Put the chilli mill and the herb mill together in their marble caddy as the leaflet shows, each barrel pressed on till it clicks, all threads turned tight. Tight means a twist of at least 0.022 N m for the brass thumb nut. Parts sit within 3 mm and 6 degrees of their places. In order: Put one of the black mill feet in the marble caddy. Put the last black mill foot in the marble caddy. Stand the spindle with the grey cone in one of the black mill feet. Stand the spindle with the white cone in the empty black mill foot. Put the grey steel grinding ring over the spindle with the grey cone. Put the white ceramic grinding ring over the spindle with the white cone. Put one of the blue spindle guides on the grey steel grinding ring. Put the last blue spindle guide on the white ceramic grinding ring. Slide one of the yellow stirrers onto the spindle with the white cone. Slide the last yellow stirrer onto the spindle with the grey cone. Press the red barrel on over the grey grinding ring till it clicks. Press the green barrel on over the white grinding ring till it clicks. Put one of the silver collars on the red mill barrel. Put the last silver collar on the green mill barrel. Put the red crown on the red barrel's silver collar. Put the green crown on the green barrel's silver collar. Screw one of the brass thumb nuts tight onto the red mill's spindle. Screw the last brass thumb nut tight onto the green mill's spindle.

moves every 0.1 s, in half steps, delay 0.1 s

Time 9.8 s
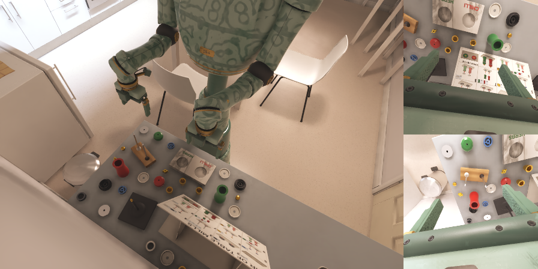C556 R442674395500600500587500451110e471630462 L510674351500600500587500450110e559628403

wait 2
L499500498498500501500
L496502495496498501500
L493502492495498504500
L489504487496496506500
L485506484492496507500
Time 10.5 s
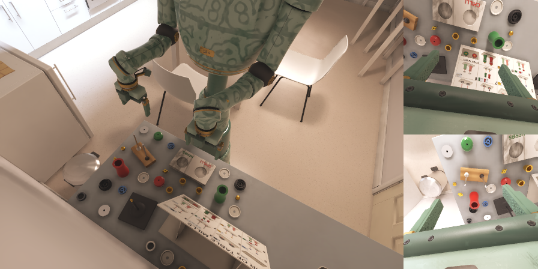C556 R442674395500600500587500451110e471630462 L509675350499600498587500451110e560628403

L483506479490496508500
L481506475488496509500
L479506470485494512500
L478508466482494514500
L476508462481496516500e523498478
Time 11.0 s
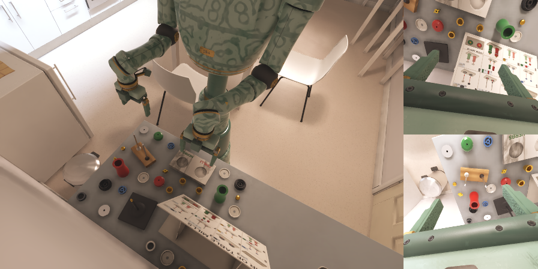C556 R442674395500600500587500451110e471630462 L504677343491599487589503455110e562628399

L474506457479498517500e526498473
L474504452478498520500e526496473
L475502448476500520500e526496474
L474500446472502522500e528494474
L474498446470504523500e532494472
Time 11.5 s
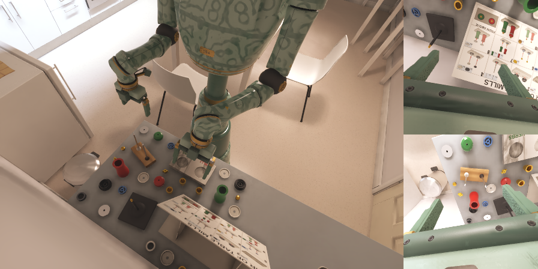C556 R442674395500600500587500451110e471630462 L497679331476592468589508455110e568627393

L476492445469506525500e533492470
L479488446467510526500e535490469
L480486450467514526500e536488471
L482480455468516528500e535488469
L486476460468520528500e537486468
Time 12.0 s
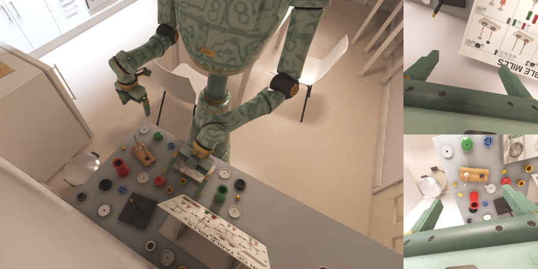C556 R442674395500600500587500451110e471630462 L491677317454572448582514445110e576624385

L492476469468524528500e539484469
L497468475471528529500e541480469
L505452481472528533500e547480473
L517422478471528540500
L530382477469526547500
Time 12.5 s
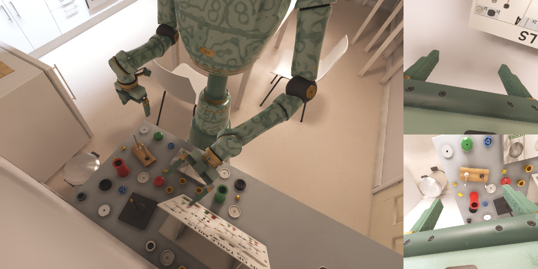C556 R442674395500600500587500451110e471630462 L490668309426541447564516425110e586620377

L541336477466528555500
L538296493455534555500
L516258524430546547500
L479232573391558535500e523446450
L454238622357564525500e497436432
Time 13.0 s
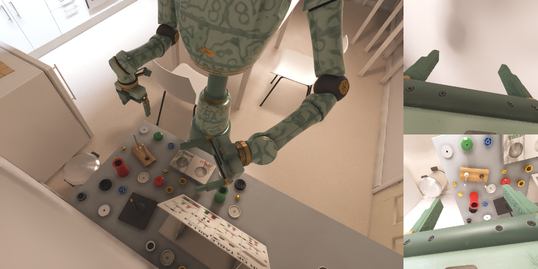C556 R442674395500600500587500451110e471630462 L497618309405485472529497404110e603611370

L456282655344562519500e483426425
L480338667344560519500e483420429
R501498502 L508388660349558521500e486414437
L533432642357558520500
L548466614367558518500
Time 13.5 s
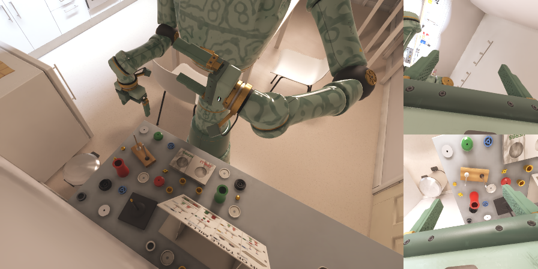C556 R442674395500600500587500451110e471630462 L492574347417488554500402478110e601592353

L558490587379556514500
L563504561388554510500
L567512534396552505500
L569512511406550501500
L568508497415546497500
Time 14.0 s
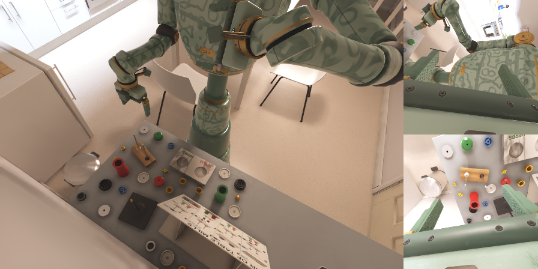C556 R442674395500600500587500451110e471630462 L508573364449551569522430568110e602570345

L563502486424540494500
L560496478432536491500
L556492473442530489500e509448501
L550488474448526488500e505458502
L544486476455522490500e506462504
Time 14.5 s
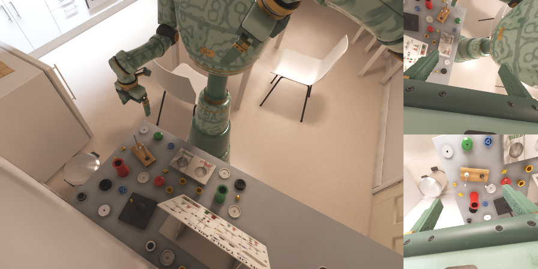C556 R442674396500600500587500451110e471630462 L524573359472588539544476586110e606553344

L539486480463518489500e511462506
L534486482470514490500e511470506
L527486487476510493500e504478505
L522486489480508493500
L514492492487506494500
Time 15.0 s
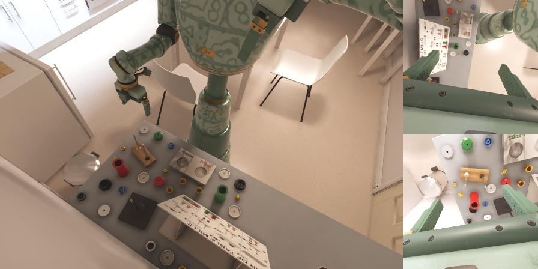C556 R442674395500600500587500451110e471630462 L533569354483598514555497584110e608545345

L509494494492502497500
hold
hold
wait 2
R499498498498500501500
R494496491496502501500
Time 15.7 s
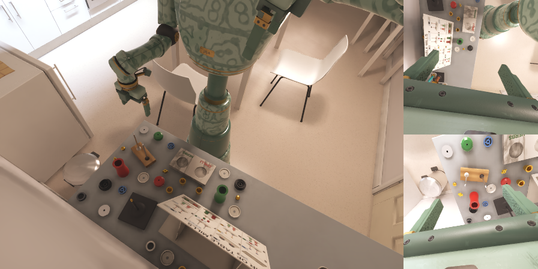C556 R442674395500600500587500451110e471630462 L535568353486599510556500583110e609543346

R489492487493502505500
R481488480488502507500
R476484473484504509500
R471478466480504510500
R469472459477504511500
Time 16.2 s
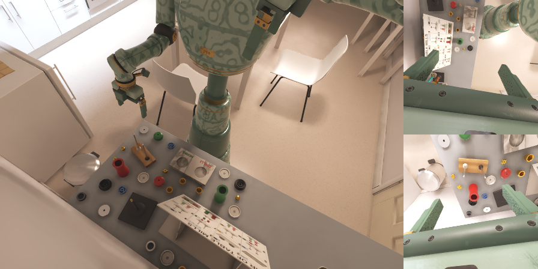C556 R439672391495600492586500450110e468630462 L535568353486598510556500583110e609543346

R464466452472502516500
R460458447468502517500
R456448442464500519500
R455438436459498523500
R456426432456496524500
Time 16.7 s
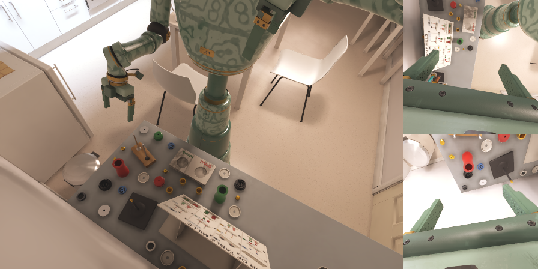C556 R429662378482593467585498448110e460629463 L535568353486598510556500583110e609543346

R459412430452494526500e454490514
R464398430448490527500e449488518
R472384434445484530500e447486519
R484370438444480533500e447484519
R497360445442476534500e445482520
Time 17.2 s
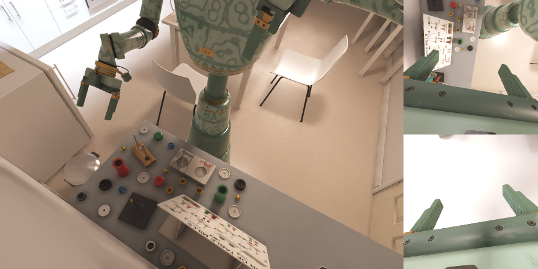C556 R419638360467564430590498456110e449627466 L535568353486598510556500583110e609543346

R516354453441472536500e445480520
R533346465440468539500e443476518
R551340476441462547500e441470515
R562332484442458560500e438464507
R574326492441460579500e437456493
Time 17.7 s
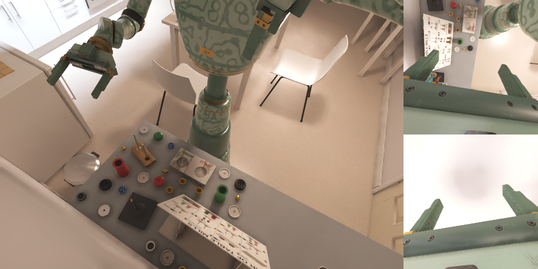C556 R424600349477509403597513478110e434621470 L535568353486598510556500583110e609543346

R591318502439462600500e435448476
R610320517434466610500e435440466
R627336538429466612500
R642368560428464611500
R645406578430462610500
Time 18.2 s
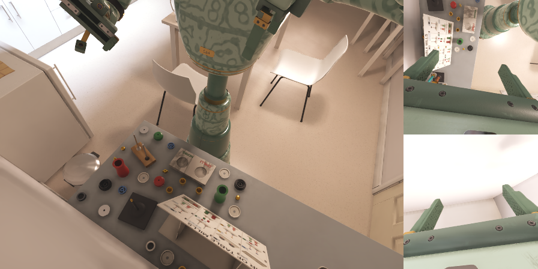C556 R450555351528456415560577480110e418607464 L534568353486599510556500583110e609543346

R634448589433462608500
R616488592437462607500
R590524587444462604500e463424478
R562550581450464602500e469424482
R533566571457466599500e470422490
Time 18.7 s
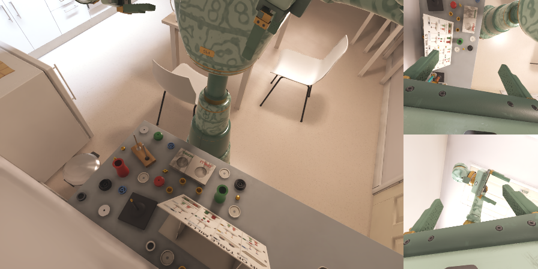C556 R482544373588477458491578439110e406587457 L535568353486599510556500583110e609543346

R502574564464468594500e474420495
R475574555473470590500e478426500
R452568547480472585500e482428503
R436558539486476579500e486430503
R425546534490480573500e488436509
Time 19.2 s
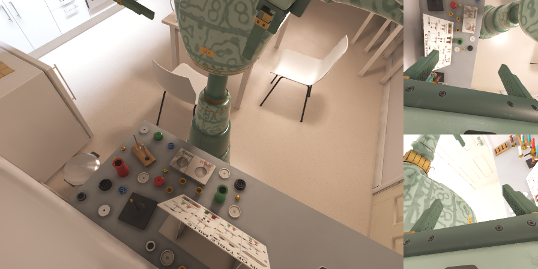C556 R481563389587545481464534413110e399568456 L535568353486598510556500583110e609543346

R419532534494486567500e492438512
R418520533498490561500e491444516
R420510532503494555500e494450513
R426502530506496547500e496460512
R433494527506498541500e497464514
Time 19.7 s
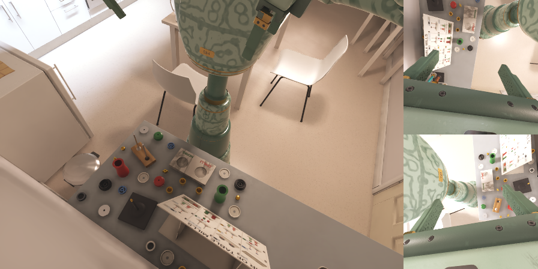C556 R460572397551585487462509408110e397554461 L535568353486599510556500583110e609543346

R441492526505500535500
R451490524505502528500
R459488523505502524500
R467488520506502519500e500484506
R475490514503502514500
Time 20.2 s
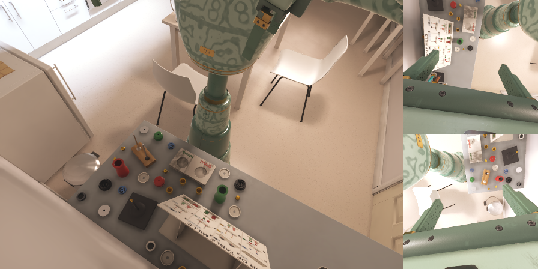C556 R445570403524597491460501408110e396545465 L535568353486598510556500583110e609543346

R484492509502502510500
R490496506
hold
hold
hold
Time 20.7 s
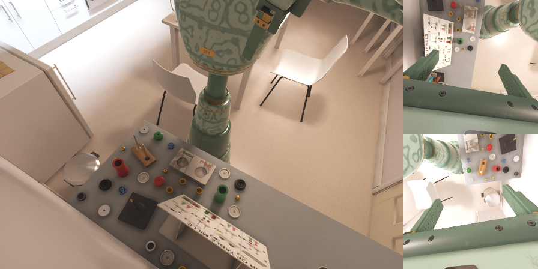C556 R441568406516598493459500409110e396544466 L535568353486598510556500583110e609543346

hold
R500502500 L500502500
R501506502e501506497 L501508502e500510500
R501514502e502514499 L501516502e500516500
R501522502e502520499 L501522502e501520502
R500528500e500524500 L500526500e501526502
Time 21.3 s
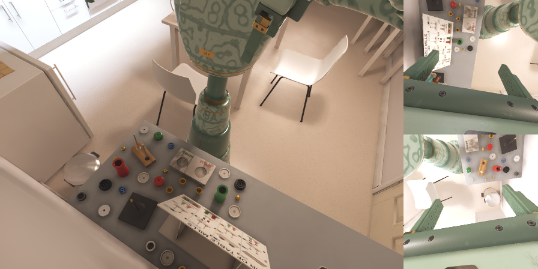C556 R441571406516598493459500409110e396545466 L535571353486599510556500583110e609545346

R500534500e500532500 L500534500e500532500
R500540500e500538500 L500540500e502538499
R500548500e500540500 L501548502e503542501
R500550500e499542503 L501550502e503544501
R501546502e500542500 L501548502e503544501
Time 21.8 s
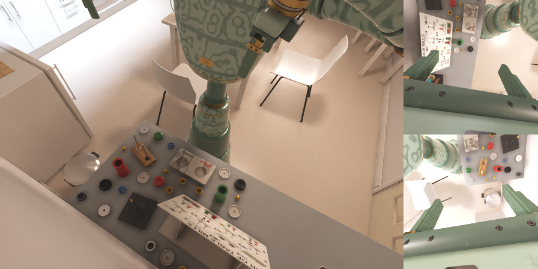C556 R441581406516598493459500409110e396554467 L534581353486599510556500583110e610554346

R501544502e499542498 L500542500e500542500
R501536502e499536498 L500534500e500536500
R500532500e499532498 L500532500e500532500
R500528500e499528498 L501530502e501530502
R501532502e501530497 L501532502e500532500
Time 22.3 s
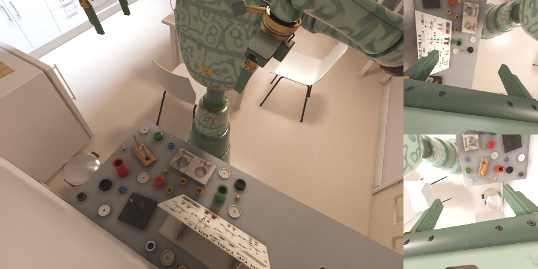C556 R441592406516598493459500409110e396564467 L534592353486598510556500583110e610564346

R501530502e499530498 L500530500e498534501
R501536502e499536498 L500536500e500536500
R500536500e499536498 L500536500e500534500
R500534500e499532498 L501534502e500534500
R500530500e499530498 L500530500e500532500
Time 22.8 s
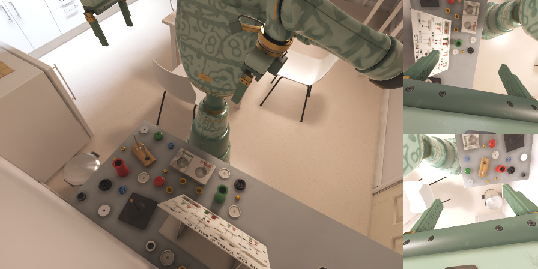C556 R441601406516598493459500409110e396573467 L534601353486598510556500583110e610573346

R501534502e499534498 L500534500e500534500
R501538502e499536498 L500538500e500538500
R500540500e499538498 L501540502e502542499
R500538500e499540496 L501538502e502542499
R500538500e499540496 L500538500e499540498
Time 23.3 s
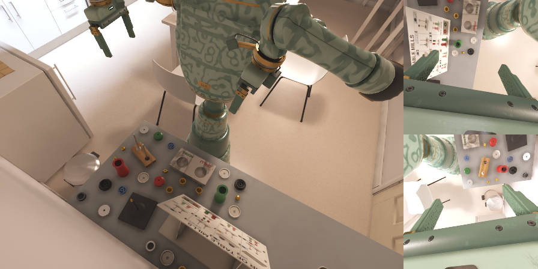C556 R441610406516598493459500409110e396582467 L534611353486598510556500583110e610582346

R501540502e499540496 L500540500e499540498
R501538502e499536498 L500538500e499538498
R500538500e499538496 L502538499e502540499
R500538500e499540496 L503538501e499540498
R500540500e499540496 L501540502e501542497
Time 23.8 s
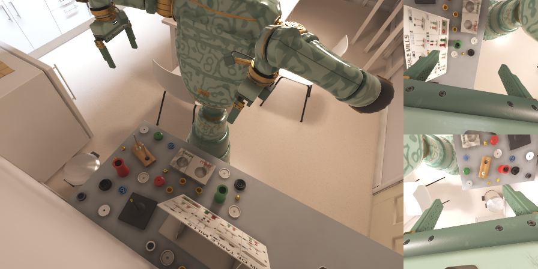C556 R441621406516598493459500409110e395593467 L535621353486598510556500583110e610593345

R501544502e497542497 L500542500e499544498
R501544502e499542496 L500542500e499542496
R500536500e498538494 L500538500e501540497
R500538500e498538494 L501538502e499538498
R500544500e496544495 L501544502e499546496
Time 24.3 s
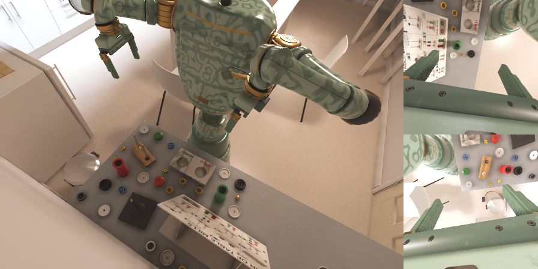C556 R441631405516598493459500409110e395604466 L534632353486598510556500583110e610604344

R500538500e498540494 L500538500e496540495
R500534500e498536494 L500534500e499536496
R501538502e498538494 L501538502e499538496
R501540502e496540495 L501542502e499542496
R500538500502500499500e496538495 L500538500e499538496
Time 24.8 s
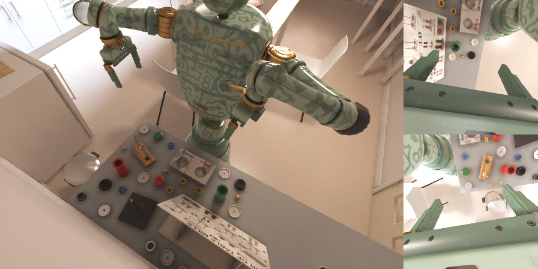C556 R441642406516598493459500409110e394615465 L535642353486598510556500583110e610614343

R500536500e496536495 L500536500e498538494
R501534502e496536495 L500534500e498536494
R501532502e497534497 L500532500e498534494
R501528502e497530497 L500528500e498530494
R500528500e496530495 L501530502e498532494
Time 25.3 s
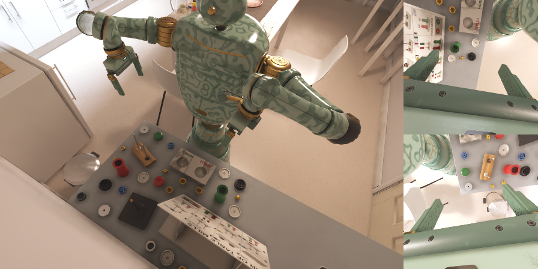C556 R441651406516598493459501409110e393624464 L534651353486598510556500583110e609624342

R500536500e496538495 L501536502e500538494
R500540500e495544493 L500540500e497542493
R501538502e495542493 L500538500e497542493
R501534502e495538493 L501534502e497540493
R501528502e495536493 L503528503e497536493
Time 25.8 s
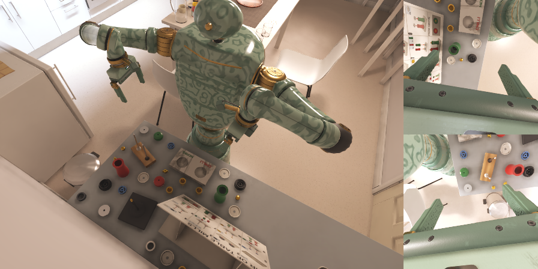C556 R441661406516598493459501409110e391634463 L534661353486598510556500583110e609634340

R501522502e495528493 L503522501e496528495
R501514502498500501500e499518496 L501514502e499516496
R501508502 L501506502e497506499
Le497504499
hold
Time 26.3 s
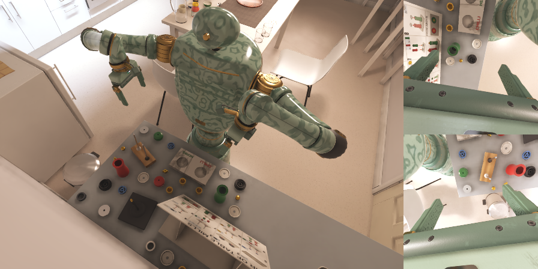C556 R441665406516598492459500409110e391640462 L535665353486598510556500583110e608640339

hold
R502500499
hold
B500503503
B500511513
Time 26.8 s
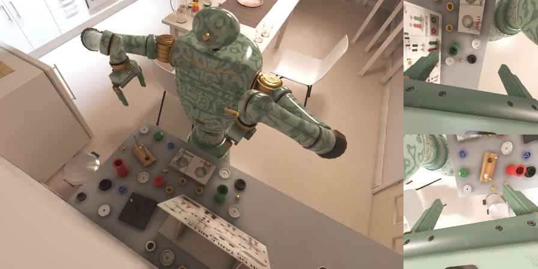C556 R441665406516598492459500409110e391641462 L535665353486598510556500583110e608641339

B500523527
B499535541
B498544552
R506498498501500502500 B498550559
B498552561
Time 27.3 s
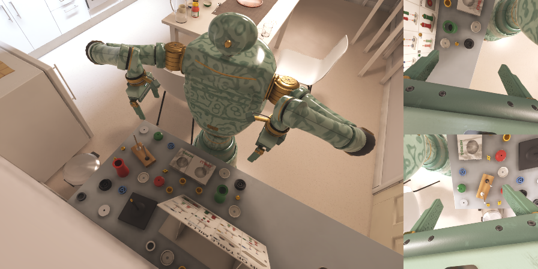C556 R462665387517598495471500404110e402641441 L562665347485598508545500589110e632641342

B498551560
B498546556
B499539547
R496500504 B499529535
B500518521
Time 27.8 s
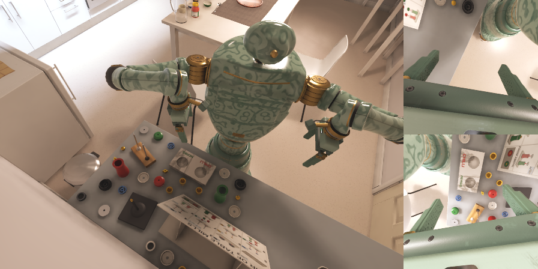C556 R499665365517599498490500400110e430640404 L604665346483598505526500596110e675641356

hold
hold
hold
hold
hold
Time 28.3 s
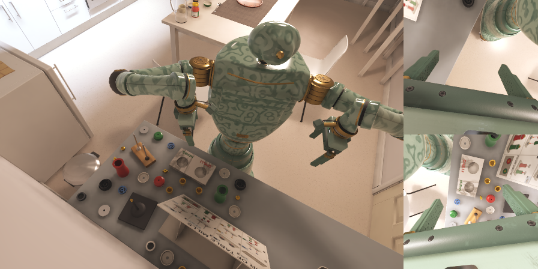C556 R502665364517598499493500400110e436641399 L608665347483598504524500597110e683641359

hold
hold
R520530496500502502460
R546560487500504504460
R562580483502506506460
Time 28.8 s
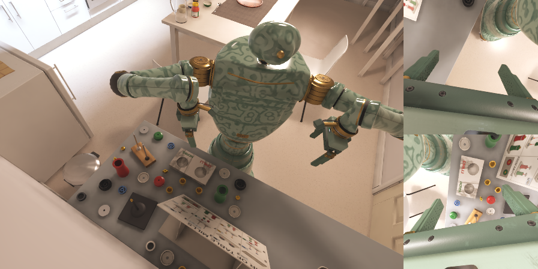C556 R505669363516599499492500400093e436641397 L608665347483598504524500597110e683641359

R566586480502506506483
R566588482500506506500
R566588482500506506500
R568590482500506506500
R568590480500506504500
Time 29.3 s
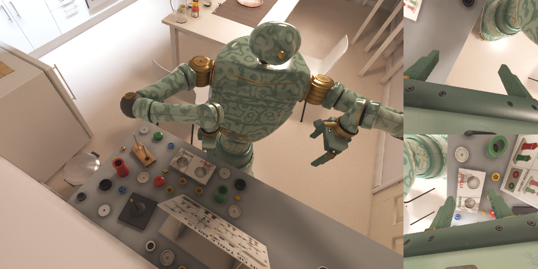C556 R522692358511599500487501401061e447651380 L609665347483598504524500597110e683641359

R568590480498506504500
R566588480498506506500
R566588482500506506500
R568590482500506506500
R568590480500506504500e573560472
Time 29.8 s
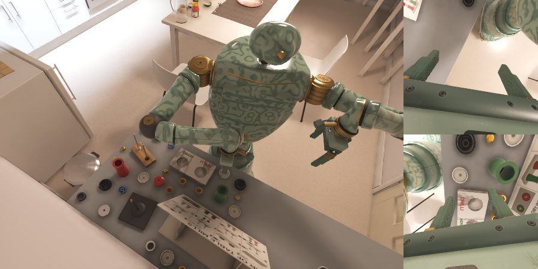C556 R540715353506600500482501402061e463663367 L609665346483598504524500597110e683641359

R566590480500506504500
R566590480498506506500
R564586482498506506500
R556574485500506504500
R544558487500504502500
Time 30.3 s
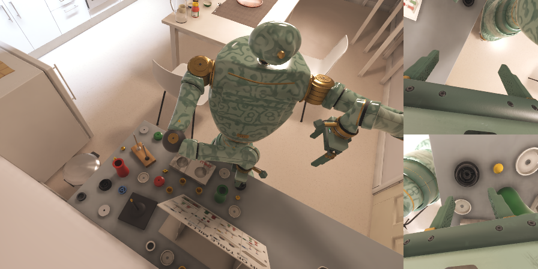C556 R558738349501600500476501403061e483677361 L609665346483598504524500597110e683640359

R524534491498502502500
hold
R500500500
hold
R500502502
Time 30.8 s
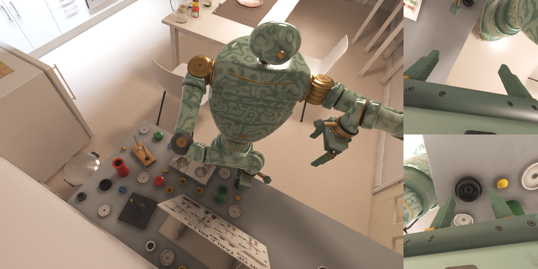C556 R562744347500600500475500403061e491681360 L609665346483598504524500597110e683641359

R500514506
R500526510e502504502
R500532508e502506502
R500528502
R498516502
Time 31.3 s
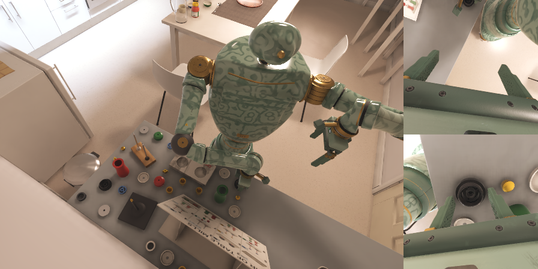C556 R562750348500600500475500403061e491683361 L609665346483598504524500597110e683641359

R498504500
hold
R500500500500500500482
hold
hold
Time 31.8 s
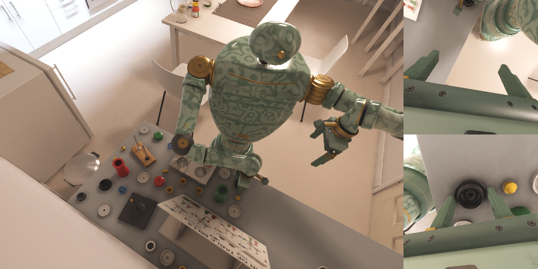C556 R562751348500600500475500403046e491684361 L609665346483598504524500597110e683641359

hold
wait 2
R502470500
R500440500
R498410502
R490402504
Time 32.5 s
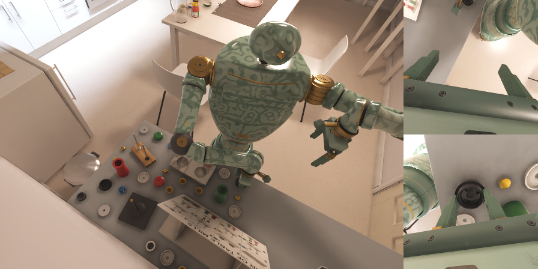C556 R562743348500600500475500403046e490680360 L609665346483598504524500597110e683641359

R458424511
R420460522
R399496528
R393520531e399510550
R391532533
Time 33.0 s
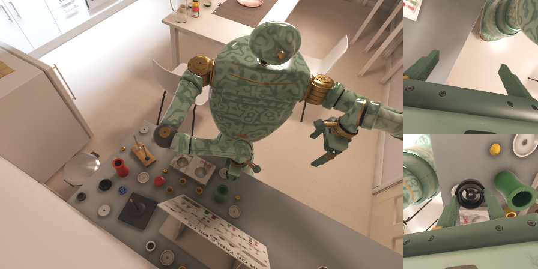C556 R545731353500600500475500403046e476670361 L609665346483598504524500597110e683641359

R391532531
R393532531
R395532531
R411526526
R430518520
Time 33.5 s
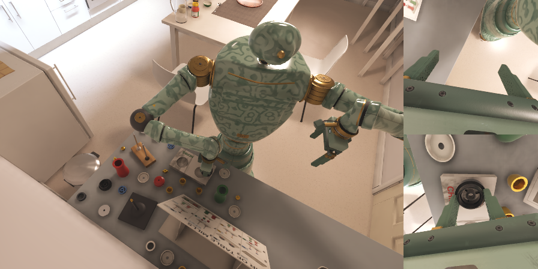C556 R517740360500600500475500403046e451672380 L609665346483598504524500597110e683641359

R460510513
hold
hold
hold
hold
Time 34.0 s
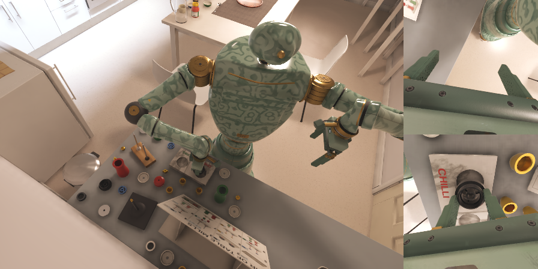C556 R510742362500600500475500403046e444671388 L609665346483598504524500597110e683640359

R510510496
R518518494
R514522494
R506518498
R500518500
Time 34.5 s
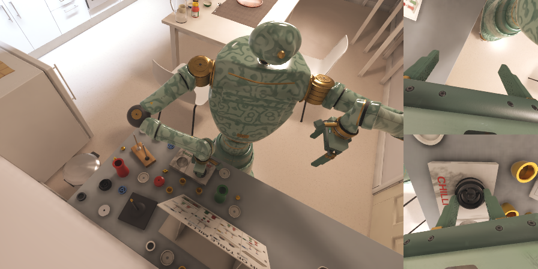C556 R513745361500600500475500403046e446673386 L609665346483598504524500597110e683640359

R500516502
R500510500
hold
hold
R500502500500500500513
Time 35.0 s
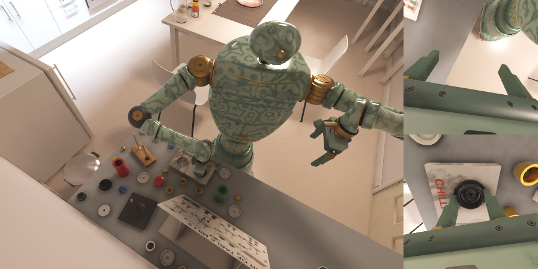C556 R513748361500600500475500403046e447674386 L609665347483598504524500597110e683640359

hold
hold
hold
R500490502
R500474502
R500472500
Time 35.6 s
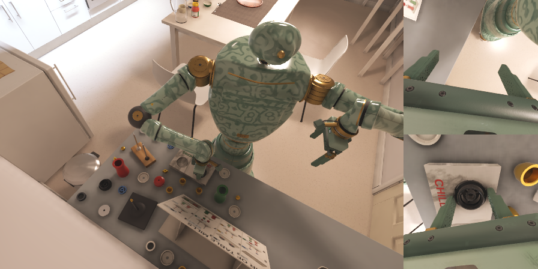C556 R513748361500600500475500403059e447674386 L609665346483598504524500597110e683640359

R500484500
hold
hold
hold
R484476498500512500503
R462454495500526500500
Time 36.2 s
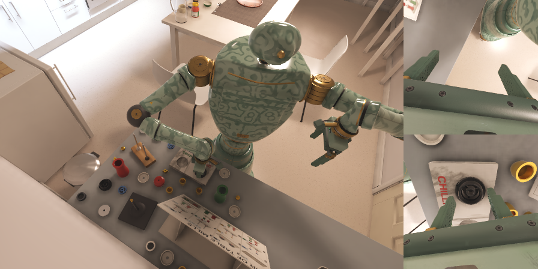C556 R513744361500600500475500403059e446672386 L609665346483598504524500597110e683640359

R430464490500532500500
R404486486500534500500
R388498483500534500500
R386500483500534500500
R388500483500534500500
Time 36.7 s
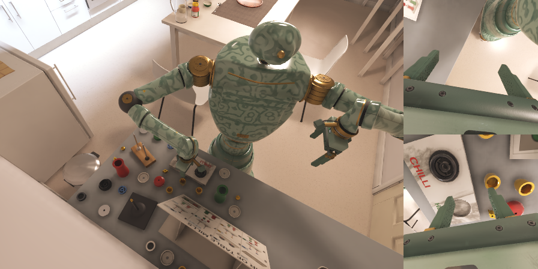C556 R493738358500600500450500413062e436666400 L609665346483598504524500597110e683641359

R388500485500534500500
R388498483498532502500
R388498483498532502500
R388498483500534502500
R388500483500534500500
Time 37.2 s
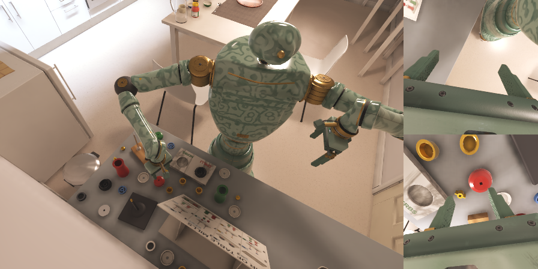C556 R464738353500600500426500433062e431661415 L609665346483598504524500597110e683641359

R390500483500534500500
R388498483500534502500
R390498483500534502500
R390500481498534502500
R390500481498532502500
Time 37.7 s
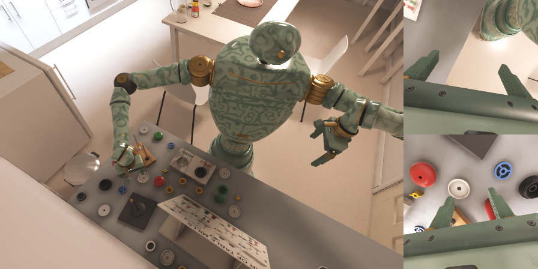C556 R434738348501600501409501459062e430660417 L609665346483598504524500597110e683640359

R390500483500532502500
R388500481500534502500
R396504480500534502500
R428524488498528502500
R464540493498522502500
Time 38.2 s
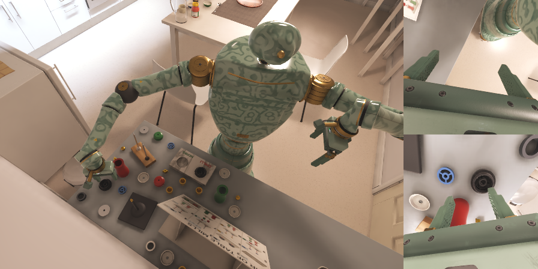C556 R404738343501600501401501488062e433663407 L609665346483598504524500597110e683640359

R488532498500514502500
R498512498
hold
R502500500
hold
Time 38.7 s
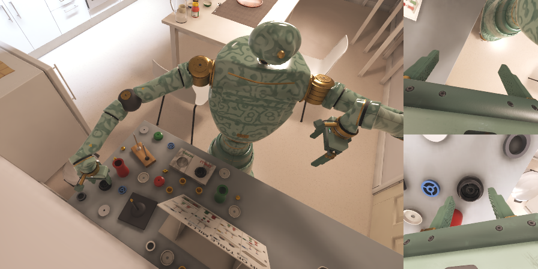C556 R400744342500600500400500500062e436667401 L609665346483598504524500597110e683640359

hold
R502518502
R502534504
R502536504
R502526502
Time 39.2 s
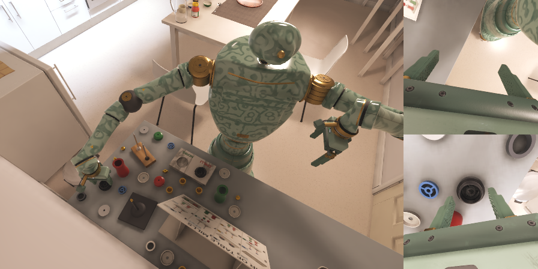C556 R400748342500600500400500499062e436669401 L609665346483598504524500597110e683640359

R500512502
R500504500
R500500500
R500500500500500500481
R500498502
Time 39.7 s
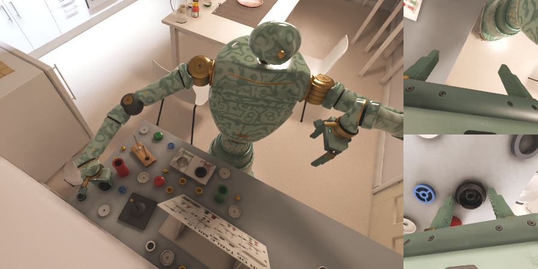C556 R400752342500600500400500499062e438671399 L609665346483598504524500597110e683640359

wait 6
R500498500
hold
hold
hold
R508478496500496500500
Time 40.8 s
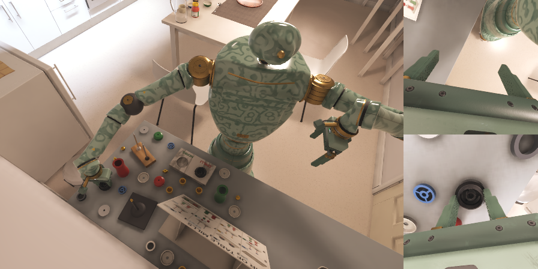C556 R400752343500600500400500499046e437671400 L609665346483598504524500597110e683640359

R518460486500492500500
R541458465500480500500
R565466448500470500500
R585470450500462500500
R589472470500462500500
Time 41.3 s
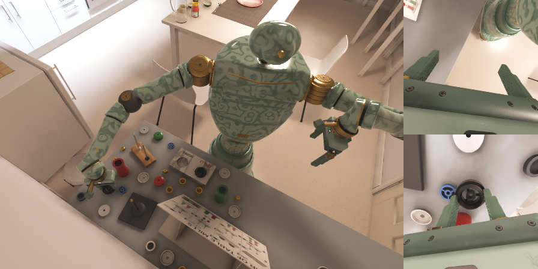C556 R410743334499600500402499483046e436667399 L609665346483598504524500597110e683640359

R596472492500462498500e486476518
R602474506500462498500
R604476514502462498500
R606474515502462498500
R604476520500462498500
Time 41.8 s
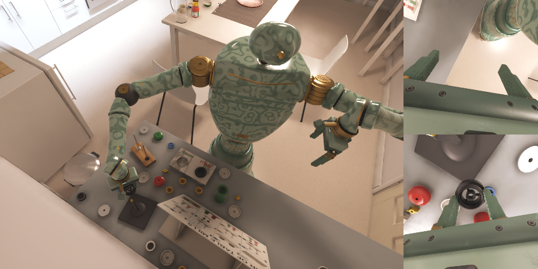C556 R436736333499600500414499450046e434662404 L609665346483598504524500597110e683641359

R603476524500464498500
R603478530502464498500
R601480534502462498500
R597482542500462498500
R595482548500462498500
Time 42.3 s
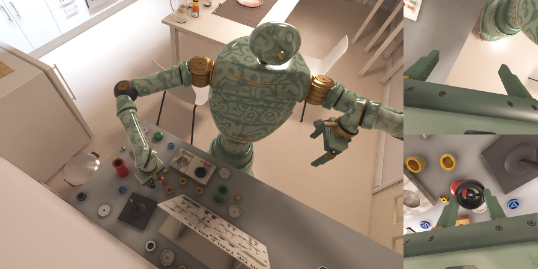C556 R463731341500600500435499424046e433660406 L609665346483598504524500597110e683641359

R593482552502462500500
R591484552502462500500
R579488546502468498500
R561490537502476498500
R535494521500486498500
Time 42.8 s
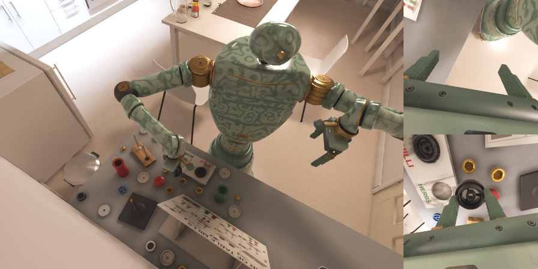C556 R485727353500600500462500407046e433659404 L609665346483598504524500597110e683641359

R512498508500496500500
hold
hold
B500500499
B500500491
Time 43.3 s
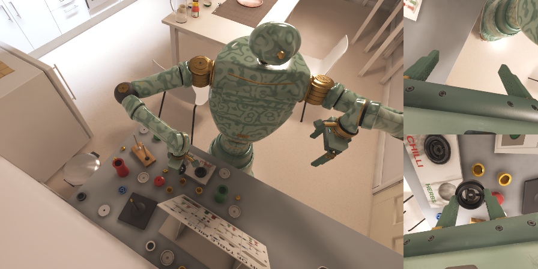C556 R488726355500600500466500406046e434660403 L609665346483598504524500597110e683641359

B499501475
B499501458
B499502444
B499502435
B499502431
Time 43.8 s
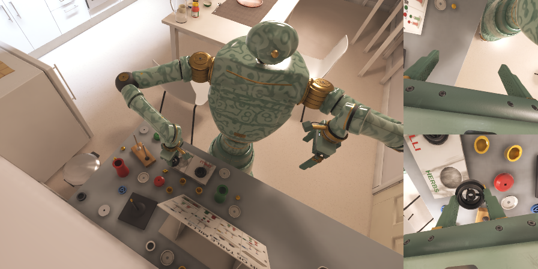C556 R479726367500600500454500411046e431660418 L597665342484598506537500593110e674641347

B499502434
B499502443
B499501456
B499500472
hold
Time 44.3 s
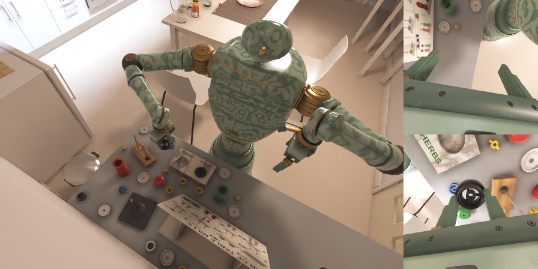C556 R467726387500600500436500423046e431660448 L578665339486598510555500584110e653641326

hold
hold
hold
hold
R526520484500494500500
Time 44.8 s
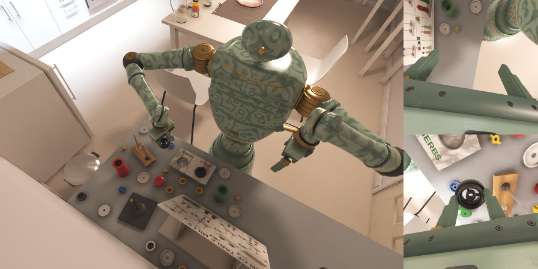C556 R467726388500600500436500423046e432660451 L577665339486598510556500583110e651641325

R553540466500486500500
R572552455500480500500
R575554451500480500500
R568548459500484500500
R552538469497486499500
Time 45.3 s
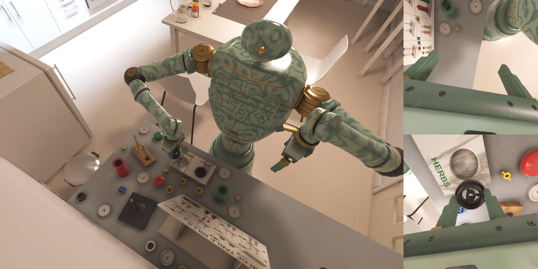C556 R482738378500600501447501415046e435667435 L577665339486598510556500583110e651641325

R530520482497492499500
hold
hold
hold
R509510496
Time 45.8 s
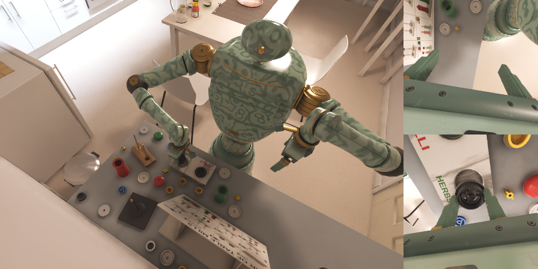C556 R487741375500600500451500413046e438671427 L577665339486598510556500583110e651641325

R518520491
R514522492
R506518498
R501518502
R501516502
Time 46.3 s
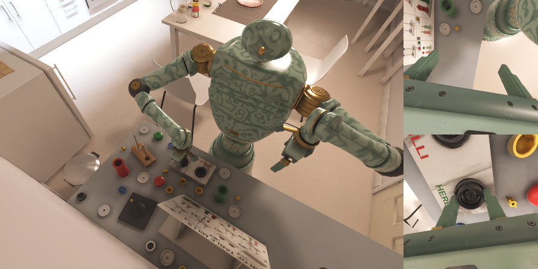C556 R490746374500600500451500413046e440674425 L577665339486598510556500583110e651641325

R500510500
hold
hold
R501500502500500500513
hold
hold
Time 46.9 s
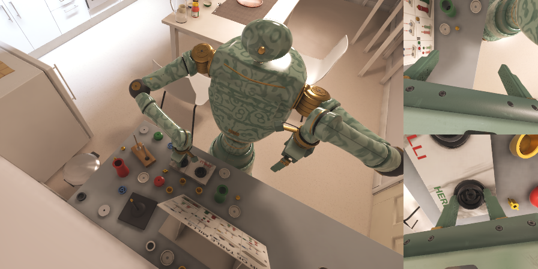C556 R490748374500600500451500413047e440675425 L577665339486598510556500583110e651641325

hold
R500492500
R500476500
R500472500
R500484500
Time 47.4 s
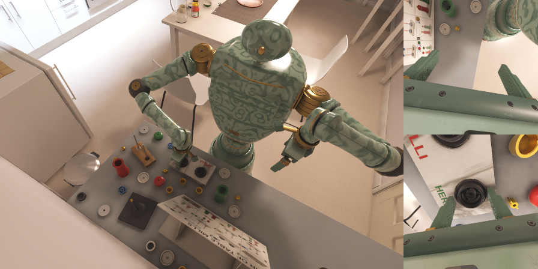C556 R490746374500600500451500413059e440674425 L577665339486598510556500583110e651641325

hold
hold
hold
R492468501500504500460
R482438503500508500500
R457426504500512500500
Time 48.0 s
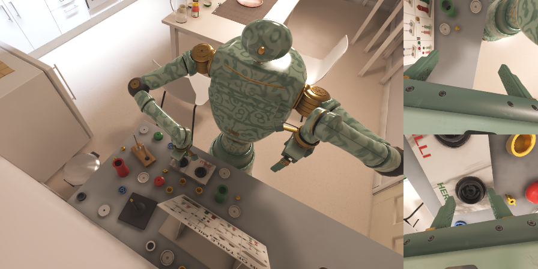C556 R489742374500600500450500413059e439672425 L577665339486598510556500583110e651641325

R434432506500514500500
R423436506500514500500
R423438506500512500500
R423436506502512499500
R421436507502514499500
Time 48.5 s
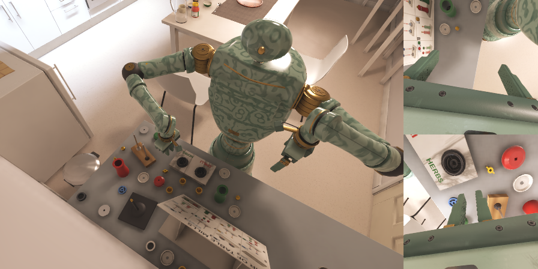C556 R473724375500600499441500420019e434660437 L577665339486598510556500583110e651641325

R424438508500512500500
R422438509500512500500
R421436507500514500500
R428444507501514502500
R448482505501512502500
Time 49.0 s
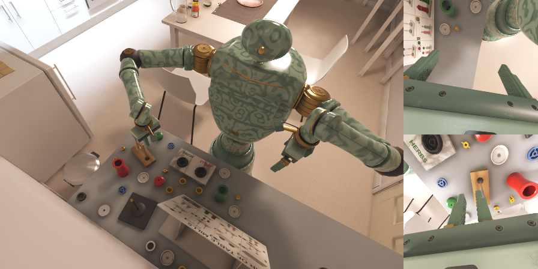C556 R452708377501600500431500427019e431652447 L577665339486598510556500583110e651641325

R474520504501510502500
R490526502
hold
R502500499500500500500
hold
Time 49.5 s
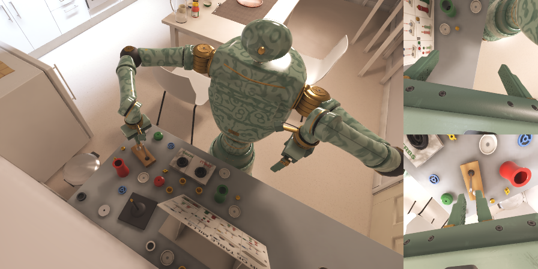C556 R444708377500600500426500432019e431652450 L577665339486598510556500583110e651641325

R500502500
R500518500500506500500
R502534499500512500500
R502546499
R500554500
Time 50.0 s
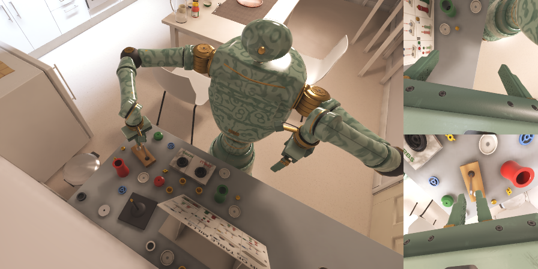C556 R445712377500600500424500435019e431653449 L577665339486598510556500583110e651641325

R500556500
R500554500
R501544502
R501532502
R500516500
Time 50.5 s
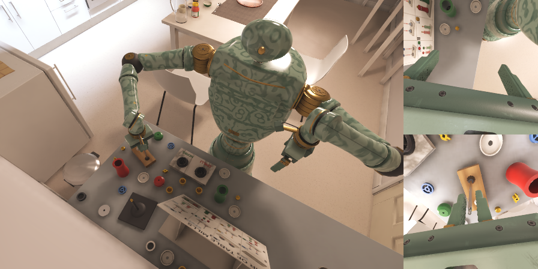C556 R445725377501600500423501436019e432659448 L577665339486598510556500583110e651641325

R500506500
hold
R501498502501502502481
hold
R500500500500500500500
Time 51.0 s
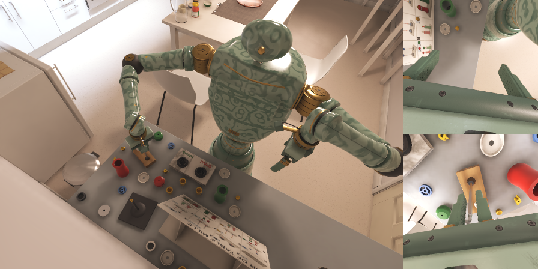C556 R445728377500600500423500437008e432660448 L577665339486598510556500583110e651641325

R500500500
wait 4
R501500502
hold
hold
R503476501
R510454498
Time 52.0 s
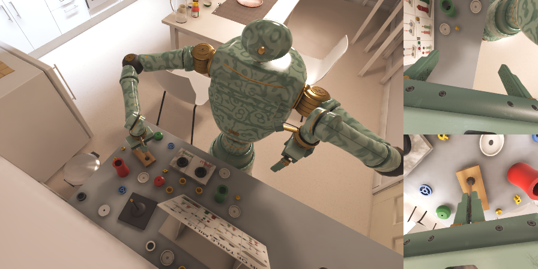C556 R445728377500600500423500437004e432660448 L577665339486598510556500583110e651641325

R541454490500494500500
R576468481500488500500
R596478477500484500500
R602482475500484500500
R604486475500486500500
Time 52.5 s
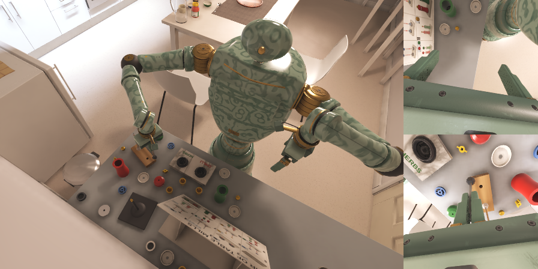C556 R458719374500600500427500431004e432657442 L577665339486598510556500583110e651641325

R605488476499486498500
R603488477499484498500
R605488476499484498500
R604486475500484500500
R604486475500486500500
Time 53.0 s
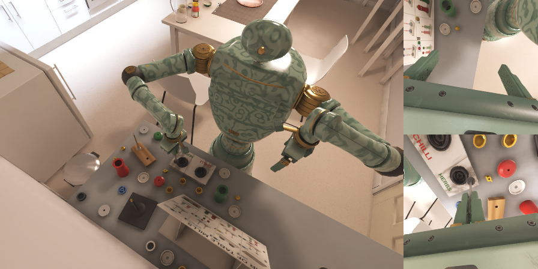C556 R485716368500600500437500422004e437658423 L577665339486598510556500583110e651641325

R604488475500486500500
R596494477499484498500
R568516486499486498500
R534536493499490498500
R508530499500494500500
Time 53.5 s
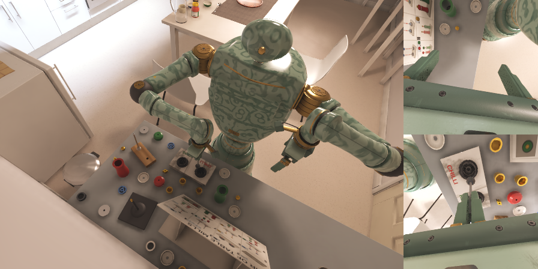C556 R510715362500600500449500414004e449658403 L577665339486598510556500583110e651641325

R500512500
hold
hold
R506510498
R510520494
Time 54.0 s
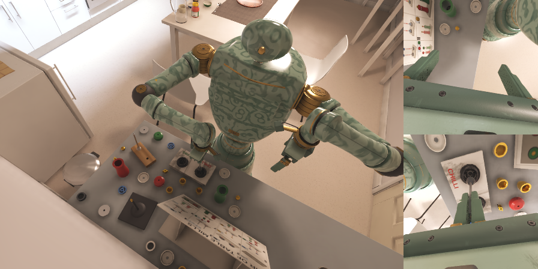C556 R511719362500600500451500413004e451661402 L577665339486598510556500583110e651641325

R511522496
R506518498
R500516500
R498516501
R501516502
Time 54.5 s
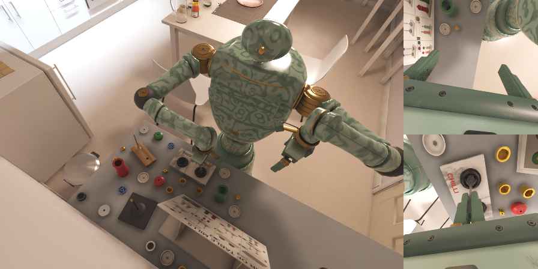C556 R513724361500600500451500413004e452664401 L577665339486598510556500583110e651641325

R501516502
R501510502
hold
hold
R500500500500500500516
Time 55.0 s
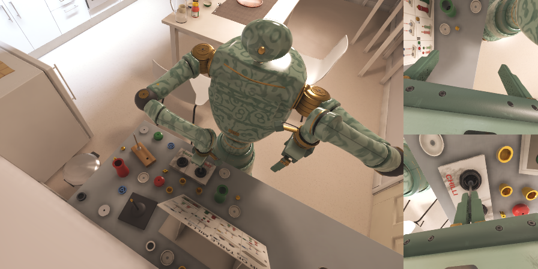C556 R513727361500600500451500413004e452666401 L577665339486598510556500583110e651641325

hold
hold
hold
R501488502
R501466502
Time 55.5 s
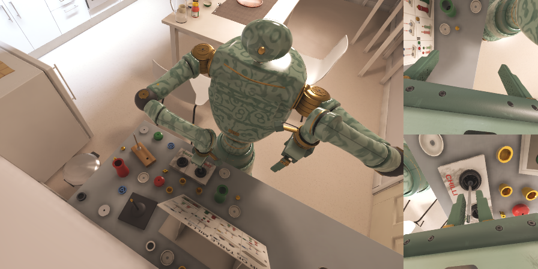C556 R513727361500600500451500413020e452666401 L577665339486598510556500583110e651641325

R500446500
R500436500
R500440500
R501450502
R500466500
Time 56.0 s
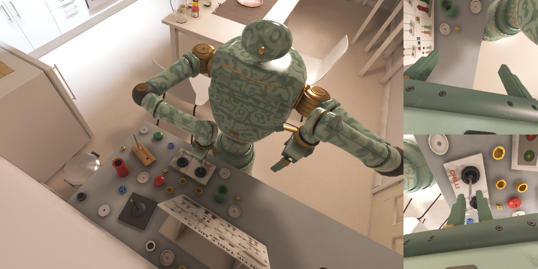C556 R513713361500600500451500413020e452658401 L577665339486598510556500583110e651641325

hold
hold
hold
R488476507499504498500
R471456513499506498500
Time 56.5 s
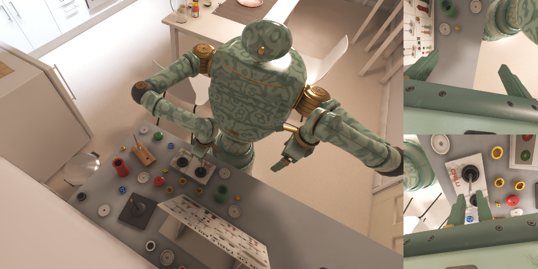C556 R513710361500600500451500413020e452655400 L577665339486598510556500583110e651641325

R440466523500508500500
R416490533501510502500
R403502538500512500500
R404504540500510500500e450506592
R404504540500510500500
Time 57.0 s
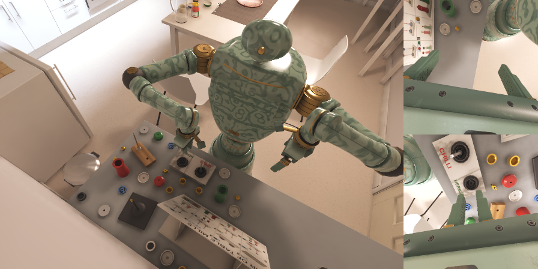C556 R493705368500600499443500418020e441651415 L577665339485598510556500583110e651641325

R403504538503510501500
R406504539503510501500
R405504537500510500500
R403504538500510500500
R403504538501510502500
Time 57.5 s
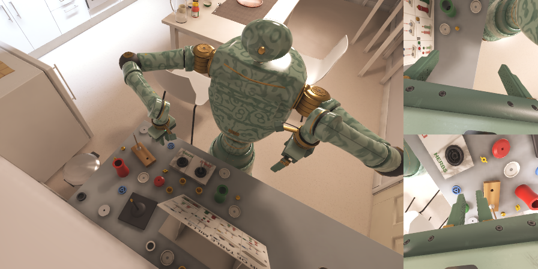C556 R468706377501600500436500423020e432652439 L577665339485598510556500583110e651641325

R403504538501510502500
R405504537501510502500
R406504539500510500500
R409504537500510500500
R420504531500510500500
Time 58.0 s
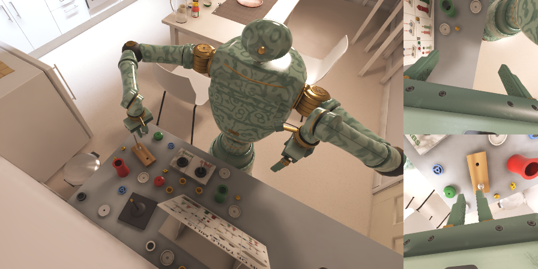C556 R443708387501600500429500429020e431651458 L577665339485598510556500583110e651641325

R440502523
R468500512501504502500
R489500504
hold
hold
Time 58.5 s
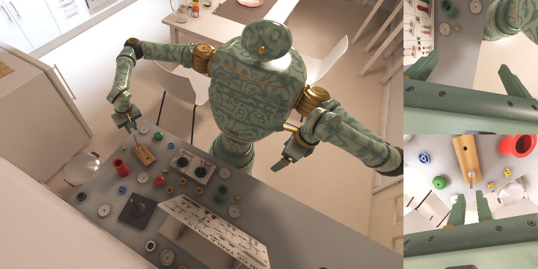C556 R432708391500600500426500433020e432651464 L577665339486598510556500583110e651641325

R500516500500506500500
R498534501500510500500
R498548501
R500552500
R500554500
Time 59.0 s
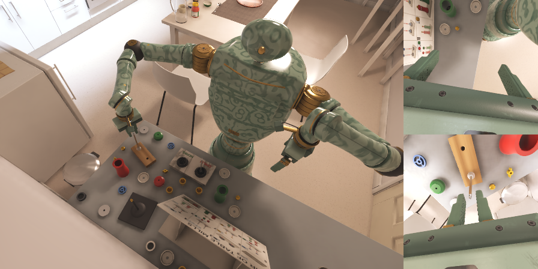C556 R431716391501600500423501436020e432653464 L577665339486598510556500583110e651641325

R501552502
R501544502499502503500
R500532500
R500516500
hold
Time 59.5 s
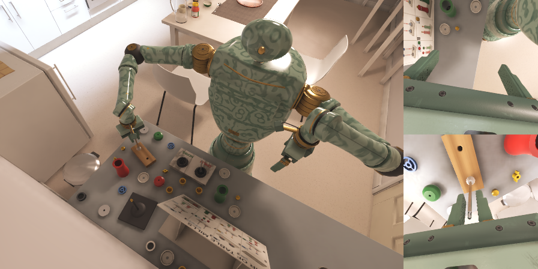C556 R431727391500600500423500436020e432657463 L577665339486598510556500583110e651641325

hold
R500500500500500500480
hold
hold
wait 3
R501474502
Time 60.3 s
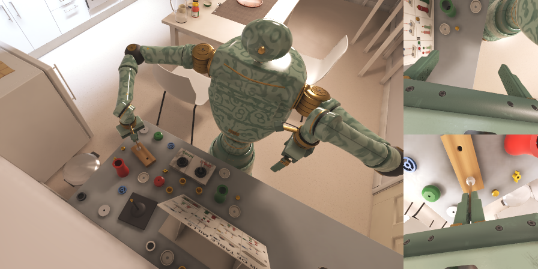C556 R431728391500600500423500436004e432657462 L577665339486598510556500583110e651641325

R504448500499498498500
R521434494499492498500
R544440487500486500500
R573464478500482500500
R594492472500482500500
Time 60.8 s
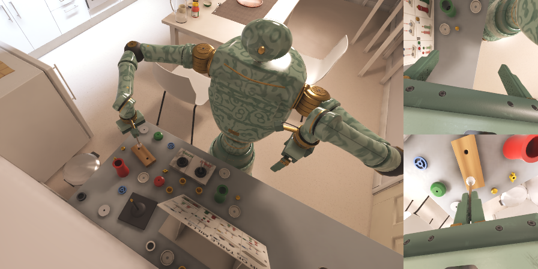C556 R436716390500600500426500433004e432654463 L577665339486598510556500583110e651641325

R604508470502482499500e496502446
R606510469502482499500
R606508469500482500500
R606510469499482498500
R606510469499482498500
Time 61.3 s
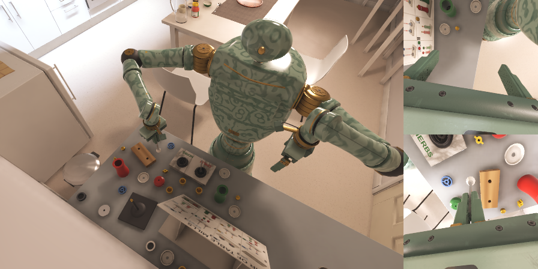C556 R462717382499600500438500421004e432655448 L577665339486598510556500583110e651641325

R604508468500484500500
R589506474500486500500
R570506481499488498500
R539502489
hold
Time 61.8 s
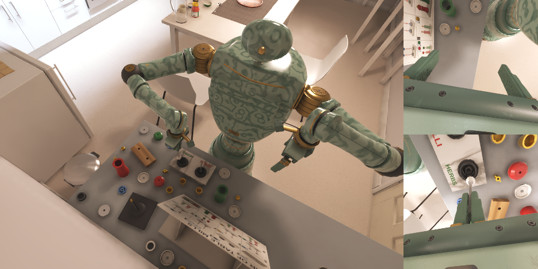C556 R487719375500600500450500413004e436658427 L577665339486598510556500583110e651641325

hold
hold
R504512499
R507524495
R505524496
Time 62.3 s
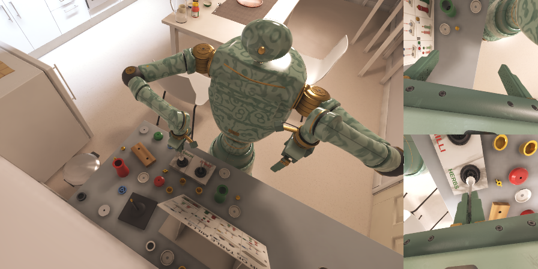C556 R488720375500600500450500413004e437659426 L577665339486598510556500583110e651641325

R502518499
R501516502
R501516502
R500516500
R500516500
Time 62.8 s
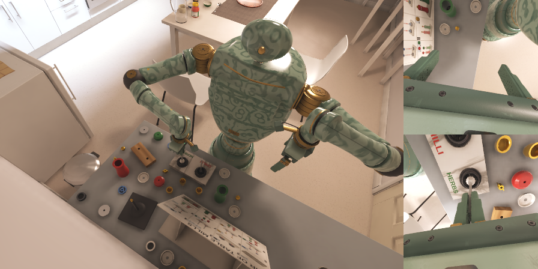C556 R489725374500600500451500413004e437662425 L577665339486598510556500583110e651641325

R498510501
hold
hold
hold
R500504500501498502516
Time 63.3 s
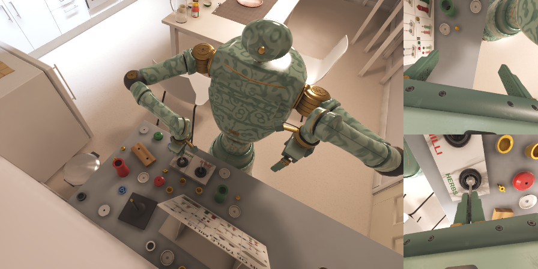C556 R489727374501600500451500413004e437663425 L577665339486598510556500583110e651641325

hold
hold
hold
R501498502
hold
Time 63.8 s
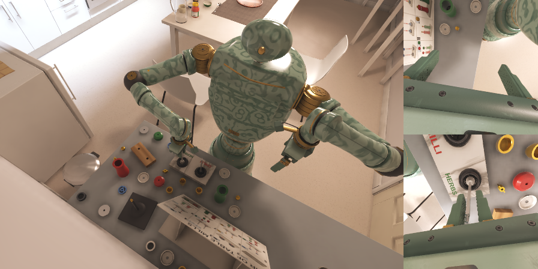C556 R489728374500600500451500413020e438663425 L577665339486598510556500583110e651641325

R500480500
R500448500
R494428502499502498532
R483426507497506499500
R461448511495516498500
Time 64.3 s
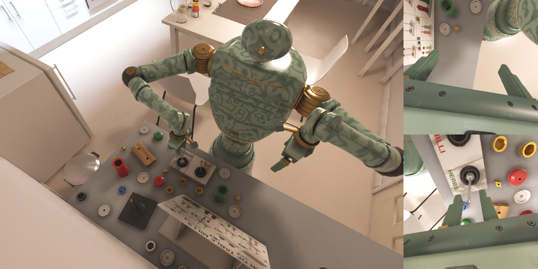C556 R488717374500600499450500413047e437659425 L577665339486598510556500583110e651641325

R435480515492526497500
R415504518490532495500
R405514522488536496500
R406516524488536496500
R406516524488536496500
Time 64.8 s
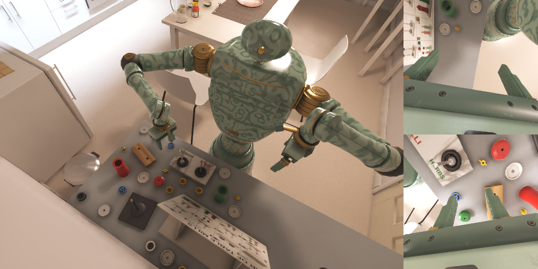C556 R468714378503599490430495429052e432656445 L577665339485598510556500583110e651641325

R405516522488536496500
R405516520486536497500
R405514520487536499500
R405514522489536498500
R414514521490532497500
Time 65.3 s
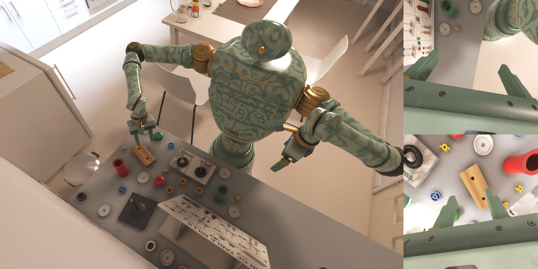C556 R444719383501598478410492456052e433657466 L577665339485598510556500583110e651641325

R427510518490526497500
R451506513493518498500
R479502506
hold
hold
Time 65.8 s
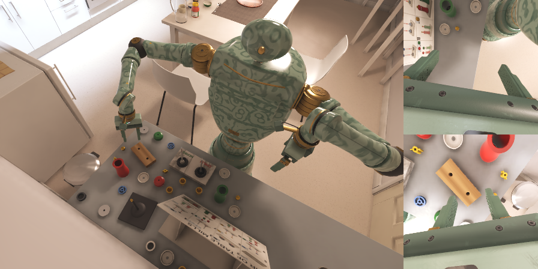C556 R430721387500596473404492473052e434656474 L577665339486598510556500583110e651641325

hold
R500500500
B500500501
B502497509
B506492525
B510487542
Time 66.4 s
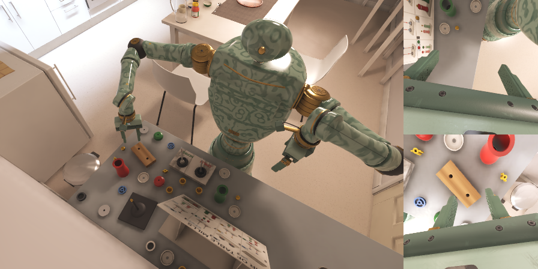C556 R430721384500596473405491471052e434656472 L578665339485598509554500584110e651641326

B513483556
B515480564
B516479569
R500498500 B515480566
B514482559
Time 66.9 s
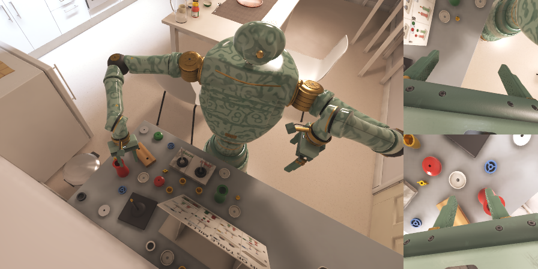C556 R433721353506596473413492451052e418656442 L587665341484598506535500594110e661641342

B511485546
B507490529
B503496512
hold
hold
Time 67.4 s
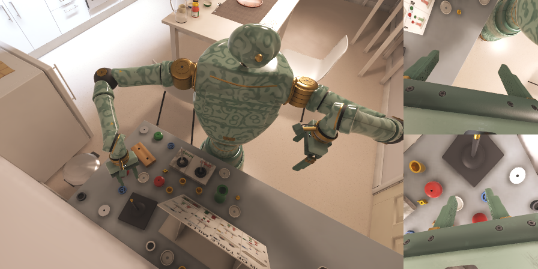C556 R437721336509596474420492441052e411656419 L592665342483598504524500597110e666641355

hold
hold
R464514497496510498500
R428528493494520496500
R404538492492528492500
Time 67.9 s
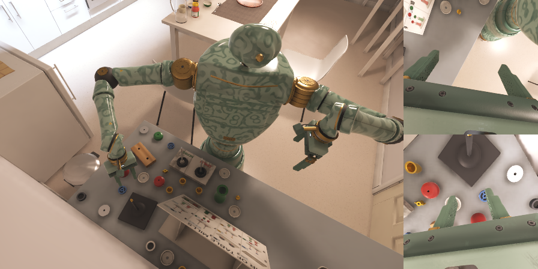C556 R433723335508596472417491445052e411656420 L592665342483598504524500597110e666641355

R396540490492530492500
R394540490492532494500
R396540490490532494500
R396542490490532494500
R392542490490530494500
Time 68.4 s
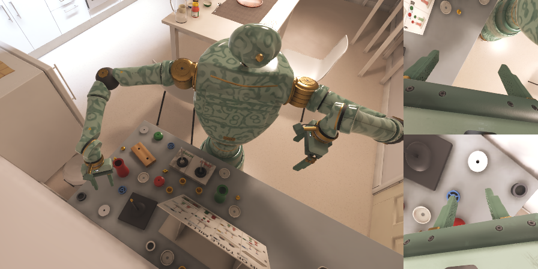C556 R406734332506593463405495470052e411658421 L592665342483598504524500597110e666641355

R392540488490530494500
R396540488490530494500
R412534492492528494500
R430528493494522496500
R460514497496512498500
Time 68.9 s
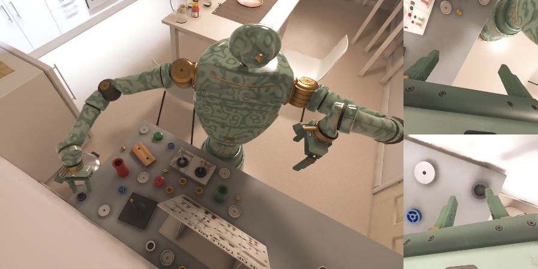C556 R380744330502590456400500496052e413666413 L592665342483598504524500597110e666641355

hold
hold
hold
hold
hold
R500500498
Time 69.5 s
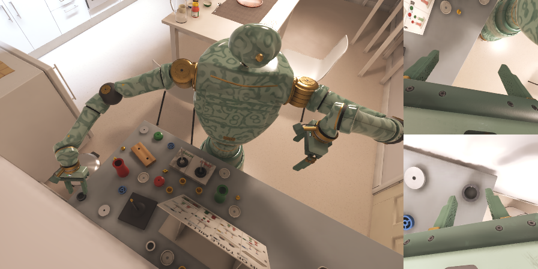C556 R377745329501589455400500499052e414668410 L592665342483598504524500597110e666641355

hold
R502498498
hold
hold
hold
R500516494
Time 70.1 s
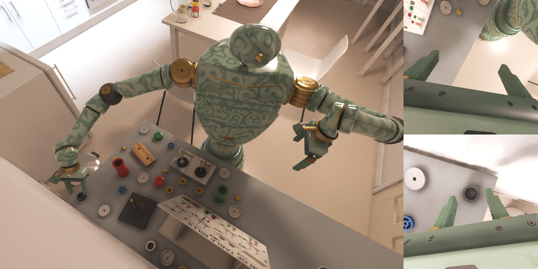C556 R377745329501589455400500499052e414668410 L592665342483598504524500597110e666641355

R502534486
R504536484
R502524490
R500510496
hold
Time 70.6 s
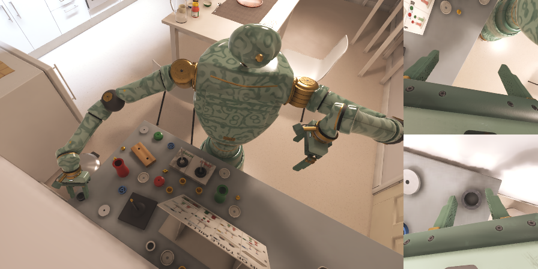C556 R377751326501589455400500499052e417673404 L592665342483598504524500597110e666641355

hold
R502500500500500500481
hold
hold
hold
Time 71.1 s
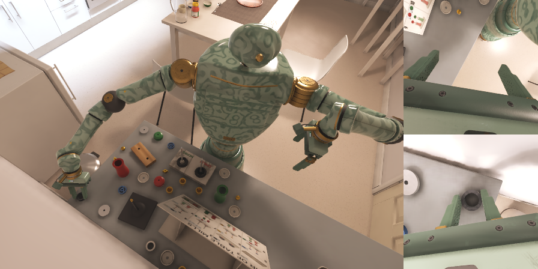C556 R377752326501589455400500499037e417673404 L592665342483598504524500597110e666641355

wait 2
R508480510500496500500
R520462518500492500500
R550456523500480500500
R582462522500468500500
R598468522500462500500
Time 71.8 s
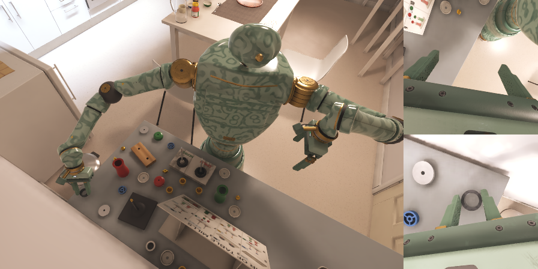C556 R385745329505589455401500489037e414668412 L592665342483598504524500597110e666641355

R602468522500460498500
R602468522500458498500
R600466522500458498500
R600466520502460498500
R600468520502460498500
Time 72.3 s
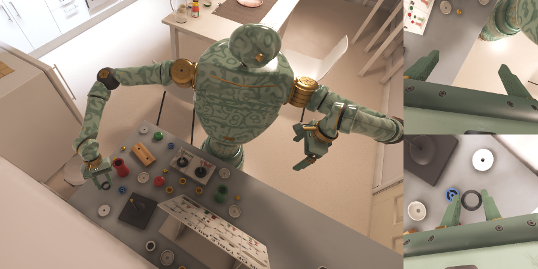C556 R410737335520589459411500455037e411660423 L592665342483598504524500597110e666641355

R600468522500460500500
R600466522500460498500
R600466522500460498500
R600468522500460498500
R600466522500458498500
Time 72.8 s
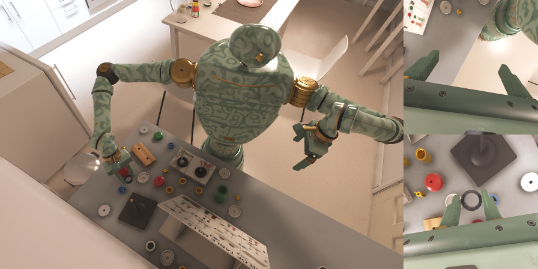C556 R437729341533589469432500427037e411656427 L592665342483598504524500597110e666641355

R599466524502458500500
R599468524502460500500
R598466522500460498500e499500474
R598466522500460498500e501502466
R596466522500460498500
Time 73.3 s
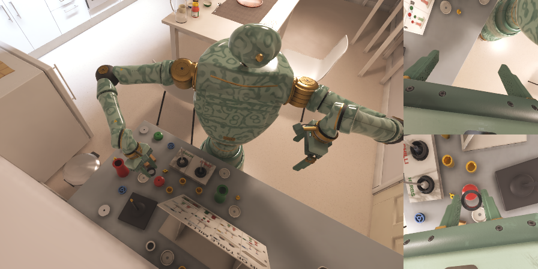C556 R462720347542589483462500407037e411657424 L592665342483598504524500597110e666641355

R597468524502460498500
R597468524500460498500
R597466524500462500500
R595466524500462500500
R594466522500460498500
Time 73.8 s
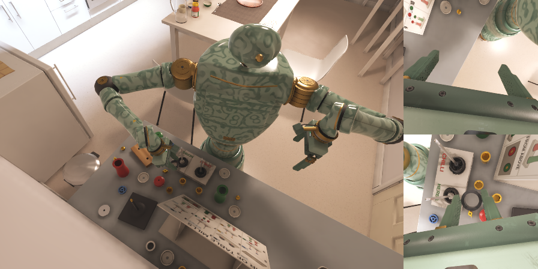C556 R487711354545589499497500400037e413660410 L592665342483598504524500597110e666641354

R592468522500462498500
R578472520502468498500
R560478517500476500500
R534488509500486500500
hold
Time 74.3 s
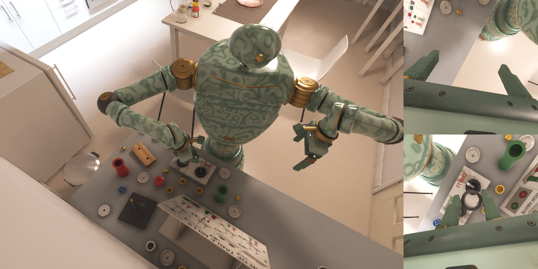C556 R507705359543589511526500403037e420662391 L592665342483598504524500597110e666641354

hold
hold
hold
R526514509
R548532517
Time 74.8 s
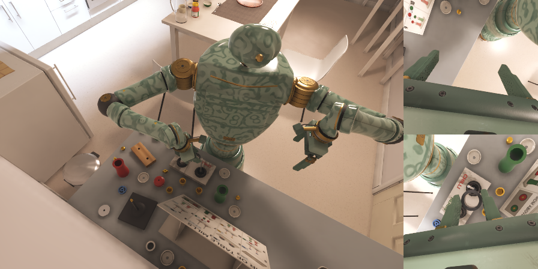C556 R508705359543589512526500404037e421662389 L592665342483598504524500597110e666641355

R540554513
R516570506
R500578502
R498578502
R500578500
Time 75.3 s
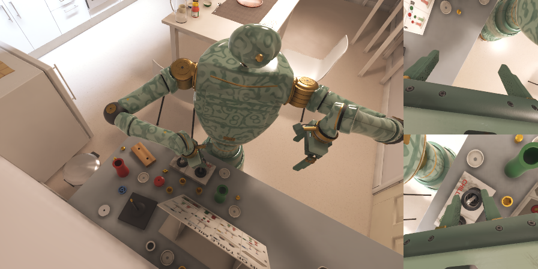C556 R515721361544589512527500404037e425670386 L592665342483598504524500597110e666641354

R500576502
R498564502
R498550500
R498536500
R500524500
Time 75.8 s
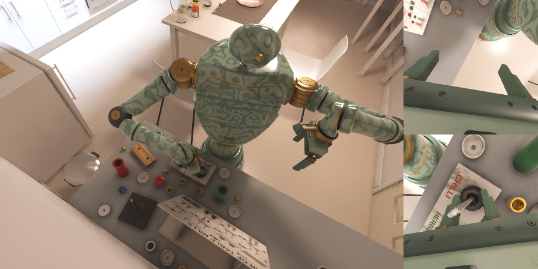C556 R515738361544589512527500404037e426678388 L592665342483598504524500597110e666641355

R500512502
hold
hold
hold
R500504502
R500512504
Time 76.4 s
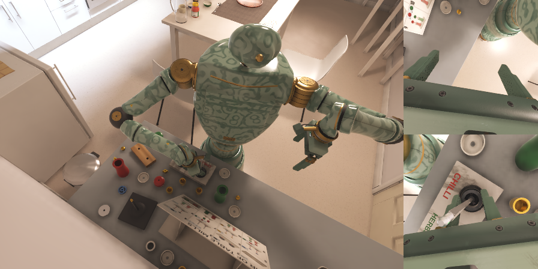C556 R515741361544589512526500404037e427680388 L592665342483598504524500597110e666641355

R500518504
R500516502
R500510500
R500502500
hold
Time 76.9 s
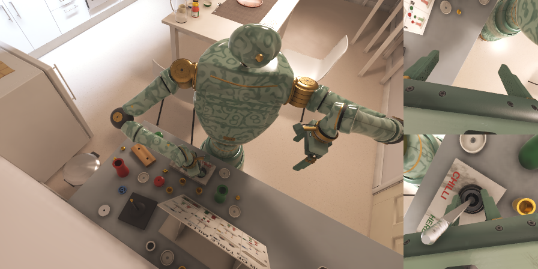C556 R515744362544589512527500404037e427681389 L592665342483598504524500597110e666641354

hold
hold
R500502500500500500513
hold
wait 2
R496490500
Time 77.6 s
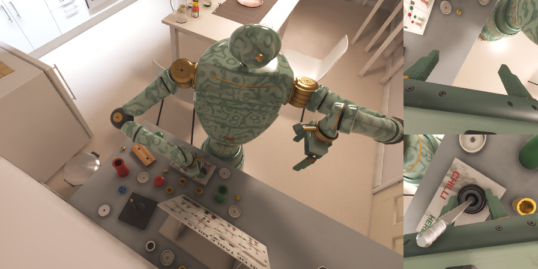C556 R515745361544589512527500404050e427681389 L592665342483598504524500597110e666641354

R490478498
R488476498
R494486500
hold
hold
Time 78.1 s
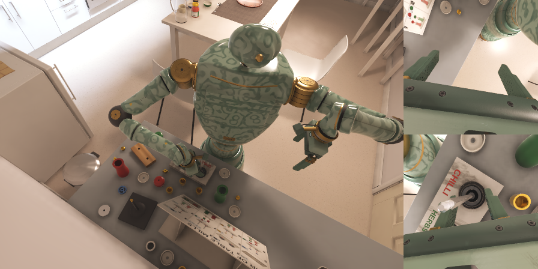C556 R513741361544589512527500404050e426679389 L592665342483598504524500597110e666641355

R500500500
R486488488500504500503
R461468467500514500500
R441450449500522500500
R431442441500524500500
R427438435500526500500
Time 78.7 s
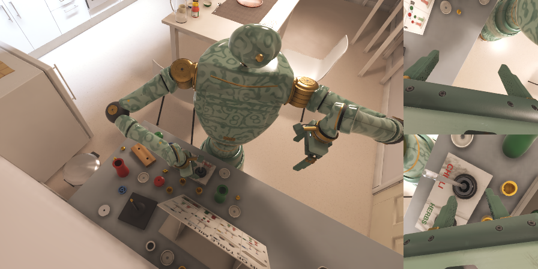C556 R506735355545589508518500402053e422675392 L592665342483598504524500597110e666641355

R425438434500528500500
R425438434500528500500
R425440436500526500500
R425440436500526500500
R425438436500528500500
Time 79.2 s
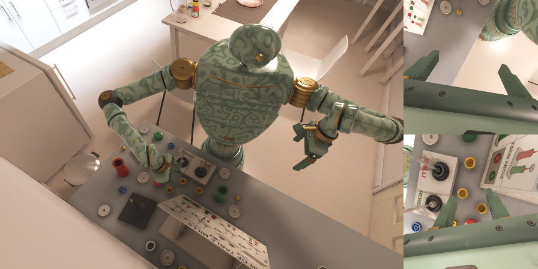C556 R486719338546589497494500400053e417665398 L592665342483598504524500597110e666641355

R425438434500528500500e496468498
R425440436500528500500
R425440436500528502500
R425438436498526502500
R427450431498530500500
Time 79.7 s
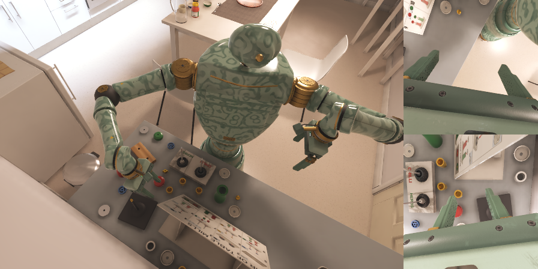C556 R466703320544589486469501405053e417658396 L592665342483598504524500597110e666641355

R434472423500534500500
R452510423500536502500
R481554426500536502500
R505588436500534502500
R519602446500532502500
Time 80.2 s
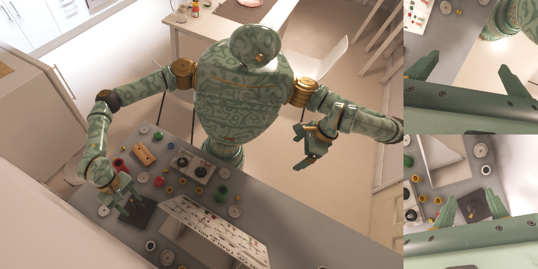C556 R452701301538589474442501418053e421658387 L592665342483598504524500597110e666641355

R523606452498530502500
R525606453498528502500
R525608453498528502500
R527608453498528502500
R525598459498524502500
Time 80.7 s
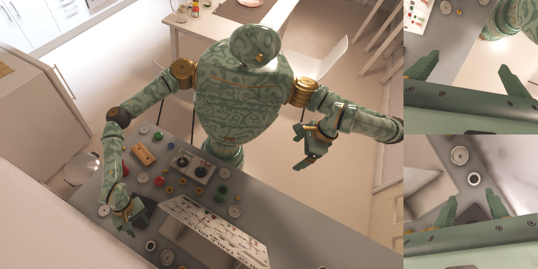C556 R457727287529589466423501436053e430670378 L592665342483598504524500597110e666641355

R521582468498520502500
R516556478498514500500
R510528490500508500500
R504508498
hold
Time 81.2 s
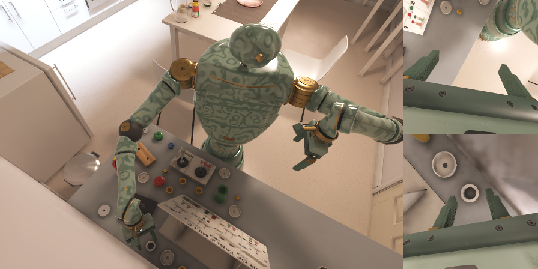C556 R462745279523589461414501449053e440679371 L592665342483598504524500597110e666641355

hold
hold
hold
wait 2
R508514498
R514528492
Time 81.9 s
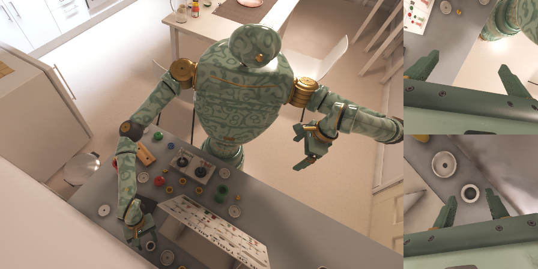C556 R462745279523589461414500450053e440679371 L592665342483598504524500597110e666641355

R514530490
R508522490
R502512496
hold
hold
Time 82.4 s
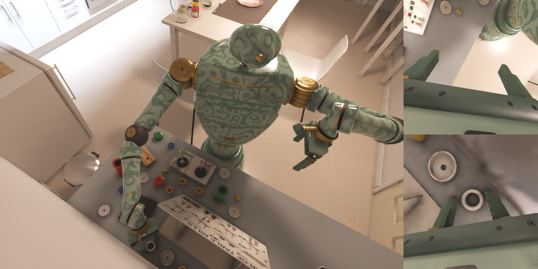C556 R464751277523589461414501449053e445682369 L592665342483598504524500597110e666641355

R500498500500500500480
hold
hold
hold
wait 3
R494476510498496500500
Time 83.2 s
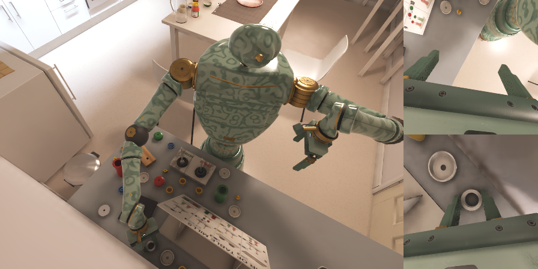C556 R464751277523589461414501449037e446682369 L592665342483598504524500597110e666641355

R490452522498490500500
R487432534500480500500
R491426542502468500500
R497426550502462498500
R505432560500460498500
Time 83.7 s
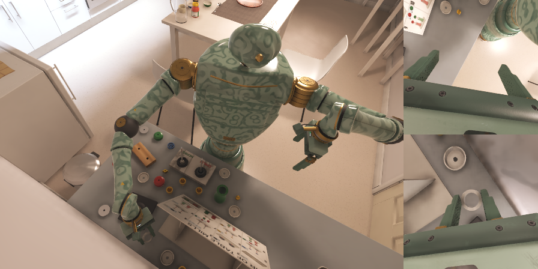C556 R462737285529589465424499436037e436676374 L592665342483598504524500597110e666641355

R513440570500458498500
R520446578502458500500
R524450580502460498500
R526452581502460498500
R524450584502460498500
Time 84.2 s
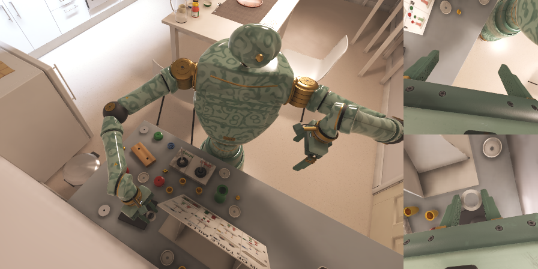C556 R466723303539589477451500413037e425668385 L592665342483598504524500597110e666641355

R524450584500458498500
R524452582500458498500
R526452581502460500500
R526454583502460500500
R526456583502460498500
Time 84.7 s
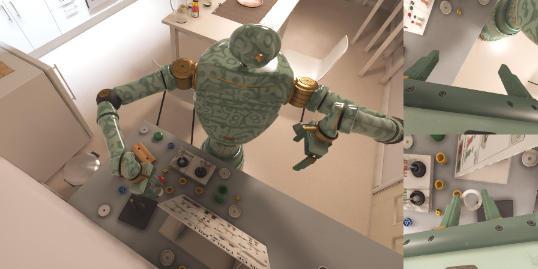C556 R472711324544589492484499401037e418662395 L592665342483598504524500597110e666641355

R528460583502458498500
R530462583502458500500
R530464585502460500500
R530466587502460498500
R532468587502460498500
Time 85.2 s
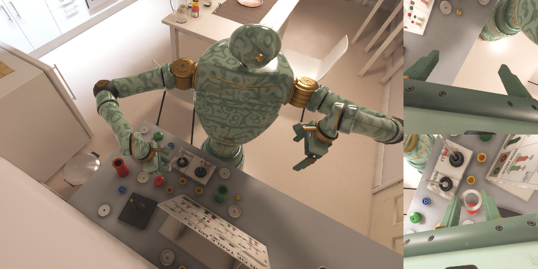C556 R478701346544589509520500402037e415657402 L592665342483598504524500597110e666641355

R532468587502458500500
R530470585500458500500
R528478581502460498500
R521504564502460498500
R513532542502460500500
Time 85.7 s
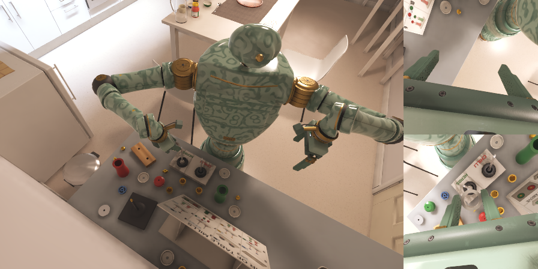C556 R486695368538589524553500415037e413654406 L592665342483598504524500597110e666641355

R504548522502466500500
R500548510500474500500
R500532504500486500500
hold
hold
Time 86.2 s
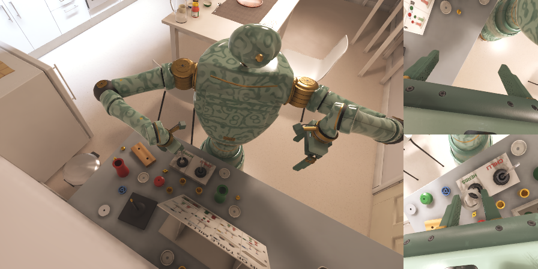C556 R487705372532589533571501430037e415658402 L592665342483598504524500597110e666641355

hold
hold
R514522512e502500496
R526546519e504510492
R520562518e504524496
R506570508
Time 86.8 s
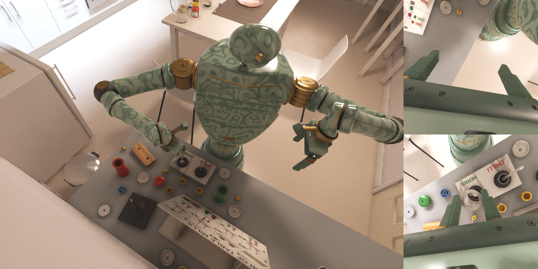C556 R489710374532589533571501430037e415658401 L592665342483598504524500597110e666641355

R500574502
R500576500
R500576500
R498572500
R498560500
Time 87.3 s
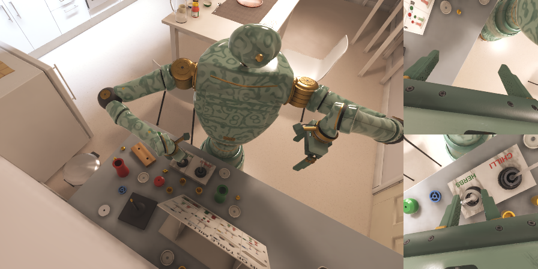C556 R491729374532589533571500430037e417667401 L592665342483598504524500597110e666641355

R500546500
R500534502
R500524502
hold
R500502500
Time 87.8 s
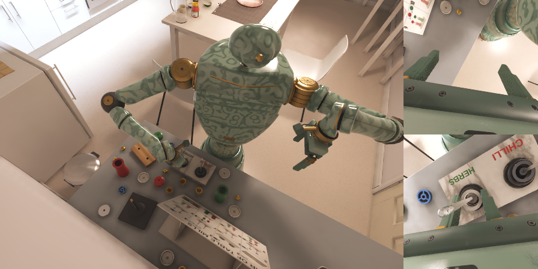C556 R490741375532589533571500430037e418671400 L592665342483598504524500597110e666641355

hold
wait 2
R500506504
R502512506
R502516506
R502516502
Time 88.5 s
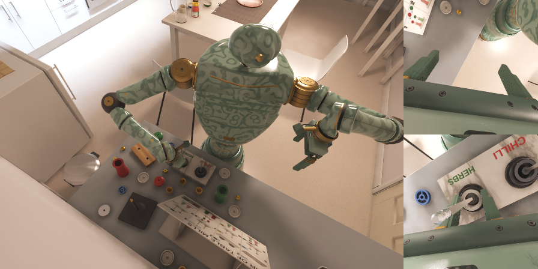C556 R491743375532589533571500430037e418672400 L592665342483598504524500597110e666641355

R500512500
hold
hold
R498504500500500502500
hold
R498504500500500502513
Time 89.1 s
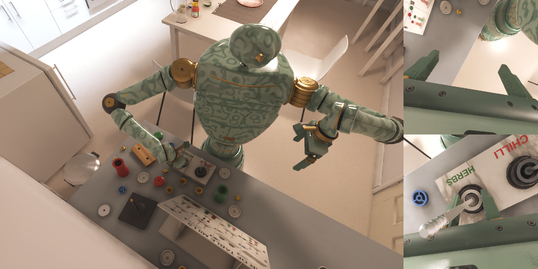C556 R491745375532589533571500430037e418673400 L592665342483598504524500597110e666641355

hold
hold
hold
R500496502
R496484496
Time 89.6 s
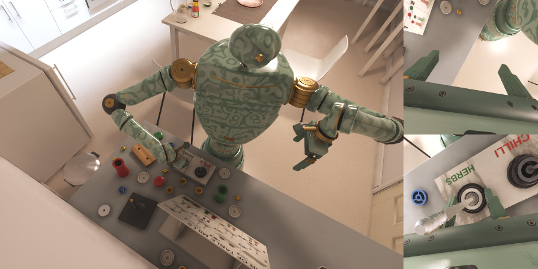C556 R491745375532589533571500430050e419673400 L592665342483598504524500597110e666641355

R492474492
R494480494
R498492498
hold
hold
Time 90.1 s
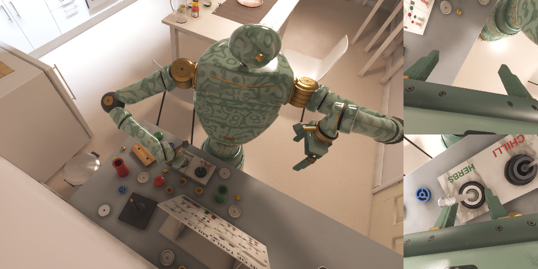C556 R489742374532589533571500430050e418671400 L592665342483598504524500597110e666641355

hold
hold
R490476490500506500503
R476458476500512500500
R453468457500516500500
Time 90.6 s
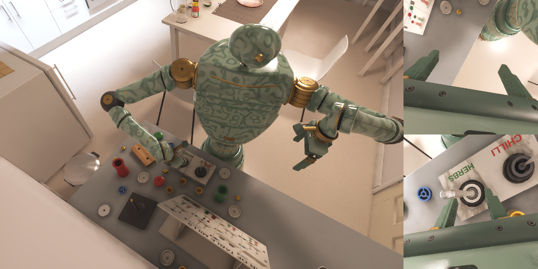C556 R488738372533589532569500428050e418671401 L592665342483598504524500597110e666641355

R437492441500518500500
R427506431500518498503
R423510430500516500503
R421510434498516500500
R421510438498516500500
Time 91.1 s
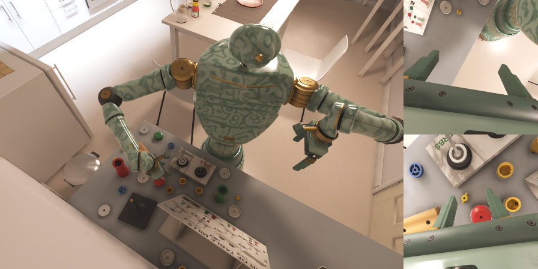C556 R470738356537589527558500418053e416667403 L592665342483598504524500597110e666641355

R417510442500516500500
R413512444500516502500
R411512448498518502500
R411514450498518502500
R409514454500516502500
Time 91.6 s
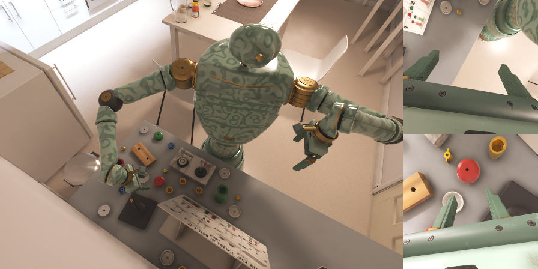C556 R448740341541589520544500410053e417667399 L592665342483598504524500597110e666641355

R409516458500516502500
R407518472498518502500
R410520490498518502500
R424518512500514502500
R444516523500510502500
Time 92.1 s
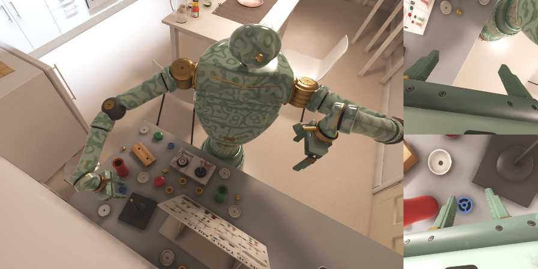C556 R424745334544589514530500405053e421670391 L592665342483598504524500597110e666641355

R470510521
hold
R500500502500500500500
R500500500
hold
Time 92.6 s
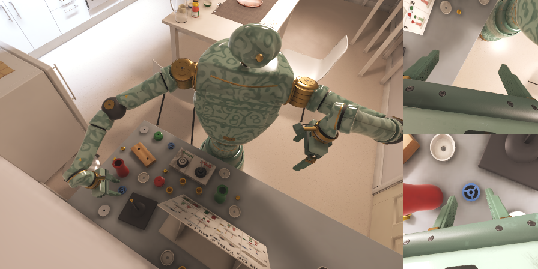C556 R419747337544589512527500404053e421671392 L592665342483598504524500597110e666641355

R502502500500498500500
R514510506500490500500
R524522510500480500500
R520532508500484500500
R510534504500492500500
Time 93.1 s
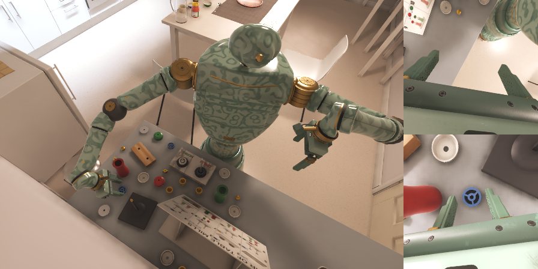C556 R422750338543589516535500406053e422672392 L592665342483598504524500597110e666641355

R502522502
hold
hold
R498500502500500502481
hold
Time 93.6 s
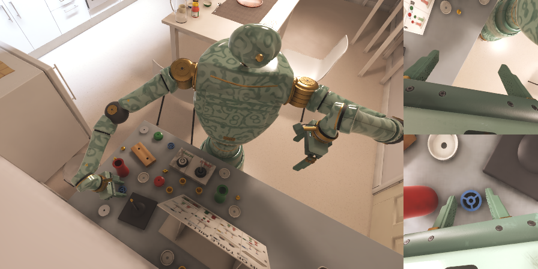C556 R423754338543589517537500407052e423674390 L592665342483598504524500597110e666641355

hold
hold
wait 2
R508478502
R520458506
R548448511500498498500
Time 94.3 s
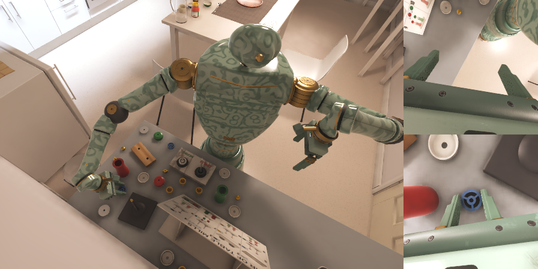C556 R423753338542589517537501407037e422673391 L592665342483598504524500597110e666641355

R576450516500496498500
R592452520500494500500
R594452522
R594452522502496498500
R594452520502494498500
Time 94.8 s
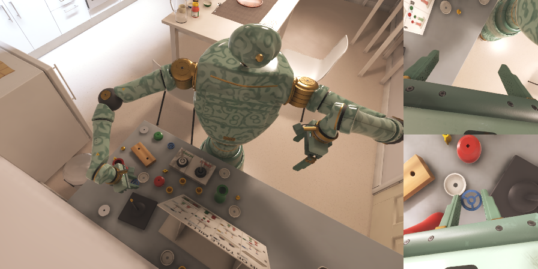C556 R442740342541590518540500408037e416666402 L592665342483598504524500597110e666641355

R594452520502494498500e496484504
R594454522500494498500e498486498
R594452522
R594452520502496498500
R594452520502494498500
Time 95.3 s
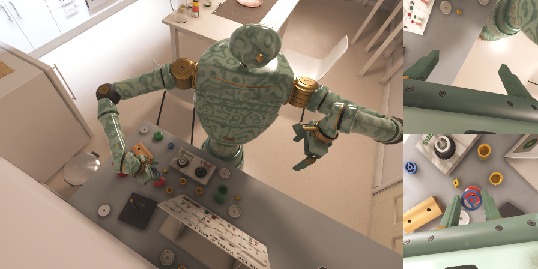C556 R466728348540589519544500410037e415663403 L592665342483598504524500597110e666641354

R594454520500494500500
R594452520500494500500
R594452520
R592454520502496498500
R590454520500494498500
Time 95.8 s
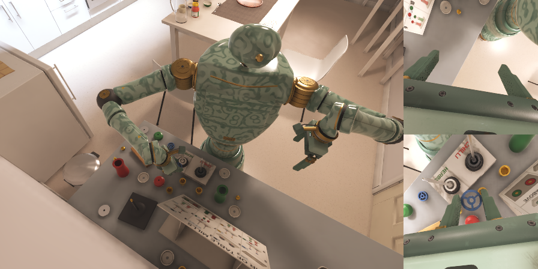C556 R490715354539589522548500412037e418663394 L592665342483598504524500597110e666641354

R578462518
R560470513500496498500
R532482507
hold
hold
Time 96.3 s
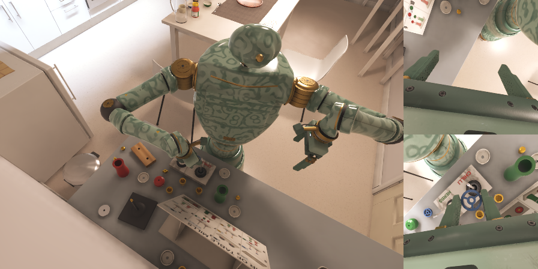C556 R508707357539589523551500414037e424663383 L592665342483598504524500597110e666641354

R500500502
R504502504
R518508514
R530514523
R530520523
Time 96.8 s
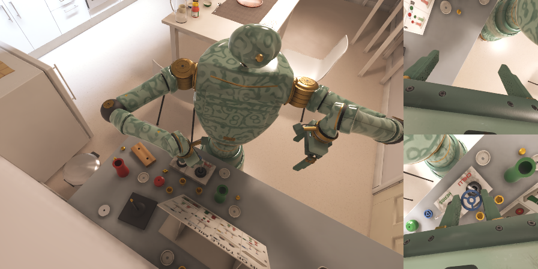C556 R509707359539589523551500414037e425664383 L592665342483598504524500597110e666641354

R520520516
R510522508
R502522504
R500524502
R500524500
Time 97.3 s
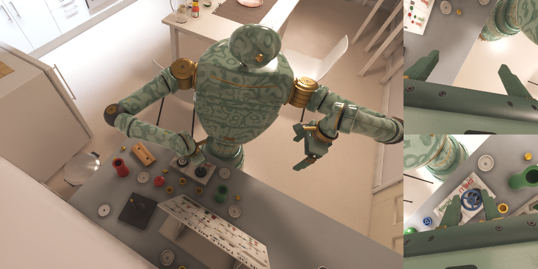C556 R514713362540589524551500414037e427668381 L592665342483598504524500597110e666641354

R500516500
R498506500500500502500
hold
R500498500
hold
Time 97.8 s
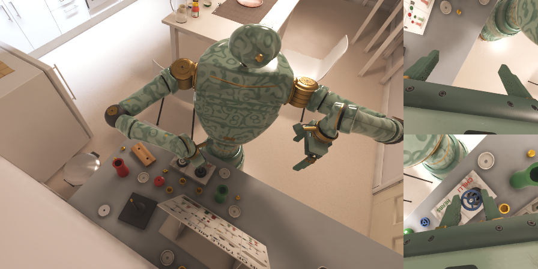C556 R514716362539589523551500414037e427669381 L592665342483598504524500597110e666641354

hold
R500526502
R500554502
R500570500
R500572500
R500570500
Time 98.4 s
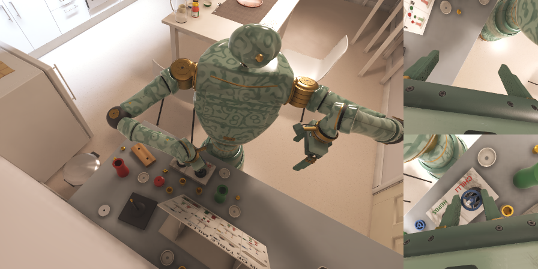C556 R514725362539589524551501414037e428673382 L592665342483598504524500597110e666641354

R498568500
R498556500
R500540502
R500528502
R500520500
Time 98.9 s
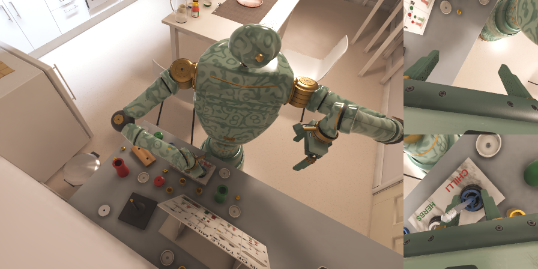C556 R514741362539589524551500414037e430680384 L592665342483598504524500597110e666641354

R500512500
hold
hold
hold
R500506500500502502513
hold
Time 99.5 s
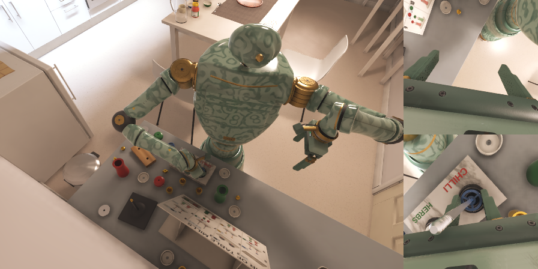C556 R514743362539589523551500414037e430681384 L592665342483598504524500597110e666641354

R500504500500500500500
hold
hold
hold
R486490494500504500500
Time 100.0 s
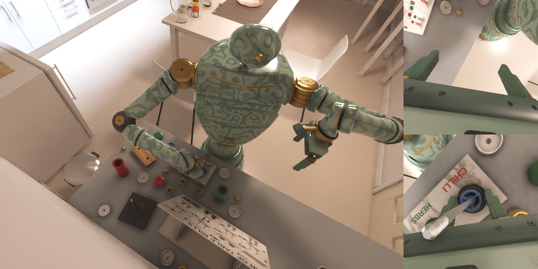C556 R514744362539589523551500414050e430681384 L592665342483598504524500597110e666641354

R460472481500510500503
R429466467500520500500
R409474460500528500500
R399482462500534500500
R395482472500536500500
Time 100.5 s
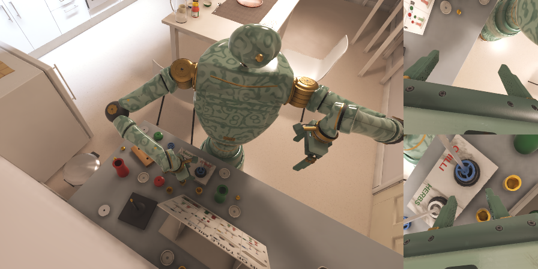C556 R499738355543589516536500407053e423675392 L592665342483598504524500597110e666641354

R402482502500536500500
R415482542500538502500
R433482565500534502500
R451484567500526500500
R469488547500518500500
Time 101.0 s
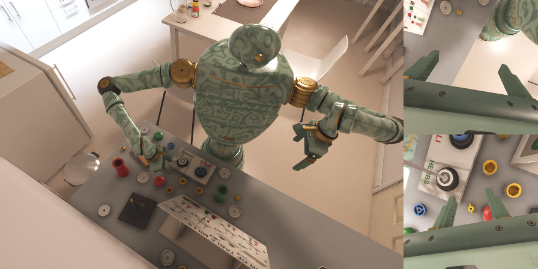C556 R476734361545589502505500400053e413665415 L592665342483598504524500597110e666641354

R486494522
hold
hold
hold
B499501496
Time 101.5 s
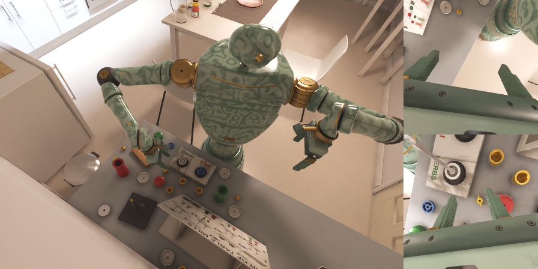C556 R474733365546589499499500400053e411660424 L592665342483598504524500597110e666641354

B497505484
B493511467
B490516450
B488520439
B487522433
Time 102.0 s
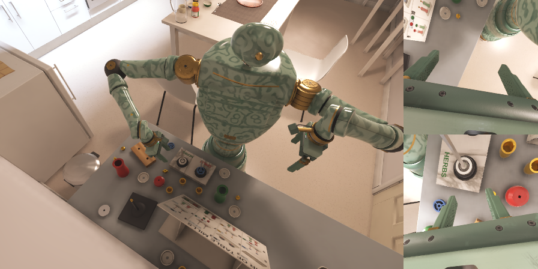C556 R472733377545589495488500401053e415660438 L587665340484598506534500594110e663641347

B487523432
B488521437
B490518446
B492513460
B495507478
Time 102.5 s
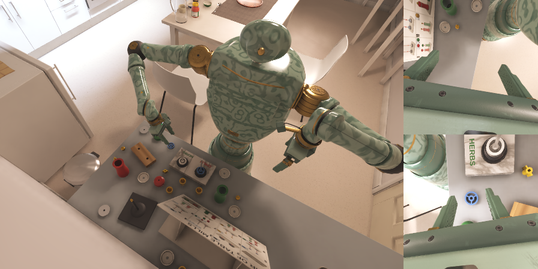C556 R474733399543589485466500406053e432660473 L578665339485598509554500584110e652641327

hold
hold
hold
hold
hold
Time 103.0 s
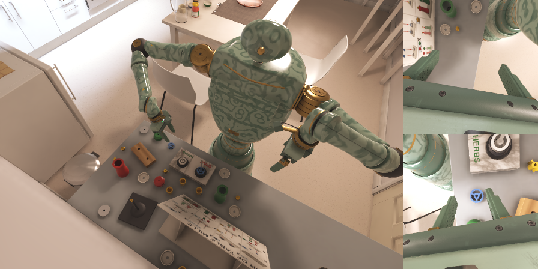C556 R474733402543589484464500407053e436660478 L576665339486598510556500583110e650641324

R494530500500510500500
R487560501500518500500
R486568501501520502500
R487556501499518503500
R492532501
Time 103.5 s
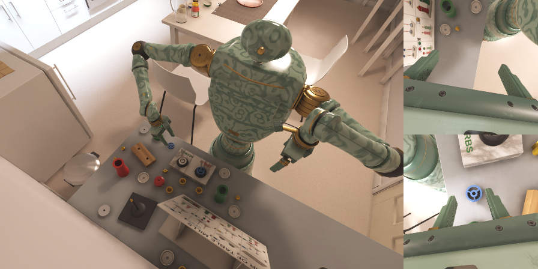C556 R472744402540589479454500411053e436662477 L577665339486598510556500583110e650641325

R496510501500504500500
hold
hold
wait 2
R509516494
R517532489
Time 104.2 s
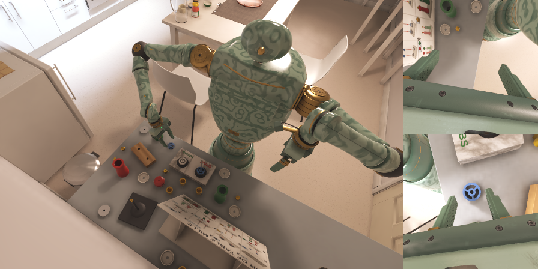C556 R471747402540589478451500413053e436664477 L577665339486598510556500583110e650641324

R519534488
R512524493
R506512498
hold
R500500500
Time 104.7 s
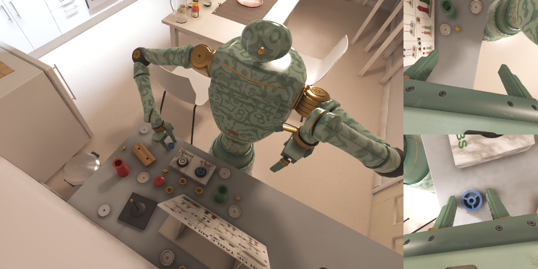C556 R474753400540589478451500413053e436668473 L577665339486598510556500583110e650641324

R500500500500500500480
hold
hold
hold
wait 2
R493474505
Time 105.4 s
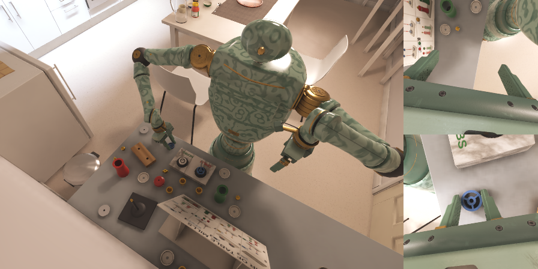C556 R474753399540589478451500413037e436669473 L577665339486598510556500583110e650641324

R488444507
R491416506
R500398500
R506390493
R512390482
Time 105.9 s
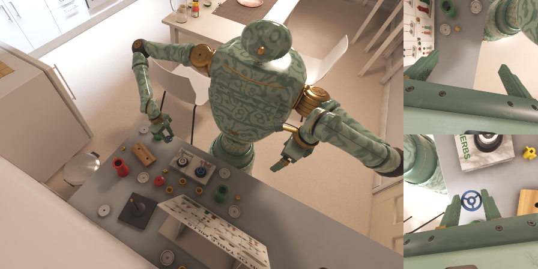C556 R473735400539589478451500413037e436661479 L577665339486598510556500583110e650641324

R521400461
R530412441499500498500
R541430424
R544444416e482520400
R541456424
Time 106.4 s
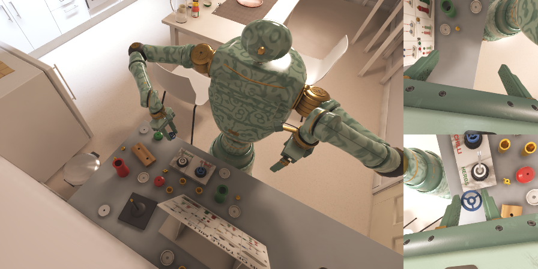C556 R480712387540589478451500413037e434660470 L577665339486598510556500583110e650641324

R532466440
R520482469
R506494489
hold
hold
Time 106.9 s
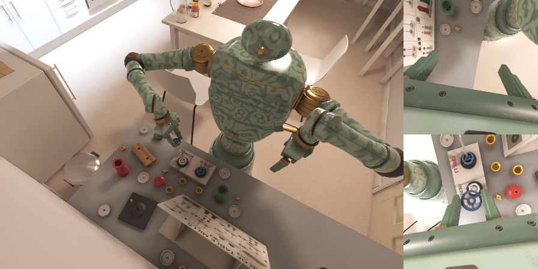C556 R485706376539589478451500413037e432663454 L577665339486598510556500583110e650641324

hold
hold
R518506491
R534514482
R534520482
R522520489
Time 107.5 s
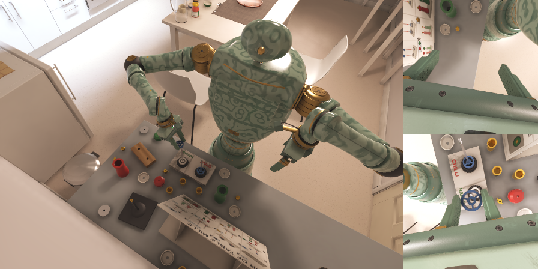C556 R490708374540589478451500413037e432664451 L577665339486598510556500583110e650641325

R509520496
R504520500
R501522502
R500524500
R500516500
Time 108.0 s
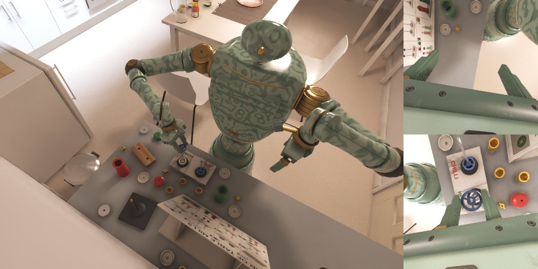C556 R492714373540589478451500413037e433667448 L577665339486598510556500583110e650641324

hold
hold
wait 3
R498498501
hold
hold
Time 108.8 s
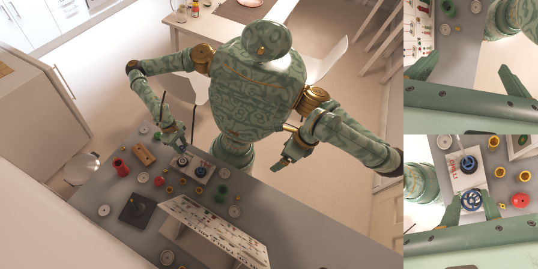C556 R491715373540589477451500413037e433668449 L577665339486598510556500583110e650641325

hold
R501526502
R501554502
R500570500
R498570501
R498572501
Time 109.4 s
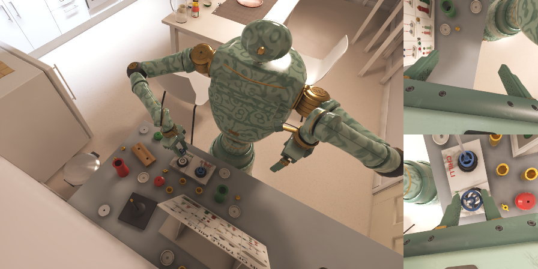C556 R491725373540589478451500413037e434672449 L577665339486598510556500583110e650641325

R501568502
R501556502501500502500
R499540503
R500528500
R500520500
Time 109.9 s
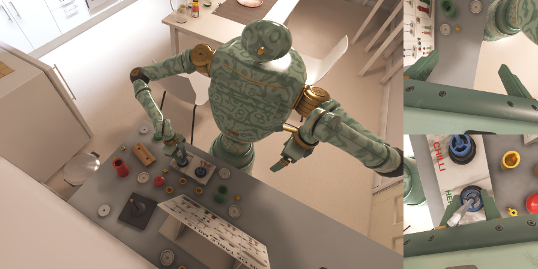C556 R491740373539589478451500413037e436678449 L577665339486598510556500583110e650641325

R500510500
hold
hold
R501500502500500500513
hold
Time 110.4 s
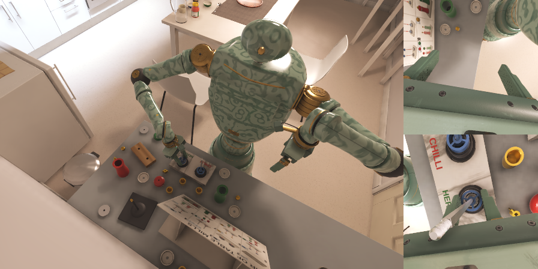C556 R491743373539589478451500413037e437680449 L577665339486598510556500583110e650641325

hold
R500500500
R496492501
R491478506
R490474506
R495484504
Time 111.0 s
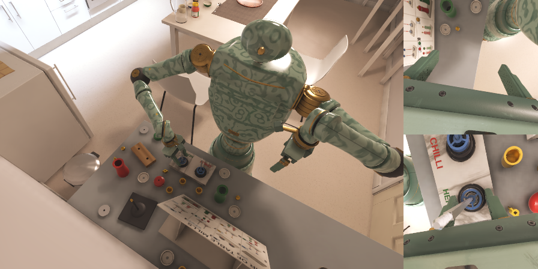C556 R490742373539589478451500413050e436678450 L577665339486598510556500583110e650641324

hold
hold
R463496504500506500479
R424492509501510502500
R399490512503514501500
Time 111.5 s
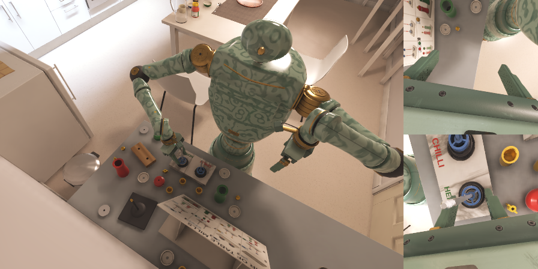C556 R487739374539589477450500414036e435677452 L577665338486598510556500583110e650641325

R393490512503516503500
R389490512503516503500
R389490512503516503500
R390490511501516504500
R390490511501516504500
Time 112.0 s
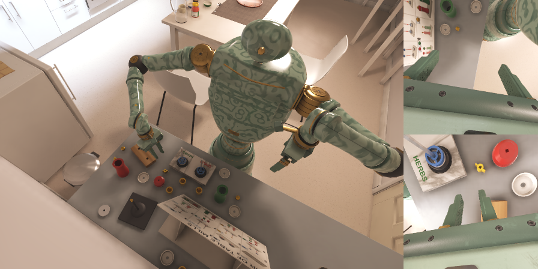C556 R459737377534591475438501421029e434670461 L577665339486598510556500583110e650641325

R389490512503516503500
R390490511503516503500
R389490512501516504500
R389490512501516504500
R390490511503516503500
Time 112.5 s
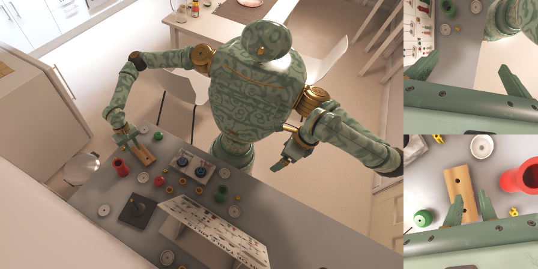C556 R430735379528592472428501431029e434667463 L577665339486598510556500583110e650641325

R392494510504516505500
R403512504502516506500
R421532497502518506500
R457550489504516505500
R490556485504512505500
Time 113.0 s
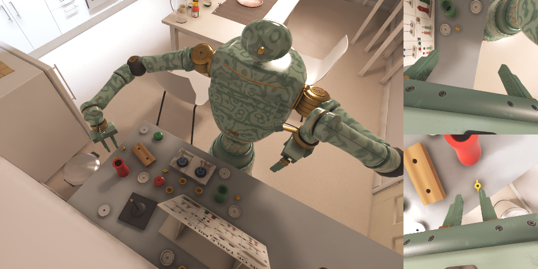C556 R403737381521593471418501443029e433668455 L577665339486598510556500583110e650641325

R506538487
hold
R502500499
hold
R502504499
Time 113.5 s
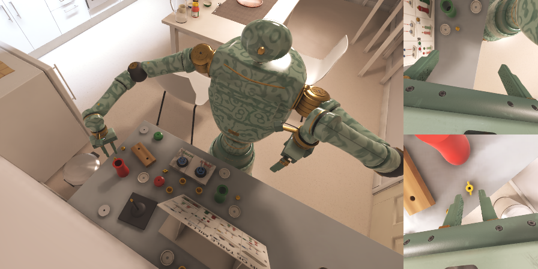C556 R402744379518594471415500447029e434672451 L577665339486598510556500583110e650641324

R507522495
R511540489500498500500
R510544487
R507534491
R503516497
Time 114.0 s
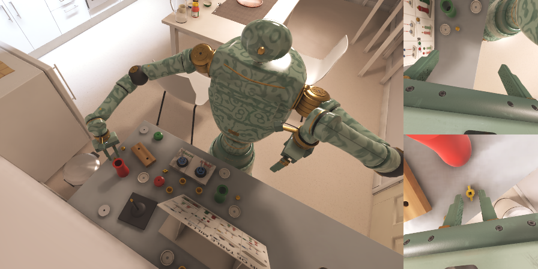C556 R404751377518594471416500446029e435675447 L577665339486598510556500583110e650641325

R502504499
hold
R500500500500500500481
hold
hold
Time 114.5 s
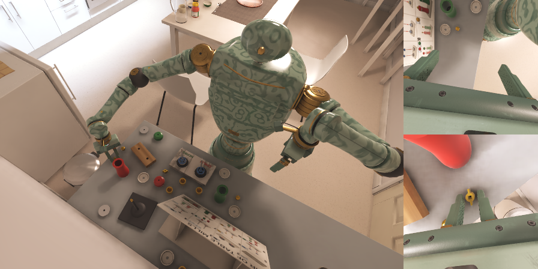C556 R404753376518594471416500446014e436677446 L577665339486598510556500583110e650641324

hold
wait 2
R497472510500498500500
R498446516500496500500
R524432516500490500500
R559432509499484498500
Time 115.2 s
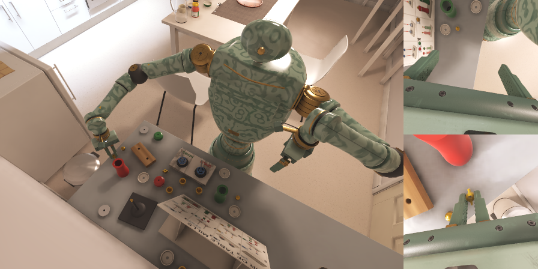C556 R404746378518594472417500445014e435674449 L577665339486598510556500583110e650641324

R587438502499482498500
R603446498499482498500e495466541
R610452495502482499500
R610452495501482497500
R610452495501484497500
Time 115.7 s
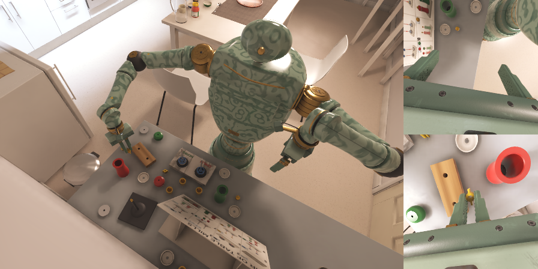C556 R428732378522594475426499432014e433665461 L577665339486598510556500583110e650641324

R608452496499484498500
R608452496499482498500
R610450495499482498500
R609452493502482499500
R609452493502482499500
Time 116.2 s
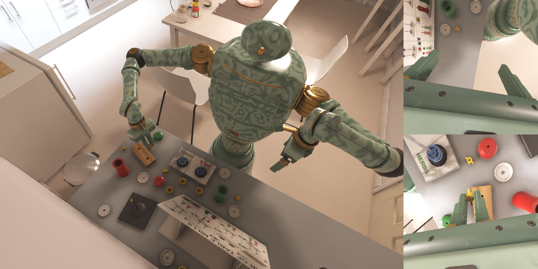C556 R456719378526594478437499422014e433662463 L577665339486598510556500583110e650641324

R610452495501482497500
R605452495499484498500
R591458496499486498500
R571468496500488500500
R540482499
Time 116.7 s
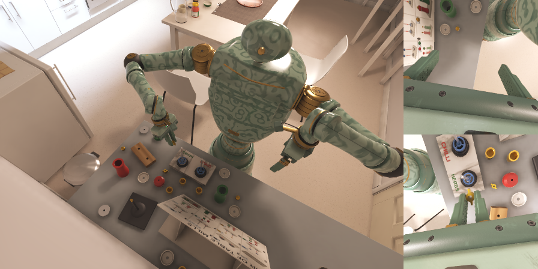C556 R482707377529594482449499414014e432662452 L577665339486598510556500583110e650641324

R515494500
hold
R500500500499498498500
hold
R500498500500500500500
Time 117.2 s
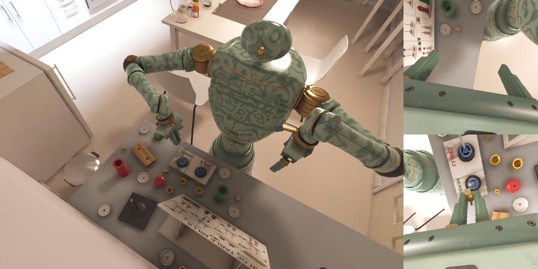C556 R485706376530594483451500413014e432662448 L577665339486598510556500583110e650641324

R502500499
R515508494
R527516487
R525520488
R512520493
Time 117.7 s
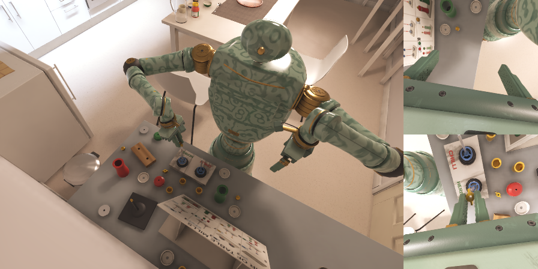C556 R489708374530594483451500413014e433664446 L577665339486598510556500583110e650641324

R504518499
R500518500
R500522500
R500522500
R501514502
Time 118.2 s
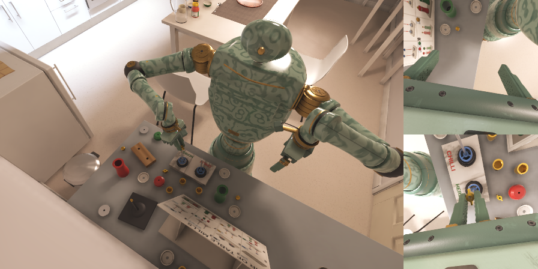C556 R489714374530594483451500413014e433666444 L577665339486598510556500583110e650641324

hold
hold
hold
R500532500
R500566500
R498584501
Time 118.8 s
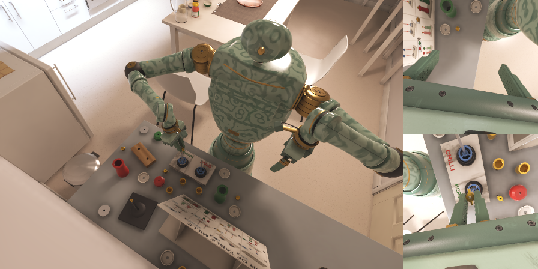C556 R490717374530594483451500413014e434668445 L577665339486598510556500583110e650641324

R498582501
R501572502
R501560502
R501542502
R498528501
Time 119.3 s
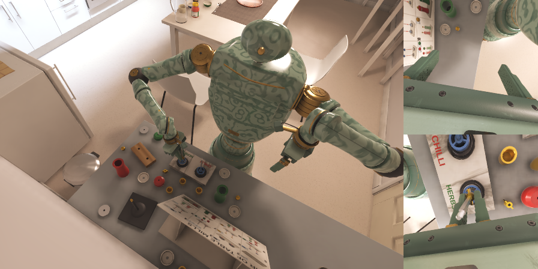C556 R490737374530594483451500413014e436677445 L577665339486598510556500583110e650641324

R500512500
hold
hold
hold
R501500502500500500513
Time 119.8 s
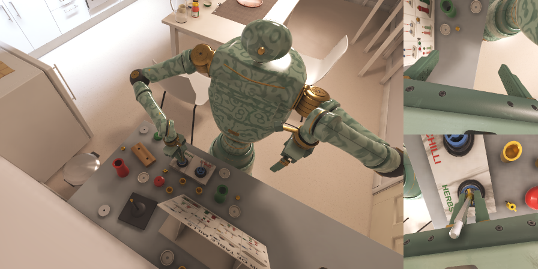C556 R489741374530594483451500413014e436678446 L577665339486598510556500583110e650641324

hold
hold
R500500500
hold
hold
R490486502500498500500
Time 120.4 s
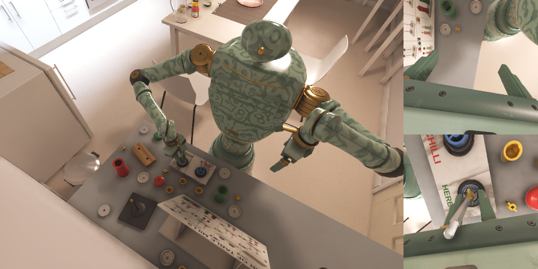C556 R489741374530594483451500413027e436678446 L577665339486598510556500583110e650641324

R474464504500496500500
R446462500500490500500
R419480491500482500500
R402498485500476500496
R396504483500474500500
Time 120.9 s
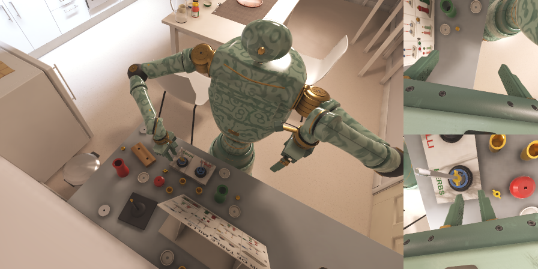C556 R476736373531594486460499408027e434673448 L577665339486598510556500583110e650641324

R408504485500476500500
R427502488500480500500
R452502493500486500500
R477500496
R494500500
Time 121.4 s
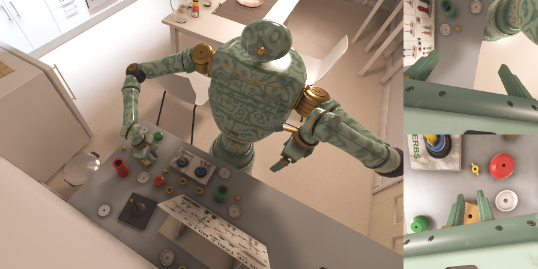C556 R457737369533594492476500403023e434670446 L577665339486598510556500583110e650641324

hold
hold
B501504500
B503515499
B505527498
B505531497
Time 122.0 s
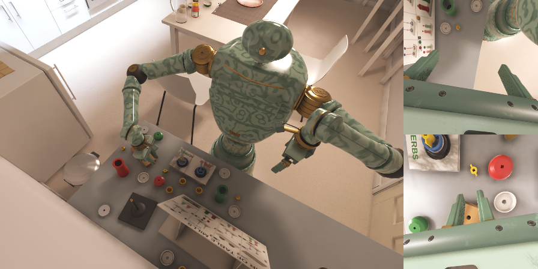C556 R459737368533594491476500403023e436670444 L578665337486599509556500583110e652641323

B504524498
hold
hold
hold
hold
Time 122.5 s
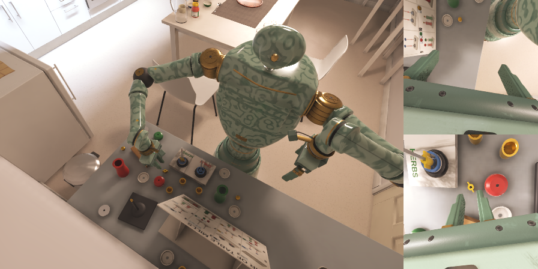C556 R465737363533594491475500403023e443670439 L585665331486598510557500582110e659641316

hold
hold
hold
hold
hold
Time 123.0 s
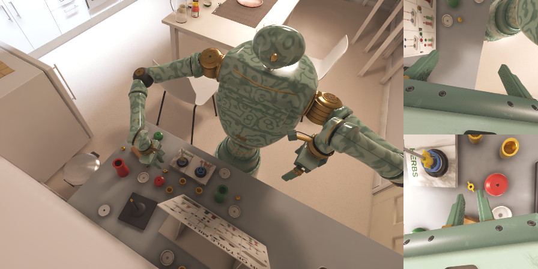C556 R465737363533594491476500403023e443670439 L585665331486598510557500582110e659641316

R495516504
R489534509
R489538509
R490530506
R495516504
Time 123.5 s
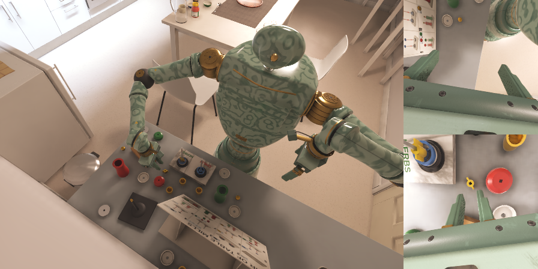C556 R463743364533594492476500403023e444672439 L585665331486598510557500582110e659641316

hold
R501500502
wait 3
R511506496500498500500
R522516491
R526528490
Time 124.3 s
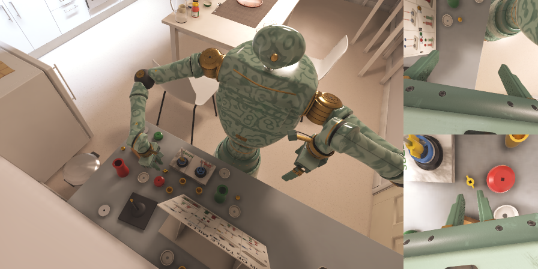C556 R463745364533594492476500403023e444673439 L585665331486598510557500582110e659641316

R521534494
R516532496
R510524498
R506514498
hold
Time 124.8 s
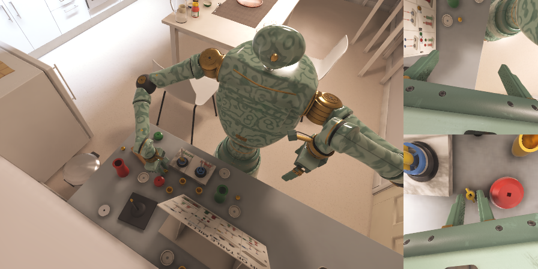C556 R469753362533594492476500403023e446677436 L585665331486598510557500582110e659641316

hold
R501498502500498500487
hold
R500498500500500500500
hold
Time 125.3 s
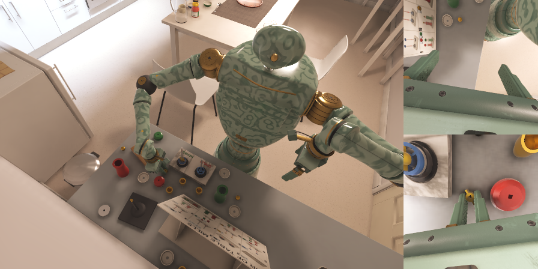C556 R469753362533594492477500403014e446678436 L585665331486598510557500582110e659641316

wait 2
R501476502500496500500
R505452502500492500500
R525434498500480500500
R551430492500468500500
R563426490502462499500
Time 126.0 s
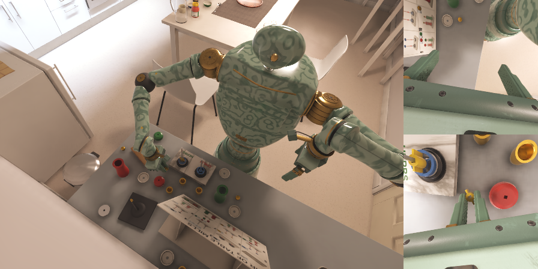C556 R471745362534594494484500401014e445674436 L585665331486598510557500582110e659641316

R565424491502460499500
R565424491499460498500
R565424491499460498500
R563424492501462497500
R563424492502462499500
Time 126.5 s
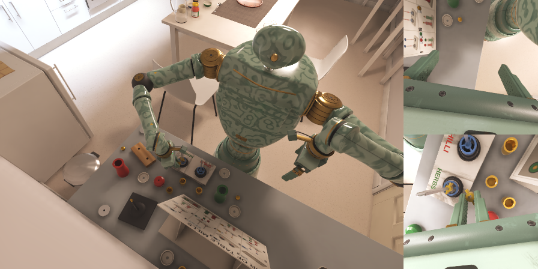C556 R487725360533594506519499402014e445666425 L585665331486598510557500582110e659641316

R563426490500460500500
R563426490499460498500
R561430491501462497500
R555440493500462500500
R537482496500466500500
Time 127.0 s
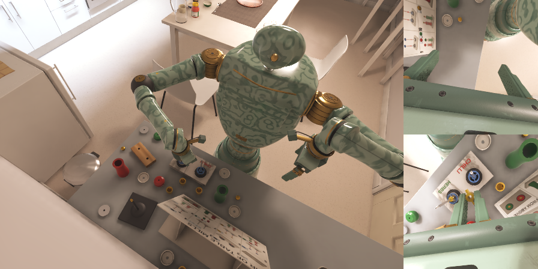C556 R504706357529594518552500415014e449656410 L585665331486598510557500582110e659641316

R515520500499474498500
R503526501
R498510501500496500500
hold
hold
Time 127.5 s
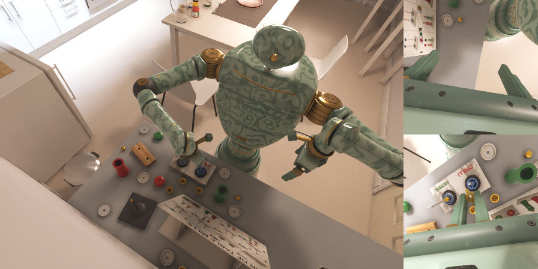C556 R508706357525594523568500426014e453655404 L585665331486598510557500582110e659641316

R514508514
R525518524500498500500
R522522522
R512520513
R504520505
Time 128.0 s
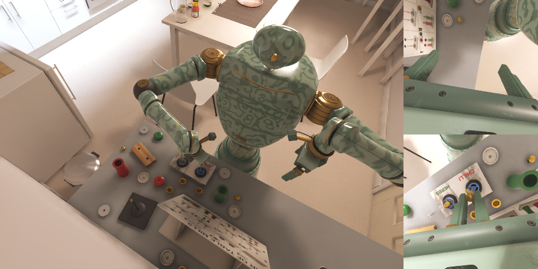C556 R512709360525594523568500427014e453657404 L585665331486598510557500582110e659641316

R501520502
R500522500
R500522500
R500514500
hold
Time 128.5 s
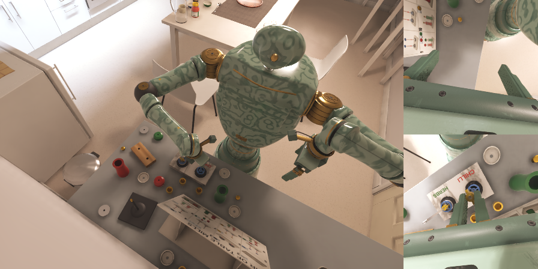C556 R512715361525594523568500427014e453660405 L585665331486598510557500582110e659641316

hold
hold
R501532502
R501566502
R500584500
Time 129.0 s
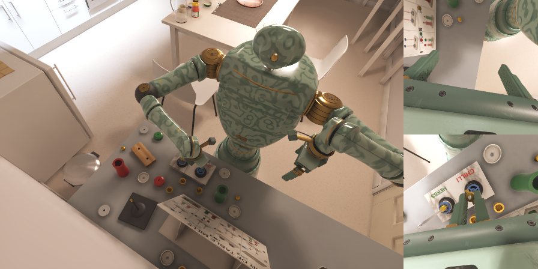C556 R512720361525594524568500427014e453661405 L585665331486598510557500582110e659641316

R498582501
R499572503
R501560502
R500544500
R500528500
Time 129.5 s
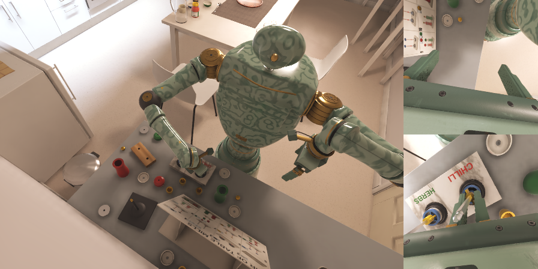C556 R512739361525594524568500427014e455672405 L585665331486598510557500582110e659641316

R500512500
hold
hold
hold
R500502500500500500513
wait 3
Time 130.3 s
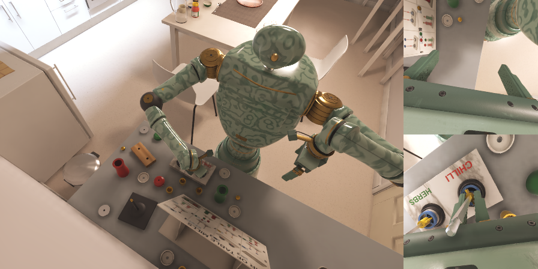C556 R512741360525594524568500427014e456673405 L585665331486598510557500582110e659641316

hold
hold
hold
hold
R496486500
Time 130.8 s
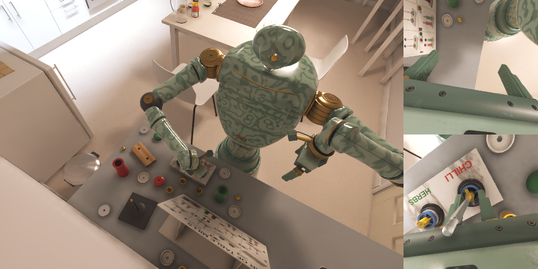C556 R512742360525594523568500427027e456674405 L585665331486598510557500582110e659641316

R491464493
R490458491
hold
R499494498
hold
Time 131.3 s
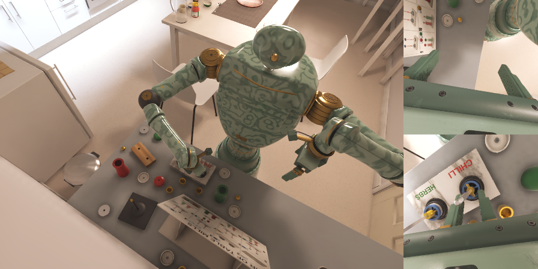C556 R511736359525594523568500427027e455670405 L585665331486598510557500582110e659641316

hold
R468494485500512504538
R433490469499524509500
R410488459497532510500
R401488458497536510500e487490516
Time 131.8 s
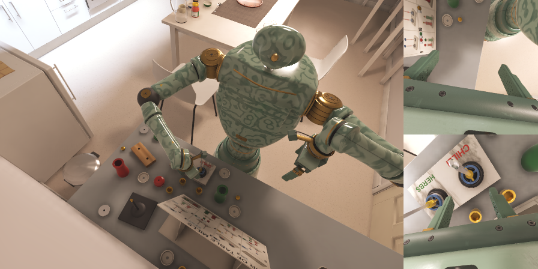C556 R502734355524595520560502420065e454668405 L585665331486598510557500582110e659641316

R397484459498538512500
R398484466498536512500
R396484473498536512500
R394484482498536512500
R390480490499536513500
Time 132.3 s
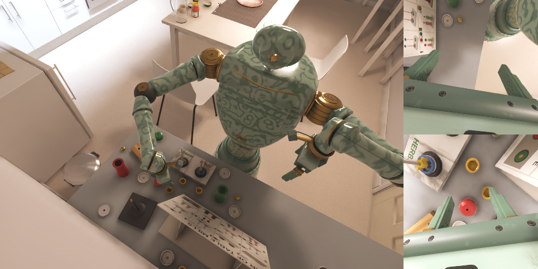C556 R475731345521597511530505405065e451664409 L585665331486598510557500582110e659641316

R391480496499536513500
R390480501498536512500
R394480504498536512500
R393478508498536512500
R396478516500536511500
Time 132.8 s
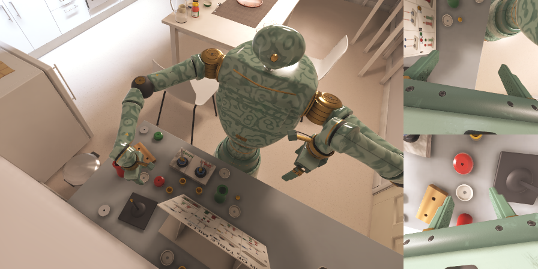C556 R446725344513599505496505400065e448660413 L585665331486598510557500582110e659641316

R403478532500536511500
R412478548499536513500
R418480565499536513500
R431486569498534512500
R455510548499530509500
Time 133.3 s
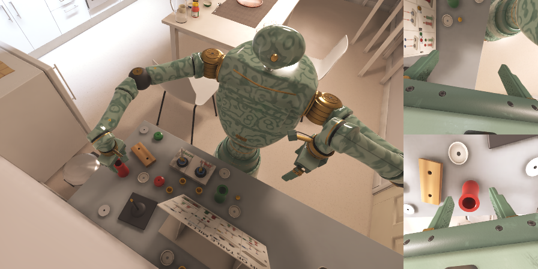C556 R422720356504600501463502407065e444656422 L585665331486598510557500582110e659641316

R479532522500524506500
R496530506500512504500
R500512500499504503500
R501500502
hold
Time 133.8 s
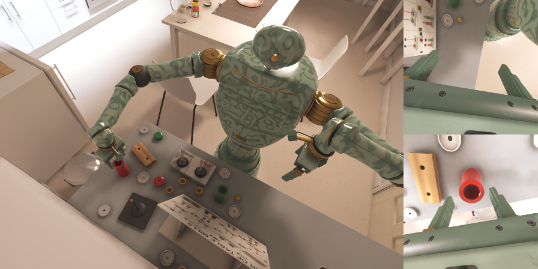C556 R417725360500600500451500413065e443658428 L585665331486598510557500582110e659641316

R500504500
R497524499
R496546501
R498548501
R500538500
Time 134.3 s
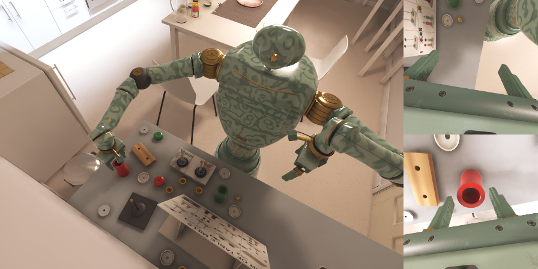C556 R417731360500600500451500413065e443661427 L585665331486598510557500582110e659641316

R500520500
hold
hold
R503500501501500502482
hold
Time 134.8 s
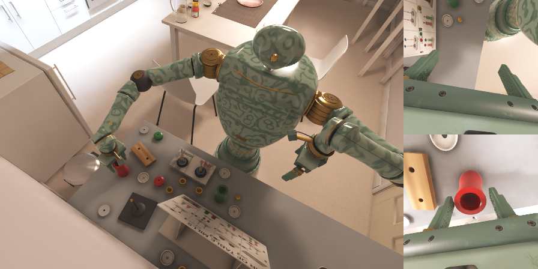C556 R416735360500600500451500413065e444663426 L585665331486598510557500582110e659641316

hold
hold
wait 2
R506476493
R517454483
R538442461
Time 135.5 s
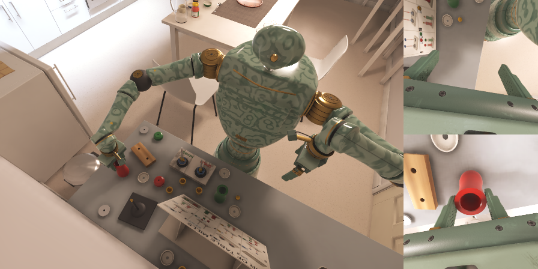C556 R417732359499600500451500413050e444663426 L585665331486598510557500582110e659641316

R561444443
R580444442
R589444453501500497500
R594444475
R598446493e499486503
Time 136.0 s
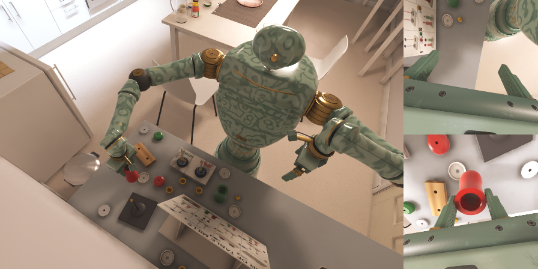C556 R436718347500600500451500413050e445656419 L585665331486598510557500582110e659641316

R603450504
R604450506500500500500
R604450508
R605450509
R604452517
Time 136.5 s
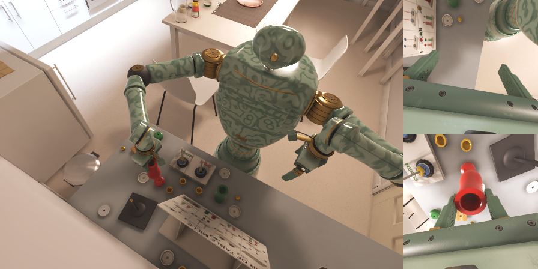C556 R463705348499600500451499413050e445651419 L585665331486598510557500582110e659641316

R605456525
R604460534
R601462541
R599462547
R595464548
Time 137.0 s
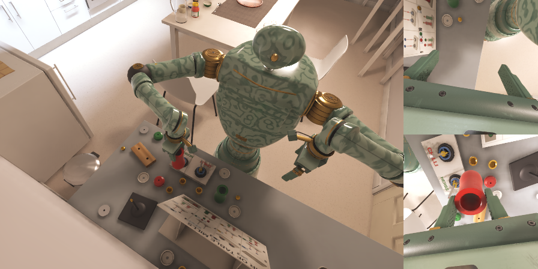C556 R489694356499600499451499413050e447647416 L585665331486598510557500582110e659641316

R583472544
R566478536
R538486519502500499500
hold
hold
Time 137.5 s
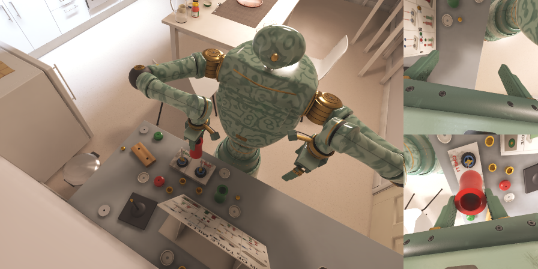C556 R506688364499600500451500413050e449645410 L585665331486598510557500582110e659641316

hold
R523510487
R542524475
R539546478e521536461
R519560488
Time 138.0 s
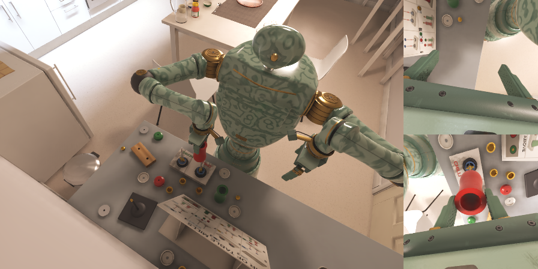C556 R511692361500600500451500413050e452646405 L585665331486598510557500582110e659641316

R506570498
R501570502
R501570502
R501570502
R499570503
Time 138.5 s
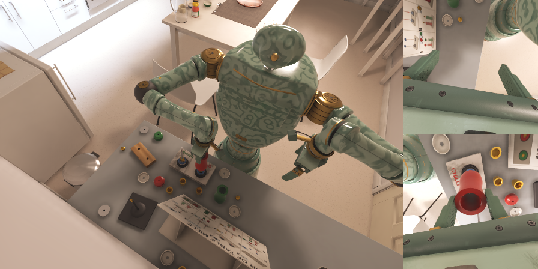C556 R512710360500600500451500413050e453657403 L585665331486598510557500582110e659641316

R498566501
R498556501
R501544502
R501522502
R501506502
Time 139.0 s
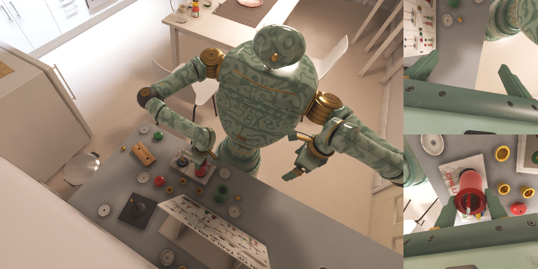C556 R512725360500600500451500413050e454667405 L585665331486598510557500582110e659641316

hold
hold
R501504502500500500490
R503512503
R501516504
R501516502
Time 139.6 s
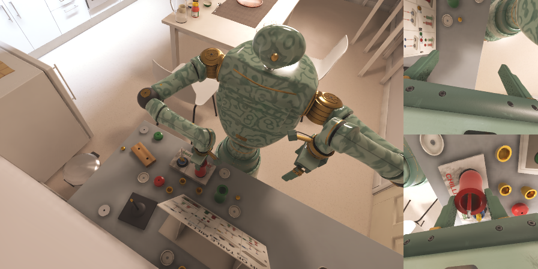C556 R512726361500600500451500413050e454668405 L585665331486598510557500582110e659641316

R501522502
R501526502
R499530503
R499532503
R497528499501500502500
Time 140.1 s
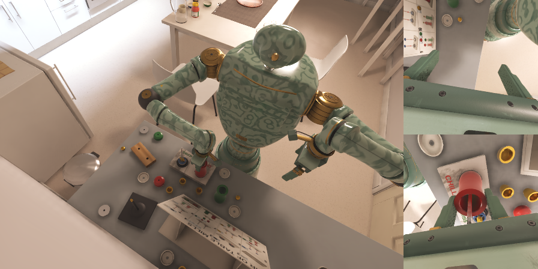C556 R513729361501600500451500413050e454669405 L585665331486598510557500582110e659641316

hold
R496528500
R496528501
R499528503
hold
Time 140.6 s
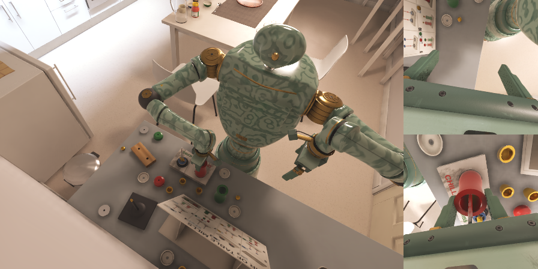C556 R513729361500600499451499413050e454669405 L586665331486598510557500582110e659641316

R500528500
R501528497
R499528498
hold
hold
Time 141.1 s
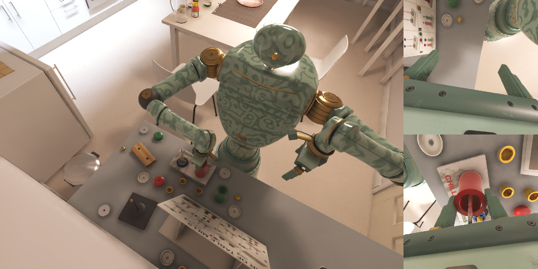C556 R513729361500600499451499413050e455669405 L585665332486598510557500582110e659641316

R498514501e503514501
R498504501502500499513
R499502498
R500502500
hold
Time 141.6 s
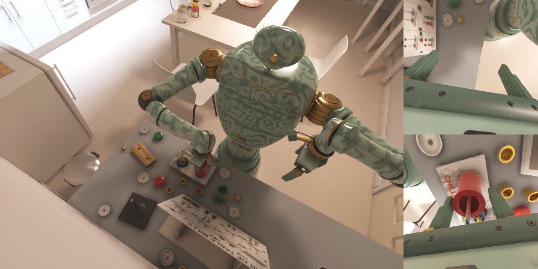C556 R512730360500600500451500413063e454670405 L585665331486598510557500582110e659641316

R501492502
R500468500
R498442501
R493436505
R490446508
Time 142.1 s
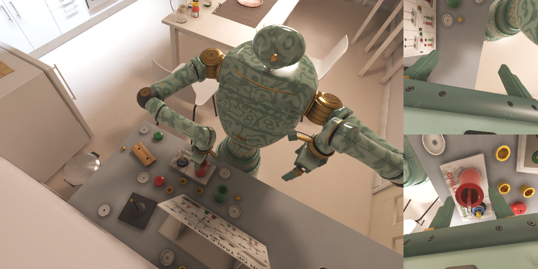C556 R512722361500600500451500413063e454667405 L585665331486598510557500582110e659641316

R491468506
hold
hold
hold
hold
R503462497500500500503
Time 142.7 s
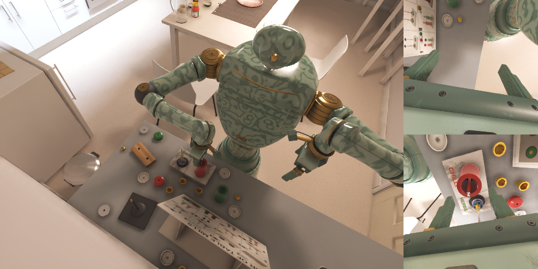C556 R511716362500600500451500413063e452662406 L585665331486598510557500582110e659641316

R509432490
R531456464
R553508438
R566540422
R567552419e572534428
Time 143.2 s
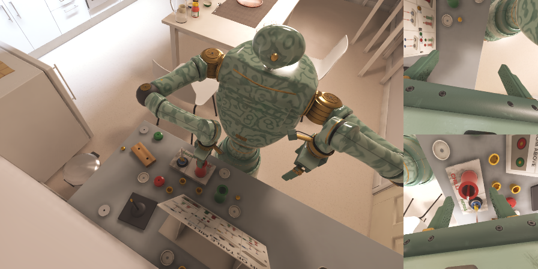C556 R517709355500600500451500413066e458658397 L585665331486598510557500582110e659641316

R566556422e575540435
R563554425e576536443
R556546435e570526455
R544536448e556522469
R525522471
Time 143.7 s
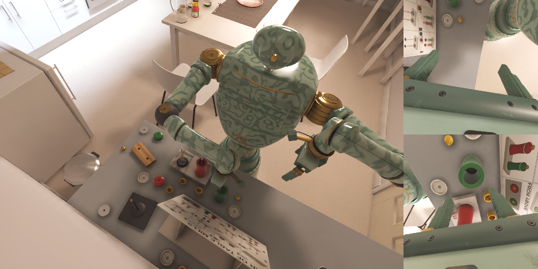C556 R533722335500600501451501413066e477665381 L585665331486598510557500582110e659641316

hold
hold
hold
R501512504
R500526506
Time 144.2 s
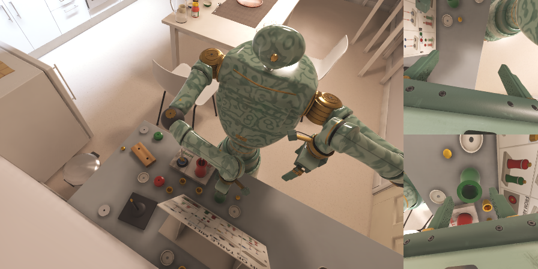C556 R536725331500600500451500413066e481667379 L585665331486598510557500582110e659641316

R498538505
R499542503
R501536502
R501526502
R500514500
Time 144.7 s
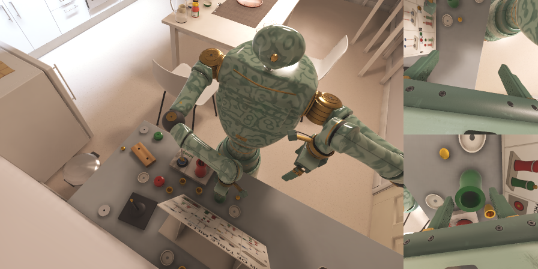C556 R536733332500600500451500413066e481672380 L585665331486598510557500582110e659641316

hold
R501500502
R501498502500500500481
hold
hold
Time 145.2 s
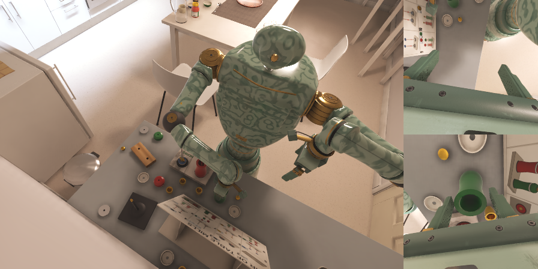C556 R536735332500600500451500413061e482673380 L585665331486598510557500582110e659641316

hold
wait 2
R500472500
R496446500
R473430496
R443430493
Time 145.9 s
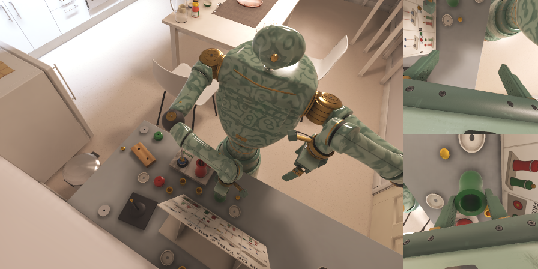C556 R536730332500600500451500413050e481670380 L585665331486598510557500582110e659641316

R418434490
R407442494
R406444508e443468540
R411444525
R417442544
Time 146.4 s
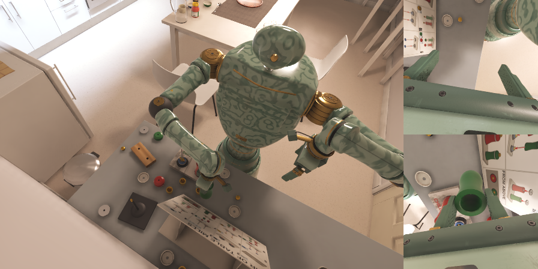C556 R516714331500600500451500413050e468659386 L585665331486598510557500582110e659641316

R424440557500500500500
R428440563
R432442566
R437444573
R444446581
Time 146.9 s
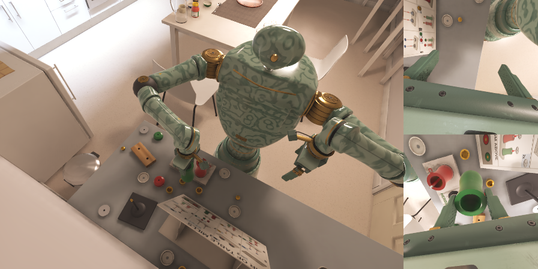C556 R495699344500600499451499413050e453649404 L585665331486598510557500582110e659641316

R458450588
R467452595
R476456600
R481464598
R490496573
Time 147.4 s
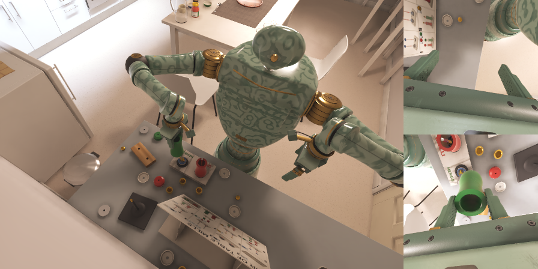C556 R484686367500600499451499413050e443643427 L585665331486598510557500582110e659641316

R495526541
R498528516
hold
hold
hold
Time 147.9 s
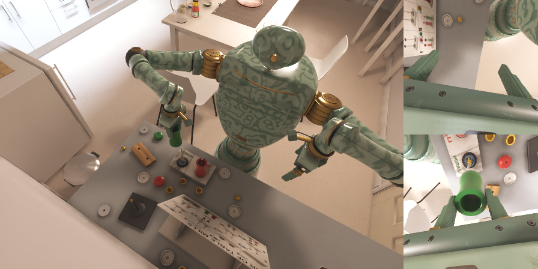C556 R482688378500600500451500413050e441644437 L585665331486598510557500582110e659641316

R522512485
R540526471
R535546475
R519560488
R506570498
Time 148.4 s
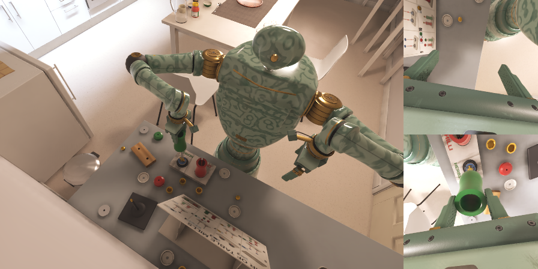C556 R488693373500600500451500413050e442647430 L585665331486598510557500582110e659641316

R501570502
R501570502
R501570502
R500570500
R498568501
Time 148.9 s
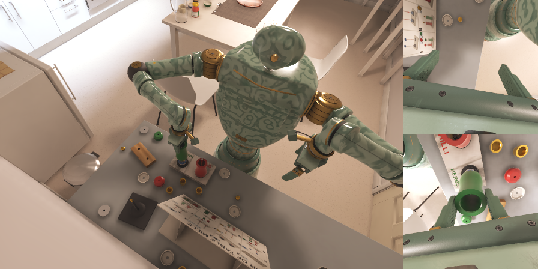C556 R489712373500600500451500413050e442656429 L585665331486598510557500582110e659641316

R501556502
R501544502
R500522500
hold
hold
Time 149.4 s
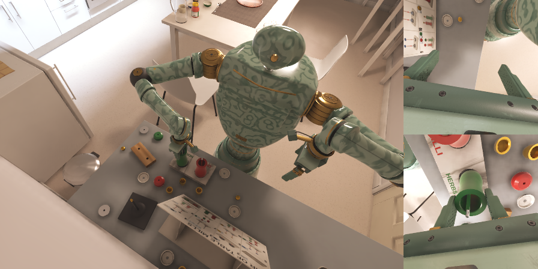C556 R489726373500600500451500413050e443663429 L585665331486598510557500582110e659641316

R498504505501500502490
R496510506
R498516505
R499522503
R500528504
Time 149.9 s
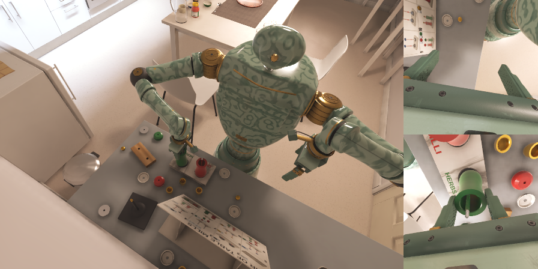C556 R488726373500600500451500413050e443663430 L585665331486598510557500582110e659641316

R502536506
R500544504
R497500499500500500500
R497500499
hold
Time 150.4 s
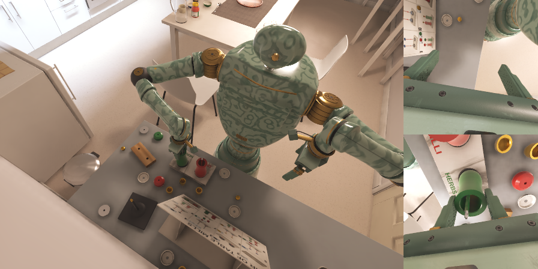C556 R488727374500600501451501413050e443663430 L586665331486598510557500582110e659641316

hold
hold
hold
R500514506
R502524510502500499513
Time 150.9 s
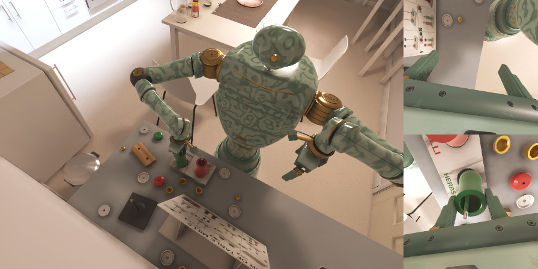C556 R488727373500600500451500413050e443663430 L585665331486598510557500582110e659641316

R502526510
hold
hold
R500492500
R501466502
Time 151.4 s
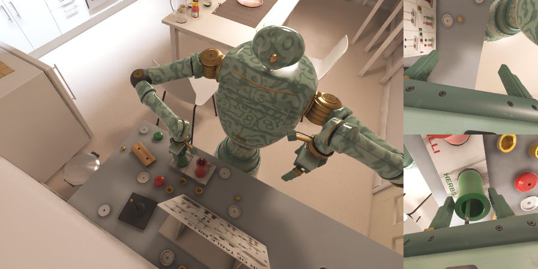C556 R488730374500600501451501413063e443665430 L585665331486598510557500582110e659641316

R498442501
R493434505
R490446506
R493468505
R497488503500500500500
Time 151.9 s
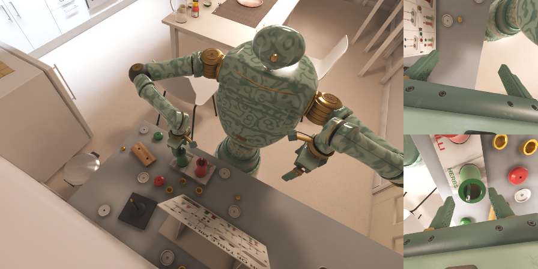C556 R487718375500600500451500413063e442659432 L585665331486598510557500582110e659641316

hold
hold
R504518494
R507536491
R505540491
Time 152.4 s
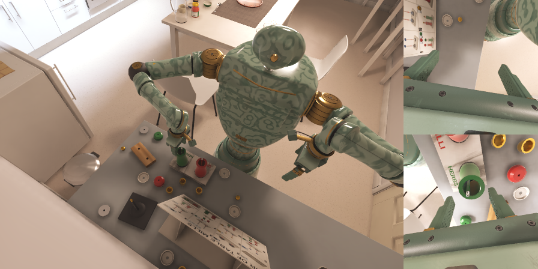C556 R487718375500600500451500413063e442659432 L585665331486598510557500582110e659641316

R501534497
R500532500
R501530502
R500518500
hold
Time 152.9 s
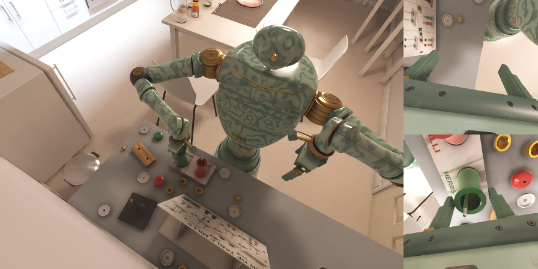C556 R487727373500600500451500413063e443663431 L585665331486598510557500582110e659641316

hold
R501498502500500500460
R501498502500500500460
R500500500500500500460
R500500500500500500490
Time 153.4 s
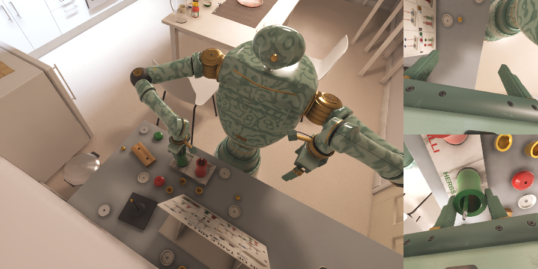C556 R487728373500600500451500413050e443664431 L585665331486598510557500582110e659641316

R500500500500500500490
R501508502500500500490
R501516502
R501522502
R500524500
R498522501
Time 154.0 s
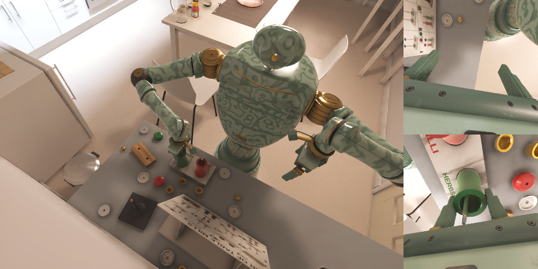C556 R488730373500600500451500413050e443664431 L585665331486598510557500582110e659641316

R496514500
hold
R495512504
R498512505
R501512504
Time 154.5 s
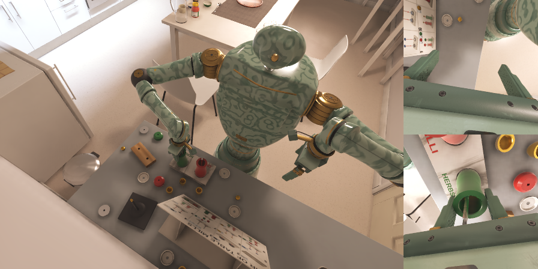C556 R488731374501600500451500413050e443665431 L585665331486598510557500582110e659641316

R503510501
R499510498
hold
R496510501
R496510501
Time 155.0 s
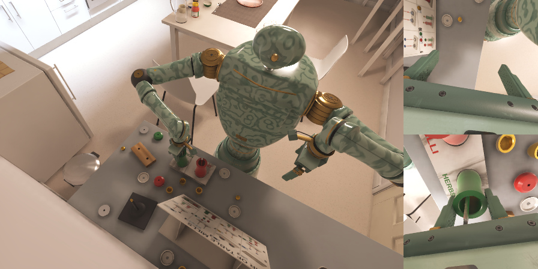C556 R488731373501600500451501413050e443665430 L585665331486598510557500582110e659641316

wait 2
R496508501
R496506501500500500513
hold
R498504501
hold
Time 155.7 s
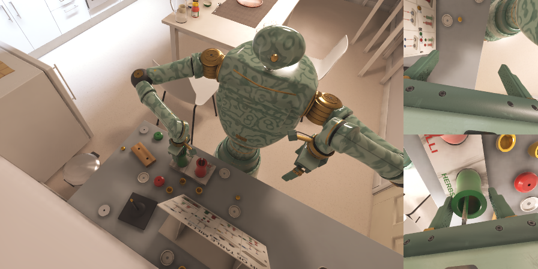C556 R487732374501600500451501413063e443666431 L585665331486598510557500582110e659641316

R502492499
R500464500
R498436501
R493428505
R490440508
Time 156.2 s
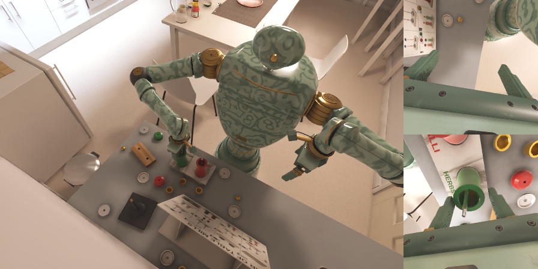C556 R487725373500600500451500413063e443662431 L585665331486598510557500582110e659641316

R493464505
R497488503
hold
hold
hold
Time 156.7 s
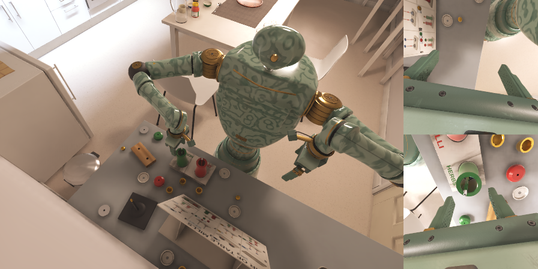C556 R486717375500600500451500413063e442658433 L585665331486598510557500582110e659641316

hold
R514518497
R524536495
R520542496
R510538498
R503534501
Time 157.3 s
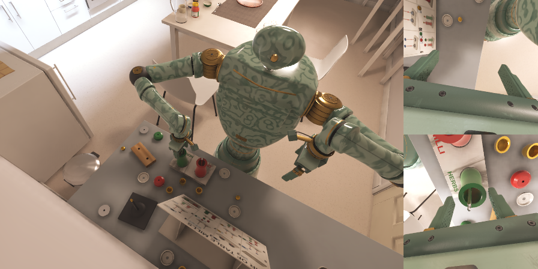C556 R489724374500600500451501413063e443661430 L585665331486598510557500582110e659641316

R501532502
R500520500
hold
hold
R501498502498500501460
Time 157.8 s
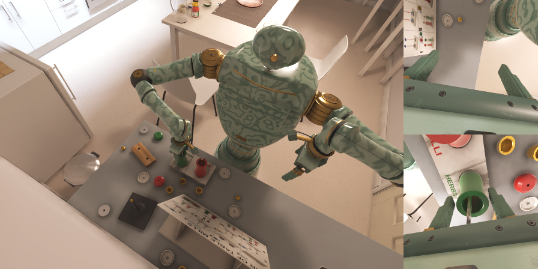C556 R489729374501600500451501413063e443664429 L585665331486598510557500582110e659641316

R501500502500500500460
R501500502500500500460
R501500502500500500490
R501502502500500500490
R500508500500500500490
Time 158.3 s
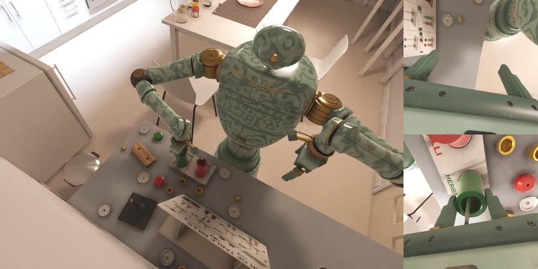C556 R489729374500600500451500413050e443664430 L585665331486598510557500582110e659641316

R500516500
R501524502
R499530503
R494530500
hold
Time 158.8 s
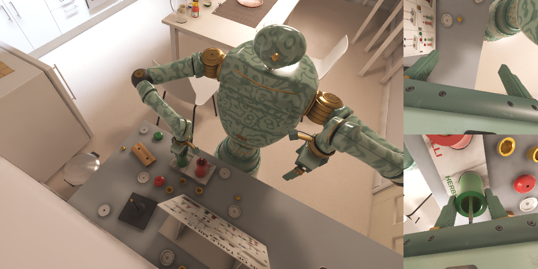C556 R490729373500600499451499413050e443665430 L586665331485598510557500582110e659641316

R492530501
R491530506
R494530507
R498530505
R499530503
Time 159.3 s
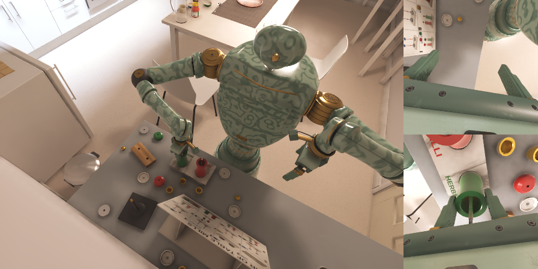C556 R490729373500600499451499413050e443665430 L586665331485598510557500582110e659641316

R498530501
hold
R494530502
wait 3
R494518502
R494508502502502499513
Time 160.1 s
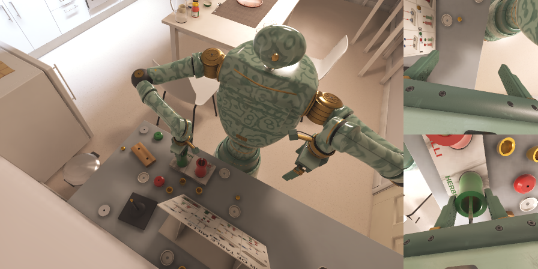C556 R490729373500600499451499413050e443665429 L586665331485598510557500582110e659641316

R496506501
R499504503
hold
R501492502
R500468500
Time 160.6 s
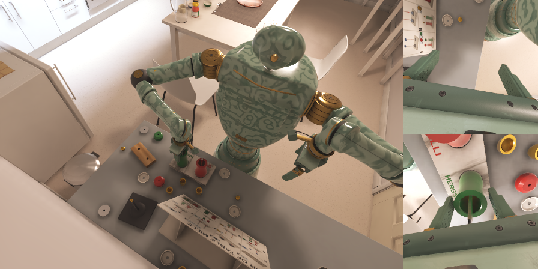C556 R489730374500600500451500413063e443665430 L585665331486598510557500582110e659641316

R498442501
R493436505
R490446506
R493470505
R497490503
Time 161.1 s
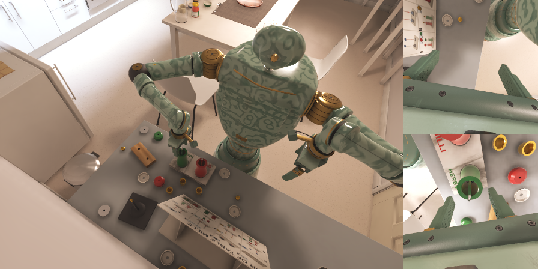C556 R488717375500600500451500413063e442659431 L585665331486598510557500582110e659641316

hold
hold
R507520495
R512538493
R509544494
R504538499
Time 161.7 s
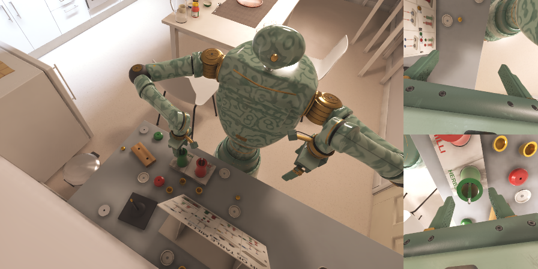C556 R489720374500600500450500413063e443660430 L585665331486598510557500582110e659641316

R501534502
R501530502
R501520502
hold
R500500500
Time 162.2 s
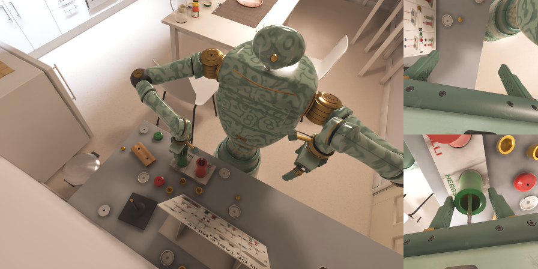C556 R489729374500600500450500413063e443664430 L585665331486598510557500582110e659641316

R500498500500498500482
hold
R500500500500500500500
hold
hold
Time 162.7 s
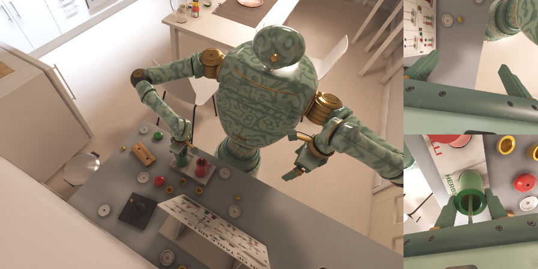C556 R489729374500600500451500413050e443664430 L585665331486598510557500582110e659641316

R500498500
R500496500
R500494500
R501492502
hold
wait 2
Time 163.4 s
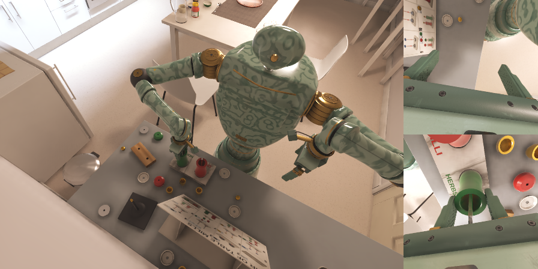C556 R489728374500600500451500413050e443664430 L585665331486598510557500582110e659641316

R500504500
R500508500
hold
hold
hold
R500502500500500500513
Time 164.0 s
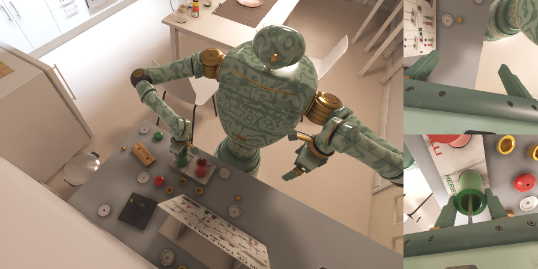C556 R489729374500600500451500413050e443664430 L585665331486598510557500582110e659641316

hold
hold
hold
R501498502
hold
R501480502
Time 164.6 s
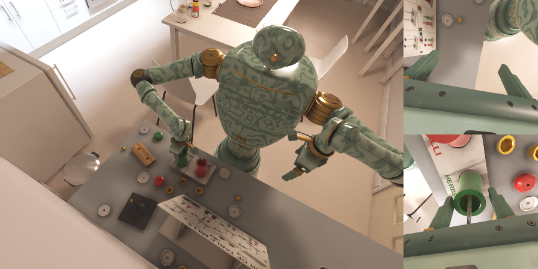C556 R489729374500600500451500413063e443665430 L585665331486598510557500582110e659641316

R500448500
R484436509500494500500
R462448524500482500500
R440470537500472500500
R422488547500466500500
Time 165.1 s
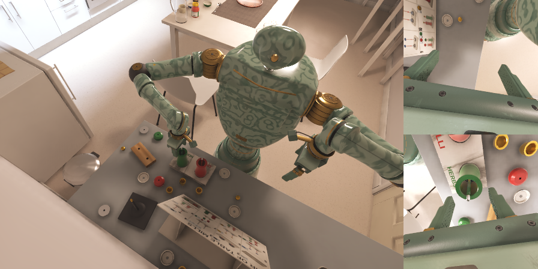C556 R486719376500600500456500410063e442658434 L585665331486598510557500582110e659641316

R422498547502466499500
R434500539502470499500
R458500525500480500500
R481500512
hold
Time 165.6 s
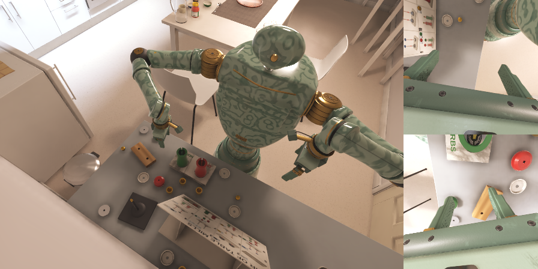C556 R468717386501600500481500402063e441655453 L585665331486598510557500582110e659641316

R500498500
hold
B500499503
B500497511
B500494524
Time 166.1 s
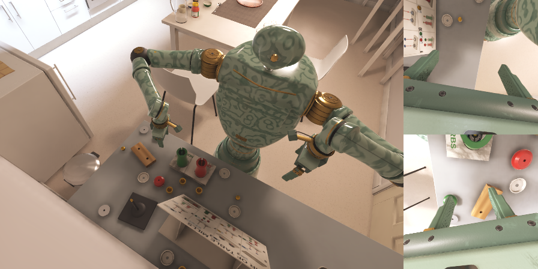C556 R468717385500600500482500402063e441655453 L586665331486598510556500583110e659641317

B500490537
B500486549
B500484558
B501482566
B501480573
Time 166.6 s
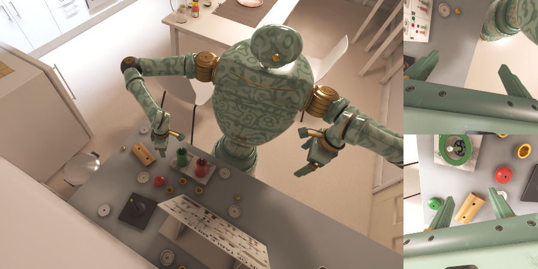C556 R471717371500600500498500400063e434655436 L596665336484598507542500591110e669641332

B501479578
B501479579
B501479579
B501479577
B501480572
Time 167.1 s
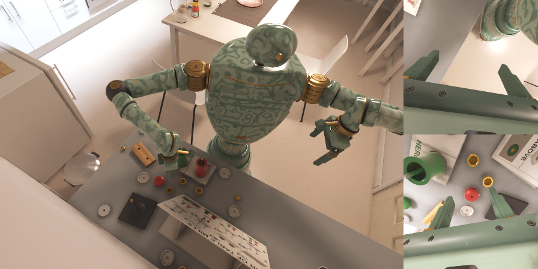C556 R482717347500600500527500404063e428655400 L611665349483598503515500599110e683641365

B501482565
B501485557
B500488546
B500491534
B500494522
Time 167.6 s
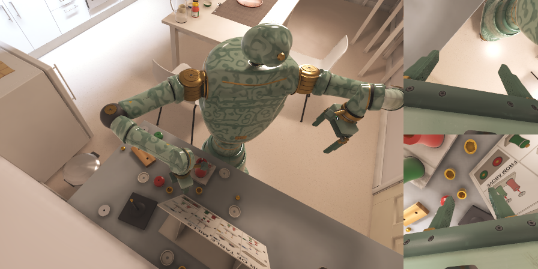C556 R494717331500600500546500411063e431655370 L620665361483598499494500600110e687641393

hold
R500500500
hold
hold
hold
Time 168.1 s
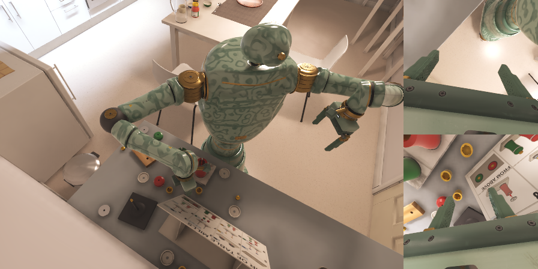C556 R495717330500600500549500413063e432655365 L621665362483598498491500600110e687641398

R471500524
R443500547
R418498554
R405498541
R396500517
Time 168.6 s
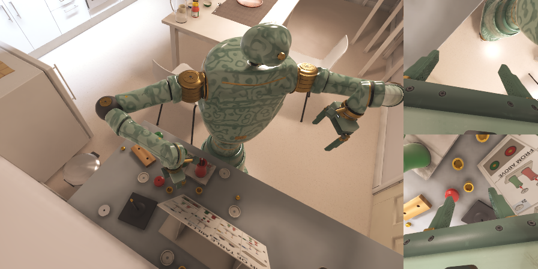C556 R482717338500600500548500412063e425654378 L621665363483598498491500600110e687641398

R392500495
R392498484500498500500
R393498480
R392498476
R395500475
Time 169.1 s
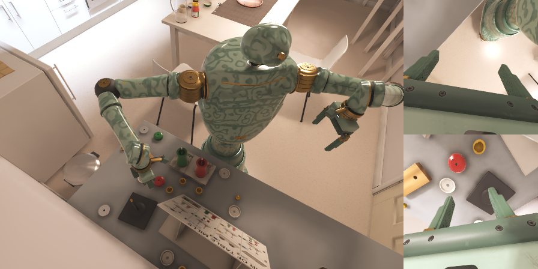C556 R454717336501600500549500413063e419651398 L621665362483598498491500600110e687641398

R395500467e498502506
R397500461e499506489
R401498454e504506474
R405500449
R409508444500498500500
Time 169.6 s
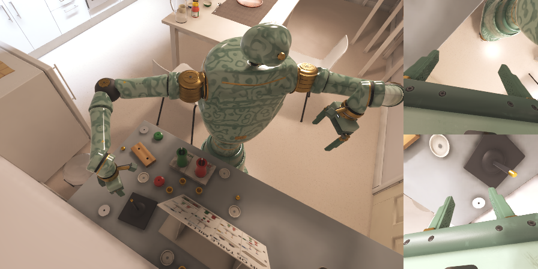C556 R427717326501600500549500413063e419652399 L621665362483598498491500600110e687641398

R411518442
R427546452
R448576465497500503500
R473596479
R490602491
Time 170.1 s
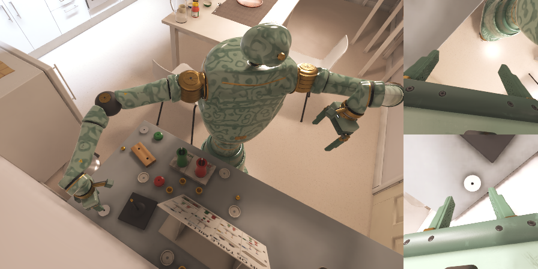C556 R408729314501600500550500413063e422654384 L621665362483598498491500600110e687641398

R499590496
R501572498
R503540499
R503514499
hold
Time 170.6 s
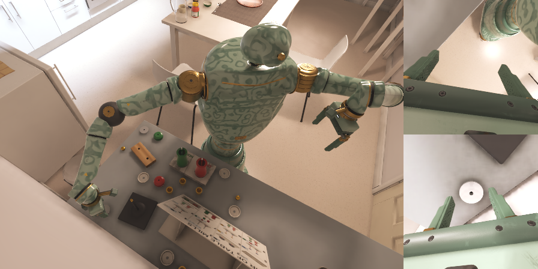C556 R408747314500600500550500413063e425660377 L621665362483598498491500600110e687641398

hold
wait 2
R496512499
R492526498
R494532498
R498526499
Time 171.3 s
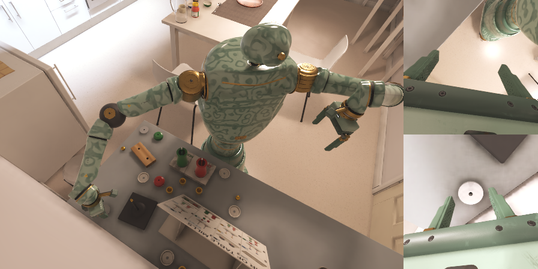C556 R407750313500600500550500414063e426662375 L621665362483598498491500600110e687641398

R500514500
hold
hold
R499500502500500500482
hold
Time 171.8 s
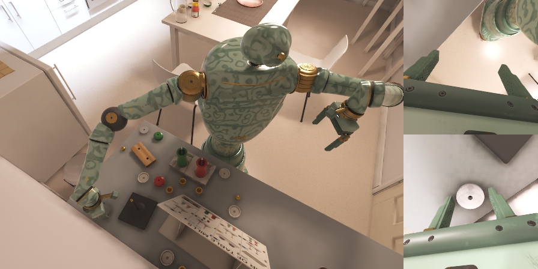C556 R407753313500600500550500414063e428664374 L621665362483598498491500600110e687641398

hold
hold
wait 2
R502472501
R502444501
R502414501500504500500
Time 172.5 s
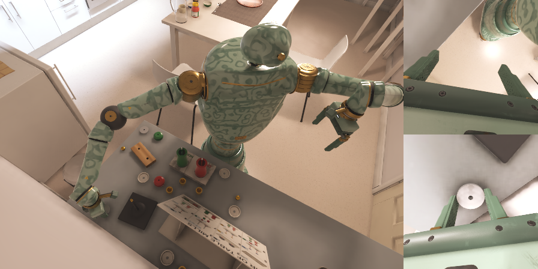C556 R407750313500600500550500414048e427663375 L621665362483598499491500600110e687641398

R502398501500506500500
R501388503500506500500
R505388504501506498500
R520392509503506499500
R539402515503508499500
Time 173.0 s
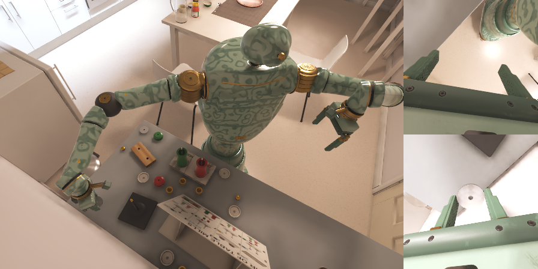C556 R408723313500600499546499411048e423655383 L621665362483598499491500600110e687641398

R563424526502508501500
R585448536501508498500
R598470542501506498500
R604486544503506499500e493502534 Le499500502
R606494542503506499500e495504523
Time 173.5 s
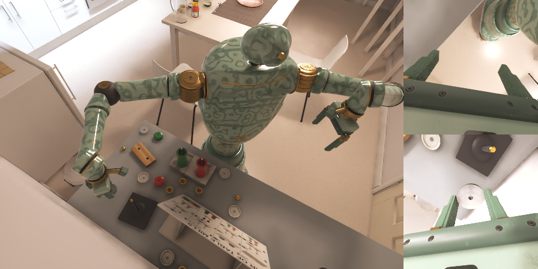C556 R427708321499600499540499408048e420651394 L621665362483598499491500600110e687641398

R607494538503506499500e498504512 Le499500502
R611492535501506498500
R612494531501506498500
R614492524503506499500
R614492518503506499500
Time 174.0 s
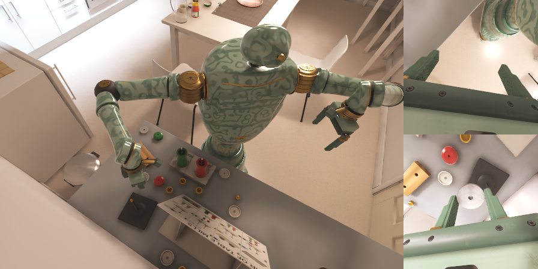C556 R455706331499600499535499406048e419652396 L621665363483598499491500600110e687641398

R615492514503506499500e516498438
R614494511501506498500e519494426
R615492509501506498500e529490417
R615492509500506500500
R615492507500506500500
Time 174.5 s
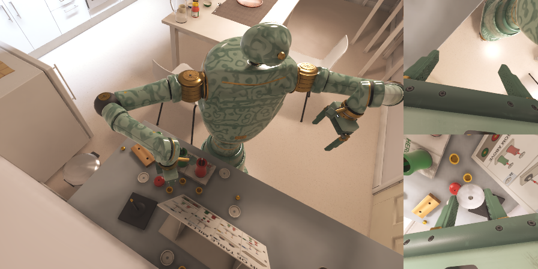C556 R484704334499600500529500404048e424651379 L621665363483598498491500600110e687640398

R615492507501506498500
R613492507501506498500
R613490500501506498500
R615490488501506498500
R612490477501506498500
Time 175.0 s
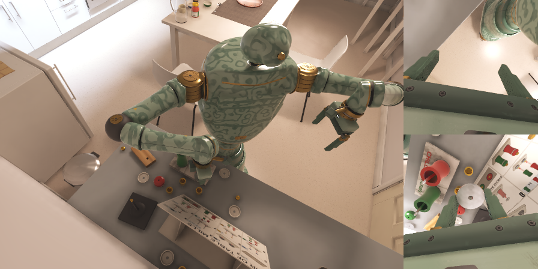C556 R513701335499600500524500403048e440650354 L621665362483598498491500600110e687640398

R608490465501506498500
R603490459501506498500
R588492461500506500500
R569494467
R540496481499502497500
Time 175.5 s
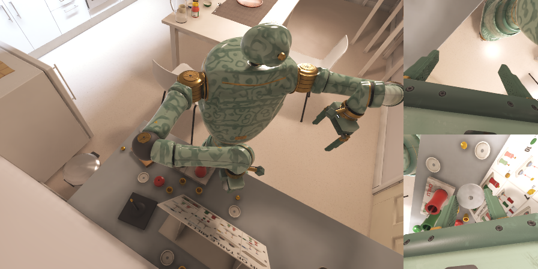C556 R539699326499600500518500402048e465649337 L621665362483598498491500600110e687640398

hold
hold
hold
hold
B499501494
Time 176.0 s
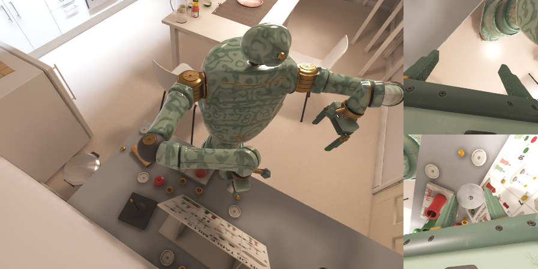C556 R542699324500600500518500402048e470649335 L621665362483598498491500600110e687640398

B497504482
R499500502 B495507469
B494509457
B492511447
B491513437
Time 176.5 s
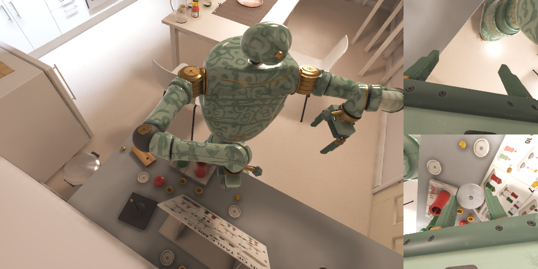C556 R534699328500600500508500400048e464649344 L616665359483598500501500600110e686640390

B490515430
B489516424
B489517421
B489517420
B489516422
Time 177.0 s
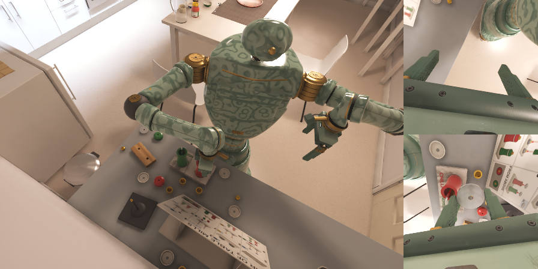C556 R514699344500600500481500402048e451649376 L601665351483598505527500596110e677640364

B489516426
B490515432
B491513439
B493510448
B494508459
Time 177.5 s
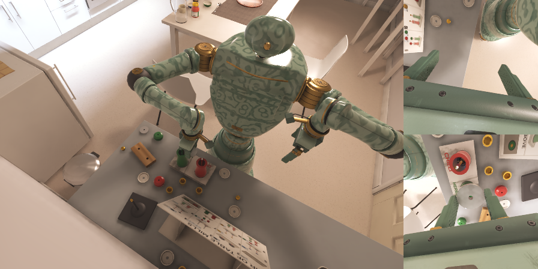C556 R500699363500600500457500410048e447649411 L586665348485598509551500586110e662640340

B496506472
B498504485
hold
hold
hold
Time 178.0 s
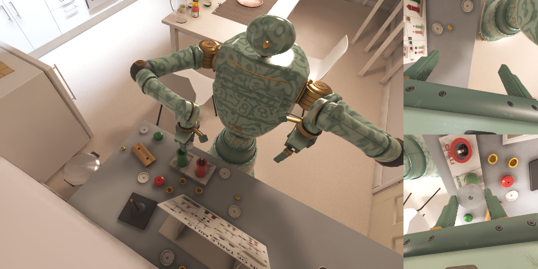C556 R496699368500600500451500413048e447649423 L581665347486598510557500582110e655640333

hold
hold
hold
hold
R522516491
R544532480
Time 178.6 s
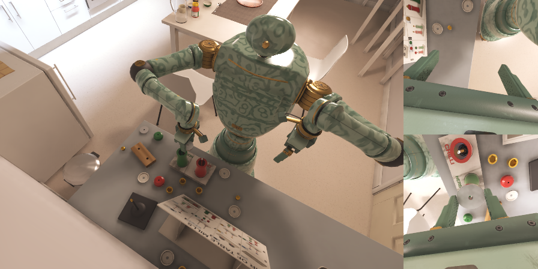C556 R497699368500600499451500413048e447649423 L581665347486598510557500582110e655640333

R551536477
R541528479
R524516490
hold
hold
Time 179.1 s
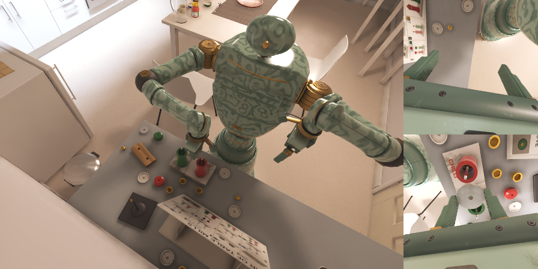C556 R506706364500600500451500413048e453653414 L581665347486598510557500582110e655640333

R500498500
R504500499
R519506493
R532512489
R532516489
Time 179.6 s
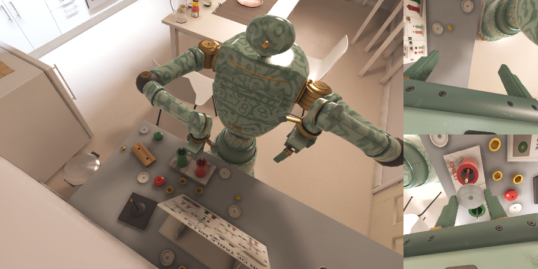C556 R509707363500600500451500413048e454654413 L581665348486598510557500583110e655640333

R523516493
R510518498500500500500
R502520499
R500530500
R500542500
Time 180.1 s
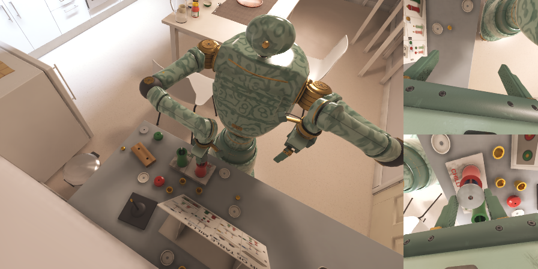C556 R513712361500600500451500413048e457657409 L581665348486598510557500582110e655640333

R500544500
R500538500
R498528501
R501520502
R501510502
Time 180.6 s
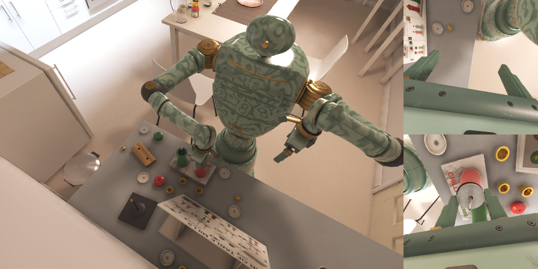C556 R513722361500600500451500413048e458663409 L581665347486598510557500582110e655640333

hold
hold
R498502501500500500513
hold
hold
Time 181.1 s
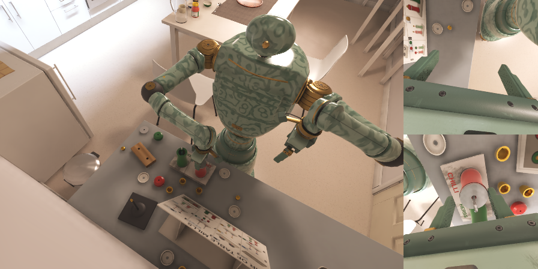C556 R513723361500600499451499413061e458663410 L581665348486598510557500582110e655640333

hold
R501494502
R501482502
R500478500
hold
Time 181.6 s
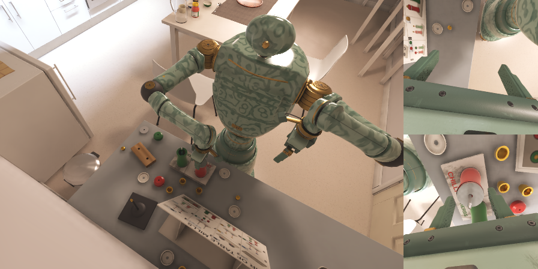C556 R513721361500600499451499413061e458662410 L581665347486598510557500582110e655640333

hold
hold
R501460504
R497428514e491464506
R484446547e471476531
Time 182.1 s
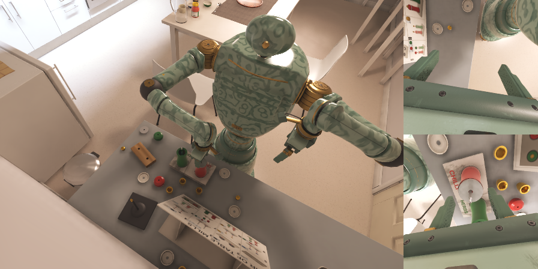C556 R512715361500600499451499413061e457660410 L581665347486598510557500582110e655640333

R469488584e453500560
R459518603
R456530606
R452536601503500501500
R444538598
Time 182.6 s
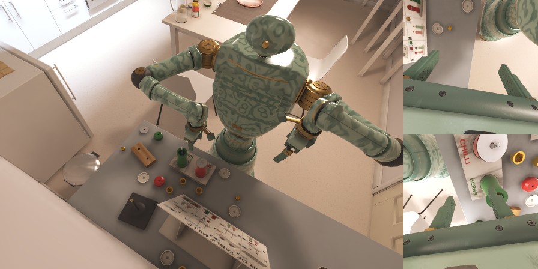C556 R504715383500600499451499413061e446659425 L581665348486598510557500582110e655640333

R433540591
R428540583
R421542577
R419542571
R416540570
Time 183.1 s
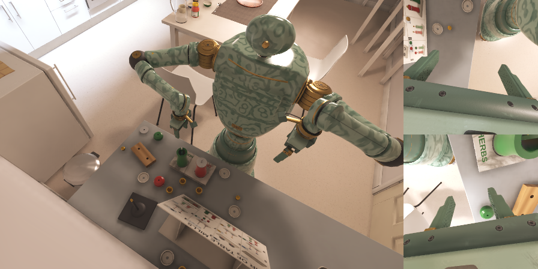C556 R485726405500600500451500413061e437661456 L581665347486598510557500582110e655640333

R415540568
R411540564
R408540556
R402540546
R399540534
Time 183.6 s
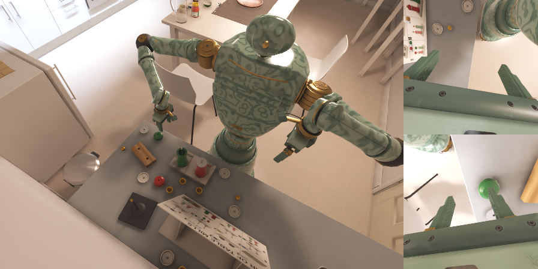C556 R462736421500600500451500413061e440658485 L581665348486598510557500582110e655640333

R395538518
R394536510
R409530504
R430522502
R461512500
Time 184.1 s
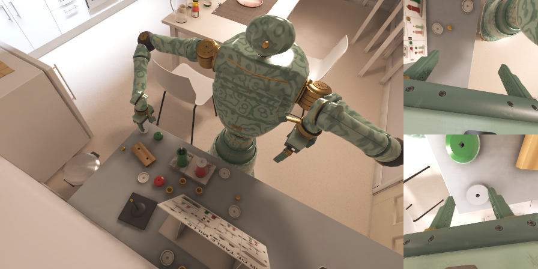C556 R436746425500600500451500413061e442657490 L581665348486598510557500582110e655640333

R487502499
hold
hold
hold
hold
R503514497
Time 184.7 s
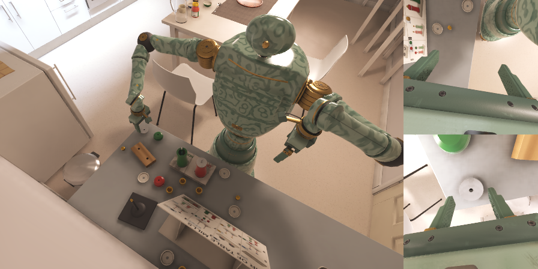C556 R432747425500600500451500413061e442658489 L581665348486598510557500582110e655640333

R502528495
R503532497
R502526499
R500514500
hold
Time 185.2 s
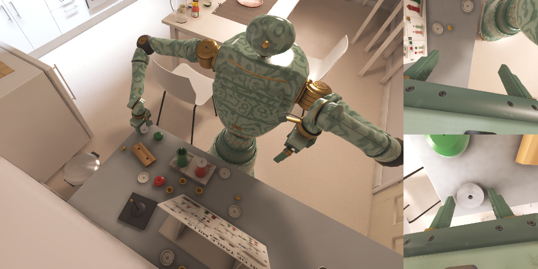C556 R433753424500600500451500413061e441660486 L581665347486598510557500582110e655640333

hold
R501498502500500500483
hold
hold
hold
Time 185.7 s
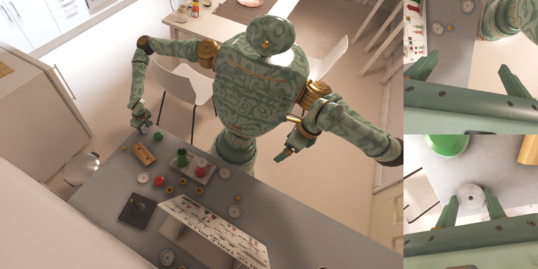C556 R433753424500600500451500413047e441660486 L581665348486598510557500582110e655640333

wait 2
R500476500
R503452497
R517434484
R535430469
R552436451499500498500
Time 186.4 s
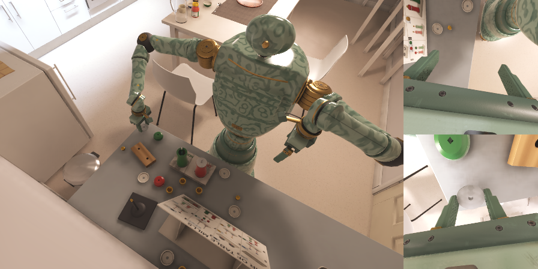C556 R435743422500600500451500413047e441658488 L581665348486598510557500582110e655640333

R562446441
R568452438e485498448
R567452436
R567450436
R568452438
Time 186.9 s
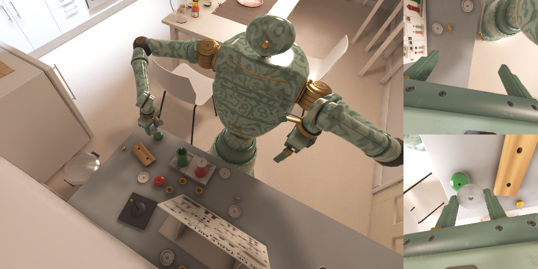C556 R451729406500600500451500413047e439657478 L581665348486598510557500582110e655640333

R567452436
R567452436
R568452438
R568452438
R567452436
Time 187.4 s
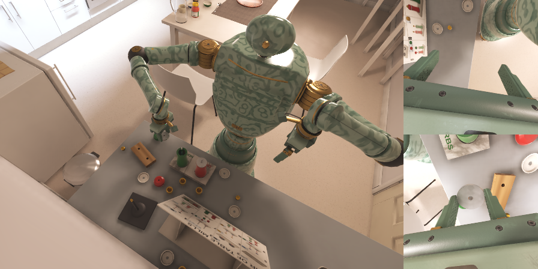C556 R469716390500600500451500413047e437656458 L581665347486598510557500582110e655640333

R564452440
R555458448
R543470461
R524484480
R509494494
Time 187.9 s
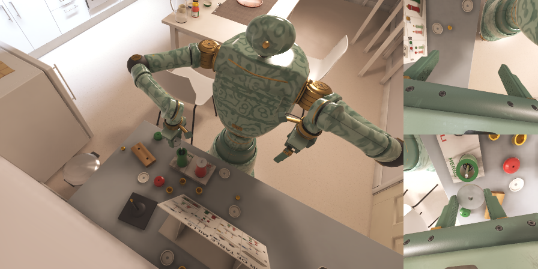C556 R483706377500600500451500413047e441653437 L581665347486598510557500582110e655640333

hold
hold
R517508493
R532516487
R530520488
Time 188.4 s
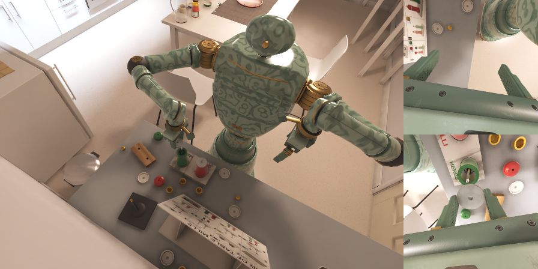C556 R486707376500600500451500413047e441653435 L581665348486598510557500583110e655640333

R519518493
R507518497
R502520499
R500532500
R500542500
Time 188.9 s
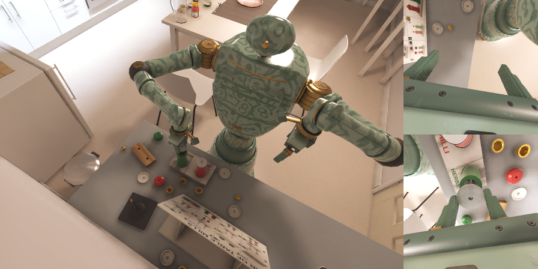C556 R489713374500600500451500413047e443656431 L581665348486598510557500582110e655640333

R498542501
R499536503
R501528502
R500520500
R500512500
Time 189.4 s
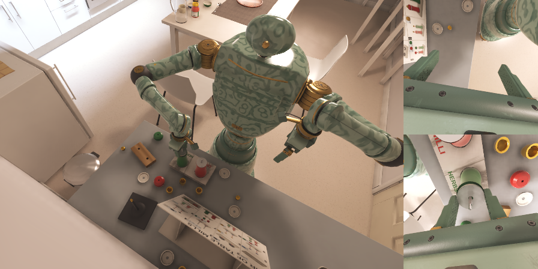C556 R489722374500600500451500413047e444661431 L581665348486598510557500582110e655640333

hold
hold
hold
R499502503503500501514
hold
R500500500
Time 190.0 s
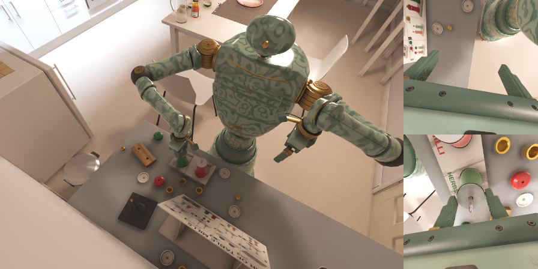C556 R489723374500600500451500413062e444662431 L581665348486598510557500582110e655640333

hold
R502492499
R500480500
R500478500
hold
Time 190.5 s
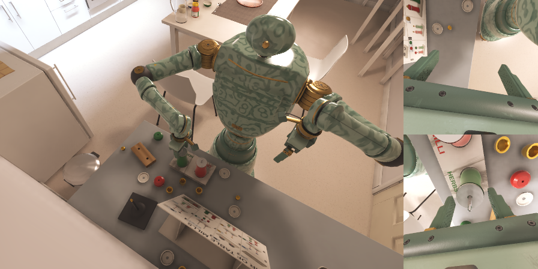C556 R489722374500600500451500413061e444661431 L581665347486598510557500582110e655640333

R501496502
hold
hold
R500462500500500500507
R499426496
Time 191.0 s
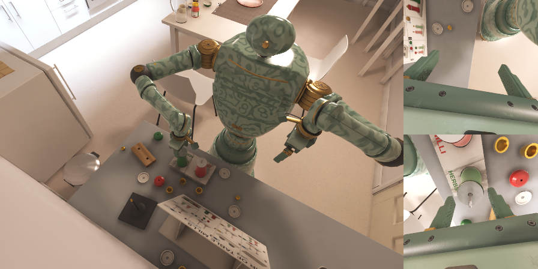C556 R489720374500600501451500413061e444660431 L581665347486598510557500582110e655640333

R485416480
R469438461499500498500
R454482439
R444526425
R438550421
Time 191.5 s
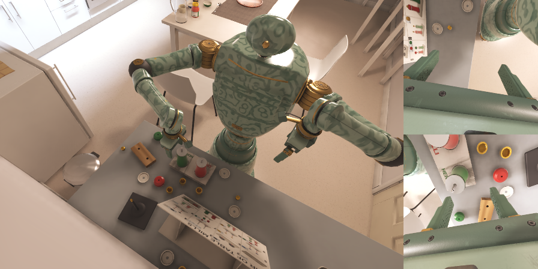C556 R482707364501600500451500413068e444651428 L581665348486598510557500582110e655640333

R437556424
R442568437
R447582454
R458598480
R468604502
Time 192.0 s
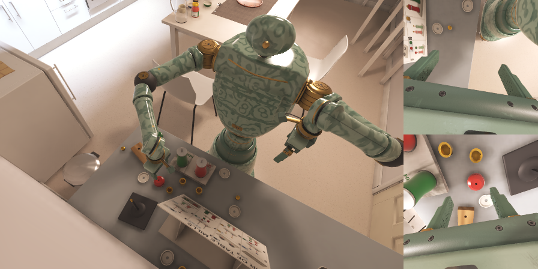C556 R467724347501600501451501413068e450658418 L581665347486598510557500582110e655640333

R483594511
R492576507
R499542503
hold
R501500502
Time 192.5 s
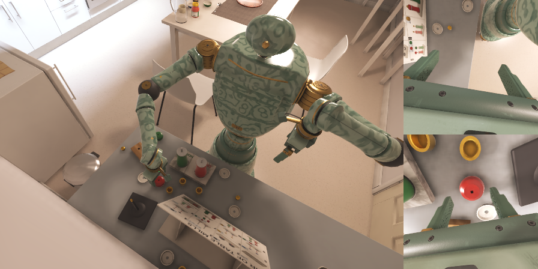C556 R464742348501600500451500413068e452669418 L581665347486598510557500582110e655640333

R499500503
hold
hold
R500526500
R497550499
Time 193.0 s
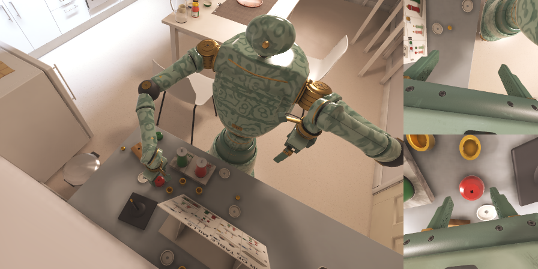C556 R463743349500600500451500413068e452670419 L581665347486598510557500582110e655640333

R497554499
R497540499
R500522500
hold
hold
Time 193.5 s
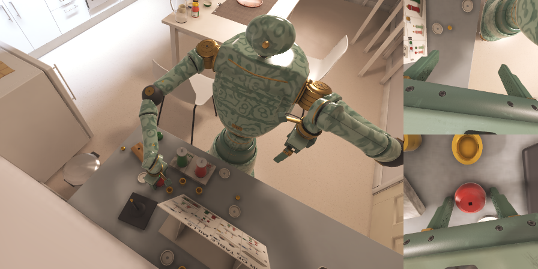C556 R463753348501600500451500413068e455675417 L581665347486598510557500582110e655640333

R501500502501500502481
hold
hold
R500498500
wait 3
R500474500
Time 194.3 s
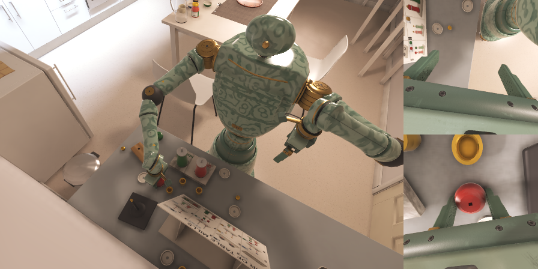C556 R463754348500600500451500413053e456675417 L581665347486598510557500582110e655640333

R500448500
R500422500
R503406501499498498500e478456511
R507396501e481452512
R515398505500496500500
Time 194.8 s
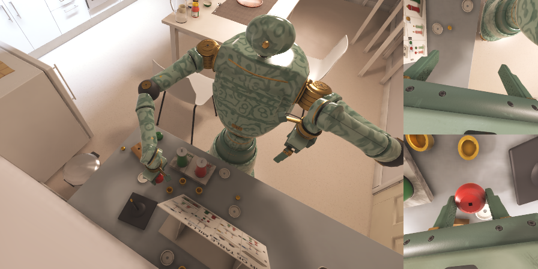C556 R463739348500600500452500412053e452668419 L581665347486598510557500583110e655640333

R533404513
R555418519502498499500
R573438527502498499500
R586456532502496499500
R593466534
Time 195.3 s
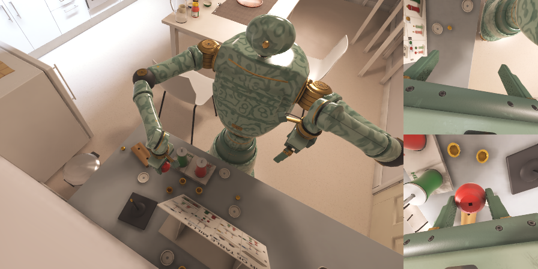C556 R474717352500600500454499411053e449656421 L581665347486598510557500582110e655640333

R597470532
R597472532500498500500
R593474532500496500500
R580478528
R563482522501498497500
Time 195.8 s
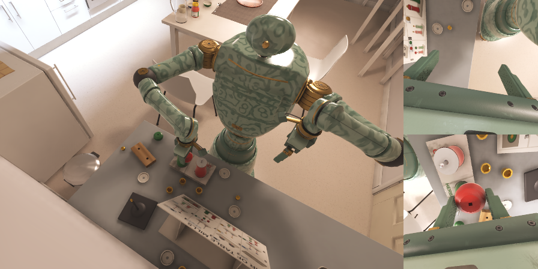C556 R498709361499600499456499410053e451653417 L581665347486598510557500582110e655640333

R535490512
hold
hold
hold
R519508494500498500500
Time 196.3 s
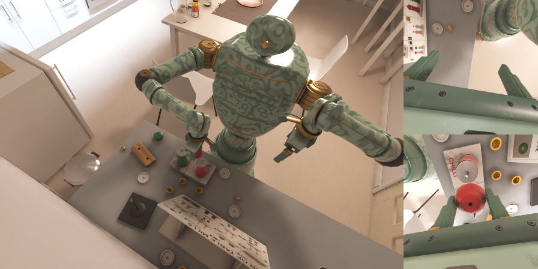C556 R506707364500600500457500410053e453653414 L581665347486598510557500582110e655640333

R536516488500496500500
R534520488500494500500
R520520492
R509520496
R503520501e504520499
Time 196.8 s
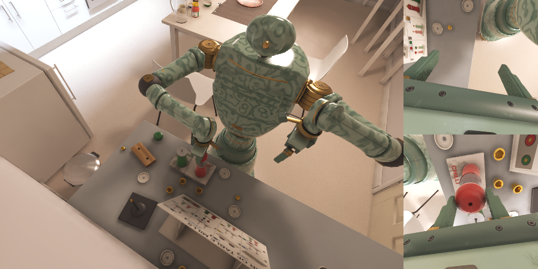C556 R512711361500600500460500408053e457655410 L582665347486598510557500582110e655640333

R501522502
R501524502
R500516500
hold
hold
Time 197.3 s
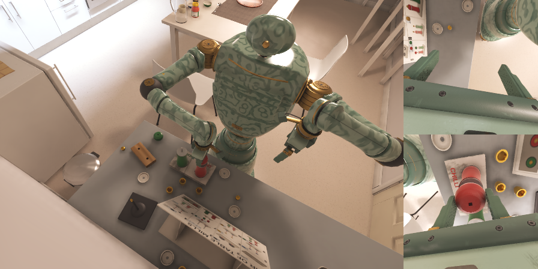C556 R512716361501600500460500408053e457659410 L581665347486598510557500582110e655640333

R501498502
R501500502
R501510502
R500522500
R500524500
R501520502
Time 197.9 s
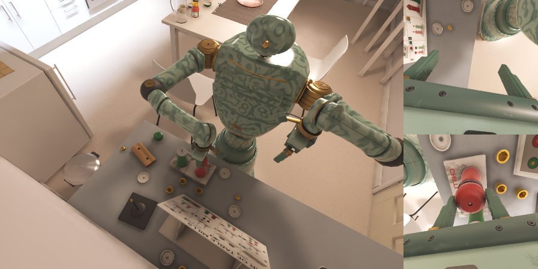C556 R512719361501600500460500408053e458661410 L581665347486598510557500582110e655640333

R501510502
hold
hold
R498502501501500502514
hold
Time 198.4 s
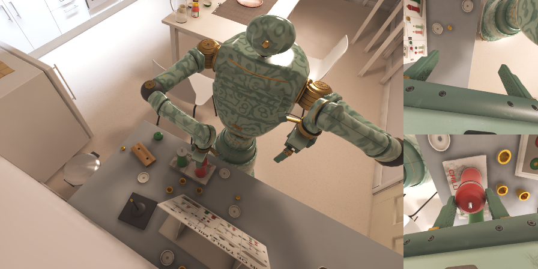C556 R513721361501600500460500408055e458662410 L581665347486598510557500582110e655640333

R500500500
hold
R501488502
R501470502
R500460500
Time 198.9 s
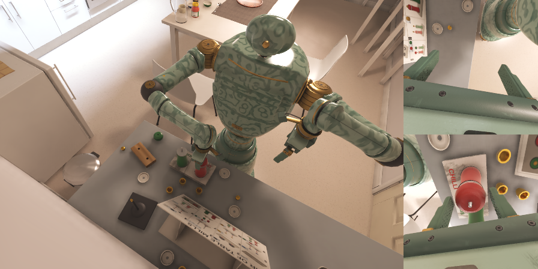C556 R512720361500600500460500408067e458662410 L581665347486598510557500582110e655640333

R500464500
R500474500
R501488502
hold
hold
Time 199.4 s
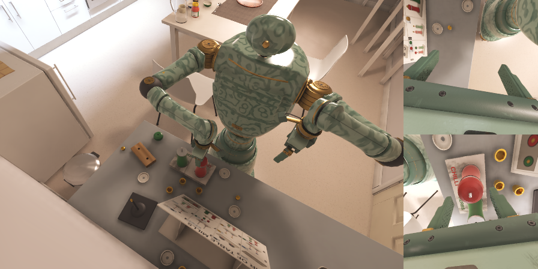C556 R512713361500600500460500408067e457657409 L581665347486598510557500582110e655640333

hold
R501462502
R499432509499502498500
R492448544
R483488580500504500500
R477516598e454522562
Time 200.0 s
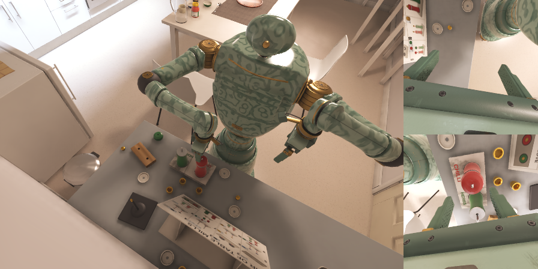C556 R512704365500600500459500409067e455652412 L582665347486598510557500582110e655640333

R473532599501504502500
R466542598
R457546593502504499500
R448548585
R440550580
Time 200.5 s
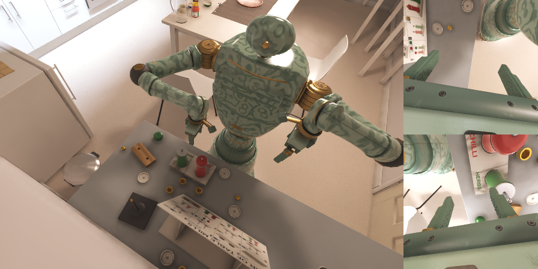C556 R503712389500600499456499410067e443658431 L582665347485598510557500583110e655640333

R433550574503502501500
R429550570501504502500
R427550564
R425550560500502500500
R418550548500502500500
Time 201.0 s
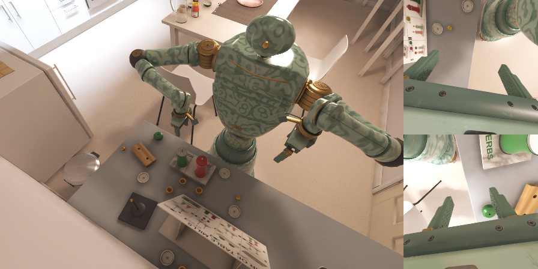C556 R486726408500600499454500411067e437661462 L581665348486598510557500582110e655640333

R412548533501504502500
R405548515
R406544503500502500500
R419536496500502500500
R436526496
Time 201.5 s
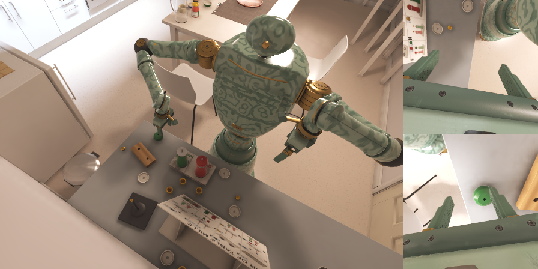C556 R462739415500600500452500412067e439660480 L581665348486598510557500583110e655640333

R464514497
hold
hold
hold
hold
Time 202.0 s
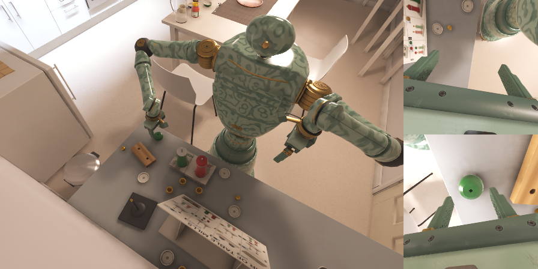C556 R454743414500600500452500412067e439660481 L581665348486598510557500582110e655640333

R502526499
R503550497
R501554497
R500540500
R501522502
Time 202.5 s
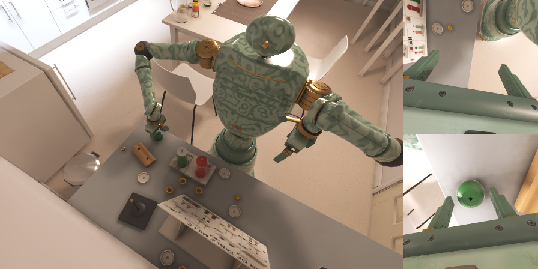C556 R454750413500600500452500412067e439664478 L581665347486598510557500582110e655640333

hold
hold
R500500500500502500483
hold
R502500499500500500500
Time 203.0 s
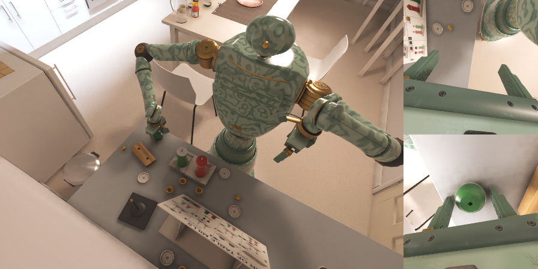C556 R454753414500600500451500413059e439665477 L581665348486598510557500582110e655640333

hold
R501498502
hold
hold
hold
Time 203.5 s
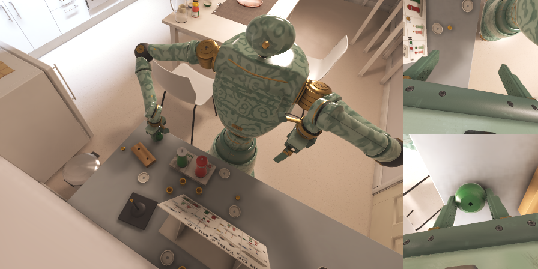C556 R454753414500600500451500413053e439665477 L581665348486598510557500582110e655640333

R503478497
R509454490500504500500
R524438475500510500500
R539430458500516500500
R546428449500518500500
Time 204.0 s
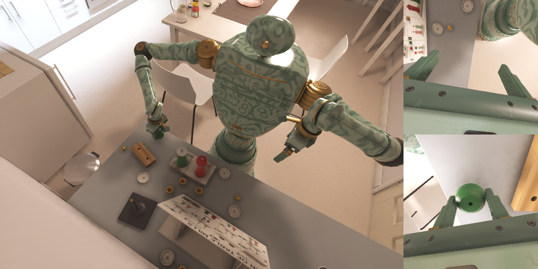C556 R457744410500600500447500415053e439663477 L581665348486598510557500582110e655640333

R547426446500518500500e492486447
R549426446500520500500
R550426448500520500500
R548428448502518499500
R548426448502518499500
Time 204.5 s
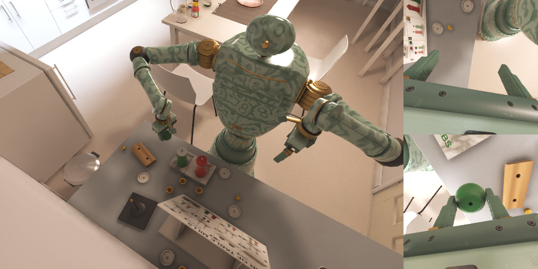C556 R470724396500600500433500426053e437660463 L581665348486598510557500582110e655640333

R548426448500518500500
R548426448500520500500
R548426448500520500500
R545434452500518500500
R532476468499516498500
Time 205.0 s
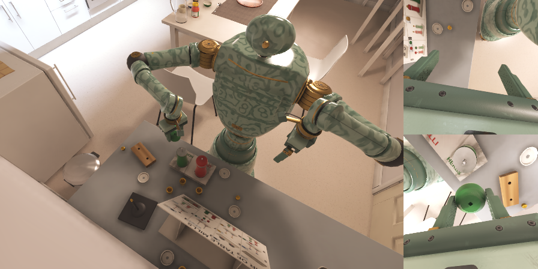C556 R482705383500600500421500438053e439654443 L581665347486598510557500582110e655640333

R517516483499514498500
R505526496500508500500
hold
hold
hold
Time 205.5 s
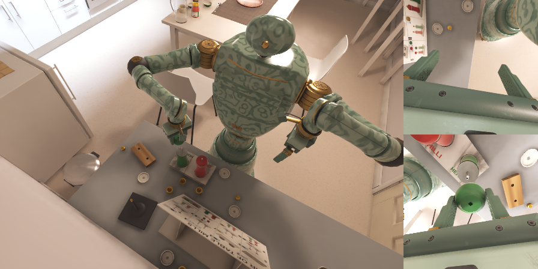C556 R486706379500600500416500445053e441655437 L581665347486598510557500582110e655640333

R511508485500504500500
R520516468500508500500
R519520471500508500500
R512518482
R505518496
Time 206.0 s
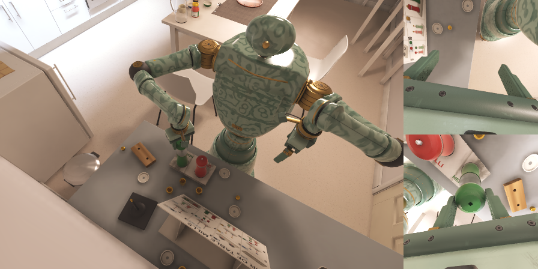C556 R489710374500600501414500449053e443657432 L581665347486598510557500583110e655640333

R500520500
R500522500498500501500
R500524500
R501516502
hold
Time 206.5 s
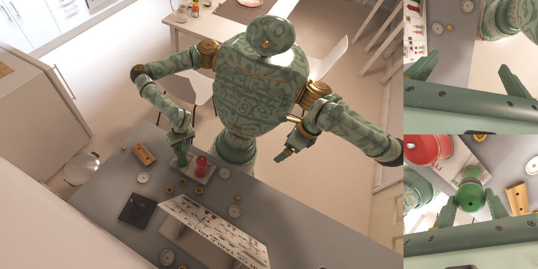C556 R489716374500600500414500449053e444660431 L581665347486598510557500582110e655640333

R501498502
hold
R500500500
R500512500
R501522502
R501524502
R500520500
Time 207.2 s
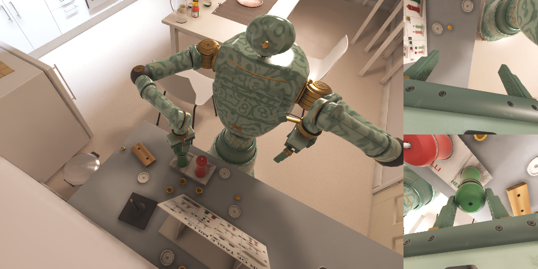C556 R489718374500600500414500449053e444662431 L581665347486598510557500582110e655640333

R500510500
hold
R501500502
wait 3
R501500502500500500514
hold
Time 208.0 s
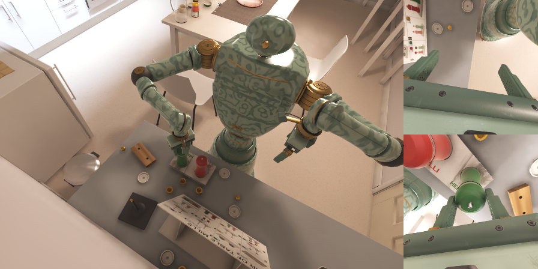C556 R489721374500600500414500449053e444663431 L581665347486598510557500582110e655640333

hold
hold
R500490500
R500472500
R500460500
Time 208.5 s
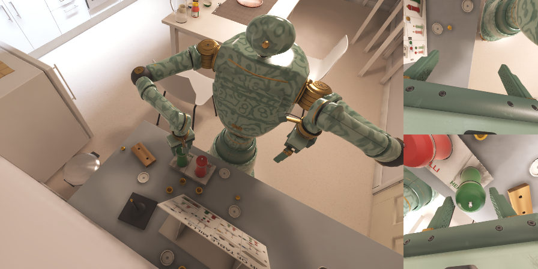C556 R489720374500600500414500449067e444663431 L581665347486598510557500582110e655640333

R500462500
R500474500
R500486500
hold
hold
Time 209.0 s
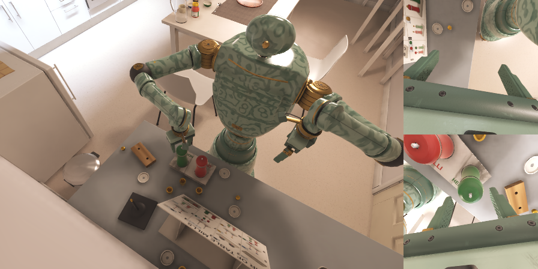C556 R489713374500600500414500449067e443658431 L581665347486598510557500582110e655640333

hold
R498462501500494500469
R489432504500488500500
R455456512500484500500
R420508521500482500500
R403542526499480498500
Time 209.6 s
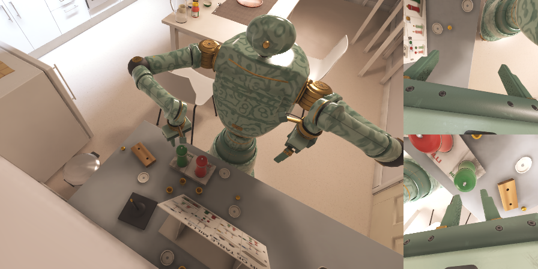C556 R483705375500600500419499442036e442653434 L582665347485598510557500583110e655640333

R401552527500482500500
R402554524500484500500
R404554524500484500500
R403554526500484500500
R403556526500484500500
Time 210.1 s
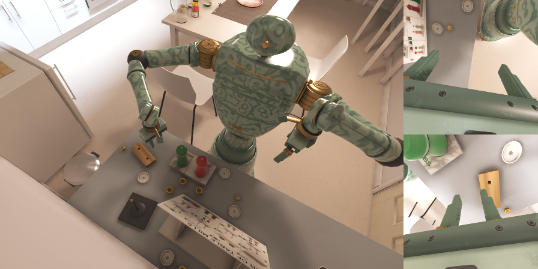C556 R457719381501600500429501429036e438656451 L581665347486598510557500583110e655640333

R403556526499484503500
R405554525499484503500
R402552524498484501500
R402554524500484500500
R402556524500484500500
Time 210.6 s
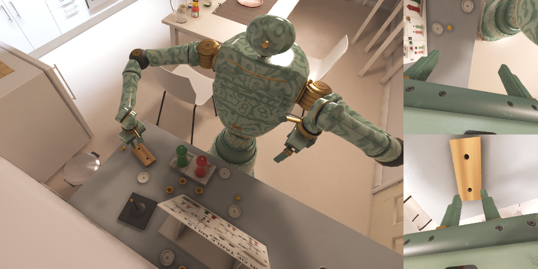C556 R431733388501600500441500420036e437660458 L581665348486598510557500582110e655640333

R406552523499484503500
R419544519499486503500
R439534516498488501500
R466518507
R488506503
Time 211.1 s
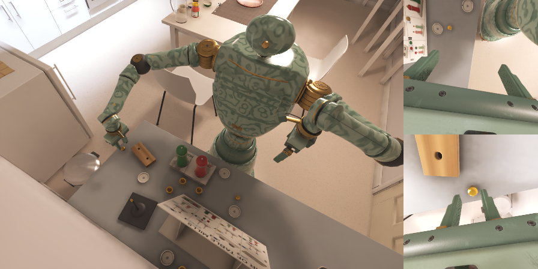C556 R410745393501600500451500413036e438665456 L581665347486598510557500582110e655640333

hold
hold
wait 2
R502498499
hold
hold
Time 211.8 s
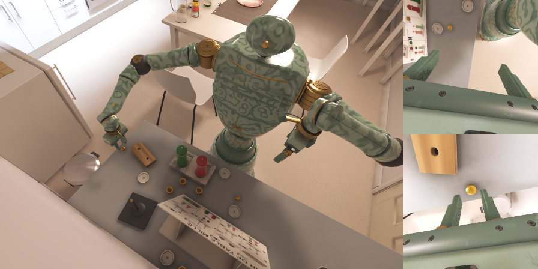C556 R410746393500600500451500413036e438665456 L581665348486598510557500582110e655640333

hold
R501520497
R503540497
R504544499
R500530500
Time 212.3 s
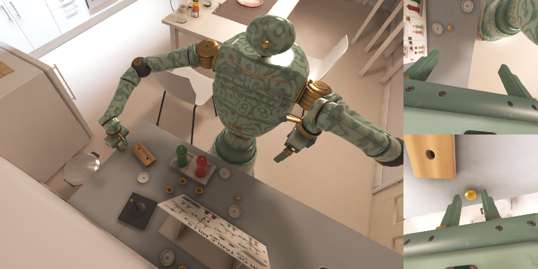C556 R410751392501600500451500413036e439668454 L581665347486598510557500582110e655640333

R501516502
hold
hold
R500498500501500502481
hold
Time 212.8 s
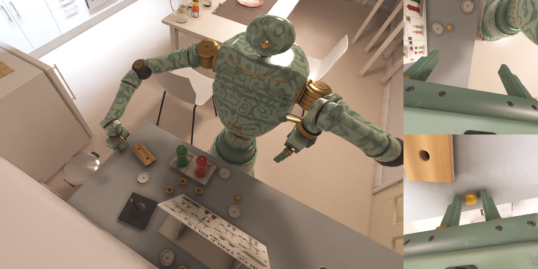C556 R410754392500600500451500413036e439670453 L581665348486598510557500582110e655640333

R500498500500500500500
hold
hold
hold
R501472502 L480518504506500510460
R505444496 L458538508513498523460
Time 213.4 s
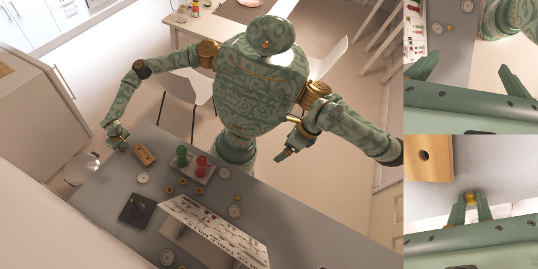C556 R410754392500600500451500413020e439670453 L581665348486598510557500582110e655640333

R519430473 L444552510519498531472
R539434446 L439554509520498535500
R554444426 L437556510520498535500
R564454418 L437556510520498535500
R573458423 L437554510520496535500
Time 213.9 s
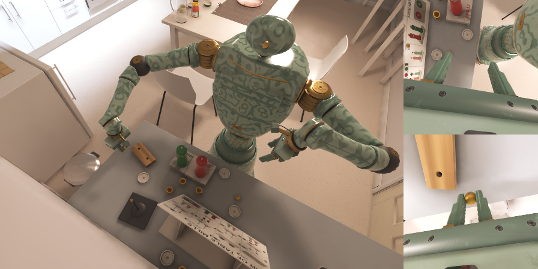C556 R417739383500600500451500413020e439663450 L567678350462589524555501583068e657654333

R582458430 L437552510522496534500
R589456443 L437552510521498537500
R595454453 L437554510521498537500
R599456462 L439554509520496535500
R601456466 L438552508520496535500
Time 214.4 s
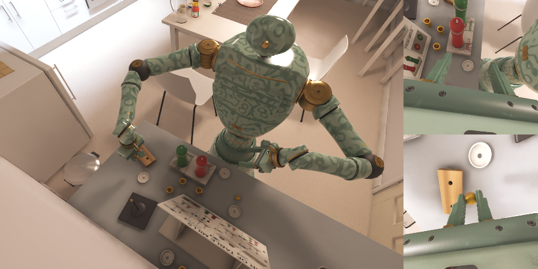C556 R439727366499600500451499413020e441659438 L551692352437567539553501585068e657670336

R601456468 L438550508520496535500
R602456470 L439552505520496535500
R605456473 L439552505521496537500
R606456479 L442552506521498537500
R606458490 L442552506520496535500
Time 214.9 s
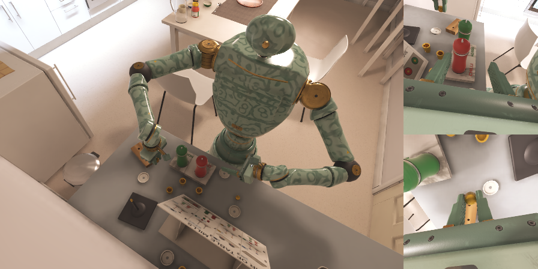C556 R466716358499600500451499413020e445655428 L535706354420536547551501586068e651690341

R607460498 L444550505520496533500
R607462509 L452542504516496528500
R610462516 L463534504513498523500
R608464521502498499500 L479518502508498514500
R601472522
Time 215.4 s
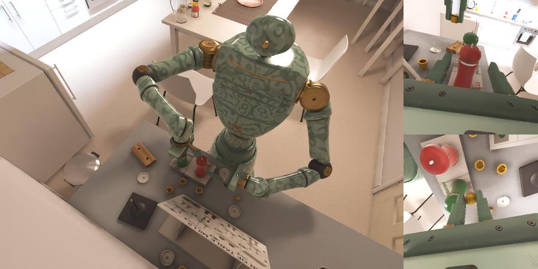C556 R494706358500600499451499413020e451651417 L522718356413506549549500587068e638710353

R576500517
R540528510
R515528505
R503512501
hold
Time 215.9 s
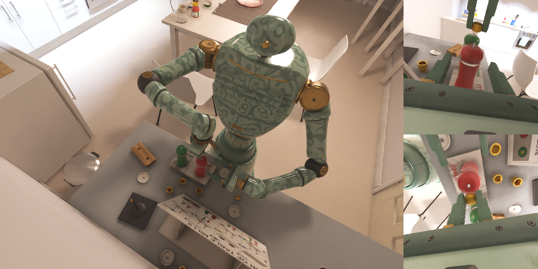C556 R511707362500600500452500412020e456652410 L521719356413503548549500587068e637711354

hold
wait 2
L501500502
R499498503
hold
hold
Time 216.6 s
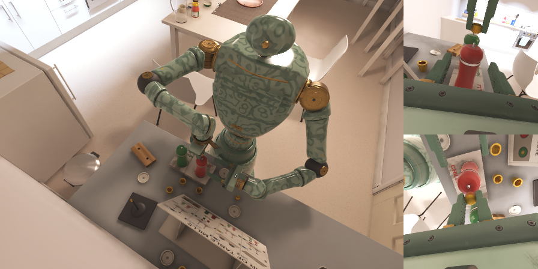C556 R510707362500600500452500412020e456652411 L521719356413503548548500587068e637711354

R500500500
hold
R506506500
R514516497
R516520496
R510520498
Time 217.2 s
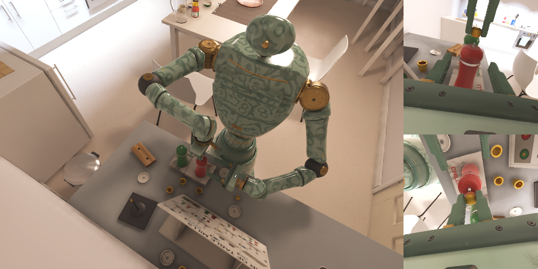C556 R512709361500600500452500412020e457653410 L521719356413503548548500587068e637711354

R504518500
R502516499
R500512500
hold
hold
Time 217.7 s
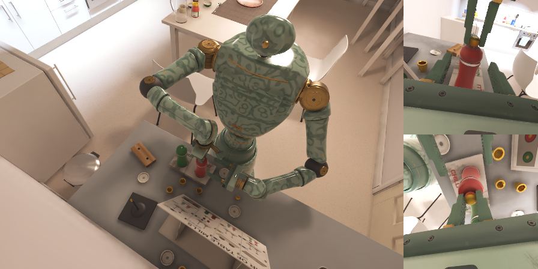C556 R513713361500600500452500412020e458656409 L521719356413503548548500587068e637711354

L481504512
L464506523
L455506529
L458504525
L461502522
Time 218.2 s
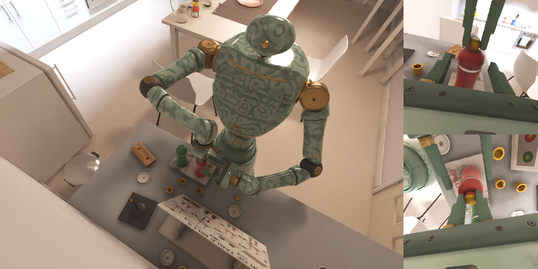C556 R513713361500600500452500412020e458656409 L514720361413503549549500587068e632713355

L466500518
L481500512
hold
hold
R501504502500502500507 L500500500500500500482
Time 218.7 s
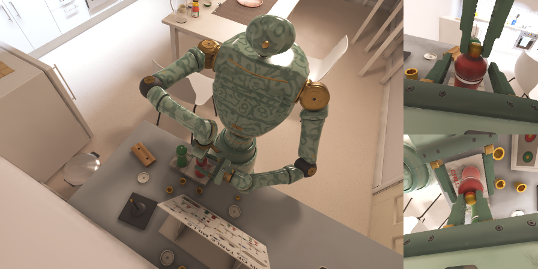C556 R513713361500600500452500412020e458656409 L508720364413503549549500587068e627714356

hold
R501504502500500500500
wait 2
R501502502
R501502502500508500500 L501500502
R501502502500544500500e501520502
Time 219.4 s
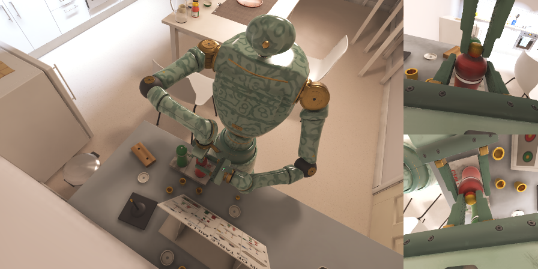C556 R513713361500600500451500413020e458656409 L508720364413503549549500587053e627714356

R501502502503582501500
R501502502503602501500
R501502502501608502500
R501502502501610502500
R499502503501608502500e503538503
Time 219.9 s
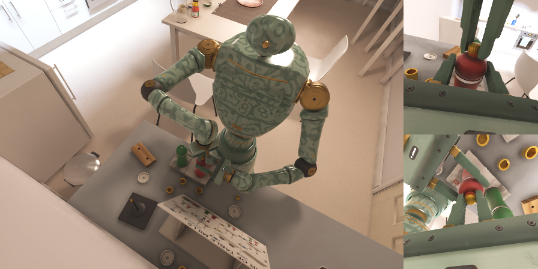C556 R513713361500600500407500463020e458661409 L508720364413503549549500587053e627714356

R499502503501608502500
R501502502501608502500
R501502502501608502500e505518502
R501502502501608502500e503504501
R501502502501608502500e500498500
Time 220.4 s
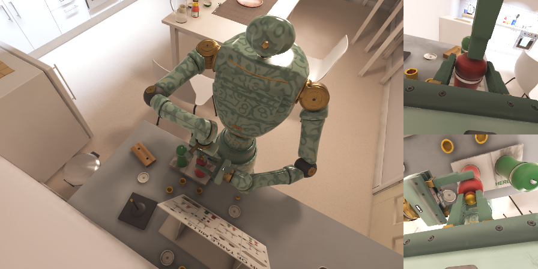C556 R513713361500600500418500557020e459669410 L508720364413503549549500587053e627714356

R501502502501608502500e500500500
R501502502501608502500e500502500
R501502502501608502500e500500500
R501502502501608502500
R501502502503608501500e502506499
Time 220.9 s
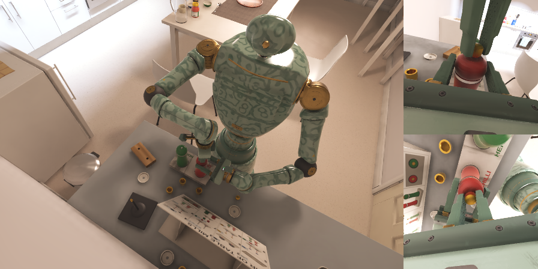C556 R513713361500600499501501600020e459669410 L508720364413503549549500587053e627714356

R501502502502606499500
R501502502500608500500
R501502502501608502500
R501502502503600501510
R500502500503564501509
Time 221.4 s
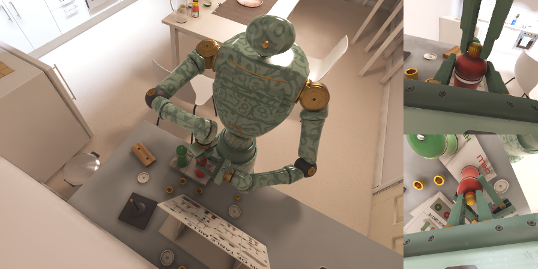C556 R513713361500600500584500555020e461673410 L508720364413503549549500587053e627714356

hold
R500500500
hold
hold
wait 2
R501498502497456499500
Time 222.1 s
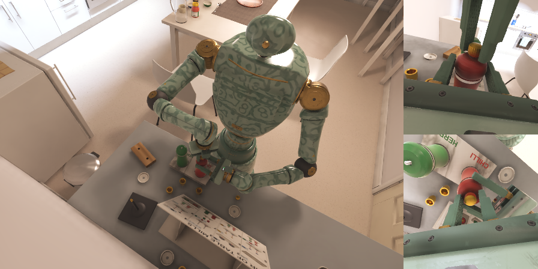C556 R513713361500600501596500529029e462676410 L508720364413503549549500587053e627714356

R500498500499412498500
R500498500499392498500
R500498500499390498500
R501500502499390498500
R500500500499390498500
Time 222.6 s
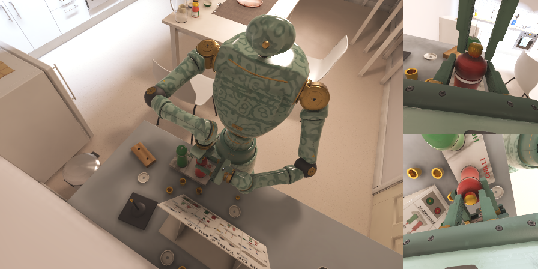C556 R513713361500600500554500584029e460670410 L508720364413503549549500587053e627714356

R500498500499390498500
R500498500499390498500
R500498500499390498500
R500498500499390498500
R500498500499390498500
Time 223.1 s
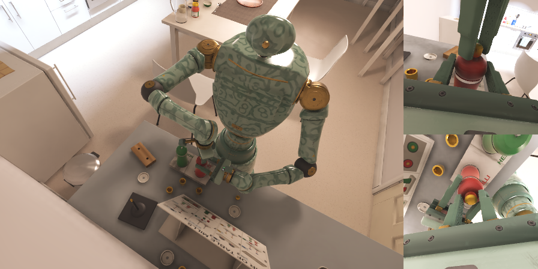C556 R513713361500600500458500591029e458661409 L508720364413503549549500587053e627714356

R500498500499390498500
R500498500499390498500e501480497
R503500501499390498500
R503500501499390498500
R500498500497390499500
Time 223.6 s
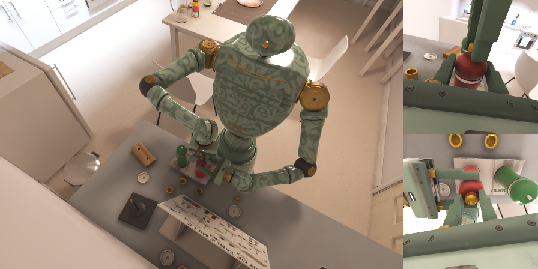C556 R513713361500600500401500513029e458654408 L508720364413503549549500587053e627714356

R500498500497390499500
R500498500499392498500
R500498500499390498500
R500498500499390498500
R501500502500390500500
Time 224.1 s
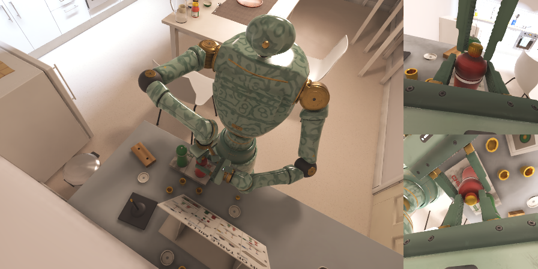C556 R513713361500600500435500424029e458647408 L508720364413503549549500587053e627714356

R500500500500390500500
R500498500499390498500
R501498502499390498500
R501498502500390500500
R502500499500388500500
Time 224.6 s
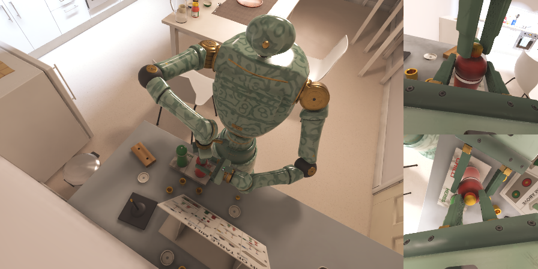C556 R513713361500600500529500404029e459641408 L508720364413503549549500587053e627714356

R500500500499390498500
R500498500499398498500
R500498500500434500500
R500498500500474500500
R501500502
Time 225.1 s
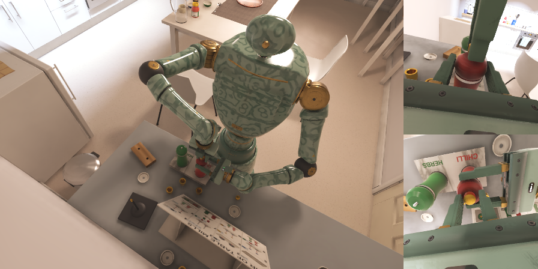C556 R513713361500600500592500461029e461637407 L508720364413503549549500587053e627714356

R501500502500500500488
hold
hold
hold
R500500500500508500500
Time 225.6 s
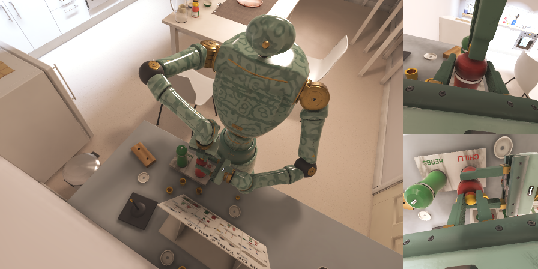C556 R513713361500600500593500463020e461637407 L508720364413503549549500587053e627714356

R500500500500546500500
R500500500501586502500
R501500502501606502500
R501500502500612500500
R501500502500612500500e491528504
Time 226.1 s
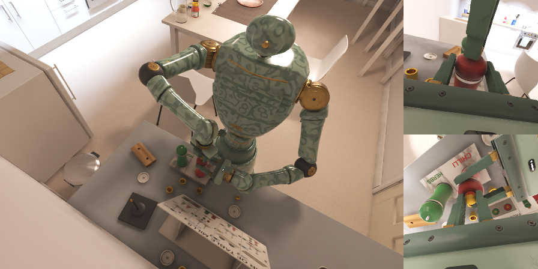C556 R513713361500600500563500422020e460639407 L508720364413503549549500587053e627714356

R501500502501612502500
R500500500501612502500
R500500500500612500500
R501500502500612500500
R501500502501612502500
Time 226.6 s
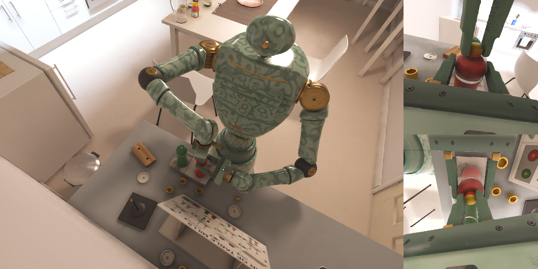C556 R513713361500600500467500405020e459645408 L509720364413503549549500587053e627714356

R501500502501612502500
R500500500500612500500
R500500500500612500500
R500500500501612502500
R501500502501612502500
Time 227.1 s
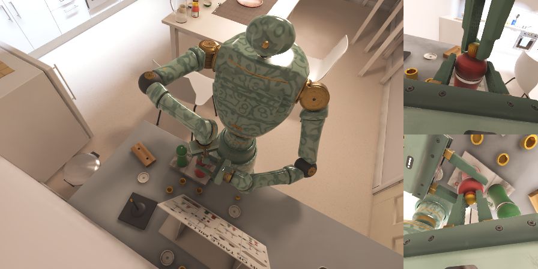C556 R513713361500600500402500478020e458651409 L508720364413503549549500587053e627714355

R501500502501612502500e499534503
R501502502501612502500
R500502500501610502500
R500502500501610502500
R500502500500612500500
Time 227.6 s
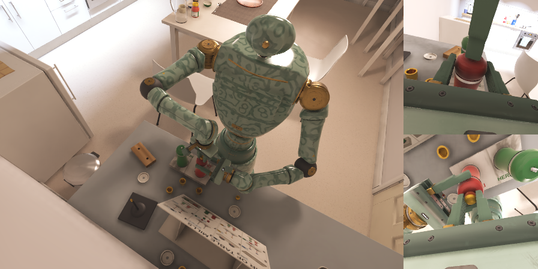C556 R513713361500600500430500571020e458658409 L508720364413503549549500587053e627714356

R501502502500612500500
R499502503501612502500
R501502502501612502500
R501502502503612501500
R501502502503610501500
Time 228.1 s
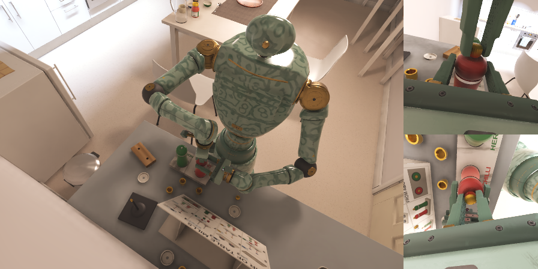C556 R513713361500600499524501597020e459666409 L508720364413503549549500587053e627714356

R501502502503610501500e512540502
R501502502501612502500
R501502502501604502510
R501502502500566500509
R501502502500526500500
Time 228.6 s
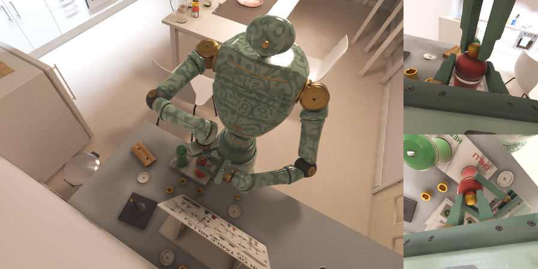C556 R513713361500600500594500533031e461675410 L508720364413503549549500587053e627714356

hold
hold
hold
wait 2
R503498501
hold
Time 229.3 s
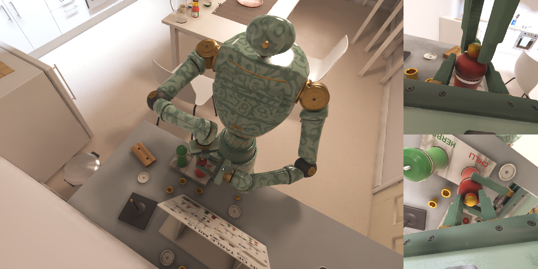C556 R513714361500600500597500522029e462676410 L508720364413503549549500587053e627714356

hold
hold
R500500500499456498500
R500500500499412498500
R500498500499392498500
R500498500499390498500
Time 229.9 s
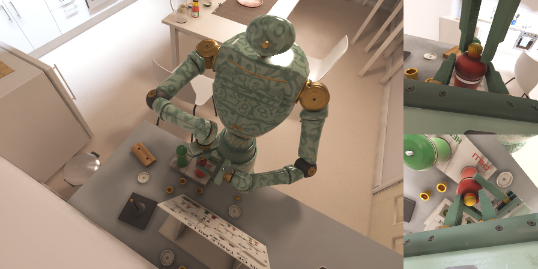C556 R513714361500600500586500551029e461674410 L508720364413503549549500587053e627714356

R500498500499390498500
R501498502500390500500
R501498502500390500500
R500498500499390498500
R500500500499390498500
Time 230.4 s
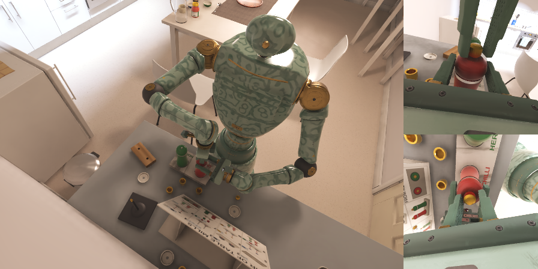C556 R513713361499600500503500600029e459664409 L508720364413503549549500587053e627714356

R500498500499390498500
R500498500499392498500
R500498500499390498500
R500498500499390498500
R501498502499390498500
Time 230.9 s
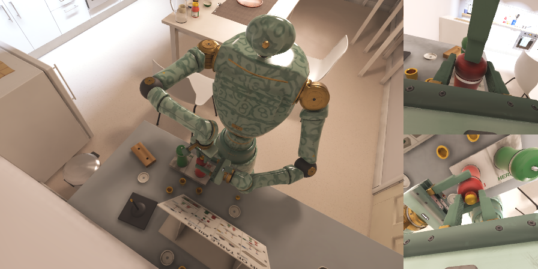C556 R513714361500600500418500557029e458656409 L508720364413503549549500587053e627714356

R501498502499390498500e500482500
R501500502499390498500
R500500500499390498500
R500498500500390500500
R502498499500390500500
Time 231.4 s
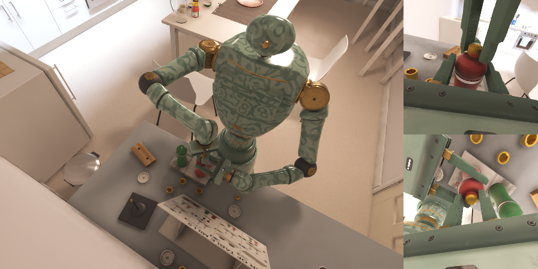C556 R513714361500600500408500461029e458650408 L508720364413503549549500587053e627714356

R502498499499390498500
R500500500499390498500
R501498502499390498500
R501498502499390498500
R500498500499390498500
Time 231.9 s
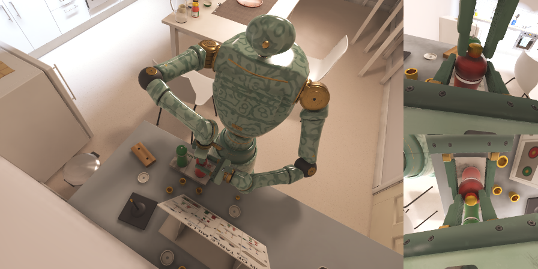C556 R513714361500600500483500402029e459643408 L508720364413503549549500587053e627714356

R500500500499390498500
R502500499500388500500
R501498502500390500500
R500498500499396498500
R501498502499434498500
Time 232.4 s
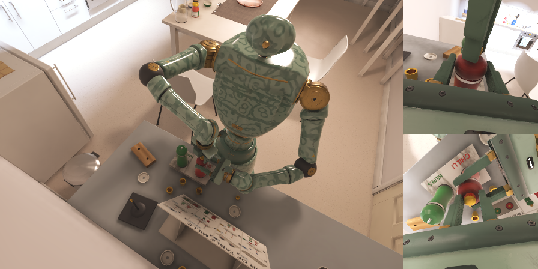C556 R513714361500600500573500432029e461638407 L508720364413503549549500587053e627714356

R500498500500474500500
hold
R501500502500502500488
R501500502500502500500
hold
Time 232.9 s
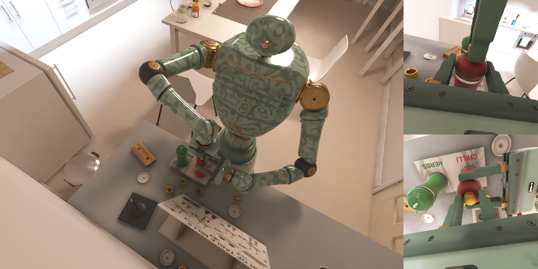C556 R513713361500600500590500457025e461637407 L508720364413503549549500587053e627714356

hold
R500500500500508500500
R500500500500544500500
R500500500500586500500
R501500502501608502500
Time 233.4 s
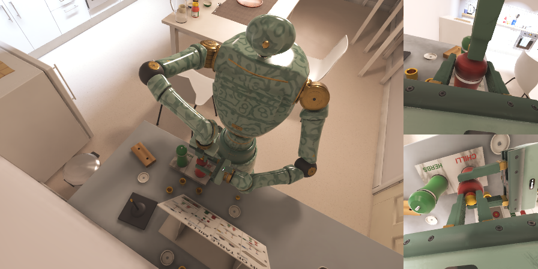C556 R513713361500600500584500445020e461638407 L508720364413503549549500587053e627714356

R501500502501612502500
R501500502501610502500e496524500
R501500502500612500500
R500500500500612500500
R499500503501612502500
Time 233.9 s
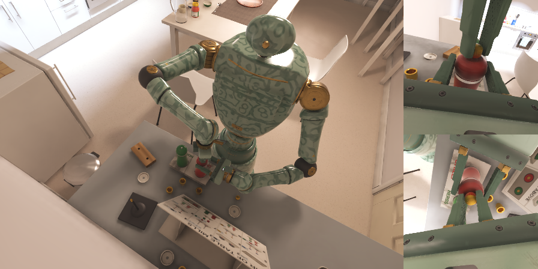C556 R513713361500600500500500400020e459643408 L508720364413503549549500587053e627714356

R501500502503610501500
R501500502502612499500
R501500502500612500500
R501500502501610502500
R501500502503612501500
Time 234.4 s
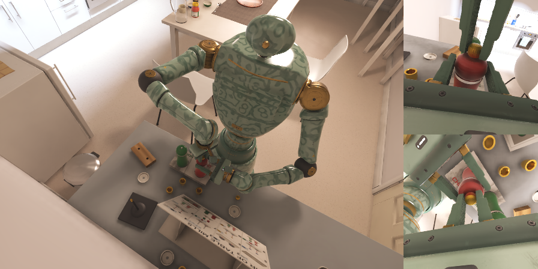C556 R513713361500600499415500447020e458648408 L508720364413503549549500587053e627714356

R501502502503612501500
R501502502501612502500e497534503
R501502504501612502500
R501502504501612502500
R501502502500610500500
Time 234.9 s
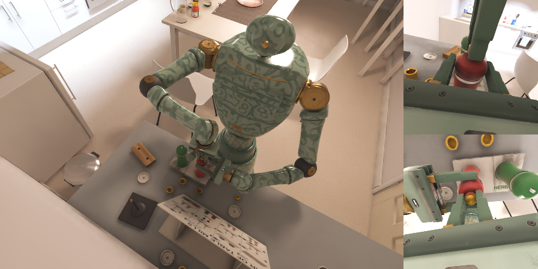C556 R513713361500600500410500545020e458655409 L508720364413503549549500587053e627714356

R501502502500612500500
R501502502503612501500
R501502502503612501500
R501502504501610502500 L500500500
R501502504501610502500
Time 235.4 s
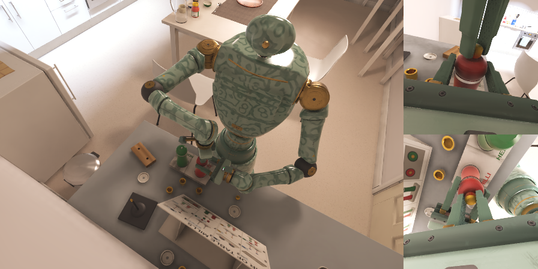C556 R513713361500600500490500600020e458663409 L508720364413503549549500587053e627714356

R501502502502612499500
R501502502502612499500e510542503
R501502502501612502500
R501502502501610502500
R503502501501602502510e514538503
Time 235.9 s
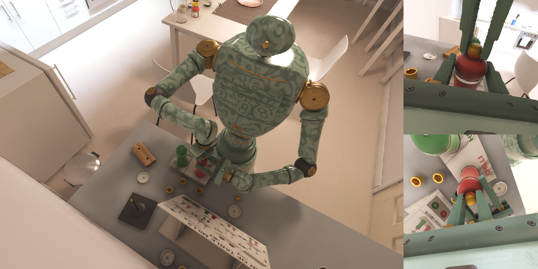C556 R513713361500600500580500560020e460672410 L508721364413503549549500587053e627714356

R501504502502568499509
hold
hold
hold
hold
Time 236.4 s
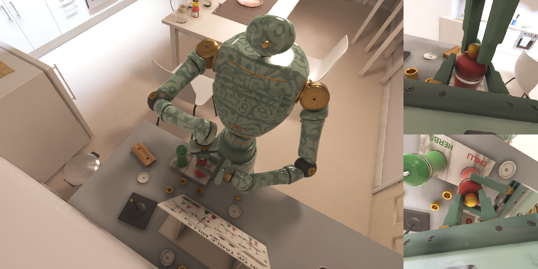C556 R513714361501600501599499515029e462677410 L508721364413503549549500587053e627714356

R502498499498454501500
R502498499498410501500
R500498500499390498500
R498498501499390498500
R500498500499388498500
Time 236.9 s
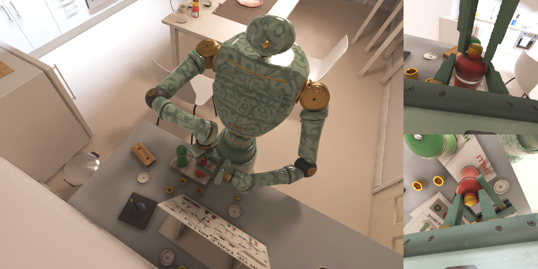C556 R513714361500600500572500570029e461672410 L508721364413503549549500587053e627714356

R503498501499388498500
R501498502499390498500
R500498500499390498500
R500498500499388498500
R500498500499388498500e499474496
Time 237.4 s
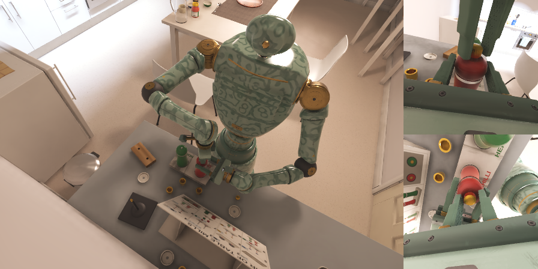C556 R513714361500600500479500598029e458663409 L508721364413503549549500587053e627714356

R500498500499388498500
R500498500499388498500
R500498500499390498500
R501498502499390498500
R501498502497388499500
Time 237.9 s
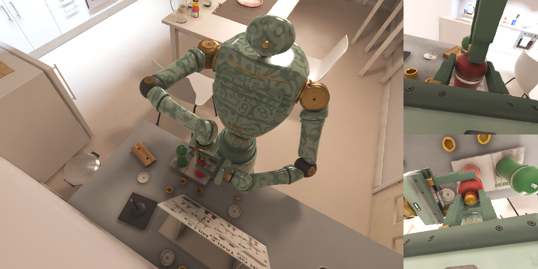C556 R513714361500600500406500534029e458656409 L508721364413503549549500587053e627714356

R500498500497388499500
R500500500500388500500
R502500499500390500500
R502498499499388498500
R501498502499388498500
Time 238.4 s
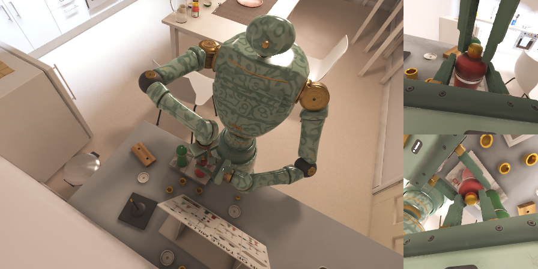C556 R513714361500600500421500438029e458648408 L508721364413503549549500587053e627714356

R501498502499388498500
R500498500499388498500
R500498500499388498500
R500500500500390500500
R500500500500390500500
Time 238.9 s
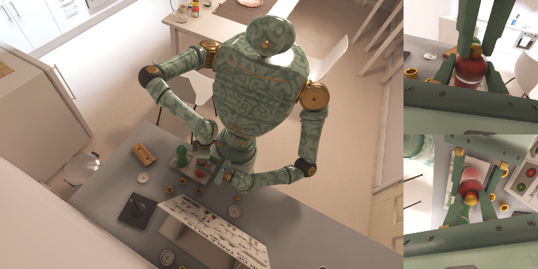C556 R513714361500600500512500401029e459642408 L508721364413503549549500587053e627714356

R502498499499390498500
R501498502499388498500
R501498502500394500500
R501500502500432500500
hold
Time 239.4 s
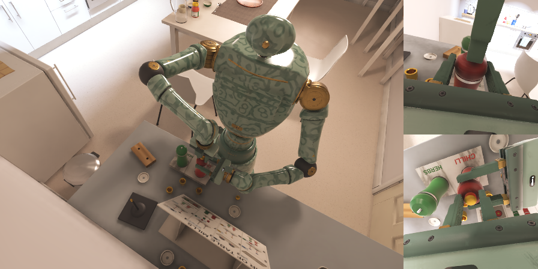C556 R513714361500600500588500453029e461637407 L508721364413503549549500587053e627714356

hold
R500498500500500500488
hold
hold
hold
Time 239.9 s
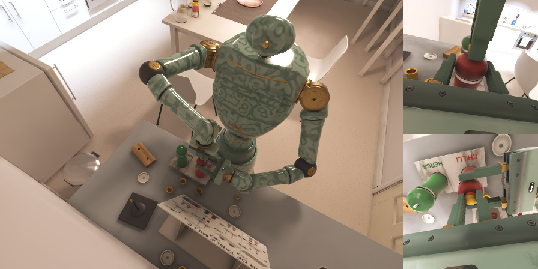C556 R513714361500600500590500457020e461637407 L508721364413503549549500587053e627714356

R501500502500508500500
R501500502500546500500
R501500502500586500500e493518503
R500500500501606502500
R500500500501610502500
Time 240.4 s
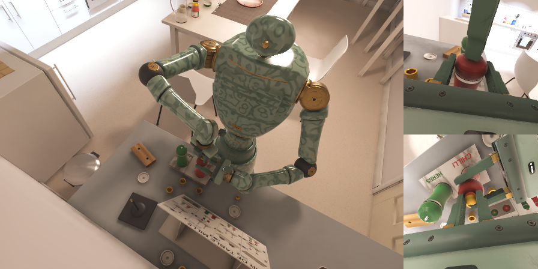C556 R513714361500600500565500424020e460639407 L508721364413503549549500587053e627714356

R500500500500612500500
R501500502500612500500
R501500502500612500500
R501500502501612502500e494528502
R501500502503612501500
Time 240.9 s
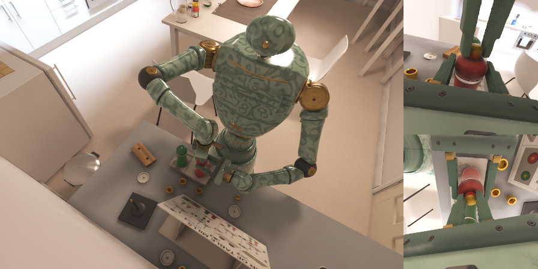C556 R513714361500600499470499405020e459643408 L508721364413503549549500587053e627714356

R501500502502612499500
R501500502500612500500
R501500502501610502500
R501502502503612501500
R501502502503612501500
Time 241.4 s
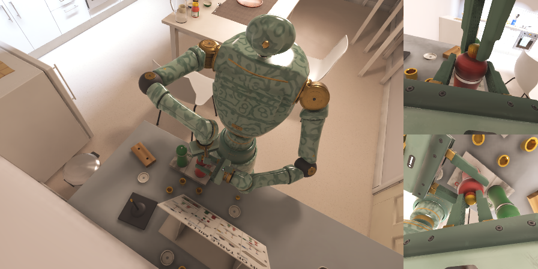C556 R513714361500600500403500475020e458650408 L508721364413503549549500587053e627714356

R499502503500612500500
R499502503500612500500
R499502503501612502500
R501502502503610501500
R501502502503612501500
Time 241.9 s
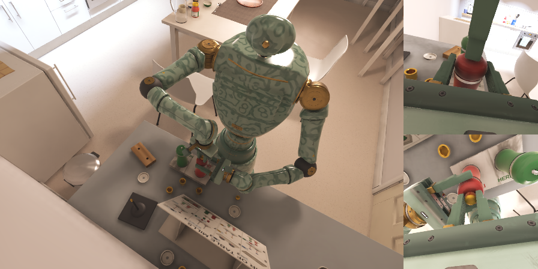C556 R513714361500600499428500569020e458657409 L508721364413503549549500587053e627714356

R501502502501612502500e504538500
R501502502501612502500
R501502502503610501500
R501502502503612501500
R501502502503612501500
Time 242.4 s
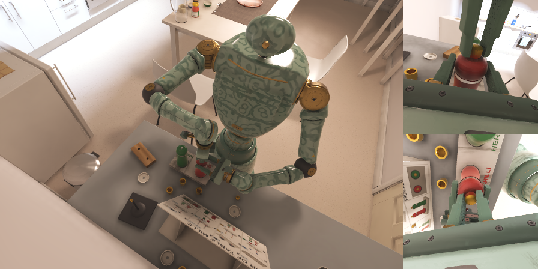C556 R513713361500600500520500598020e459665409 L508721364413503549549500587053e627714356

R501502502501612502500
R501502502501610502500
R501502502501610502500
R501502502500604500510e514540503
R501504502500566500509
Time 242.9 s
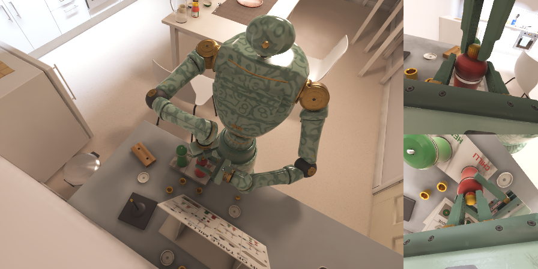C556 R513713361500600500594500535021e461673410 L508721364413503549549500587053e627714356

R501502502502526499500
hold
hold
hold
R500500500498454501500
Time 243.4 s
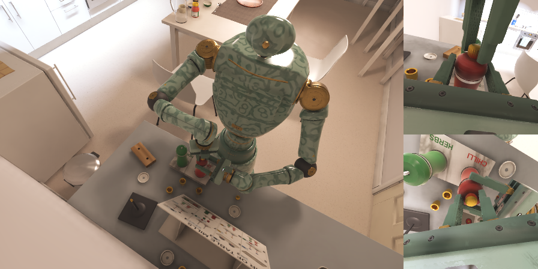C556 R513714361500600501599500515029e462677410 L508721364413503549549500587053e627714356

R500500500497410499500
R500498500499390498500
R501498502499390498500
R501498502499388498500
R500498500499388498500
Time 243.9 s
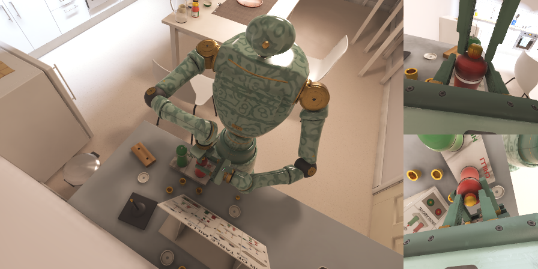C556 R513714361500600500557500582029e460671410 L508721364413503549549500587053e627714356

R500498500499388498500
R500498500499388498500
R500498500499388498500
R500498500499390498500
R500498500499390498500e499476498
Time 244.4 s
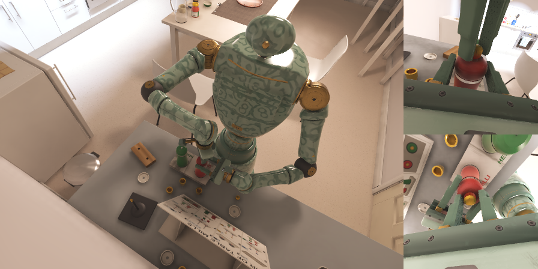C556 R513714361500600500459500591029e458662409 L508721364413503549549500587053e627714356

R502498499499388498500
R502498499497388499500
R501498502497388499500
R501498502499388498500
R500498500500390500500
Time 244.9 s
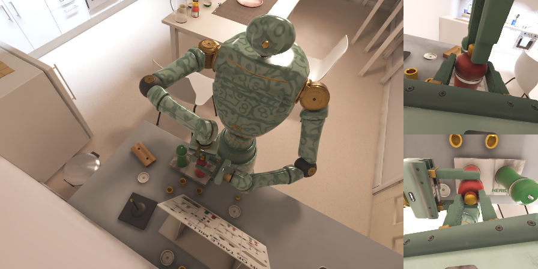C556 R513714361500600500401500514029e458655409 L508721364413503549549500587053e627714356

R500500500500388500500
R501500502499388498500
R501498502499388498500
R500498500499388498500
R502498499499388498500
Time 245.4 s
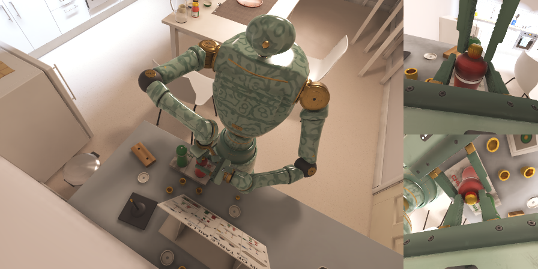C556 R513714361500600500436500423029e458647408 L508721364413503549549500587053e627714356

R502498499499388498500
R501498502499390498500
R501500502500388500500
R500500500500388500500
R502498499499388498500
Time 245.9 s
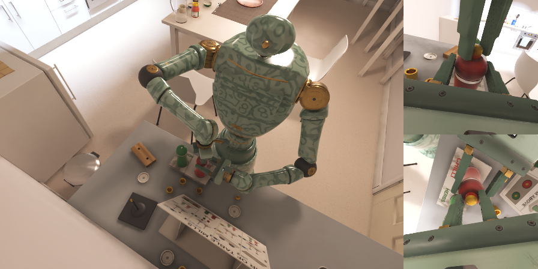C556 R513714361500600500531500405029e460641408 L508721364413503549549500587053e627714356

R500498500499388498500
R501498502500396500500
R501500502500434500500
R500498500500474500500
hold
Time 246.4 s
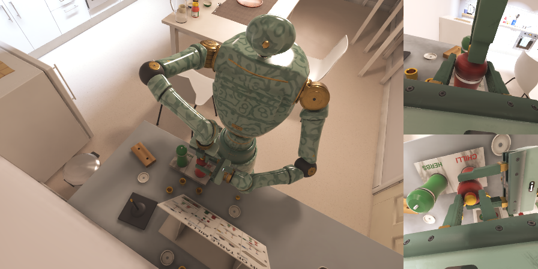C556 R513714361500600500590500456029e461637407 L508721364413503549549500587053e627714356

R500500500500500500488
hold
hold
R501500502
R501500502500508500500
R501500502500546500500
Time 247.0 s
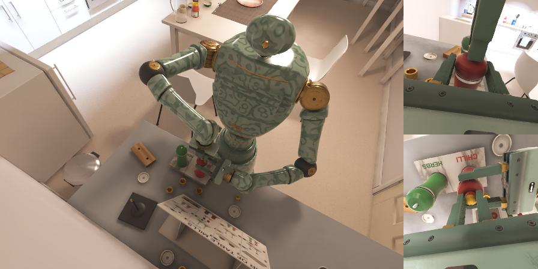C556 R513714361500600500590500457020e461637407 L508721364413503549549500587053e627714356

R501500502500586500500e493520503
R501500502500606500500
R500500500501610502500
R501500502503610501500
R501500502500610500500
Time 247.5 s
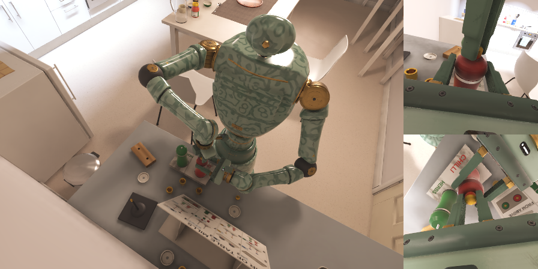C556 R513714361500600500540500408020e460641407 L508721364413503549549500587053e627714356

R501500502500612500500
R501500502501610502500
R501500502503610501500
R501500502500612500500
R501500502500612500500
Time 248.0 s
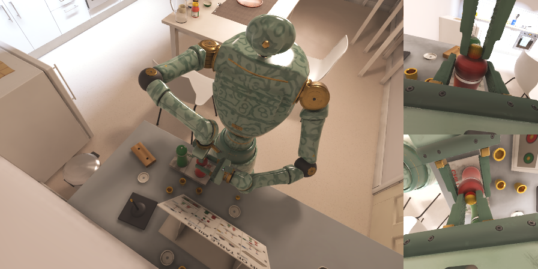C556 R513714361500600500444500417020e459646408 L508721364413503549549500587053e627714356

R501500502501610502500e496532501
R501502502503610501500
R501502502502610499500
R499502503500610500500
R499502503501610502500
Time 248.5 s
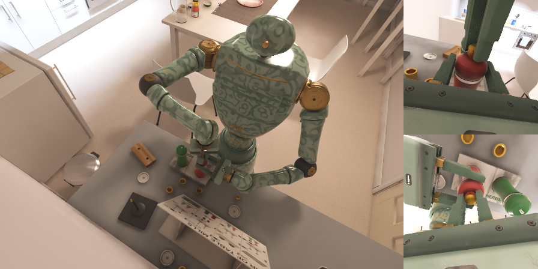C556 R513714361500600500400500503020e458653408 L508721364413503549549500587053e627714356

R501502502503610501500
R501502502503610501500
R501502502501612502500
R501502502501612502500
R499502503501610502500
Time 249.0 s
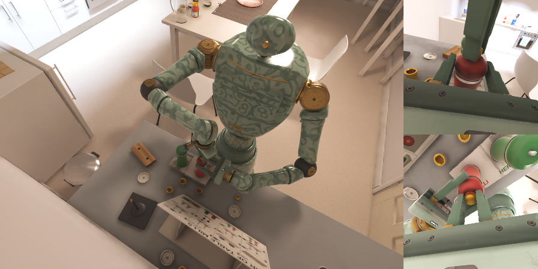C556 R513714361500600500449500586020e458660409 L508721364413503549549500587053e627714356

R499502503503610501500
R499502503503610501500
R501502502503610501500e510540503
R501502502501610502500
R501502502501604502500
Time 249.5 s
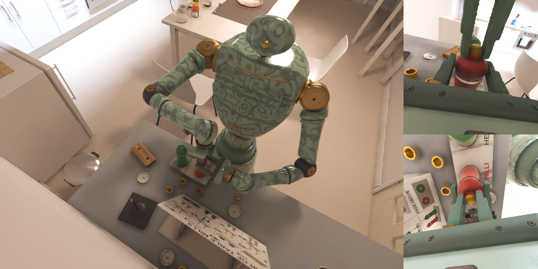C556 R513714361500600500545500589020e459668409 L508721364413503549549500587053e627714356

R501502502500566500500
R501502502502526499500
hold
hold
R501502502501542502500
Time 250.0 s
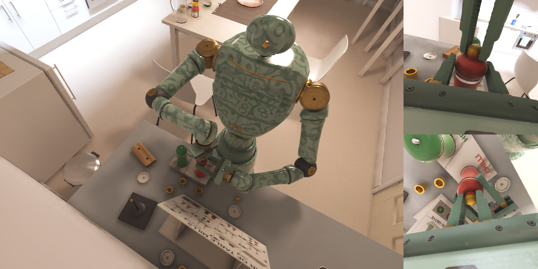C556 R513714361500600500582500557020e461673410 L508721364413503549549500587053e627714356

R501502502501578502500
R503502501500562500500
hold
hold
R501502502500500500500
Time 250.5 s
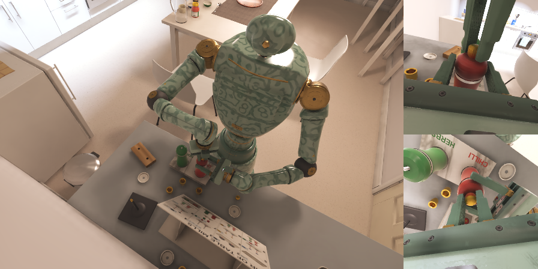C556 R513714361500600500598500521021e462676410 L508721364413503549549500587053e627714356

hold
hold
R500502500500498500512
hold
hold
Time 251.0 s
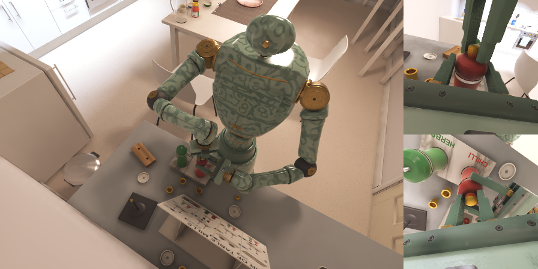C556 R513714361500600500598500521033e462676410 L508721364413503549549500587053e627714356

hold
R501494502 L501500502500500500517
R503474501
R502456499 L506498498
R500452500 L528494484
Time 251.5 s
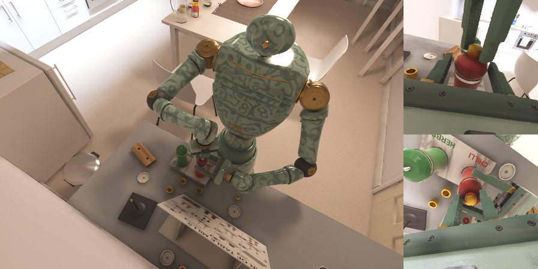C556 R513712361500600500598500522032e462675410 L508721364413503549549500587070e627714356

R500458500500494500500 L552490473
R503474501502458499500 L557490471
R503490501499418498500 L549490476
R498500501499398498500 L529494486
R498500501499394498500
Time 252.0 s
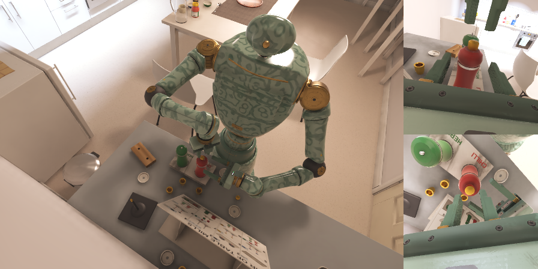C556 R514704361500600500587500549032e460667408 L519719358413503548548500587070e636712355

R500498500499394498500
R500498500499394498500
R500498500500394500500
R501498502499394498500e497476499
R501498502499394498500
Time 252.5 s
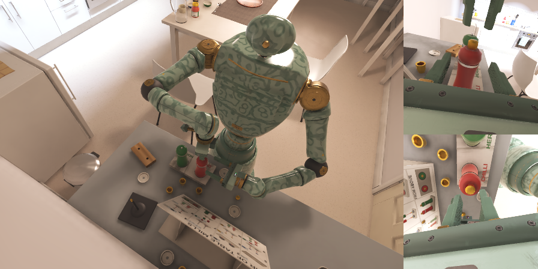C556 R513704361500600500509500600032e458658408 L520718357413503549549500587070e637711355

R501500502499394498500
R500498500497394499500
R500498500499394498500
R500498500499394498500
R500500500499394498500
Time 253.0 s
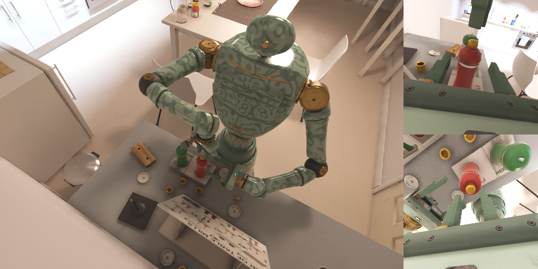C556 R513704361500600500423500564032e458652409 L520718357413503549549500587070e637711354

R501500502499394498500
R501498502499402498500
R501498502500436500500
hold
hold
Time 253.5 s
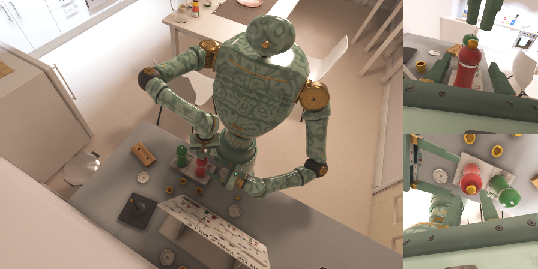C556 R513704361500600500401500485032e458646409 L520718357413503549549500587070e637711354

R500498500
R498498501497500499536 L504500500499500498465
R490498506491496493500 L524506495490504491500
R479500513484490487500 L543512489481508484500
R473498517479488485500 L557516486475512480500
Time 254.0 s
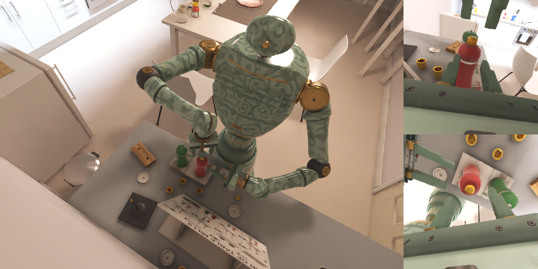C556 R512704362503600496402502481069e456646411 L524720356414509550550502586035e639710353

R469498519476486484500 L562520484473514476500
R467498520475486482500 L566520482472514474500
R467498520475486480500 L568520481471514475500
R467498520475486480500 L567518479471514475500
R468498522475484482500 L569518479472514474500
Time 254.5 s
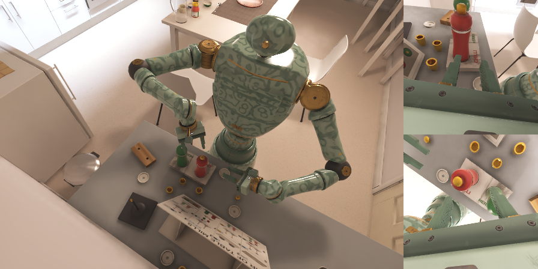C556 R504703366521595476406513467068e443653431 L541725351425539553561511578035e650696345

R470496521475484482500 L569518479472514474500
R470496521475484480500 L569518479471516475500
R468496522475486480500 L569518479471516475500
R467496520475486482500 L568518477472514474500
R474494517480488487500 L568518477473514476500
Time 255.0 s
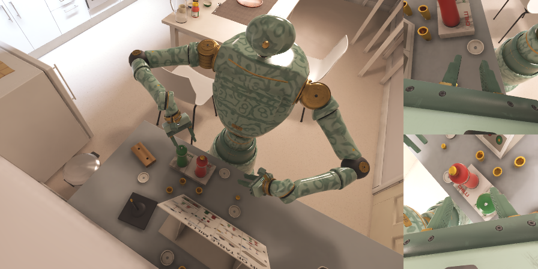C556 R495702372541582460415519451068e437660455 L559730345444568548573515566035e658684341

R481494512485492489500 L570518476473514476500
R490496506491496493500 L572518475471514475500
L571516474471512475500
L569514474471514475500
L569514474472514474500
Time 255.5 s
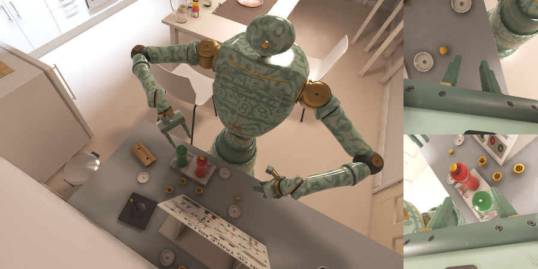C556 R491702374549575455419519445068e437661466 L577734338465588533584513553035e664674342

R501500502 L569514474472512474500
L569514474472512474500
L558510479477512479500
L545508484481510484500
L527504491489506489500
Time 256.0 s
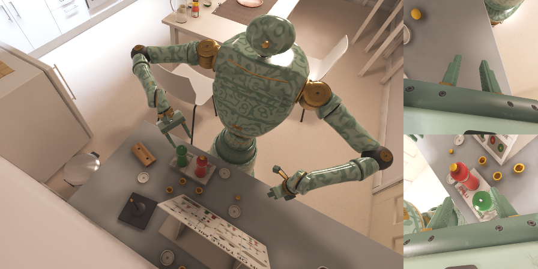C556 R491702374549575455419519445068e437661466 L594737332487598514591506541035e669668344

hold
hold
L500500500
B500500499
B499500491
B499499475
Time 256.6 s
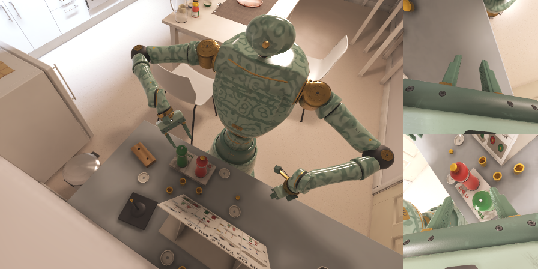C556 R491702374549575455419519445068e437661467 L597738331491599511592504539035e670668344

B498499457
B497498443
B496498436
B496498433
B496499436
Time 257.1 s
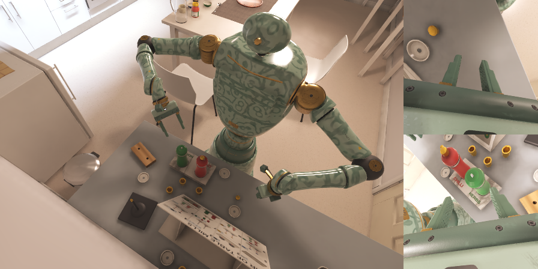C556 R481702390541575448411519458068e442661490 L578738331493599512597504524035e653668332

B497499446
B498499460
B499499477
hold
hold
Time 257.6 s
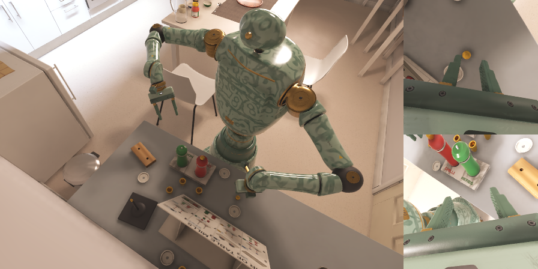C556 R473702409531575442405519474068e452661514 L558738334495599513600504507035e632668322

hold
hold
hold
L496516495492504497500
L494532490483508493500
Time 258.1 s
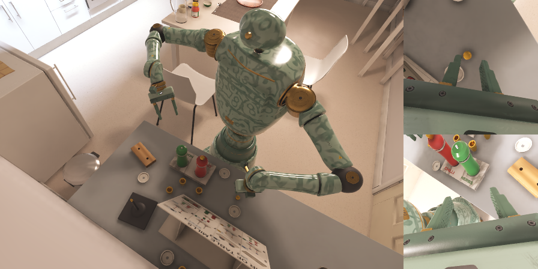C556 R473702408531575442405519474068e452661513 L558738333495599513600504507035e632668322

L492536491481508493500
L493530492483506496500
L496518495490504498500
hold
hold
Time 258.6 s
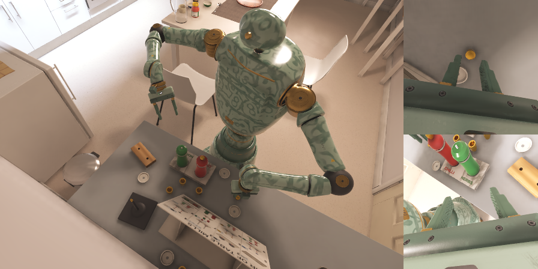C556 R473702408531575442405519474068e452661513 L557745331500600500600500501035e626672321

hold
L501522502
L500542503
L500546503
L500532500
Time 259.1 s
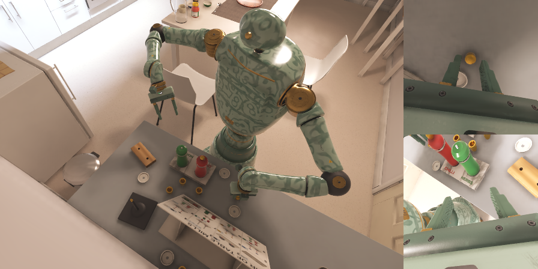C556 R473702408531575442405519474068e452661513 L556751332500600500600500501035e626674321

L501516502
L501504502
hold
L500500500500500500482
hold
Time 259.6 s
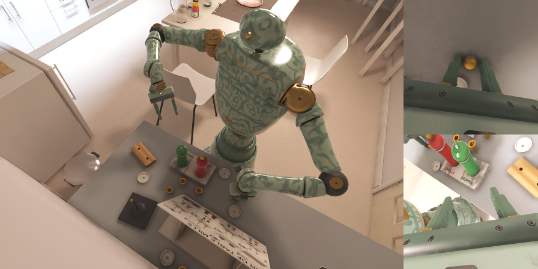C556 R473702408531575442405519474068e452661513 L557754332500600500600500501035e625676321

hold
hold
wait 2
R505508488490496498500 L492476499
R507516475479490494500 L478454496500498500500
R511520467474486491500 L444446488500496500500
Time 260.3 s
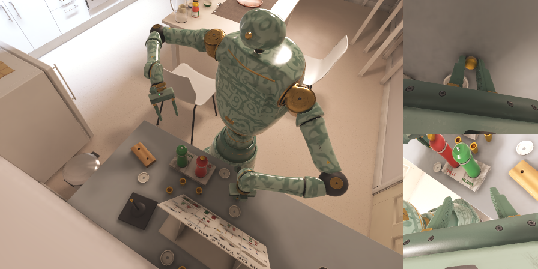C556 R474703407533572439406519471068e452662513 L555751331500600500600500501020e625675321

R511520464471484491500 L415448484500494500500
R513522463470484489500 L400448489500492500500
R511522464468486491500 L401446496500492500500
R512522465468486491500 L403442510500492500500
R512522465468486491500 L406440523500492500500
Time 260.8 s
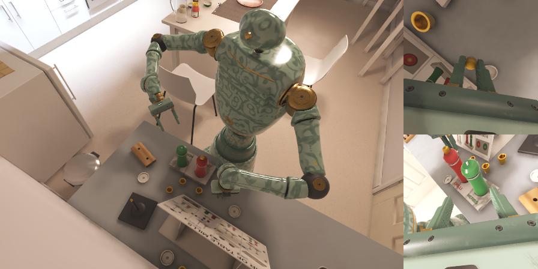C556 R477709397548551428413517454068e453672510 L533738329500600500600500507020e607674318

R512522465468484491500 L412440536500492500500
R512520465468484491500 L416440547500492500500
R514520467468486491500 L417438551500492500500
R512520468468486491500 L418438552501492502500
R512520468470486489500 L425438560500492503500
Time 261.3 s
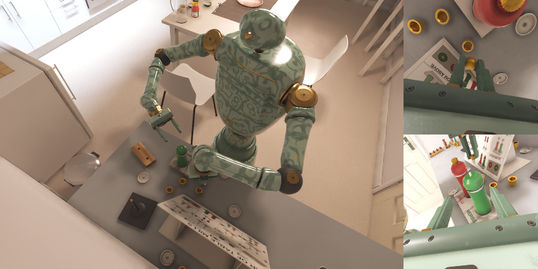C556 R480714388562525425422510438068e457688501 L510722339501600500599499515020e582669320

R511520470471486491500 L433440569498492501500e420478533
R509516474473488494500 L443442578500492500500
R507512481479492494500 L451446587501492502500
R506506489489496496500 L462448594501494502500
L469456593500494500500
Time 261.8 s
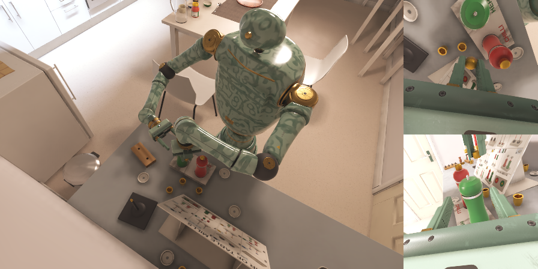C556 R482719381571503430429501429068e463700489 L494707359500600500598500522020e561662328

L481490570500492500500
L489522539
L496528514503496500500
hold
L501500502500500500500
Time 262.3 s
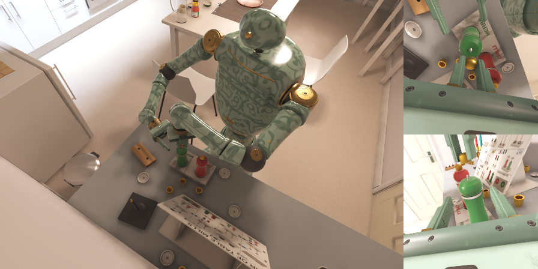C556 R482719381571503430430500429068e463701488 L490707372500600500596500527020e552662335

hold
L501500502
L497512508
L492522515e492522512
L493524514
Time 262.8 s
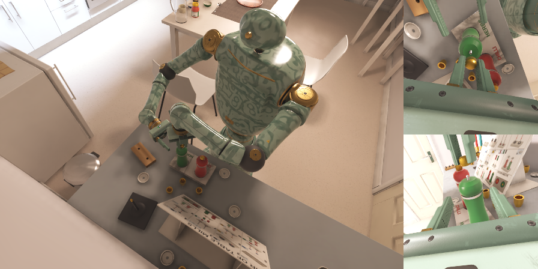C556 R482719381571503430430500429068e463701488 L489709373500600500596500526020e551662336

L498518507
L500516500
L502514499
L503510500
L501504502
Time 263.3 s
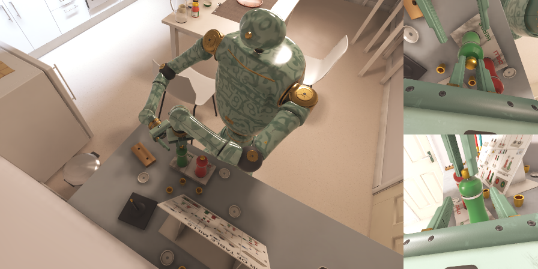C556 R482719381571503430430500429068e463701488 L488713374500600500596500526020e551667338

hold
hold
R515500484
R530502471
R538500464
R535500467
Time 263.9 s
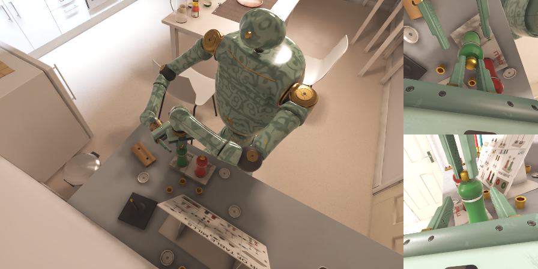C556 R485719378571503430430500429068e464702486 L488713374500600500596500526020e551667338

R532500470
R529502475
R517502486
hold
R500498500
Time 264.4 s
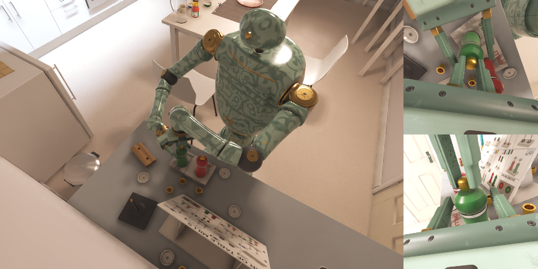C556 R493719371571503430430500429068e466704480 L488713374500600500596500526020e551667338

R500498500500500500481
hold
hold
hold
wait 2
R501500502 L501500502500508500500
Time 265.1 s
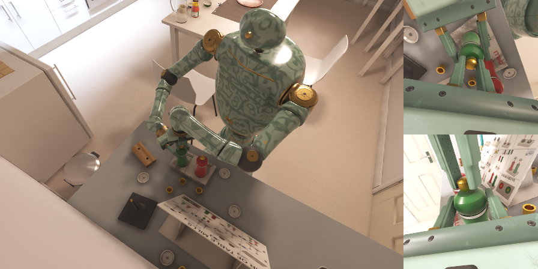C556 R493719371571503430430500429052e466704480 L488713374500600500596500526020e551667338

L501500502500546500500
L501500502500586500500
L500500500498608501500
L500500500500612503500
L501500502501612502500
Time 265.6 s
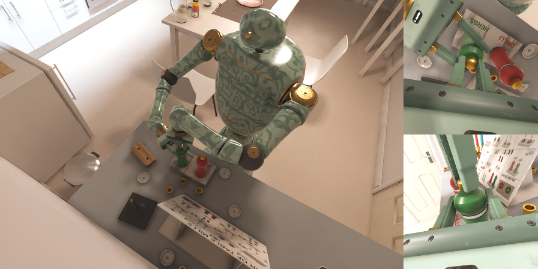C556 R493719371571503430430500429052e466704480 L488713374500600500594500465020e550662337

L501500502500612500500e499478498
L501500502498614501500
L500500500500606500510
L500500500500568500509
hold
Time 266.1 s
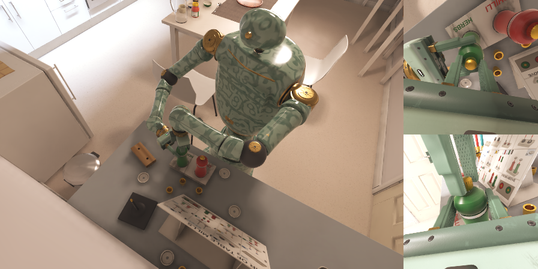C556 R493719371571503430430500429052e466704480 L488714374500600500524500403030e550655336

hold
hold
hold
L501500502500454500500
L500500500500408500500e500526500
L502500499500390500500
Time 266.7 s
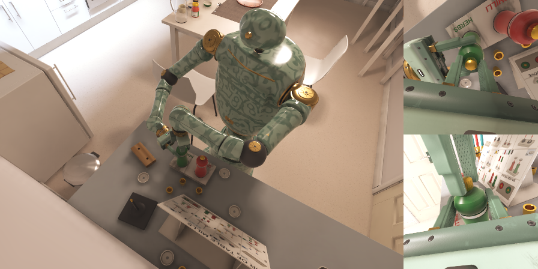C556 R493719371571503430430500429052e466704480 L488714374500600500540500408029e550655336

L502500499502388499500
L500498500502386499500e501528504
L500500500500386497500
L500500500499388498500
L500500500500388500500e501530504
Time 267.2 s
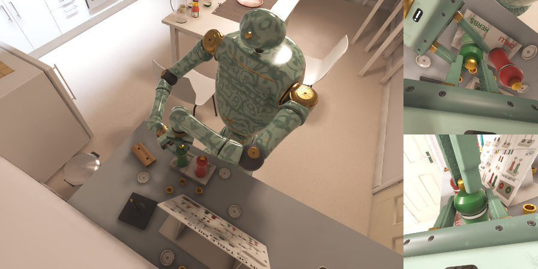C556 R493719371571503430430500429052e466704480 L488714374501600500599499487029e551662336

L501498502500388500500e503522503
L501500502500386500500
L500498500500388500500e500504500
L500500500502388499500e499498498
L502498499500388497500e499494498
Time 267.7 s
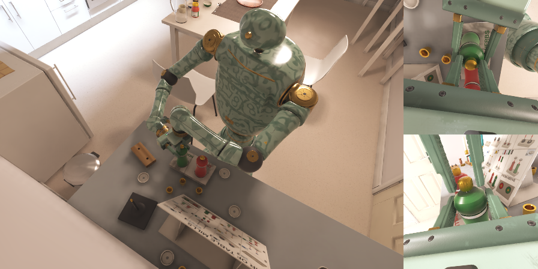C556 R493719371571503430430500429052e466704480 L488714374500600500563500578029e551667337

L501500502500386497500e500498500
L501500502500386500500e500500500
L500500500500386500500e500500500
L502498499502386499500
L500498500500388497500e497500503
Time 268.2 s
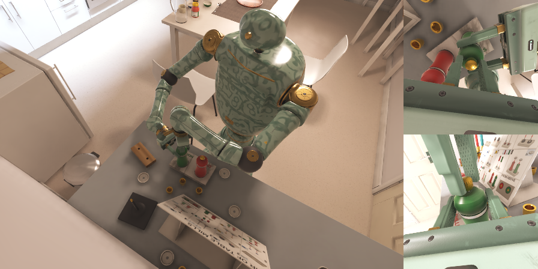C556 R493719371571503430430500429052e466704481 L488714374500600500466500594029e551666337

L501500502500388497500e500494500
L500500500500388500500e499492498
L502500499500386500500
L500500500502386499500e498504501
L501498502500386497500e498498501
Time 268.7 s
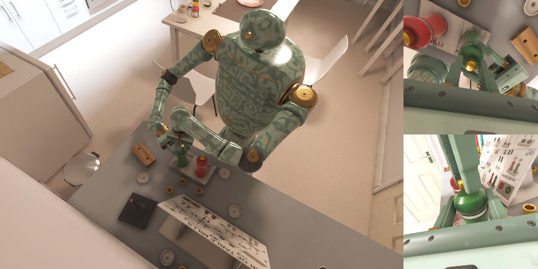C556 R493719371571503430430500429052e466704481 L488714374500600500402500519029e551667337

L501498502500396497500e498498501
L501500502500432500500
L500500500
L500500500500496500500
L500498500500500500488
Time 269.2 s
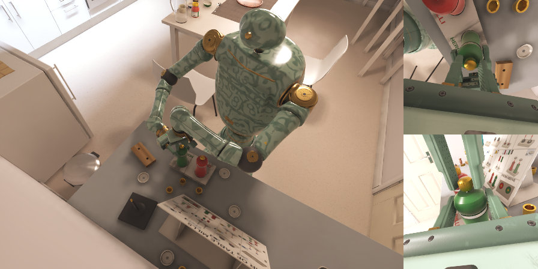C556 R493719371571503430430500429052e466704481 L488714374500600500409500460029e551667337

hold
hold
hold
L500498500500508500500
L500498500500548500500
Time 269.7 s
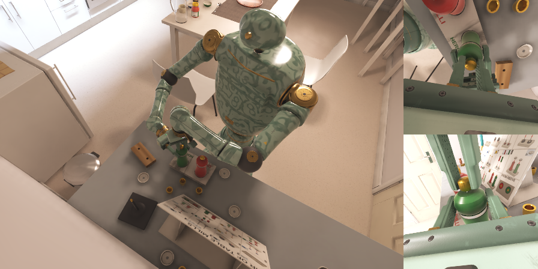C556 R493719371571503430430500429052e466704480 L488714374500600500408500460020e551667337

L501500502500588500500
L501500502498610501500
L501498502500614503500
R500500500 L500498500500614503500
L500498500500614503500
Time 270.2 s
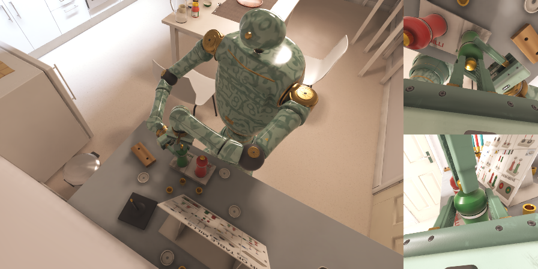C556 R493719371571503430430500429052e466704481 L488714374500600500409500541021e551661336

L501498502498614501500
L501498502498614501500
L501498502500616500500e500482500
L501500502501616502500
L501500502501614502500
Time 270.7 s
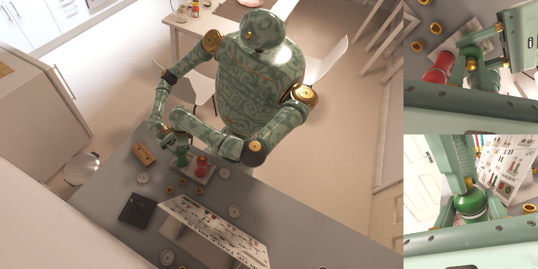C556 R493719371571503430430500429052e466704480 L488714374500600500490500599020e550654336

L501498502500614503500
L501498502498616501500
L501500502500616500500
L501500502500614500500
L501500502500614503500
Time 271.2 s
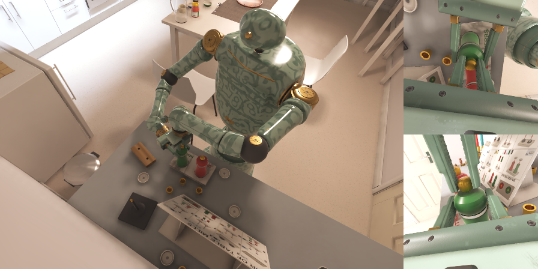C556 R493719371571503430430500429052e466704480 L488714374500600500581500559021e550648337

L501500502500614503500
L500500500500616500500
L500500500500616500500
L500498500500614503500e498494501
L501500502500614503500
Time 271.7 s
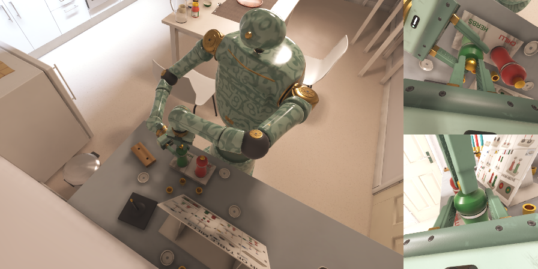C556 R493719371571503430430500429052e466704480 L488714374500600500592500460021e549643338

L501500502500614503500
L501500502500616500500
L501500502500608500510
L501500502500568500508
L500498500
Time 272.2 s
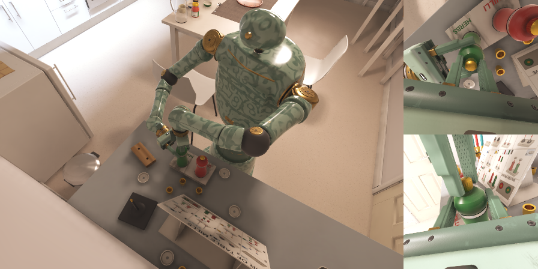C556 R493719371571503430430500429052e466704480 L489714374500600500517500402029e549640338

L500498500500504500500
hold
hold
L500498500500454500500
L500498500500408500500
L500500500500388500500
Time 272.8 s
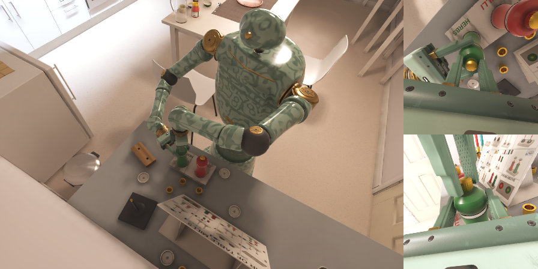C556 R493719371571503430430500429052e466704480 L488714374500600500524500403028e549640338

L500500500502386499500
L502500499500386497500
L502498499499386498500
L501498502500388500500e505520493
L501500502500386500500
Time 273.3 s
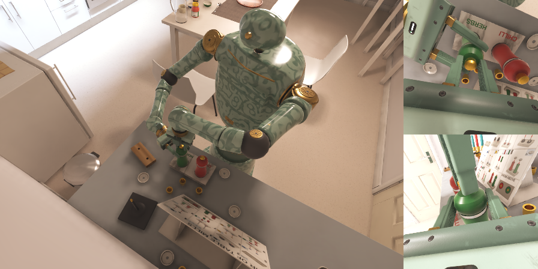C556 R493719371571503430430500429052e466704480 L488714374500600500595500470028e549643337

L500500500502386499500
L500500500500388497500
L502498499500388497500
L500500500500388500500
L500500500500386500500e502526496
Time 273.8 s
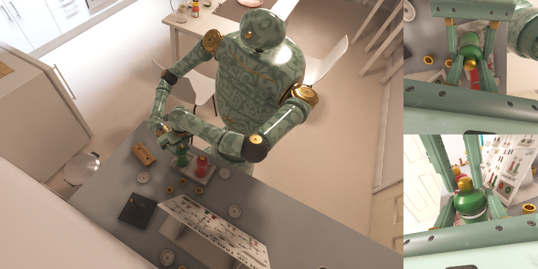C556 R493719371571503430430500429052e466704480 L488714374500600500575499566028e550648337

L500498500499386498500
L500500500500386497500
L500500500499388498500
L503500500499388498500
L501498502500388500500
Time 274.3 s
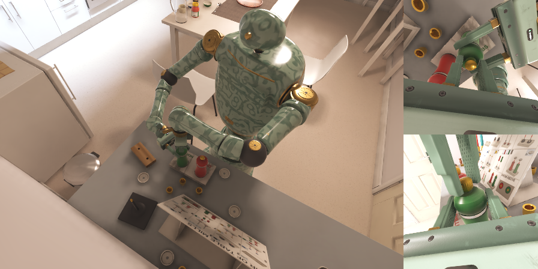C556 R493719371571503430430500429052e466704480 L488714374500600500482500598028e550654336

L500498500502386499500e503532500
L500500500502386499500
L500500500499386498500
L500500500499388498500
L501500502502388499500
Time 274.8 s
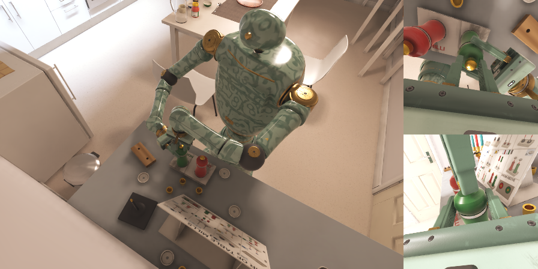C556 R493719371571503430430500429052e466704480 L488714374500600500407500536028e551661336

L503500500502394499500
L502500499499432498500
hold
hold
L501498502500500500489
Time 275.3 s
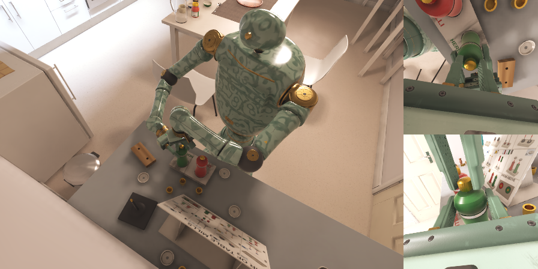C556 R493719371571503430430500429052e466704480 L488714374500600500406500466028e551665337

hold
hold
hold
L500498500500508500500
L500498500500548500500
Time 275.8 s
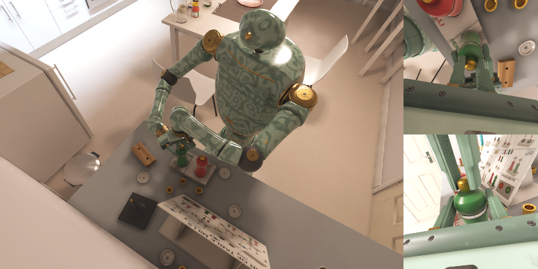C556 R493719371571503430430500429052e466704480 L488714374500600500406500466020e551665337

L501500502501590502500
L501500502500610503500e502480496
L501498502500612503500
L501498502498614501500
L501498502498616501500
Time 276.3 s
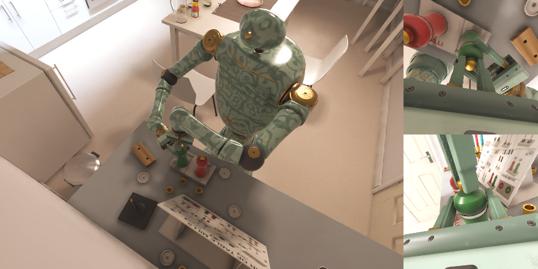C556 R493719371571503430430500429052e466704480 L488714374500600500407500538020e551661336

L501498502498616501500
L501498502501614502500
L501498502501614502500
R500500500 L501500502501614502500
L501500502498614501500e498484501
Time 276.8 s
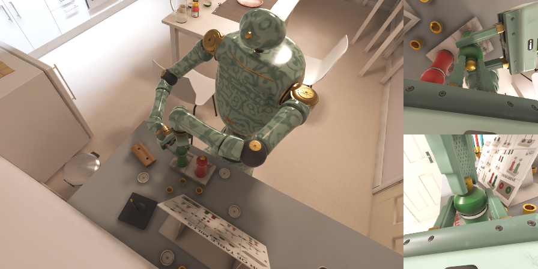C556 R493719371571503430430500429052e466704480 L488714374500600500486500599020e550653336

L501498502498614501500
L501498502501616502500
L500500500501616502500
L501500502500616503500
L501500502498614501500
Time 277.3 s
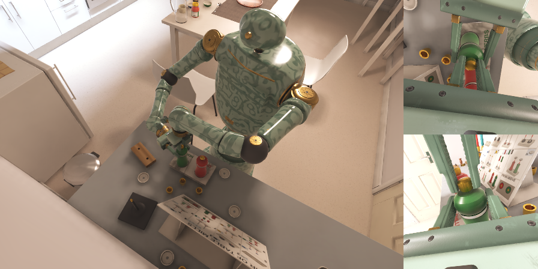C556 R493719371571503430430500429052e466704480 L488714374500600500579500562020e550648336

L500498500500614500500
L500498500500614500500
L500500500500614503500
L501500502500614503500
L501500502501616502500
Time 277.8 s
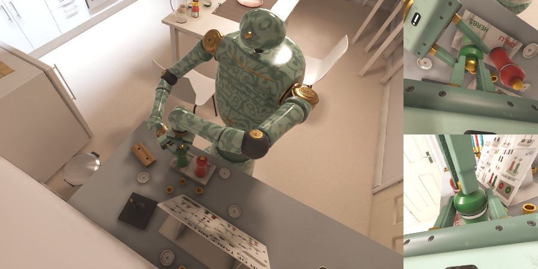C556 R493719371571503430430500429052e466704480 L488714374500600500593500464020e549643338

L501500502500614500500e497496503
L500500503500616503500
L500500503500608503509
L500498503501568502500
L500498500500526500500
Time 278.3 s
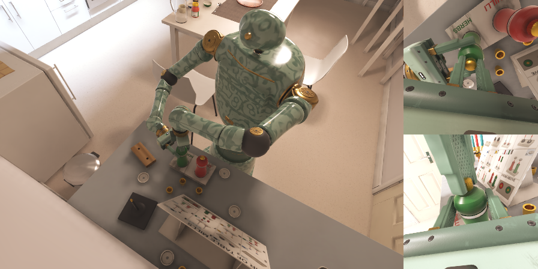C556 R493719371571503430430500429052e466704481 L489714374500600500517500402028e549640338

hold
hold
hold
L501500502500454500500
L501500502500408500500
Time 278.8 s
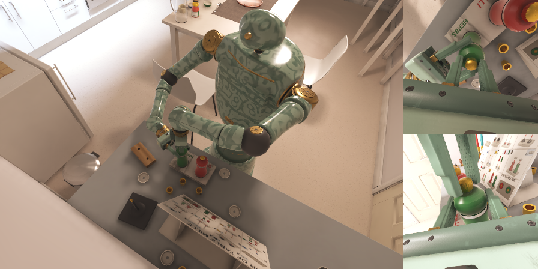C556 R493719371571503430430500429052e466704481 L488714374500600500509500400029e549640338

L500500500502386499500
L500498500500386497500
L500500500500384497500
L500500500500384500500
L502498499500386500500
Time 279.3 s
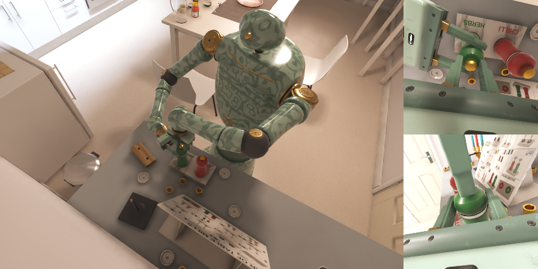C556 R493719371571503430430500429052e466704481 L488714374500600500589500455029e549642338

L503498500500386497500
L501500502500386497500e500524497
L500500500500384500500
L500500500500386500500
L500498500500386500500
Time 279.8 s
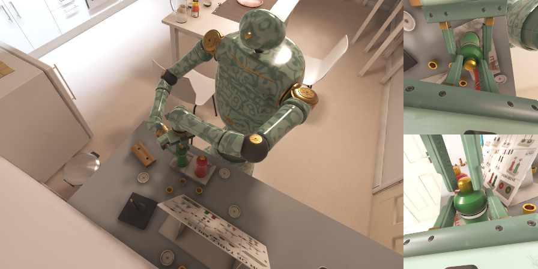C556 R493719371571503430430500429052e466704480 L489714374500600500584500555029e550647337

L500500500500386497500
L500498500499384498500
L502500499499384498500
L500500500500386500500
L500500500502386499500e504530499
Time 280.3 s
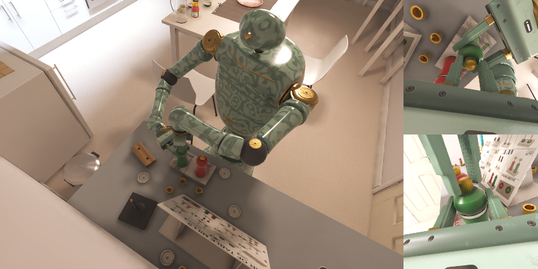C556 R493719371571503430430500429052e466704480 L488714374500600500495500600029e550652336

L501498502502386499500
L503500500499384498500
L502500499499386498500
L500500500500386500500
L500500500502386499500
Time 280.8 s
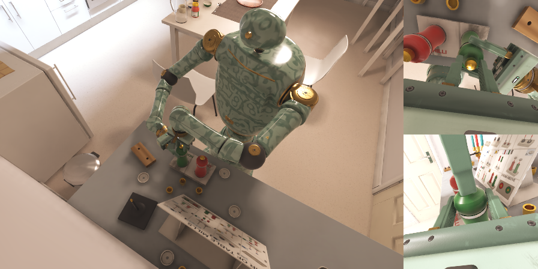C556 R493719371571503430430500429052e466704480 L488714374500600500412500547029e551658336

L500498500500384497500e500534506
L500498500499392498500
L501500502500432500500
L501500502500474500500
hold
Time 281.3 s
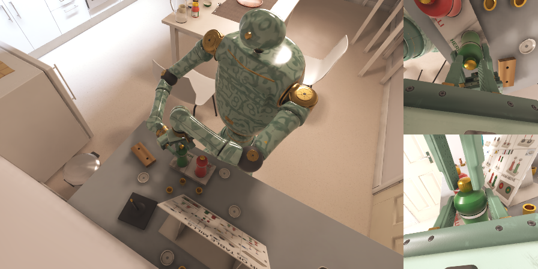C556 R493719371571503430430500429052e466704480 L488714374500600500406500467029e551666337

L500498500500500500488
hold
hold
hold
L500500500500508500500
L500500500500546500500
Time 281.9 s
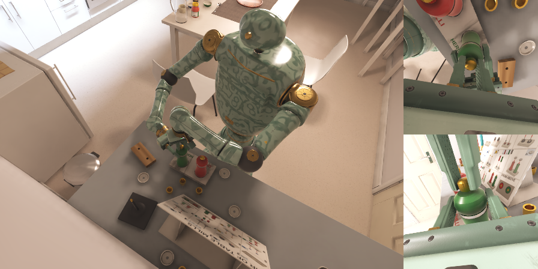C556 R493719371571503430430501429052e466704480 L488714374500600500406500466020e551666337

L500500500498590501500
L500498500500610503500
L501498502500614503500
L501498502498616501500
L501500502498614501500
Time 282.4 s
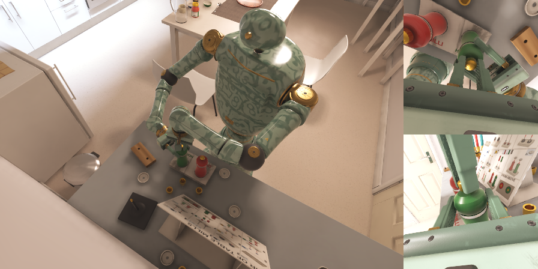C556 R493719371571503430430500429052e466704480 L488714374500600500408500538020e551660336

L501500502500614500500
L501498502501614502500
L501498502500616503500e502482499
L501500502500616503500
L501500502498614501500
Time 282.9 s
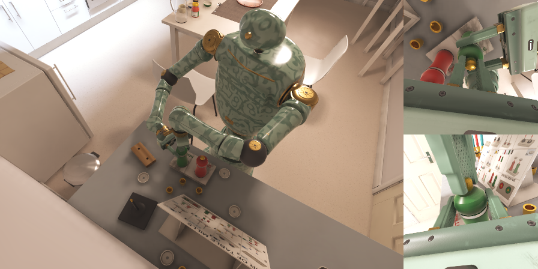C556 R493719371571503430430500429052e466704480 L488714374500600500486500599020e550653336

L501500502500614500500
L501500502501614502500
L501500502501614502500
L501500502500616503500
L501500502498616501500
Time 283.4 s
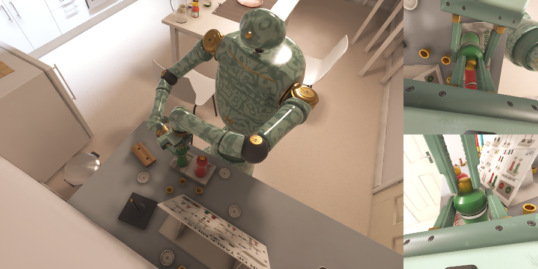C556 R493719371571503430430500429052e466704480 L488714374500600500578500562020e550647336

L500500500500614500500
L500500500500614500500
L500500500500614503500e498492501
L501500502500616503500
L501500502500616503500
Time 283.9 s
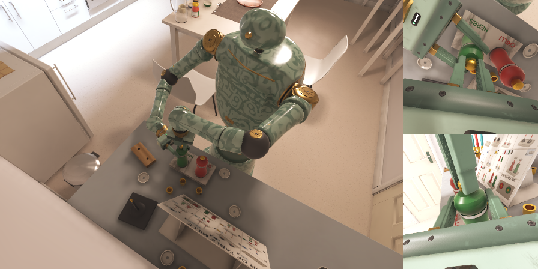C556 R493719371571503430430500429052e466704480 L488714374500600500593500464020e549643337

L501500502500614500500
L500500503500614500500
L500500503500608500509
L501500502500570503500
hold
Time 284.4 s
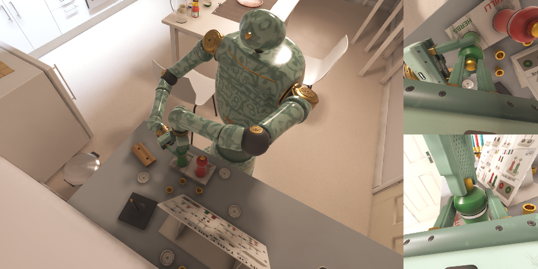C556 R493719371571503430430500429052e466704481 L489714374501600500518500402029e549639339

L502498499500504500500
L500498500
hold
hold
L500500500500452500500
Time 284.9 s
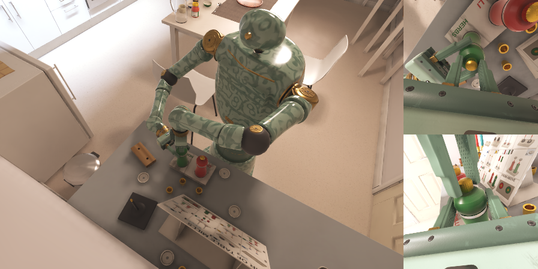C556 R493719371571503430430501429052e466704480 L489714374500600500505500400029e549639339

L500500500500406500500
L500498500500388500500
L500498500502386499500e505516493
L500498500502386499500
L503500500500384497500
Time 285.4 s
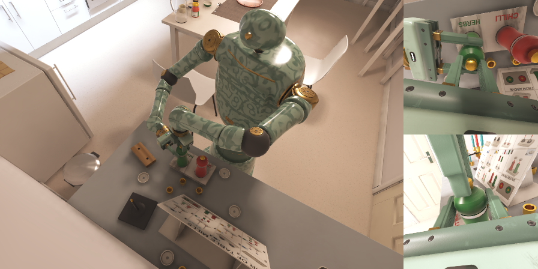C556 R493719371571503430430500429052e466704480 L488714374500600500571500430029e549641338

L501500502500386497500
L500500500500386500500
L500500500500386500500e505520493
L500498500500386500500
L502500499500386497500
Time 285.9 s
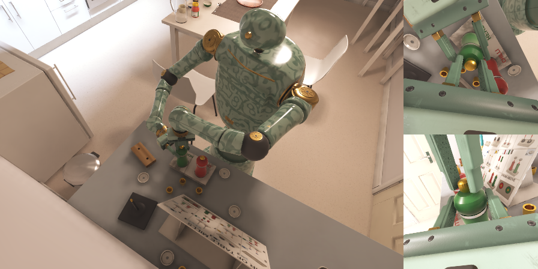C556 R493719371571503430430500429052e466704480 L488714374500600500597500526029e550645337

L502498499500384497500
L500500500500384500500
L501500502500384500500e500526497
L501498502502386499500
L500500500500386497500
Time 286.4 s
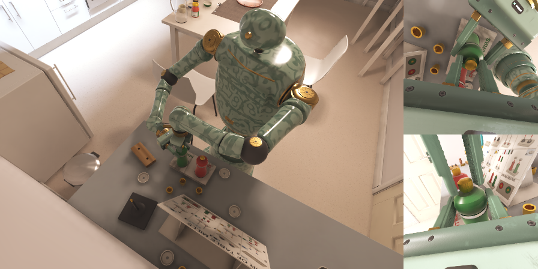C556 R493719371571503430430500429052e466704480 L488714374500600500526500597029e550651336

L500500500499386498500
L501500502499386498500
L503498500500386500500e503530500
L502498499502386499500
L500500500502386499500
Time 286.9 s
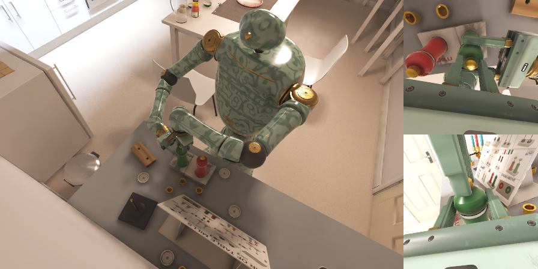C556 R493719371571503430430500429052e466704480 L488714374500600500430500571029e550657336

L500502500500386497500
L500500500499386498500
L500498500499392498500
L501498502500432500500
L500500500500474500500
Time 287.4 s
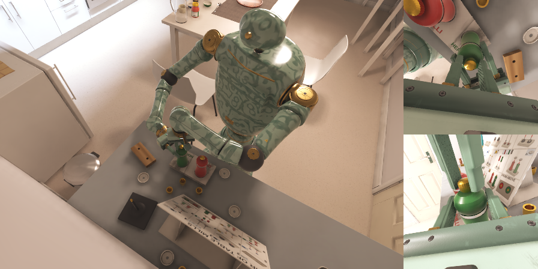C556 R493719371571503430430500429052e466704480 L488714374500600500403500477029e551664337

hold
L501500502500500500488
hold
hold
hold
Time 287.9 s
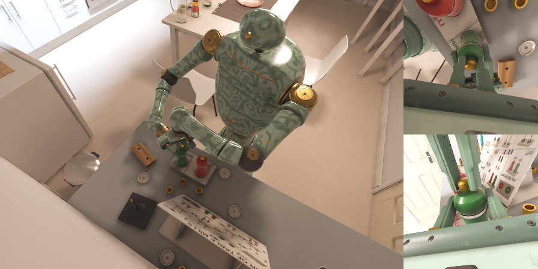C556 R493719371571503430430500429052e466704480 L488714374500600500406500466020e551665337

L500498500500508500500
L500498500500546500500
L500498500500588500500
L501498502498610501500
L501498502500616503500e502480496
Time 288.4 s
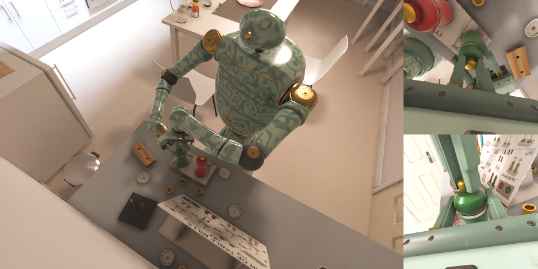C556 R493719371571503430430500429052e466704480 L488714374500600500400500508020e551662336

L501498502500616503500
L501498502500614503500
L501498502498614501500
L501500502498614501500
L501500502500616500500
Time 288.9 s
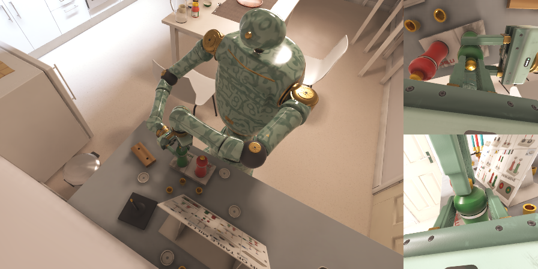C556 R493719371571503430430500429052e466704480 L488714374500600500456500590020e550656336

L501500502500616500500
L501500502500614500500
L501500502501614502500
L501500502501614502500
L501500502500614503500e500488500
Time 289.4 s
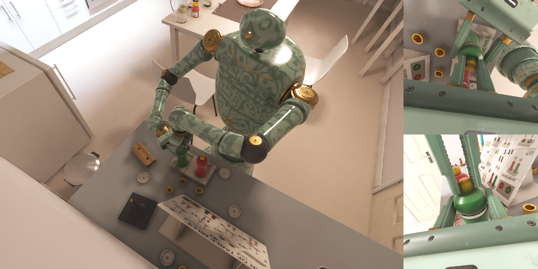C556 R493719371571503430430500429052e466704480 L488714374500600500556500583020e550649336

L500500500500616503500
L500500500498616501500
L500500500498614501500
L501500502498614501500
L501500502501614502500
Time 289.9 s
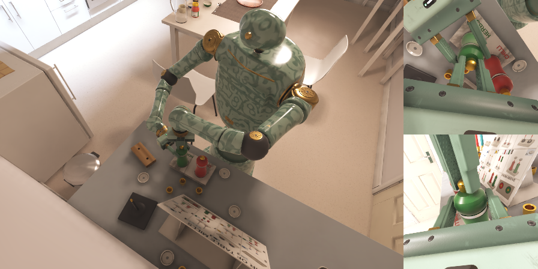C556 R493719371571503430430500429052e466704480 L488714374500600500600500494020e549644337

L501500502501614502500
L500500500500614503500
L500500500498614501500
L501500502498616501500
L500498503498608501509
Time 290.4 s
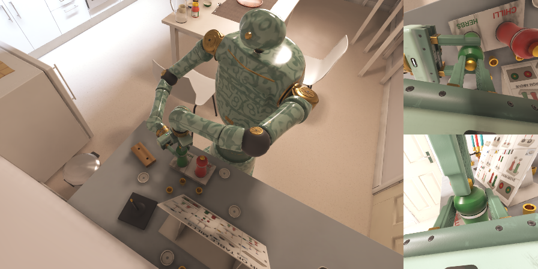C556 R493719371571503430430500429052e466704480 L489714374500600500546500411020e549640338

L501498502500570500500
hold
L500500500
hold
L500500500
hold
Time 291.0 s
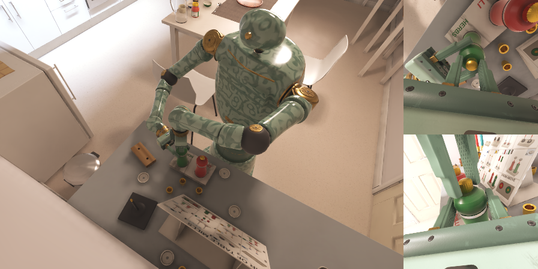C556 R493719371571503430430500429052e466704480 L488714374500600500506500400029e549639339

hold
L500498500500454500500
L500498500500408500500e505514493
L502500499500386500500
L502500499502386499500
L501500502502386499500
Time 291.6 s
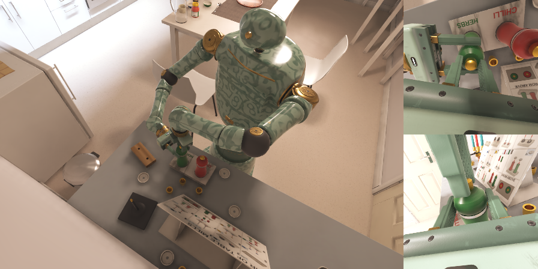C556 R493719371571503430430500429052e466704480 L488714374500600500564500423029e549641338

L501498502502386499500
L501498502499384498500
L500500500499384498500
L500500500500386500500e503520495
L500498500502386499500
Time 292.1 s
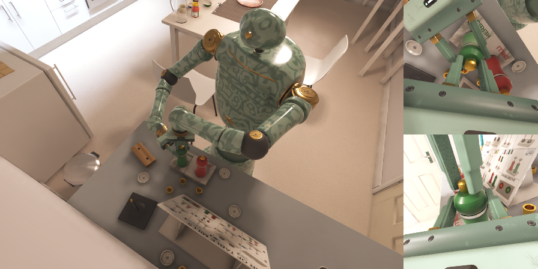C556 R493719371571503430430500429052e466704480 L488714374500600500599500516029e549644337

L502500499502386499500
L500500500500386500500
L501500502499384498500
L501498502500386497500
L500498500502386499500e500528497
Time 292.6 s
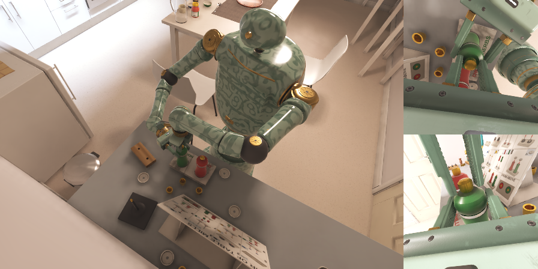C556 R493719371571503430430500429052e466704480 L488714374500600500536500593029e550649336

L502500499500384500500
L502500499500384500500
L500498500500386500500
L501500502500386497500
L500500500500384497500
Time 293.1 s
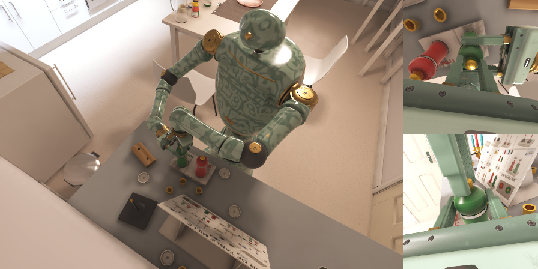C556 R493719371571503430430500429052e466704480 L488714374499600500438500578029e551655336

L500500500502386499500
L500498500500386500500e503532503
L503500500499386498500
L501500502500392497500
L500500500502430499500
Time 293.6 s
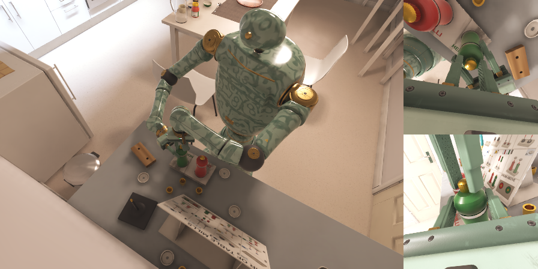C556 R493719371571503430430500429052e466704480 L489714374500600500401500487029e551663336

L500498500500474500500
hold
L501500502500500500488
L500500500500500500500
hold
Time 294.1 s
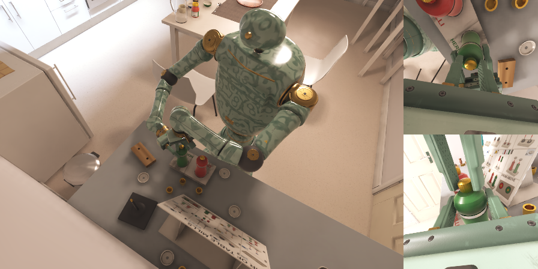C556 R493719371571503430430500429052e466704480 L488714374500600500406500466020e551665337

hold
L500498500500508500500
L500498500498546501500
L501498502498588501500
L501498502500610503500
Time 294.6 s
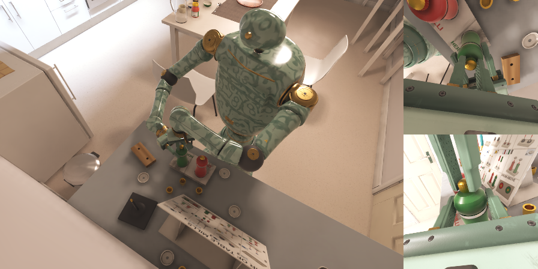C556 R493719371571503430430500429052e466704480 L488714374500600500401500487020e551664337

L501500502500614503500
L501500502498614501500
L501500502498614501500
L501500502500614500500
L501500502500614500500e500482500
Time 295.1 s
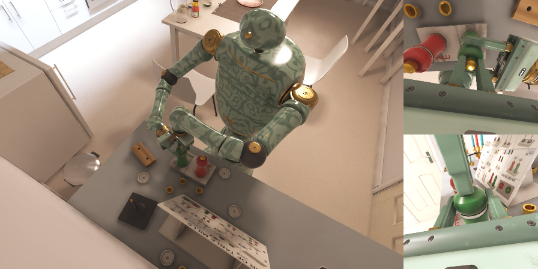C556 R493719371571503430430500429052e466704480 L488714374500600500438500579020e550656336

L501500502500614503500
L501500502500612503500
L501500502500612500500
L501500502500614500500
L501500502500614500500
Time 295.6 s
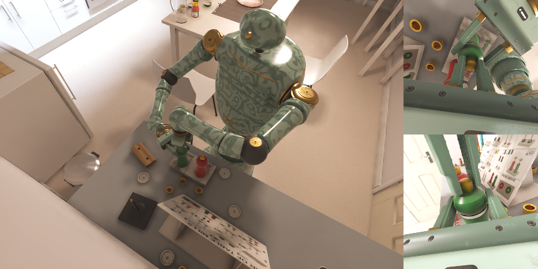C556 R493719371571503430430500429052e466704480 L488714374500600500535500594020e550650336

L501500502501614502500
L501500502501614502500
L500500500500614503500
L500500500498614501500
L500500500498614501500e495492504
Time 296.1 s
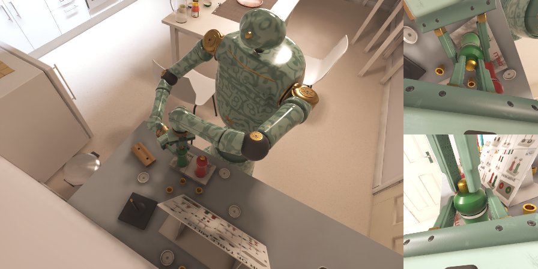C556 R493719371571503430430500429052e466704480 L488714374500600500598500517020e550645337

L500500500498614501500
L500500500500614503500
L501500502501614502500
L501500502500606500500
L500500503498568501500
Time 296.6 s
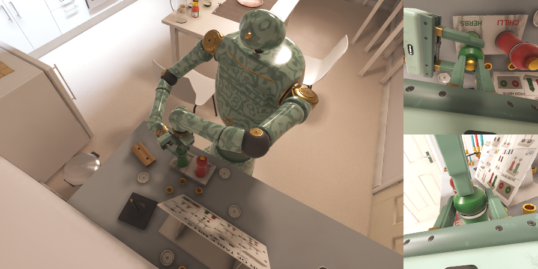C556 R493719371571503430430500429052e466704480 L489714374500600500566500425020e549642338

hold
hold
hold
L500500500501544502500
L501500502501580502500
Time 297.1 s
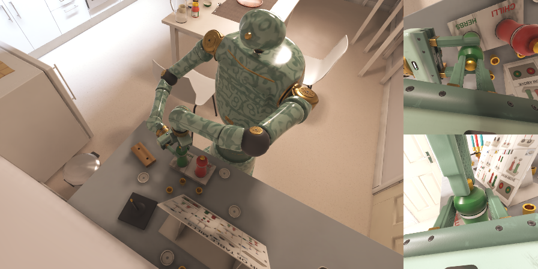C556 R493719371571503430430500429052e466704481 L488714374500600500547500412020e549640338

L500500500500564500500
hold
L500498503
hold
L500498503501500502511
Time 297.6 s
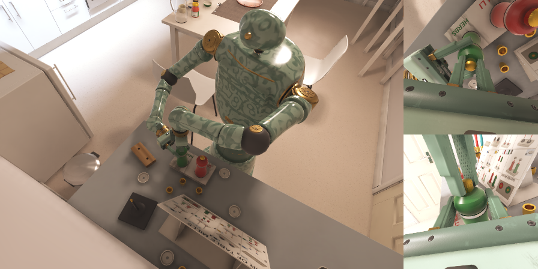C556 R493719371571503430429500429052e466704481 L489714374500600500512500401020e549639339

hold
hold
hold
R500500500501500502518 L502496499500500500528
L502474499
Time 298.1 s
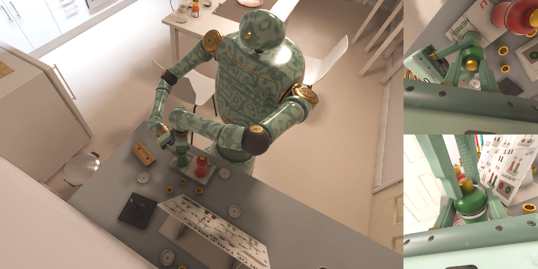C556 R493720371571503430430500429057e466704480 L488714374500600500512500401045e549639339

R498498504 L500450500
R481496521 L501432502
R460494543 L501430502
R445488556497500500500 L501438502
R441478560e481470545 L501454502
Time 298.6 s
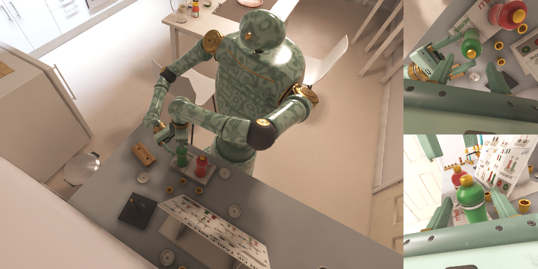C556 R487719377571504430429500429070e464703484 L488700374499600500512500401059e551632339

R441468560 L501474502
R445460556
R456464547
R466470535
R483484520
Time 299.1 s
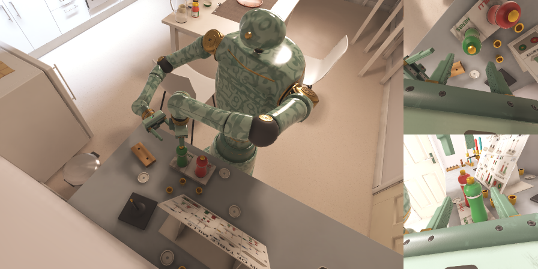C556 R473711390571503429429500429070e460695495 L488696374500600500512500401059e552628340

R495494507
hold
hold
hold
hold
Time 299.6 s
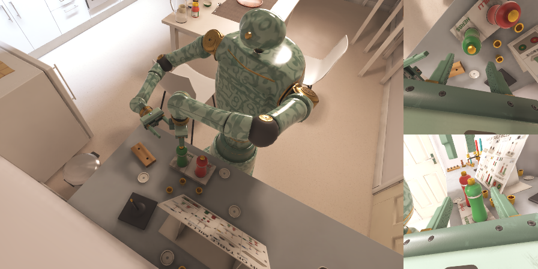C556 R471710392571503430430500429070e459694497 L488696374500600500512500401059e552628340

hold
hold
hold
hold
hold
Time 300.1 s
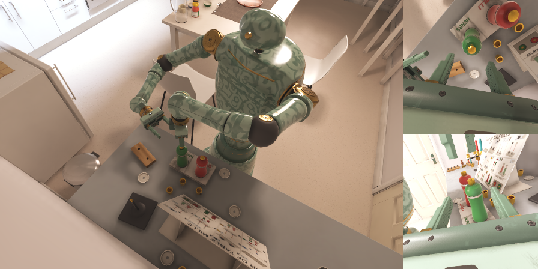C556 R471710392571503430430500429070e459694497 L488696374500600500512500401059e551628340

done
